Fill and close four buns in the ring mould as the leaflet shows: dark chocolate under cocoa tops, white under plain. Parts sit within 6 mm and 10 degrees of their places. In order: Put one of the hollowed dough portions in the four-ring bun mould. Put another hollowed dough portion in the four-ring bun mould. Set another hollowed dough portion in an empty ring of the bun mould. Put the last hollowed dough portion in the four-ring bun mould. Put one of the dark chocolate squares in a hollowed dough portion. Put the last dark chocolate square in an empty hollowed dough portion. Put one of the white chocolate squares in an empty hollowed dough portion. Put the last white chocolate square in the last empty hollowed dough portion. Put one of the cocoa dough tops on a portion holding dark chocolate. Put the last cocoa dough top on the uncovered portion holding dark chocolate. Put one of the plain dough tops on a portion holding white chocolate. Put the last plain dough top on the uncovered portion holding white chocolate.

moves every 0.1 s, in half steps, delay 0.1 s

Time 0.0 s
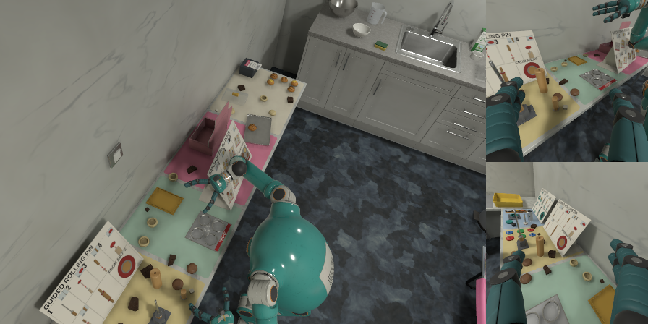C551 R490846475422531446439479576126t500425646i512574647m488574647e544883557 L512868371448529580585504553126t500575645i512426647m488426647e581914315

hold
R500494500 L500496500e490502502
R502480500e504480501 L502482500e475500506
R504464499500500502500e509464502 L502466500500500502500e466490506
R504452499e510452500 L502454500e464478504
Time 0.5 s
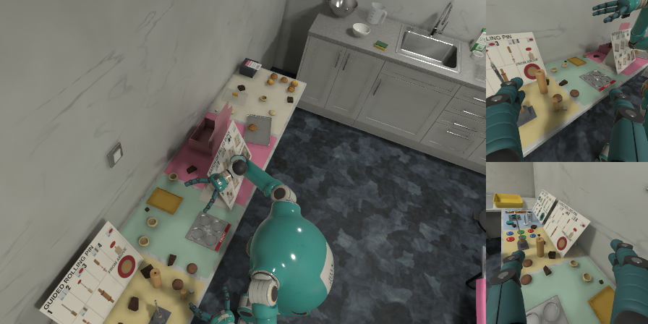C551 R491842475422531446439479576126t500425646i512574647m488574647e544880557 L513865371448528581585504553126t500575645i512426647m488426647e579914315

R504442499500500502500e510442498 L502444500500500502500e461466501
R503444497e514444499 L502446500e467464501
R502454500e518452498 L502456500e477466505
R502454500e520454497 L502456500e481466506
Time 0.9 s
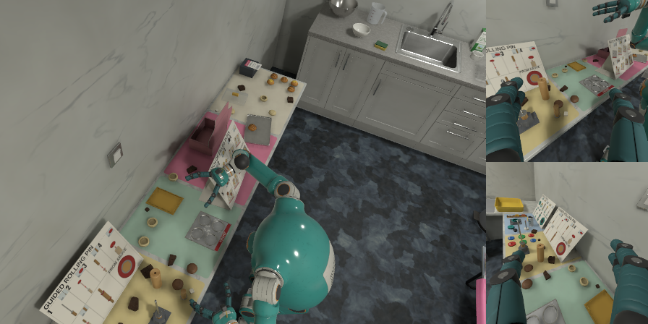C551 R492830475421530446439478576126t500425646i512574647m488574647e546869557 L513853371448527581585505553126t500575645i512426647m488426647e571908316

R502456500500500502500e524456497 L500458500500500502500e485466507
R502456500e526456496 L500458500e485466507
R500462500e527460494 L502460500e485466507
R500462500e529460493 L500462500e487466507
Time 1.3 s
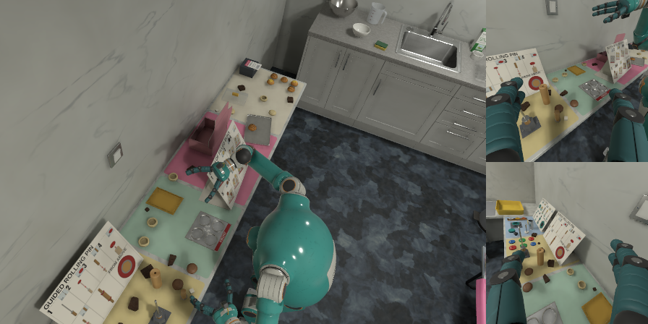C551 R492820475421529446439477576126t500425646i512574647m488574647e551859556 L513844371448527581585505553126t500575645i512426647m488426647e567900317

R498470500500500498500e533466490 L498468500e488468509
R494482501499500496500e537474490 L496476501497500497500e492472512
R490498502499500496500e532490489 L494490501497498495500e496482511
R490510502499500496500 L494504501
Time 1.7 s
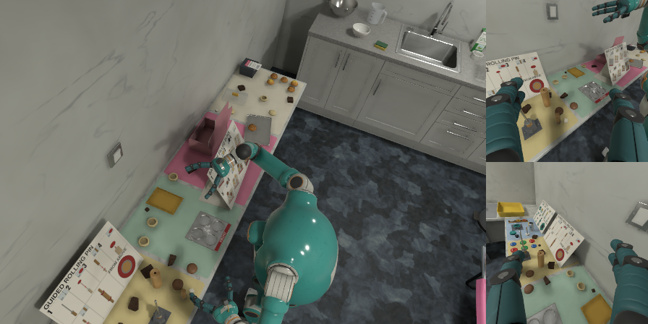C551 R491814475422530445439478576126t500425646i512574647m488574647e560850553 L513837371448528581585505553126t500575645i512426647m488426647e564892320

R493514504 L496506501500500498500
hold
hold
hold
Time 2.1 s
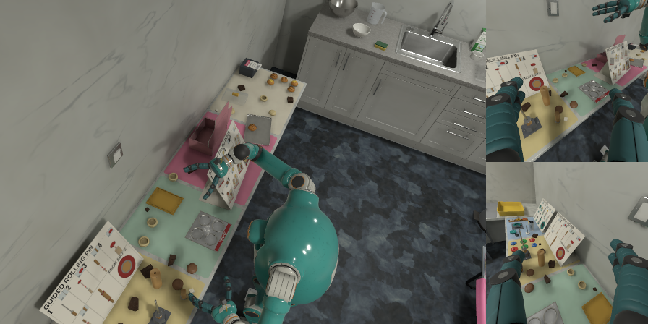C551 R490817476422531445438480576126t500425646i512574647m488574647e560852553 L512839371448529581585504553126t500575645i512426647m488426647e564893320

L502498500 E498508
E494527
E489548
E488554
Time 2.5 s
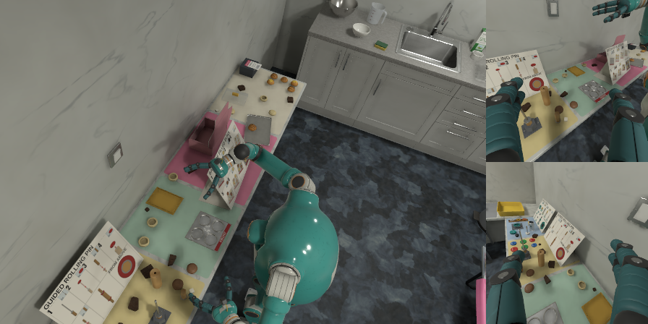C551 R490816476422531446439479576126t500425646i512574647m488574647e560852553 L512838371448529581585504553126t500575645i512426647m488426647e564893320

E491540
hold
hold
hold
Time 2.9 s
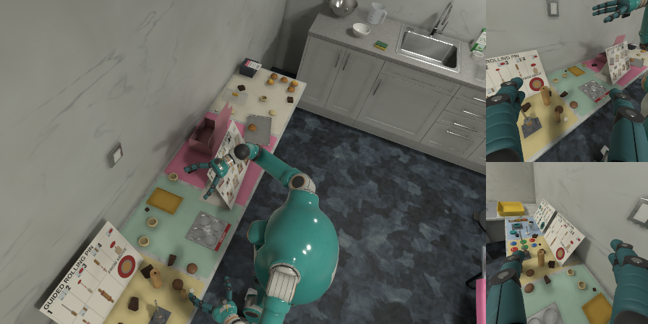C551 R490816476422531446439479576126t500425646i512574647m488574647e560852553 L512838371448529581585504553126t500575645i512426647m488426647e564893320

hold
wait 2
L485500519498500499500t500496500i500504500m500504500
L468500540495500497500t500488500i500512500m500512500
L450498560493500498500t500488500i500512500m500512500
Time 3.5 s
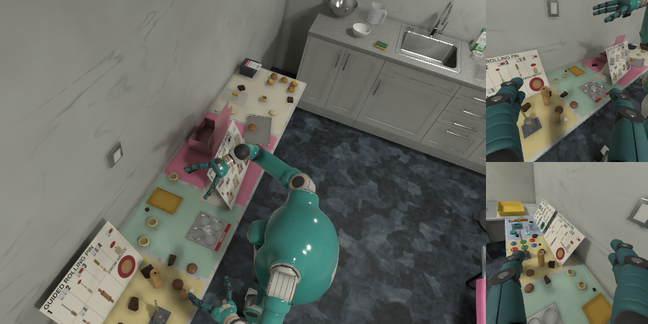C551 R490816476422531446439479576126t500425646i512574647m488574647e560852553 L511838372448530580585504553126t500574646i512427647m488427647e563892320

L437498572491502498500t500490500i500511500m500511500
L433498577491502496500t500493500i500511500m500511500
L431498580491500496500t500495500i500511500m500511500
L431498578491500496500t500495500i500511500m500511500
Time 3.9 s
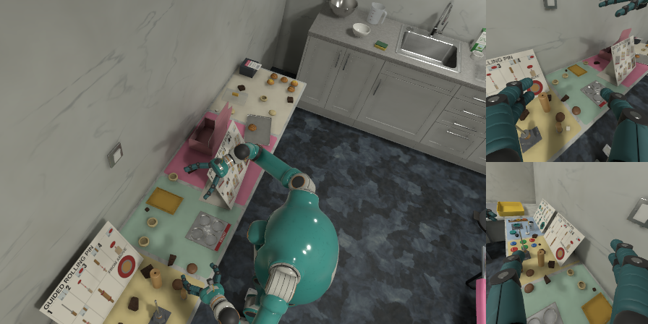C551 R490816476422531446439479576126t500425646i512574647m488574647e560852553 L499838387451536579586505551101t500560646i512442647m488442647e550885318

L431498578491500496500t500494500i500504500m500504500
L429498578493500496500t500492500i500504500m500504500
L429498580493502498500t500492500i500503500m500503500e416452534
L429498578491502498500t500499500i500504500m500504500e418456546
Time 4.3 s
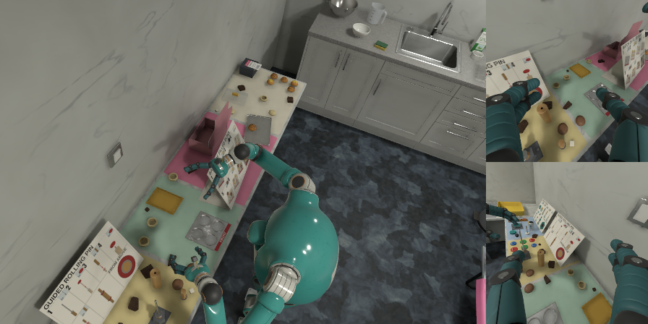C551 R490816476422531446439479576126t500425646i512574647m488574647e560852553 L482838407453544576586506550082t500551646i512452647m488452647e529870322

L429498578491500496500t500487499i500514499m500514499e420456554
L431494580491500496500t500498500i500501500m500501500e424458563
L431498580491502496500t500495500i500503500m500503500e428466570
L429496580491502498500t500503500i500494500m500494500e435468577
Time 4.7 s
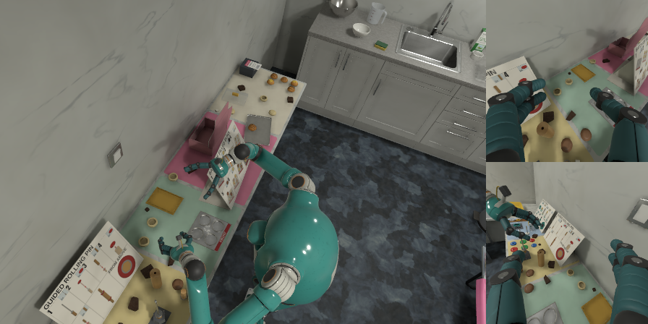C551 R490816476422531446439479576126t500425646i512574647m488574647e560852553 L469838423455550574587507549066t500543646i512460647m488460647e516863332

L427500581491502496500e442470581
L429496580491502496500e449466585
L429498580491500496500e456466585
L429500580491500496500e461464588
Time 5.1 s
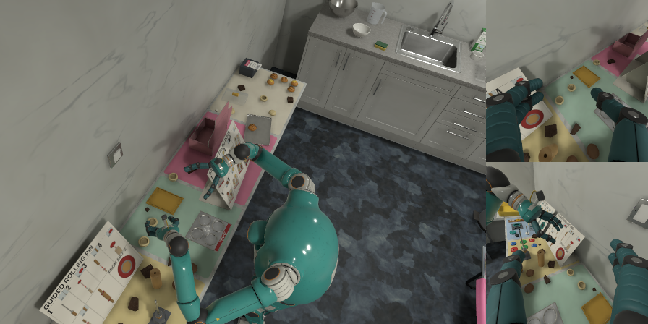C551 R490816476422531446439479576126t500425646i512574647m488574647e560851553 L454838440458556571588508546074t500546646i512455647m488455647e503856350

L430502582491502496500e466464591
L434508581493502498500e474466591
L438524580493502498500e483472588
L449544575493502498500e493486579
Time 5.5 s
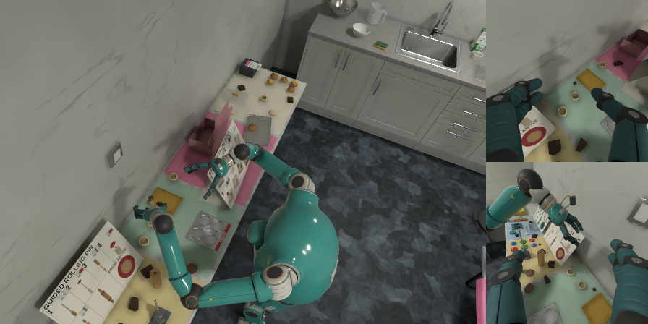C551 R490816476422531446439479576126t500425646i512574647m488574647e560852553 L440839458460562567589509545074t500546646i512455647m488455647e496848369

L461566567494502500500e498504567
L475584553e504528545
L489594541498500501500e508542527
L500600529498500501500e512550513
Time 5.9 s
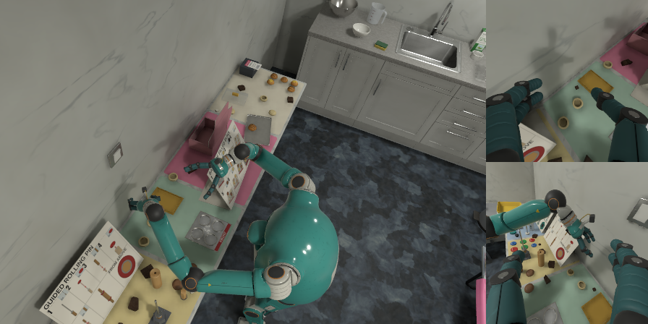C551 R490816476422531446439479576126t500425646i512574647m488574647e560852553 L431853472462566565590510543074t500546646i512455647m488455647e496848383

L505604524e515556508
L507602523
L508604523499502502500
L507602523
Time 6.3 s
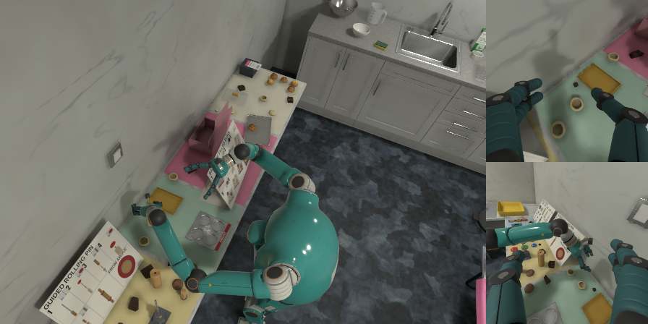C551 R490816476422531446439479576126t500425646i512574647m488574647e560852553 L432875478462566564590511543074t500546646i512455647m488455647e499859386

L506602521
L506600521
L506598521499500502500
L507588519e522536525
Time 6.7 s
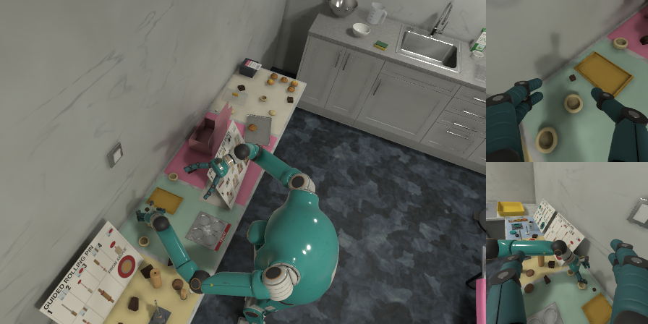C551 R490816476422531446439479576126t500425646i512574647m488574647e560851553 L433900484461566564590512542074t500546646i512455647m488455647e504870390

L506574515e522530525
L503558512501500502500e514520521
L501540510
L502522506498502501500
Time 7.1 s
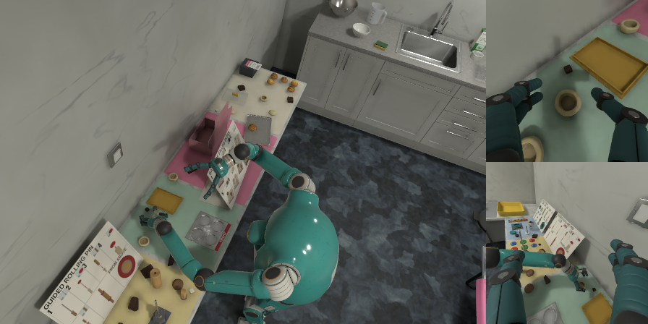C551 R490816476422531446439479576126t500425646i512574647m488574647e560851553 L434914486461566564590513542074t500546646i512455647m488455647e507875394

hold
hold
L499502498501500502500
hold
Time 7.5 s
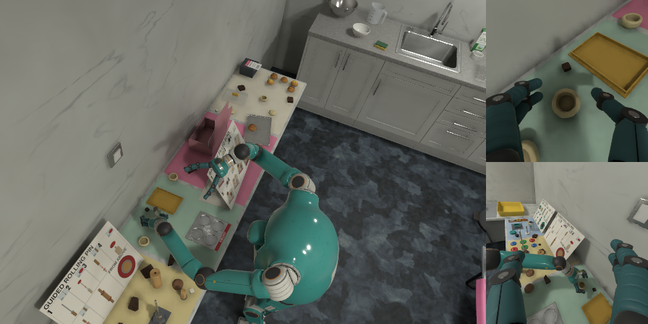C551 R490816476422531446439479576126t500425646i512574647m488574647e560851553 L434916487461566564590514541074t500546646i512455647m488455647e508875395

L500500500500500500500
hold
hold
L499506498
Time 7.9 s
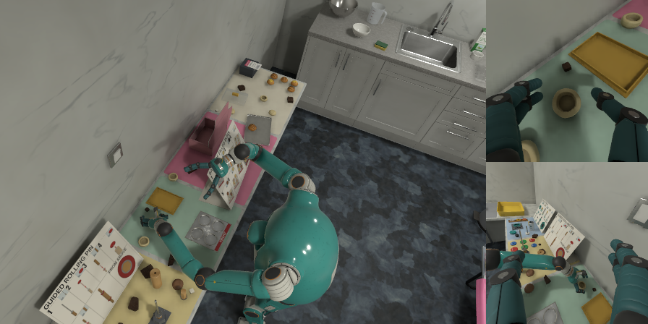C551 R490816476422531446439479576126t500425646i512574647m488574647e560852553 L434917487461566564590515541074t500546646i512455647m488455647e508875395

L498512494
L498516494
L499514496
L499514498
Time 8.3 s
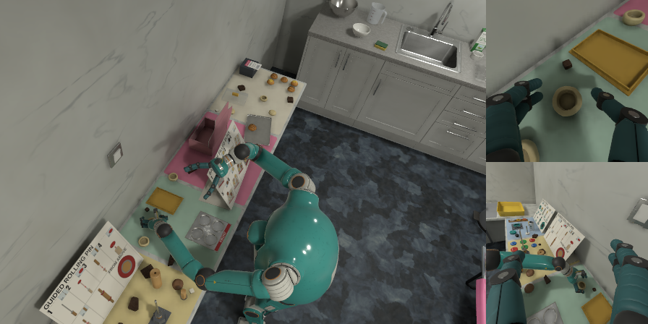C551 R490816476422531446439479576126t500425646i512574647m488574647e560852553 L434919486461566564590514541074t500546646i512455647m488455647e508876394

L499514498
L499514498
L500514500
L500514500
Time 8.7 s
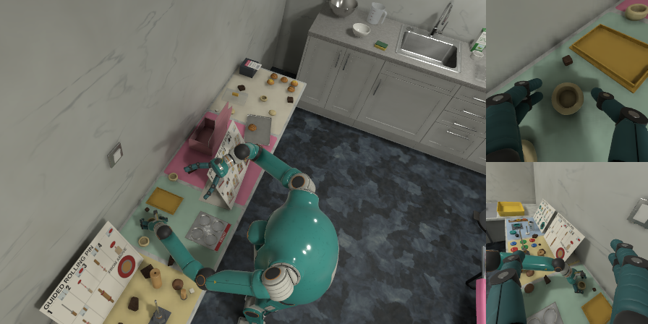C551 R490816476422531446439479576126t500425646i512574647m488574647e560852553 L434922486461566564590514541074t500546646i512455647m488455647e509877395

L500512500
L500508500
hold
hold
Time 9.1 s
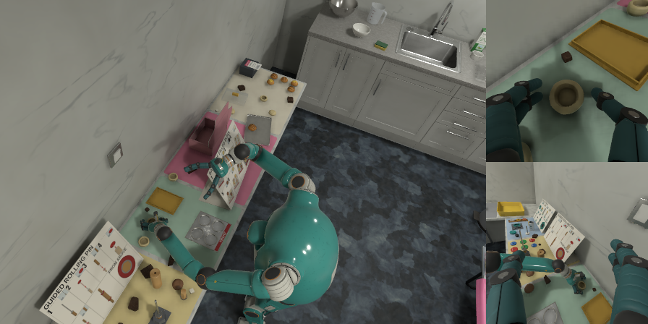C551 R490816476422531446439479576126t500425646i512574647m488574647e560852553 L434924486461566564590514541074t500546646i512455647m488455647e509877396

hold
Lt500492500i500508500m500508500
Lt500489500i500512500m500512500
Lt500489500i500512500m500512500
Lt500493500i500507500m500507500
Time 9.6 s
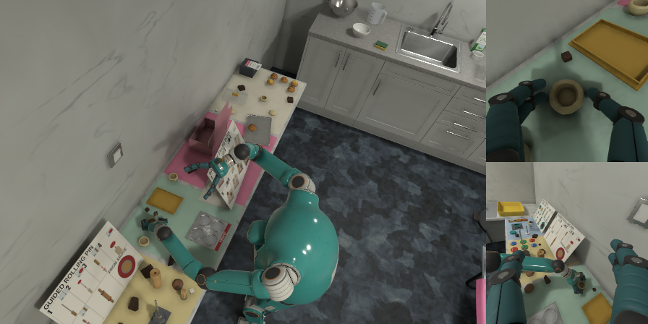C551 R490816476422531446439479576126t500425646i512574647m488574647e560852553 L434924486461566564590514541055t500537646i512464647m488464647e509877396

Lt500496499
Lt500497500i500503500m500503500
Li500501500m500502500
Lt500495499i500503499m500504499
hold
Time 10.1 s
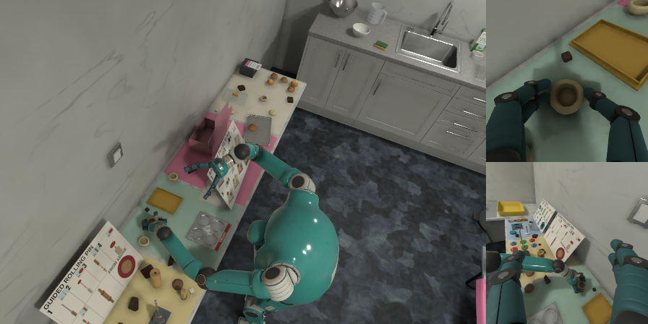C551 R490816476422531446439479576126t500425646i512574647m488574647e560852553 L434924486461566564590514541049t500533646i512468647m488467647e509877396

Lt500494499i500504500m500505500
Lm500506499
Li500502500
Li500502500m500507499
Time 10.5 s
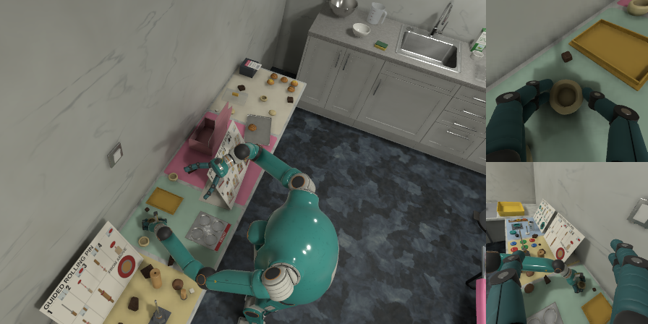C551 R490816476422531446439479576126t500425646i512574647m488574647e560852553 L434924486461566564590514541044t500531645i512472646m488467647e509877396

L500496500m500507499
L500492500
L504482499
L514468498500502500500
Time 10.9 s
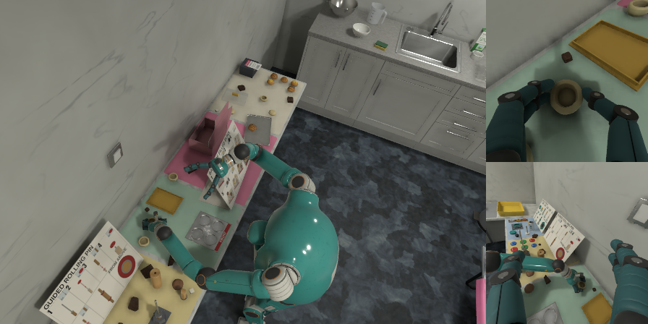C551 R490816476422531446439479576126t500425646i512574647m488574647e560852553 L434924486461566564590514541043t500530645i512473646m488468647e509877395

L529454494500504500500t500495499i500501500
L547442489500508500500
L566446485500512500500e504518443
L581460483500514500500e513524442
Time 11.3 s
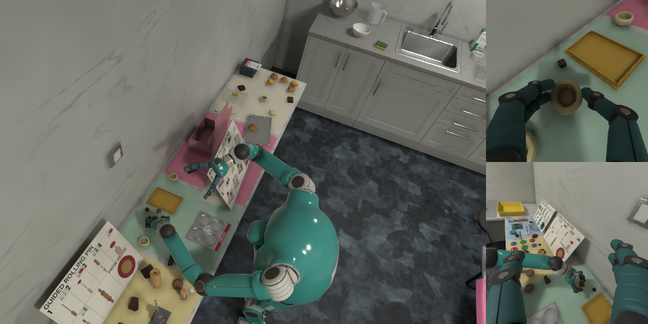C551 R490816476422531445439479576126t500425646i512574647m488574647e560852553 L440914484462566565591515538041t500530645i512474646m488469647e508878387

L590478481499514498500m500507499e517526443
L594490479499516498500e520526445
L594500479499516498500
L595502481500516500500m500505500
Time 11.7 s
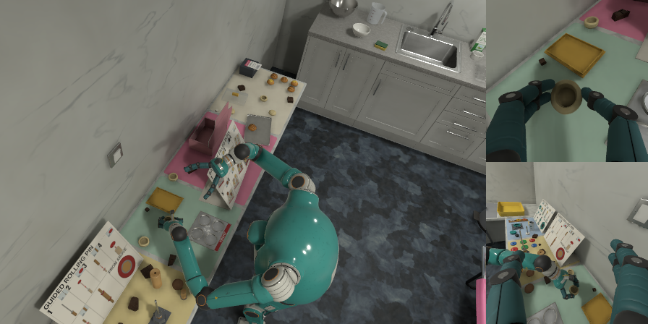C551 R490816476422531445439479576126t500425646i512574647m488574647e560852553 L459908480469566568595515528041t500529645i512474646m488469647e511883375

L595500481502518499500t500497500
L596502479501518498500i500499500m500504499
L594502479499516498500t500498500e527520463
L592500480500516500500t500499500
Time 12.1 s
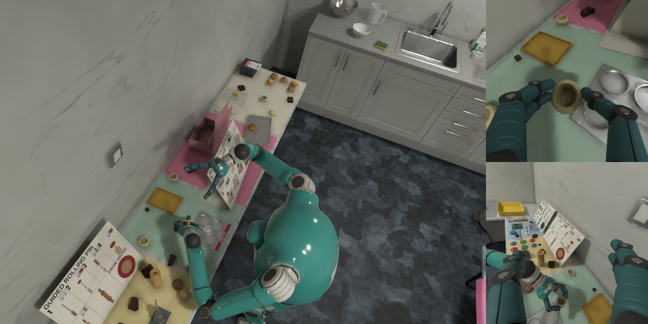C551 R490816476422531445439479576126t500425646i512574647m488574647e560852553 L480908475478566572598515517041t500529646i512474646m488469647e516888364

R500500500 L593504482500516500500i500499500m500503499
L590510481499516498500
L579520484499514498500i500499500m500502500
L561530487500510500500m500503500
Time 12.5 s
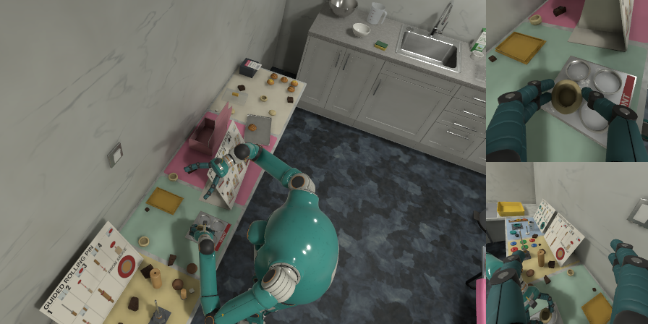C551 R490816476422531445439479576126t500425646i512574647m488574647e560852553 L500909470486566574599515505042t500530646i512473646m488470646e522891357

L545534491500508500500t500498499
L529528494499506498500t500497499m500504499
L518518497
L508508498500502500500t500496499i500502500m500505499
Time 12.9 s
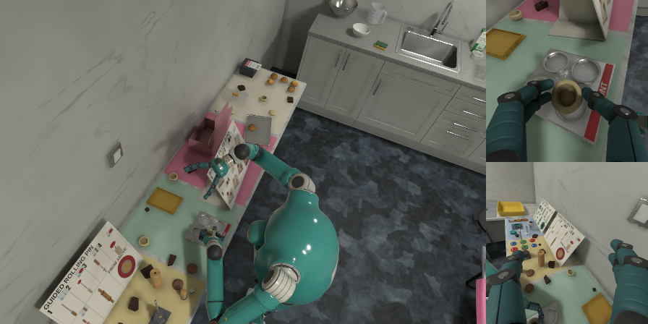C551 R490816476422531446439479576126t500425646i512574647m488574647e560852553 L510915468491566574599514499042t500530645i512472646m488469647e527894353

L502502499t500495499
Lm500506499
hold
Lt500497500m500504500
Lt500498500i500499500
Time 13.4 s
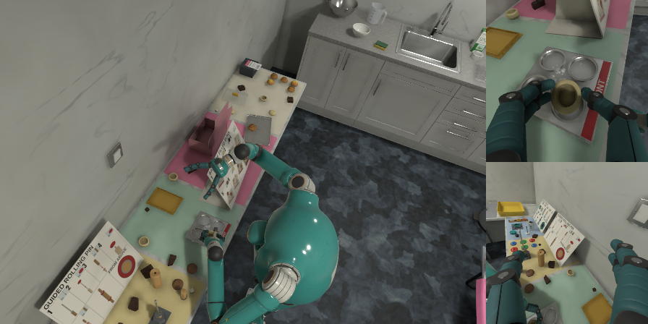C551 R490816476422531446439479576126t500425646i512574647m488574647e560851553 L511916468492566574599514498040t500529646i512474646m488469647e528895352

Lt500499500m500503500
Li500498500
L499504498
L501510496
L500516494
L501516496i500499500m500502499
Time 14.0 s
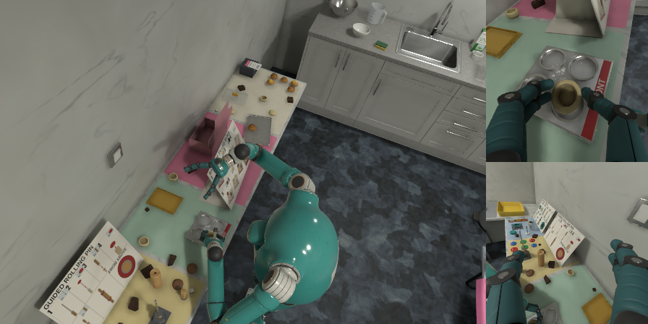C551 R490816476422531446439479576126t500425646i512574647m488574647e560852553 L511917467492566574599514498042t500530646i512472646m488469647e528895351

L499516498
L500518500
L502514499i500501500m500505499
L502506499t500496499i500502500m500506499
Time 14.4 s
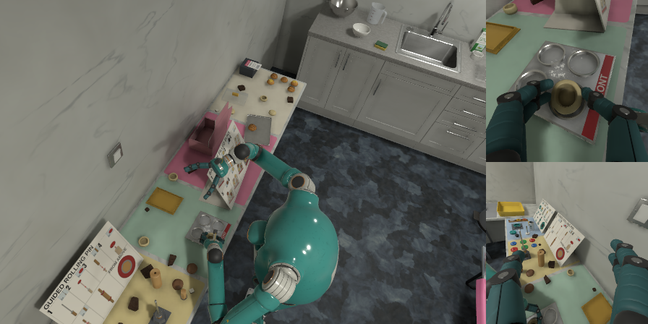C551 R490816476422531446439479576126t500425646i512574647m488574647e560852553 L511921467491566574599515498042t500530646i512472646m488469647e530896351

Li500503500
hold
Li500501500m500504499
Lt500498500i500499500m500502500
Lt500501500i500499500m500501500
Lt500502500i500498500m500499500
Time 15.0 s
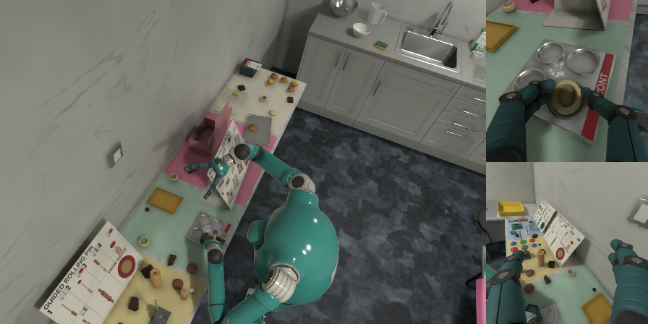C551 R490816476422531446439479576126t500425646i512574647m488574647e560851553 L512922467491566574599514498041t500529646i512474646m488469647e530896351

Lt500503500i500496500m500497500
Lt500504500i500495500m500496500
Lt500508500i500490500m500492500
Lm500495500
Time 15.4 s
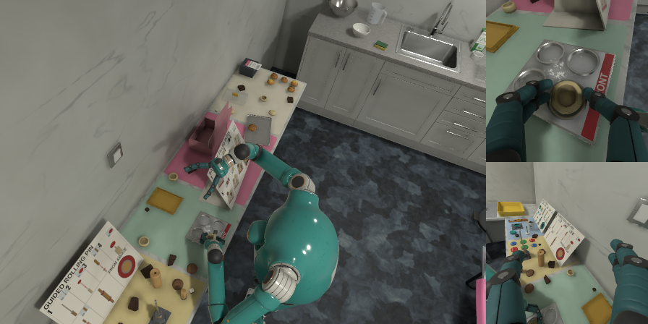C551 R490816476422531446439479576126t500425646i512574647m488574647e560851553 L512922467491566574599514498048t500533646i512470646m488466647e530896351

hold
hold
hold
L500498500
hold
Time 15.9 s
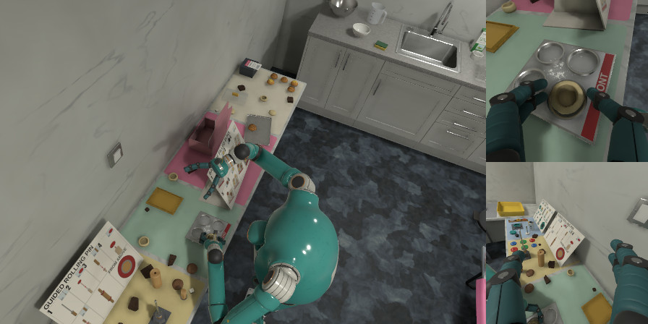C551 R490816476422531446439479576126t500425646i512574647m488574647e560852553 L512922467491566574599514498060t500539646i512463646m488462647e530896351

L500496500
hold
hold
hold
L500492500t500507500i500492500m500493500e502502501
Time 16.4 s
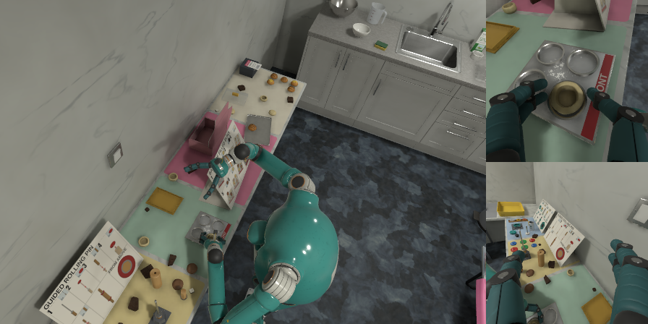C551 R490816476422531446439479576126t500425646i512574647m488574647e560852553 L512921467491566574599514498060t500539646i512463646m488462647e530896351

L498482499e499500502
L489468499500496500500m500494500
L477456498500490500500
L466438497500486500500
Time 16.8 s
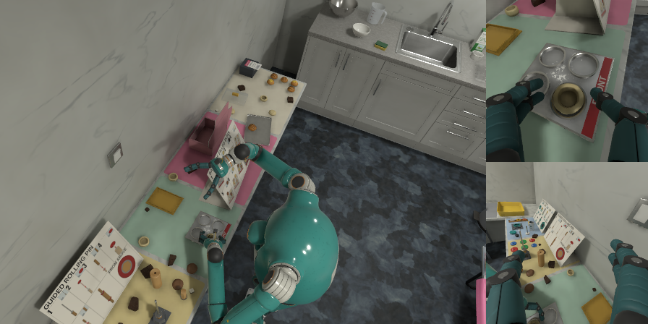C551 R490816476422531446439479576126t500425646i512574647m488574647e560852553 L511917466491566574599514500072t500545646i512456646m488456647e529895351

L457424496500482500500
L449420496500478500500
L445422497500474500500
L439430497500470500500
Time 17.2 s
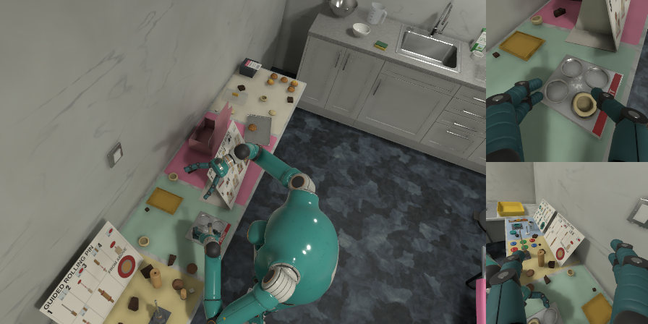C551 R490816475422531446439479576126t500425646i512574647m488574647e560851553 L501902466481566573598514513074t500546646i512455646m488455647e522891354

L436442495500466500500
L436458493498464501500e481490535
L436470493499464502500
L438478495501464502500
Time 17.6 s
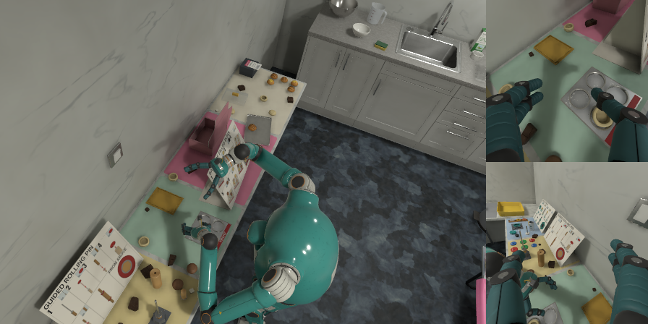C551 R490816476422531446439479576126t500425646i512574647m488574647e560851553 L486889464462567564591514539074t500546646i512455646m488455647e516886363

L439486497500464500500
L441490496500466500500
L441496496500466500500
L441500496500464500500
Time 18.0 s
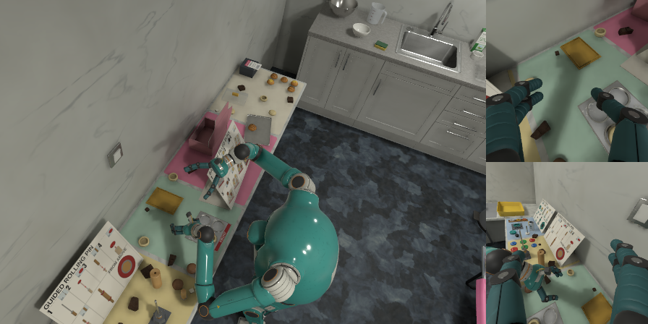C551 R490816476422531446439479576126t500425646i512574647m488574647e560851553 L474886464448567554579514559074t500546646i512455646m488455647e513885368

L441504496499464502500e485486529
L441512496498464501500e476470519
L436518495500466500500e470458513
L429526493500466500500e468452511
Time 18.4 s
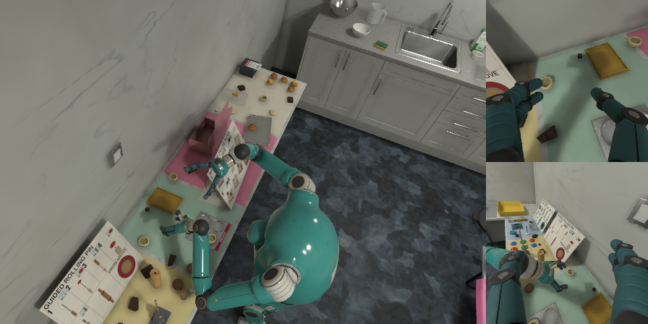C551 R490816476422531446439479576126t500425646i512574647m488574647e560851553 L458887463435567536558514580074t500546646i512455646m488455647e508878375

L427540494500466500500e469450515
L429554493500468500500e473452516
L434566494501474502500e479458521
L440576494500482500500e485466521
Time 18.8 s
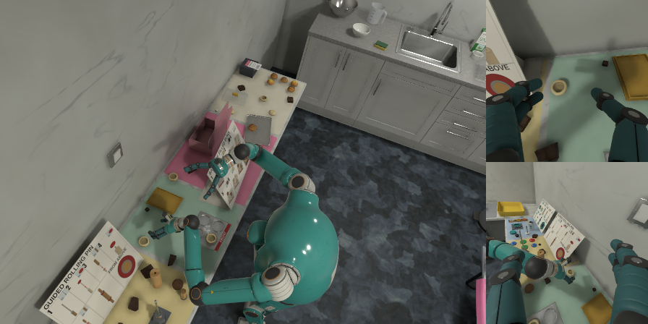C551 R490816476422531446439479576126t500425646i512574647m488574647e560851553 L443897461428567519537514592074t500546646i512455646m488455647e502868379

L448578494500488500500e488472522
L459570495500490500500e490478524
L468562497500492500500e495484526
L475546499e496486524
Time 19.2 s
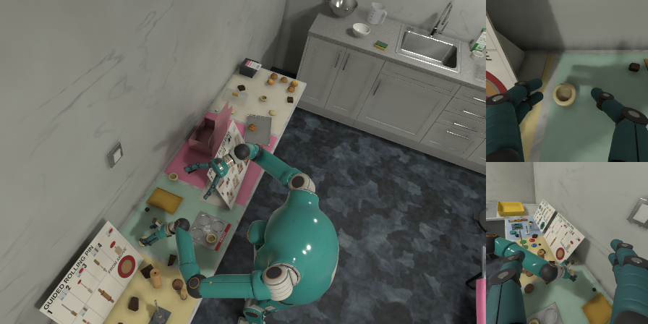C551 R490816476422531446439479576126t500425646i512574647m488574647e560852553 L433912460426567512529515595074t500546646i512455646m488455647e501864383

L483530499500498500500e497486518
L493518498e498494509
hold
hold
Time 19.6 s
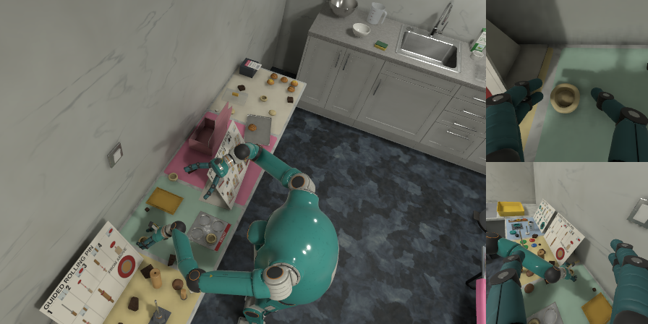C551 R490816476422531446439479576126t500425646i512574647m488574647e560852553 L429919460426567510526515595074t500546646i512455646m488455647e500862387

L500500500
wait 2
L497506497t500496500i500505501m500504500
L496514493t500488500i500513501m500512500
L496518493i500512500m500512500
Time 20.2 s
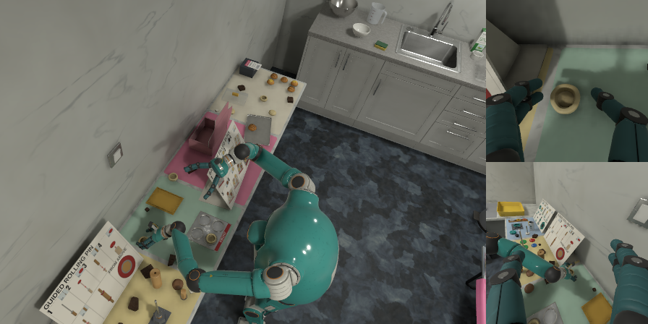C551 R490816476422531446439479576126t500425646i512574647m488574647e560851553 L428920459426567510526515595070t500544646i512457647m488457647e500862387

L497516497t500488500i500512500m500512500
L499516498t500497499i500502499m500502499
L500516500t500494499i500504499m500504499e499498504
Li500503499m500504499e499496504
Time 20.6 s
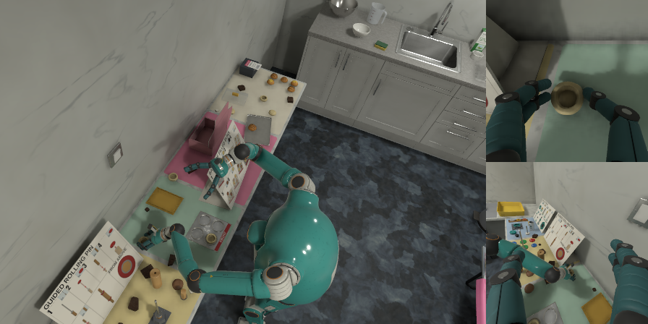C551 R490816476422531446439479576126t500425646i512574647m488574647e560851553 L428923459426567510526515595048t500533646i512469647m488467647e501863387

Lm500505500
Li500503500m500506500
L500502500
Lt500496499m500506499
Li500501500m500506499
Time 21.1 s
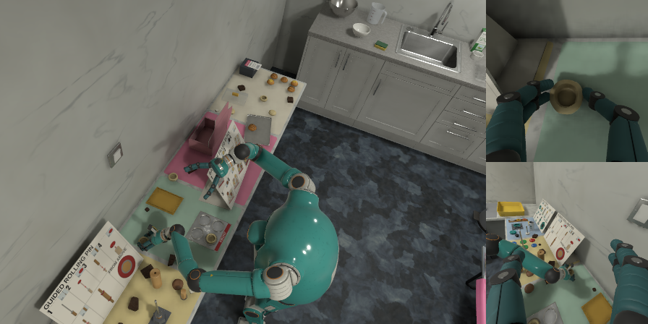C551 R490816476422531446439479576126t500425646i512574647m488574647e560851553 L428925459426567510526515595043t500531645i512473646m488468647e501863388

L500500500
L500496500
L502488501
L509474502
L518460505
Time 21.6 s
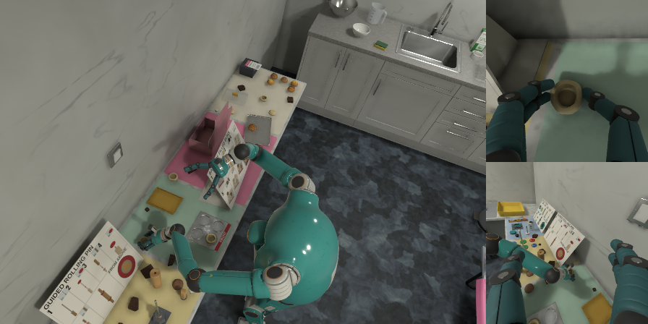C551 R490816476422531446439479576126t500425646i512574647m488574647e560852553 L429922459426567510527515595043t500531645i512473646m488468647e500862387

L534446509
L552440514
L569448518
L583466522
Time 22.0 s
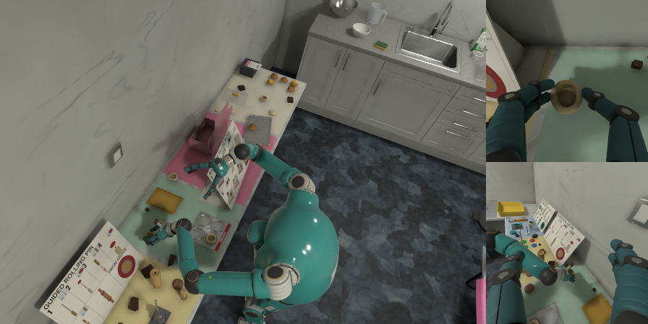C551 R490816475422531445439479576126t500425646i512574647m488574647e560851553 L440910462426567510527515595042t500531645i512473646m488469646e498857384

L588484525
L591494526e499494519
L590500524e497488528
L591500526t500496500i500501500m500505499e497482534
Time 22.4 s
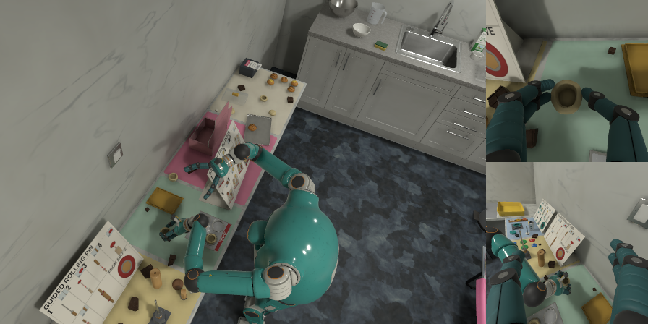C551 R490816476422531446439479576126t500425646i512574647m488574647e560852553 L457908466426567510527515595042t500530645i512473646m488469646e498856385

L593502526e499480542
L591500526e500468552
L588508525t500496499i500501500m500506499e502460560
L581518523e508464564
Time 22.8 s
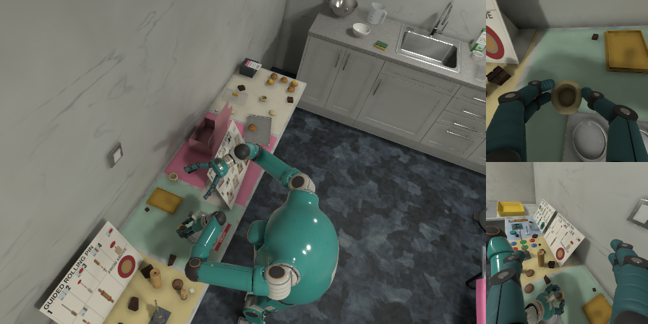C551 R490816475422531446439479576126t500425646i512574647m488574647e560851553 L477908471426566510527515595041t500530645i512474646m488469646e498851394

L566528519i500501500e512480557
L549532513e514490548
L533532507e511502532
L523524506e507510519
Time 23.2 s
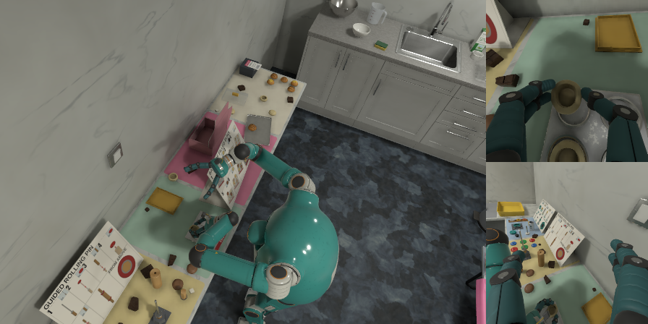C551 R490816476422531446439479576126t500425646i512574647m488574647e560851553 L491914474426567510527515595040t500529645i512475646m488469646e501846407

L511514503t500497500
hold
L500498500502500499500m500504500
Lt500498500i500499501
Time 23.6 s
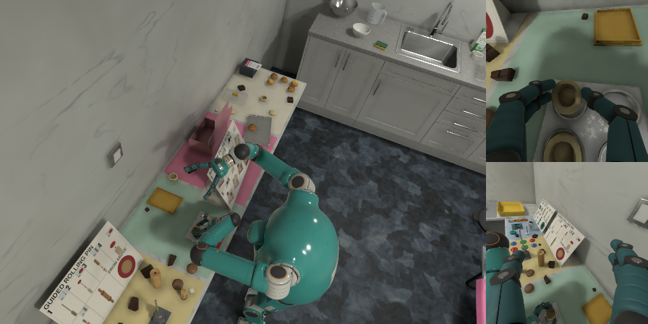C551 R490816476422531446439479576126t500425646i512574647m488574647e560852553 L493917475426567510526515595040t500530645i512475646m488470646e502848409

Lm500503500
Lt500499499i500498500
Lt500499500
hold
L500502500
L501508502t500497499
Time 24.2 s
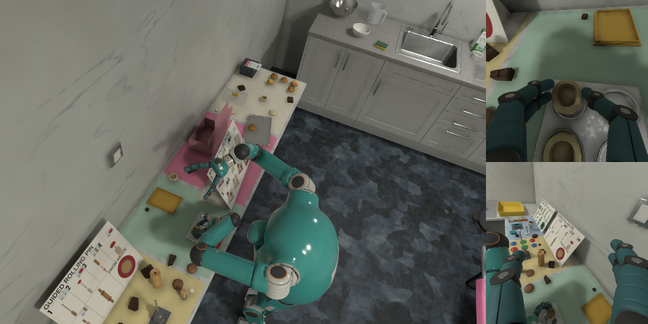C551 R490816476422531446439479576126t500425646i512574647m488574647e560852553 L493917475426567510526514595042t500531646i512473646m488470647e502848409

L503514503
L505516503t500498499
L505516503
L502516501t500497500i500501500m500504499
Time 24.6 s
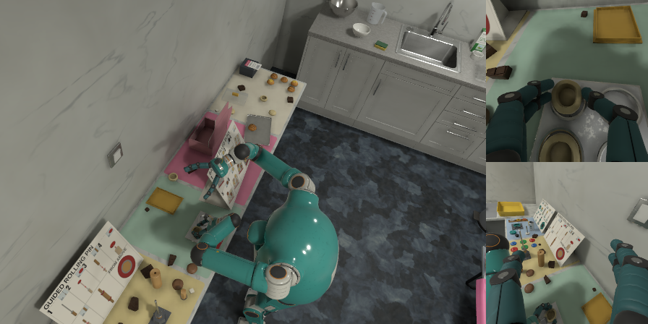C551 R490816476422531446439479576126t500425646i512574647m488574647e560852553 L493919475426567510526514595042t500530645i512473646m488470647e502850410

L500516500t500495499i500502500m500505499
Li500503500
L500502500i500502500
Lt500497500i500501500m500504499
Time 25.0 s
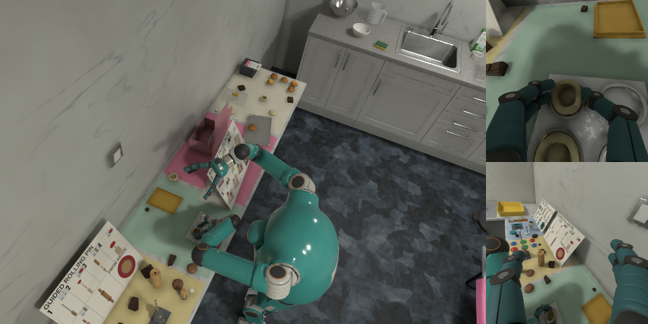C551 R490816476422531446439479576126t500425646i512574647m488574647e560852553 L494922475426567510526514595040t500530645i512474646m488470647e503852410

Lt500498500i500499500
Lt500499500m500503499
L500496500t500499500m500501500e499490504
L500494500t500500499m500499500e500482508
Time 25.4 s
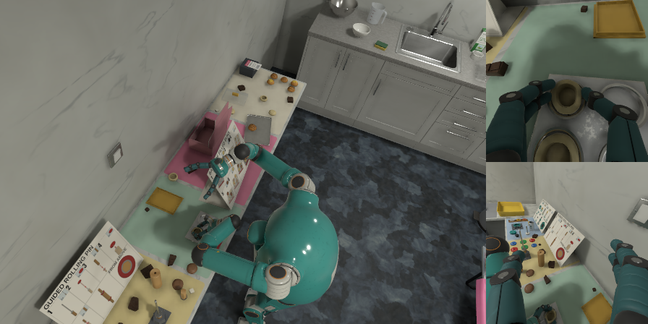C551 R490816476422531446439479576126t500425646i512574647m488574647e560851553 L494922475426567510526514595041t500530646i512475646m488470647e503852410

L500494500t500502499i500498500m500498500e501480510
L500496500t500503500i500497500m500497500e500482508
Lt500504500i500495500m500496500e500490506
L500498500t500507500i500490500m500494500
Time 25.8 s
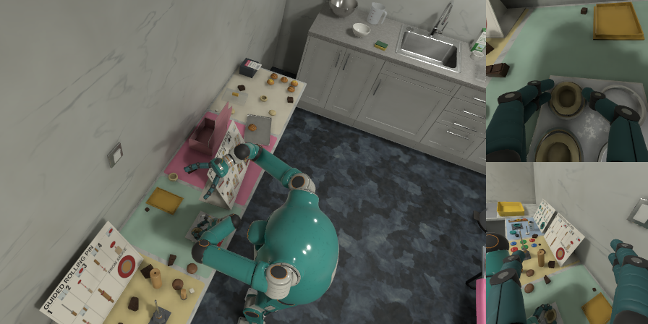C551 R490816476422531446439479576126t500425646i512574647m488574647e560852553 L493921475426567511526514595047t500533645i512472646m488467647e503847412

Lt500506500i500491500
hold
hold
hold
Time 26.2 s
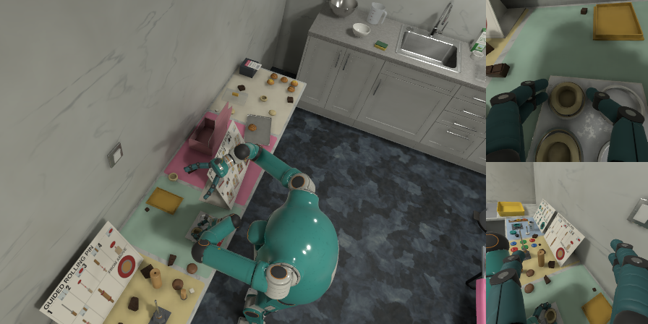C551 R490816475422531446439479576126t500425646i512574647m488574647e560852553 L494921475426567511527514595059t500539645i512463646m488462647e503847412

L500492500t500504500i500495500m500496500
L499482498t500508500i500491500m500492500
L494466493500502500500m500493500
L490450486500504500500
L483430478500506500500
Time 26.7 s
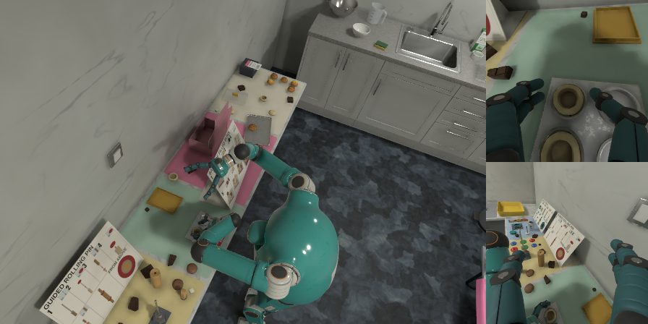C551 R490816476422531446439479576126t500425646i512574647m488574647e560852553 L493917475427567511527514595071t500545645i512456646m488456647e502844411

L480414473500508500500
L477404471500510500500
L479404471498510501500
L476406467498510501500
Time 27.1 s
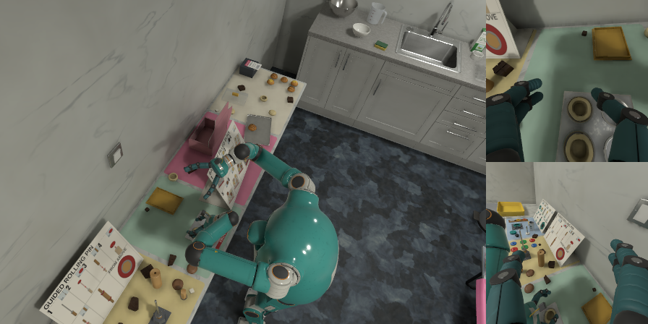C551 R490816476422531445439479576126t500425646i512574647m488574647e560852553 L488896469427567516534514593074t500546645i512454646m488455647e497826397

L473408464500512500500
L467414455500512500500
L460426447500512500500
L452442435500514500500e516454389
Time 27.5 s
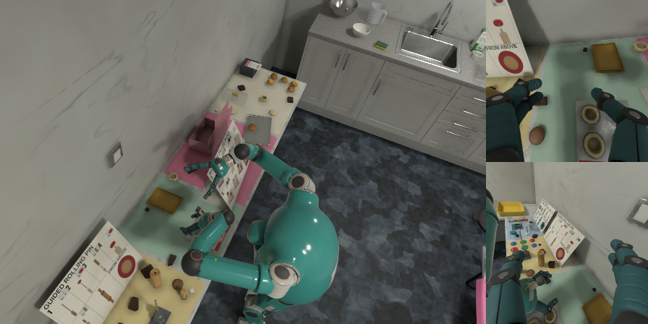C551 R490816476422531445439479576126t500425646i512574647m488574647e560852553 L483879462429567522541515590075t500546645i512454646m488455647e496816384

L446456426500514500500e524466381
L442472421500514500500e532484379
L440486419501514502500e538496385
L439498416500514500500e543502396
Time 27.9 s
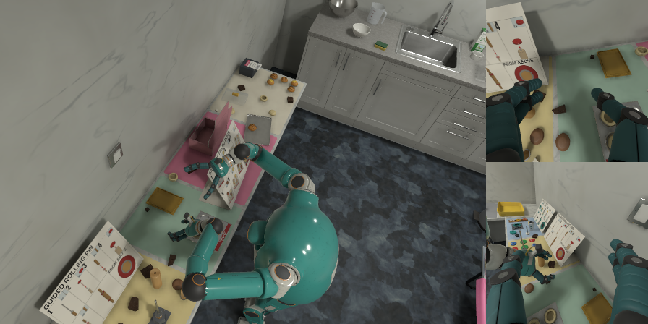C551 R490816476422531445439479576126t500425646i512574647m488574647e560851553 L471869447431566529550515585075t500546645i512454646m488455647e501808358

L437502416500514500500e547504403
L437500416502514499500e551502415
L439500416500514500500
L439502416500514500500
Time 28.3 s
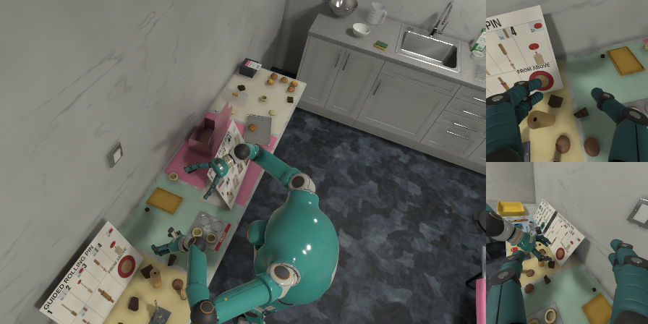C551 R490816476422531445439479576126t500425646i512574647m488574647e560851553 L457868429435566537559514579075t500546645i512454646m488455647e510809337

L437500418500514500500
L437500418500514500500
L439502418500514500500
L442500421501512502500
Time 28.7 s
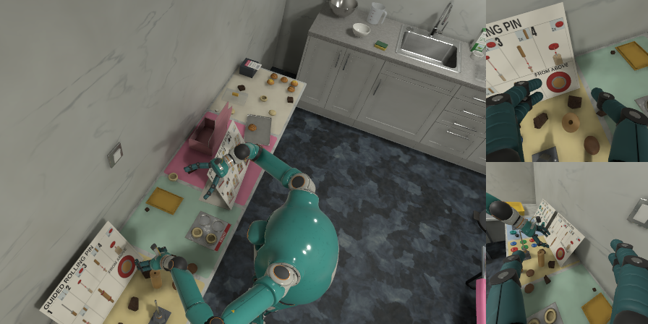C551 R490816476422531446439479576126t500425646i512574647m488574647e560851553 L441868409439566544568514572075t500546645i512454646m488455647e520809324

L443500425501512502500
L447500432500512500500
L454500440500510500500
L466500454501510502500
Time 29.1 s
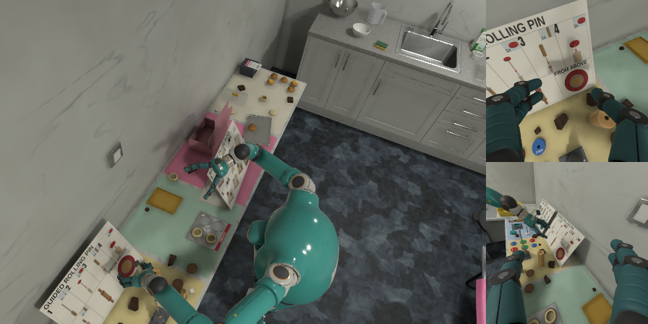C551 R490816476422531446439479576126t500425646i512574647m488574647e560851553 L429868393443565550574514566075t500546645i512454646m488455647e522812322

L476500467
L486500481498504501500
hold
L498500501500500500500
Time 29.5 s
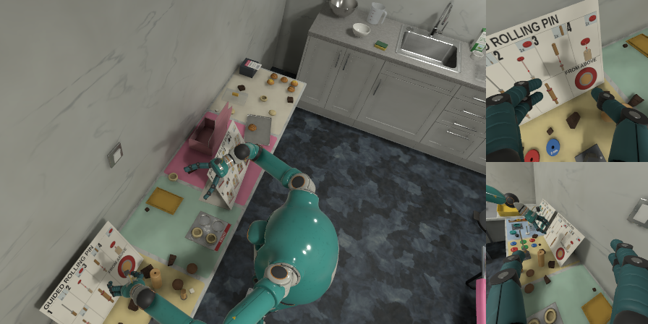C551 R490816475422531446439479576126t500425646i512574647m488574647e560851553 L425868387445565552576514563075t500546645i512454646m488455647e521814322

hold
hold
B500499499
B501496498
B502493497
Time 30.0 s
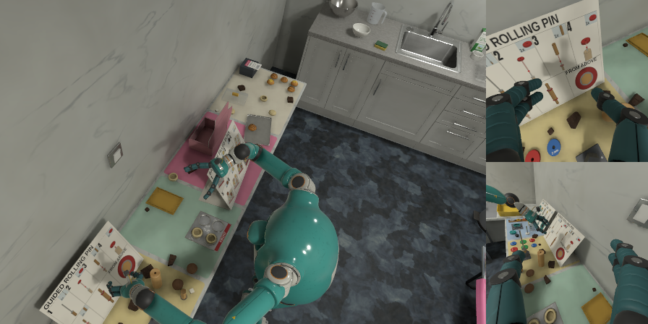C551 R490816476422531446439479576126t500425646i512574647m488574647e560851554 L424868388445565552576514563075t500546645i512454646m488455647e521815323

B502490495
B502487493
B503484492
L502498501 B504481491
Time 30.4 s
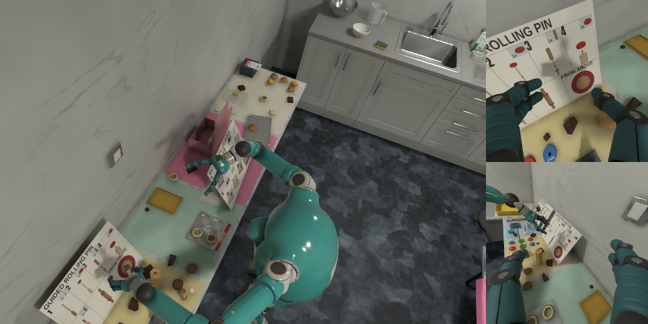C551 R491816481421531447440479577126t500425646i512574647m488574647e562851558 L424868394446565553577514562075t500546645i512454646m488455647e520815327

B505478489
B505476488
B505474486
B505472485
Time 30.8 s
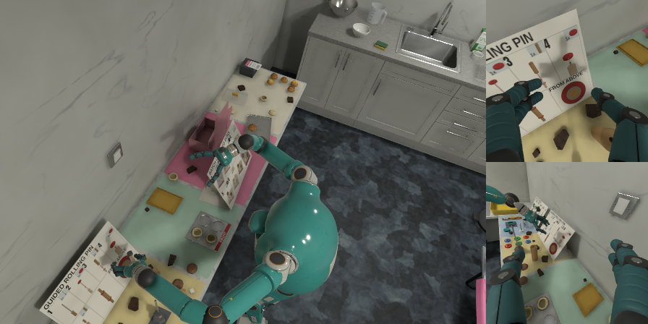C551 R494816494420531449442479579126t500425646i512574647m488574647e567851569 L424868409447565554579514559075t500546645i512454646m488455647e518814339

B506469484
B507467484
B507465483
B507464482
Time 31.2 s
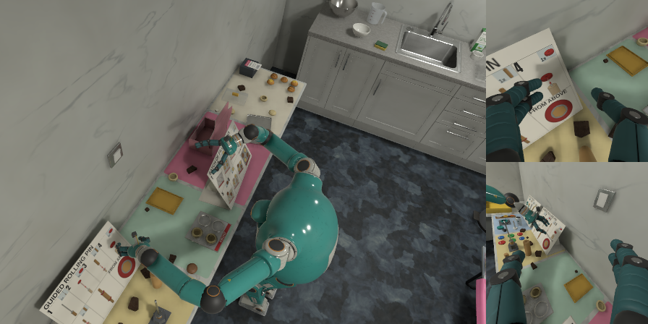C551 R498816513417531453446479582126t500425646i512574647m488574647e575851583 L425868431450565557582514556075t500546645i512454646m488455647e515814357

B507463481
B507462480
B507462480
B507461480
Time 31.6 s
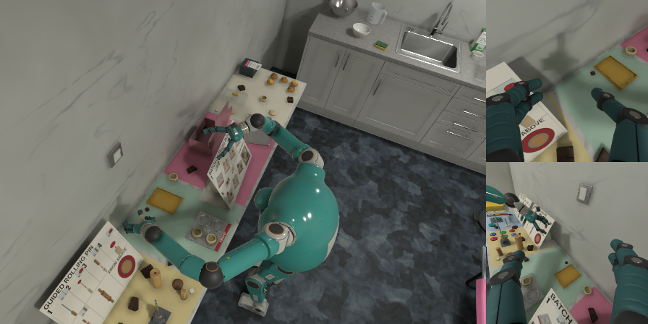C551 R505816535415531458451479585126t500425646i512574647m488574647e586851601 L427868457453565560585514551075t500546645i512454646m488455647e512814378

B508460480
B508461480
B508461480
B507462481
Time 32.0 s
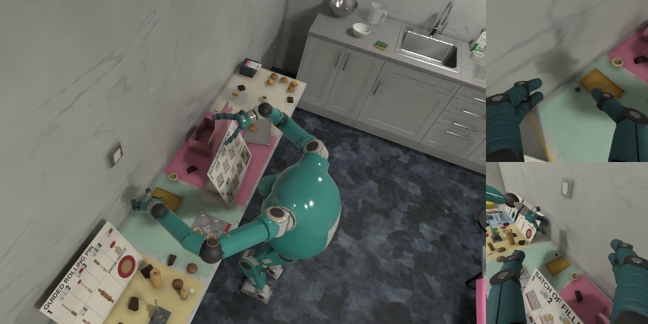C551 R514816558412531463456479587126t500425646i512574647m488574647e598851619 L431868486457565562588515545075t500546645i512454646m488455647e511814401

B507462481
B507463481
B507464482
B507466483
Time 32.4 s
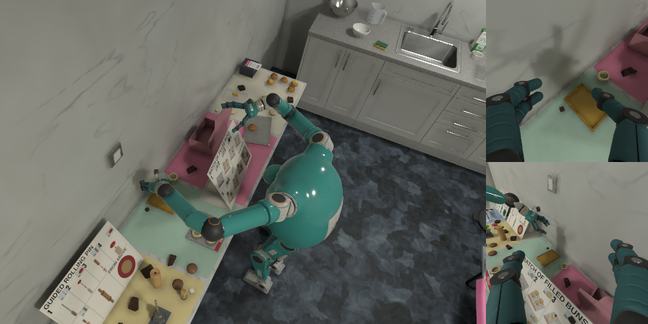C551 R524816582410531469462479590126t500425646i512574647m488574647e614851639 L437868515461565565591515540075t500546645i512454646m488455647e512814428

B506468484
B506469484
B506471485
B505474486
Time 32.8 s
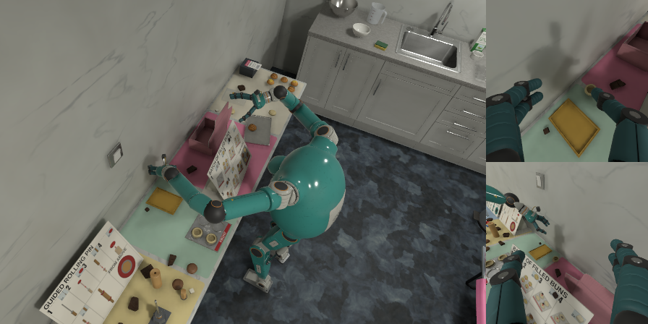C551 R532816598409531473466479592126t500425646i512574647m488574647e623851649 L442868535464565567592514536075t500546645i512454646m488455647e513814442

B505477488
B504479489
B504481491
B503484492
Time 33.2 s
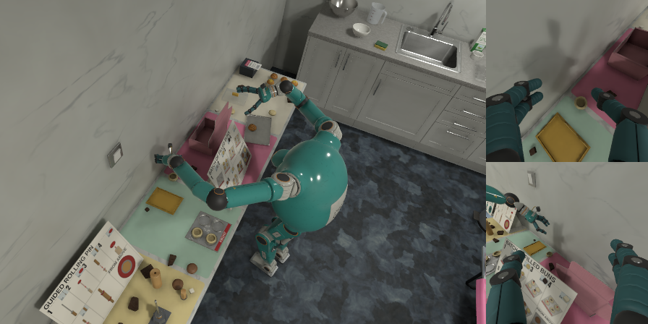C551 R540816611408531477469479593126t500425646i512574647m488574647e632851659 L447868552467565568594515532075t500546645i512454646m488455647e514814456

B503487493
B502490495
B501493497
B501496498
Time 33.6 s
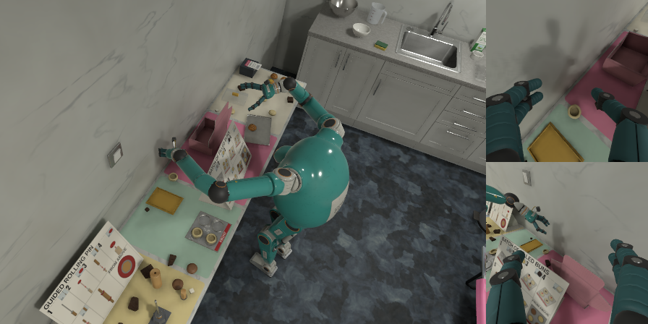C551 R544816619407531479472479594126t500425646i512574647m488574647e638851665 L450868562468565569594515530075t500546645i512454646m488455647e516814465

hold
hold
hold
hold
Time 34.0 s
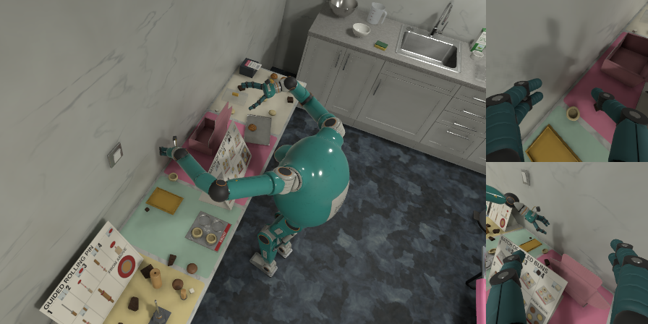C551 R545816619407531479472479594126t500425646i512574647m488574647e639851665 L450868562468565569594514530075t500546645i512454646m488455647e515814465

hold
hold
hold
hold
L502522499500504500500
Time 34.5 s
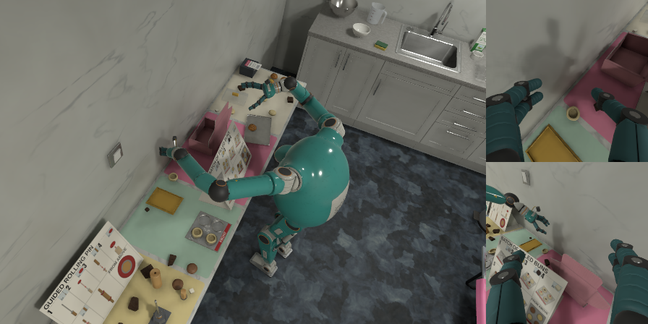C551 R545816619407531479472479594126t500425646i512574647m488574647e639851665 L451868562468565569594514530075t500546645i512454646m488455647e515814465

L502550499500506500500
L500578497500508500500
L500594497500510500500
L500602497500510500500
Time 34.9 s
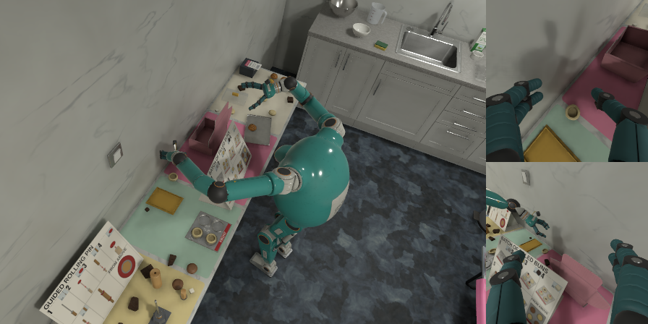C551 R545816619407531479472479594126t500425646i512574647m488574647e639851665 L451878562471565570596514526075t500546645i512454646m488455647e514819466

L502604499500508500500
L502602499
L502600499
L502590499501500502500
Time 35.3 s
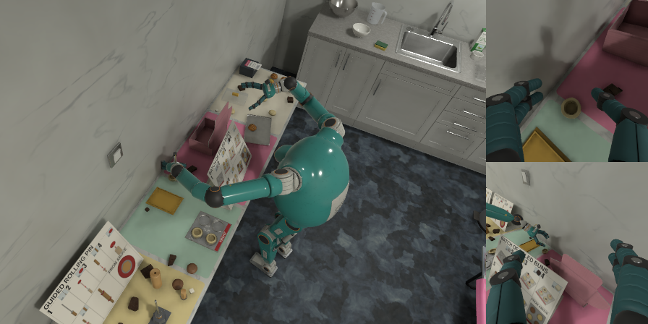C551 R545816619407531479472479594126t500425646i512574647m488574647e639851665 L451900562475565571597514521075t500546645i512454646m488455647e512833469

L502576499
L500556500e500534513
L500538500e499522511
L500518500
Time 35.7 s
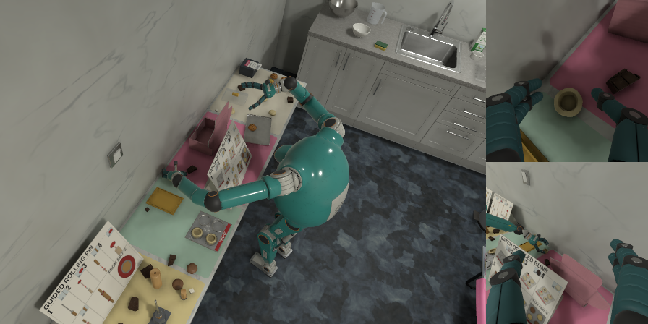C551 R545816619407531479472479594126t500425646i512574647m488574647e639851665 L451917562475565572597515521075t500546645i512454646m488455647e511844471

L502508499
hold
hold
L500500500
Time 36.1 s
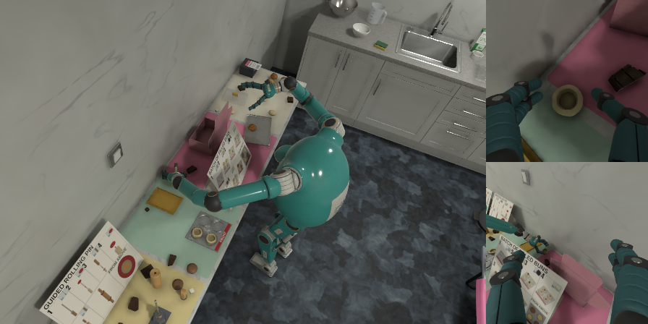C551 R545816619407531479472479594126t500425646i512574647m488574647e639851665 L451920561475565572597515521075t500546645i512454646m488455647e511846472

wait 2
L499510498t500491501i500509501m500508500
L500520497t500487501i500513501m500512500
L500524497t500488500i500512500m500512500
L499520498m500507500e506526501
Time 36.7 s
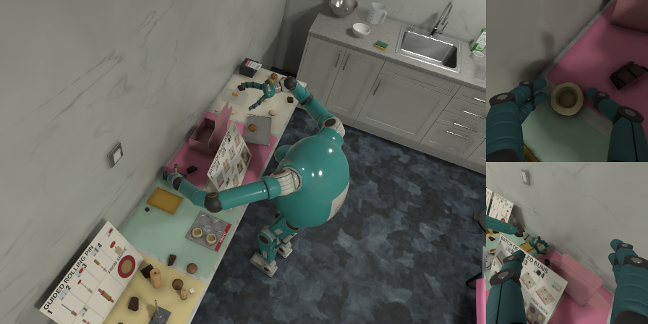C551 R545816619407531479472479594126t500425646i512574647m488574647e639851665 L451922561475565572597515521057t500537646i512463647m488463647e512848472

L500512500t500496499m500504499
Lt500495499i500503499m500504499
Lt500495499i500504499m500505499
Li500503500
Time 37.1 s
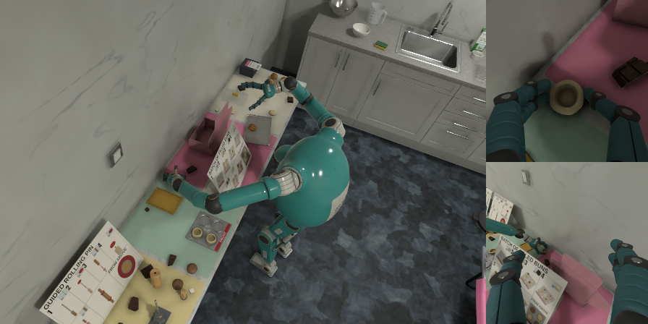C551 R545816619407531479472479594126t500425646i512574647m488574647e639851665 L451924561475565572597515521047t500532645i512470646m488466646e512851472

L500502500i500502500m500506499
Lt500496499
R500502503t500504500i500496500m500496500 Li500501500
R505512516500504497500t500512500i500488500m500488500 L500496500
R510526535500506497500 L500490500
R516540556501510494500t500510499i500490499m500490499 L500474500500498500500
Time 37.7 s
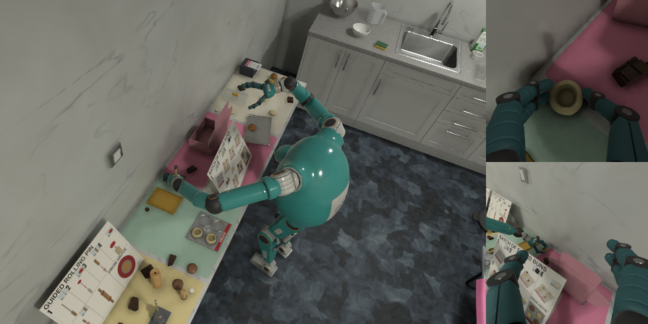C551 R546818622407532481473479594115t500433646i512565647m488565647e640852665 L451924561475565572597515521045t500531645i512471646m488467646e512851472

R521550570502512493500t500507499i500490499m500490499 L500456500500496500500
R524556576502514493500t500506500i500489500m500489500 L498438501500492500500
R524558576499514493500t500506500i500488500m500488500 L500430503500488500500
R522558577499514493500t500506500i500494500m500494500 L501430502500490500500
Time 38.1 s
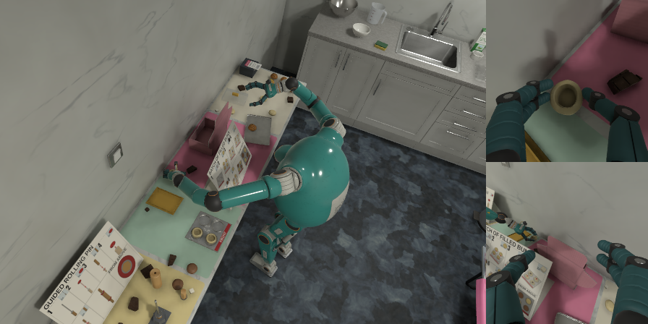C551 R551831639408537490482480596090t500443646i512551647m488551647e656860666 L451912561471565570595515526045t500531645i512472646m488467646e511838470

R522558577501514492500t500508500i500495500m500495500 L502442499500492500500
R522558577501516492500t500508500 L499458498500494500500
R521556575501516492500t500499500i500496500m500496500 L500468500500494500500
R522556577501514492500t500499500i500499500m500499500 L500484500t500496500i500501500m500505500
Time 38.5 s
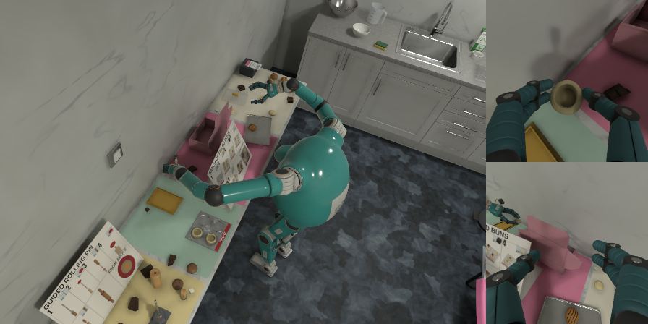C551 R556842654409542499490480598078t500451646i512546647m488546647e665863665 L451902561467565569594515531044t500531645i512472646m488468646e512830469

R522556577499514493500i500499500m500499500
R522558577498514491500t500505500i500497500m500497500 Lm500506500
R521556575498514491500i500501500m500501500 Li500501500
R521556575499516493500i500498500m500498500 Lt500496499m500507499
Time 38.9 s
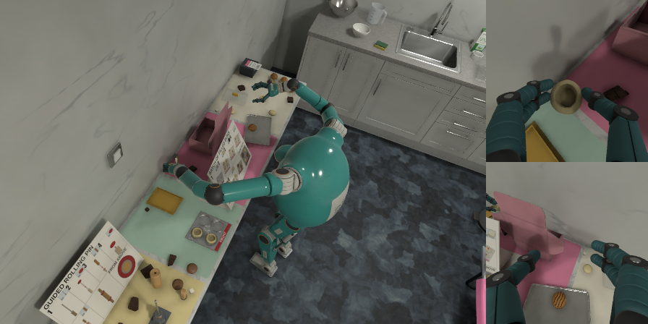C551 R561855671412547508499482598076t500451646i512544646m488544646e675867663 L451901561467565568594515532043t500530645i512472646m488468647e512827469

R522558577499516493500t500501500i500501500m500501500
R520558578499514493500i500501500m500501500
R520558578498514491500
R522558577498514491500
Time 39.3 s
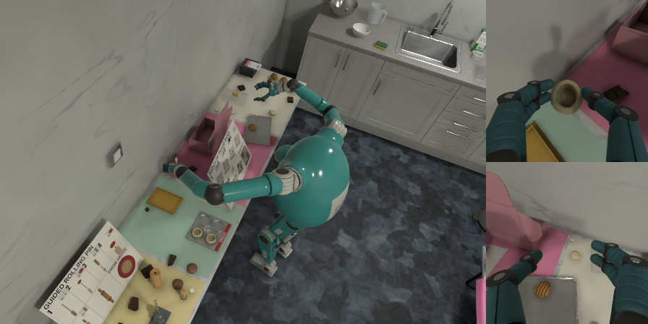C551 R567867688416552517509482598075t500453646i512545647m488545647e680869661 L451901561467565568594515532042t500530645i512473646m488468647e512827469

R522556577499516493500
R522556577498516494500
R520558578497514492500
R520558578497514492500
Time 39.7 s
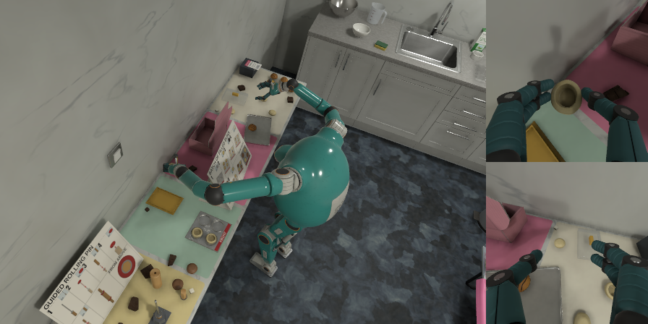C551 R572880705422557525519483597075t500453646i512545647m488545647e682871660 L451901561467565568594515532042t500530645i512473646m488469647e512827469

R519556576497514492500
R522558577497516492500
R520556578498516491500
R520558578499514493500
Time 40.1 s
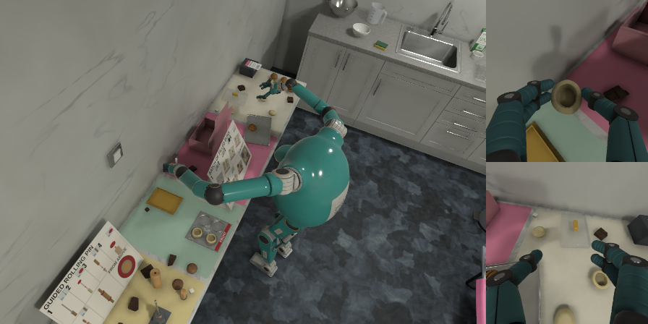C551 R577893722428562531528484595075t500453646i512545647m488545647e679872660 L451901561467565568594515532042t500530645i512473646m488469647e512827469

R520558578498514494500
R521560575495516494500
R518556572497516492500
R517554560497516492500
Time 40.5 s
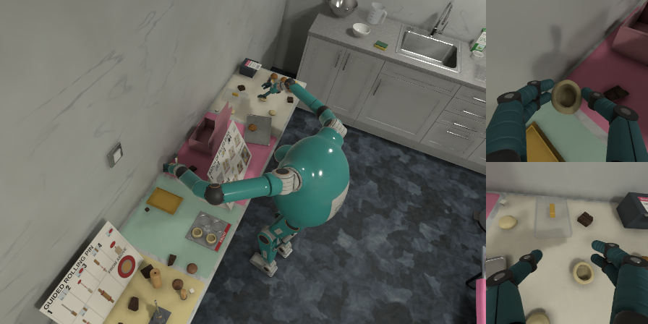C551 R583906739435567537537485592075t500453646i512545647m488545647e671872661 L451901561467565568594515532042t500530645i512473646m488469647e512827469

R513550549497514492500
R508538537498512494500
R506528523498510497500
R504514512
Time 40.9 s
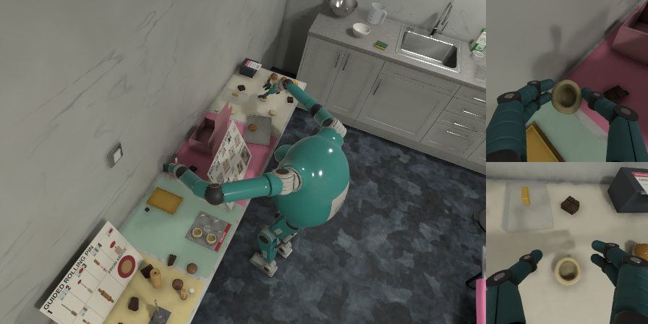C551 R586916749442570541546486588075t500453646i512545647m488545647e660871662 L451901561467565568594515532042t500530645i512473646m488469647e512827469

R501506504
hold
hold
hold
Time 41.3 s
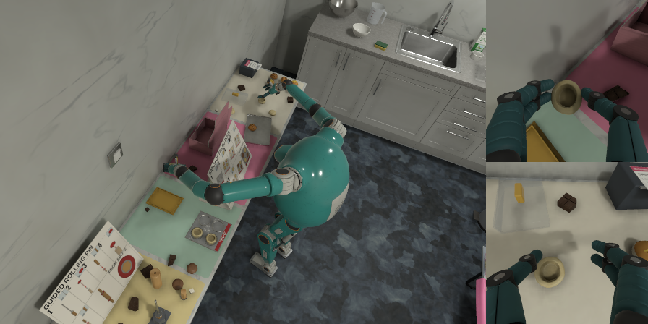C551 R586917749443571542546486588075t500453646i512545647m488545647e659870662 L451901561467565568594515532042t500530645i512473646m488469647e512827469

hold
R506502495
R510504490
R511506489
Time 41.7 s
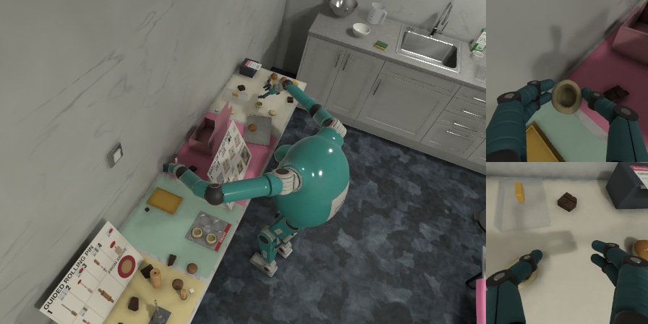C551 R587917748443571542546486588075t500453646i512545647m488545647e661871662 L451901561467565568594515532042t500530645i512473646m488469647e512827469

R510506490
R507510492
R505510493
R503512495
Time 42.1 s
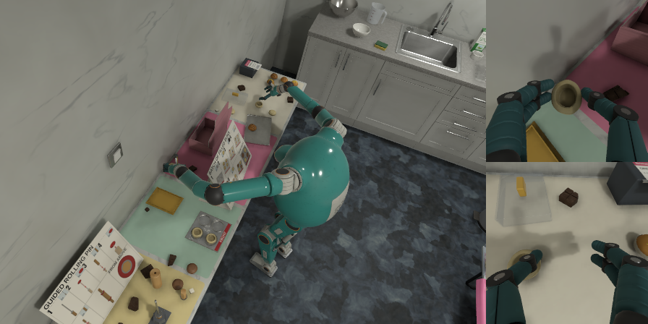C551 R588919747443571542546486588075t500453646i512545647m488545647e664873661 L451901561467565568594515532042t500530645i512473646m488469647e512827469

R503512498
R502514499
R500514500
R500514500
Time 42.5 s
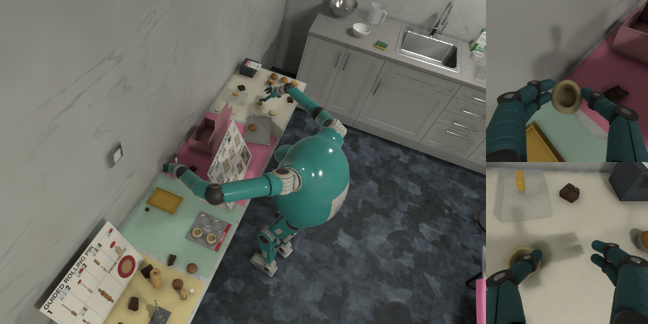C551 R589922746443571542546486588075t500453646i512545647m488545647e664874660 L451901561467565568594515532042t500530645i512473646m488469647e512827469

R500516500
R500522500
R500526500
hold
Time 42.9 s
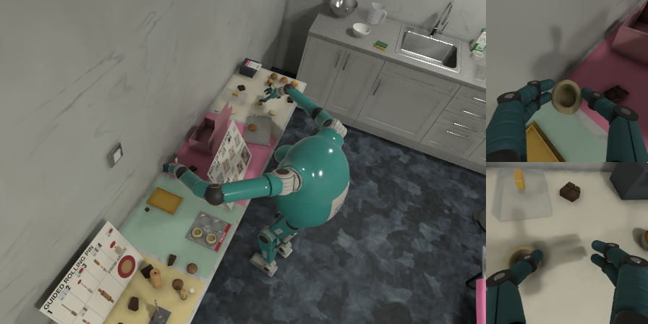C551 R589923746442570541546487588073t500455645i512545647m488545647e663875660 L451901561467565568594515532042t500530645i512473646m488469647e512827469

R502520499
hold
hold
hold
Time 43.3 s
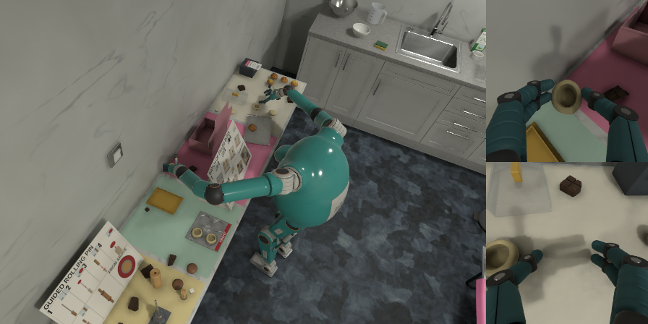C551 R589926746443571541546486588075t500454646i512545647m488545647e663876659 L451901561467565568594515532042t500530645i512473646m488469647e512827469

hold
Rt500504500i500496500m500496500
Rt500512500i500488500m500488500
Ri500488500m500488500
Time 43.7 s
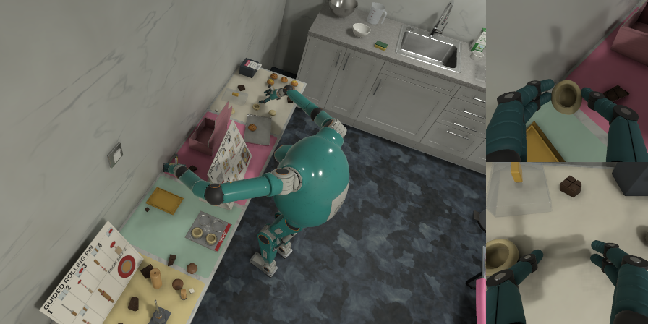C551 R589926746443571542546486588066t500458646i512541647m488541647e663876659 L451901561467565568594515532042t500530645i512473646m488469647e512827469

Rt500512500i500488500m500488500
Rt500502500i500498500m500498500
Rt500505499i500496499m500496499
Rt500501500i500499500m500499500
Rt500505500i500496500m500496500
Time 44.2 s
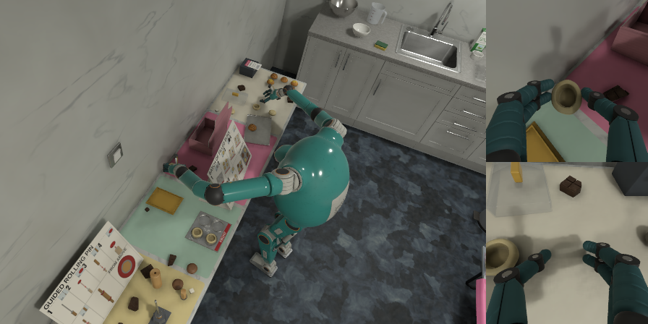C551 R589926746443571542546486588046t500468645i512531646m488531646e663876659 L451901561467565568594515532042t500530645i512473646m488469647e512827469

Rt500502500i500498500m500498500
Rt500503500i500498500m500498500
Rt500500501
Rt500499500
Rt500499500
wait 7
R499480496t500492500i500508500m500508500
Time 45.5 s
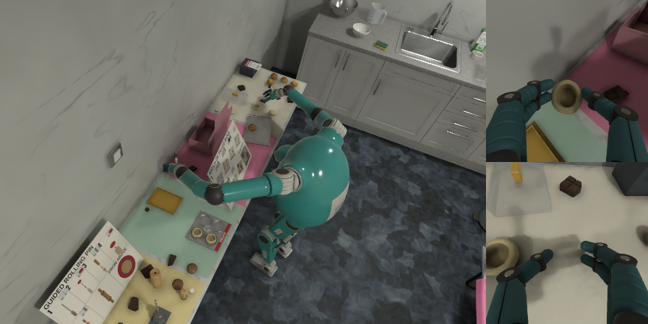C551 R589926746443571542546486588042t500470646i512529646m488529646e663876659 L451901561467565568594515532042t500530645i512473646m488469647e512827469

R498458491t500484500i500516500m500516500
R495436487t500485500i500516500m500516500e530482512
R489428476
R477440454
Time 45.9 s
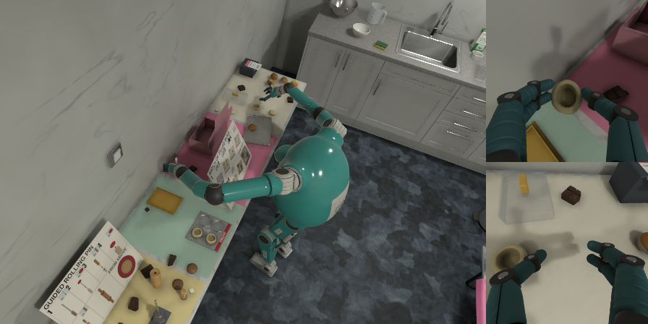C551 R588918744443570542546486588067t500457646i512541647m488541647e667874661 L451901561467565568594515532042t500530645i512473646m488469647e512827469

R467460435 L500498500
R462494428
R464522434
R473544453
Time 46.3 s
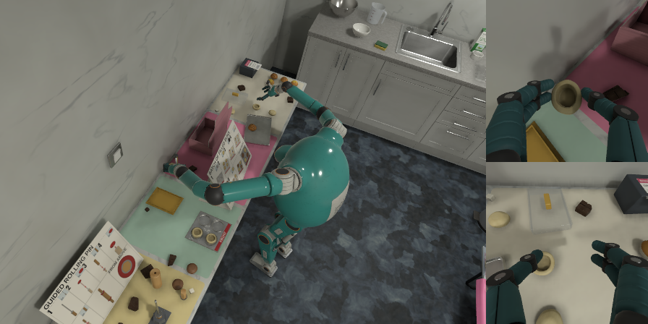C551 R580910730443571542546486588075t500454646i512545646m488545646e671876659 L451901561467565568594515532042t500530645i512473646m488469647e512827469

R483550472
R490542485
R495530491
R498518494
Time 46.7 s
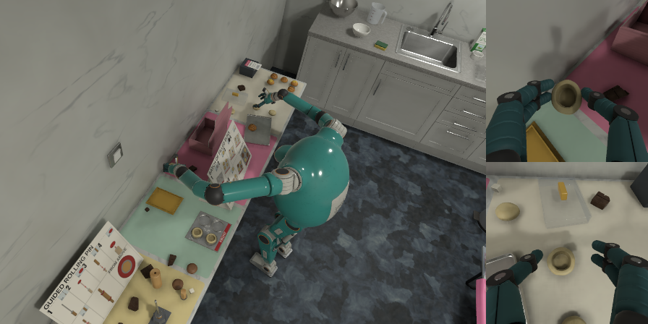C551 R577919725443571541546486588075t500454646i512545646m488545646e671880657 L451901561467565568594515532042t500530645i512473646m488469647e512827469

hold
hold
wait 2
R497506500t500508500i500491500m500491500
R495512497t500512500i500488500m500488500
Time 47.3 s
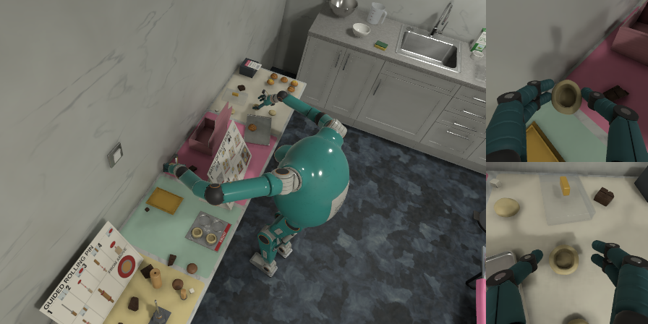C551 R576921724443571541546486588074t500454646i512545646m488545646e670881656 L451901561467565568594515532042t500530645i512473646m488469647e512827469

R496516495t500511500i500488500m500488500
R498518497t500504500i500498500m500498500
R499518498t500504499i500497500m500497500
R500516500500502500500t500504500i500497500m500497500
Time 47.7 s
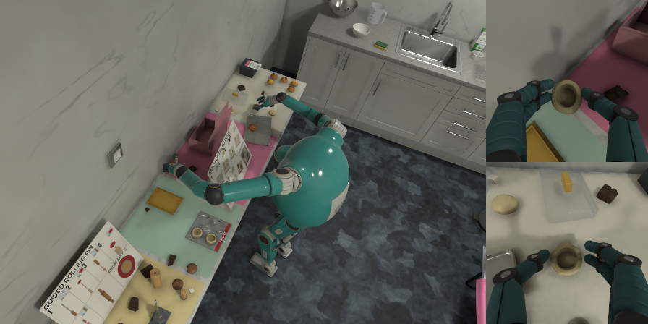C551 R575925723443571541546486588053t500465646i512535646m488535646e669883655 L451901561467565568594515532042t500530645i512473646m488469647e512827469

Rt500505500i500495500m500495500
Rt500499500i500495500m500500501
Rt500502500i500499500m500498500
Rt500505499i500499500m500496499
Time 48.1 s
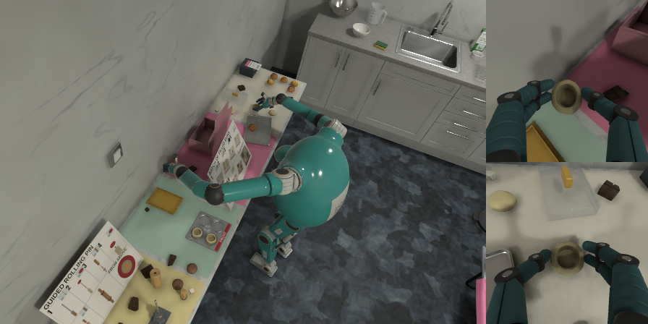C551 R576926723443571542547486587049t500467646i512530647m488534647e669883655 L451901561467565568594515532042t500530645i512473646m488469647e512827469

hold
Rt500506499i500498499m500494499
hold
R500496500
R499488498i500498500m500493499
R495470491500498500500e507486509
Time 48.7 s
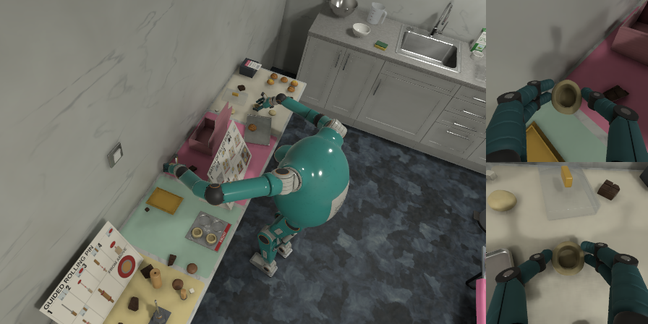C551 R576926723443571542547486587044t500470645i512528646m488533647e669883655 L451901561467565568594515532042t500530645i512473646m488469647e512827469

R491450482
R484430470500496500500
R480416458500494500500
R475410448500494500500
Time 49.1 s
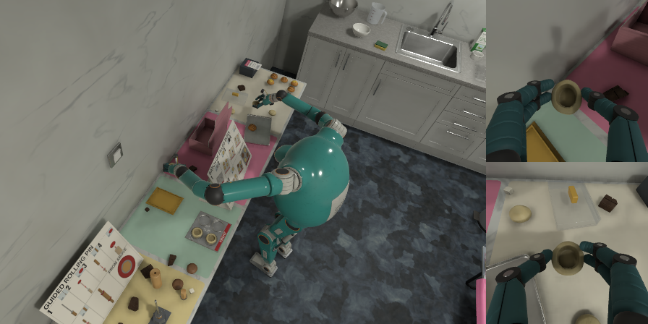C551 R573914718442571540544486588043t500470645i512527646m488533647e671880657 L451901561467565568594515532042t500530645i512473646m488469647e512827469

R472416441500494500500
R469420438500494500500
R468424436500492500500
R467424435500492500500e474474515
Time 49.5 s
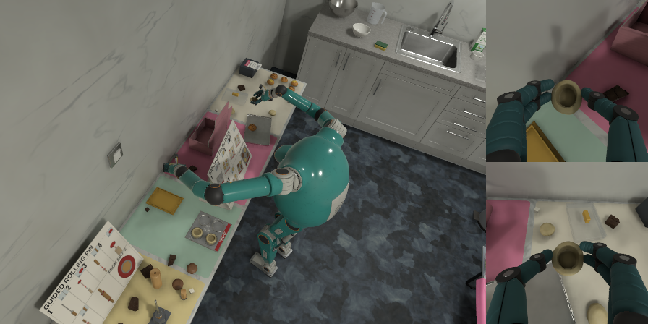C551 R566895705440571538541486590043t500470645i512527646m488532647e669876659 L451901561467565568594515532042t500530645i512473646m488469647e512827469

R467426435499492498500e468470515
R465426433499492498500
R465424433500492500500t500505499i500499500m500494499
R467426435500492500500
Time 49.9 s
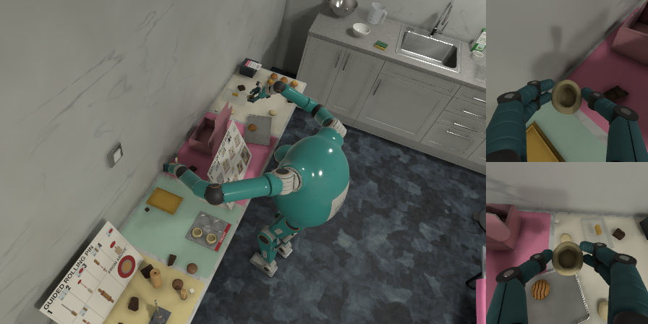C551 R558879691438571534535486593042t500470645i512527646m488532646e662870662 L451901561467565568594515532042t500530645i512473646m488469647e512827469

R467424435500492500500
R465424433498492501500
R465426433498492501500
R467426435500492500500
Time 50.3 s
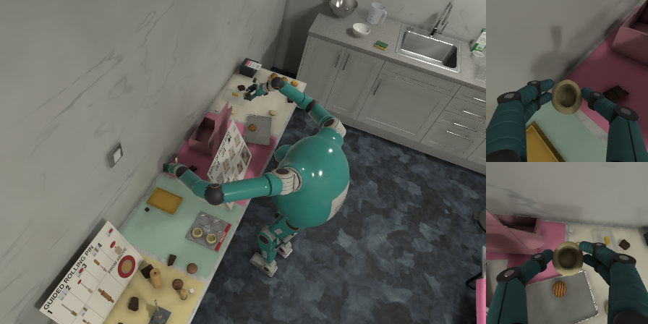C551 R550862677436571530530486594041t500471645i512526646m488532646e650864664 L451901561467565568594515532042t500530645i512473646m488469647e512827469

R468428436500492500500
R471436444500494500500
R476446453500496500500
R482458464500496500500
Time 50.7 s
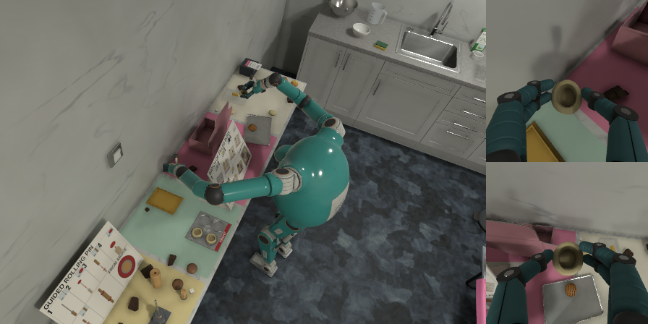C551 R543847664435571527525486596041t500471645i512526646m488532646e637856663 L451901561467565568594515532042t500530645i512473646m488469647e512827469

R487470474
R495486487
hold
R500500500
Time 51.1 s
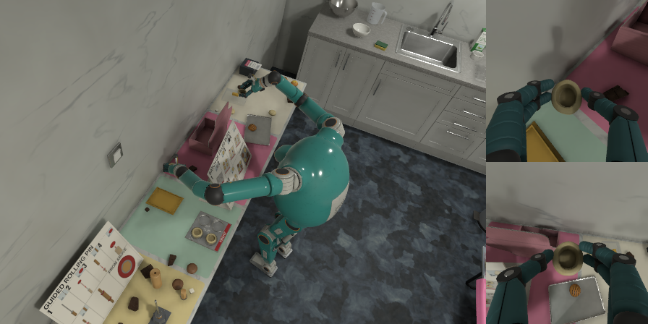C551 R541842659435571527524486596041t500471645i512526646m488532646e631851662 L451901561467565568594515532042t500530645i512473646m488469647e512827469

hold
B500500501
B498500507
B494501519
Rm500494499 B489501532
B484501545
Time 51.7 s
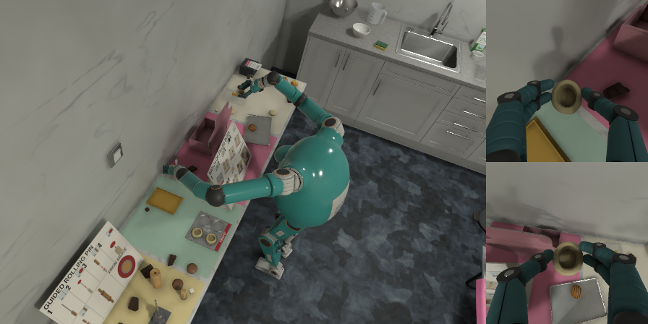C551 R538842656434571525521486597040t500471645i512526646m488532646e628851661 L451901556465565567593515534042t500530645i512473646m488469647e514827466

B481501556
B479501564
B477501570
Rt500503499 B475501573
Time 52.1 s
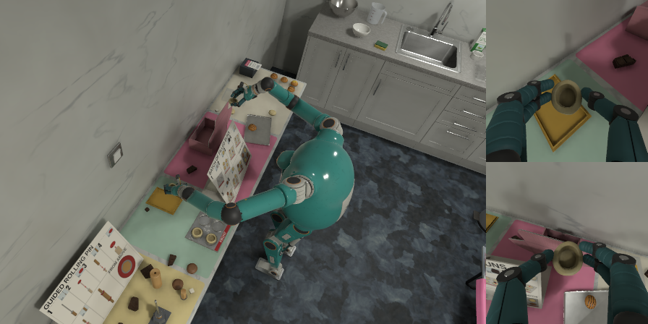C551 R527842635431571514505486599040t500471645i512526646m488531646e615851654 L457901522455565561586515549042t500530645i512473646m488469647e534827443

B475501574
Rt500503500 B476501573
B477501568
Rm500494499 B480501561
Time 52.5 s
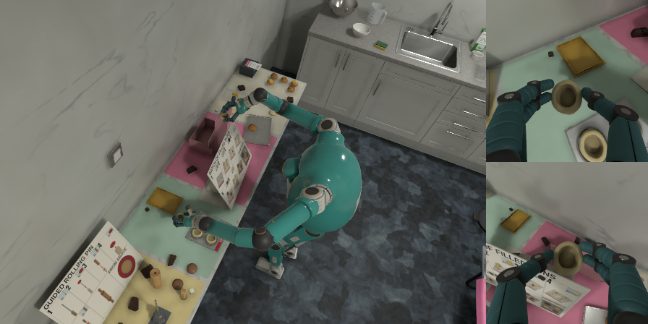C551 R516842598429571496481486597040t500471645i512526646m488531646e595851637 L476901472441565548571515568042t500530645i512473646m488469647e574827412

Rm500495499 B483501552
R498500502 B487501541
Rt500502500i500501501m500496500 B491501528
Rm500497500 B495501515
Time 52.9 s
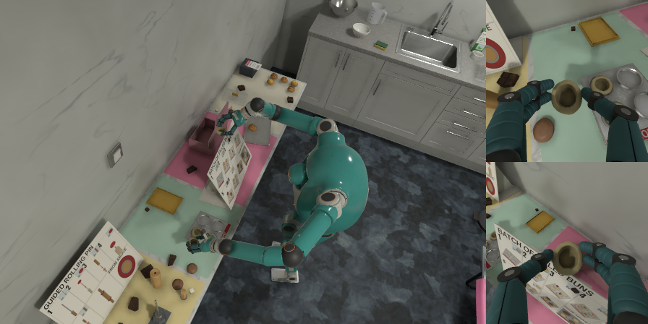C551 R514842576431571486467486593040t500471646i512526646m488531646e587851628 L493901445434565539561515578042t500530645i512473646m488469647e596827402

Rt500501500
Ri500501500
hold
hold
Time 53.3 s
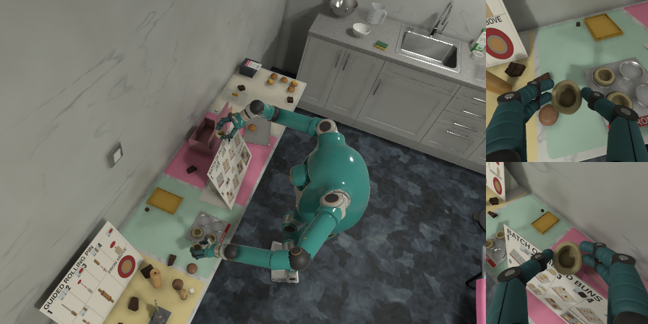C551 R514842574431571485465486593042t500471646i512527647m488531647e586851627 L495901443434565538560515579042t500530645i512473646m488469647e597827401

hold
L503502520500504500500
Rm500497499 L505508542500506500500
L506512566500510500500
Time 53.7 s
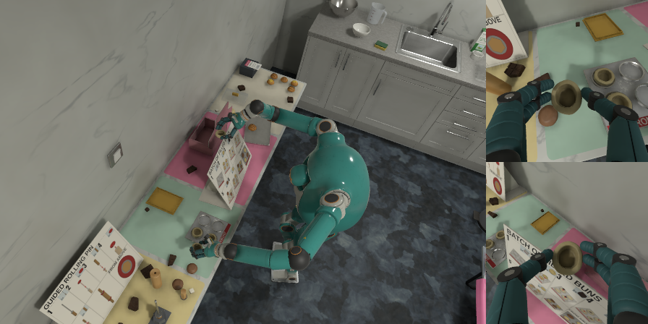C551 R514842574431571485465486593042t500470646i512528647m488531647e586851627 L495901444434565538560515578041t500530645i512473646m488469647e596827401

L507512582500514500500
L510514590500514500500
Ri500501500 L512516591500516500500
L510514592500516500500
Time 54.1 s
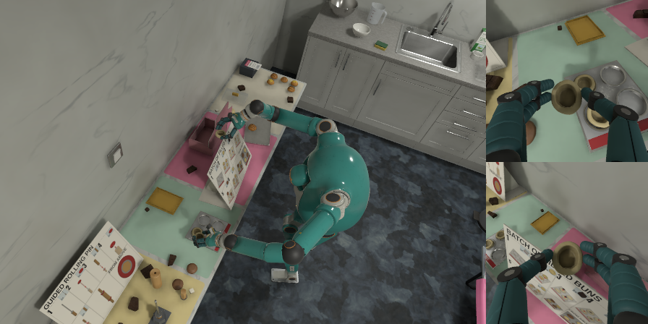C551 R514842574431571485465486593042t500470646i512528647m488531647e586851627 L497904461438565544567515573041t500530645i512473646m488469647e590825407

L510516592500514498500
Rm500497500 L510520590500514500500
Rt500502499i500499500 L509528582500512500500
Rm500496500 L508534566500510500500e461506551
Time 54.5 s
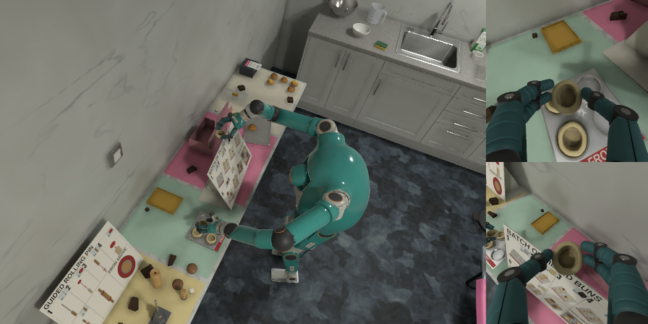C551 R514842574431571485465486593043t500470646i512529647m488531647e586851627 L500908481444565551575515564041t500530645i512473646m488469647e580820419

L505534552500508500500e473516540
Rt500503499m500495499 L504532534e480518529
Rt500504499i500498500 L502522524500502500500
Rm500495499 L503518510
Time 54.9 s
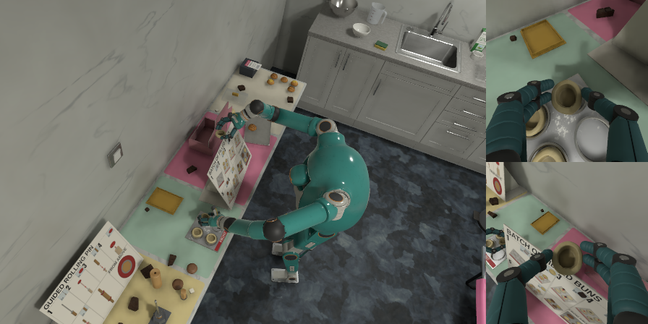C551 R514841574431571485465486593042t500470645i512528647m488531647e586851627 L502914493446565554579515560041t500530645i512473646m488469647e573822428

hold
hold
Rt500503500i500501500m500496499
Rt500502500
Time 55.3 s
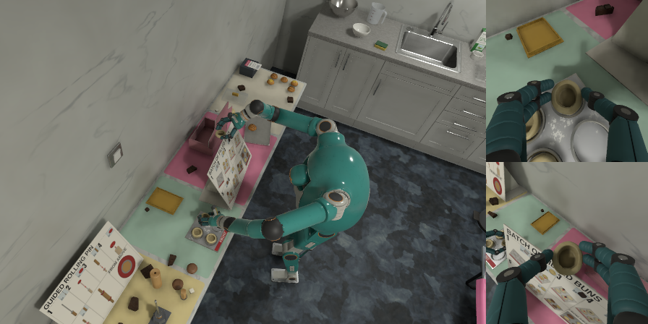C551 R514842574431571485465486593041t500471645i512526646m488531647e586851627 L502917494447565554579515560041t500530645i512473646m488469647e572824430

Rm500497499
Ri500501500
Rt500502500i500501500
Rm500497500 L500500500
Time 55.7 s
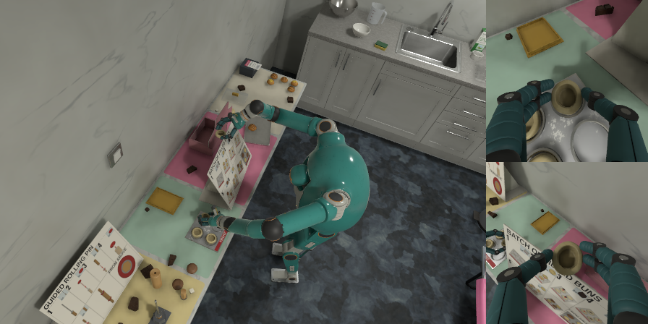C551 R514842574431571485465486593042t500470646i512527646m488531647e586851627 L502917494447565554579515560041t500530645i512473646m488469647e572824430

Rm500496500 L498506502
Rt500503499 L494512504
Rt500502499m500497499 L494516502
L496516500
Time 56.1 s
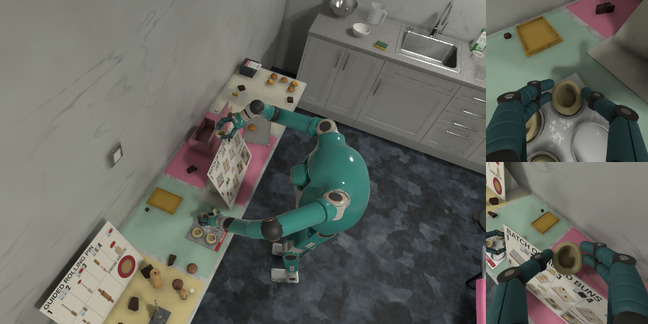C551 R514842574431571485465486593042t500470646i512528647m488531647e586851627 L501918495447565554579515560041t500530645i512473646m488469647e572825430

L500516500
Rt500504499i500499499m500495499 L500514502
Rt500505499i500498499m500494499 L500508500
Rt500506499 L500502500
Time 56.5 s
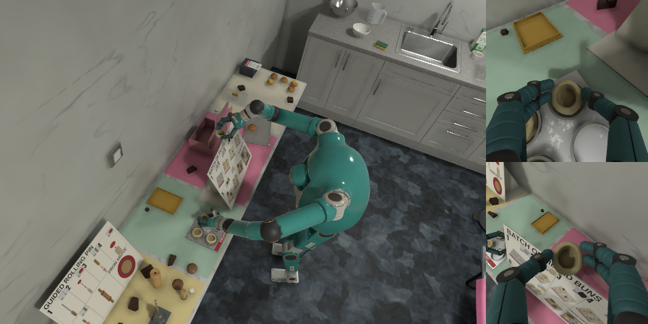C551 R514842574431571485465486593042t500470645i512527646m488531646e586851627 L501922495447565554579515560041t500530645i512473646m488469647e571829430

Rt500505499
Ri500499500
Rt500503499m500495499 Lt500497500i500501500m500504499
Ri500500501 Lt500499500m500502500
Lt500501500i500499500m500499500
Rt500502500 Lt500502500i500497500m500498500
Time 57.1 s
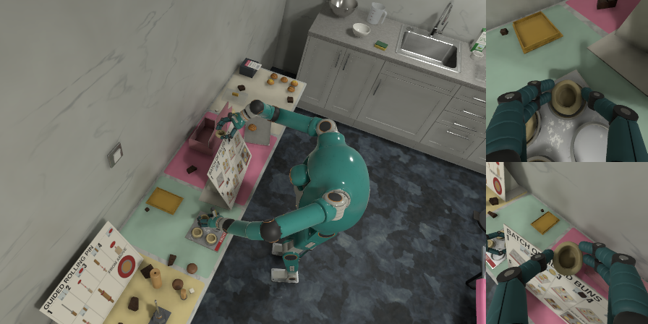C551 R514842574431571485465486593040t500471645i512526646m488531646e586851627 L501922495447565554579515560042t500530645i512473646m488469647e571829430

Ri500501500m500496500 Lt500503500i500495500m500496500
Lt500504500i500495500m500496500
Rt500502500 Lt500507500i500492500m500495500
Ri500501500
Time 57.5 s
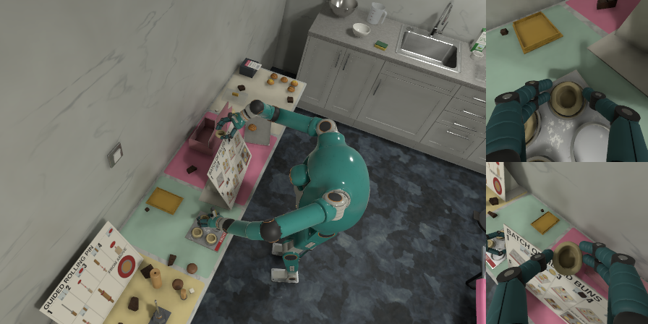C551 R514842574431571485465486593041t500471645i512527646m488531647e586851627 L501922495447565554579515560048t500533645i512469646m488466647e571829430

Rt500501500m500497499 Li500495501
Ri500501500
hold
L500498500
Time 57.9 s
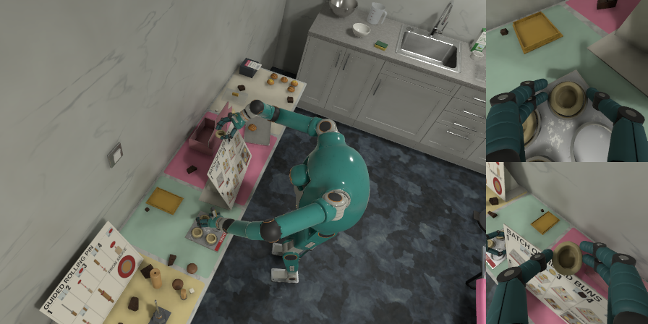C551 R514842574431571485465486593042t500470646i512527646m488531647e586851627 L501922495447565554579515560059t500538645i512463647m488462647e571829430

L500496500
Rt500503499m500496500
Ri500499500
hold
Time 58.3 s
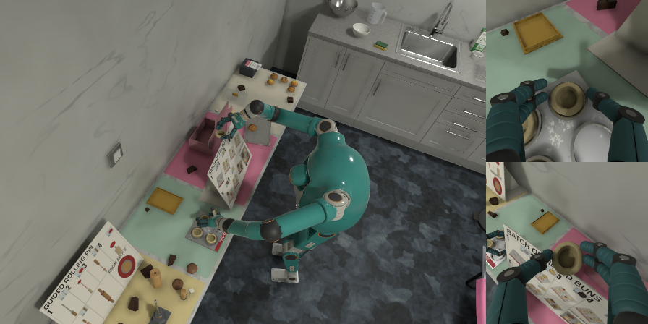C551 R514842574431571485465486593042t500470646i512528646m488531647e586851627 L501921495447565554579515560059t500539645i512462647m488462647e571828430

hold
Rm500496499 L500492500
L500480500
Rt500502500i500501500 L500464500
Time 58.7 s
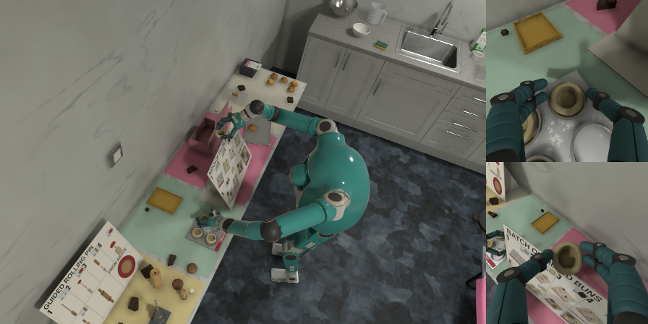C551 R514842574431571485465486593042t500471645i512527646m488531647e586851627 L501920495447565554579515560059t500539645i512462647m488462647e572826430

R500500496m500497499 L500450500
R503504478 L500428500
R505510454 L500410500
R507514425m500496500 L500400500
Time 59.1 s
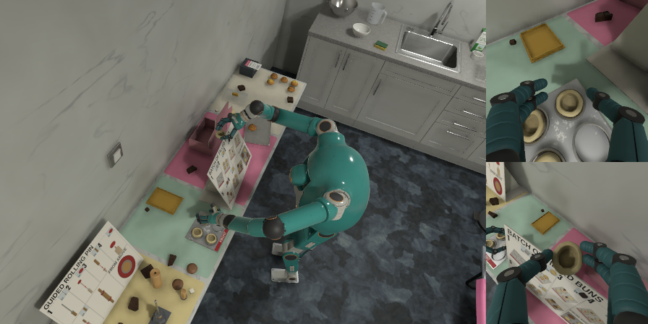C551 R514842572431571485465486593042t500470646i512528646m488531647e586851626 L501909495447565554579515560059t500539645i512462647m488462647e573819429

R508518407500498500500i500499500 L500400500
R510520399t500503499m500495499 L500398500
R510520399m500496499 L500398500
R510520399498498500500 L502398498
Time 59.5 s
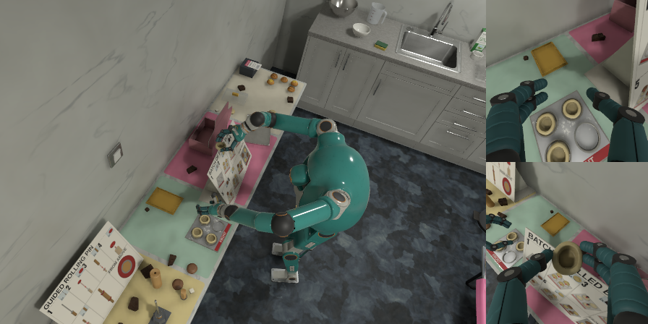C551 R515846554431571485464486592042t500470646i512527646m488531647e580852614 L501887495447565554579515560059t500539645i512462647m488462647e579805425

R509520397t500502500i500501500e482496431 L505400492500498500500
R509520397 L513402483498494500500
R510522399500498500500 L520406471496492500500
R510530403t500503499 L529418460496490500500
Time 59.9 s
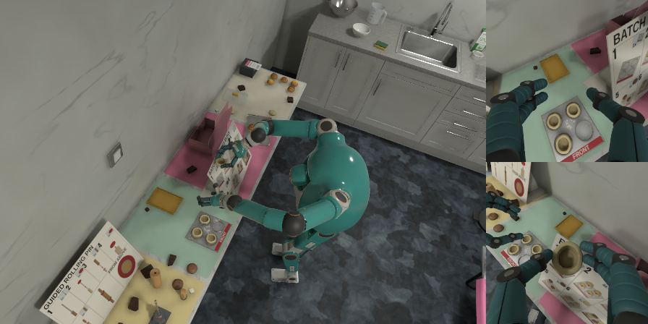C551 R516851531431571484464486592042t500470646i512527646m488531647e576852599 L502865493446565553578515561059t500539645i512462647m488462647e588794421

R508540405 L537428448494486500500e566474460
R508554413i500499500 L542440441492484501500e567498446
R507566421498498500500 L542450437492484501500e562518442
R506582437t500504499i500498499m500495499 L536466444492486499500e551528449
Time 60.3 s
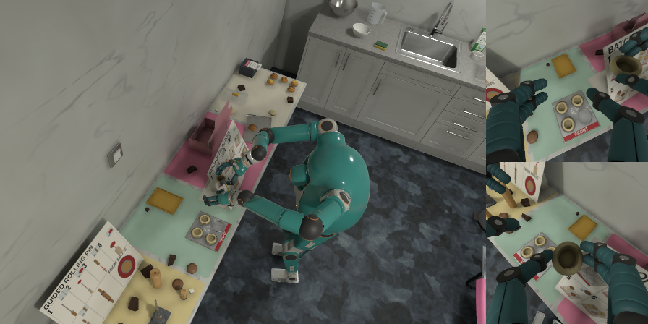C551 R518859511431571484463486592042t500470645i512528646m488531647e575854583 L510849482440567544571519568059t500539645i512462647m488462647e602788412

R505584450t500505499 L531470454492490501500e544520463
R503594460i500499500 L524482466492494501500
R502598466t500504499e517542483 L515488479494496500500
R502600470e519540485 L507494490
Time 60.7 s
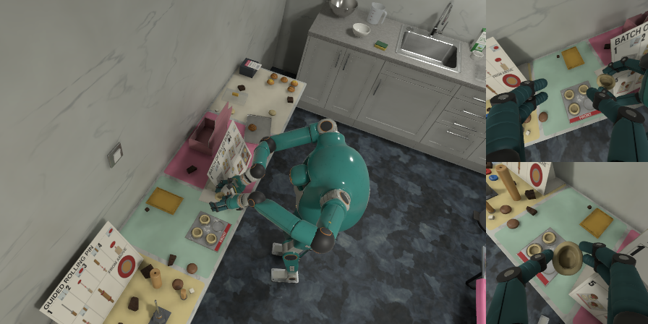C551 R519881498431571483463486592041t500471645i512526646m488531647e580865575 L517842470437569534565524572059t500539645i512462647m488462647e612793403

R502600470t500503500e521540483
R502596470t500502500i500501500m500496499
R502596472
R502582476t500501500m500497500
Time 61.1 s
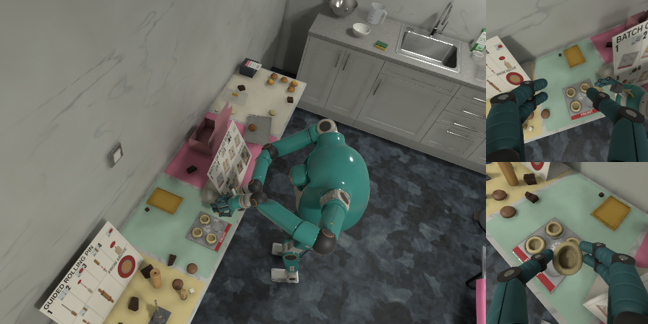C551 R519900492431571483463486592041t500471646i512526646m488531647e583871572 L517842469437570534565524572059t500539645i512462647m488462647e613793403

R503570480i500501500
R501554484i500501500e513510483
R501538488
R500518494
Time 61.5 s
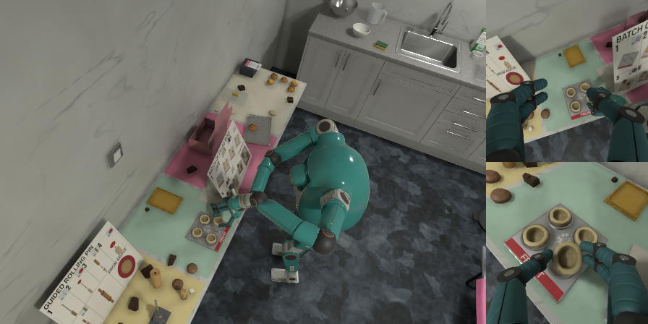C551 R519916487431571483462486592042t500470646i512527646m488531647e588877567 L517842469437570534565524572059t500539645i512462647m488462647e613793403

Ri500501500
hold
Rm500497499
hold
Rt500502499i500499500m500496499
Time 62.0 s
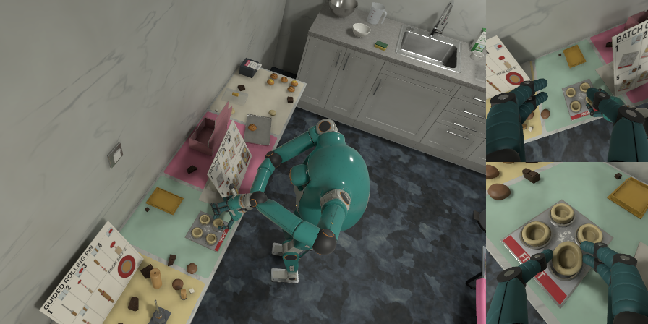C551 R519919487431571483462486592043t500470646i512528646m488531647e588877566 L517842469437570534565524572059t500539645i512462647m488462647e613793403

Rt500503499
Rt500504499i500498500m500495499
R500500500t500506499i500497500m500494499
R500506498
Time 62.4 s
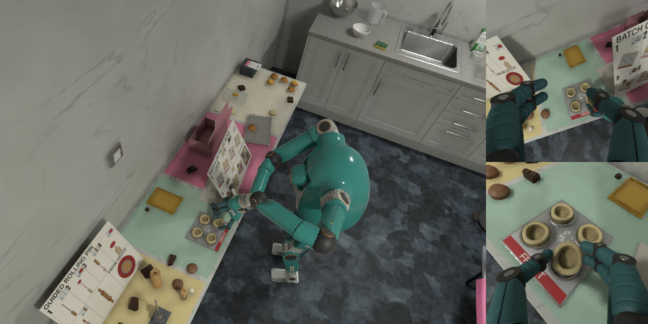C551 R519919487431571483462486592042t500470645i512527646m488531647e588877566 L517842469437570534565524572059t500539645i512462647m488462647e613793403

R500514498t500505499i500499500m500495499
R502516498t500503499i500501500
R502516500t500502499m500496499
R500516500t500501500i500502500
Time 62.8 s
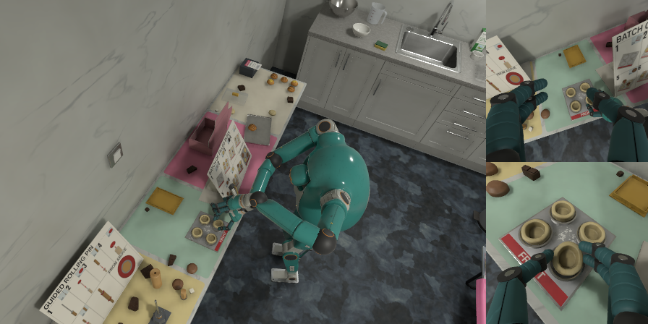C551 R520922486431571483462486592041t500471645i512526646m488531647e589878565 L517842469437570534565524572059t500539645i512462647m488462647e613793403

R500516500m500497500
hold
Rt500503499m500496499
hold
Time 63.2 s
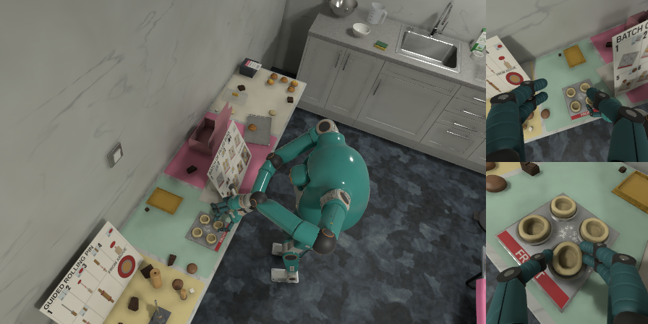C551 R520924486431571482462486592042t500470646i512527646m488531647e590879565 L517842469437570534565524572059t500539645i512462647m488462647e613793403

Rm500496499
Ri500499500
Rt500505499m500494499
Ri500498499
R498500500
Ri500499500m500495499
R500500500t500503500
Ri500501501
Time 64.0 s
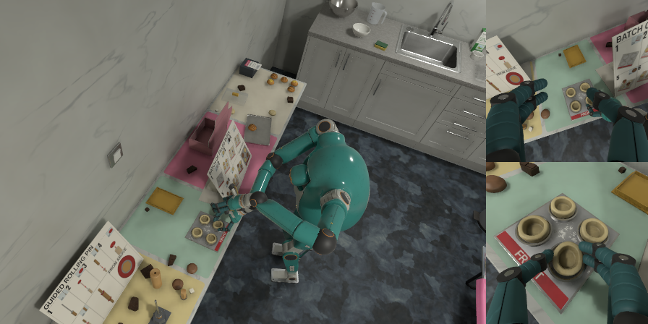C551 R519924486431571483462486592040t500471645i512525646m488531646e590879565 L517842469437570534565524572059t500539645i512462647m488462647e613793403

Rt500502500m500496500
R500498500t500501500m500498500
R500496500t500500499i500499500m500500499
R500494500t500499500i500501500m500501500
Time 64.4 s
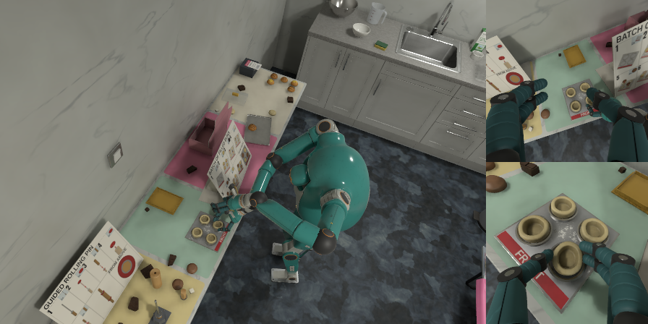C551 R519924486431571483462486592041t500471646i512526646m488531647e590879565 L517842469437570534565524572059t500539645i512462647m488462647e613793403

R500494500t500497500i500503500m500503500
R500496500t500496500i500504499m500504500
R500498500t500492500i500510500m500508500
Rt500493500m500505500
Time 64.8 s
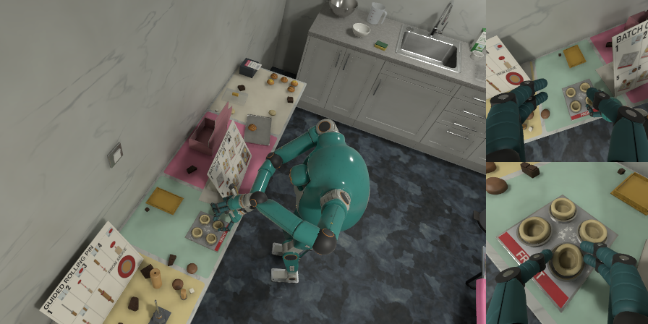C551 R519922486431571483462486592046t500468646i512528646m488534647e590878565 L517842469437570534565524572059t500539645i512462647m488462647e613793403

Rm500502500
Ri500503500
Ri500502500
hold
R500494500
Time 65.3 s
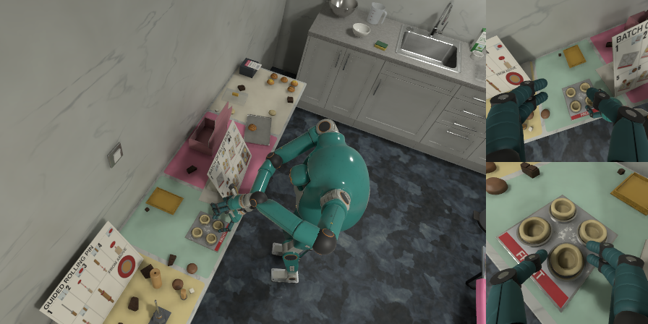C551 R519922486431571483462486592060t500461646i512537646m488538647e590878565 L517842469437570534565524572059t500539645i512462647m488462647e613793403

R500486500
R500472500
R500458502e484482507
R500438502
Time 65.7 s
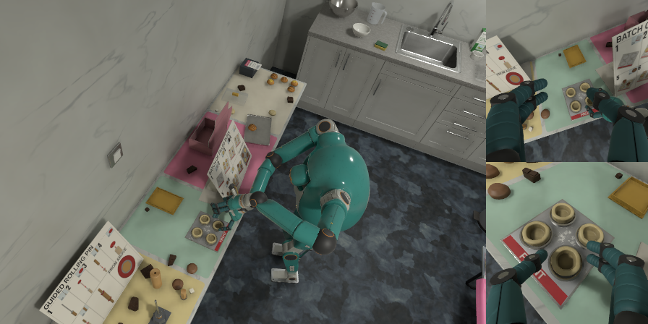C551 R519918486431570482462486592060t500461646i512538646m488538647e589878565 L517842469437570534565524572059t500539645i512462647m488462647e613793403

R500414500
R500400500
R502396502e474452500
R503396508
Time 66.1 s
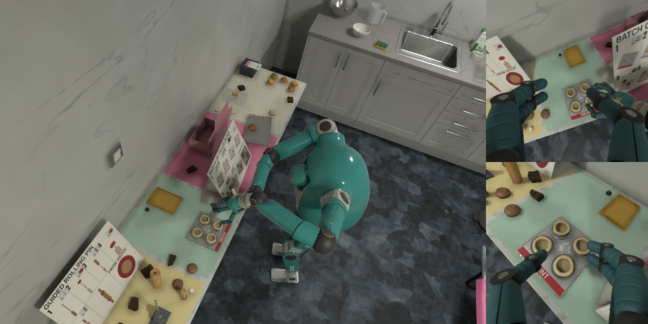C551 R519896487431571482462486592060t500461646i512538646m488538647e583868567 L517842469437570534565524572059t500539645i512462647m488462647e613793403

R501396516
R502402530
R503410548502498502500e478464535
R502424566e479472553 L500500500
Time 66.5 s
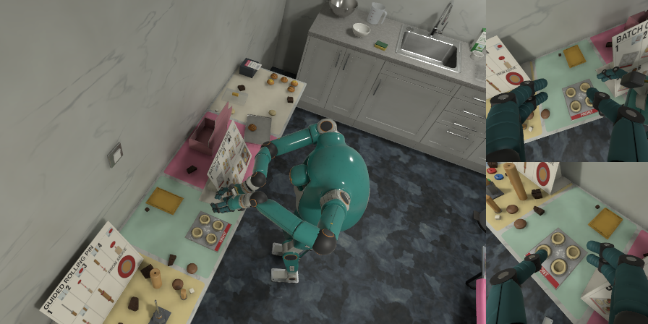C551 R520875493431570482462486591060t500461646i512538646m488538647e578860571 L517842469437570534565524572059t500539645i512462647m488462647e613793403

R503438582502498502500e484484565
R506450592502498504500e489494573
R506460596e495500578
R506466598502500502500e501500580
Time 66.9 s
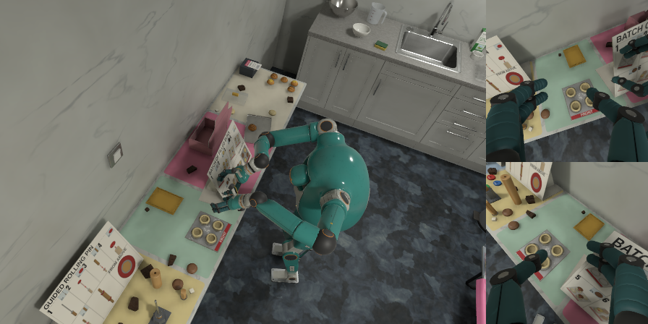C551 R521864509430569482461484591060t500461646i512538646m488538647e576858582 L517842469437570534565524572059t500539645i512462647m488462647e613793403

R506466600502498504500e505498582
R506468600502498504500e509498582
R506470600504498504500e513498579
R506466598504498504500e515494577
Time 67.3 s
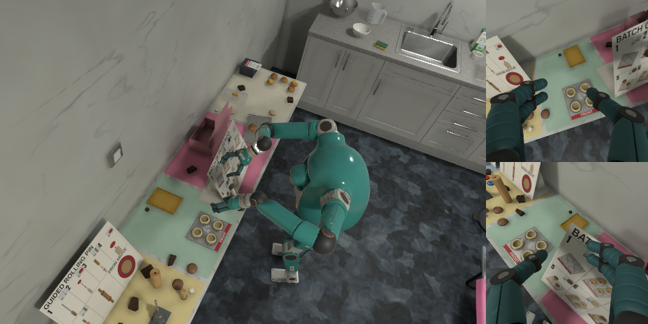C551 R523856531429568482460482590060t500461646i512538646m488538647e578858600 L517842469437570534565524572059t500539645i512462647m488462647e613793403

R506468598504498502500e521492577
R504468598504498502500e525490577
R506466596504498504500
R506472590504498504500
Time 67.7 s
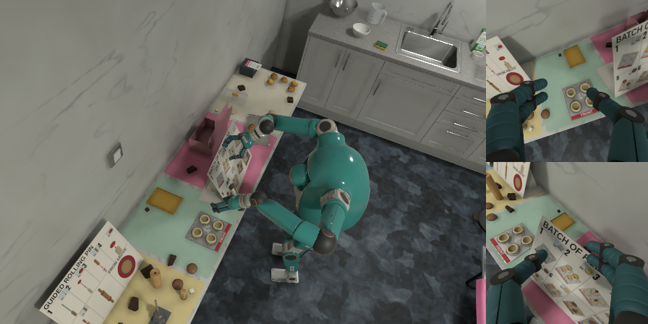C551 R525849553427566482459478588060t500461646i512538646m488538647e583856617 L517842469437569534565524572059t500539645i512462647m488462647e613793403

R505474578504498504500
R504480562504498502500
R503486546
R500490528502498500500
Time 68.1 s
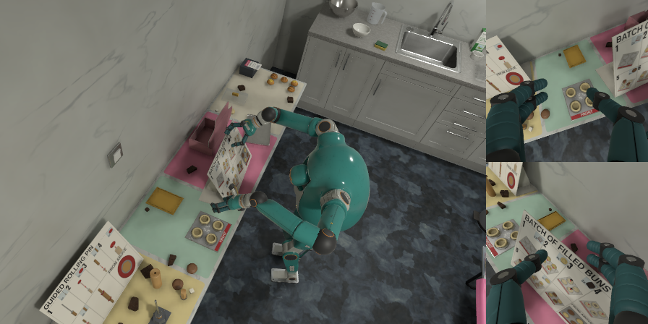C551 R527844568426565483457475587060t500461646i512538646m488538647e589855630 L517842469437570534565524572059t500539645i512462647m488462647e613793403

hold
hold
hold
hold
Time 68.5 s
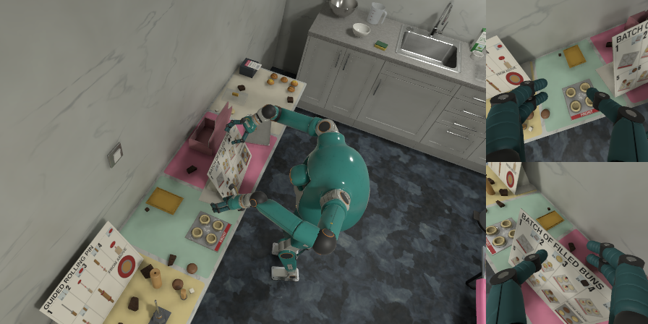C551 R527843571426565482457475587060t500461646i512538646m488538647e591855632 L517842469437570534565524572059t500539645i512462647m488462647e613793403

hold
B501497500
B502493500
B503487500
R500502504 B504482500
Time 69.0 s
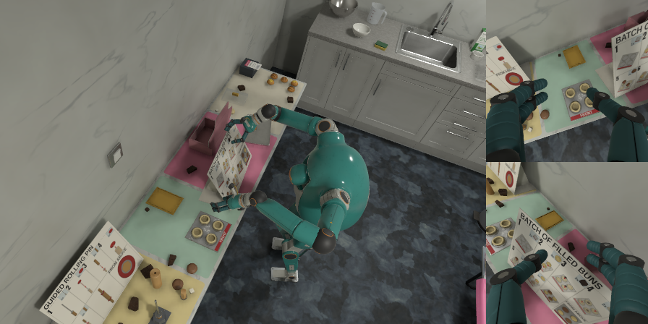C551 R526843572426565483457475587060t500461646i512538646m488538647e590854633 L517842471437569534565524572059t500539645i512462647m488462647e612793404

B505477500
B506474500
B507470500
B508467500
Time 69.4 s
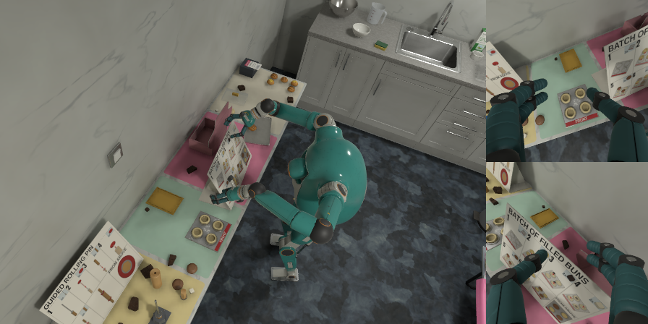C551 R525843583426565482457475587060t500461646i512538646m488538647e589855643 L516842481437570534565524572059t500539645i512462647m488462647e611793414

B508465500
B508465500
B508464500
B508464501
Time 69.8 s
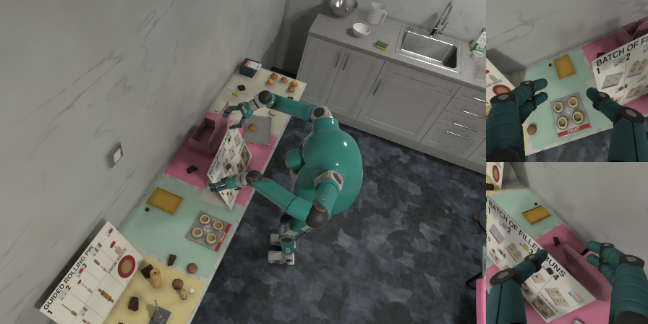C551 R522843601426565482457475587060t500461646i512538646m488538647e586855662 L513842499437570534565524572059t500539645i512462647m488462647e608793433

B508465501
B508467500
B507469500
B506472500
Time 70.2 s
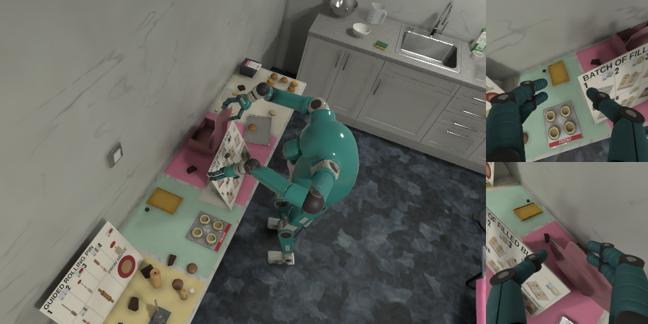C551 R520843614426565482457475587060t500461646i512538646m488538647e585855674 L511842513437570534565524572059t500539645i512462647m488462647e607793444

B505477500
B505481500
B504486500
B502490500
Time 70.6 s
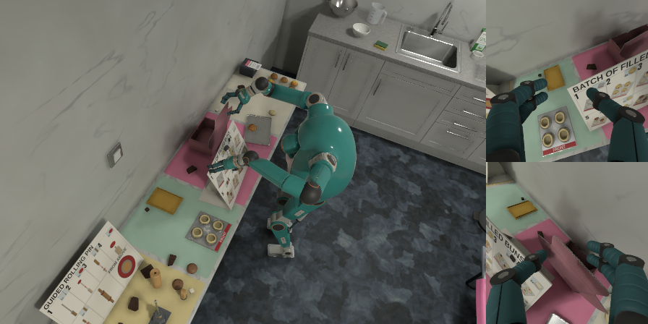C551 R519843624426565482457475587060t500461646i512538646m488538647e583855684 L510842522436570534565524572059t500539645i512462647m488462647e605793455

hold
hold
hold
hold
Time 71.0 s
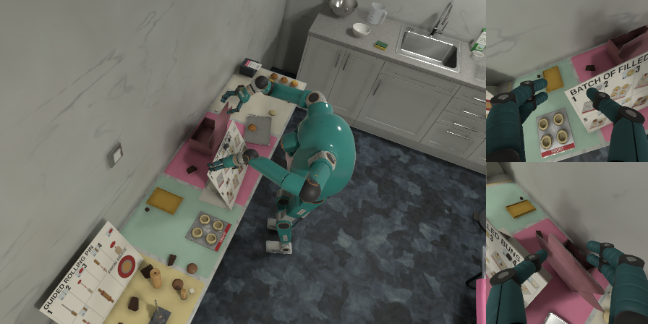C551 R519843625426565482457475587060t500461646i512538646m488538647e583855687 L510842524436570534565524572059t500539645i512462647m488462647e605793458

hold
hold
hold
hold
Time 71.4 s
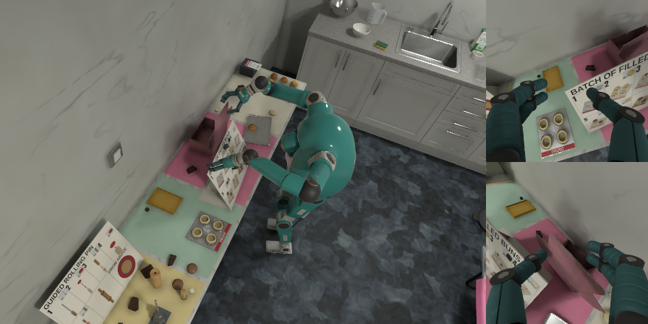C551 R519843625426565482457475587060t500461646i512538646m488538647e583855687 L510842524437570534565524572059t500539645i512462647m488462647e605793458

hold
hold
R495500522500498500500t500503500i500498500m500497500
R493500549500494500500t500510500i500490500m500489500
R489500575500492500500t500503500i500498500m500498500
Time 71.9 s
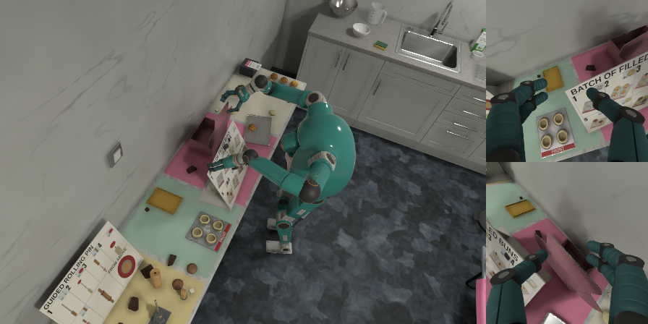C551 R518843628427566481456475586057t500463646i512537646m488537647e584855688 L510842524437570534565524572059t500539645i512462647m488462647e605793458

R486500591500490500500t500502500i500498500m500498500
R484500599500490500500t500501500i500499500m500499500
R482500601500490500500t500505499i500496499m500496499
R482500599502488500500t500503500i500497500m500497500
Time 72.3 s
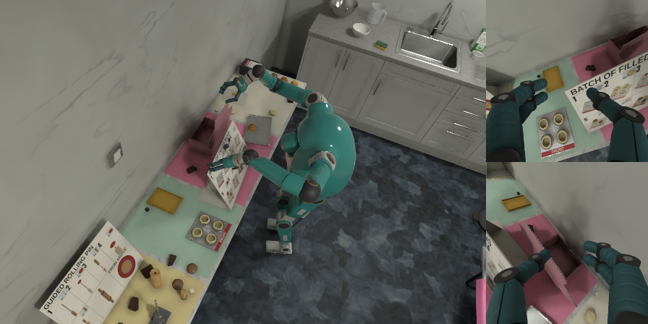C551 R516843648428565476449475583048t500467646i512533646m488533647e594857699 L510842524437570534565524572059t500539645i512462647m488462647e605793458

R482500599502488500500t500501500i500499500m500499500
R484504601500490500500t500504499i500497500m500497500
R484508599500490500500t500502500i500497500m500497500
R484520595500490500500t500502500i500499500m500498500
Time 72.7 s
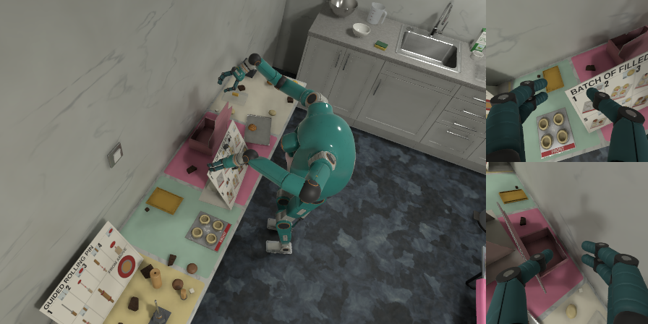C551 R513843670431565470443475578041t500471645i512529646m488530646e603857706 L510842524437570534565524572059t500539645i512462647m488462647e605793458

R484534591500492500500t500504500i500497500m500497500
R485554581502494500500t500501500i500499500m500499500
R486570569502494502500t500499500
R491586551
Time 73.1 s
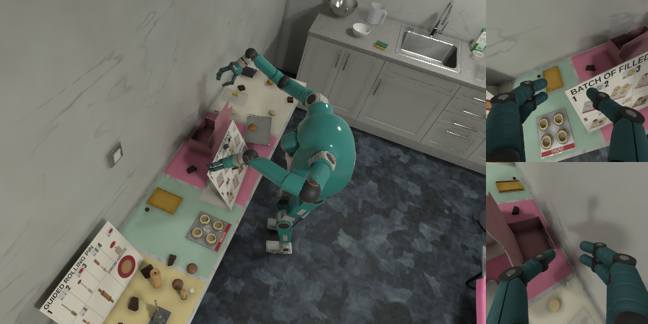C551 R510852689433565465438475574037t500474645i512527646m488527646e608858708 L510842524437570534565524572059t500539645i512462647m488462647e605793458

R492594537500498500500
R494598528
R496598524
R496600524500500500500
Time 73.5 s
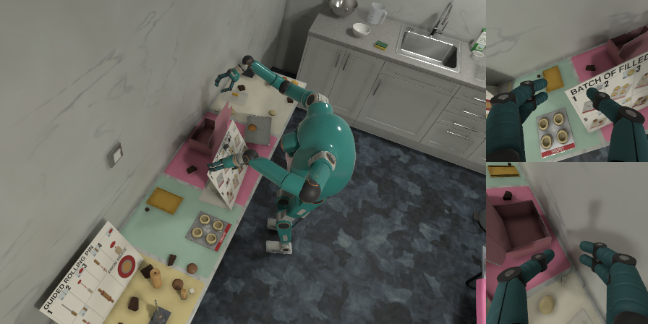C551 R509873697433565464437475573038t500472645i512527646m488527646e613867707 L510842524437570534565524572059t500539645i512462647m488462647e605793458

R496598524500498500500
R495598522
R495598522
R495598522
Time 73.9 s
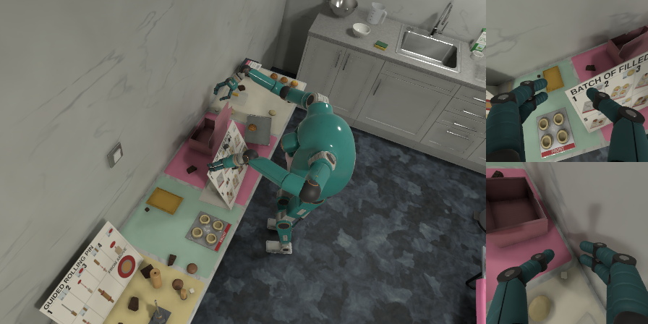C551 R508897703434565463436475573038t500472645i512527646m488527646e616877703 L510842524437570534565524572059t500539645i512462647m488462647e605793458

R493594522
R495584518500498500500
R497570516
R497552512
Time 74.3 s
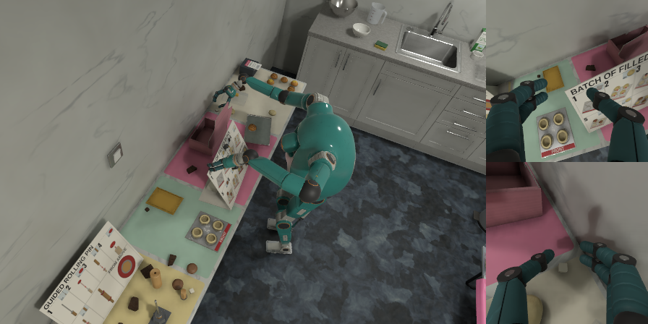C551 R507914707434565463435475572038t500472645i512527646m488527646e615881700 L510842524437570534565524572059t500539645i512462647m488462647e605793458

R497536508
R498520504
hold
hold
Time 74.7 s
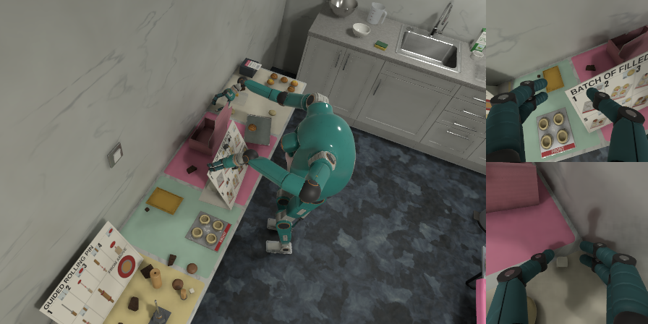C551 R507921709434565463435475572038t500472645i512527646m488527646e613882698 L510842524437570534565524572059t500539645i512462647m488462647e605793458

hold
hold
R500502502500494500500t500504500i500496500m500496500
R502506502500484500500
R502508500500480500500i500496500m500496500
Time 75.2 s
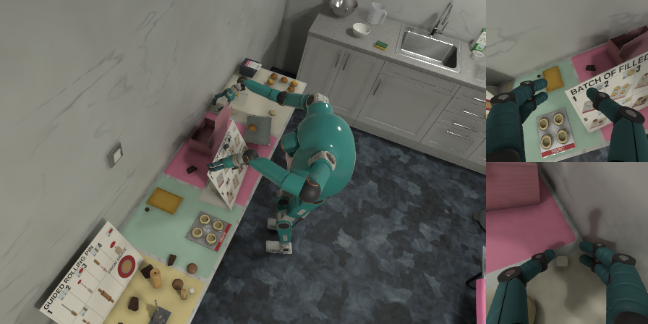C551 R507922709436565459431475568033t500475645i512525646m488525646e611880698 L510842524437570534565524572059t500539645i512462647m488462647e605793458

R502508500500482500500t500502500i500498500
R502508500500486500500
R502508500500490500500t500502500i500499500m500498500
R500508498500494500500t500499500i500501500m500501500
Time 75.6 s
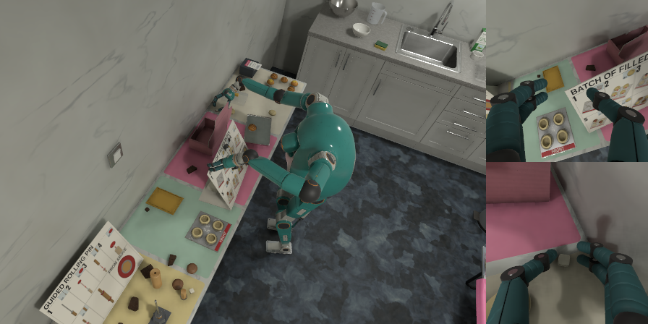C551 R508923709440565453425475561029t500476645i512523646m488523646e606877697 L510842524437570534565524572059t500539645i512462647m488462647e605793458

R498508498t500500501i500500501m500500501
R500510500
R500510502
R500508500i500499500
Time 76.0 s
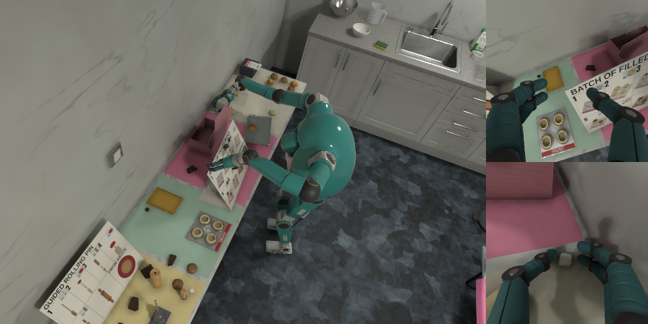C551 R508925708441565452424475560029t500477646i512523647m488523647e604876696 L510842524437570534565524572059t500539645i512462647m488462647e605793458

R500508500
R500508500m500500499
R500506500
R500506500
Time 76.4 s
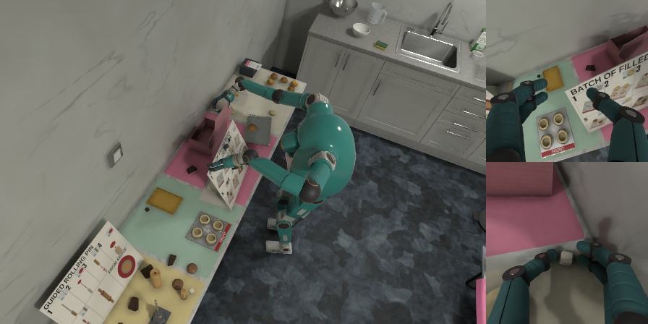C551 R508927709441565452424475560029t500477646i512523647m488522647e604877696 L510842524437570534565524572059t500539645i512462647m488462647e605793458

R500508500
R500500500t500500499
hold
Rt500499500
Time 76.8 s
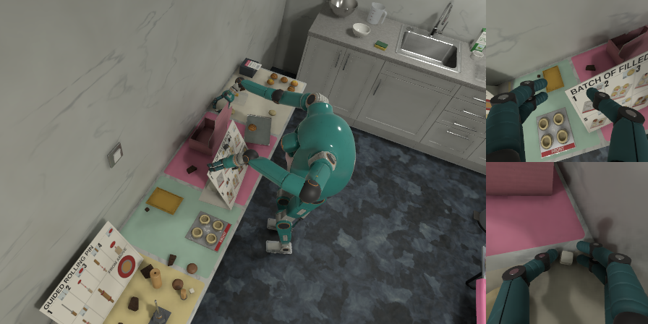C551 R508927708441565452424475560029t500477645i512523647m488522646e603876696 L510842524437570534565524572059t500539645i512462647m488462647e605793458

hold
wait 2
R498502498t500504500i500495500m500497500
R498502496t500505500i500494500m500496500
Rt500505500i500494500m500496500
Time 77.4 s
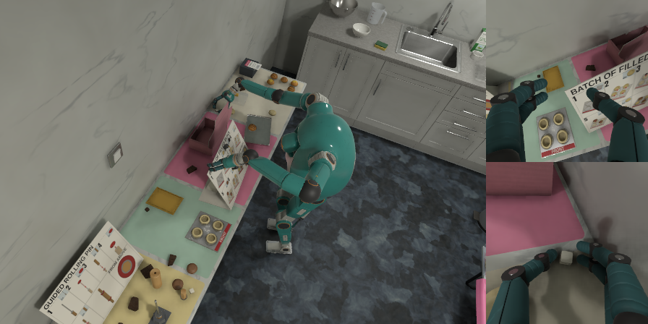C551 R508927708441565452424475560028t500477646i512522647m488522646e603876696 L510842524437570534565524572059t500539645i512462647m488462647e605793458

R498500500502500500500t500505500i500495500m500496500
R498500500t500504500m500496500
Rt500501499i500498499m500500501
Rt500504499i500496499m500497500
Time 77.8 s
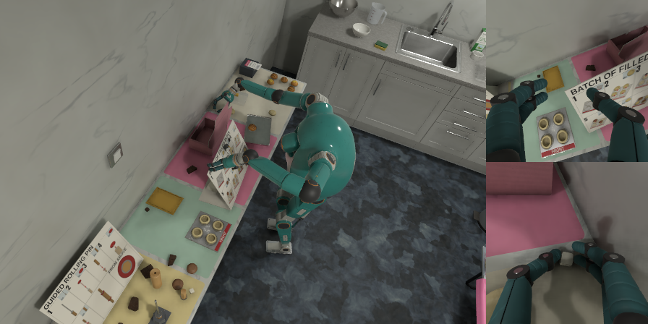C551 R507927708441565453424474559016t500483646i512515647m488517647e603877695 L510842524437570534565524572059t500539645i512462647m488462647e605793458

Rm500497499
hold
Rt500503499i500498499
R502500500m500496499
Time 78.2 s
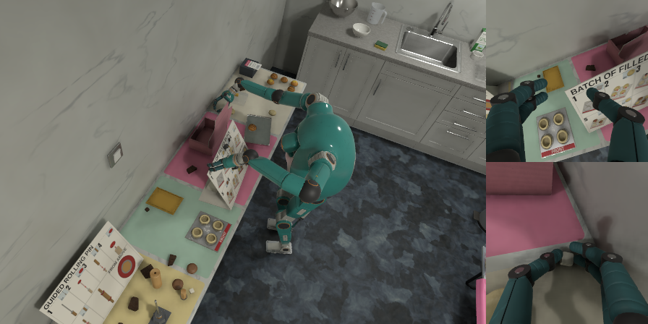C551 R507927708441565453424474559012t500485645i512511646m488517647e603877695 L510842524437570534565524572059t500539645i512462647m488462647e605793458

Ri500499500
R502500500
hold
hold
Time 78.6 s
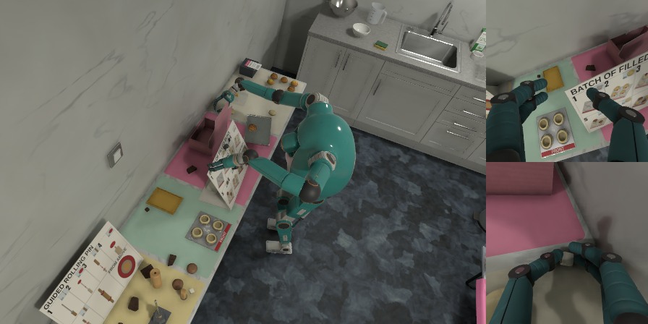C551 R508927708441565453424474559012t500485645i512511646m488517647e604877696 L510842524437570534565524572059t500539645i512462647m488462647e605793458

hold
R500496500m500497499
R500488500t500502500
R508472496500502500500
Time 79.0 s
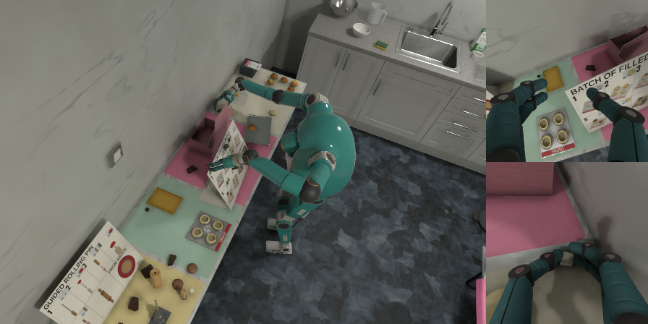C551 R508926708441565453424474559012t500485645i512510646m488517647e604877696 L510842524437570534565524572059t500539645i512462647m488462647e605793458

R517454491500504500500
R529442484500508500500t500501499i500501500m500498499
R539434478500512500500
R552440469500516500500
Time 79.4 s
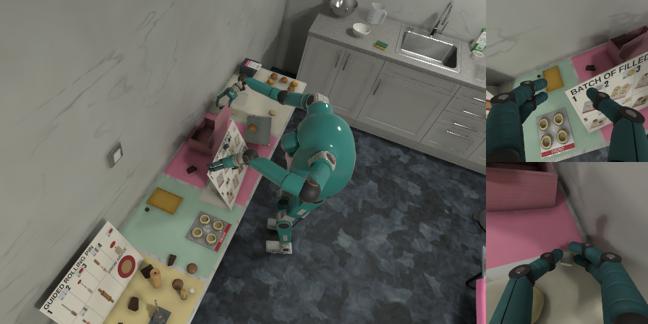C551 R512916705439566456427474563012t500485645i512511646m488517647e613880699 L510842524437570534565524572059t500539645i512462647m488462647e605793458

R562450462498522500500
R571462455498526500500t500503499i500499500m500496499
R579468451498530502500
R581474449498530502500
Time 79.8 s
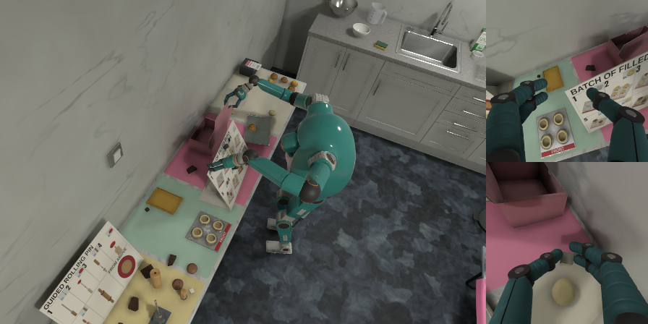C551 R526906697432566467439474575012t500485645i512511646m488517647e634886704 L510842524437570534565524572059t500539645i512462647m488462647e605793458

R571480453498526502500
R558484462498522500500
R542488471498518500500
R527492482500510500500
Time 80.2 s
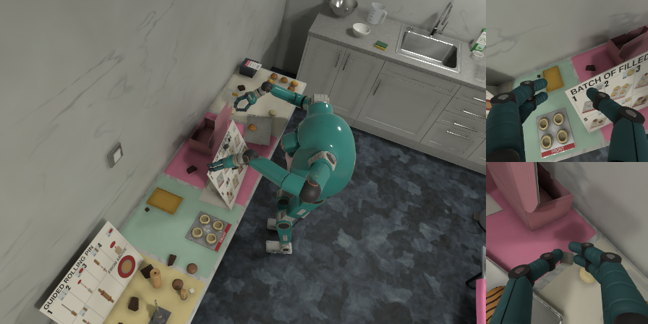C551 R540902688427565481455474585011t500485645i512510646m488517647e652890702 L510842524437570534565524572059t500539645i512462647m488462647e605793458

R511498491500504500500
R502500498
hold
hold
hold
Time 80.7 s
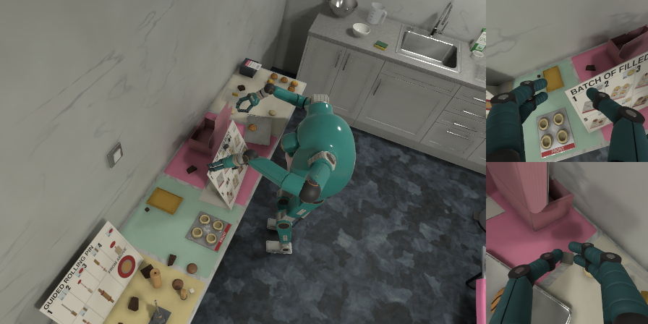C551 R542902686426565483458474587011t500485645i512510646m488517647e655891701 L510842524437570534565524572059t500539645i512462647m488462647e605793458

B500502499
B500504497
B499507496
B499509494
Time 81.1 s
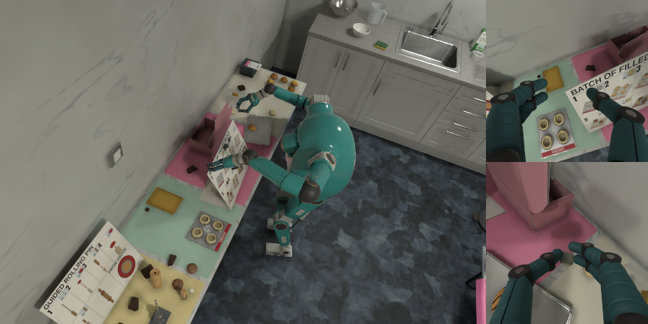C551 R543902686426565483458475587011t500485645i512510646m488517647e656891699 L509842523437570534565524572059t500539645i512462647m488462647e604793456

B499512493
B499514491
B499517490
B499519489
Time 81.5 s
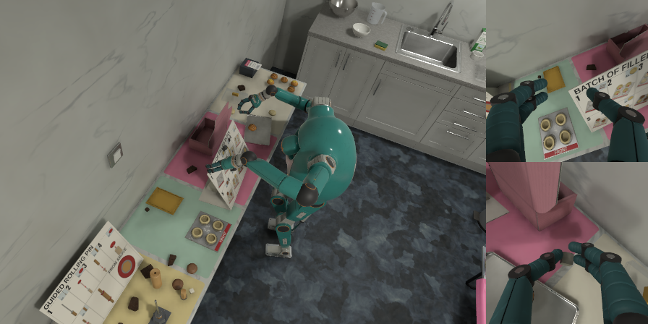C551 R545902683425565485460474588011t500485645i512510646m488517647e658891695 L508842521438570535567524571059t500539645i512462647m488462647e602793453

B499521487
B498523486
B498525485
B498526484
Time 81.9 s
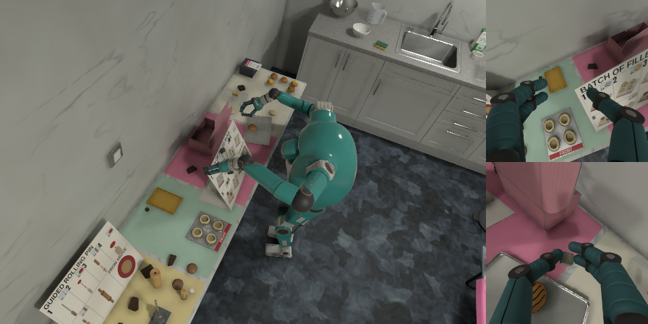C551 R549902677425565488464475590011t500485645i512510646m488517647e662891685 L505842517439570538569524568059t500539645i512462647m488462647e597793446

B499528482
B499531481
B498532480
B498533480
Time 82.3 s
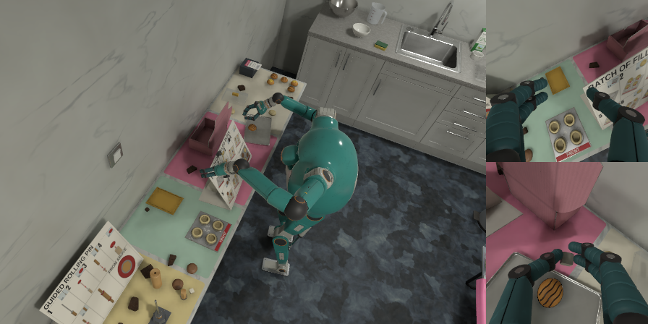C551 R554902670424565492469475591011t500485645i512510646m488517647e667891672 L502842513441570541573524564059t500539645i512462647m488462647e589793436

B498535479
B498536478
B498537477
B498538476
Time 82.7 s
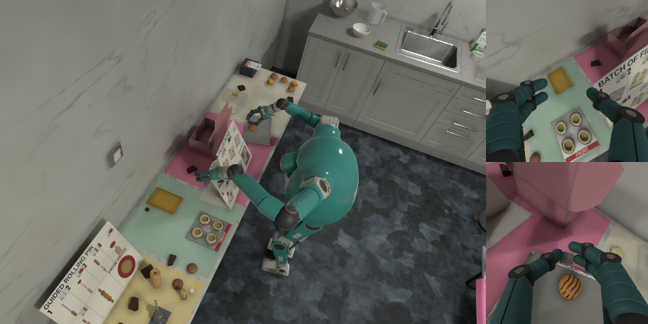C551 R560902660424565497475474593011t500485645i512510646m488517647e672891655 L497842507444570545577524559059t500539645i512462647m488462647e580793425

B497539476
B497539476
B498539476
B498540475
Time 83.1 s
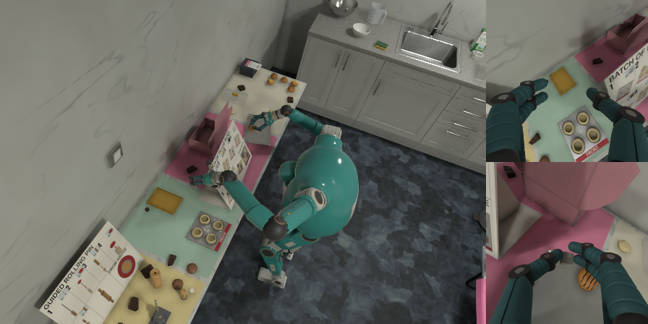C551 R566902648424565503482474595011t500485645i512510646m488517647e678891632 L491842500448570549582524552059t500539645i512462647m488462647e565793411

B498540475
B498540476
B498540476
B498540476
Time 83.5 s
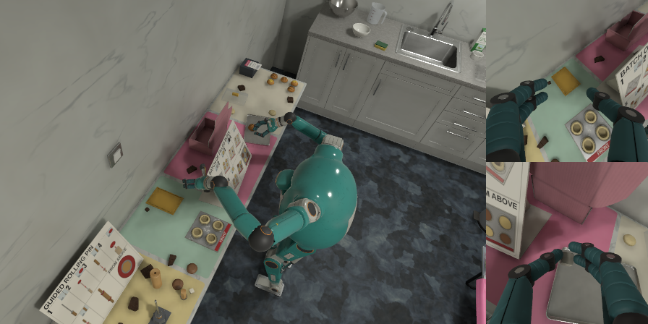C551 R570902636424565509490474596011t500485645i512510646m488517647e681891612 L484842495452570553585524546059t500539645i512462647m488462647e551793400

B498539476
B498538476
B497537477
B497537477
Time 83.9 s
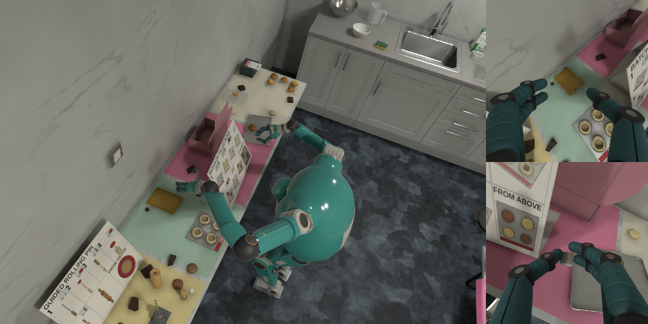C551 R573902626425565514496474597011t500485645i512510646m488517647e682891597 L478842490455570556588524541059t500539645i512462647m488462647e541793393

B498536478
B498534479
B498533480
B498531481
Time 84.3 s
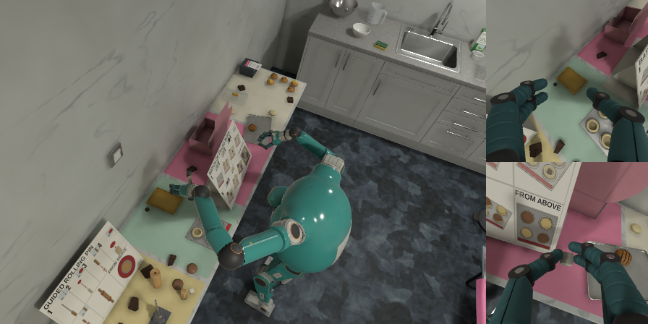C551 R576902615426565519502474597011t500485645i512510646m488517647e682891579 L472842486459570559591524535059t500539645i512462647m488462647e528793385

B499530481
B499528482
B498526484
B498524486
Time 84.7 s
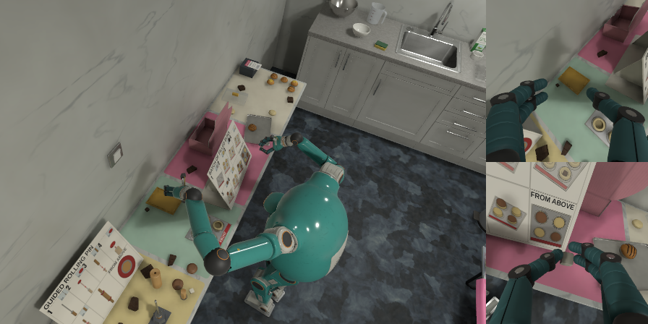C551 R577902606428565523508474596011t500485645i512510646m488517647e682891560 L466842483463570561593524529059t500539645i512462647m488462647e514793377

B498523486
B499520487
B499518489
B499516491
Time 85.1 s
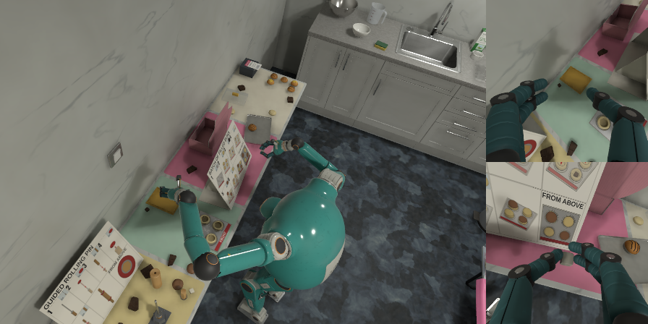C551 R578901600428565526511474596011t500485645i512510646m488517647e681891552 L463842481465570563594524526059t500539645i512462647m488462647e508793374

B499513492
B499511493
B499508495
B500506496
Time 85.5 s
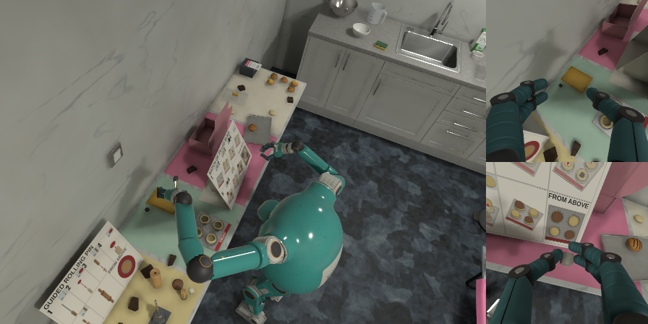C551 R579902596429565528514474596011t500485645i512510646m488517647e680891545 L460842480466570564594524524059t500539645i512462647m488462647e503793372

B500504498
hold
hold
hold
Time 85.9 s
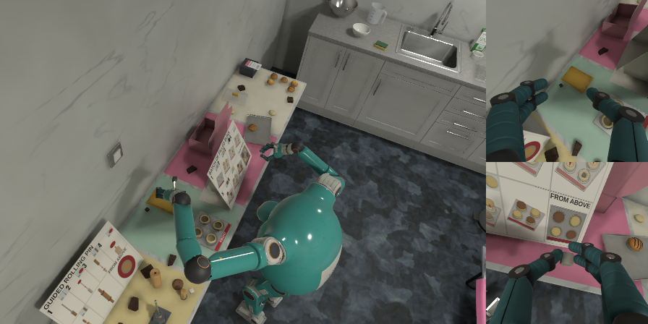C551 R579902595429565528514474596011t500485645i512510646m488517647e679891543 L460842480467570564594524523059t500539645i512462647m488462647e501793371

hold
hold
L484510512500492500500t500499501i500502500m500502500
L469522525500484500500t500490501i500510500m500510500
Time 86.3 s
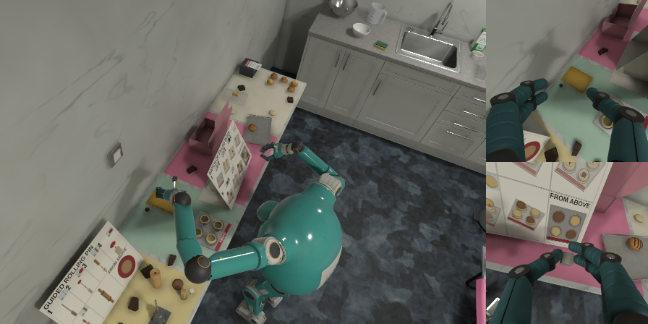C551 R579902595429565528514474596011t500485645i512510646m488517647e679891543 L459842480466569564594524524059t500539645i512462647m488462647e501793371

L451536538500474500500t500497500i500502500m500503500
L439544545500468500500t500498500i500503500m500503500
L436554548498468501500t500498500i500501500m500501500e467504587
L437562547500470503500t500494499i500505499m500504499
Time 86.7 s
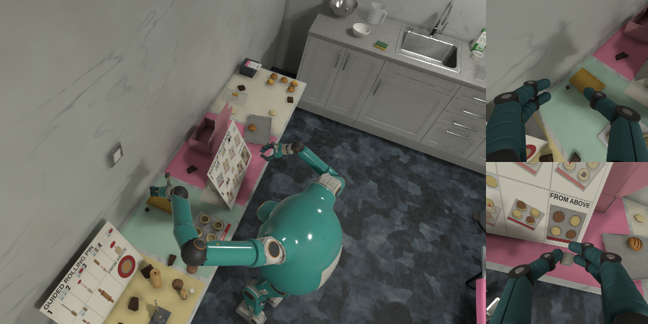C551 R579902595429565528514474596011t500485645i512510646m488517647e679891543 L448851489455570555588524542050t500534646i512467647m488467647e497790384

L444570542501474502500t500497500i500504500m500504500
L451578538501478502500t500497499m500503499
L461586531500484500500t500495499i500504499m500504499
L466592524500490500500t500498500i500501500m500501500
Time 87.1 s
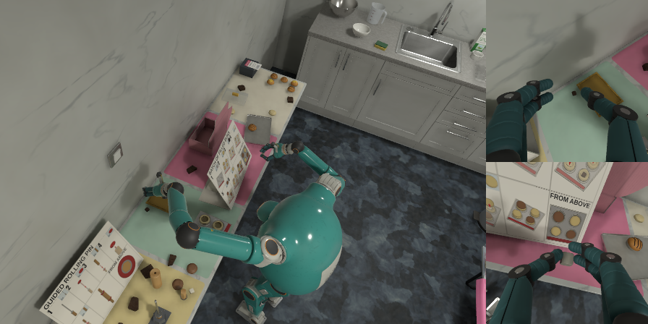C551 R579902595429565528514474596011t500485645i512510646m488517647e679891543 L437867498445570546579524557041t500529645i512471647m488471646e490796403

L470594521501494502500t500496500i500503500m500503500e480552549
L475596517t500502501i500500501m500500501e482556545
L478598514500498500500
L478596514500498500500i500499500
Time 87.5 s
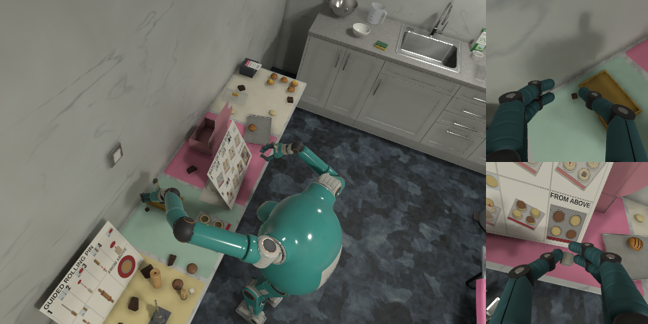C551 R579902595429565528514474596011t500485645i512510646m488517647e679891543 L430888502444570544576524560037t500527645i512473647m488473647e486807414

L480596516501498502500t500501500
L481594515501498502500
L483584514500498500500e501564537
L486570511e504554535
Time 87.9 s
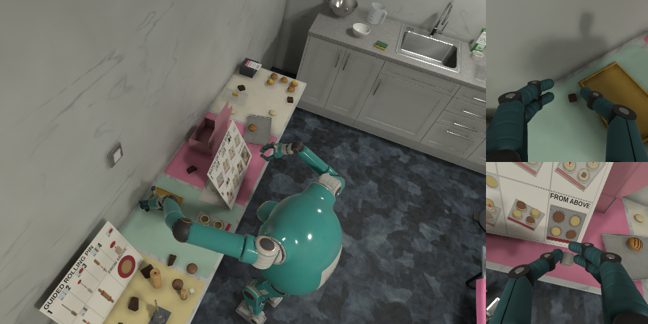C551 R579902595429565528514474596011t500485645i512510646m488517647e679891543 L426911506443570543575524562039t500529646i512472647m488472647e484827425

L489550509
L492540503
L495518504
hold
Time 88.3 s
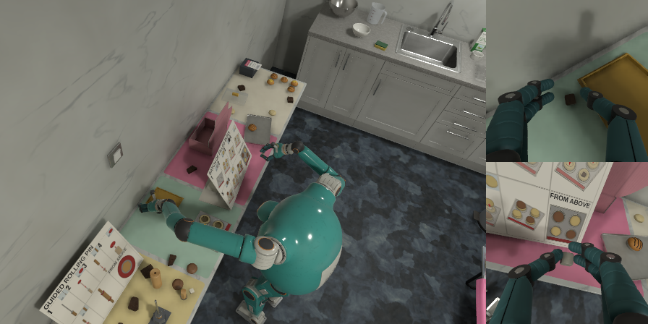C551 R579902595429565528514474596011t500485645i512510646m488517647e679891543 L424919507443570543575524562039t500529646i512472647m488472647e484833428

hold
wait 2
L499502498t500499500i500501500m500501500
L499506498500498500500t500496499i500503499m500504499
L502508499t500496500i500504500m500504500
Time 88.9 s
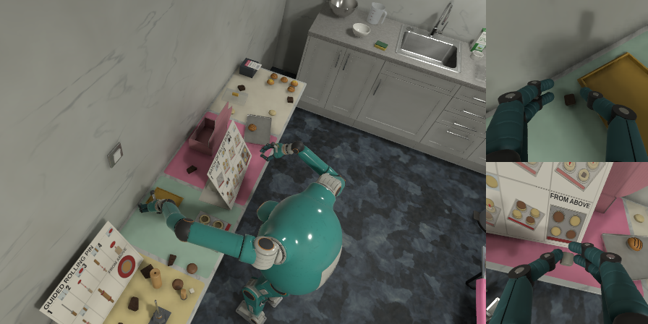C551 R579902595429565528514474596011t500485645i512510646m488517647e679891543 L424919507443570543575524562039t500529646i512472647m488473647e485834428

L502510499t500498500i500502500m500502500
L502510499t500497499i500503499m500503499
L502510499t500499500i500501500m500501500
L500508500t500496499i500502499m500503499
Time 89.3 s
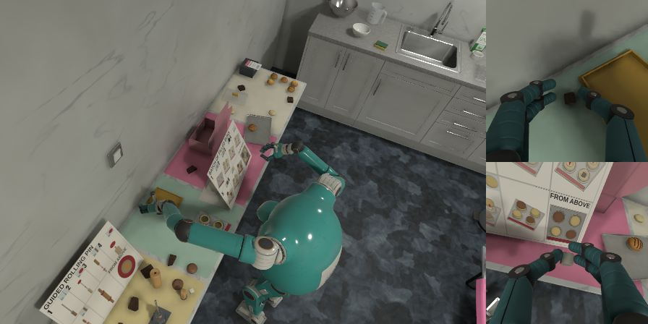C551 R579902595429565528514474596011t500485645i512510646m488517647e679891543 L424922507442570542575524562032t500525645i512476646m488476646e485836428

L499508498t500500501i500500501m500500501
L500508500t500497500i500502500m500502500
L500510500t500500501i500500501m500500501
L500510500t500501500i500501500
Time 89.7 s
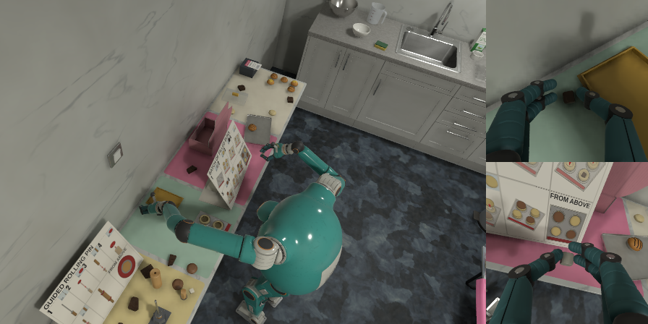C551 R579902595429565528514474596011t500485645i512510646m488517647e679891543 L424923507442570542575524562028t500523645i512477646m488478647e485837429

L500508500
L500506500
L500506500
L500508500
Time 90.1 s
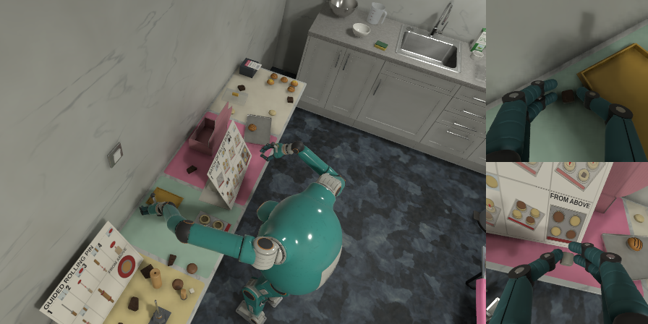C551 R579902595429565528514474596011t500485645i512510646m488517647e679891543 L424925507442570542574524562029t500524645i512477646m488478647e485839429

L500508500
L500500500
Lt500501501
hold
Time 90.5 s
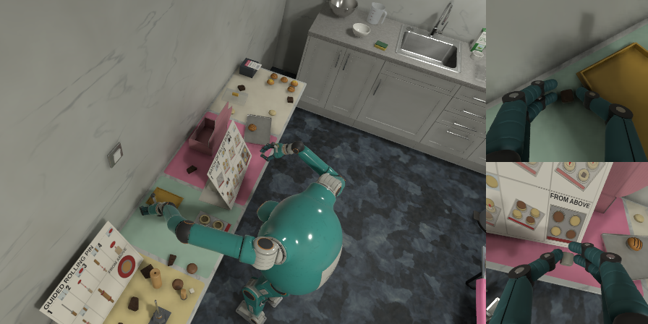C551 R579902595429565528514474596011t500485645i512510646m488517647e679891543 L424926507442570542575524562028t500523645i512477646m488478647e485839429

Lt500502501
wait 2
Lt500496500i500505500m500506499
L500500500498500501500t500495500
Lt500495500i500505500m500506500
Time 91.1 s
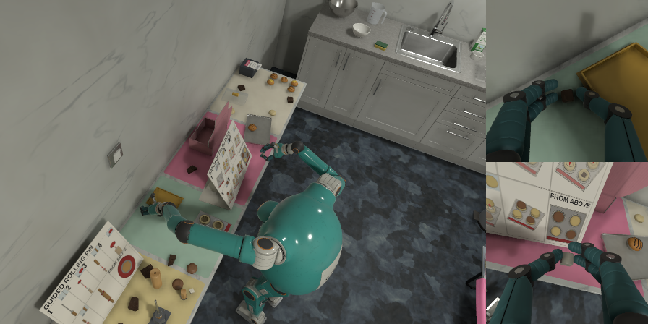C551 R579902595429565528514474596011t500485645i512510646m488517647e679891543 L424926507442570542574524562022t500520645i512481646m488481646e485839429

Lt500495500i500505500m500504500
Lt500498499i500502499m500502499
Lt500496499i500503499m500503499
Lt500496499
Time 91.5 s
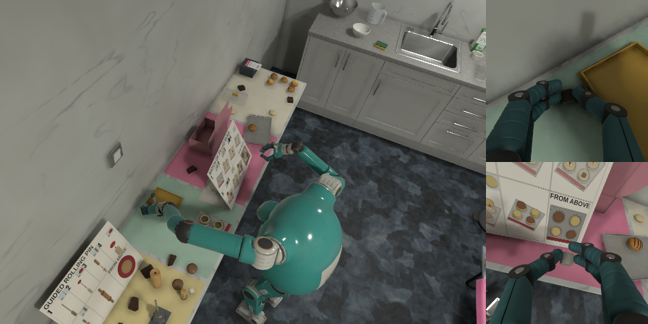C551 R579902595429565528514474596011t500485645i512510646m488517647e679891543 L424925507442570542574524562016t500517645i512484646m488484646e485839429

Li500502500
Lm500504499
L501496502
L503488500m500505499
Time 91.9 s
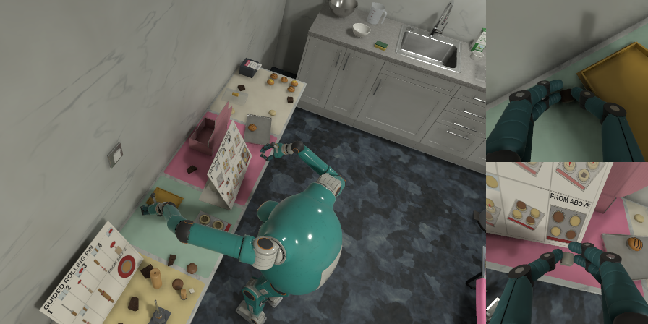C551 R579902595429565528514474596011t500485645i512510646m488517647e679891543 L424925507442570542574524562013t500515645i512486646m488484647e485839429

L509474498500504500500
L521460494500510500500
L538446490500516500500
L557440488500524500500
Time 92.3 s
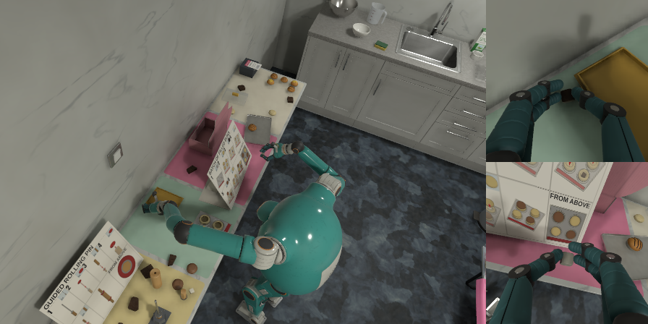C551 R579902595429565528514474596011t500485645i512510646m488517647e679891543 L429917506445570546578525557013t500516645i512487646m488484647e483831423

L572452484500530500500
L583472483499532498500
L588488482497534500500e501476449
L590498482498534501500e501492446
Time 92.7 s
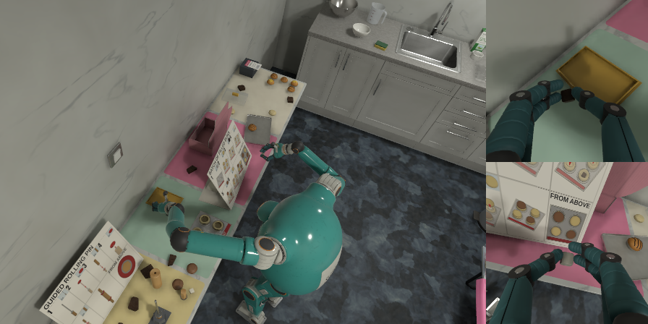C551 R579902595429565528514474596011t500485645i512510646m488517647e679891543 L447909502457570557589526537013t500516645i512487646m488484647e482823410

L592502481500534500500e500512439
L592504481500534500500e502524438
L588500482500534500500e504524441
L588500482500534500500e506524447
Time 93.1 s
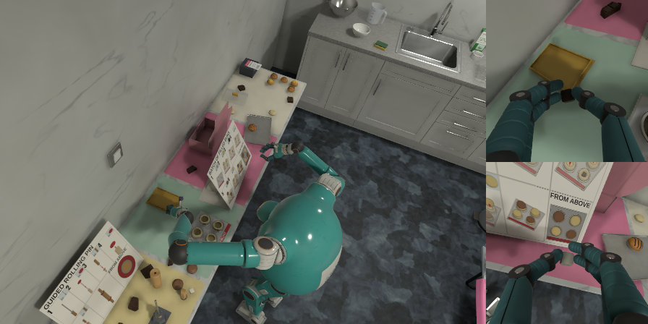C551 R579902595429565528514474596011t500485645i512510646m488517647e679891543 L464909498470570565595527516013t500516645i512487646m488484647e482826400

L590502482500534500500e507524451
L590500482500534500500e508514461
L590500482500536500500e506508472
L589500484500536500500e506504478
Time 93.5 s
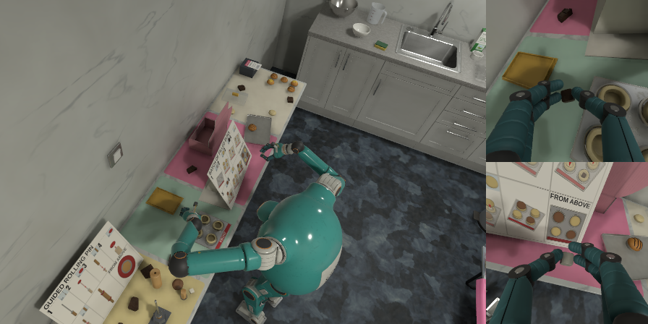C551 R579902595429565528514474596011t500485645i512510646m488517647e679891543 L484909494487570571596527491013t500516645i512487646m488484647e484830390

L589502484500534500500e505506483
L589500484500534500500e505504486
L586508483500534500500e500502497
L579512484500532500500
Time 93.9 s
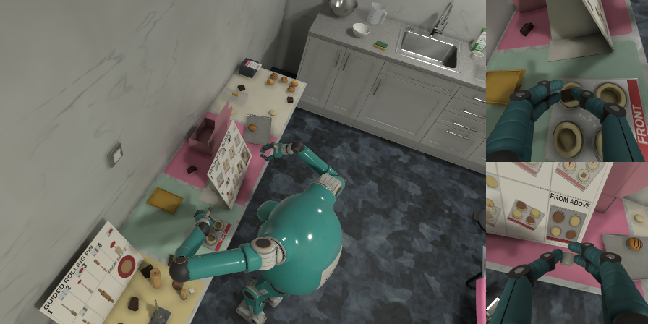C551 R579902595429565528514474596011t500485645i512510646m488517647e679891543 L504909490505570572590528467013t500516645i512487646m488484647e485832385

L566522487500528500500e498514507
L551526491500524500500e498520507
L538528493500518500500e499518511
L525522496500512500500e499512511
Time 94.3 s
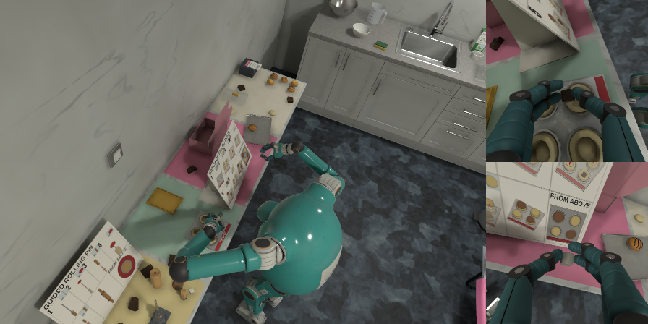C551 R579902595429565528514474596011t500485645i512510646m488517647e679891543 L518915487519570569581529449013t500516645i512487646m488484647e484835387

L512512499
hold
hold
hold
hold
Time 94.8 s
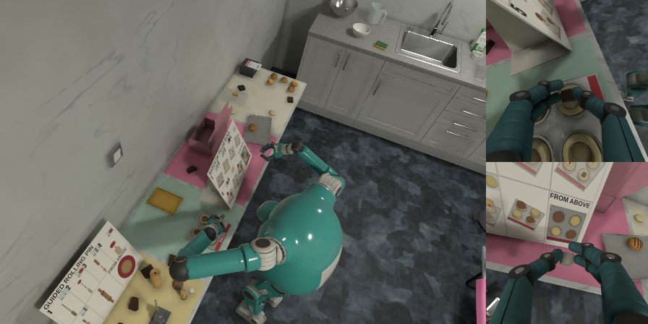C551 R579902595429565528514474596011t500485645i512510646m488517647e679891543 L520917487521570569580528447013t500516645i512487646m488484647e484836388

L499502498498502501500
L499506498498504501500
L497508500500504500500
L497510500
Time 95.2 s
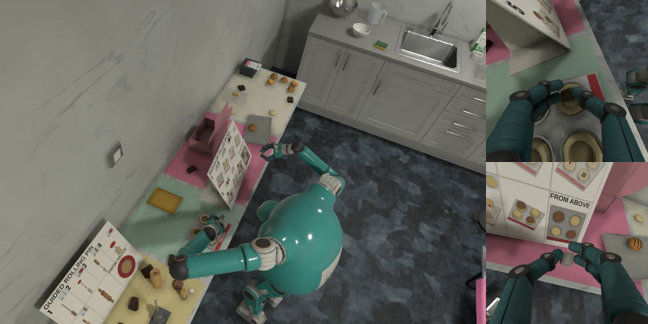C551 R579902595429565528514474596011t500485645i512510646m488517647e679891543 L520917486522570568579529445013t500516645i512487646m488484647e484835388

L500508500500502500500
L500510500
L500508500
L500508500e502514493
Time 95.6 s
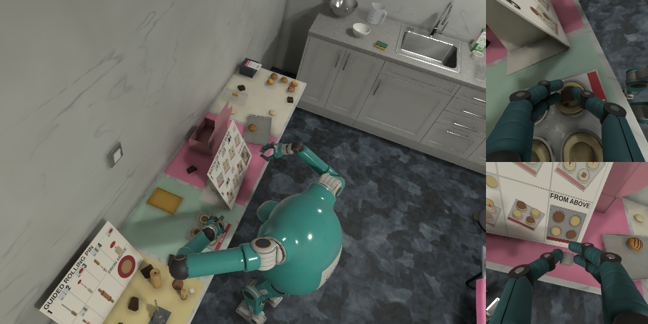C551 R579902595429565528514474596011t500485645i512510646m488517647e679891543 L519919486523570568578528444013t500516645i512487646m488484647e484836389

L500506500
hold
R500500500 L500500500
hold
hold
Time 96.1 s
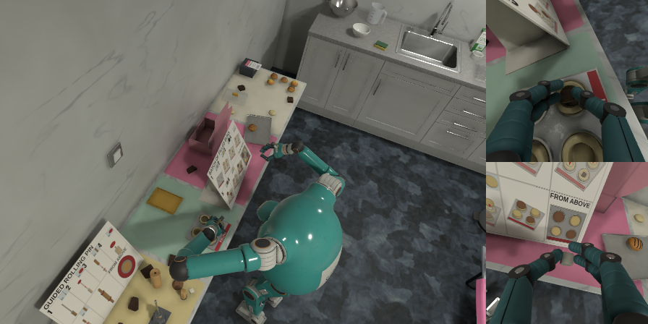C551 R579902595429565528514474596011t500485645i512510646m488517647e679891543 L519920487523570568578529444013t500515645i512487646m488484647e484838388

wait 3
Lt500499500m500504499
L500498500m500501500
Lt500501500i500499500m500499500
L500496500t500502500i500497500m500498500
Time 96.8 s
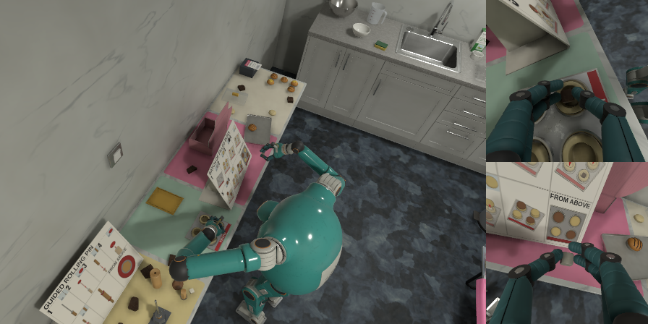C551 R579901595429565528514474596011t500485645i512510646m488517647e679891543 L519920487523570568578529444014t500516646i512487646m488484647e484837389

L500496500t500504500i500496500m500496500
L500496500t500504500i500495500m500496500
L502496499t500504500
L500496500i500497501
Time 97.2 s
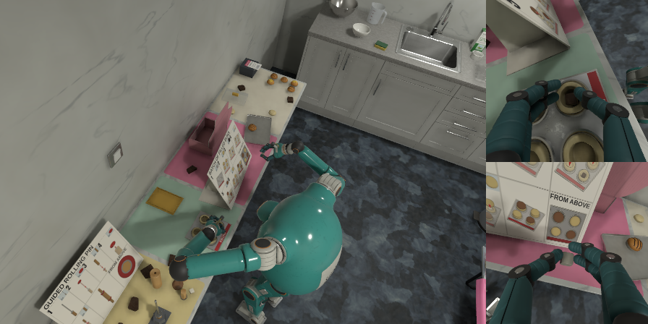C551 R579901595429565528514474596011t500485645i512510646m488517647e679891543 L519919487523570568578529444022t500520646i512482646m488480647e484837388

L500496500i500498501
Li500498501
L500498500m500500499
Li500499500
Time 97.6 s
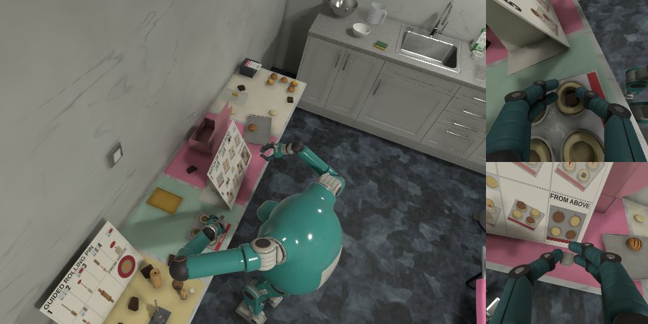C551 R579902595429565528514474596011t500485645i512510646m488517647e679891543 L519918486523570568578529444025t500522646i512480647m488479647e484836388

hold
hold
L500500500498496494500t500508500i500492500m500492500
L500498500496490488500t500517500i500483500m500484500
L500498500496488485500t500519500i500481500m500481500
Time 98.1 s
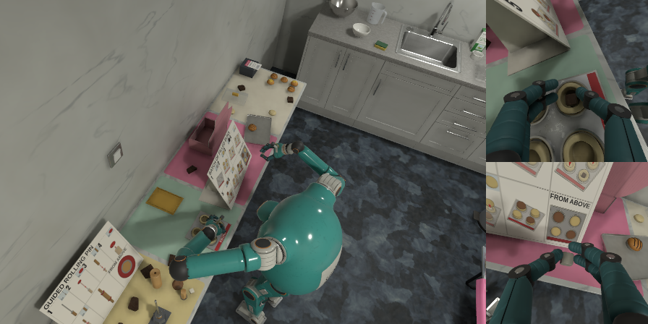C551 R579901595429565528514474596011t500485645i512510646m488517647e679891543 L519918486523570568579527445029t500523646i512478647m488477646e484836388

L500498500496488485500
L500498500496490488500
L501498502497492490500
hold
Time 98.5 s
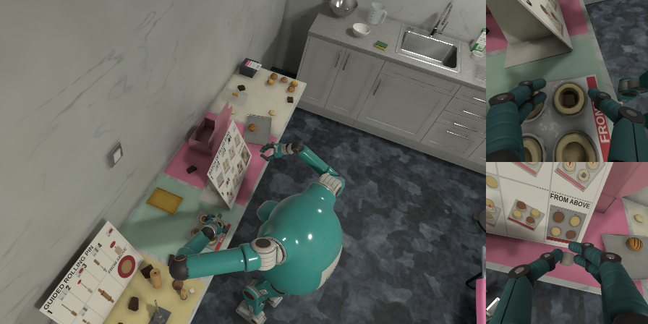C551 R579901595429565528514474596011t500485645i512510646m488517647e679891543 L519918486524570567586516452065t500542646i512460647m488460646e484835389

hold
hold
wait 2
L503506500
L503512500
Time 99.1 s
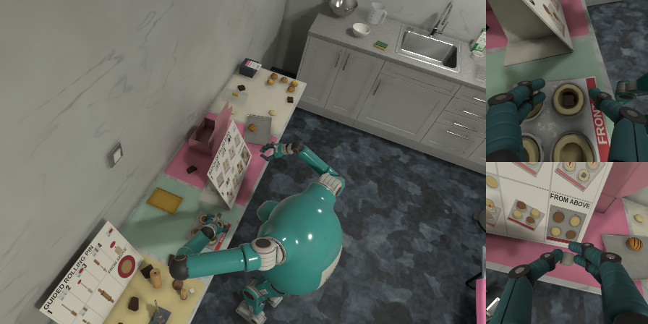C551 R579901595429565528514474596011t500485645i512510646m488517647e679891543 L520918487525570567587514453066t500542646i512459647m488459646e484835389

L501514502
L501514502
L500514500
L500514500
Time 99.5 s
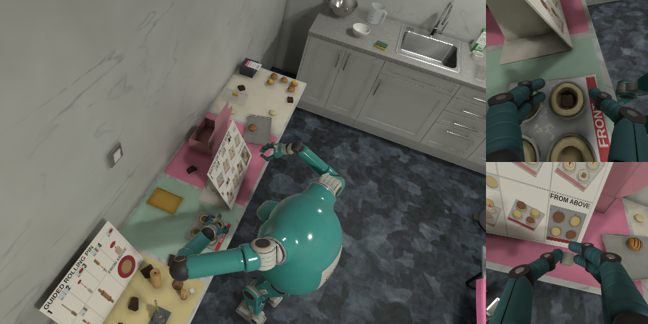C551 R579902595429565528514474596011t500485645i512510646m488517647e679891543 L520921487525570567587514453066t500542646i512459647m488459646e484839389

L500508500
hold
hold
hold
Lt500492500i500508500m500508500
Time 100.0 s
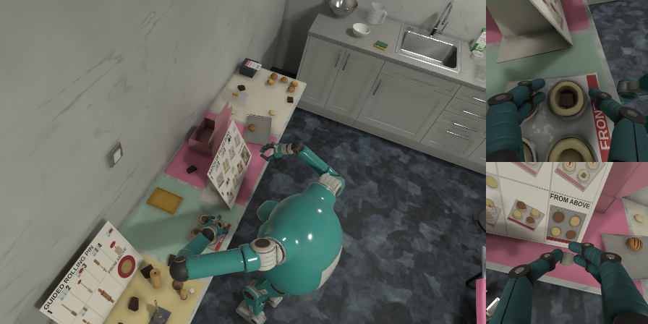C551 R579901595429565528514474596011t500485645i512510646m488517647e679891543 L520922487525570567587514453066t500542646i512459647m488459646e484840389

Lt500488500i500512500m500512500
Lt500496500i500503500m500503500
Lt500496499i500503499m500504500
Lt500495499i500503499m500504500
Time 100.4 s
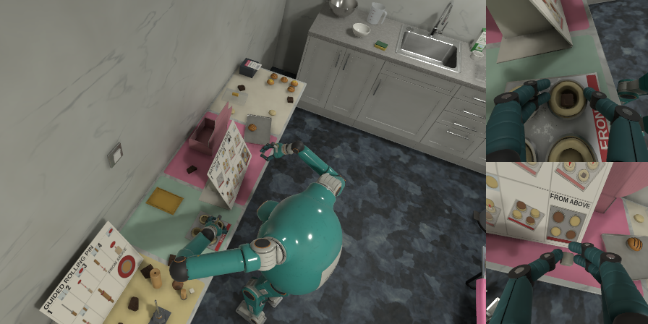C551 R579901595429565528514474596011t500485645i512510646m488517647e679891543 L520922487525570567587514453051t500534646i512466647m488466646e484840389

Li500505499
hold
Lm500505499
Lt500496499i500502500m500506499
hold
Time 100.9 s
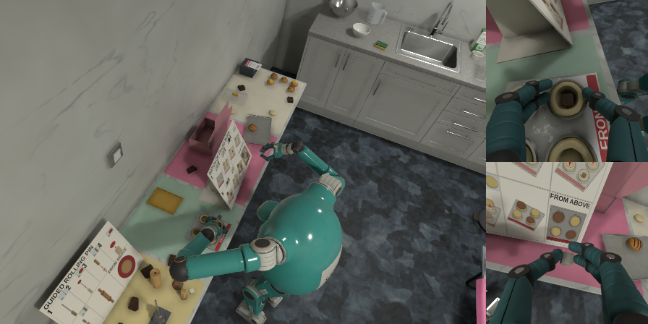C551 R579902595429565528514474596011t500485645i512510646m488517647e679891543 L520922487525570567587514453046t500532645i512471646m488467647e484840389

hold
L500500500500496500500
L501500502500494500500
L501502502500494500500
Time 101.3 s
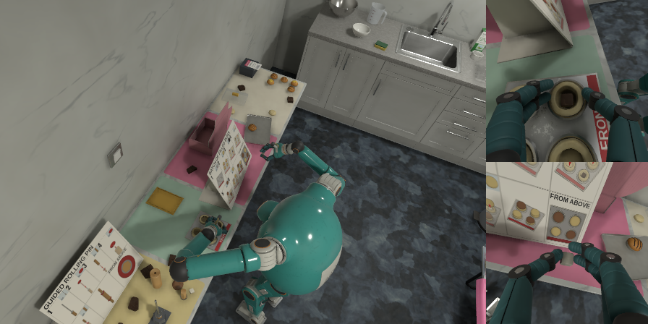C551 R579902595429565528514474596011t500485645i512510646m488517647e679891543 L520922487524570568588514455044t500531645i512472646m488468647e484841388

L501500502500494500500
hold
hold
hold
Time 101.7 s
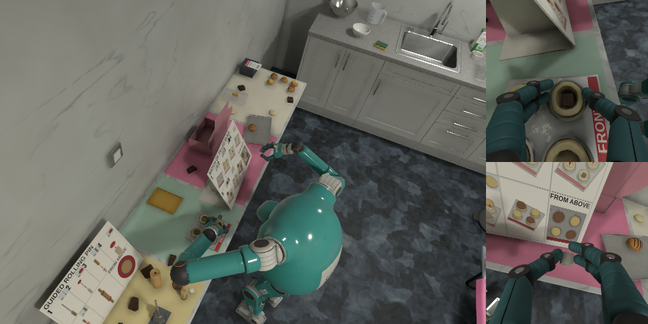C551 R579902595429565528514474596011t500485645i512510646m488517647e679891543 L520922487522570568589514457043t500531645i512472646m488468647e485843387

Lt500498500m500502500
Lt500501500m500499500
Lt500502500i500498500m500498500
Lt500503500i500497500m500497500
Lt500504500i500495500m500496500
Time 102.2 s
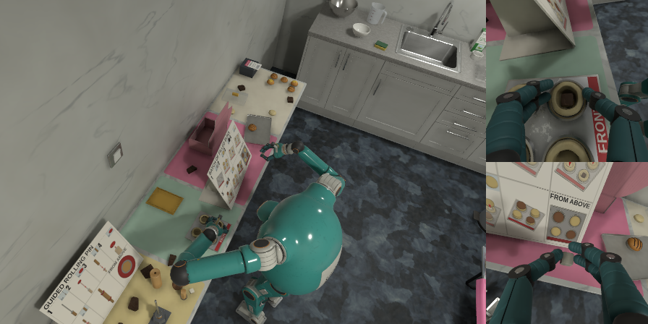C551 R579901595429565528514474596011t500485645i512510646m488517647e679891543 L520922487522570568589514457047t500533645i512471646m488466647e485843387

Lt500506500i500492500m500494500
Lt500506501i500492501m500496500
hold
Lm500499500
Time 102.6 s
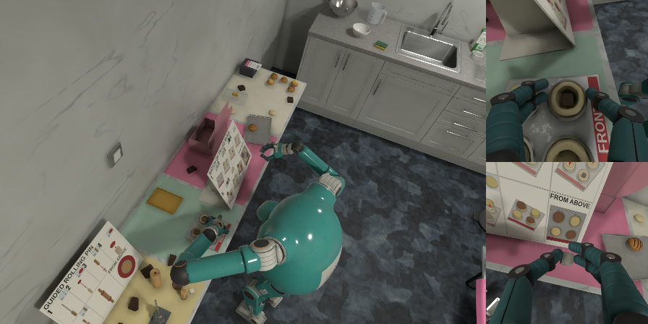C551 R579901595429565528514474596011t500485645i512510646m488517647e679891543 L520922487522570568589514457060t500539646i512462647m488462647e485843387

Lt500501500
Li500499500
hold
L500498500
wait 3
R500480500 L500492500
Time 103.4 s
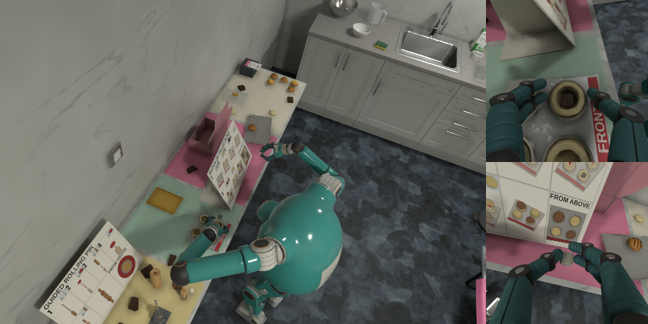C551 R579901595429565528514474596011t500485645i512510646m488517647e679891543 L520922487522570568589514457061t500540646i512461647m488462647e485843387

R500460500 L498480501
R500446500 L494464499498498501500
R502446499 L486454498498496501500
R502454499 L473442498497490502500
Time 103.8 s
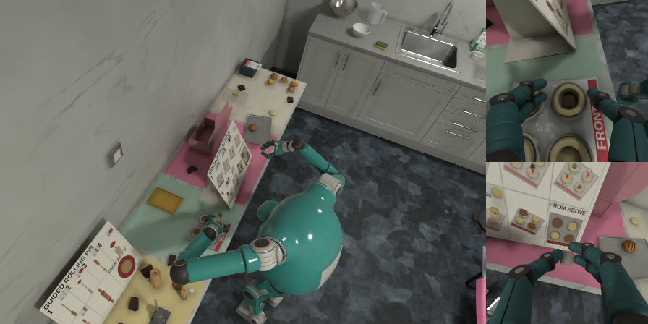C551 R579894595429565528514474596011t500485645i512510646m488517647e679889547 L520918487521570568589514458061t500540646i512461647m488462647e485840386

R500468500 L462440497495486507500e503444488
R500482500 L458450498493484508500
L458466498492484509500
L466478499495486509500
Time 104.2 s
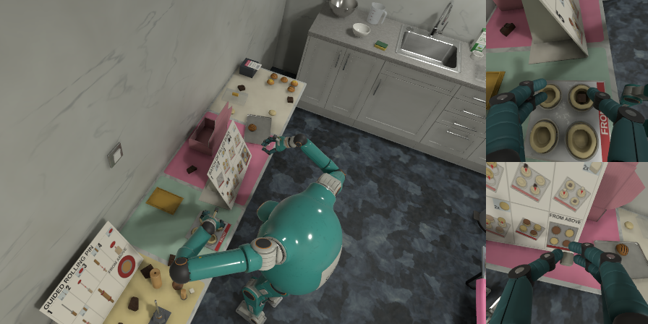C551 R579887595429565528514474596011t500485645i512510646m488517647e678885550 L512906487512573567592517466061t500540646i512461647m488461647e485829384

L473484498496490508500
L480488498497494505500
L487492500497496505500
L493496501
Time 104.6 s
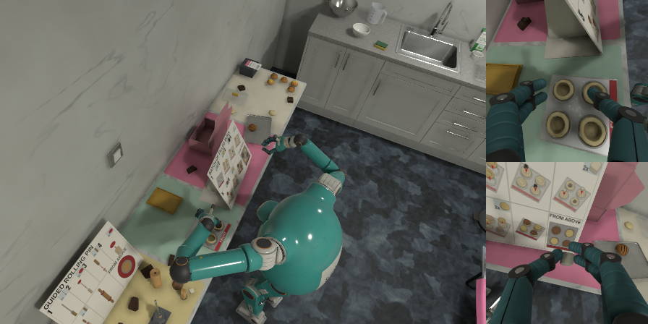C551 R579887595429565528514474596011t500485645i512510646m488517647e678885550 L506902486502576565594521472061t500540646i512461647m488461647e486826383

hold
hold
hold
B499501502
B497506506
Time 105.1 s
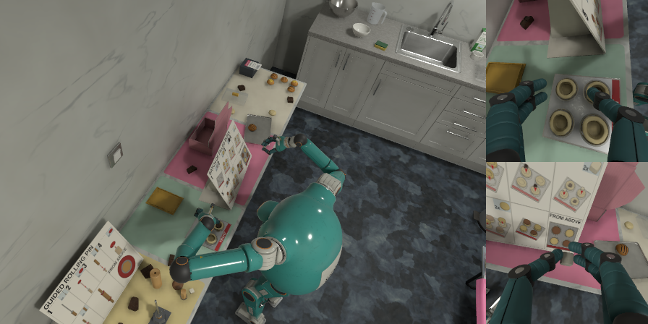C551 R579887595429565528514474596011t500485645i512510646m488517647e678885550 L505901486500576564594522473061t500540646i512461647m488461647e486826383

B493512513
B489518520
B486524525
L500500497 B484528530
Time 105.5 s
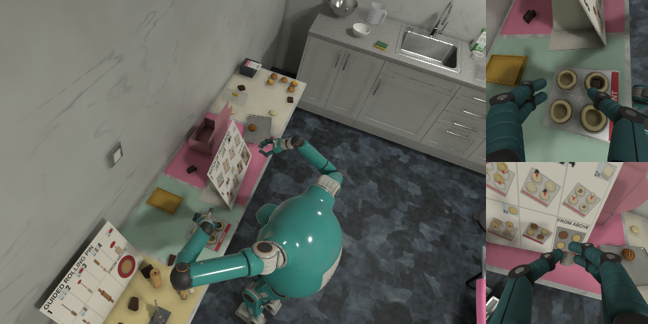C551 R573887589428565525511475596011t500485645i512510646m488517647e674885547 L503901478498577564595522476061t500540646i512461647m488461647e487826373

B482531534
B480533536
B479534537
B479533537
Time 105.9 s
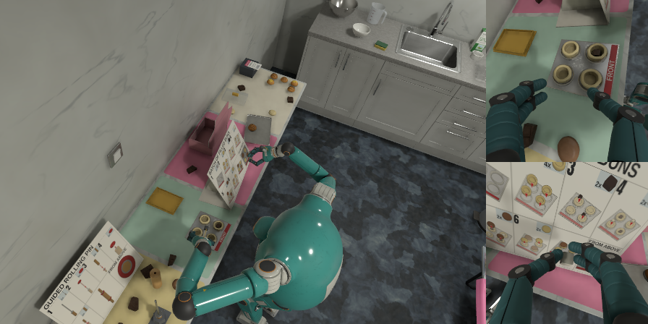C551 R557887570426565518501475597011t500485645i512510646m488517647e662885539 L498901452492576564597522486061t500540646i512461647m488461647e493826347

B480532536
B482530533
B484526529
B487522524
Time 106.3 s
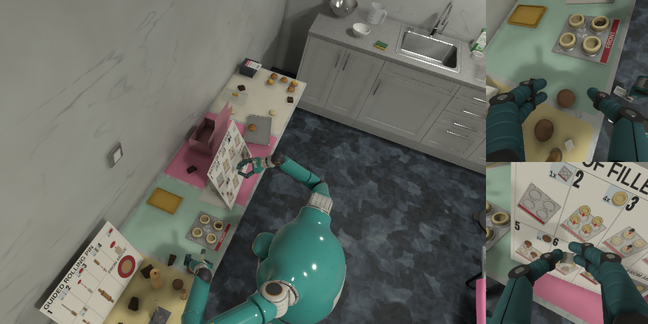C551 R542887547425565510491474596011t500485645i512510646m488517647e650885528 L497901423485576563597522497061t500540646i512461647m488461647e503826319

B490517518
B494511512
R499502503
hold
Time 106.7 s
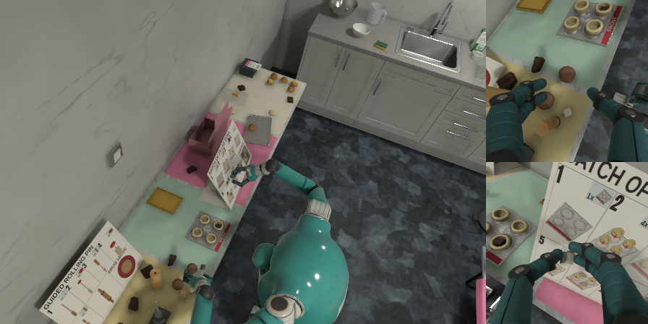C551 R535886534424565506485474595011t500485645i512510646m488517647e644885521 L497901408481576562597522502061t500540646i512461647m488461647e510826304

hold
hold
hold
hold
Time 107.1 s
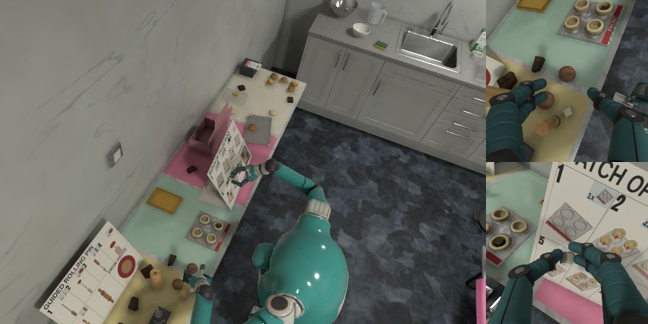C551 R535887534424565505485475596011t500485645i512510646m488517647e644885521 L497901409481576562598522502061t500540646i512461647m488461647e510826304

hold
hold
L494480496500496500500t500492500i500508500m500508500
L486456490497492499500t500499500i500501500m500501500
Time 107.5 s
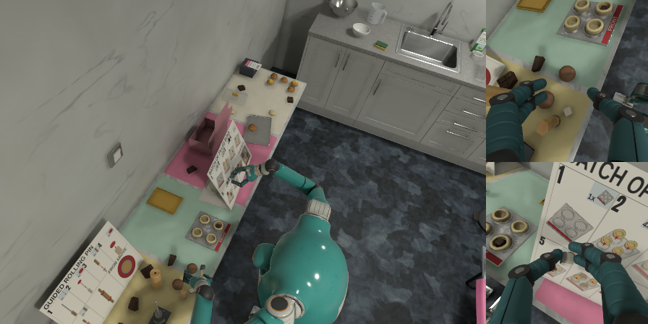C551 R535887534424565505485475596011t500485645i512510646m488517647e644885521 L497901408481576562598522502061t500540646i512461647m488461647e510826304

L475432486497488499500t500495499i500504499m500504499
L472418483497486499500t500495500i500505500m500505500
L469410480496484500500t500495500i500505500m500505500
L467410480496482500500t500495500i500505500m500505500
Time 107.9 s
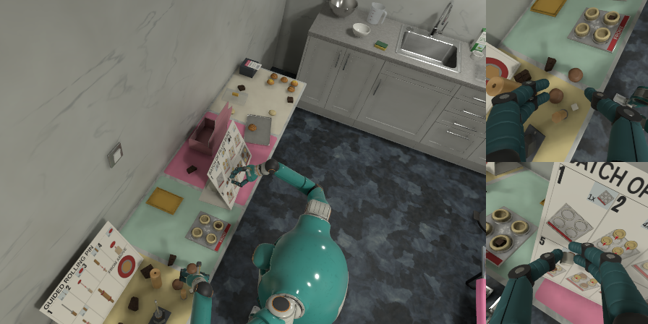C551 R535887534424565505485474596011t500485645i512510646m488517647e644885521 L492888405477577559597522510051t500534645i512466646m488466646e514817301

L462412478495480498500t500499500i500501500m500501500
L456416474495480498500t500495499i500503499m500503499e521460494
L447426469495476498500t500498500i500503500m500502500
L439438463495472498500t500497500i500502500
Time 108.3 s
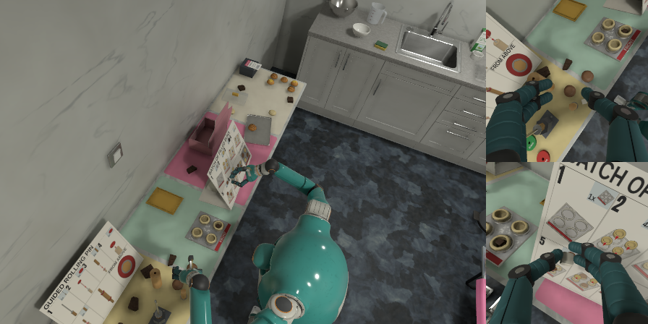C551 R535887534424565505485475596011t500485645i512510646m488517647e644885521 L484869400470580552595521523042t500530645i512470646m488470646e519808298

L431454458494468496500t500500501
L423466454494466496500t500497500i500501500m500502500
L420480453494466496500t500501500m500501500
L420490451494466496500
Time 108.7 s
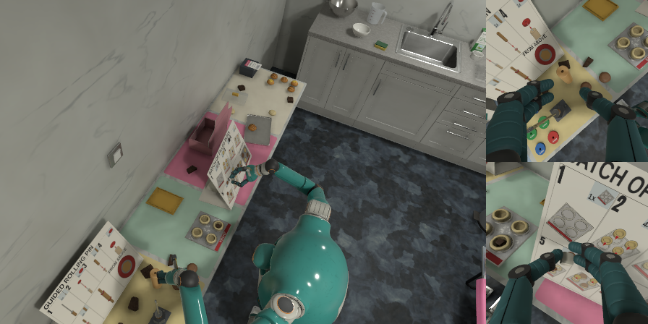C551 R535887534424565505485475596011t500485645i512510646m488517647e644885521 L469858391461583541588520544038t500528646i512472646m488472646e520805298

L420498451493466494500
L419506449495466493500
L420518451496466495500e481502522
L421528451496468495500
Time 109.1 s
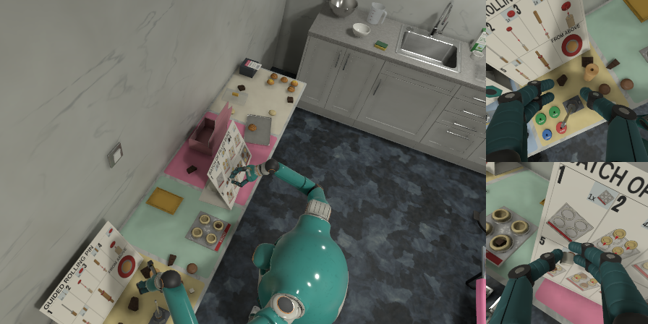C551 R535887534424565505485475596011t500485645i512510646m488517647e644885521 L451857381457586527575517564039t500529645i512473646m488473646e516806302

L428542457497472497500
L438562461497476497500
L449578468497484497500
L458586473499488498500
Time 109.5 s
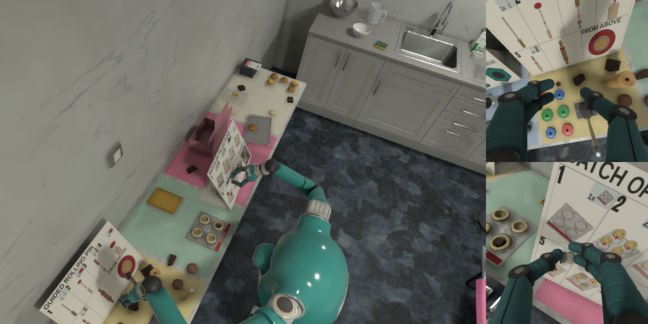C551 R535887534424565505485475596011t500485645i512510646m488517647e644885521 L433869370456589514559517579039t500529645i512473646m488473646e510811308

L469592480500492500500
L475594484500494500500
L475594484498496501500e481534518
L475594486498496501500
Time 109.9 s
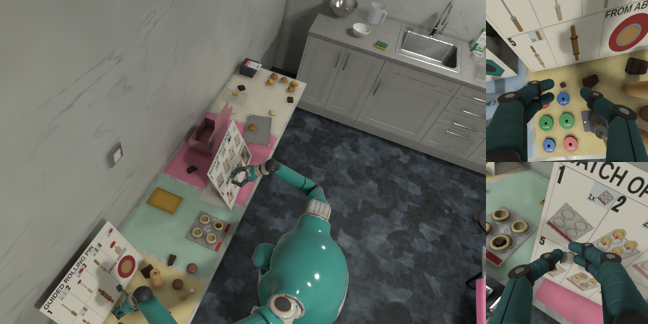C551 R535887534424565505485474596011t500485645i512510646m488517647e644885521 L426889366456589512555516582039t500529645i512473646m488473646e506819312

L477594485500496500500
L477588485500496500500
L480580486500496500500
L483568489500496500500
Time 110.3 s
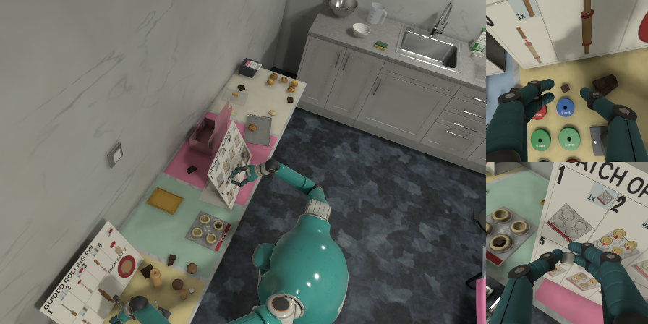C551 R535886534424565505485474596011t500485645i512510646m488517647e644885521 L422907363456589510553517583039t500529645i512473646m488473646e503827316

L488550492
L492534495500498500500
L495518498
hold
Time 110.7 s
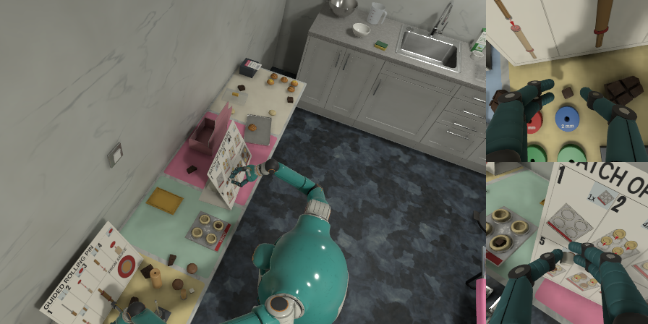C551 R535887534424565505485474595011t500485645i512510646m488517647e644885521 L419918361457590509551516584039t500529645i512473646m488473646e501834319

hold
hold
hold
L500502500500496500500t500495500i500504500m500504500
L501506497500490500500
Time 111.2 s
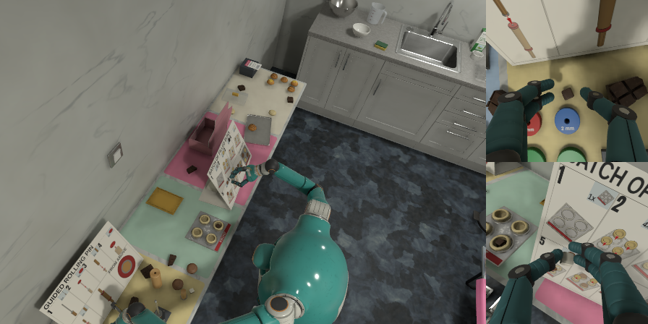C551 R535887534424565505485475596011t500485645i512510646m488517647e644885521 L419919361456590509551516585038t500529645i512473646m488473646e501835320

L501510497500488500500t500499500i500499500m500500501
L501510497500490500500t500496499i500502500m500503500
L501512497500492500500t500499500m500502500
L499512498t500497499i500502500
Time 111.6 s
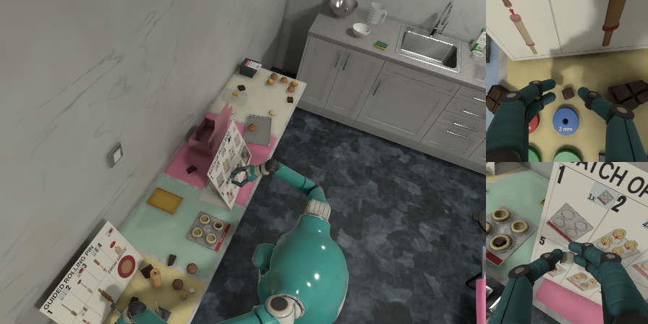C551 R535887534424565505485475596011t500485645i512510646m488517647e644885521 L419921361456590505544516588031t500524645i512476646m488476647e501835321

L500512500t500497499i500502499m500503499
L500510500t500500501i500501500m500501500
L500510500
L500508500t500502501i500500501
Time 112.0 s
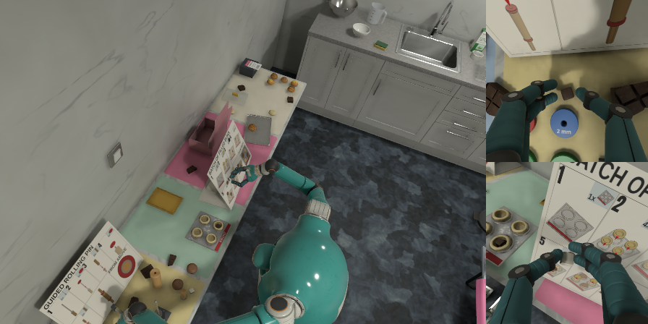C551 R535887534424565505485475596011t500485645i512510646m488517647e644885521 L419924361456590505543516589027t500522645i512478646m488478646e500837322

L500508500
L500508500
L500508500
L500506500
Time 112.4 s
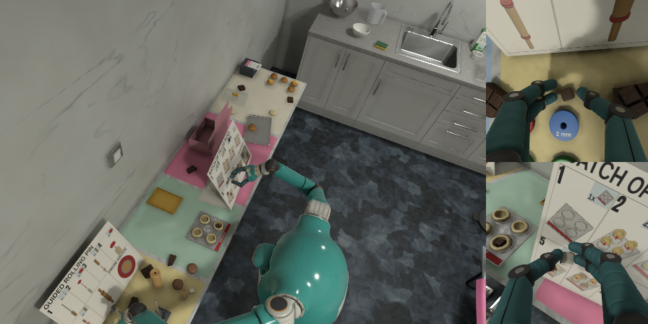C551 R535887534424565505485475596011t500485645i512510646m488517647e644885521 L419925361456590505543516589029t500524646i512477647m488478647e500838322

L500500500
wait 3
Lt500501500
hold
Lt500499500i500501500m500501500
L500502500t500495500i500505500m500505500
hold
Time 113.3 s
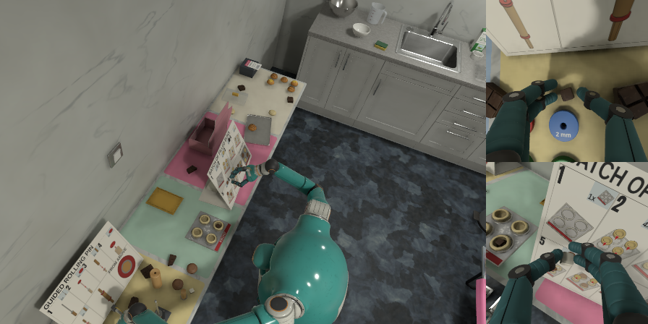C551 R535887534424565505485475596011t500485645i512510646m488517647e644885521 L419925361456590505543516589028t500523645i512478647m488478647e500838322

Lt500495500i500505500m500505500
Lt500498500i500502500m500502500
Lt500497499i500503499m500503499
Lt500497499i500503499
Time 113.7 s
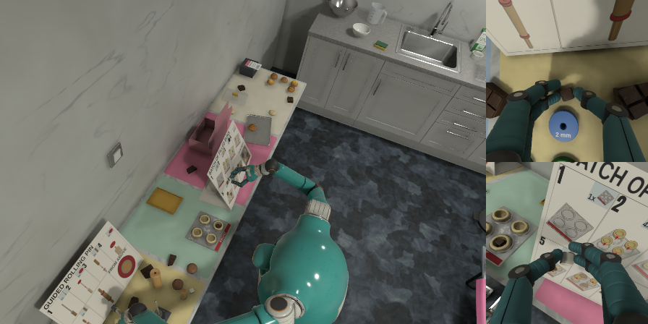C551 R535887534424565505485475596011t500485645i512510646m488517647e644885521 L419926361456590505543516589018t500518645i512483647m488483647e500838322

hold
hold
L500496500
L500488500m500502500
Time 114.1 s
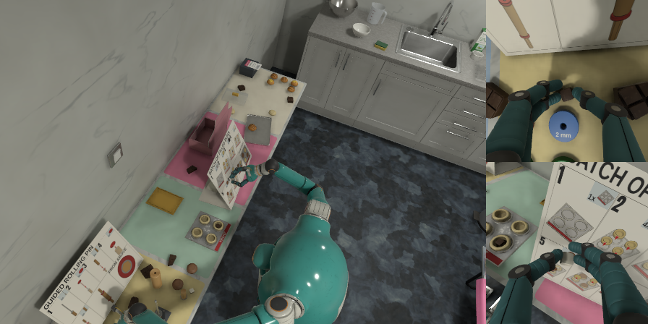C551 R535887534424565505485474596011t500485645i512510646m488517647e644885521 L419926361456590505543516589015t500517645i512485646m488484646e500838322

L500468500
L500450500
L499424498m500503499
L501406504
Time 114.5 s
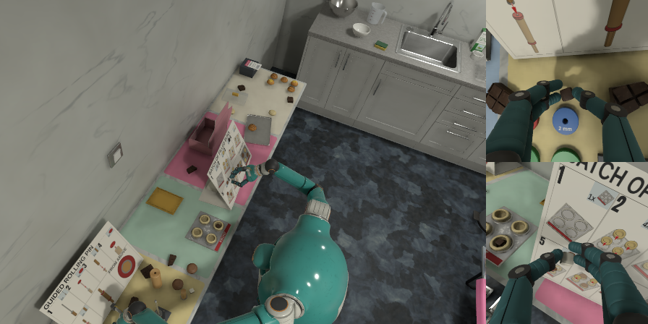C551 R535887534424565505485474596011t500485645i512510646m488517647e644885521 L419917360456590505543516589015t500516645i512485646m488484647e501832319

L506400511
L514404520
L523414538500502500500
L535430558500504500500
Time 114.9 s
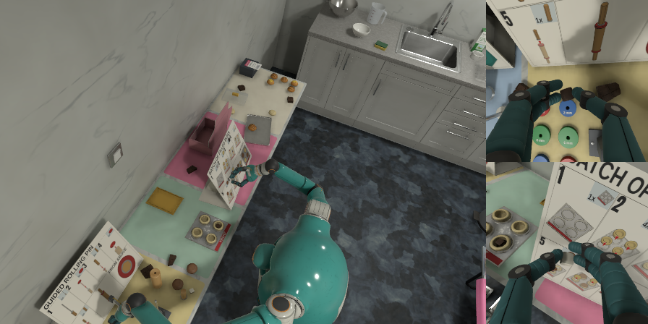C551 R535887534424565505485474595011t500485645i512510646m488517647e644885521 L420898363456589505543516589015t500516645i512485646m488484646e503824316

L542454572499506498500e499468515
L548474582499506498500
L552490587498506501500
L555498588498508501500
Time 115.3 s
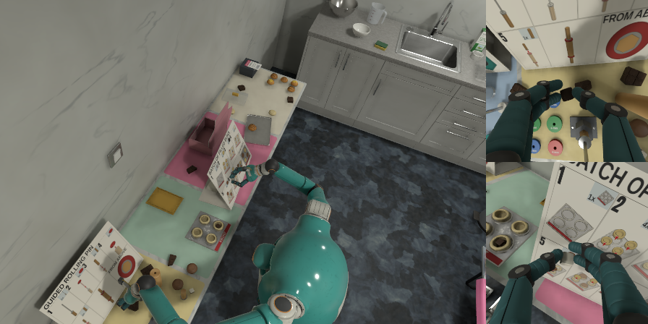C551 R535886534424565505485474595011t500485645i512510646m488517647e644885521 L429887377456590506546516587015t500516645i512485646m488484646e503817319

L553500589500508500500
L553500589500506500500
L554500586499506498500e485492551
L553500589499508498500e486490554
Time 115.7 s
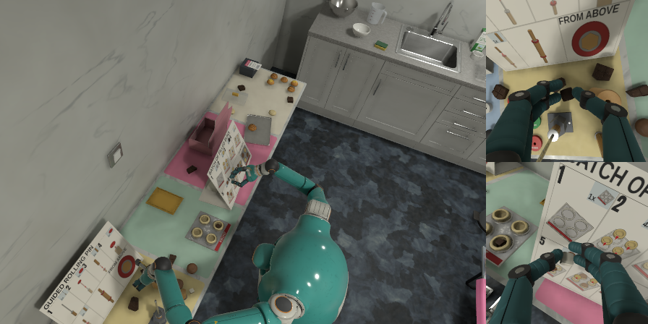C551 R535887534424565505485475596011t500485645i512510646m488517647e644885521 L442887396456589508551518584015t500516645i512486646m488484646e500816327

L553500589500508500500m500503499
L555500588500508500500i500501500
L552500587500506500500
L552500587500506500500t500498500
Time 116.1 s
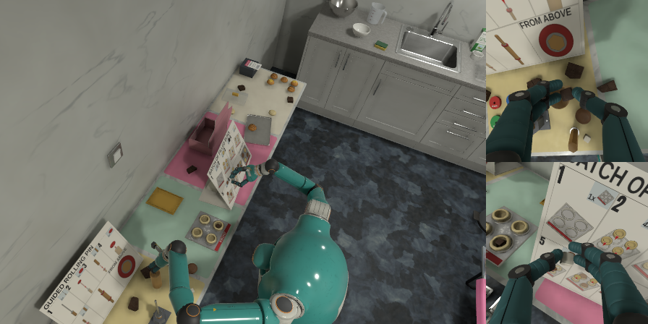C551 R535887534424565505485475596011t500485645i512510646m488517647e644885521 L454887416457590510556518581014t500516645i512486646m488484646e498815340

L553500589500508500500
L553498589500508500500
L554500586500506500500t500497499i500501500m500504499e504496580
L554500586500506500500
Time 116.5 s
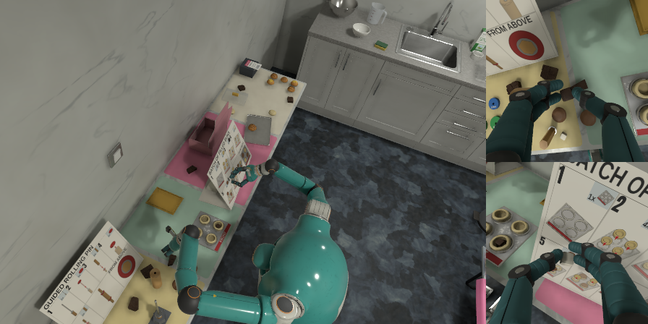C551 R535887534424565505485474596011t500485645i512510646m488517647e644885521 L466887435457590512560518578014t500516645i512486646m488484646e497816355

L553500589500508500500
L553502589500508500500
L552504587499508503500
L551512585499508503500
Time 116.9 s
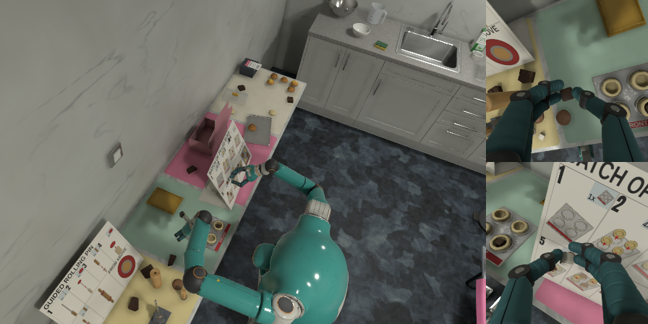C551 R535887534424565505485474596011t500485645i512510646m488517647e644885521 L478887454458590514564518575013t500516645i512487646m488484647e500816373

L549532580500506500500
L544552571500506500500
L532574552
L519586533
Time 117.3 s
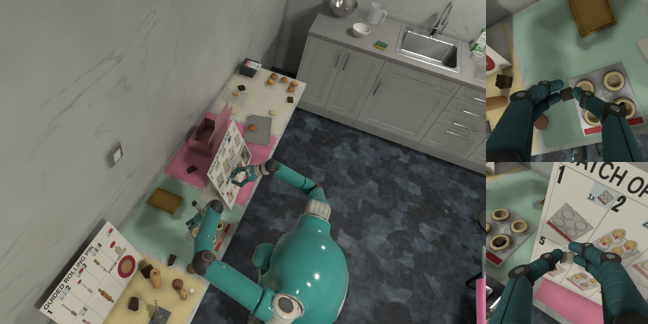C551 R535887534424565505485474596011t500485645i512510646m488517647e644885521 L490894471458590515567519571013t500516645i512487646m488484647e506822390

L508584516502502499500
L505572507
L500556500
L500540500
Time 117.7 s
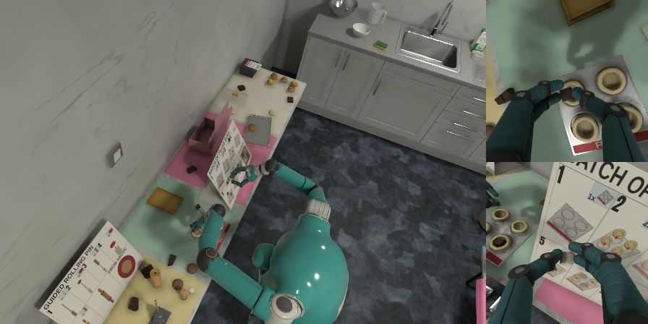C551 R535887534424565505485474595011t500485645i512510646m488517647e644885521 L493913476459590516568519571013t500516645i512487646m488484647e510835397

L500522500
hold
hold
hold
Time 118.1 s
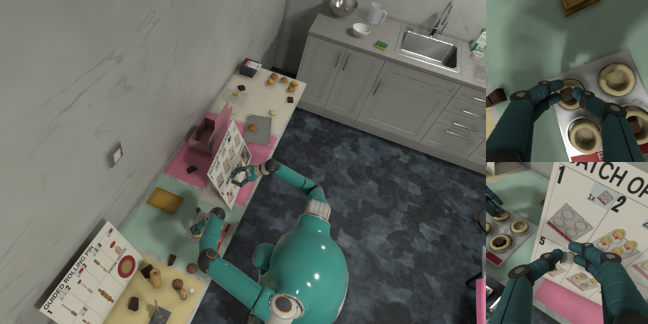C551 R535887534424565505485474595011t500485645i512510646m488517647e644885521 L492917476459590516568519571013t500516645i512487646m488484647e510837397

hold
L500500500
L502504499500502500500
L502508499
L502510499500502500500
L501510502
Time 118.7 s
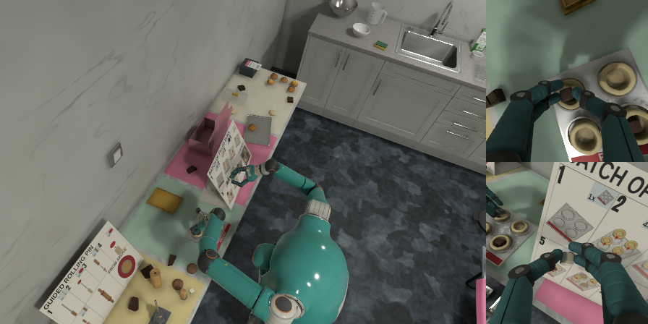C551 R535887534424565505485475596011t500485645i512510646m488517647e644885521 L493918476459590516569519570013t500516645i512487646m488484647e510837397

L500510500
L500510500
L500508500
L500506500
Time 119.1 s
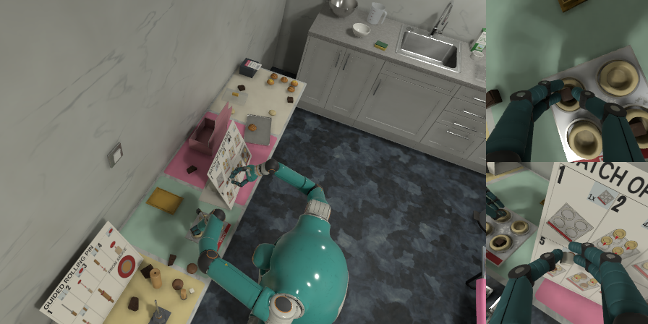C551 R535887534424565505485475596011t500485645i512510646m488517647e644885521 L493920476459590517569519570013t500515645i512487646m488484647e510839397

L500500500
hold
hold
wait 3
L499498498498500501500t500499500
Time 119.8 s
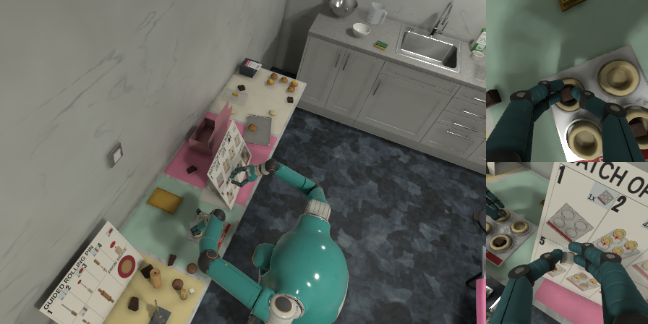C551 R535887534424565505485475596011t500485645i512510646m488517647e644885521 L493920476459590517569519570013t500515645i512487646m488484647e510839397

Lm500502499
L500498500t500501500m500499500
L500498500t500502500i500498500m500498500
L501496502t500503500i500496500m500497500
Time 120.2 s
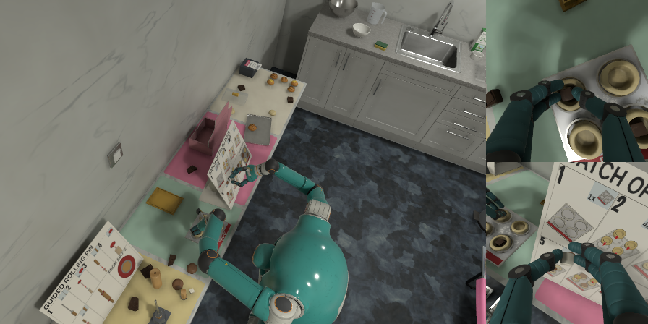C551 R535887534424565505485475596011t500485645i512510646m488517647e644885521 L493920476458590516569520570014t500516645i512487646m488483647e511838397

L500496500t500504500i500495500m500496500
L500496500i500495501
L500496500t500503500i500496501m500498500
L500496500i500497501
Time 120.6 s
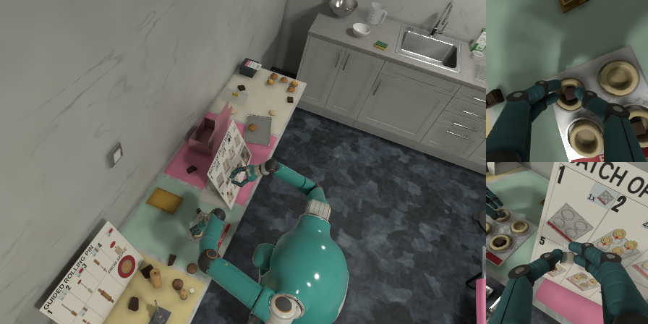C551 R535887534424565505485475596011t500485645i512510646m488517647e644885521 L493919476458590516569520570022t500520645i512483646m488480647e510838397

L500496500i500498500
hold
Li500499500
hold
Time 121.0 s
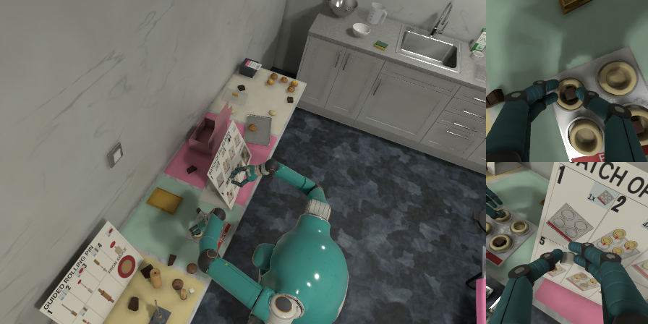C551 R535887534424565505485475596011t500485645i512510646m488517647e644885521 L493918476459590516569520570026t500522645i512480646m488479647e510837397

hold
R495482491500502500500 L500496500t500509500i500491500m500492500
R487460482500504500500 L499490498t500517500i500483500m500483500
R475444469500508500500 L491476486503500501500t500521500i500478500m500479500
R464440456502514499500 L481464473503498503500
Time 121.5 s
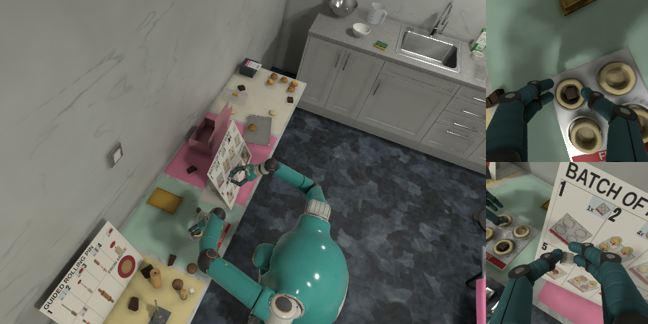C551 R533881532424565507487475596011t500485645i512510646m488517647e641884523 L493916475458590516569520570048t500533646i512469647m488468647e510837397

R452452441502520499500 L467444459506494504500
R447470432502524499500 L462430450510494503500
R444488431502526499500 L460422445510494505500
R445506433503526501500 L460422445511494507500
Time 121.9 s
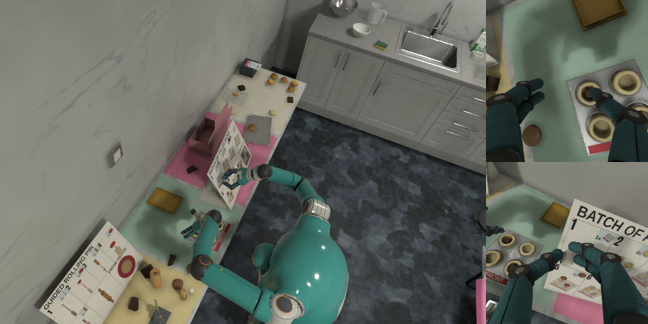C551 R521872517428566522504472596011t500485645i512510646m488517647e617879528 L484901465455587520565517574071t500544645i512456647m488457647e502825383

R448528436503524501500 L461420446512496508500
R454550440502520499500 L461420446512498508500
R463570452500514500500 L460420445510498509500
R469582463500506500500 L460422445510498509500
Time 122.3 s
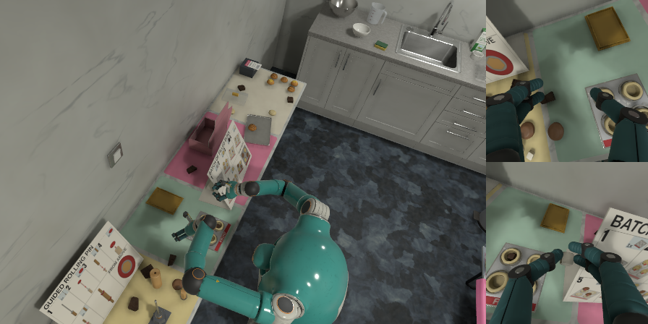C551 R511880506432565533517471594011t500485645i512510646m488517647e603883523 L476886455449582526563514576071t500545645i512456647m488457647e499817370

R474590471500502500500 L461422446510500509500
R477590472500502500500e510536469 L461420446510500509500
R477590472e510532470 L461422446509500507500
R477584474500502500500e508530469 L461422446507502508500
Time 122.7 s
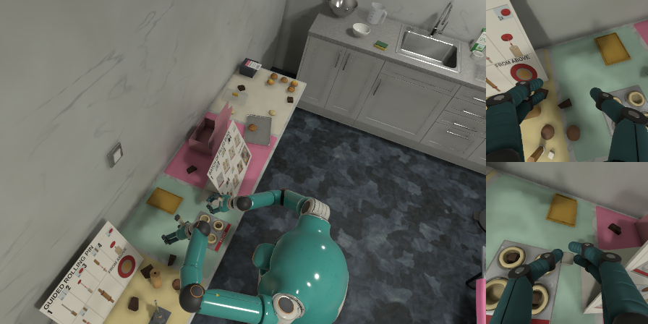C551 R506900500433565535520470593011t500485645i512510646m488517647e603892515 L467868443444576532562513578071t500545645i512456647m488457647e498809353

R481574477e504526471 L458422445508502510500
R484562480e503522475 L461424448510502509500
R488548485e501516480 L465432453507502508500
R491532488500502500500e499510485 L470442460507502506500
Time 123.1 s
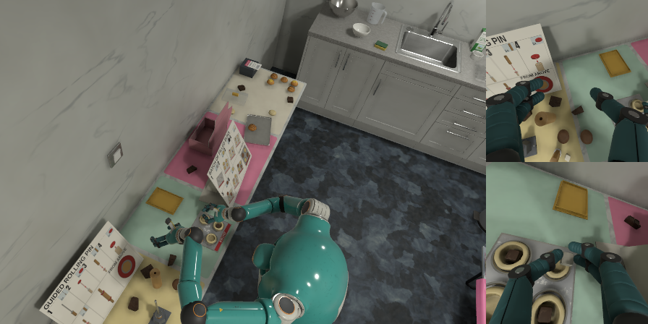C551 R501916495433565536520470593011t500485645i512510646m488517647e604899508 L457849430439569539562512577071t500545645i512456647m488457647e502802334

R496518495 L478456470504502505500
L484470480503500503500
L492486490
L497496497501500502500
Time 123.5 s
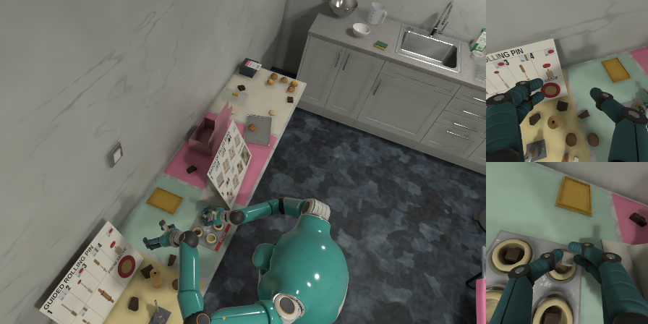C551 R501918494433565536521470593011t500485645i512510646m488517647e603899507 L453842426438567541563511577071t500545645i512456647m488457647e504801328

hold
hold
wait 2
R501502497500498500500
R502506495500496500500
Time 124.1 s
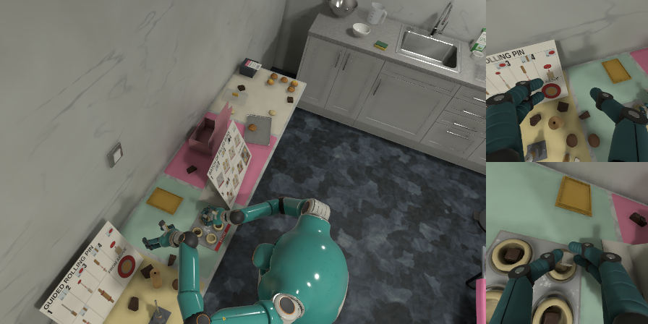C551 R501918494433565536521470593011t500485645i512510646m488517647e603899507 L453842426438566541563511577071t500545645i512456647m488457647e504801328

R504510494500496500500
R503510497
R502510499
R500510500
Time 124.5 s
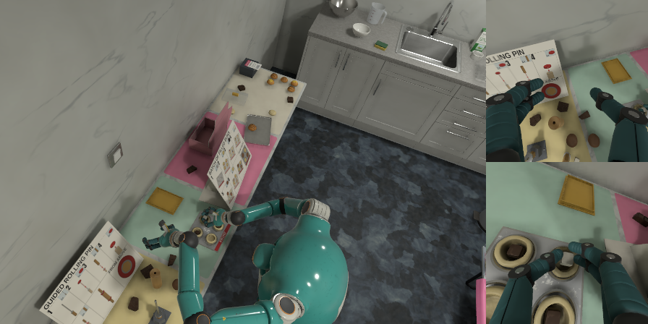C551 R501920493432565535519470593011t500485645i512510646m488517647e605899507 L453842426438566541563511577071t500545645i512456647m488457647e504801328

R500508500
R499506498
R499504498
R500504500
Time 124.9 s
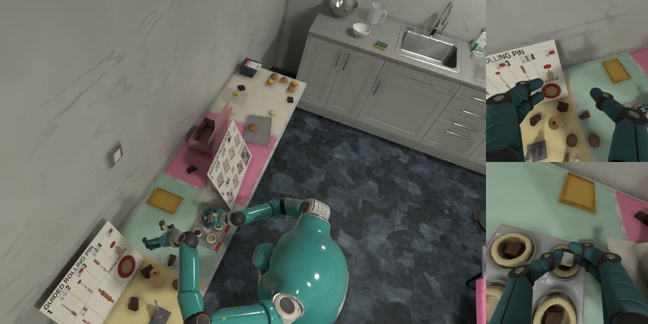C551 R501922493433565535519470593011t500485645i512510646m488517647e605900506 L453842426438566541563511577071t500545645i512456647m488457647e504801328

R500506500
R500500500
hold
hold
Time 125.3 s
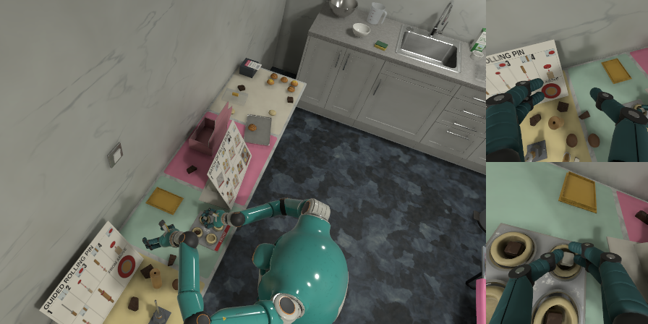C551 R502922493432565535519470593011t500486645i512510646m488518647e606900506 L453842426438566541563511577071t500545645i512456647m488457647e504801328

hold
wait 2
Rm500497499
R500498500498500501500t500501500m500499500
Rt500499500m500501500
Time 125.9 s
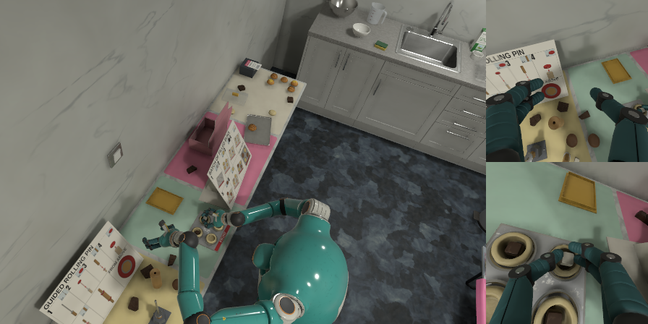C551 R501922493432565534519470594011t500486645i512510646m488518647e606900506 L453842426438566541563511577071t500545645i512456647m488457647e504801328

R501496502t500498500i500502500m500502500
R500496500t500497500i500504500m500503500
R500496500t500496500i500505500m500504500
R500496500t500495500i500508500
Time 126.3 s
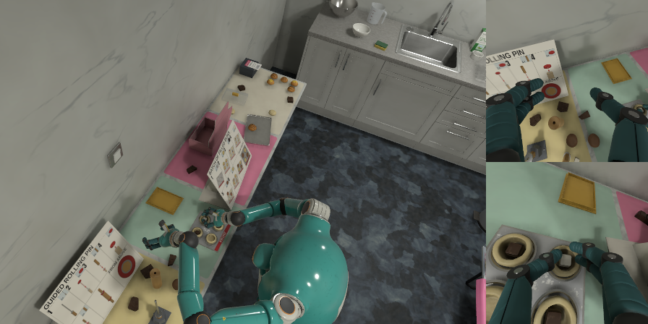C551 R501921493432565534519471594016t500483645i512513646m488520647e606900506 L453842426438566541563511577071t500545645i512456647m488457647e504801328

R500496500m500500499
R500496500i500505501
R500496500t500498501i500503501m500499500
hold
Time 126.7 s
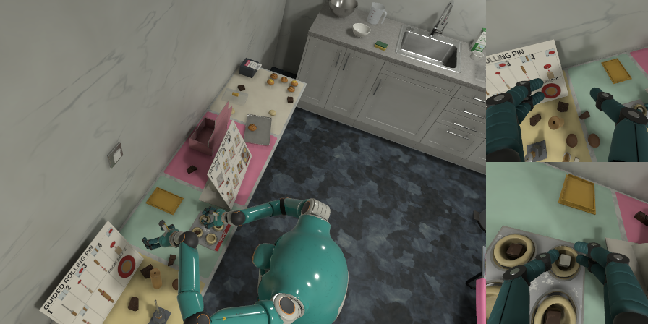C551 R501920493432565534519471594024t500479645i512520646m488521646e605900506 L453842426438566541563511577071t500545645i512456647m488457647e504801328

Rt500499500
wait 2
R500496500t500493500i500507500m500506500
R499490498500498500500
R500478487500496500500t500495500
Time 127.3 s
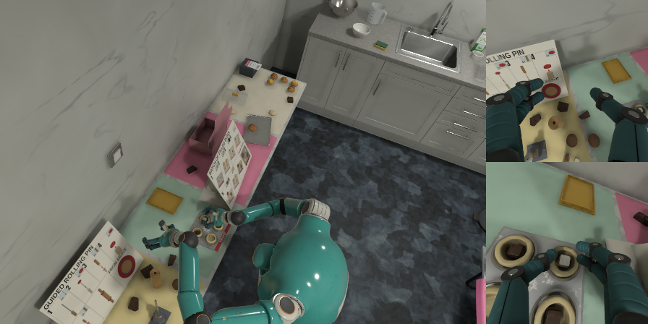C551 R501919493432565534519471594035t500473645i512525647m488525647e605900507 L453842426438566541563511577071t500545645i512456647m488457647e504801328

R498466473500494500500
R497458448500488500500
R497458429501482502500e469494492
R496470416499478503500e470496490
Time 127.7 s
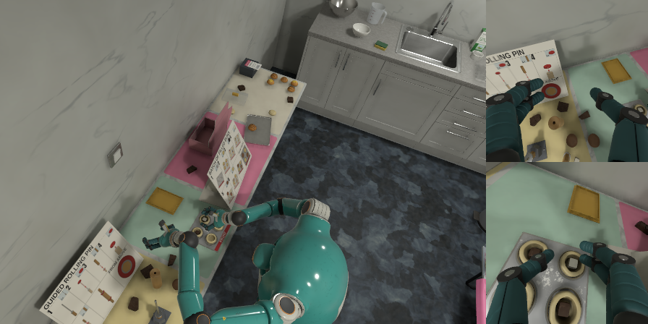C551 R501912485430565529512471595039t500472645i512527647m488527647e602899506 L453842426438566541563511577071t500545645i512456647m488457647e504801328

R496486410499474503500
R494496406498472501500
R494498406499472503500
R494500404499472503500e476502477
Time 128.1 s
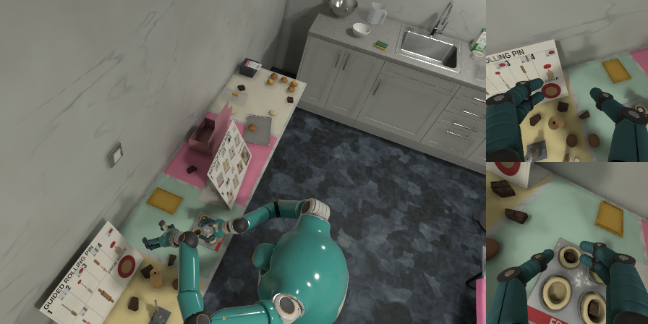C551 R499909464424564514494472596039t500472645i512527647m488527647e596900502 L453842426438566541563511577071t500545645i512456647m488457647e504801328

R494500404499472503500e473500478
R493500407498472501500e472500476
R494500406496472501500e473500474
R494498406496472501500e470498473
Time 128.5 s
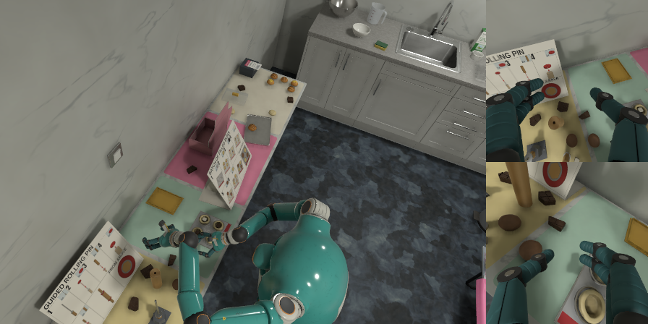C551 R497909443422563498475472593039t500472645i512527647m488527647e590900496 L453842426438567541563511577071t500545645i512456647m488457647e504801328

R494500406498470501500e470498471
R493502407498470501500e469496469
R493502407499472503500e469494469
R494516410499474503500e474496471
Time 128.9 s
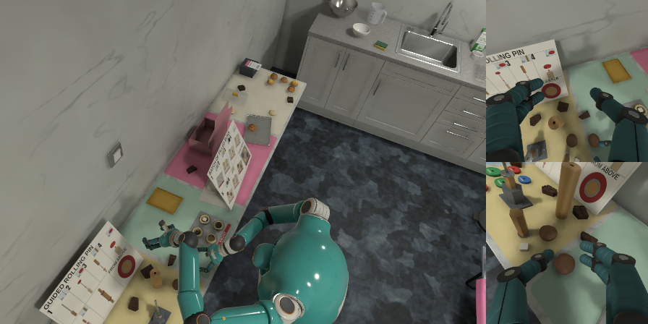C551 R495909422424562480456473586039t500472645i512527647m488527647e583900490 L453842426437566541563511577071t500545645i512456647m488457647e504801328

R495530419498474501500
R495540436498478501500
R496542455498484501500
R498540471498490501500
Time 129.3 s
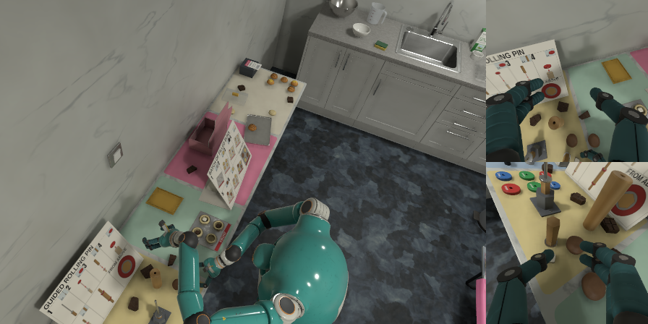C551 R494916406428561467442473577039t500472645i512527647m488527647e579899484 L453842426438566541563511577071t500545645i512456647m488457647e504801328

R499530481498492501500
R500516489
hold
hold
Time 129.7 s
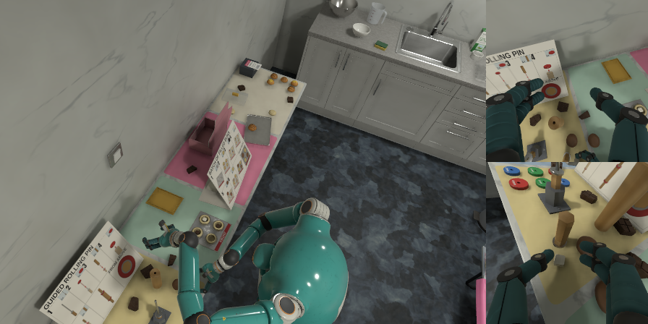C551 R494921402429560463439474574039t500472645i512527647m488527647e579901482 L453842426438566541563511577071t500545645i512456647m488457647e504801328

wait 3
Rt500504500i500496500m500495500
R501502497t500505500i500495500
R502504493t500502500i500498500m500498500
R503506490500502500500t500502500i500498500m500499500
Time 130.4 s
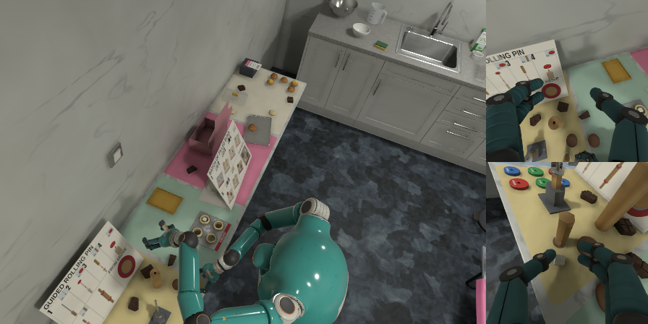C551 R494921402429560463439474574032t500475645i512524647m488523647e579901482 L453842426438566541563511577071t500545645i512456647m488457647e504801328

R503506492t500503499i500498499m500497499
R502508495t500501500i500499500m500499500
R500510496
R499510498
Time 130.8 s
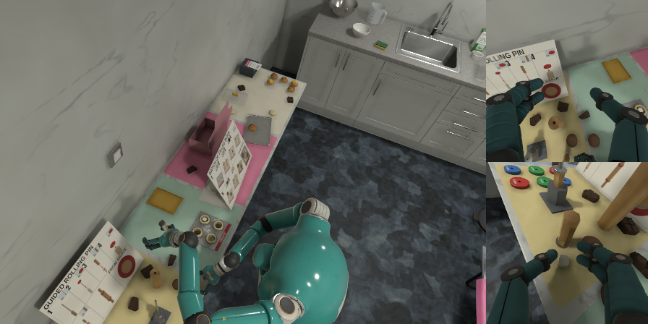C551 R494923400429560464439474575029t500477645i512523646m488522647e580902480 L453842426438566541563511577071t500545645i512456647m488457647e504801328

R500510500
R500512500e500498504
R500512500
R500510500
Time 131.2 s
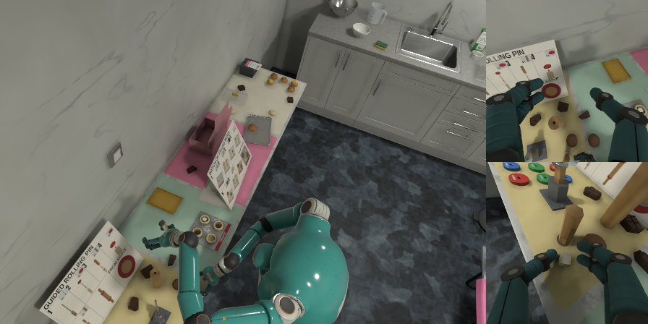C551 R494925400429560464439474575029t500476645i512523647m488522647e581902480 L453842426437566541563511577071t500545645i512456647m488457647e504801328

R500510500
R500506500
R500506500
R500506500
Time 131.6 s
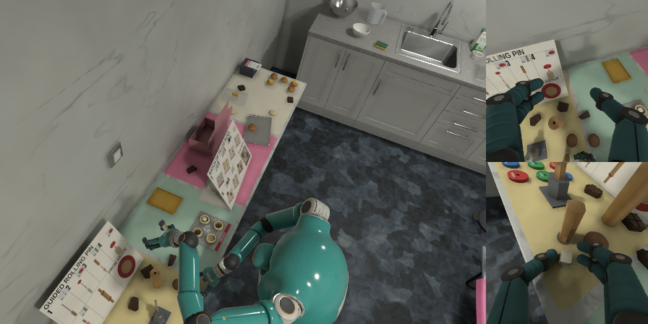C551 R494927400429560464439474575029t500476645i512523647m488522647e581902480 L453842426438566541563511577071t500545645i512456647m488457647e504801328

R500506500
R500506500
R500500500
hold
Rt500499501
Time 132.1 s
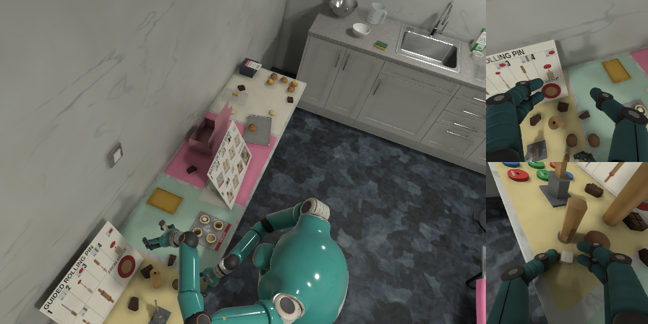C551 R494928400429560463439474575029t500477645i512523647m488522647e581902479 L453842426438566541563511577071t500545645i512456647m488457647e504801328

hold
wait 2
R497500499t500502500i500498500m500498500
R497502497t500505500i500495500m500495500
Rt500505500i500495500m500495500
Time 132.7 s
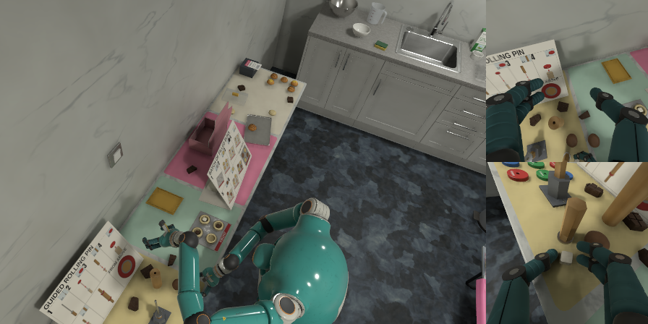C551 R494928400429560463439474575027t500478646i512522647m488522647e581902479 L453842426438566541563511577071t500545645i512456647m488457647e504801328

Rt500505500i500495500m500494500
Rt500502500i500498500m500498500
Rt500504499i500497499m500497499
Rt500504499i500497499m500497499
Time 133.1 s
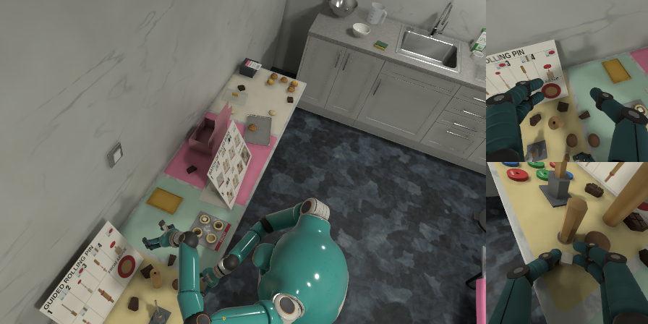C551 R494928400429560463439474575017t500483646i512517647m488517647e581902479 L453842426438566541563511577071t500545645i512456647m488457647e504801328

hold
R500498500t500503499m500496499
R500494500t500503499
R500488500i500499500
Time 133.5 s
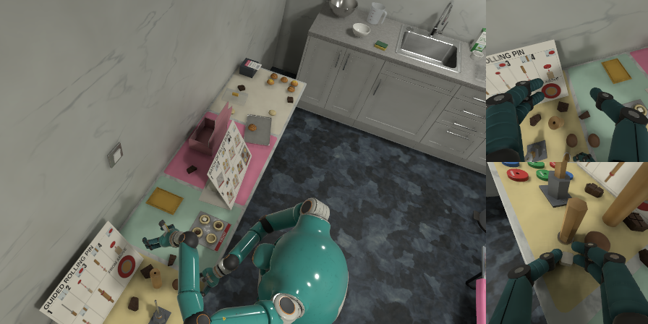C551 R494928399429560463439474575014t500484645i512515646m488516647e581902479 L453842426438566541563511577071t500545645i512456647m488457647e504801328

R501474508500504500500
R505458519500508500500
R511444534500512500500
R514434548502518499500e500496517
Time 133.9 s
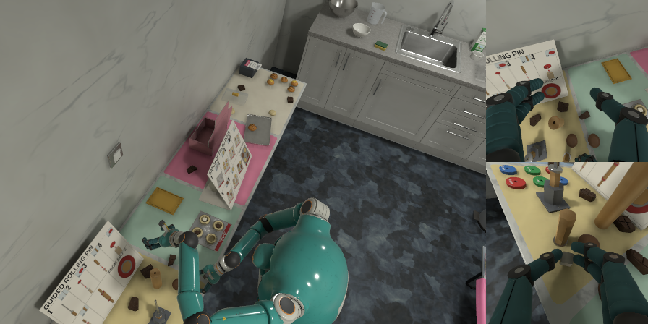C551 R495921402428560466442474577014t500484645i512514646m488516647e581902480 L453842426438566541563511577071t500545645i512456647m488457647e504801328

R517442562502526499500e506500517
R519460574503530501500e519506516
R521480578503532501500e531512514
R521492578500532500500e533514513
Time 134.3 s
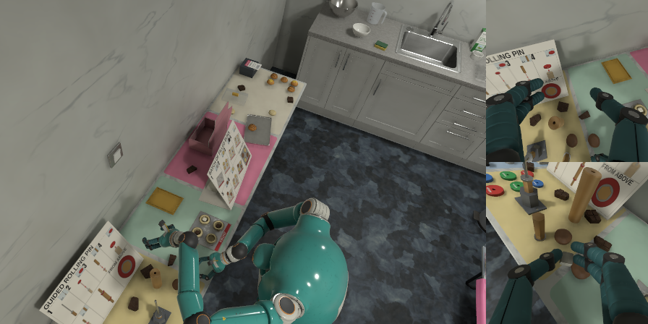C551 R499910417423560482458473587014t500484645i512514646m488516647e583902483 L453842426438566541563511577071t500545645i512456647m488457647e504801328

R520498576500532500500e533514513
R520500576502534499500e532512511
R520500576503532501500e530510510
R520502576502532499500e530510510
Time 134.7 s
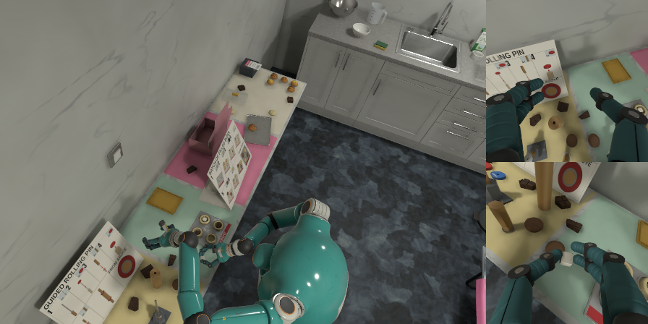C551 R504909436420560503483472594014t500484645i512514646m488516647e592906487 L453842426437566541563511577071t500545645i512456647m488457647e505801328

R521504578502532499500e527508509
R518500577502532499500e525504510
R519510574502530499500e527506509
R518518570504530499500e530506510
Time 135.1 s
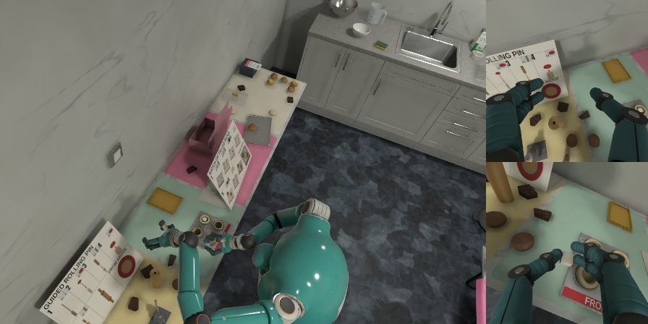C551 R509910453424561522505471596014t500484645i512514646m488516647e598907489 L453842426437566541563511577071t500545645i512456647m488457647e504801328

R514530561504526499500e531506510
R510534550502520499500e531506508
R509536535500514500500e526506507
R506526521500508500500
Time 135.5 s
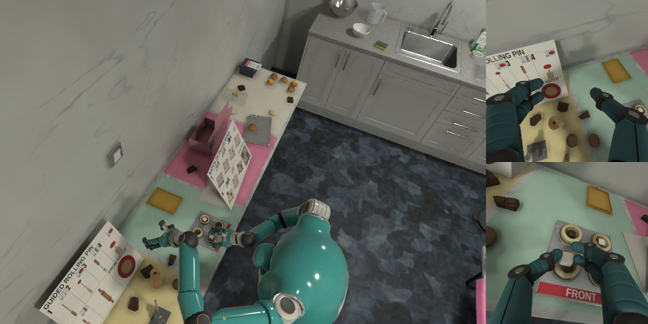C551 R512916464428561534519469593014t500484645i512514646m488516647e604908491 L453843426438567541563511577071t500545645i512456647m488457647e505801328

R502514510
hold
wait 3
R500502500
R500504500
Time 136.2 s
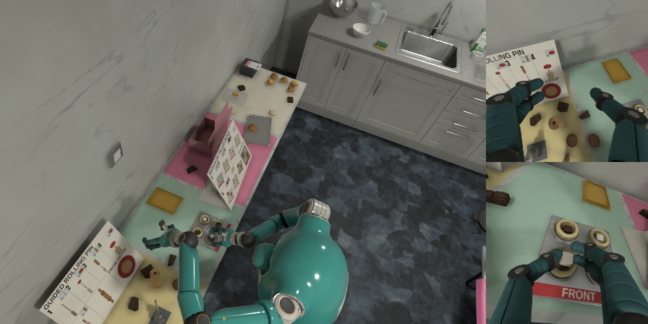C551 R512919466429561536521469593014t500484645i512514646m488516647e606908491 L453842426438566541563511577071t500545645i512456647m488457647e504801328

R500506500
R498508501
R498508501
R500508500
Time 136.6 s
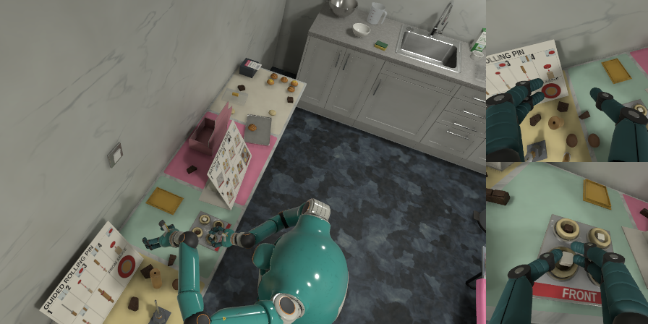C551 R512920466429561536521469593014t500484645i512514646m488516647e606909491 L453842426438566541563511577071t500545645i512456647m488457647e504801328

R500508500
R500508500
R500506500
R500504500
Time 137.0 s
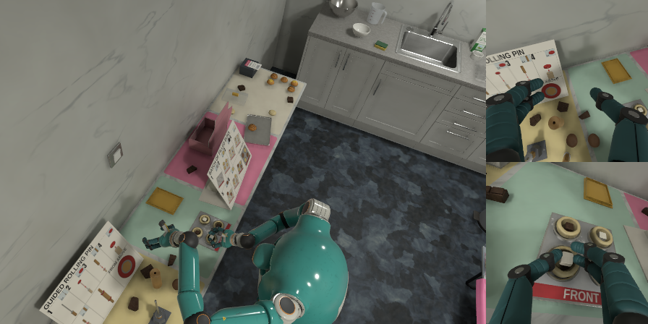C551 R512922466429561536521469593014t500484645i512514646m488516647e607909491 L453842426438566541563511577071t500545645i512456647m488457647e504801328

R500504500
R500506500
R500500500
Rt500501500
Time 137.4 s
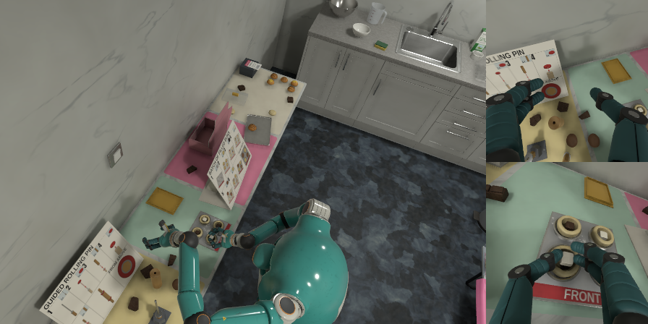C551 R512922466429561536521469593013t500485645i512514646m488517647e608909491 L453842426438566541563511577071t500545645i512456647m488457647e504801328

Rm500495498
R500498500
hold
hold
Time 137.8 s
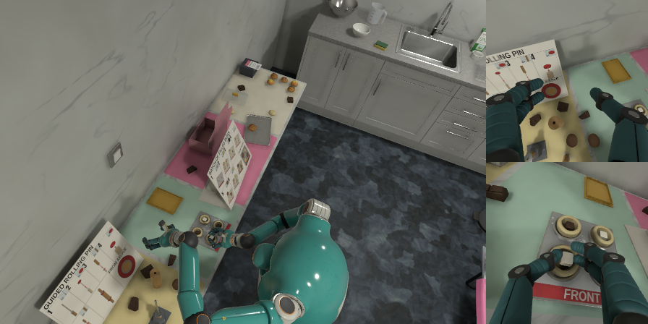C551 R512922466429561536521469593014t500484646i512514646m488516647e607909491 L453842426438566541563511577071t500545645i512456647m488457647e504801328

Rm500498499
Rt500501500m500499500
Rt500499500i500501500m500501500
Rt500497500i500503500m500502500
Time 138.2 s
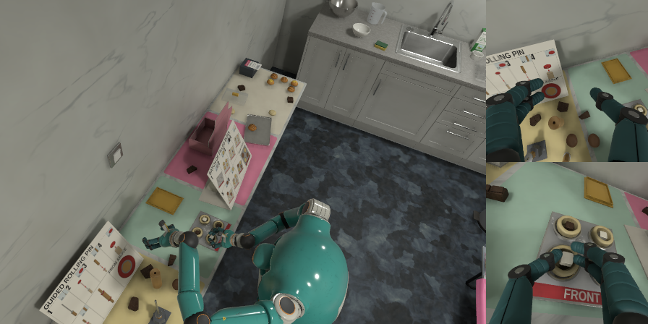C551 R512922466429561536521469593014t500484646i512514646m488517647e607909491 L453842426438566541563511577071t500545645i512456647m488457647e504801328

Rt500496500i500505500m500504500
R500500500t500495500m500504500
Rt500495500m500502500
hold
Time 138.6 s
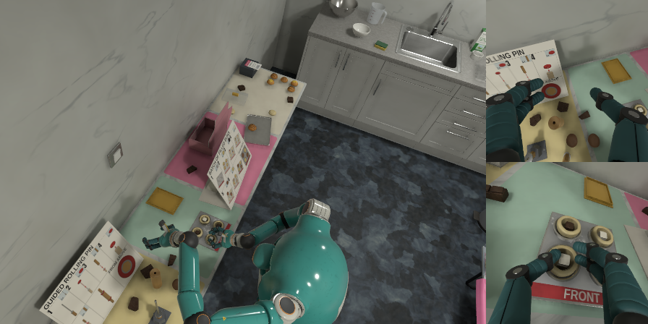C551 R512922466429561536521469593020t500482645i512518646m488520647e607909491 L453842426438566541563511577071t500545645i512456647m488457647e504801328

R500500500t500496500
R500498500
R500496500t500497501
R500496500
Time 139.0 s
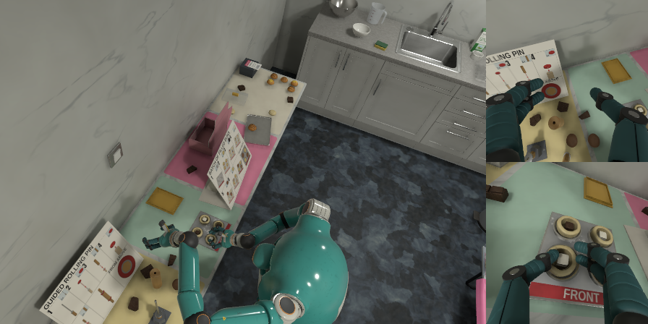C551 R512922466429561536521469593025t500478645i512519646m488521647e607909491 L453842426438566541563511577071t500545645i512456647m488457647e504801328

R500496500
R500496500t500501500i500501500
R500496500i500502501
R500496500
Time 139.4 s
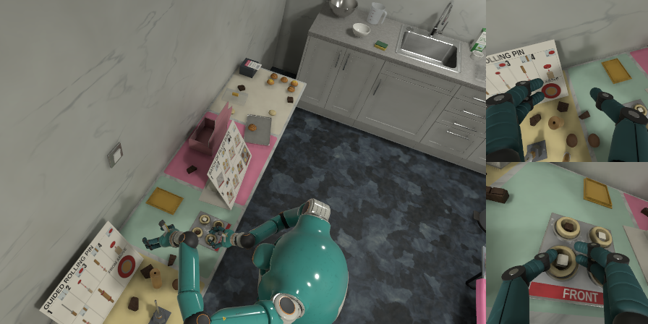C551 R512921466429561536521469593026t500477646i512519646m488521647e607909491 L453842426438566541563511577071t500545645i512456647m488457647e504801328

hold
R500498500
hold
hold
R500496500t500498500i500503500m500502500
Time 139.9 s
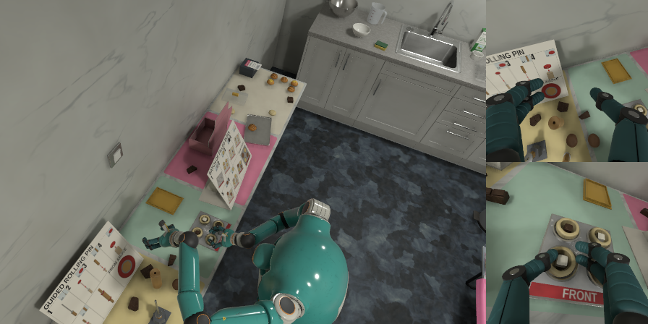C551 R512920466429561536521469593026t500477646i512521647m488521647e607909491 L453842426438566541563511577071t500545645i512456647m488457647e504801328

R499492498t500490500i500511500m500511500
R494478489498500501500t500482500i500519500m500519500
R489466476496498501500t500480500i500520500m500520500
R481458462492496501500e458496479
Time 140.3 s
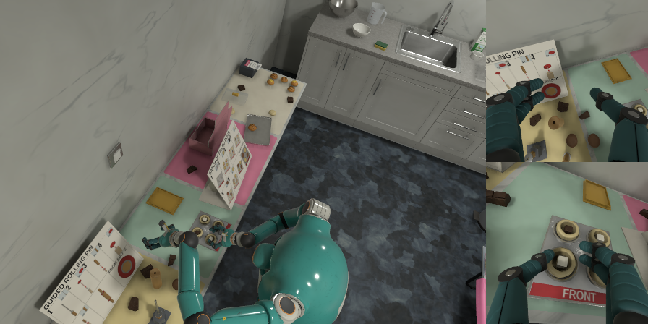C551 R511917464429561535521470593052t500465646i512534647m488533647e604909489 L453842426438566541563511577071t500545645i512456647m488457647e504801328

R476460453487494499500e451494473
R473470450486490497500e457494471
R473484450488488496500e465494475
R473494450488486496500e470494477
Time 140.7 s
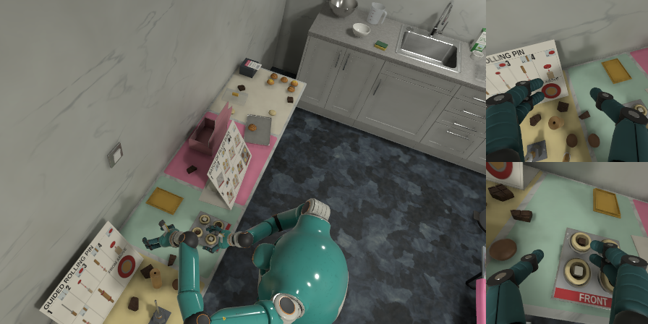C551 R506910455428564527516478596071t500455646i512543647m488543647e596908485 L453842426437566541563511577071t500545645i512456647m488457647e505801328

R469498447490484495500e471494479
R469500446491482493500e466492479
R467502442493480492500e464490479
R466514438493478492500e468490478
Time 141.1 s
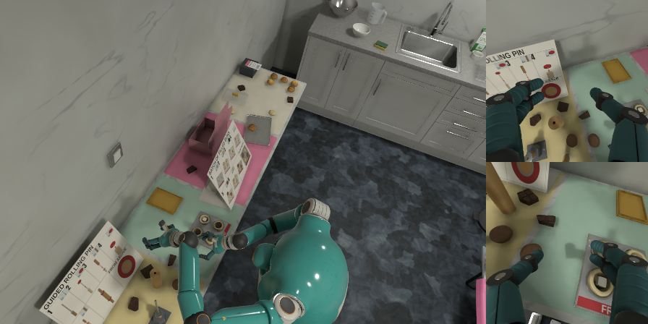C551 R500909444428568514504485599072t500455646i512544647m488543647e589906480 L453842426438566541563511577071t500545645i512456647m488457647e505801328

R466526438495478491500e474490478
R472538449497484493500e484494480
R479544461499490496500e494498485
R486540473497494499500e501502491
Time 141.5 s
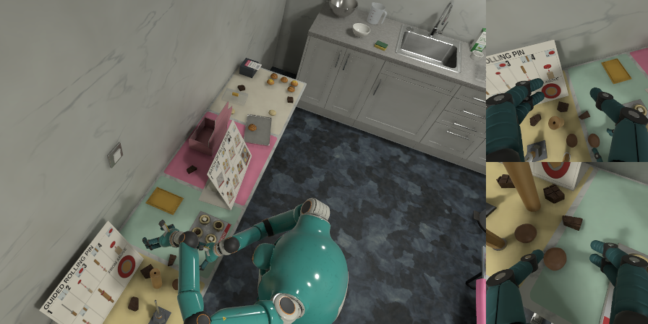C551 R493914431432573501489489599072t500455646i512544647m488543647e583904475 L453842426437566541563511577071t500545645i512456647m488457647e505801328

R492530484497496499500
R496518491
hold
hold
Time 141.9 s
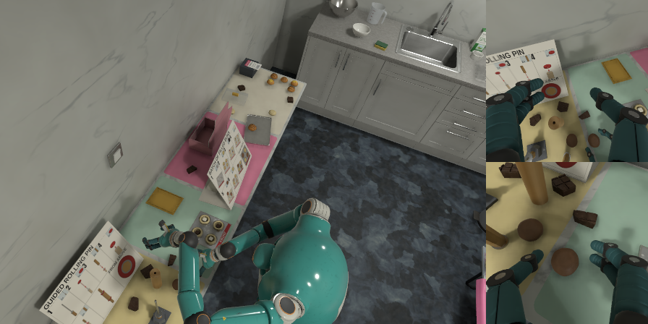C551 R490921427433574498486490599072t500455646i512544647m488543647e583905473 L453842426438566541563511577071t500545645i512456647m488457647e505801328

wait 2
R500502500t500505500i500495500m500495500
R502506499
R504508499t500505500
R504508499
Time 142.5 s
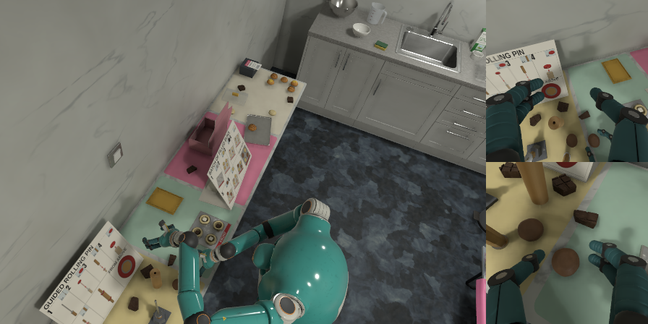C551 R491922427433574497486490599065t500458646i512541647m488540647e583905473 L453842426438566541563511577071t500545645i512456647m488457647e505801328

R504510499t500500499
R502510499t500501500
R500510500
R500508500
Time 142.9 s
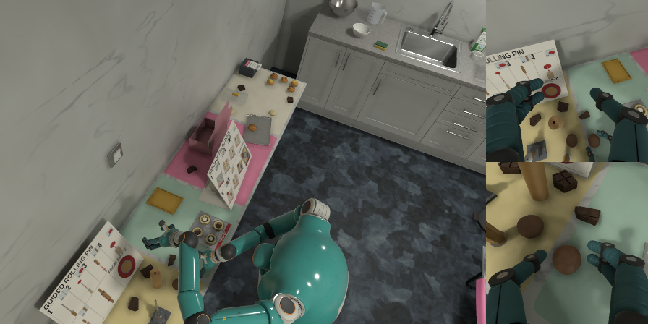C551 R491924426433574498486490599062t500460645i512539647m488539647e584906473 L453842426438566541563511577071t500545645i512456647m488457647e505801328

R500508500
R500510500
R500510500
R500508500
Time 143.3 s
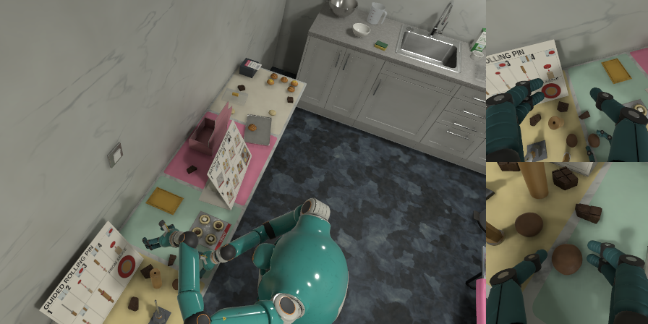C551 R491926426433574498486490599061t500461646i512539647m488539647e585906473 L453842426438566541563511577071t500545645i512456647m488457647e505801328

R500506500
R500506500
R500506500
R500508500
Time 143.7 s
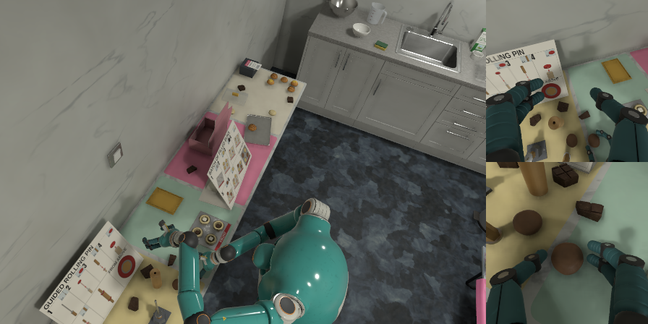C551 R491927426433574498486490599061t500461646i512539647m488539647e586906473 L453842426438566541563511577071t500545645i512456647m488457647e505801328

R500508500
R500500500
Rt500499500
hold
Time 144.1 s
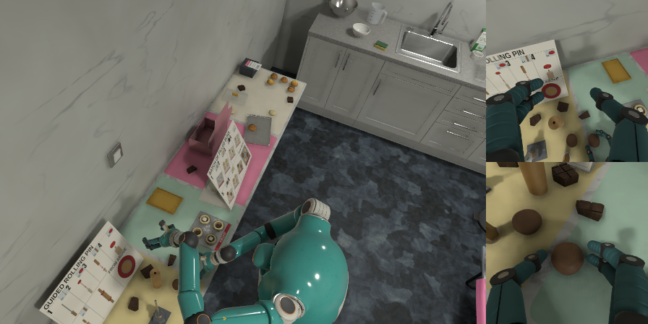C551 R491928426432574498486490598061t500461646i512539647m488539647e586906473 L453842426438566541563511577071t500545645i512456647m488457647e505801328

hold
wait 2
R500500500503498501500t500503500i500497500m500497500
R500502500504496500500t500512500i500488500m500488500
Rt500509500i500492500m500492500
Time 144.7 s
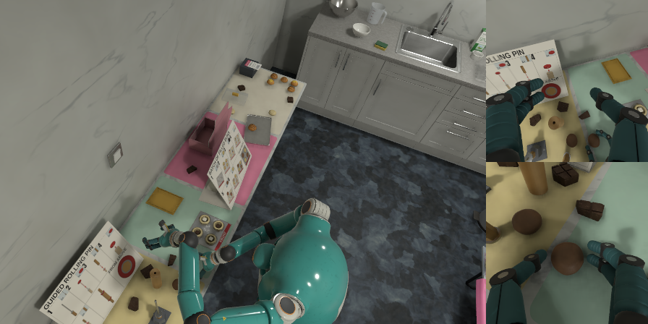C551 R491928426432574498485489598061t500461646i512538647m488538647e586906473 L453842426438566541563511577071t500545645i512456647m488457647e505801328

Rt500504499i500497499m500497499
R501504502t500505499i500496499m500495499
R501506502
Rt500505499m500494499
Rt500505499i500497500
hold
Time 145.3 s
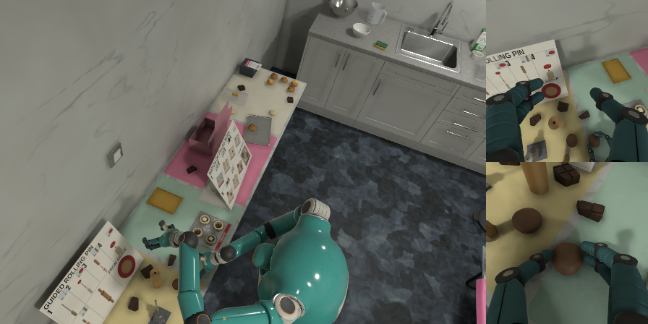C551 R491928426432573498484488598043t500470645i512527646m488532646e586906473 L453842426438566541563511577071t500545645i512456647m488457647e505801328

hold
R500496500m500494500
R501488502
R501470508t500504499m500493499
R500452517
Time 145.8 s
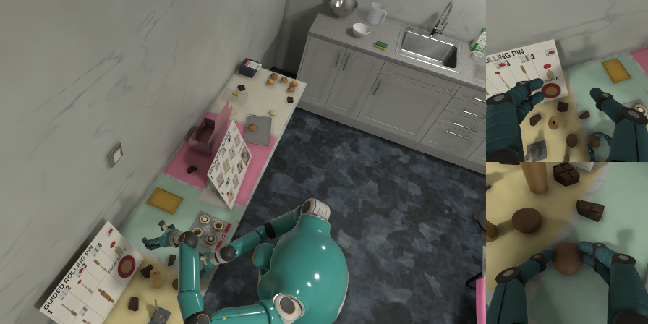C551 R491927427433574498484488598041t500470645i512526646m488531647e585906473 L453843426438567541563511577071t500545645i512456647m488457647e504801328

R501438536
R501432553e484482538
R502442572e492482552
R501458587e505486558
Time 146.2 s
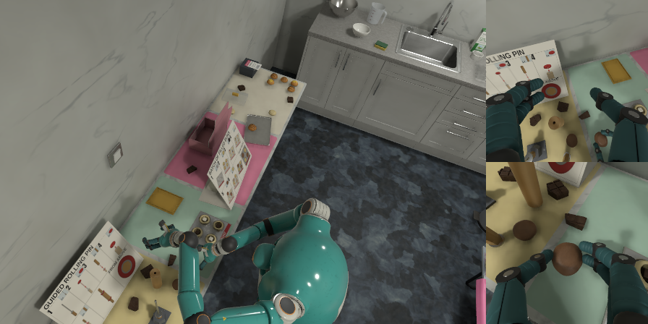C551 R492913436432574498484488598041t500471645i512526646m488530646e583903481 L453842426437566541563511577071t500545645i512456647m488457647e505801328

R502480596e521490561
R501494598
R500508596502498499500
R500518590
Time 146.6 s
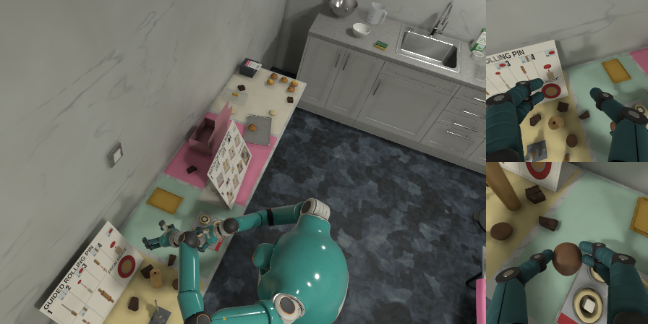C551 R492909457433574498484489598040t500471645i512526646m488530646e589901494 L453842426437566541563511577071t500545645i512456647m488457647e505801328

R500530575
R500538556t500505500i500499500
R501538536e529502519
R500528523
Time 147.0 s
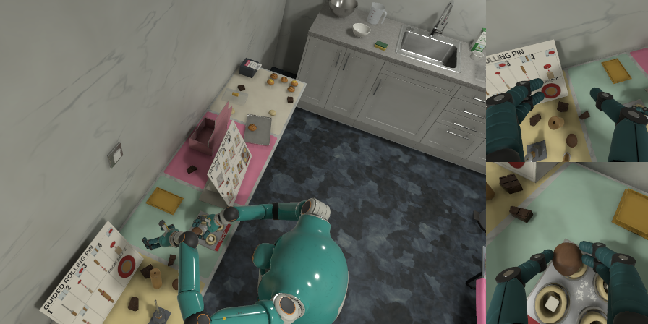C551 R493915470433574497483488598040t500471645i512526646m488530646e595901499 L453842426438566541563511577071t500545645i512456647m488457647e505801328

R500516511t500505499i500498500m500493499
Rt500503499i500499500m500494499
Rt500502499i500501500
Ri500501500
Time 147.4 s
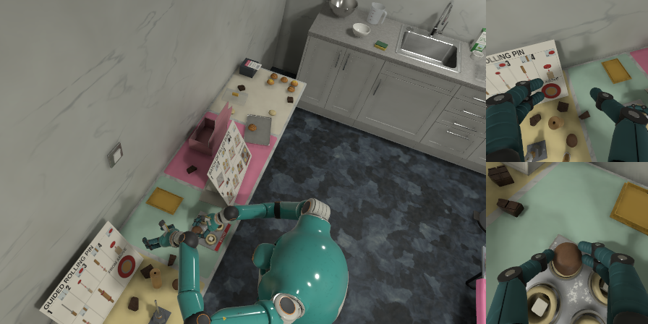C551 R493919474433574498483488598038t500471645i512525646m488529646e597901500 L453842426438566541563511577071t500545645i512456647m488457647e505801328

Rm500495499
Rm500496500
hold
hold
R503506501
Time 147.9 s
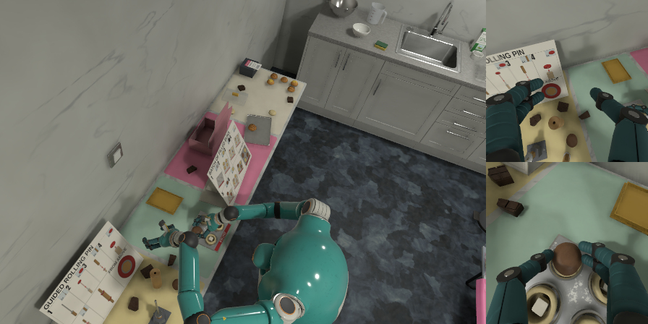C551 R493919474433574498483488598039t500471645i512525646m488529647e597901500 L453842426438566541563511577071t500545645i512456647m488457647e505801328

R503510503
R501514504
R501512502
R500508500
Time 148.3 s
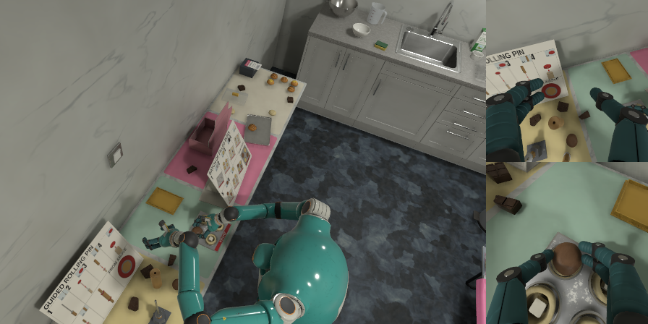C551 R493921474433574498483488598039t500471645i512525646m488529647e599902500 L453842426438566541563511577071t500545645i512456647m488457647e505801328

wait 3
Rt500502500m500498500
Rt500499500m500499500
Rt500498500i500502500m500501500
Rt500497500i500503500m500503500
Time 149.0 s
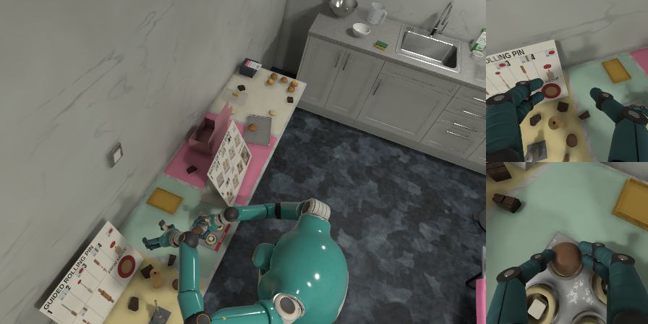C551 R493922474433574498483488598040t500470645i512525646m488529647e599902500 L453842426438566541563511577071t500545645i512456647m488457647e505801328

Rt500496500i500505500m500504500
Rt500493500i500510500m500508500
Rt500492500i500511500m500508499
hold
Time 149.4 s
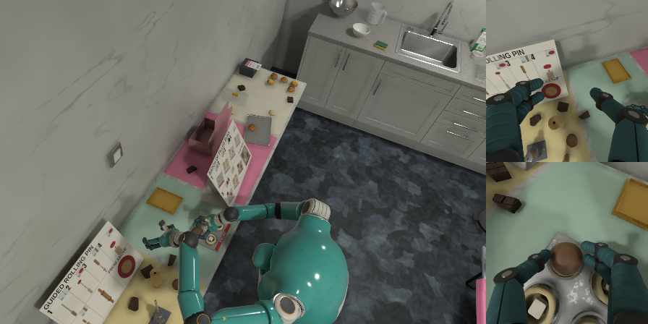C551 R493922474433574498483488598049t500466645i512531646m488534647e599902500 L453842426438566541563511577071t500545645i512456647m488457647e505801328

hold
Rm500501500
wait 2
R500498500
hold
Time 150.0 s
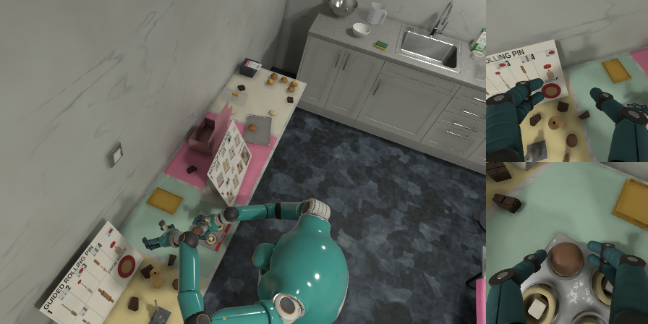C551 R493922474433574498483488598062t500460645i512539646m488539646e599902500 L453842426438566541563511577071t500545645i512456647m488457647e505801328

hold
hold
R500490500t500495500i500505500m500504500
R501480497
R499468485500496500500m500504500
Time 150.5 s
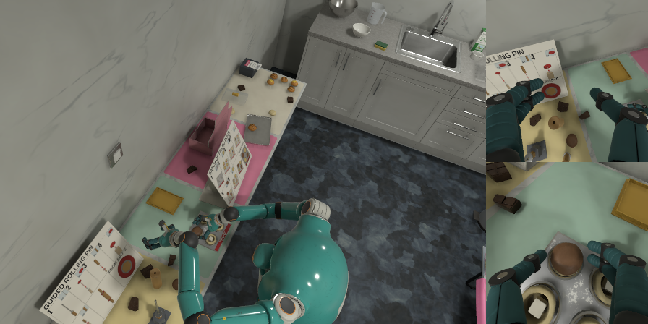C551 R493920474433574498483488598066t500458645i512541646m488541647e598901500 L453842426438566541563511577071t500545645i512456647m488457647e505801328

R492462469500490500500
R487456447500482500500
R484460429500472500500
R482474423500466500500e456480497
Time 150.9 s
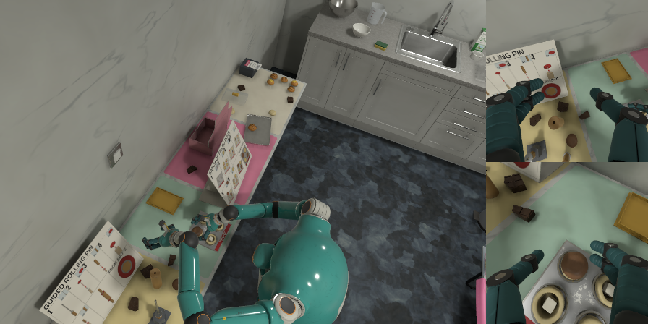C551 R491913467433574493476488596071t500456645i512543646m488544647e593899500 L453842426437566541563511577071t500545645i512456647m488457647e505801328

R481488428500464500500
R482498430500464500500
R482498430498464501500
R484500429498464501500
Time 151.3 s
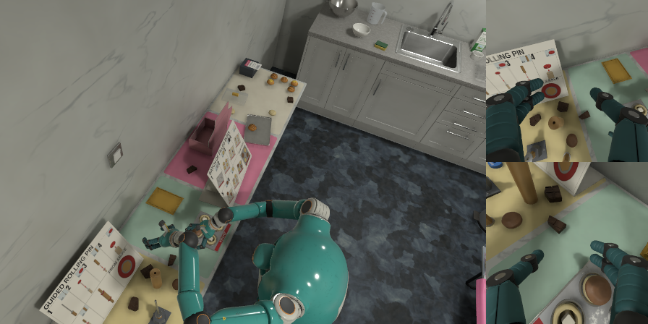C551 R487909451437574476452488587071t500455645i512543646m488544646e584895498 L453842426438566541563511577071t500545645i512456647m488457647e504801328

R482500430500462500500
R482500430500462500500
R482500430500464500500
R484502429500464500500
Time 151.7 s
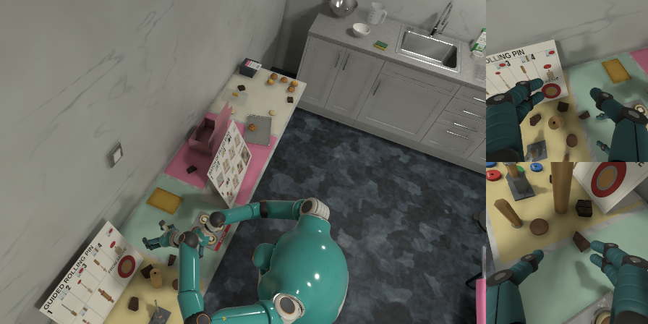C551 R483909435446574459430488570071t500455645i512543646m488544646e575891494 L453842426437566541563511577071t500545645i512456647m488457647e505801328

R482502430500464500500
R481512428500464500500
R482524430498466501500
R484538440498470501500
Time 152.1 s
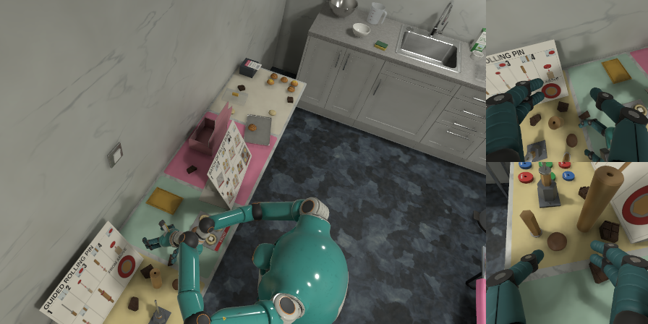C551 R479910419460574446414489549071t500455645i512543646m488544646e565886487 L453842426437566541563511577071t500545645i512456647m488457647e505801328

R486544452500476500500
R491540465500484500500
R496530478500490500500
R498518490
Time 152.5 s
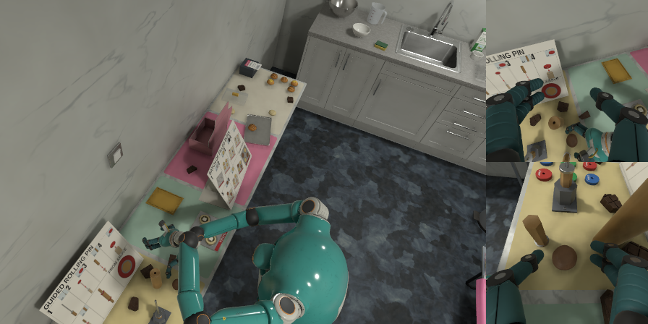C551 R476920408471573439406489532071t500455645i512543646m488544646e560884476 L453842426438566541563511577071t500545645i512456647m488457647e504801328

hold
hold
hold
hold
R500504500t500501500i500499500m500499500
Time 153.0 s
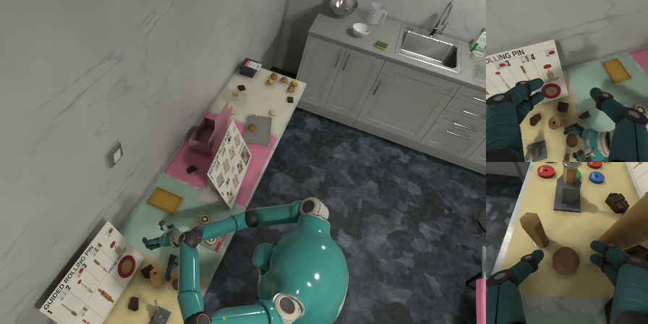C551 R476921407472573438405489531071t500455645i512543646m488544646e559884476 L453842426438566541563511577071t500545645i512456647m488457647e505801328

R500506500t500505500i500496500m500496500
R500508500t500504500
R501510502i500498500m500498500
R503510501t500506500i500495500m500495500
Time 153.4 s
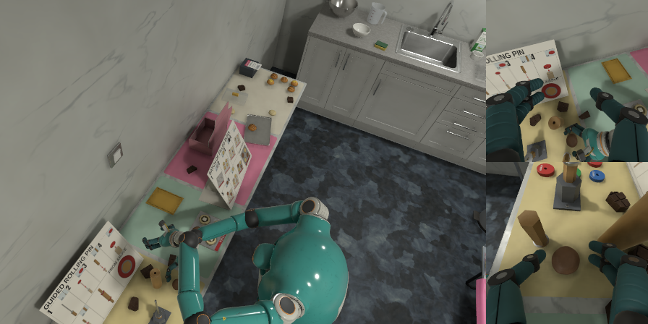C551 R476922407471573438405489531065t500459645i512540646m488541647e560884476 L453842426438566541563511577071t500545645i512456647m488457647e505801328

R502510499t500502500i500498500m500499500
R500510500t500505500i500496500m500496500
R500510500t500498500i500501500m500499500
R500508500m500500501
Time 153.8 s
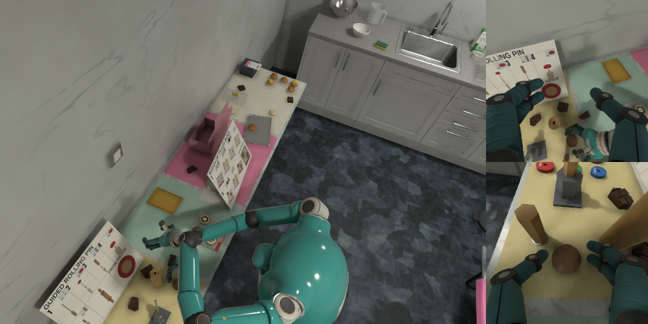C551 R476925407471574439405489531057t500463645i512537646m488538647e560885475 L453842426438566541563511577071t500545645i512456647m488457647e505801328

R500508500m500501500
R499508498
R499508498
R500508500
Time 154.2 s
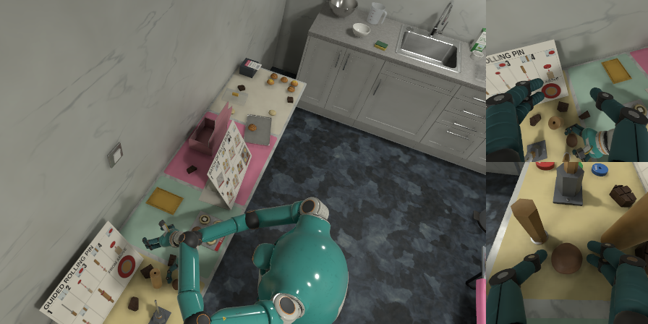C551 R476927407472573438405489531061t500460645i512539646m488538647e560886475 L453842426438566541563511577071t500545645i512456647m488457647e505801328

R500508500
R500506500
R500506500
R500508500
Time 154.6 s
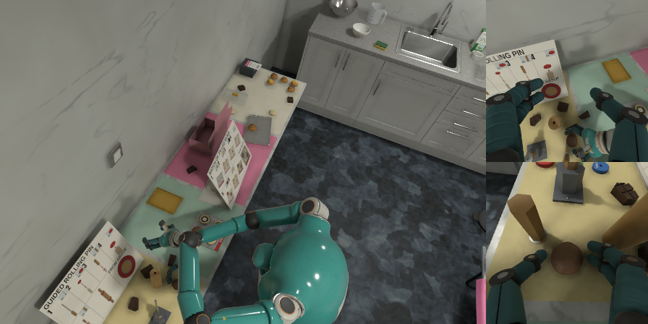C551 R476928407471573438405489531061t500460645i512539646m488538647e561886474 L453842426438566541563511577071t500545645i512456647m488457647e505801328

R500500500
hold
hold
hold
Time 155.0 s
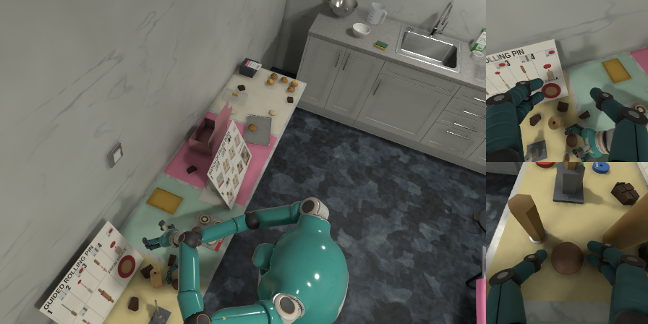C551 R476928407472574438405489531061t500460645i512539646m488538647e561886474 L453842426438566541563511577071t500545645i512456647m488457647e504801328

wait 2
Rt500506500i500494500m500494500
Rt500509500i500492500m500492500
Rt500504500i500497500m500497500
Rt500506499i500495500m500495499
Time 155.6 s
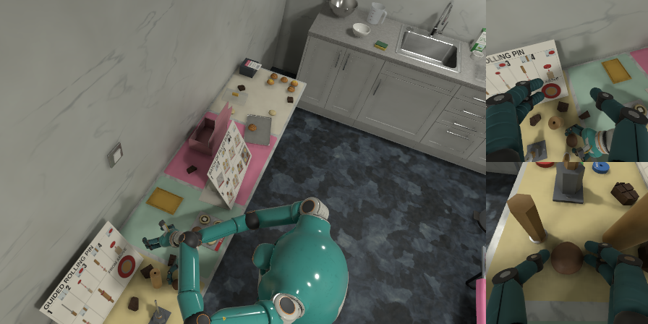C551 R476928407472574439405489531050t500466645i512533646m488533647e561886474 L453842426438566541563511577071t500545645i512456647m488457647e505801328

Rt500506499i500495500m500495499
Rt500504500i500496500m500495500
Rt500499500i500496500m500501500
Rt500502500i500499500m500498500
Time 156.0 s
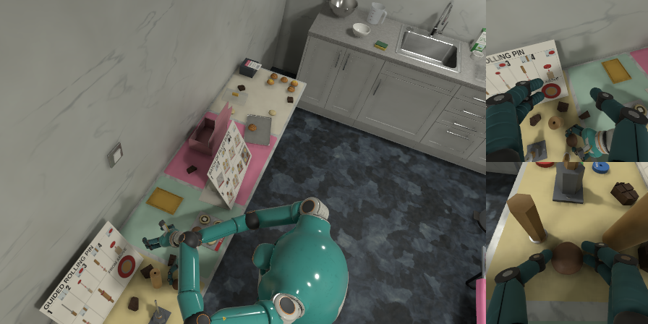C551 R476928407471574439405489531045t500469645i512529646m488532647e561886474 L453842426438566541563511577071t500545645i512456647m488457647e505801328

Rt500505499i500498500m500496499
hold
Rt500506499i500498499m500494499
R500502500
Ri500498500
R500504500m500493499
hold
Ri500499500
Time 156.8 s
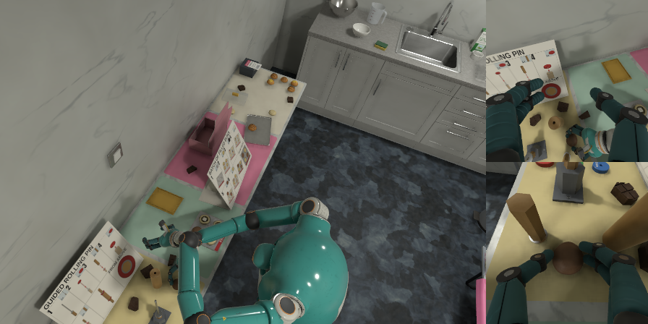C551 R476928407471573438405489531040t500471645i512525646m488532646e561886474 L453842426437566541563511577071t500545645i512456647m488457647e505801328

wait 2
R501496502
R501486504
R505470509500502500500
R509454518500506500500
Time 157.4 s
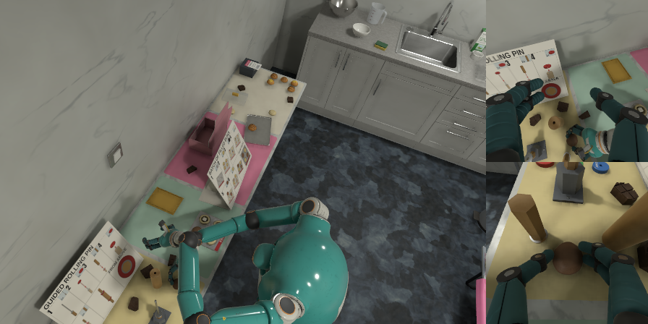C551 R477926408471574439405489531039t500472645i512525646m488531646e561886476 L453842426438566541563511577071t500545645i512456647m488457647e504801328

R519440533500510500500
R527434548500512500500
R535444564500516500500
R542460576500518500500
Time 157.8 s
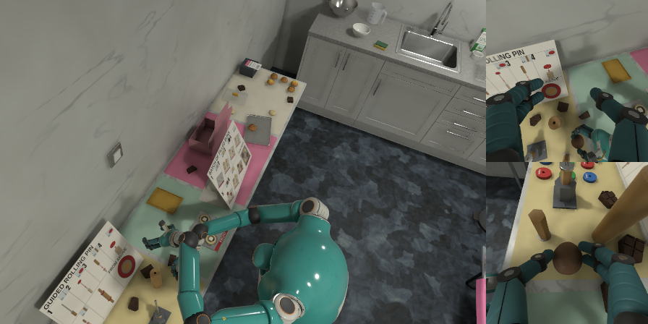C551 R481913416466574441408488538039t500472645i512525646m488530646e566887487 L453842426438566541563511577071t500545645i512456647m488457647e505801328

R546480583497518499500
R545494586497518499500t500505499i500499500
R545500586500520500500
R546502587500520500500
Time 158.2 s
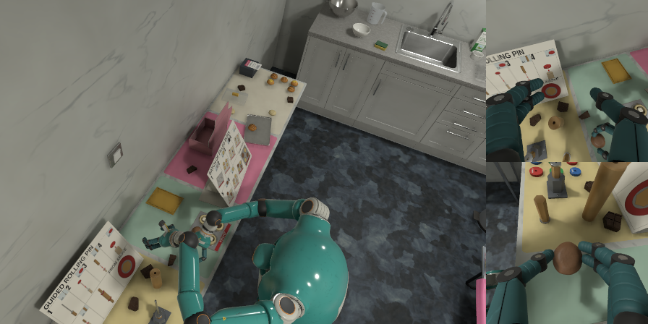C551 R490909432459573445414489550039t500472645i512525646m488530646e576890497 L453842426438566541563511577071t500545645i512456647m488457647e504801328

R548502587500520500500
R547500585500520500500
R545500586500520500500
R545502586500518500500i500499500m500493499
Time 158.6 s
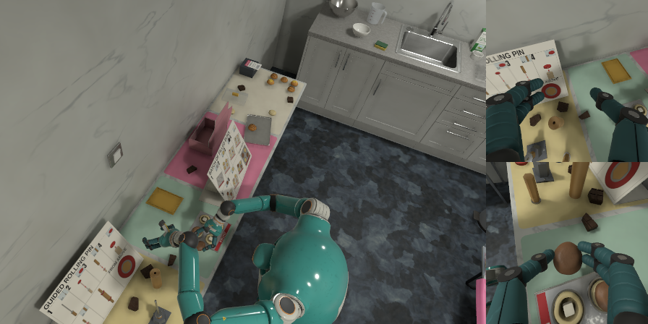C551 R500909450451573452423489562038t500472645i512524646m488530646e592894508 L453842426438566541563511577071t500545645i512456647m488457647e505801328

R545502586499518498500
R545502586499520498500e577488539
R544510584500520500500
R542518578500518500500
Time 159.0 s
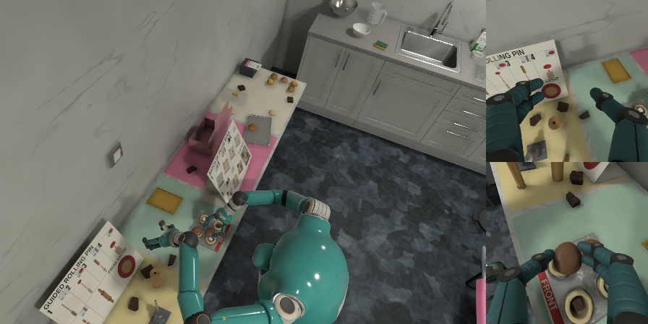C551 R511909469445573460433489573037t500473645i512523646m488530646e609893516 L453842426438566541563511577071t500545645i512456647m488457647e505801328

R535530564500516500500
R525536548500512500500
R516536532500508500500
R510528520502506499500
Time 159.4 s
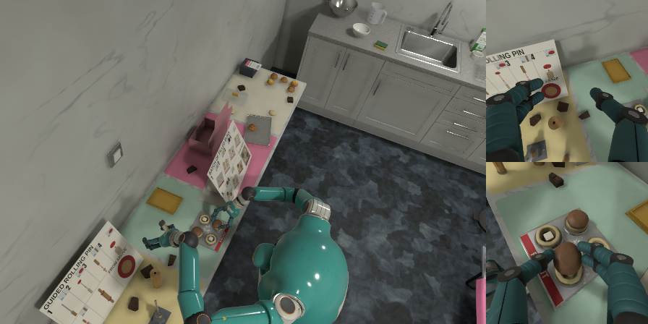C551 R519915484440573467442489581037t500473645i512523646m488529646e624892518 L453842426438566541563511577071t500545645i512456647m488457647e505801328

R504516509502504499500
R501506504
hold
hold
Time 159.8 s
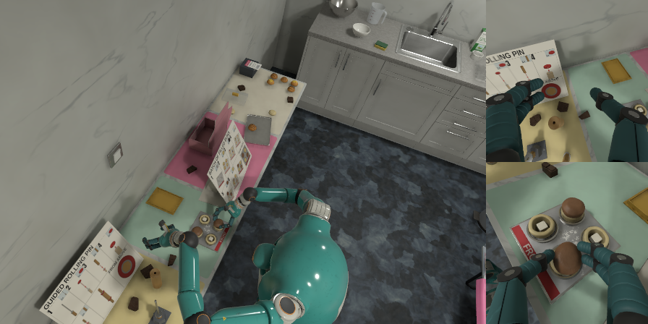C551 R520919487439573469444489582037t500473645i512523646m488529646e627893518 L453842426438566541563511577071t500545645i512456647m488457647e505801328

hold
R499506498
R499512496
R501514497
R500512500
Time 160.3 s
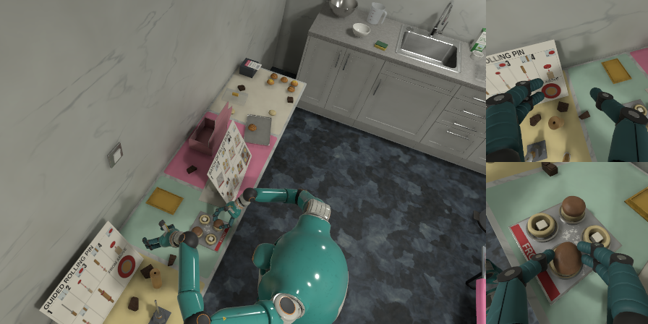C551 R520920486439573469444489582037t500473645i512523646m488529646e627893517 L453842426438566541563511577071t500545645i512456647m488457647e505801328

R500508500
hold
hold
Rt500502500m500497500
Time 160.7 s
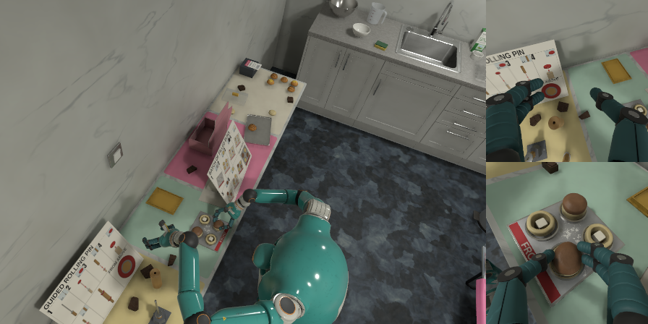C551 R520922486439573469444489582037t500473645i512523646m488529646e628894516 L453842426438566541563511577071t500545645i512456647m488457647e505801328

Rt500499500m500499500
Rt500498500i500502500m500501500
Rt500497500i500503500m500503500
Rt500496500i500505500m500504500
Rt500492500i500511500m500508500
Rt500491500i500512500m500508500
Rm500505500
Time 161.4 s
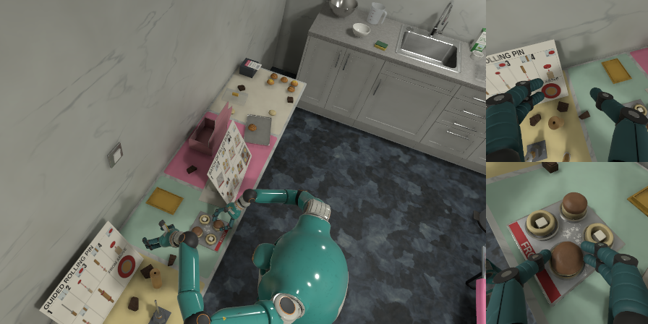C551 R520922486439573469444489582051t500465645i512531646m488535647e628894516 L453842426438566541563511577071t500545645i512456647m488457647e505801328

Ri500506501
hold
hold
R500498500
hold
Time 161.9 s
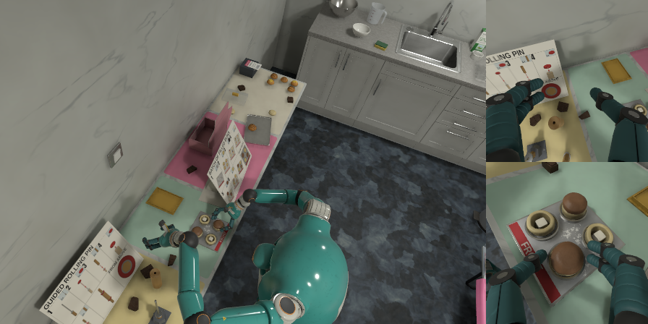C551 R520922486439573469444489582061t500461645i512539647m488538647e628894516 L453842426438566541563511577071t500545645i512456647m488457647e505801328

R500498500
R500498500
hold
hold
hold
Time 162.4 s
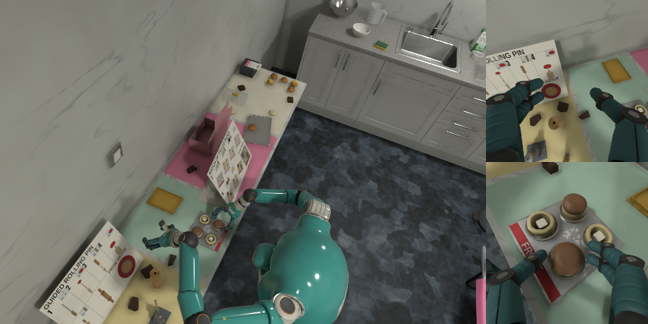C551 R520921486439573469444489582061t500461645i512539647m488538647e627894517 L453842426438566541563511577071t500545645i512456647m488457647e505801328

R500492500t500494500i500505500m500506500
R500480500
R500464500
R502448499
R502426499
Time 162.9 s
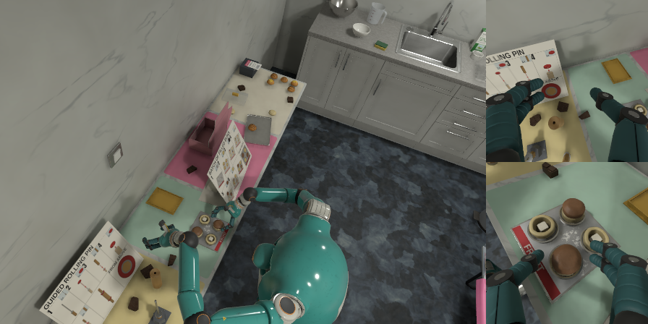C551 R520917486439573469444489582071t500455645i512543647m488543647e627892518 L453842426438566541563511577071t500545645i512456647m488457647e505801328

R500406500
R501398504500502500500
R501398508500506500500
R502400516497510499500
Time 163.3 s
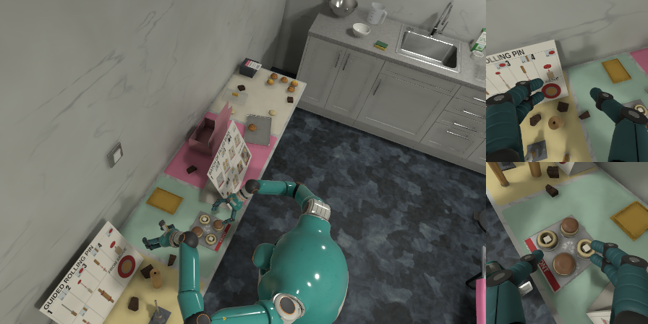C551 R520898487439573470445488583072t500455645i512544647m488544647e621886524 L453842426437566541563511577071t500545645i512456647m488457647e505801328

R502404523497514499500
R502416527500516500500
R500432528500518500500
R500450523500514500500
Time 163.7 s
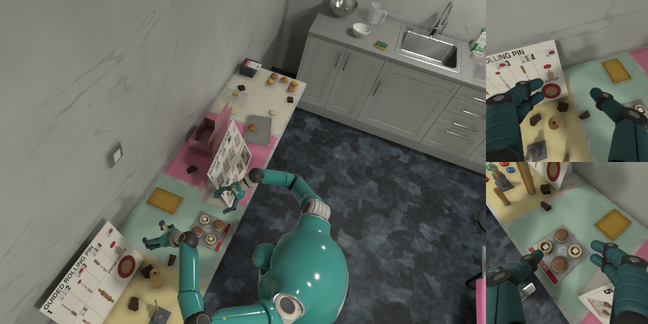C551 R520877491437573475453489588072t500455645i512544647m488544647e615876530 L453842426438566541563511577071t500545645i512456647m488457647e505801328

R500466517500510500500
R499482509
R499494503498502501500
hold
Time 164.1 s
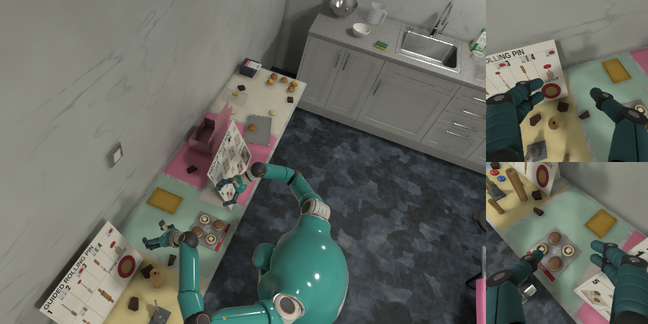C551 R520869495435573480461490591072t500455645i512544647m488544647e612871532 L453842426438566541563511577071t500545645i512456647m488457647e505801328

hold
hold
B501498500
B501496499
B501494498
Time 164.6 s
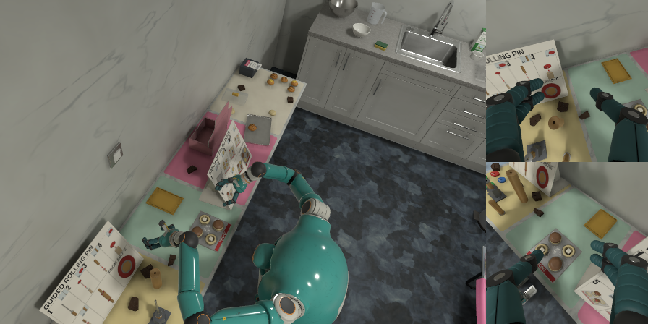C551 R520869495435573480461490591072t500455645i512544647m488544647e613871532 L453842426438566541563511577071t500545645i512456647m488457647e505801329

B502493498
B503491498
B504489498
B504487497
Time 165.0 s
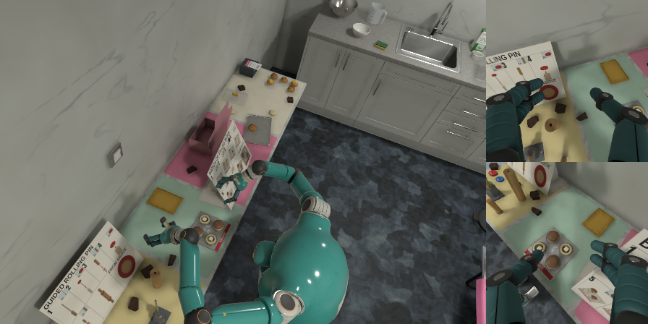C551 R521869499434573480461490592072t500455645i512544647m488544647e614871535 L454842430438566541563511577071t500545645i512456647m488457647e505801332

B504485497
B505483496
B506481496
B506480495
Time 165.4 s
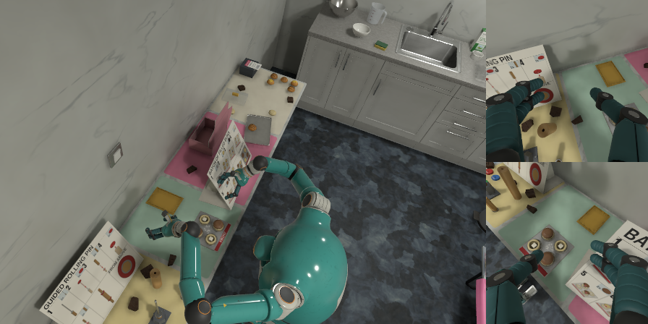C551 R523869508434573481462490592072t500455645i512544647m488544647e616871544 L455842439438566542564511576071t500545645i512456647m488457647e504801342

B506478495
B507477495
B507475495
B508474494
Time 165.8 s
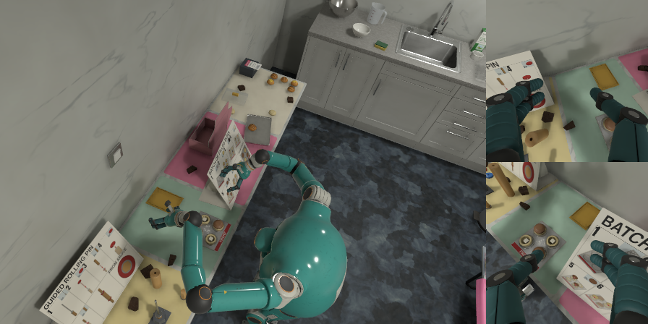C551 R525869518434573482464490593072t500455645i512544647m488544647e619871551 L456842450439566543565511575071t500545645i512456647m488457647e504801351

B508472494
B509471493
B509469493
B509468493
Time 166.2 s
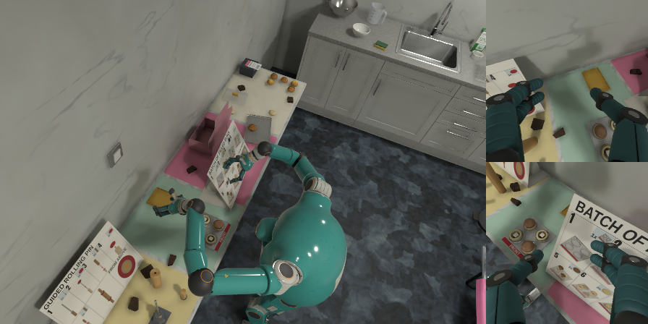C551 R529869534434573483466490593072t500455645i512544647m488544647e624871567 L459842468440566544567511574071t500545645i512456647m488457647e505801370

B509467493
B510466492
B510465492
B511464492
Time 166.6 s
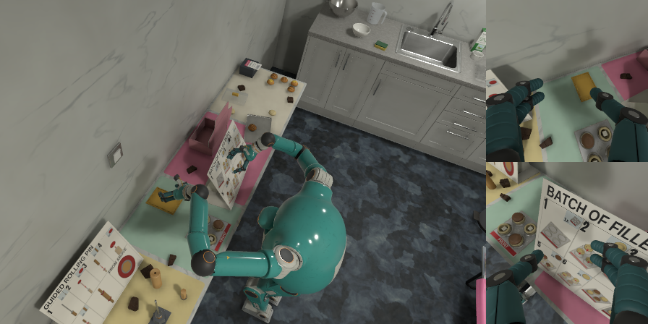C551 R534869550433573485468490594072t500455645i512544647m488544647e629871582 L462842486441566546568511572071t500545645i512456647m488457647e506801387

B511463492
B511462491
B511462491
B511461491
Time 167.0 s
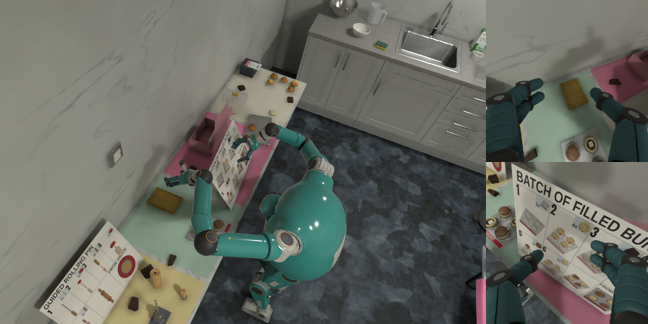C551 R539869567433573486470490595072t500455645i512544647m488544647e634871594 L465842504442566547570511571071t500545645i512456647m488457647e507801402

B511461491
B512460491
B512460491
B512459491
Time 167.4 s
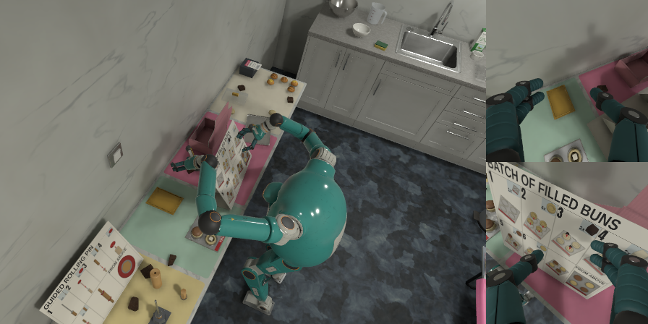C551 R546869589433573488473490596072t500455645i512544647m488544647e643871615 L471842528443566549572511569071t500545645i512456647m488457647e509801428

B512459491
B512459491
B512459491
B512460491
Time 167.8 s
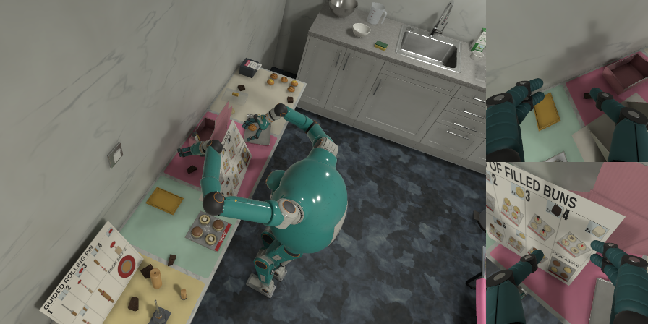C551 R553869609432573490475490596072t500455645i512544647m488544647e651871633 L476842551445566550574511566071t500545645i512456647m488457647e512801449

B511460491
B511460491
B512460491
B512461491
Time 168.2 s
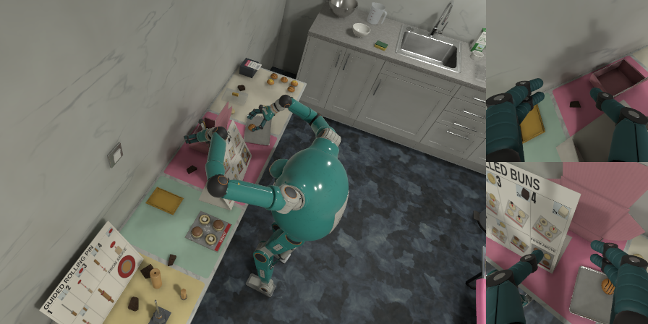C551 R560869626432573492478490597072t500455645i512544647m488544647e657871646 L481842570446566552575511565071t500545645i512456647m488457647e514801465

B511461491
B511461492
B511463492
B511464492
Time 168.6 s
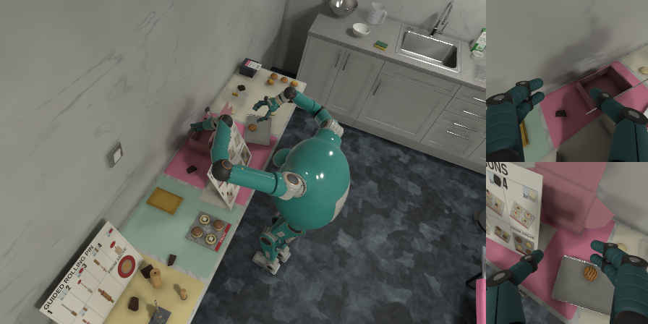C551 R567869645432573494480490598072t500455645i512544647m488544647e665871662 L488842591447566553577511563071t500545645i512456647m488457647e518801485

B510464492
B510465492
B510466492
B509467493
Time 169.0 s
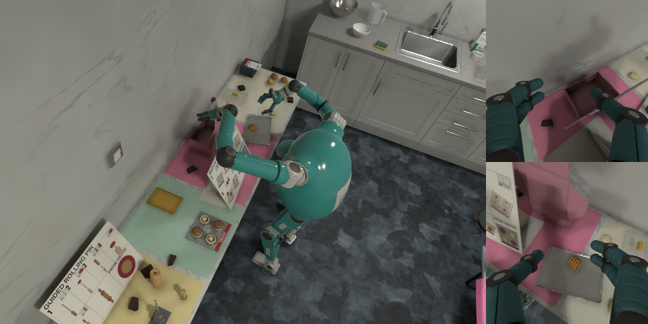C551 R575869662432573495483490598072t500455645i512544647m488544647e673871677 L494842610449566554579511561071t500545645i512456647m488457647e522801503

B509469493
B509470493
B509471493
B508473494
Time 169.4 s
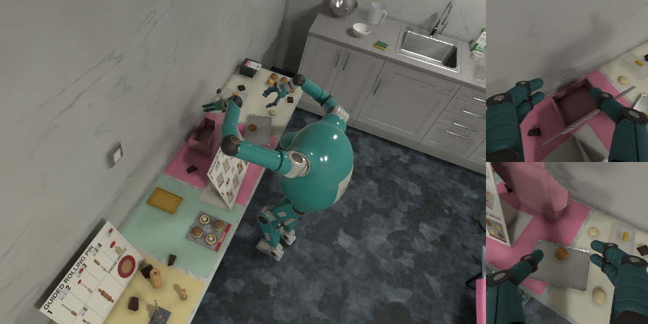C551 R582869677432573497485490598072t500455645i512544647m488544647e681871689 L500842626450566555580511559071t500545645i512456647m488457647e525801519

B507474494
B507476495
B507477495
B506479495
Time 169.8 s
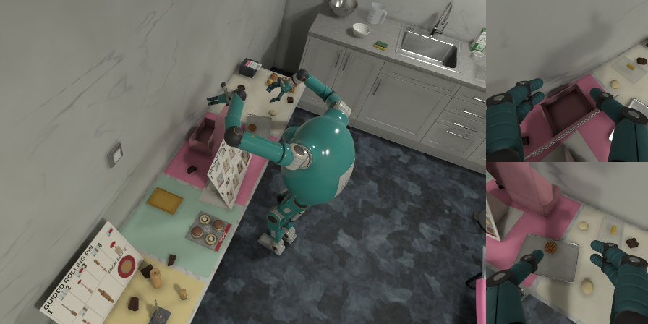C551 R589869689432573498487490599072t500455645i512544647m488544647e687871700 L505842640451566556581511558071t500545645i512456647m488457647e529801533

B506480495
B505482496
B505484497
B504486497
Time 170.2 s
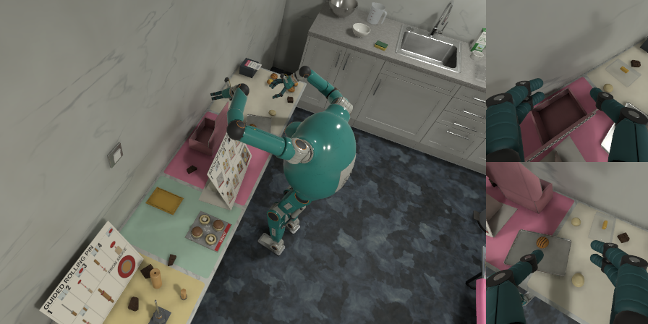C551 R594869700432573499488490599072t500455645i512544647m488544647e693871709 L510842652452566557582511556071t500545645i512456647m488457647e532801545

B504488497
B503489498
B503491498
B502493498
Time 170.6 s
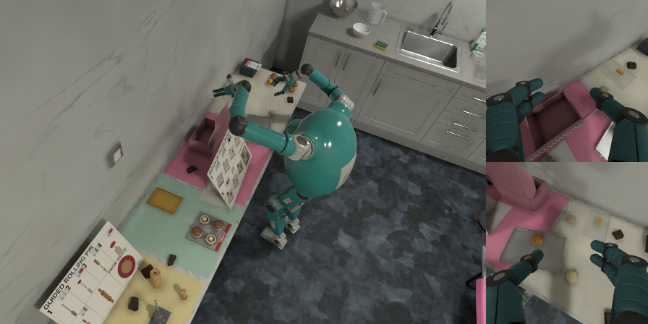C551 R596869704432573500489490599072t500455645i512544647m488544647e695871713 L512842657452566557582511556071t500545645i512456647m488457647e533801549

B501495499
hold
B501499500
hold
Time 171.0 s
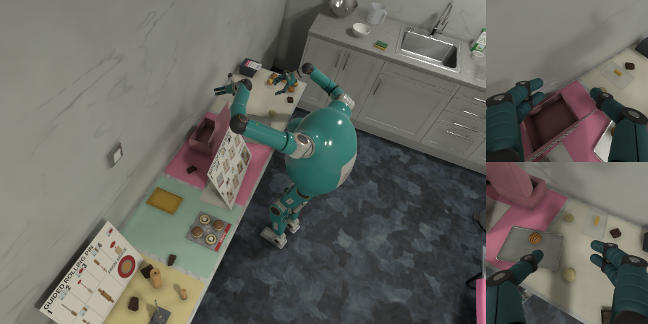C551 R598869707431573500489490599072t500455645i512544647m488544647e697871715 L514842660452566557582511555071t500545645i512456647m488457647e534801552

hold
hold
hold
R502522503
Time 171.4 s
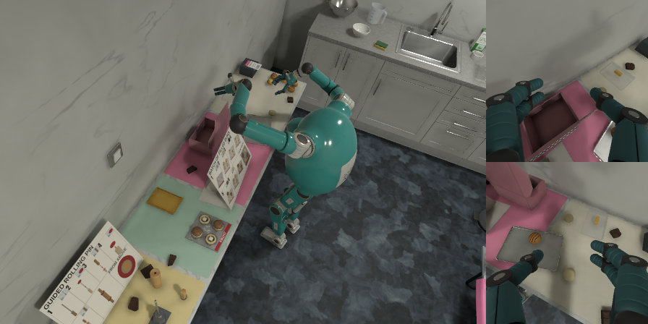C551 R598869707432573500489490599072t500455645i512544647m488544647e697872715 L513842660452566557582511555071t500545645i512456647m488457647e534801552

R506550508500498500500
R510578513
R511592517500498500500
R511602517502496499500
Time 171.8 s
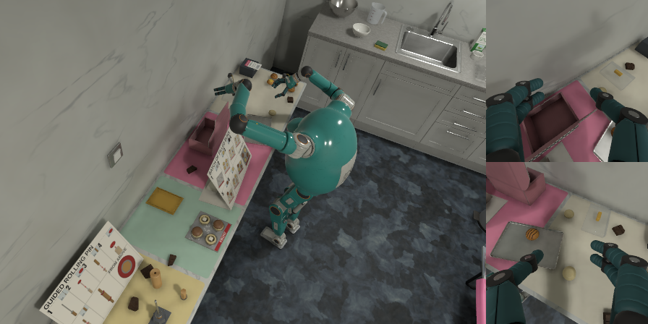C551 R599879709432573499488490599072t500455645i512544647m488544647e702877711 L513842660452566557582511555071t500545645i512456647m488457647e534801552

R512604516
R512604516500498500500
R511600517500498500500
R508588514
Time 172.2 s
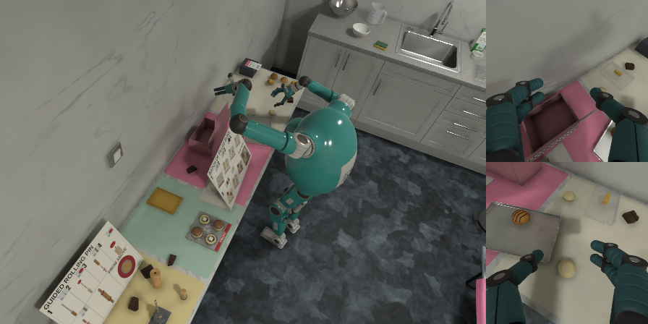C551 R602902712432573498486490598072t500455645i512544647m488544647e710885702 L513842660452566558582511555071t500545645i512456647m488457647e534801552

R507574509
R505556506
R502540503502498499500
R501520502
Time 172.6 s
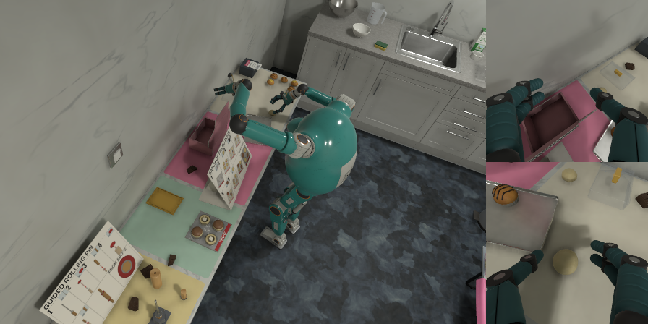C551 R604919714432573498485489598072t500455645i512544647m488544647e714891696 L513842660452566557582511555071t500545645i512456647m488457647e534801552

R500506500500500500500
R500500500
hold
hold
R500502500t500506500i500495500m500495500
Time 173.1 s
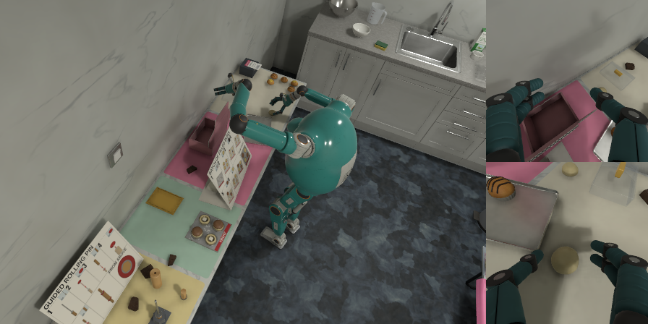C551 R604921714432573497485489598072t500455645i512544647m488544647e714891696 L513842660452566557582511555071t500545645i512456647m488457647e534801552

R500506497
R500508497t500501500i500500499m500499500
R500508497t500504500i500497500m500497500
R499510498t500501500i500498500m500498500
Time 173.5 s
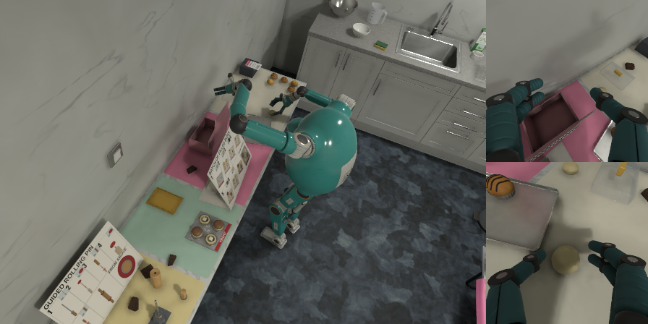C551 R604922714432573497485489598065t500459645i512541646m488541647e714891695 L513842660452566557582511555071t500545645i512456647m488457647e534801552

R499510498t500503500i500497500m500497500
R500508500t500500501i500499500m500499500
R500508500
R500508500t500499500
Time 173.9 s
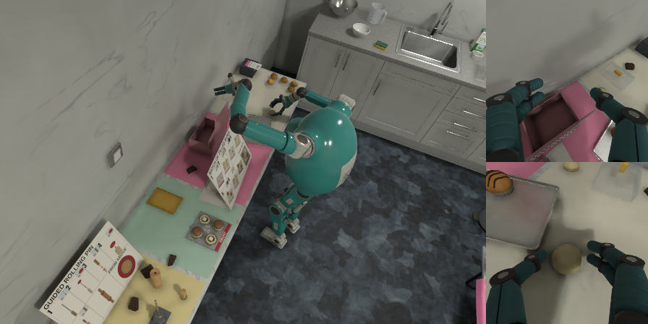C551 R604924714432574497485489598061t500461646i512538647m488539647e714892694 L513842660452566557582511555071t500545645i512456647m488457647e534801552

R500510500
R500510500
R500508500
R500506500
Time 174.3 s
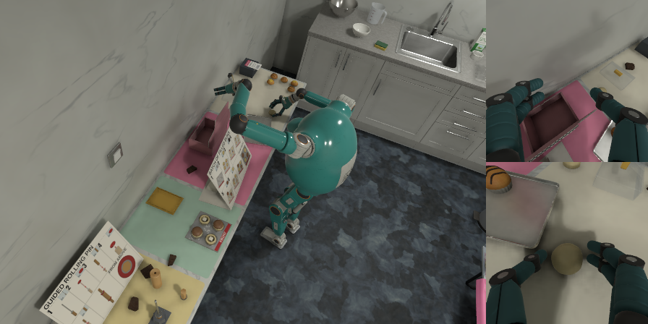C551 R604926714432573497485489598061t500460645i512538647m488539647e714893694 L513842660452566557582511555071t500545645i512456647m488457647e534801552

R500506500
R500506500
R500508500
R500508500
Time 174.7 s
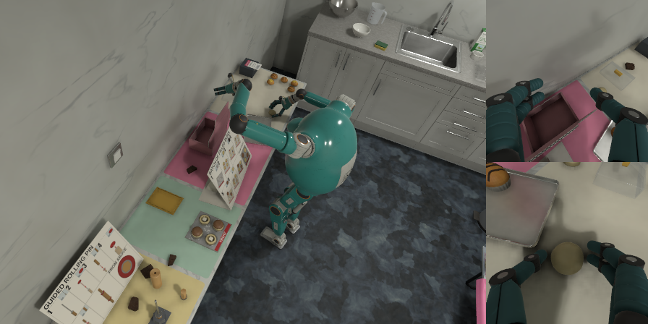C551 R604928714432573497485489598061t500460645i512538647m488539647e714893693 L513842660452566558582511555071t500545645i512456647m488457647e534801552

R500500500
hold
hold
hold
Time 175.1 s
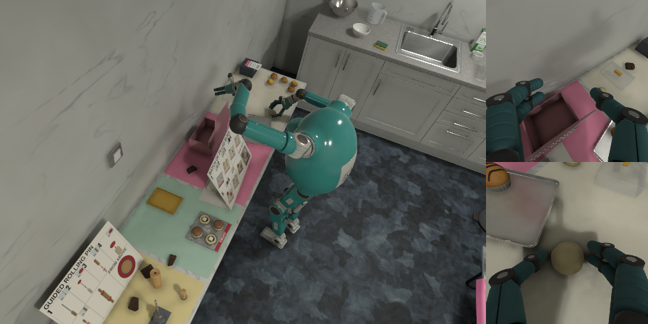C551 R604927714432574497485489598061t500460645i512538647m488539647e714893693 L513842660452566557582511555071t500545645i512456647m488457647e534801552

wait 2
Rt500505500i500495500m500495500
R501502502t500512500i500488500m500488500
Rt500504500i500497500m500497500
Rt500506499i500495499m500495499
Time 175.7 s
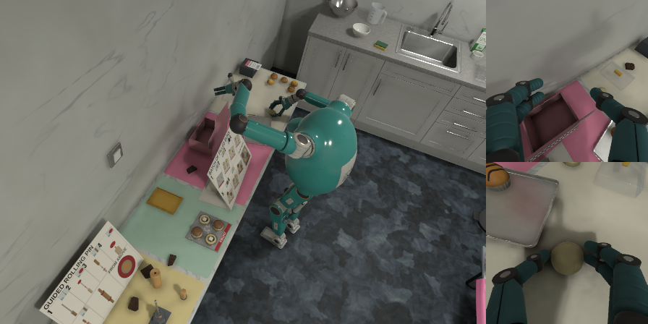C551 R604928714432573497485489598048t500467645i512532647m488532647e714893693 L513842660452566557582511555071t500545645i512456647m488457647e534801552

R500504500t500505499i500497499m500496499
Rt500506499i500495499m500495499
R500504500i500497500
Ri500498500m500494499
R500504500500500500500i500498500
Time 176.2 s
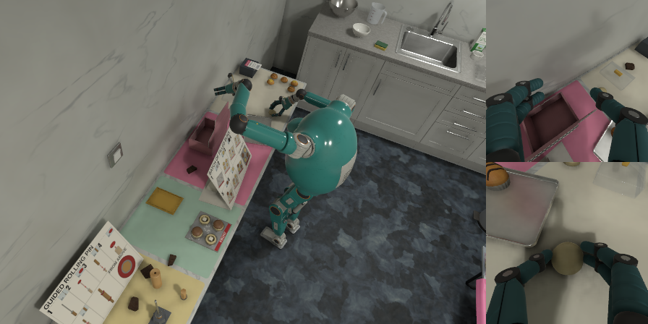C551 R604928714432573498485489598043t500470645i512527646m488532646e714893693 L513842660452566557582511555071t500545645i512456647m488457647e534801552

hold
R500502500 L501500504
R500496500 L507506522
R500486500 L515512546500498500500
R496470498t500504499m500493499 L525520572500496500500
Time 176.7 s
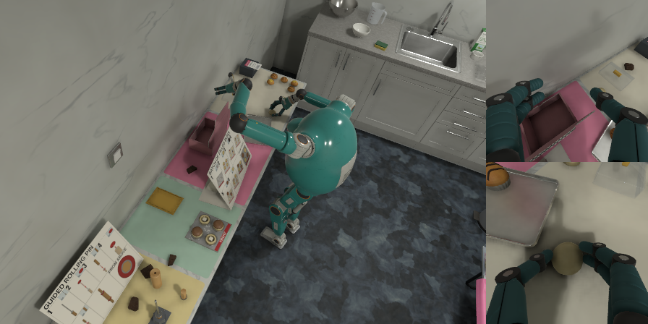C551 R604927714432573498485489598042t500470645i512526646m488531646e714893693 L514843663452567557582511556071t500545645i512456647m488457647e534801554

R491454495 L533524588500496500500
R483434491 L536528596500496500500
R477416487t500505500i500499500 L535528597500494500500e525512604
R475410484 L533530596e532514604
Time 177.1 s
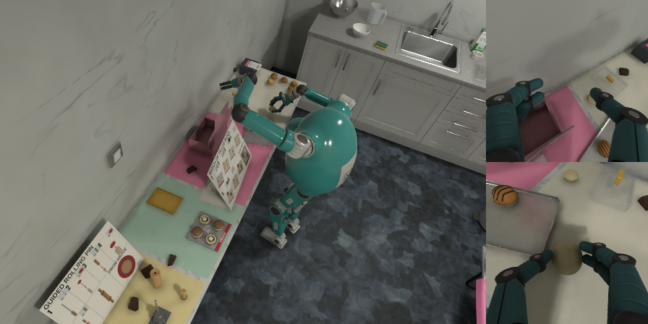C551 R601915712432573498485489598041t500470645i512526646m488530646e712891697 L522849682451567556581511558071t500545645i512456647m488457647e536803573

R474410482500498500500 L534534593501496502500
R473408481 L532550587501496502500
R471410482 L527568575500496500500
R468410482 L521582557
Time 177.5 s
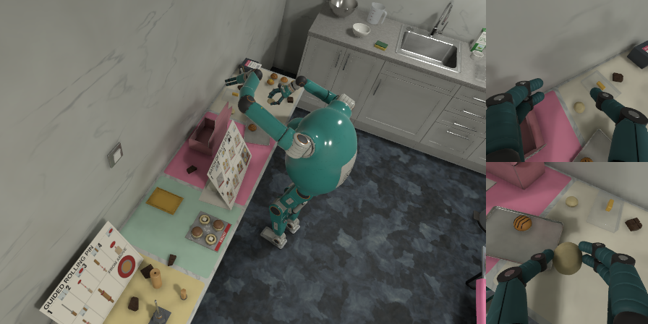C551 R595895709432573497484489598039t500471645i512525646m488530646e703885705 L529858702449567554578511561071t500545645i512456647m488457647e544809595

R468410482500498500500t500505499i500499500m500493499 L513594540503498500500
R469410479 L507602522
R469412479 L505606509
R470412480500498500500t500504499 L501606502
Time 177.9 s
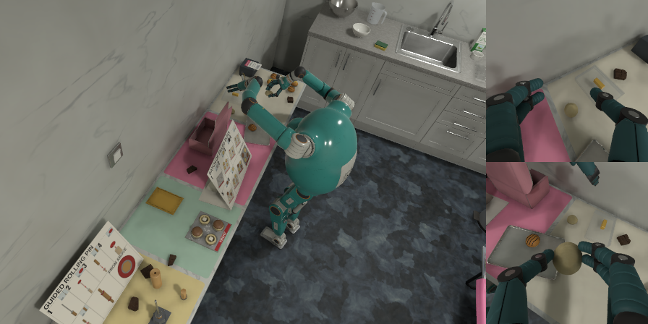C551 R588876705432573497483489598038t500472645i512524646m488530646e690877713 L532879709448567553577511562071t500545645i512456647m488457647e549821606

R468412482t500502500i500501501m500495500 L500606500
R468412482 L500606500
R471416482 L500604500
R476428486t500503499 L500592500
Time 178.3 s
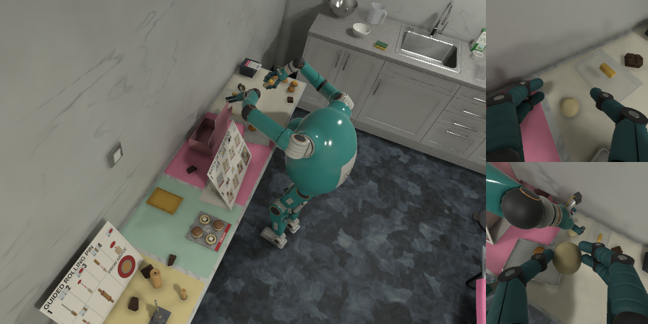C551 R580854701432573496482489598039t500471646i512525647m488529647e671862719 L532905709448567553578511562071t500545645i512456647m488457647e552839609

R480440487500498500500 L502576499
R484452489 L502556499
R490468493 L500540500
R495484496 L500522500
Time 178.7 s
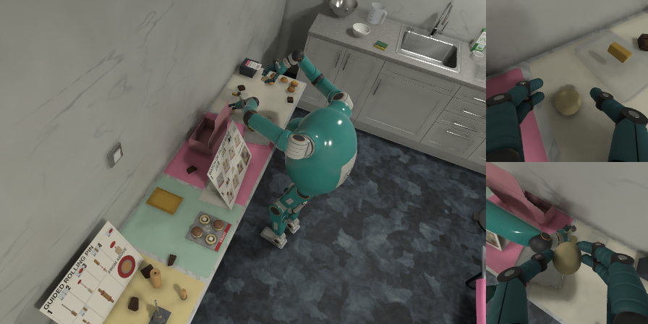C551 R577844698432574496482489598039t500471645i512526647m488529647e664856720 L532918709448567553578511562071t500545645i512456647m488457647e555847610

R497496500
hold
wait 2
L500502500t500495500i500505500m500505500
L500508500
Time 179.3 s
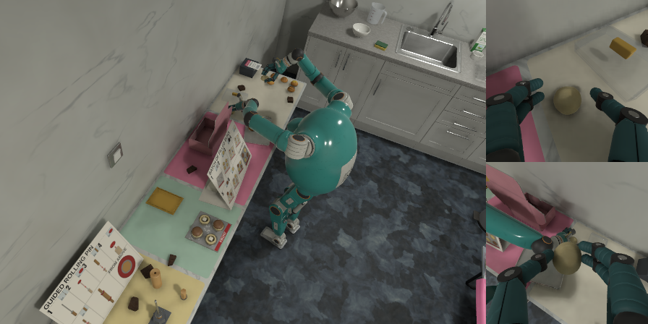C551 R576843698432574496482489598039t500471645i512526647m488529647e663854720 L532919709448567553578510562071t500544645i512456647m488457647e556849610

L500512500t500499500i500501500m500501500
L498512501t500496500i500503500m500503500
L498510501t500499500i500501500m500501500
L500512500t500496500i500503500m500503500
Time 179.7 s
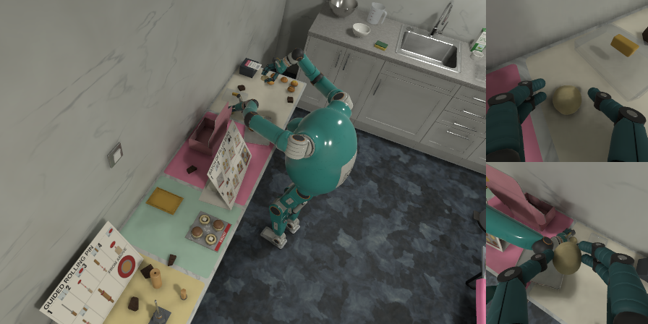C551 R576843698432574496482489598039t500471645i512526647m488529647e663854720 L532922709448567553577511562062t500540645i512460647m488461647e557851611

L500512500t500501500i500501500m500501500
L500510500t500501500
L500508500t500501500
L500508500
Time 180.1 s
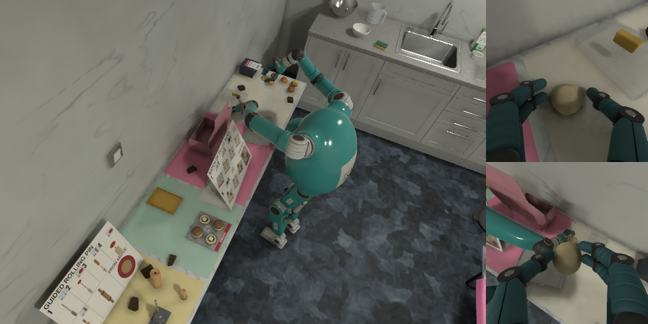C551 R576843698432574496482489598039t500471645i512526647m488529647e663854720 L532924709448567553577510562061t500539645i512461647m488462647e557852611

L500508500
L500508500
L500508500
L500508500
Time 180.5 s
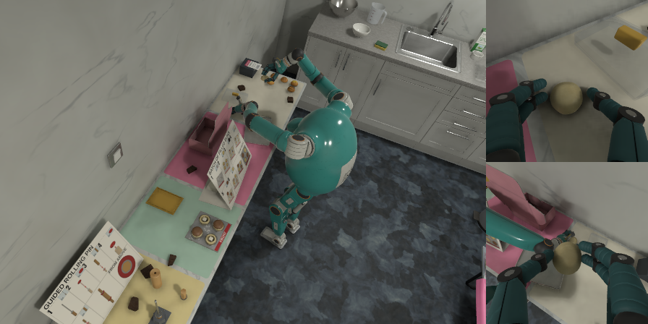C551 R576843698432574496482489598039t500471645i512526647m488529647e663854720 L532926710448567553578510562061t500539645i512461647m488462647e558853611

L500506500
L500500500
hold
hold
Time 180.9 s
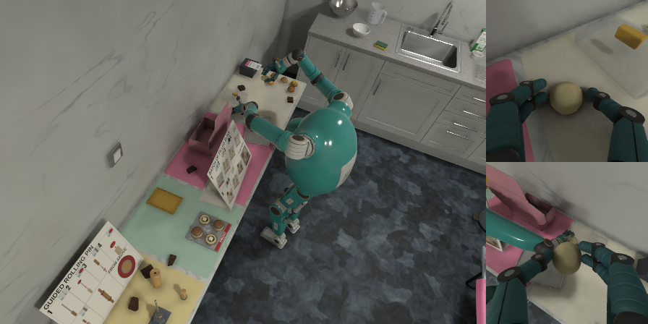C551 R576843698432574496482489598039t500471645i512526647m488529647e663854720 L532926710448567554577510562060t500539645i512461647m488462647e558854611

hold
Lt500501500
hold
L499500498t500492500i500508500m500509500
L500500497498500501500t500499500i500501500m500501500
Lt500495499i500504499m500504499
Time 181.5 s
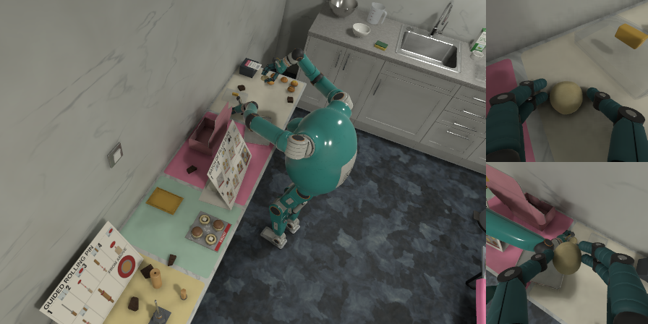C551 R576843698432573496482489598039t500471645i512526647m488529647e663854720 L532926709448567554578510562058t500538645i512463647m488464647e558853611

L500502500t500494499i500505499m500505499
hold
L499504498t500495500i500504500
Lt500496500i500503500m500505500
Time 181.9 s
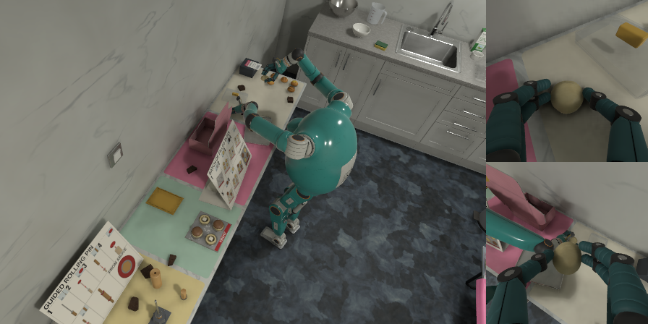C551 R576843698432573496482489598039t500471645i512526647m488529647e663854720 L532926709448567553577511562047t500532645i512469646m488468646e558853611

Lt500496500i500503500
Lt500496500m500506500
Lt500495499i500502500
Li500502500m500506499
L500500500t500495499m500507499
L500494500
L500478500
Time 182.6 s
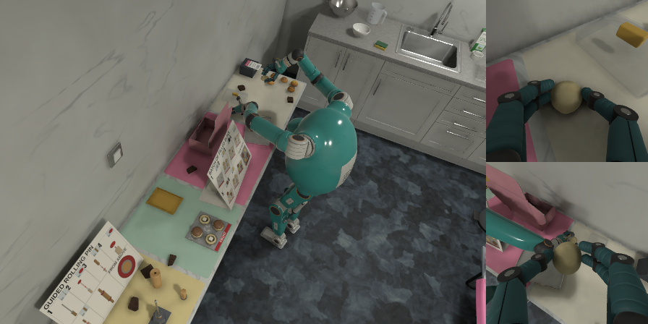C551 R576843698432574496482489598039t500471645i512526647m488529647e663854720 L532926709447567553577512562042t500530645i512473646m488469647e558853611

L500456500
L501434502
L500412500
L500400500
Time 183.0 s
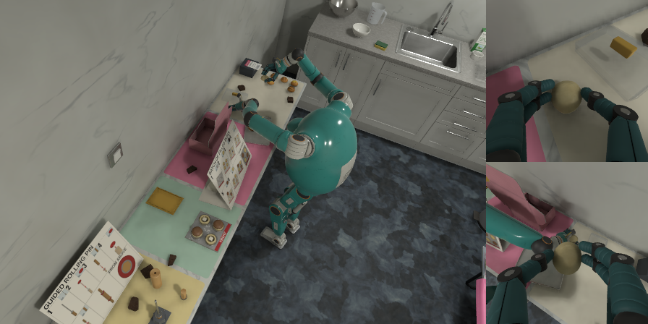C551 R576843698432573496482489598039t500471645i512526647m488529647e663854720 L532915709448567553577511562041t500529645i512474646m488469647e553844610

L501398502
L500398500
L496396495t500495499i500501500m500507499
L492396486500502500500
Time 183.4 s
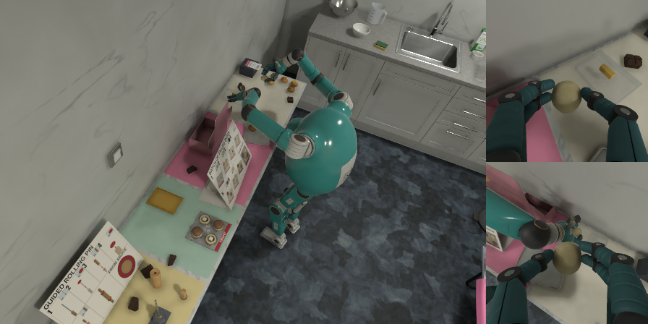C551 R576843698432573496482489598039t500471645i512526647m488529647e663854720 L532895709448567553578511562040t500529645i512474646m488470647e550833608

L489400476500504500500
L482408461500504500500
L475416448499506498500
L468426436499508498500
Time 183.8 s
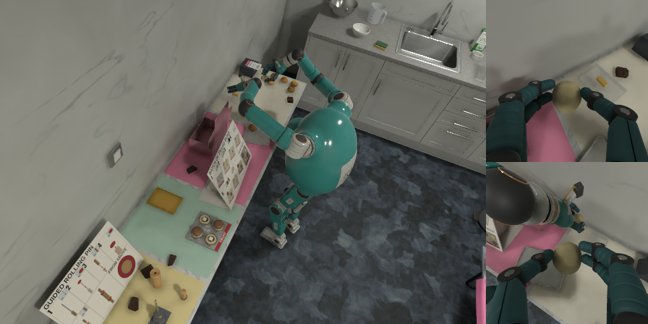C551 R576843698432573496482489598039t500471645i512526647m488529647e663854720 L529871702449566555579511560039t500529645i512475646m488471647e542817596

L467436427500508500500e466452417
L464444421500508500500
L462448418499510498500
L462450418499510498500
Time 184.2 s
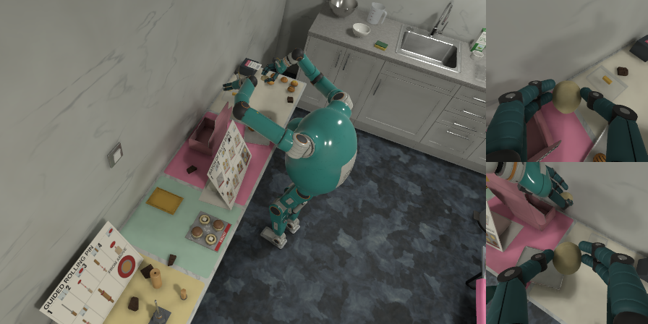C551 R576843698432573496482489598039t500471645i512526647m488529647e663854720 L521857686453567558583511555039t500528645i512475646m488471647e535808576

L462452418500510500500
L465456426500508500500
L468462436499506498500t500495499i500501500
L476468450499506498500
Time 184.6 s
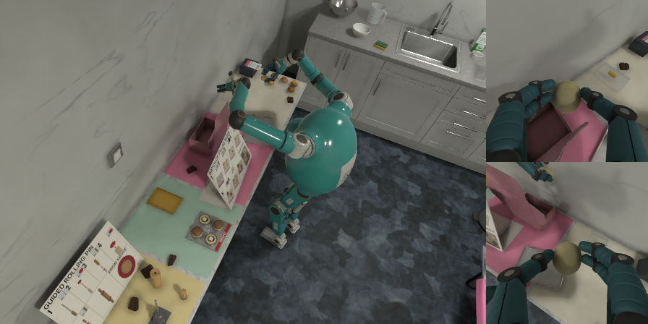C551 R576843698432573496482489598039t500471645i512526647m488529647e663854720 L513847670457567561587511549038t500528645i512475646m488471647e533804558

L483476462500504500500
L490486477500502500500t500497499m500505499
L495494491t500498500i500499500
hold
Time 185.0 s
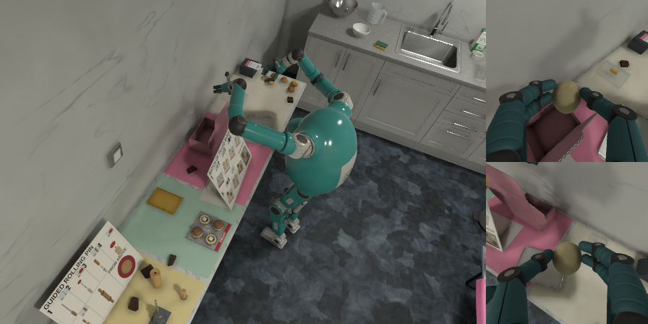C551 R576843698432573496482489598039t500471645i512526647m488529647e663854720 L510843663459567562588511546038t500528645i512475646m488471647e533803551

hold
hold
B499502502
B498505504
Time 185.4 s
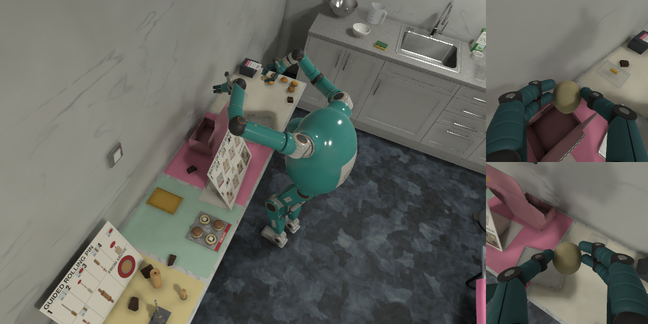C551 R576843698432574496482489598039t500471645i512526647m488529647e663854720 L510842663459567562588511546039t500529645i512474646m488471646e533803551

B497509508
B496512511
B495515514
B494519517
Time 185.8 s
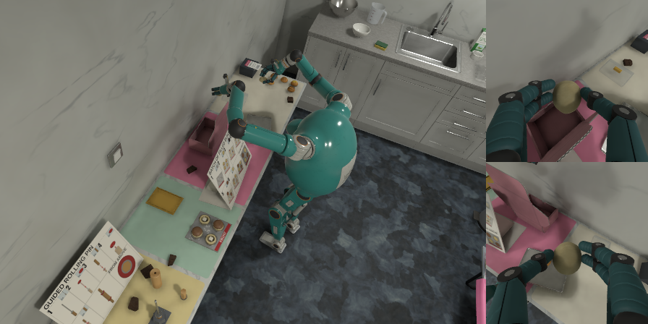C551 R572843692432573494479489597039t500471645i512526647m488529647e657854715 L506842655457567561587511549039t500529645i512474646m488471646e532803542

B493522520
B492525523
B490527525
B489529527
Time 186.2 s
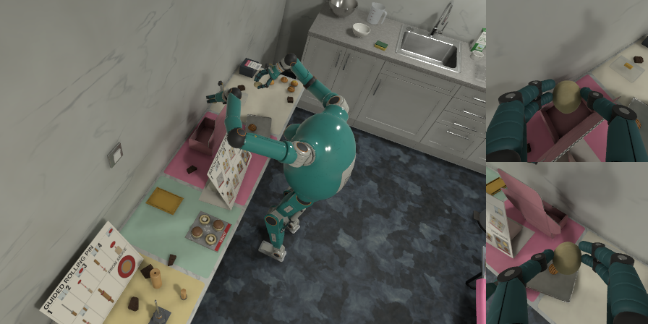C551 R563843679433573490474489596039t500471645i512526647m488529647e648854707 L500842638454567559584511553039t500529645i512474646m488471646e532803529

B489532529
B488534531
B488535532
B487536533
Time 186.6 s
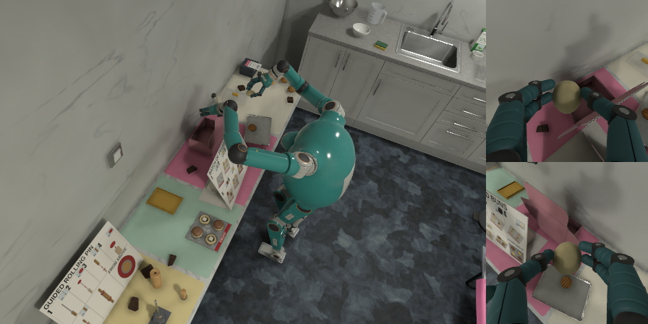C551 R550843654434574484464489593039t500471645i512526647m488529647e630854689 L491842607449567554578511561039t500529645i512474646m488471646e534803499

B487537534
B486538535
B486539536
L499500498 B486538535
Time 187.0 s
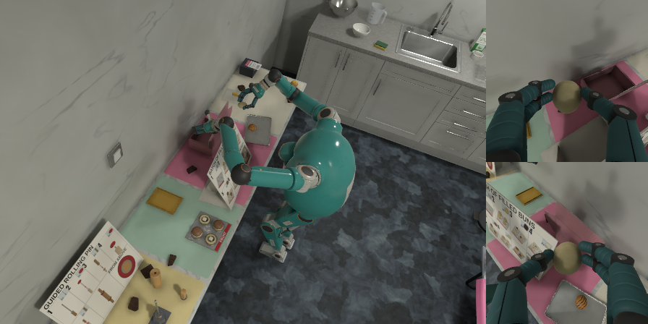C551 R539843627436574477455489588039t500471645i512526647m488529647e615854669 L485842574443567548571511569039t500529645i512474646m488471646e540803470

B486538535
B487537534
B487536533
B488535532
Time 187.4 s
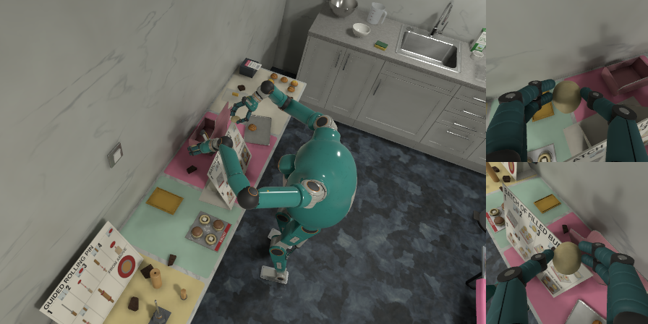C551 R531843598439574470446489583039t500471645i512526647m488529647e602854648 L483842540438567542564511576039t500529645i512474646m488471646e548803442

B488533531
B489531529
B490529527
B491527525
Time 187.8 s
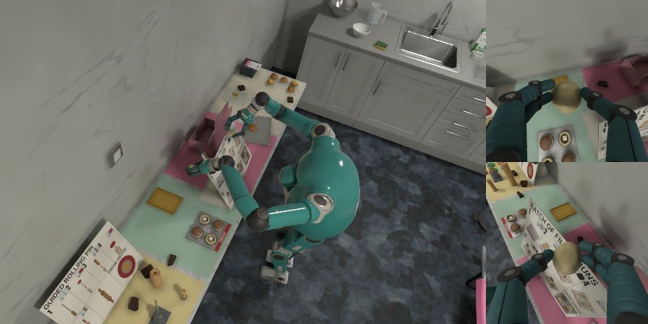C551 R526843572442574465438489578039t500471645i512526647m488529647e592854630 L484842510435567536556511582039t500529646i512474646m488471646e557803420

B492524522
B493521519
B493518517
B494515514
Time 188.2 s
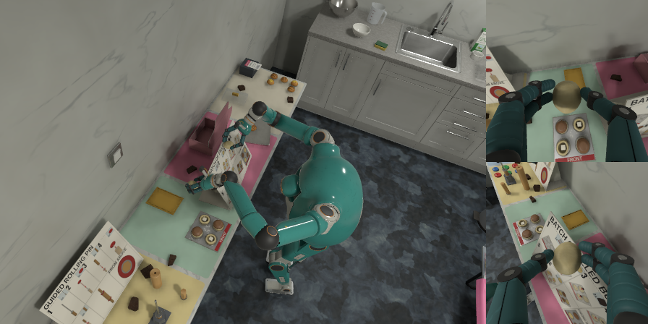C551 R524843556444574462434489574039t500471645i512526647m488529647e588854619 L486842491433567532551511585039t500529646i512474646m488471646e563803408

B496512510
B498509507
B499505504
Lt500496499m500504500
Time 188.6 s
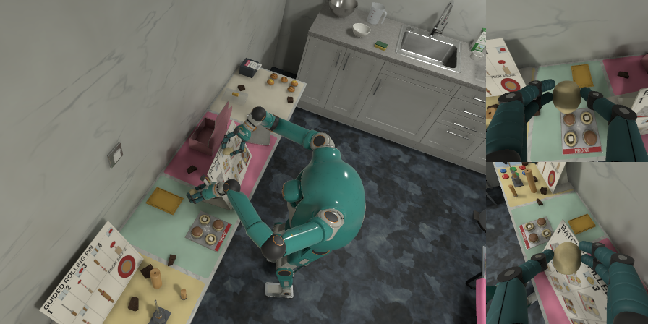C551 R524843546446574460431489572039t500471645i512526647m488529647e585854612 L488842480432567530548511587039t500529646i512474646m488471646e568803400

hold
hold
hold
hold
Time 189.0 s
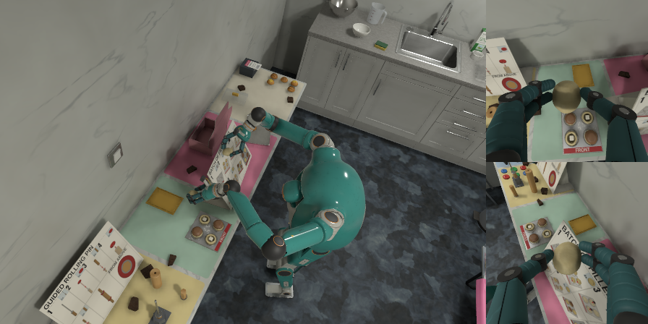C551 R524843546446573459431489572039t500471645i512526647m488529647e585854611 L488842480432567530548511587039t500528645i512474646m488471647e568803399

L504520504500504500500
L509542509500506500500
L511566511500510500500
L515582515500512500500
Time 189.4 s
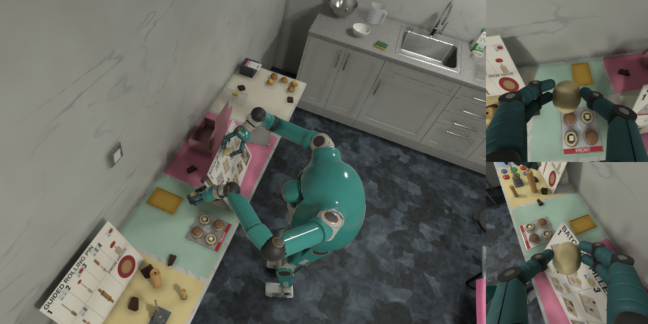C551 R524843546446574459431489572039t500471645i512526647m488529647e585854611 L488847481432567531550511586039t500528645i512474646m488471647e567805399

L517592515500514500500
L517592517502514500500
L517592517502514500500e490542499
L517592517500516500500
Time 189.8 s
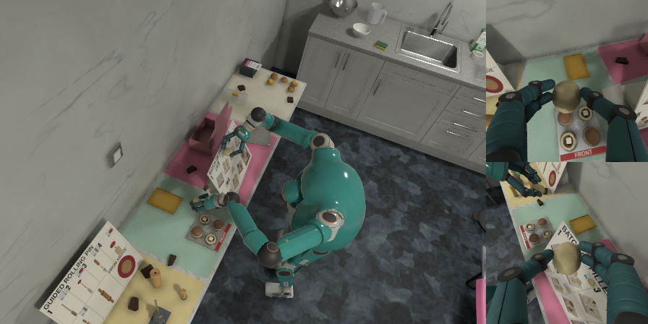C551 R524843546446574459431489572039t500471645i512526647m488529647e585854611 L492868484436567539559510580039t500528645i512474646m488471647e565817397

L517592517500516500500
L515592517500514500500
L515592517500514500500
L517594517500514500500e491554509
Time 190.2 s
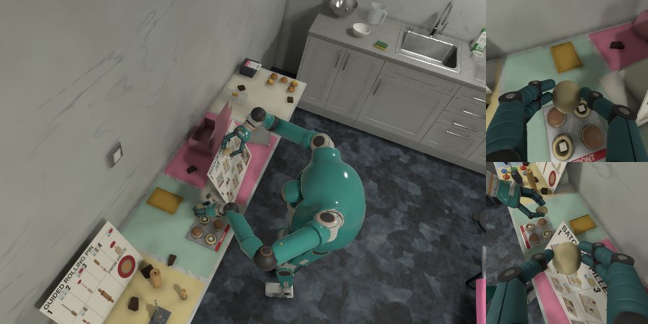C551 R524843546446573459431489572039t500471645i512526647m488529647e585854611 L496886488440567545567511574039t500528645i512474646m488471647e563825398

L517590517500514500500
L515586517500512500500
L515574515500510500500
L513562513500510500500
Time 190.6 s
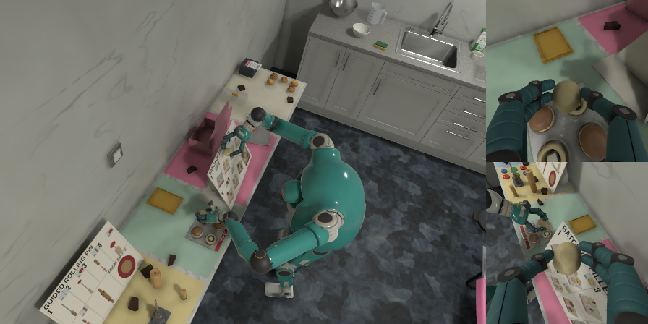C551 R524843546446574459431489572039t500471645i512526647m488529647e585854611 L499906492445567551574511566039t500528645i512474646m488471647e562838400

L511544511500508500500
L509532507500504500500
L504516504
hold
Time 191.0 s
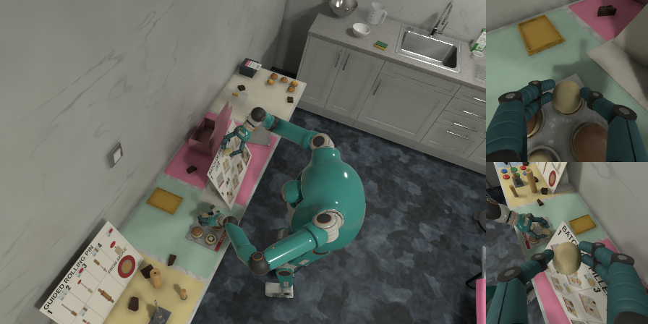C551 R524843546446573459431489572039t500471645i512526647m488529647e585854611 L502916494448567553578511562039t500528645i512474646m488471647e562846401

hold
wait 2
L496506502
L494512502
L496514500
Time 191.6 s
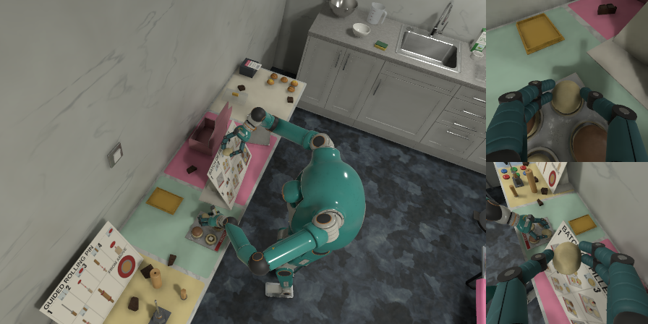C551 R524843546446574459431489572039t500471645i512526647m488529647e585854611 L502918495448567553578510562039t500528645i512474646m488471647e561847402

L498512500
hold
hold
hold
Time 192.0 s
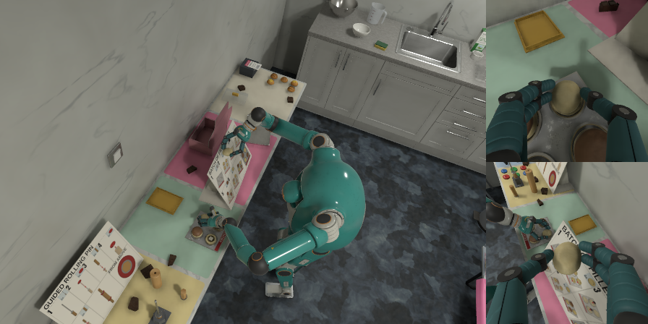C551 R524843546446573459431489572039t500471645i512526647m488529647e585854611 L501920495448567554578511562039t500528645i512474646m488471647e561848403

Lt500499499m500503499
L500502500t500501500m500501500
Lt500502500i500498500m500498500
Lt500502500i500497500m500497500
Lt500504500i500495500m500496500
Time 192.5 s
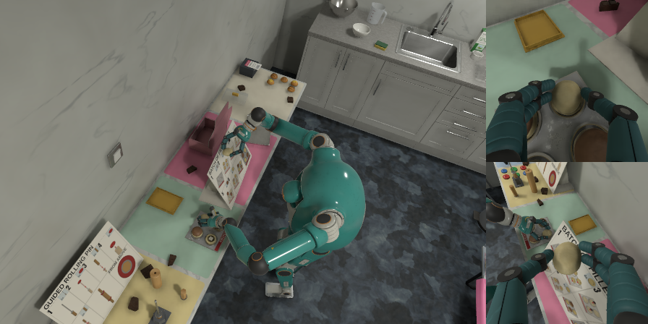C551 R524843546446574459431489572039t500471645i512526647m488529647e585854611 L501920495448567553578511562041t500530645i512474646m488470647e561848403

Lt500507500i500491500m500493500
Lt500509500i500490500m500493499
hold
Li500495501m500497500
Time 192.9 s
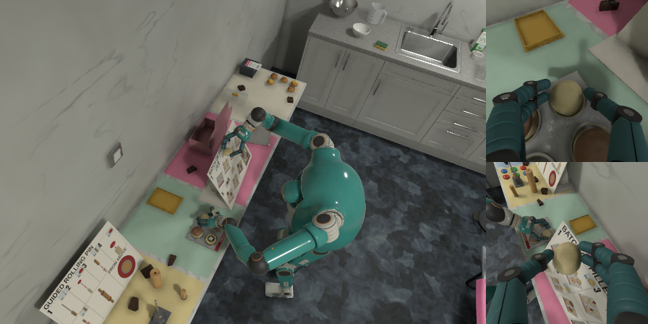C551 R524843546446574459431489572039t500471645i512526647m488529647e585854611 L501920495448567553578510562055t500536645i512466646m488464647e561849403

hold
hold
L500498500
hold
hold
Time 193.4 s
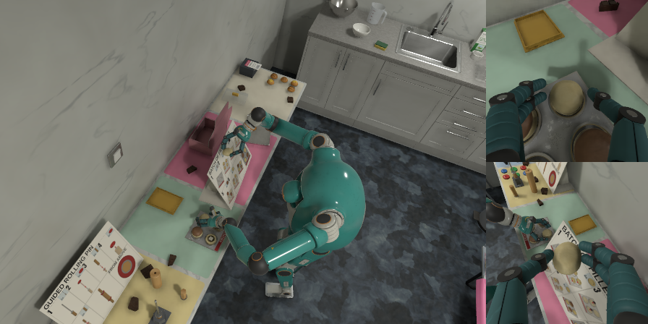C551 R524843546446573459431489572039t500471645i512526647m488529647e585854611 L501920495448567553578510562062t500540645i512461647m488461647e561848403

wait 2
L500490500t500505501i500495500m500495500
R500502496 L500478498
R498514480 L503466488t500504500m500496500e503466488
R495528460 L506458475500498500500e508458477
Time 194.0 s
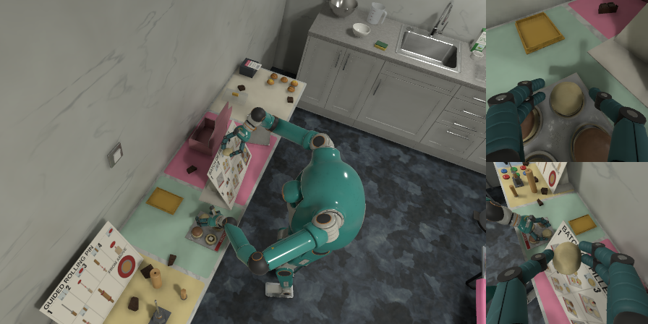C551 R524843546446574459431489572039t500471645i512526647m488529647e585854611 L501918495448567554578510562069t500544646i512458647m488457647e561847402

R491544439500498500500 L507438465500494500500
R490556421 L511424457498490498500
R489558413498498500500 L511410457498488498500
R489560413498498500500 L511408459500486498500
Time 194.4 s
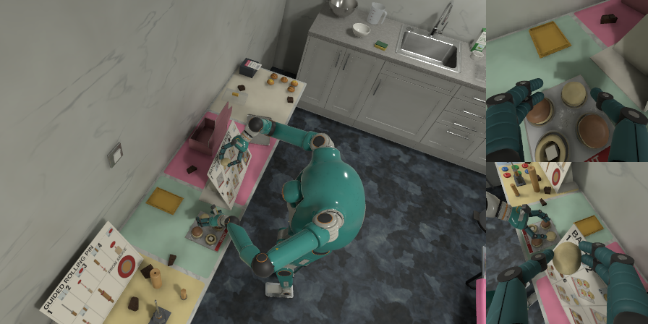C551 R522852533446574459431489571039t500471645i512526647m488529647e581859605 L503905487446567551575511565072t500545646i512456647m488456647e564836395

R489562415 L511408459500486498500e530432470
R489562415500498500500 L509406459498486500500e532430473
R489560415 L509408461498486498500
R489560413 L511410461500486498500
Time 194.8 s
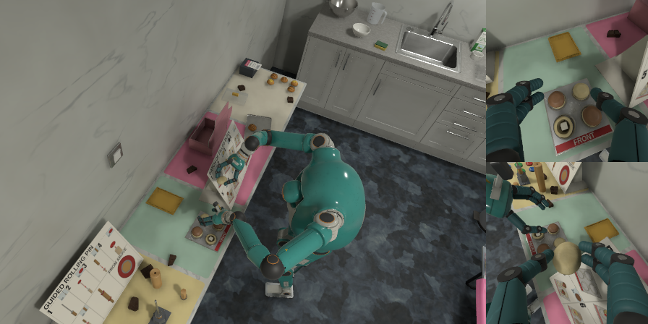C551 R519867512447574458429489570039t500471645i512526647m488529647e576867589 L505882477441568543567511574072t500545645i512456647m488456647e573818387

R489564415498498500500t500504499i500499499m500494498 L511410459500486498500
R490566419i500498499 L509408459500486498500
R490570423500498500500t500505499m500493498 L509408461498486498500
R490572425i500498500m500493499 L509412463498486498500
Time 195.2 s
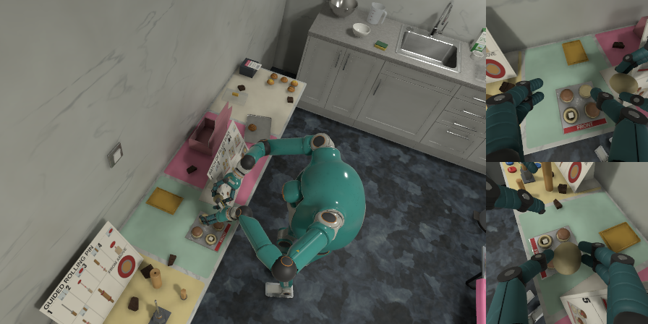C551 R516880495447574457429489569038t500472645i512524646m488529646e575872579 L507864469438569538560510580072t500545645i512456647m488456647e579811383

R492578428 L507424465500488498500e533464489
R493582432 L506436471500490500500
R491584439t500505499e513526457 L504452480500492500500
R492584444498498500500e513522459 L503466486500494500500
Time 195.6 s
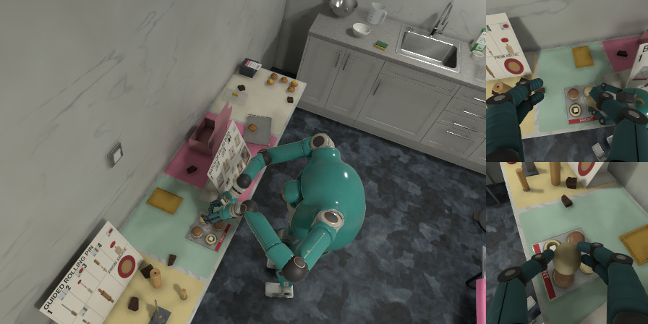C551 R514899478448574457428489569037t500472645i512523646m488529647e577880565 L509846461435569531551510585072t500545645i512456647m488456647e587803379

R494578454t500504499i500501500m500494499 L499482492
R495566462m500495499
R496550470t500503500i500502500 L500500500
R498534480t500502500
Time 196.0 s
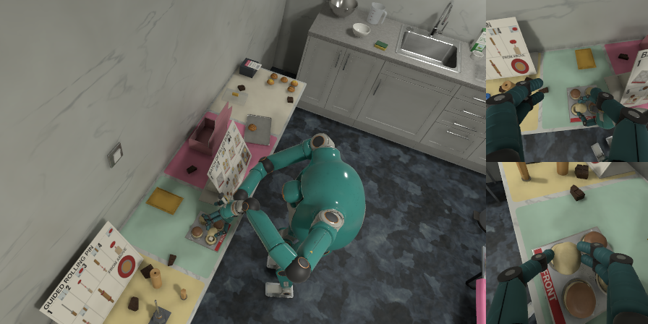C551 R512914469448574456428489568037t500472645i512523646m488529647e579883558 L509843459434569530550510586072t500545645i512456647m488456647e588802379

R499518490
Rt500503499 L500500500
hold
hold
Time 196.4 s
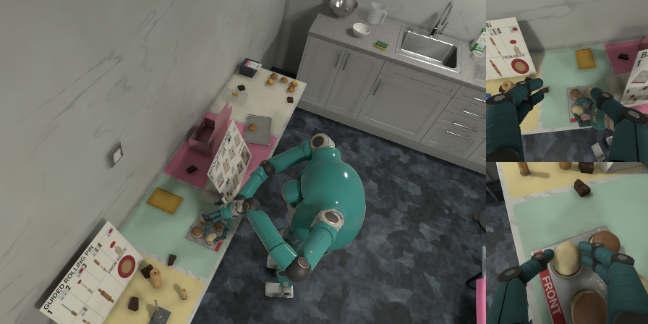C551 R512919466448573456428489568038t500472646i512524646m488529647e581885555 L509843459434569530550510586072t500545645i512456647m488456647e588802379

hold
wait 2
R498498502
hold
hold
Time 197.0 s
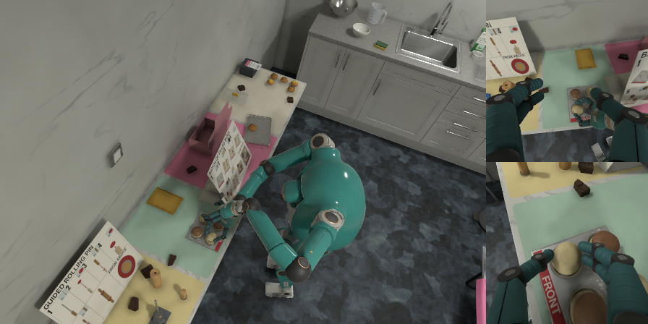C551 R512919467448573456428489568038t500472645i512525646m488529647e581885556 L509843459434569530550510586072t500545645i512456647m488456647e588802379

hold
R498506500
R496512500
R496516500
R498514500
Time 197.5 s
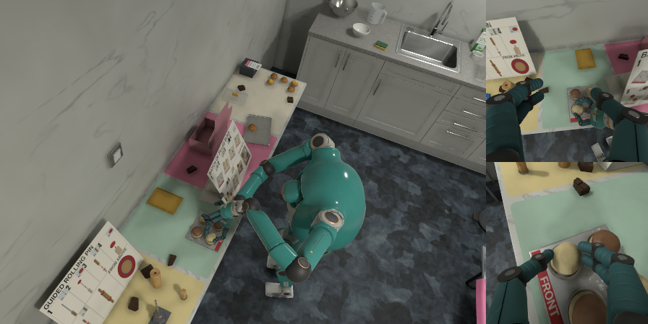C551 R511920467448573456428489568038t500472645i512525646m488529647e581885555 L509843459434569530550510586072t500545645i512456647m488456647e588802379

hold
hold
hold
Rt500502500m500498500
Rt500501500m500499500
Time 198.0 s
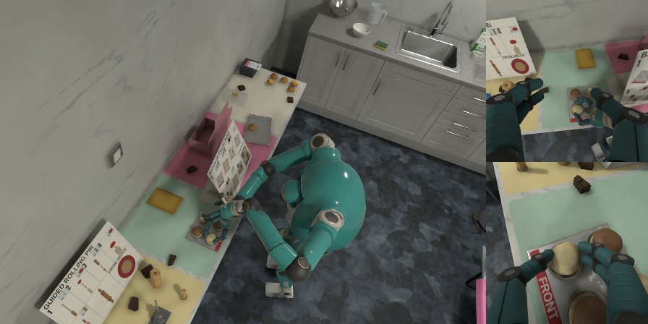C551 R511922467448573456428489568038t500472646i512525646m488529647e581885555 L509843459434569530550510586072t500545645i512456647m488456647e588802379

Rt500498500i500502500m500501500
Rt500497500i500503500m500503500
Rt500496500i500505500m500504500
Rt500493500i500510501m500508500
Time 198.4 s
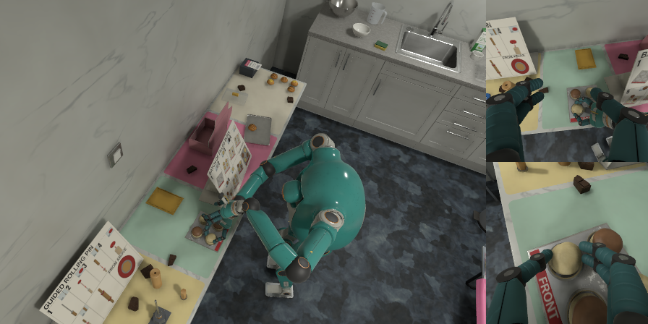C551 R511922467448573456428489568043t500469646i512527646m488531647e581885555 L509843459434569530550510586072t500545645i512456647m488456647e588802379

Rt500491500i500511501m500508500
hold
Ri500505500
hold
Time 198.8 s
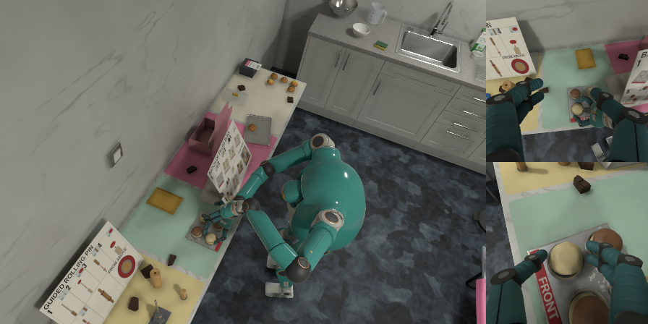C551 R511922467448573456428489568061t500460646i512538647m488539647e581885555 L509843459434569530550510586072t500545645i512456647m488456647e588802379

hold
hold
R500498500
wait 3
R500490500t500495500i500505500m500505500
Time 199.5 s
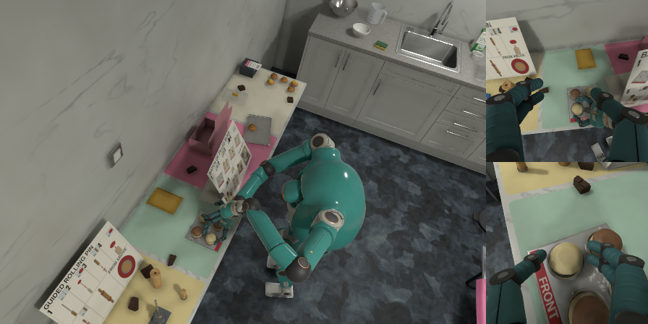C551 R511921467448573456428489568062t500460646i512539647m488539647e581885555 L509843459434569530550510586072t500545645i512456647m488456647e588802379

R502480502
R507466508e491488511
R515454513500502500500e489488519
R526436522500504500500
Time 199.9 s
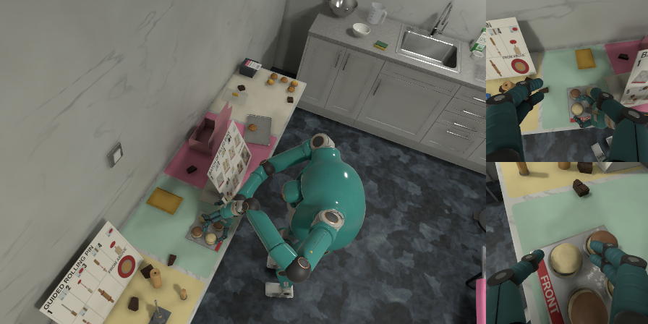C551 R512916468448573456428489568071t500455646i512543647m488543647e580883558 L509843459434569530550510586072t500545645i512456647m488456647e588802379

R535424531500506500500
R541418537500508500500
R547422540500510500500e492488527
R547426540502510500500
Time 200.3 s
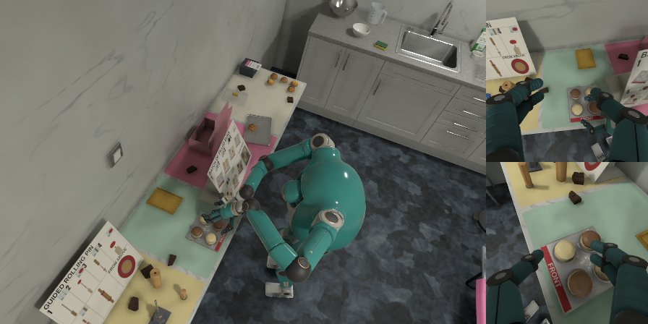C551 R519901473446573458431489571071t500455646i512543647m488544647e579883562 L509843459434569530550510586072t500545645i512456647m488456647e588802379

R545426539502510500500
R539434535500508500500
R532446530500508498500
R526460522500506498500
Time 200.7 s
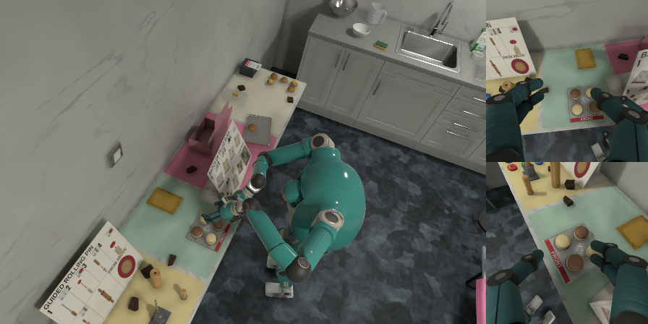C551 R529886482443573462436489576071t500455646i512543647m488544647e577880566 L509843459434569530550510586072t500545645i512456647m488456647e588802379

R519470515500504500500
R509486507
hold
hold
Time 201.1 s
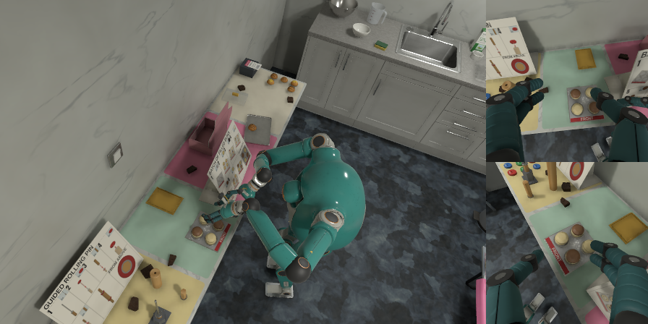C551 R533879485442573464438489578071t500455646i512543647m488544647e576878567 L509843459434569530550510586072t500545645i512456647m488456647e588802379

hold
hold
hold
hold
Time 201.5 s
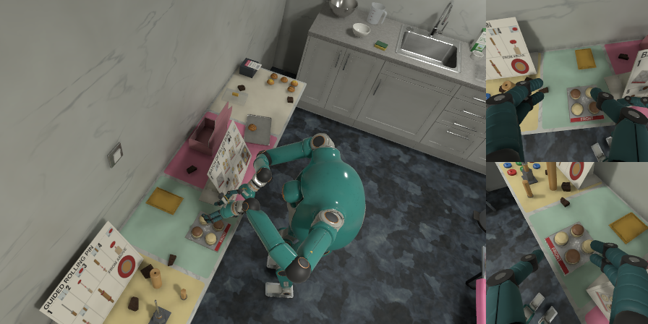C551 R533879485442573464438489578071t500455646i512543647m488544647e576878567 L509843459434569530550510586072t500545645i512456647m488456647e588802379

hold
hold
hold
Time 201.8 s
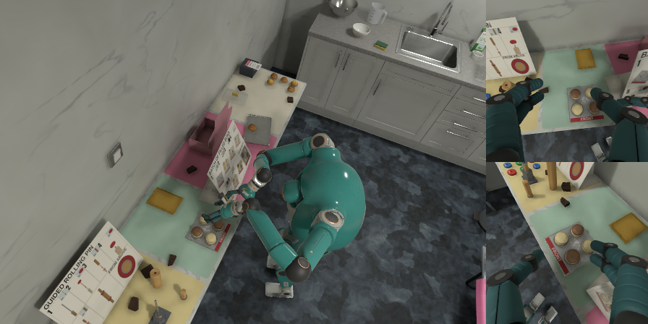C551 R533879485442573464438489578071t500455646i512543647m488544647e576878567 L509843459434569530550510586072t500545645i512456647m488456647e588802379

hold
hold
hold
hold
hold
hold
hold
hold
hold
R500498500
done
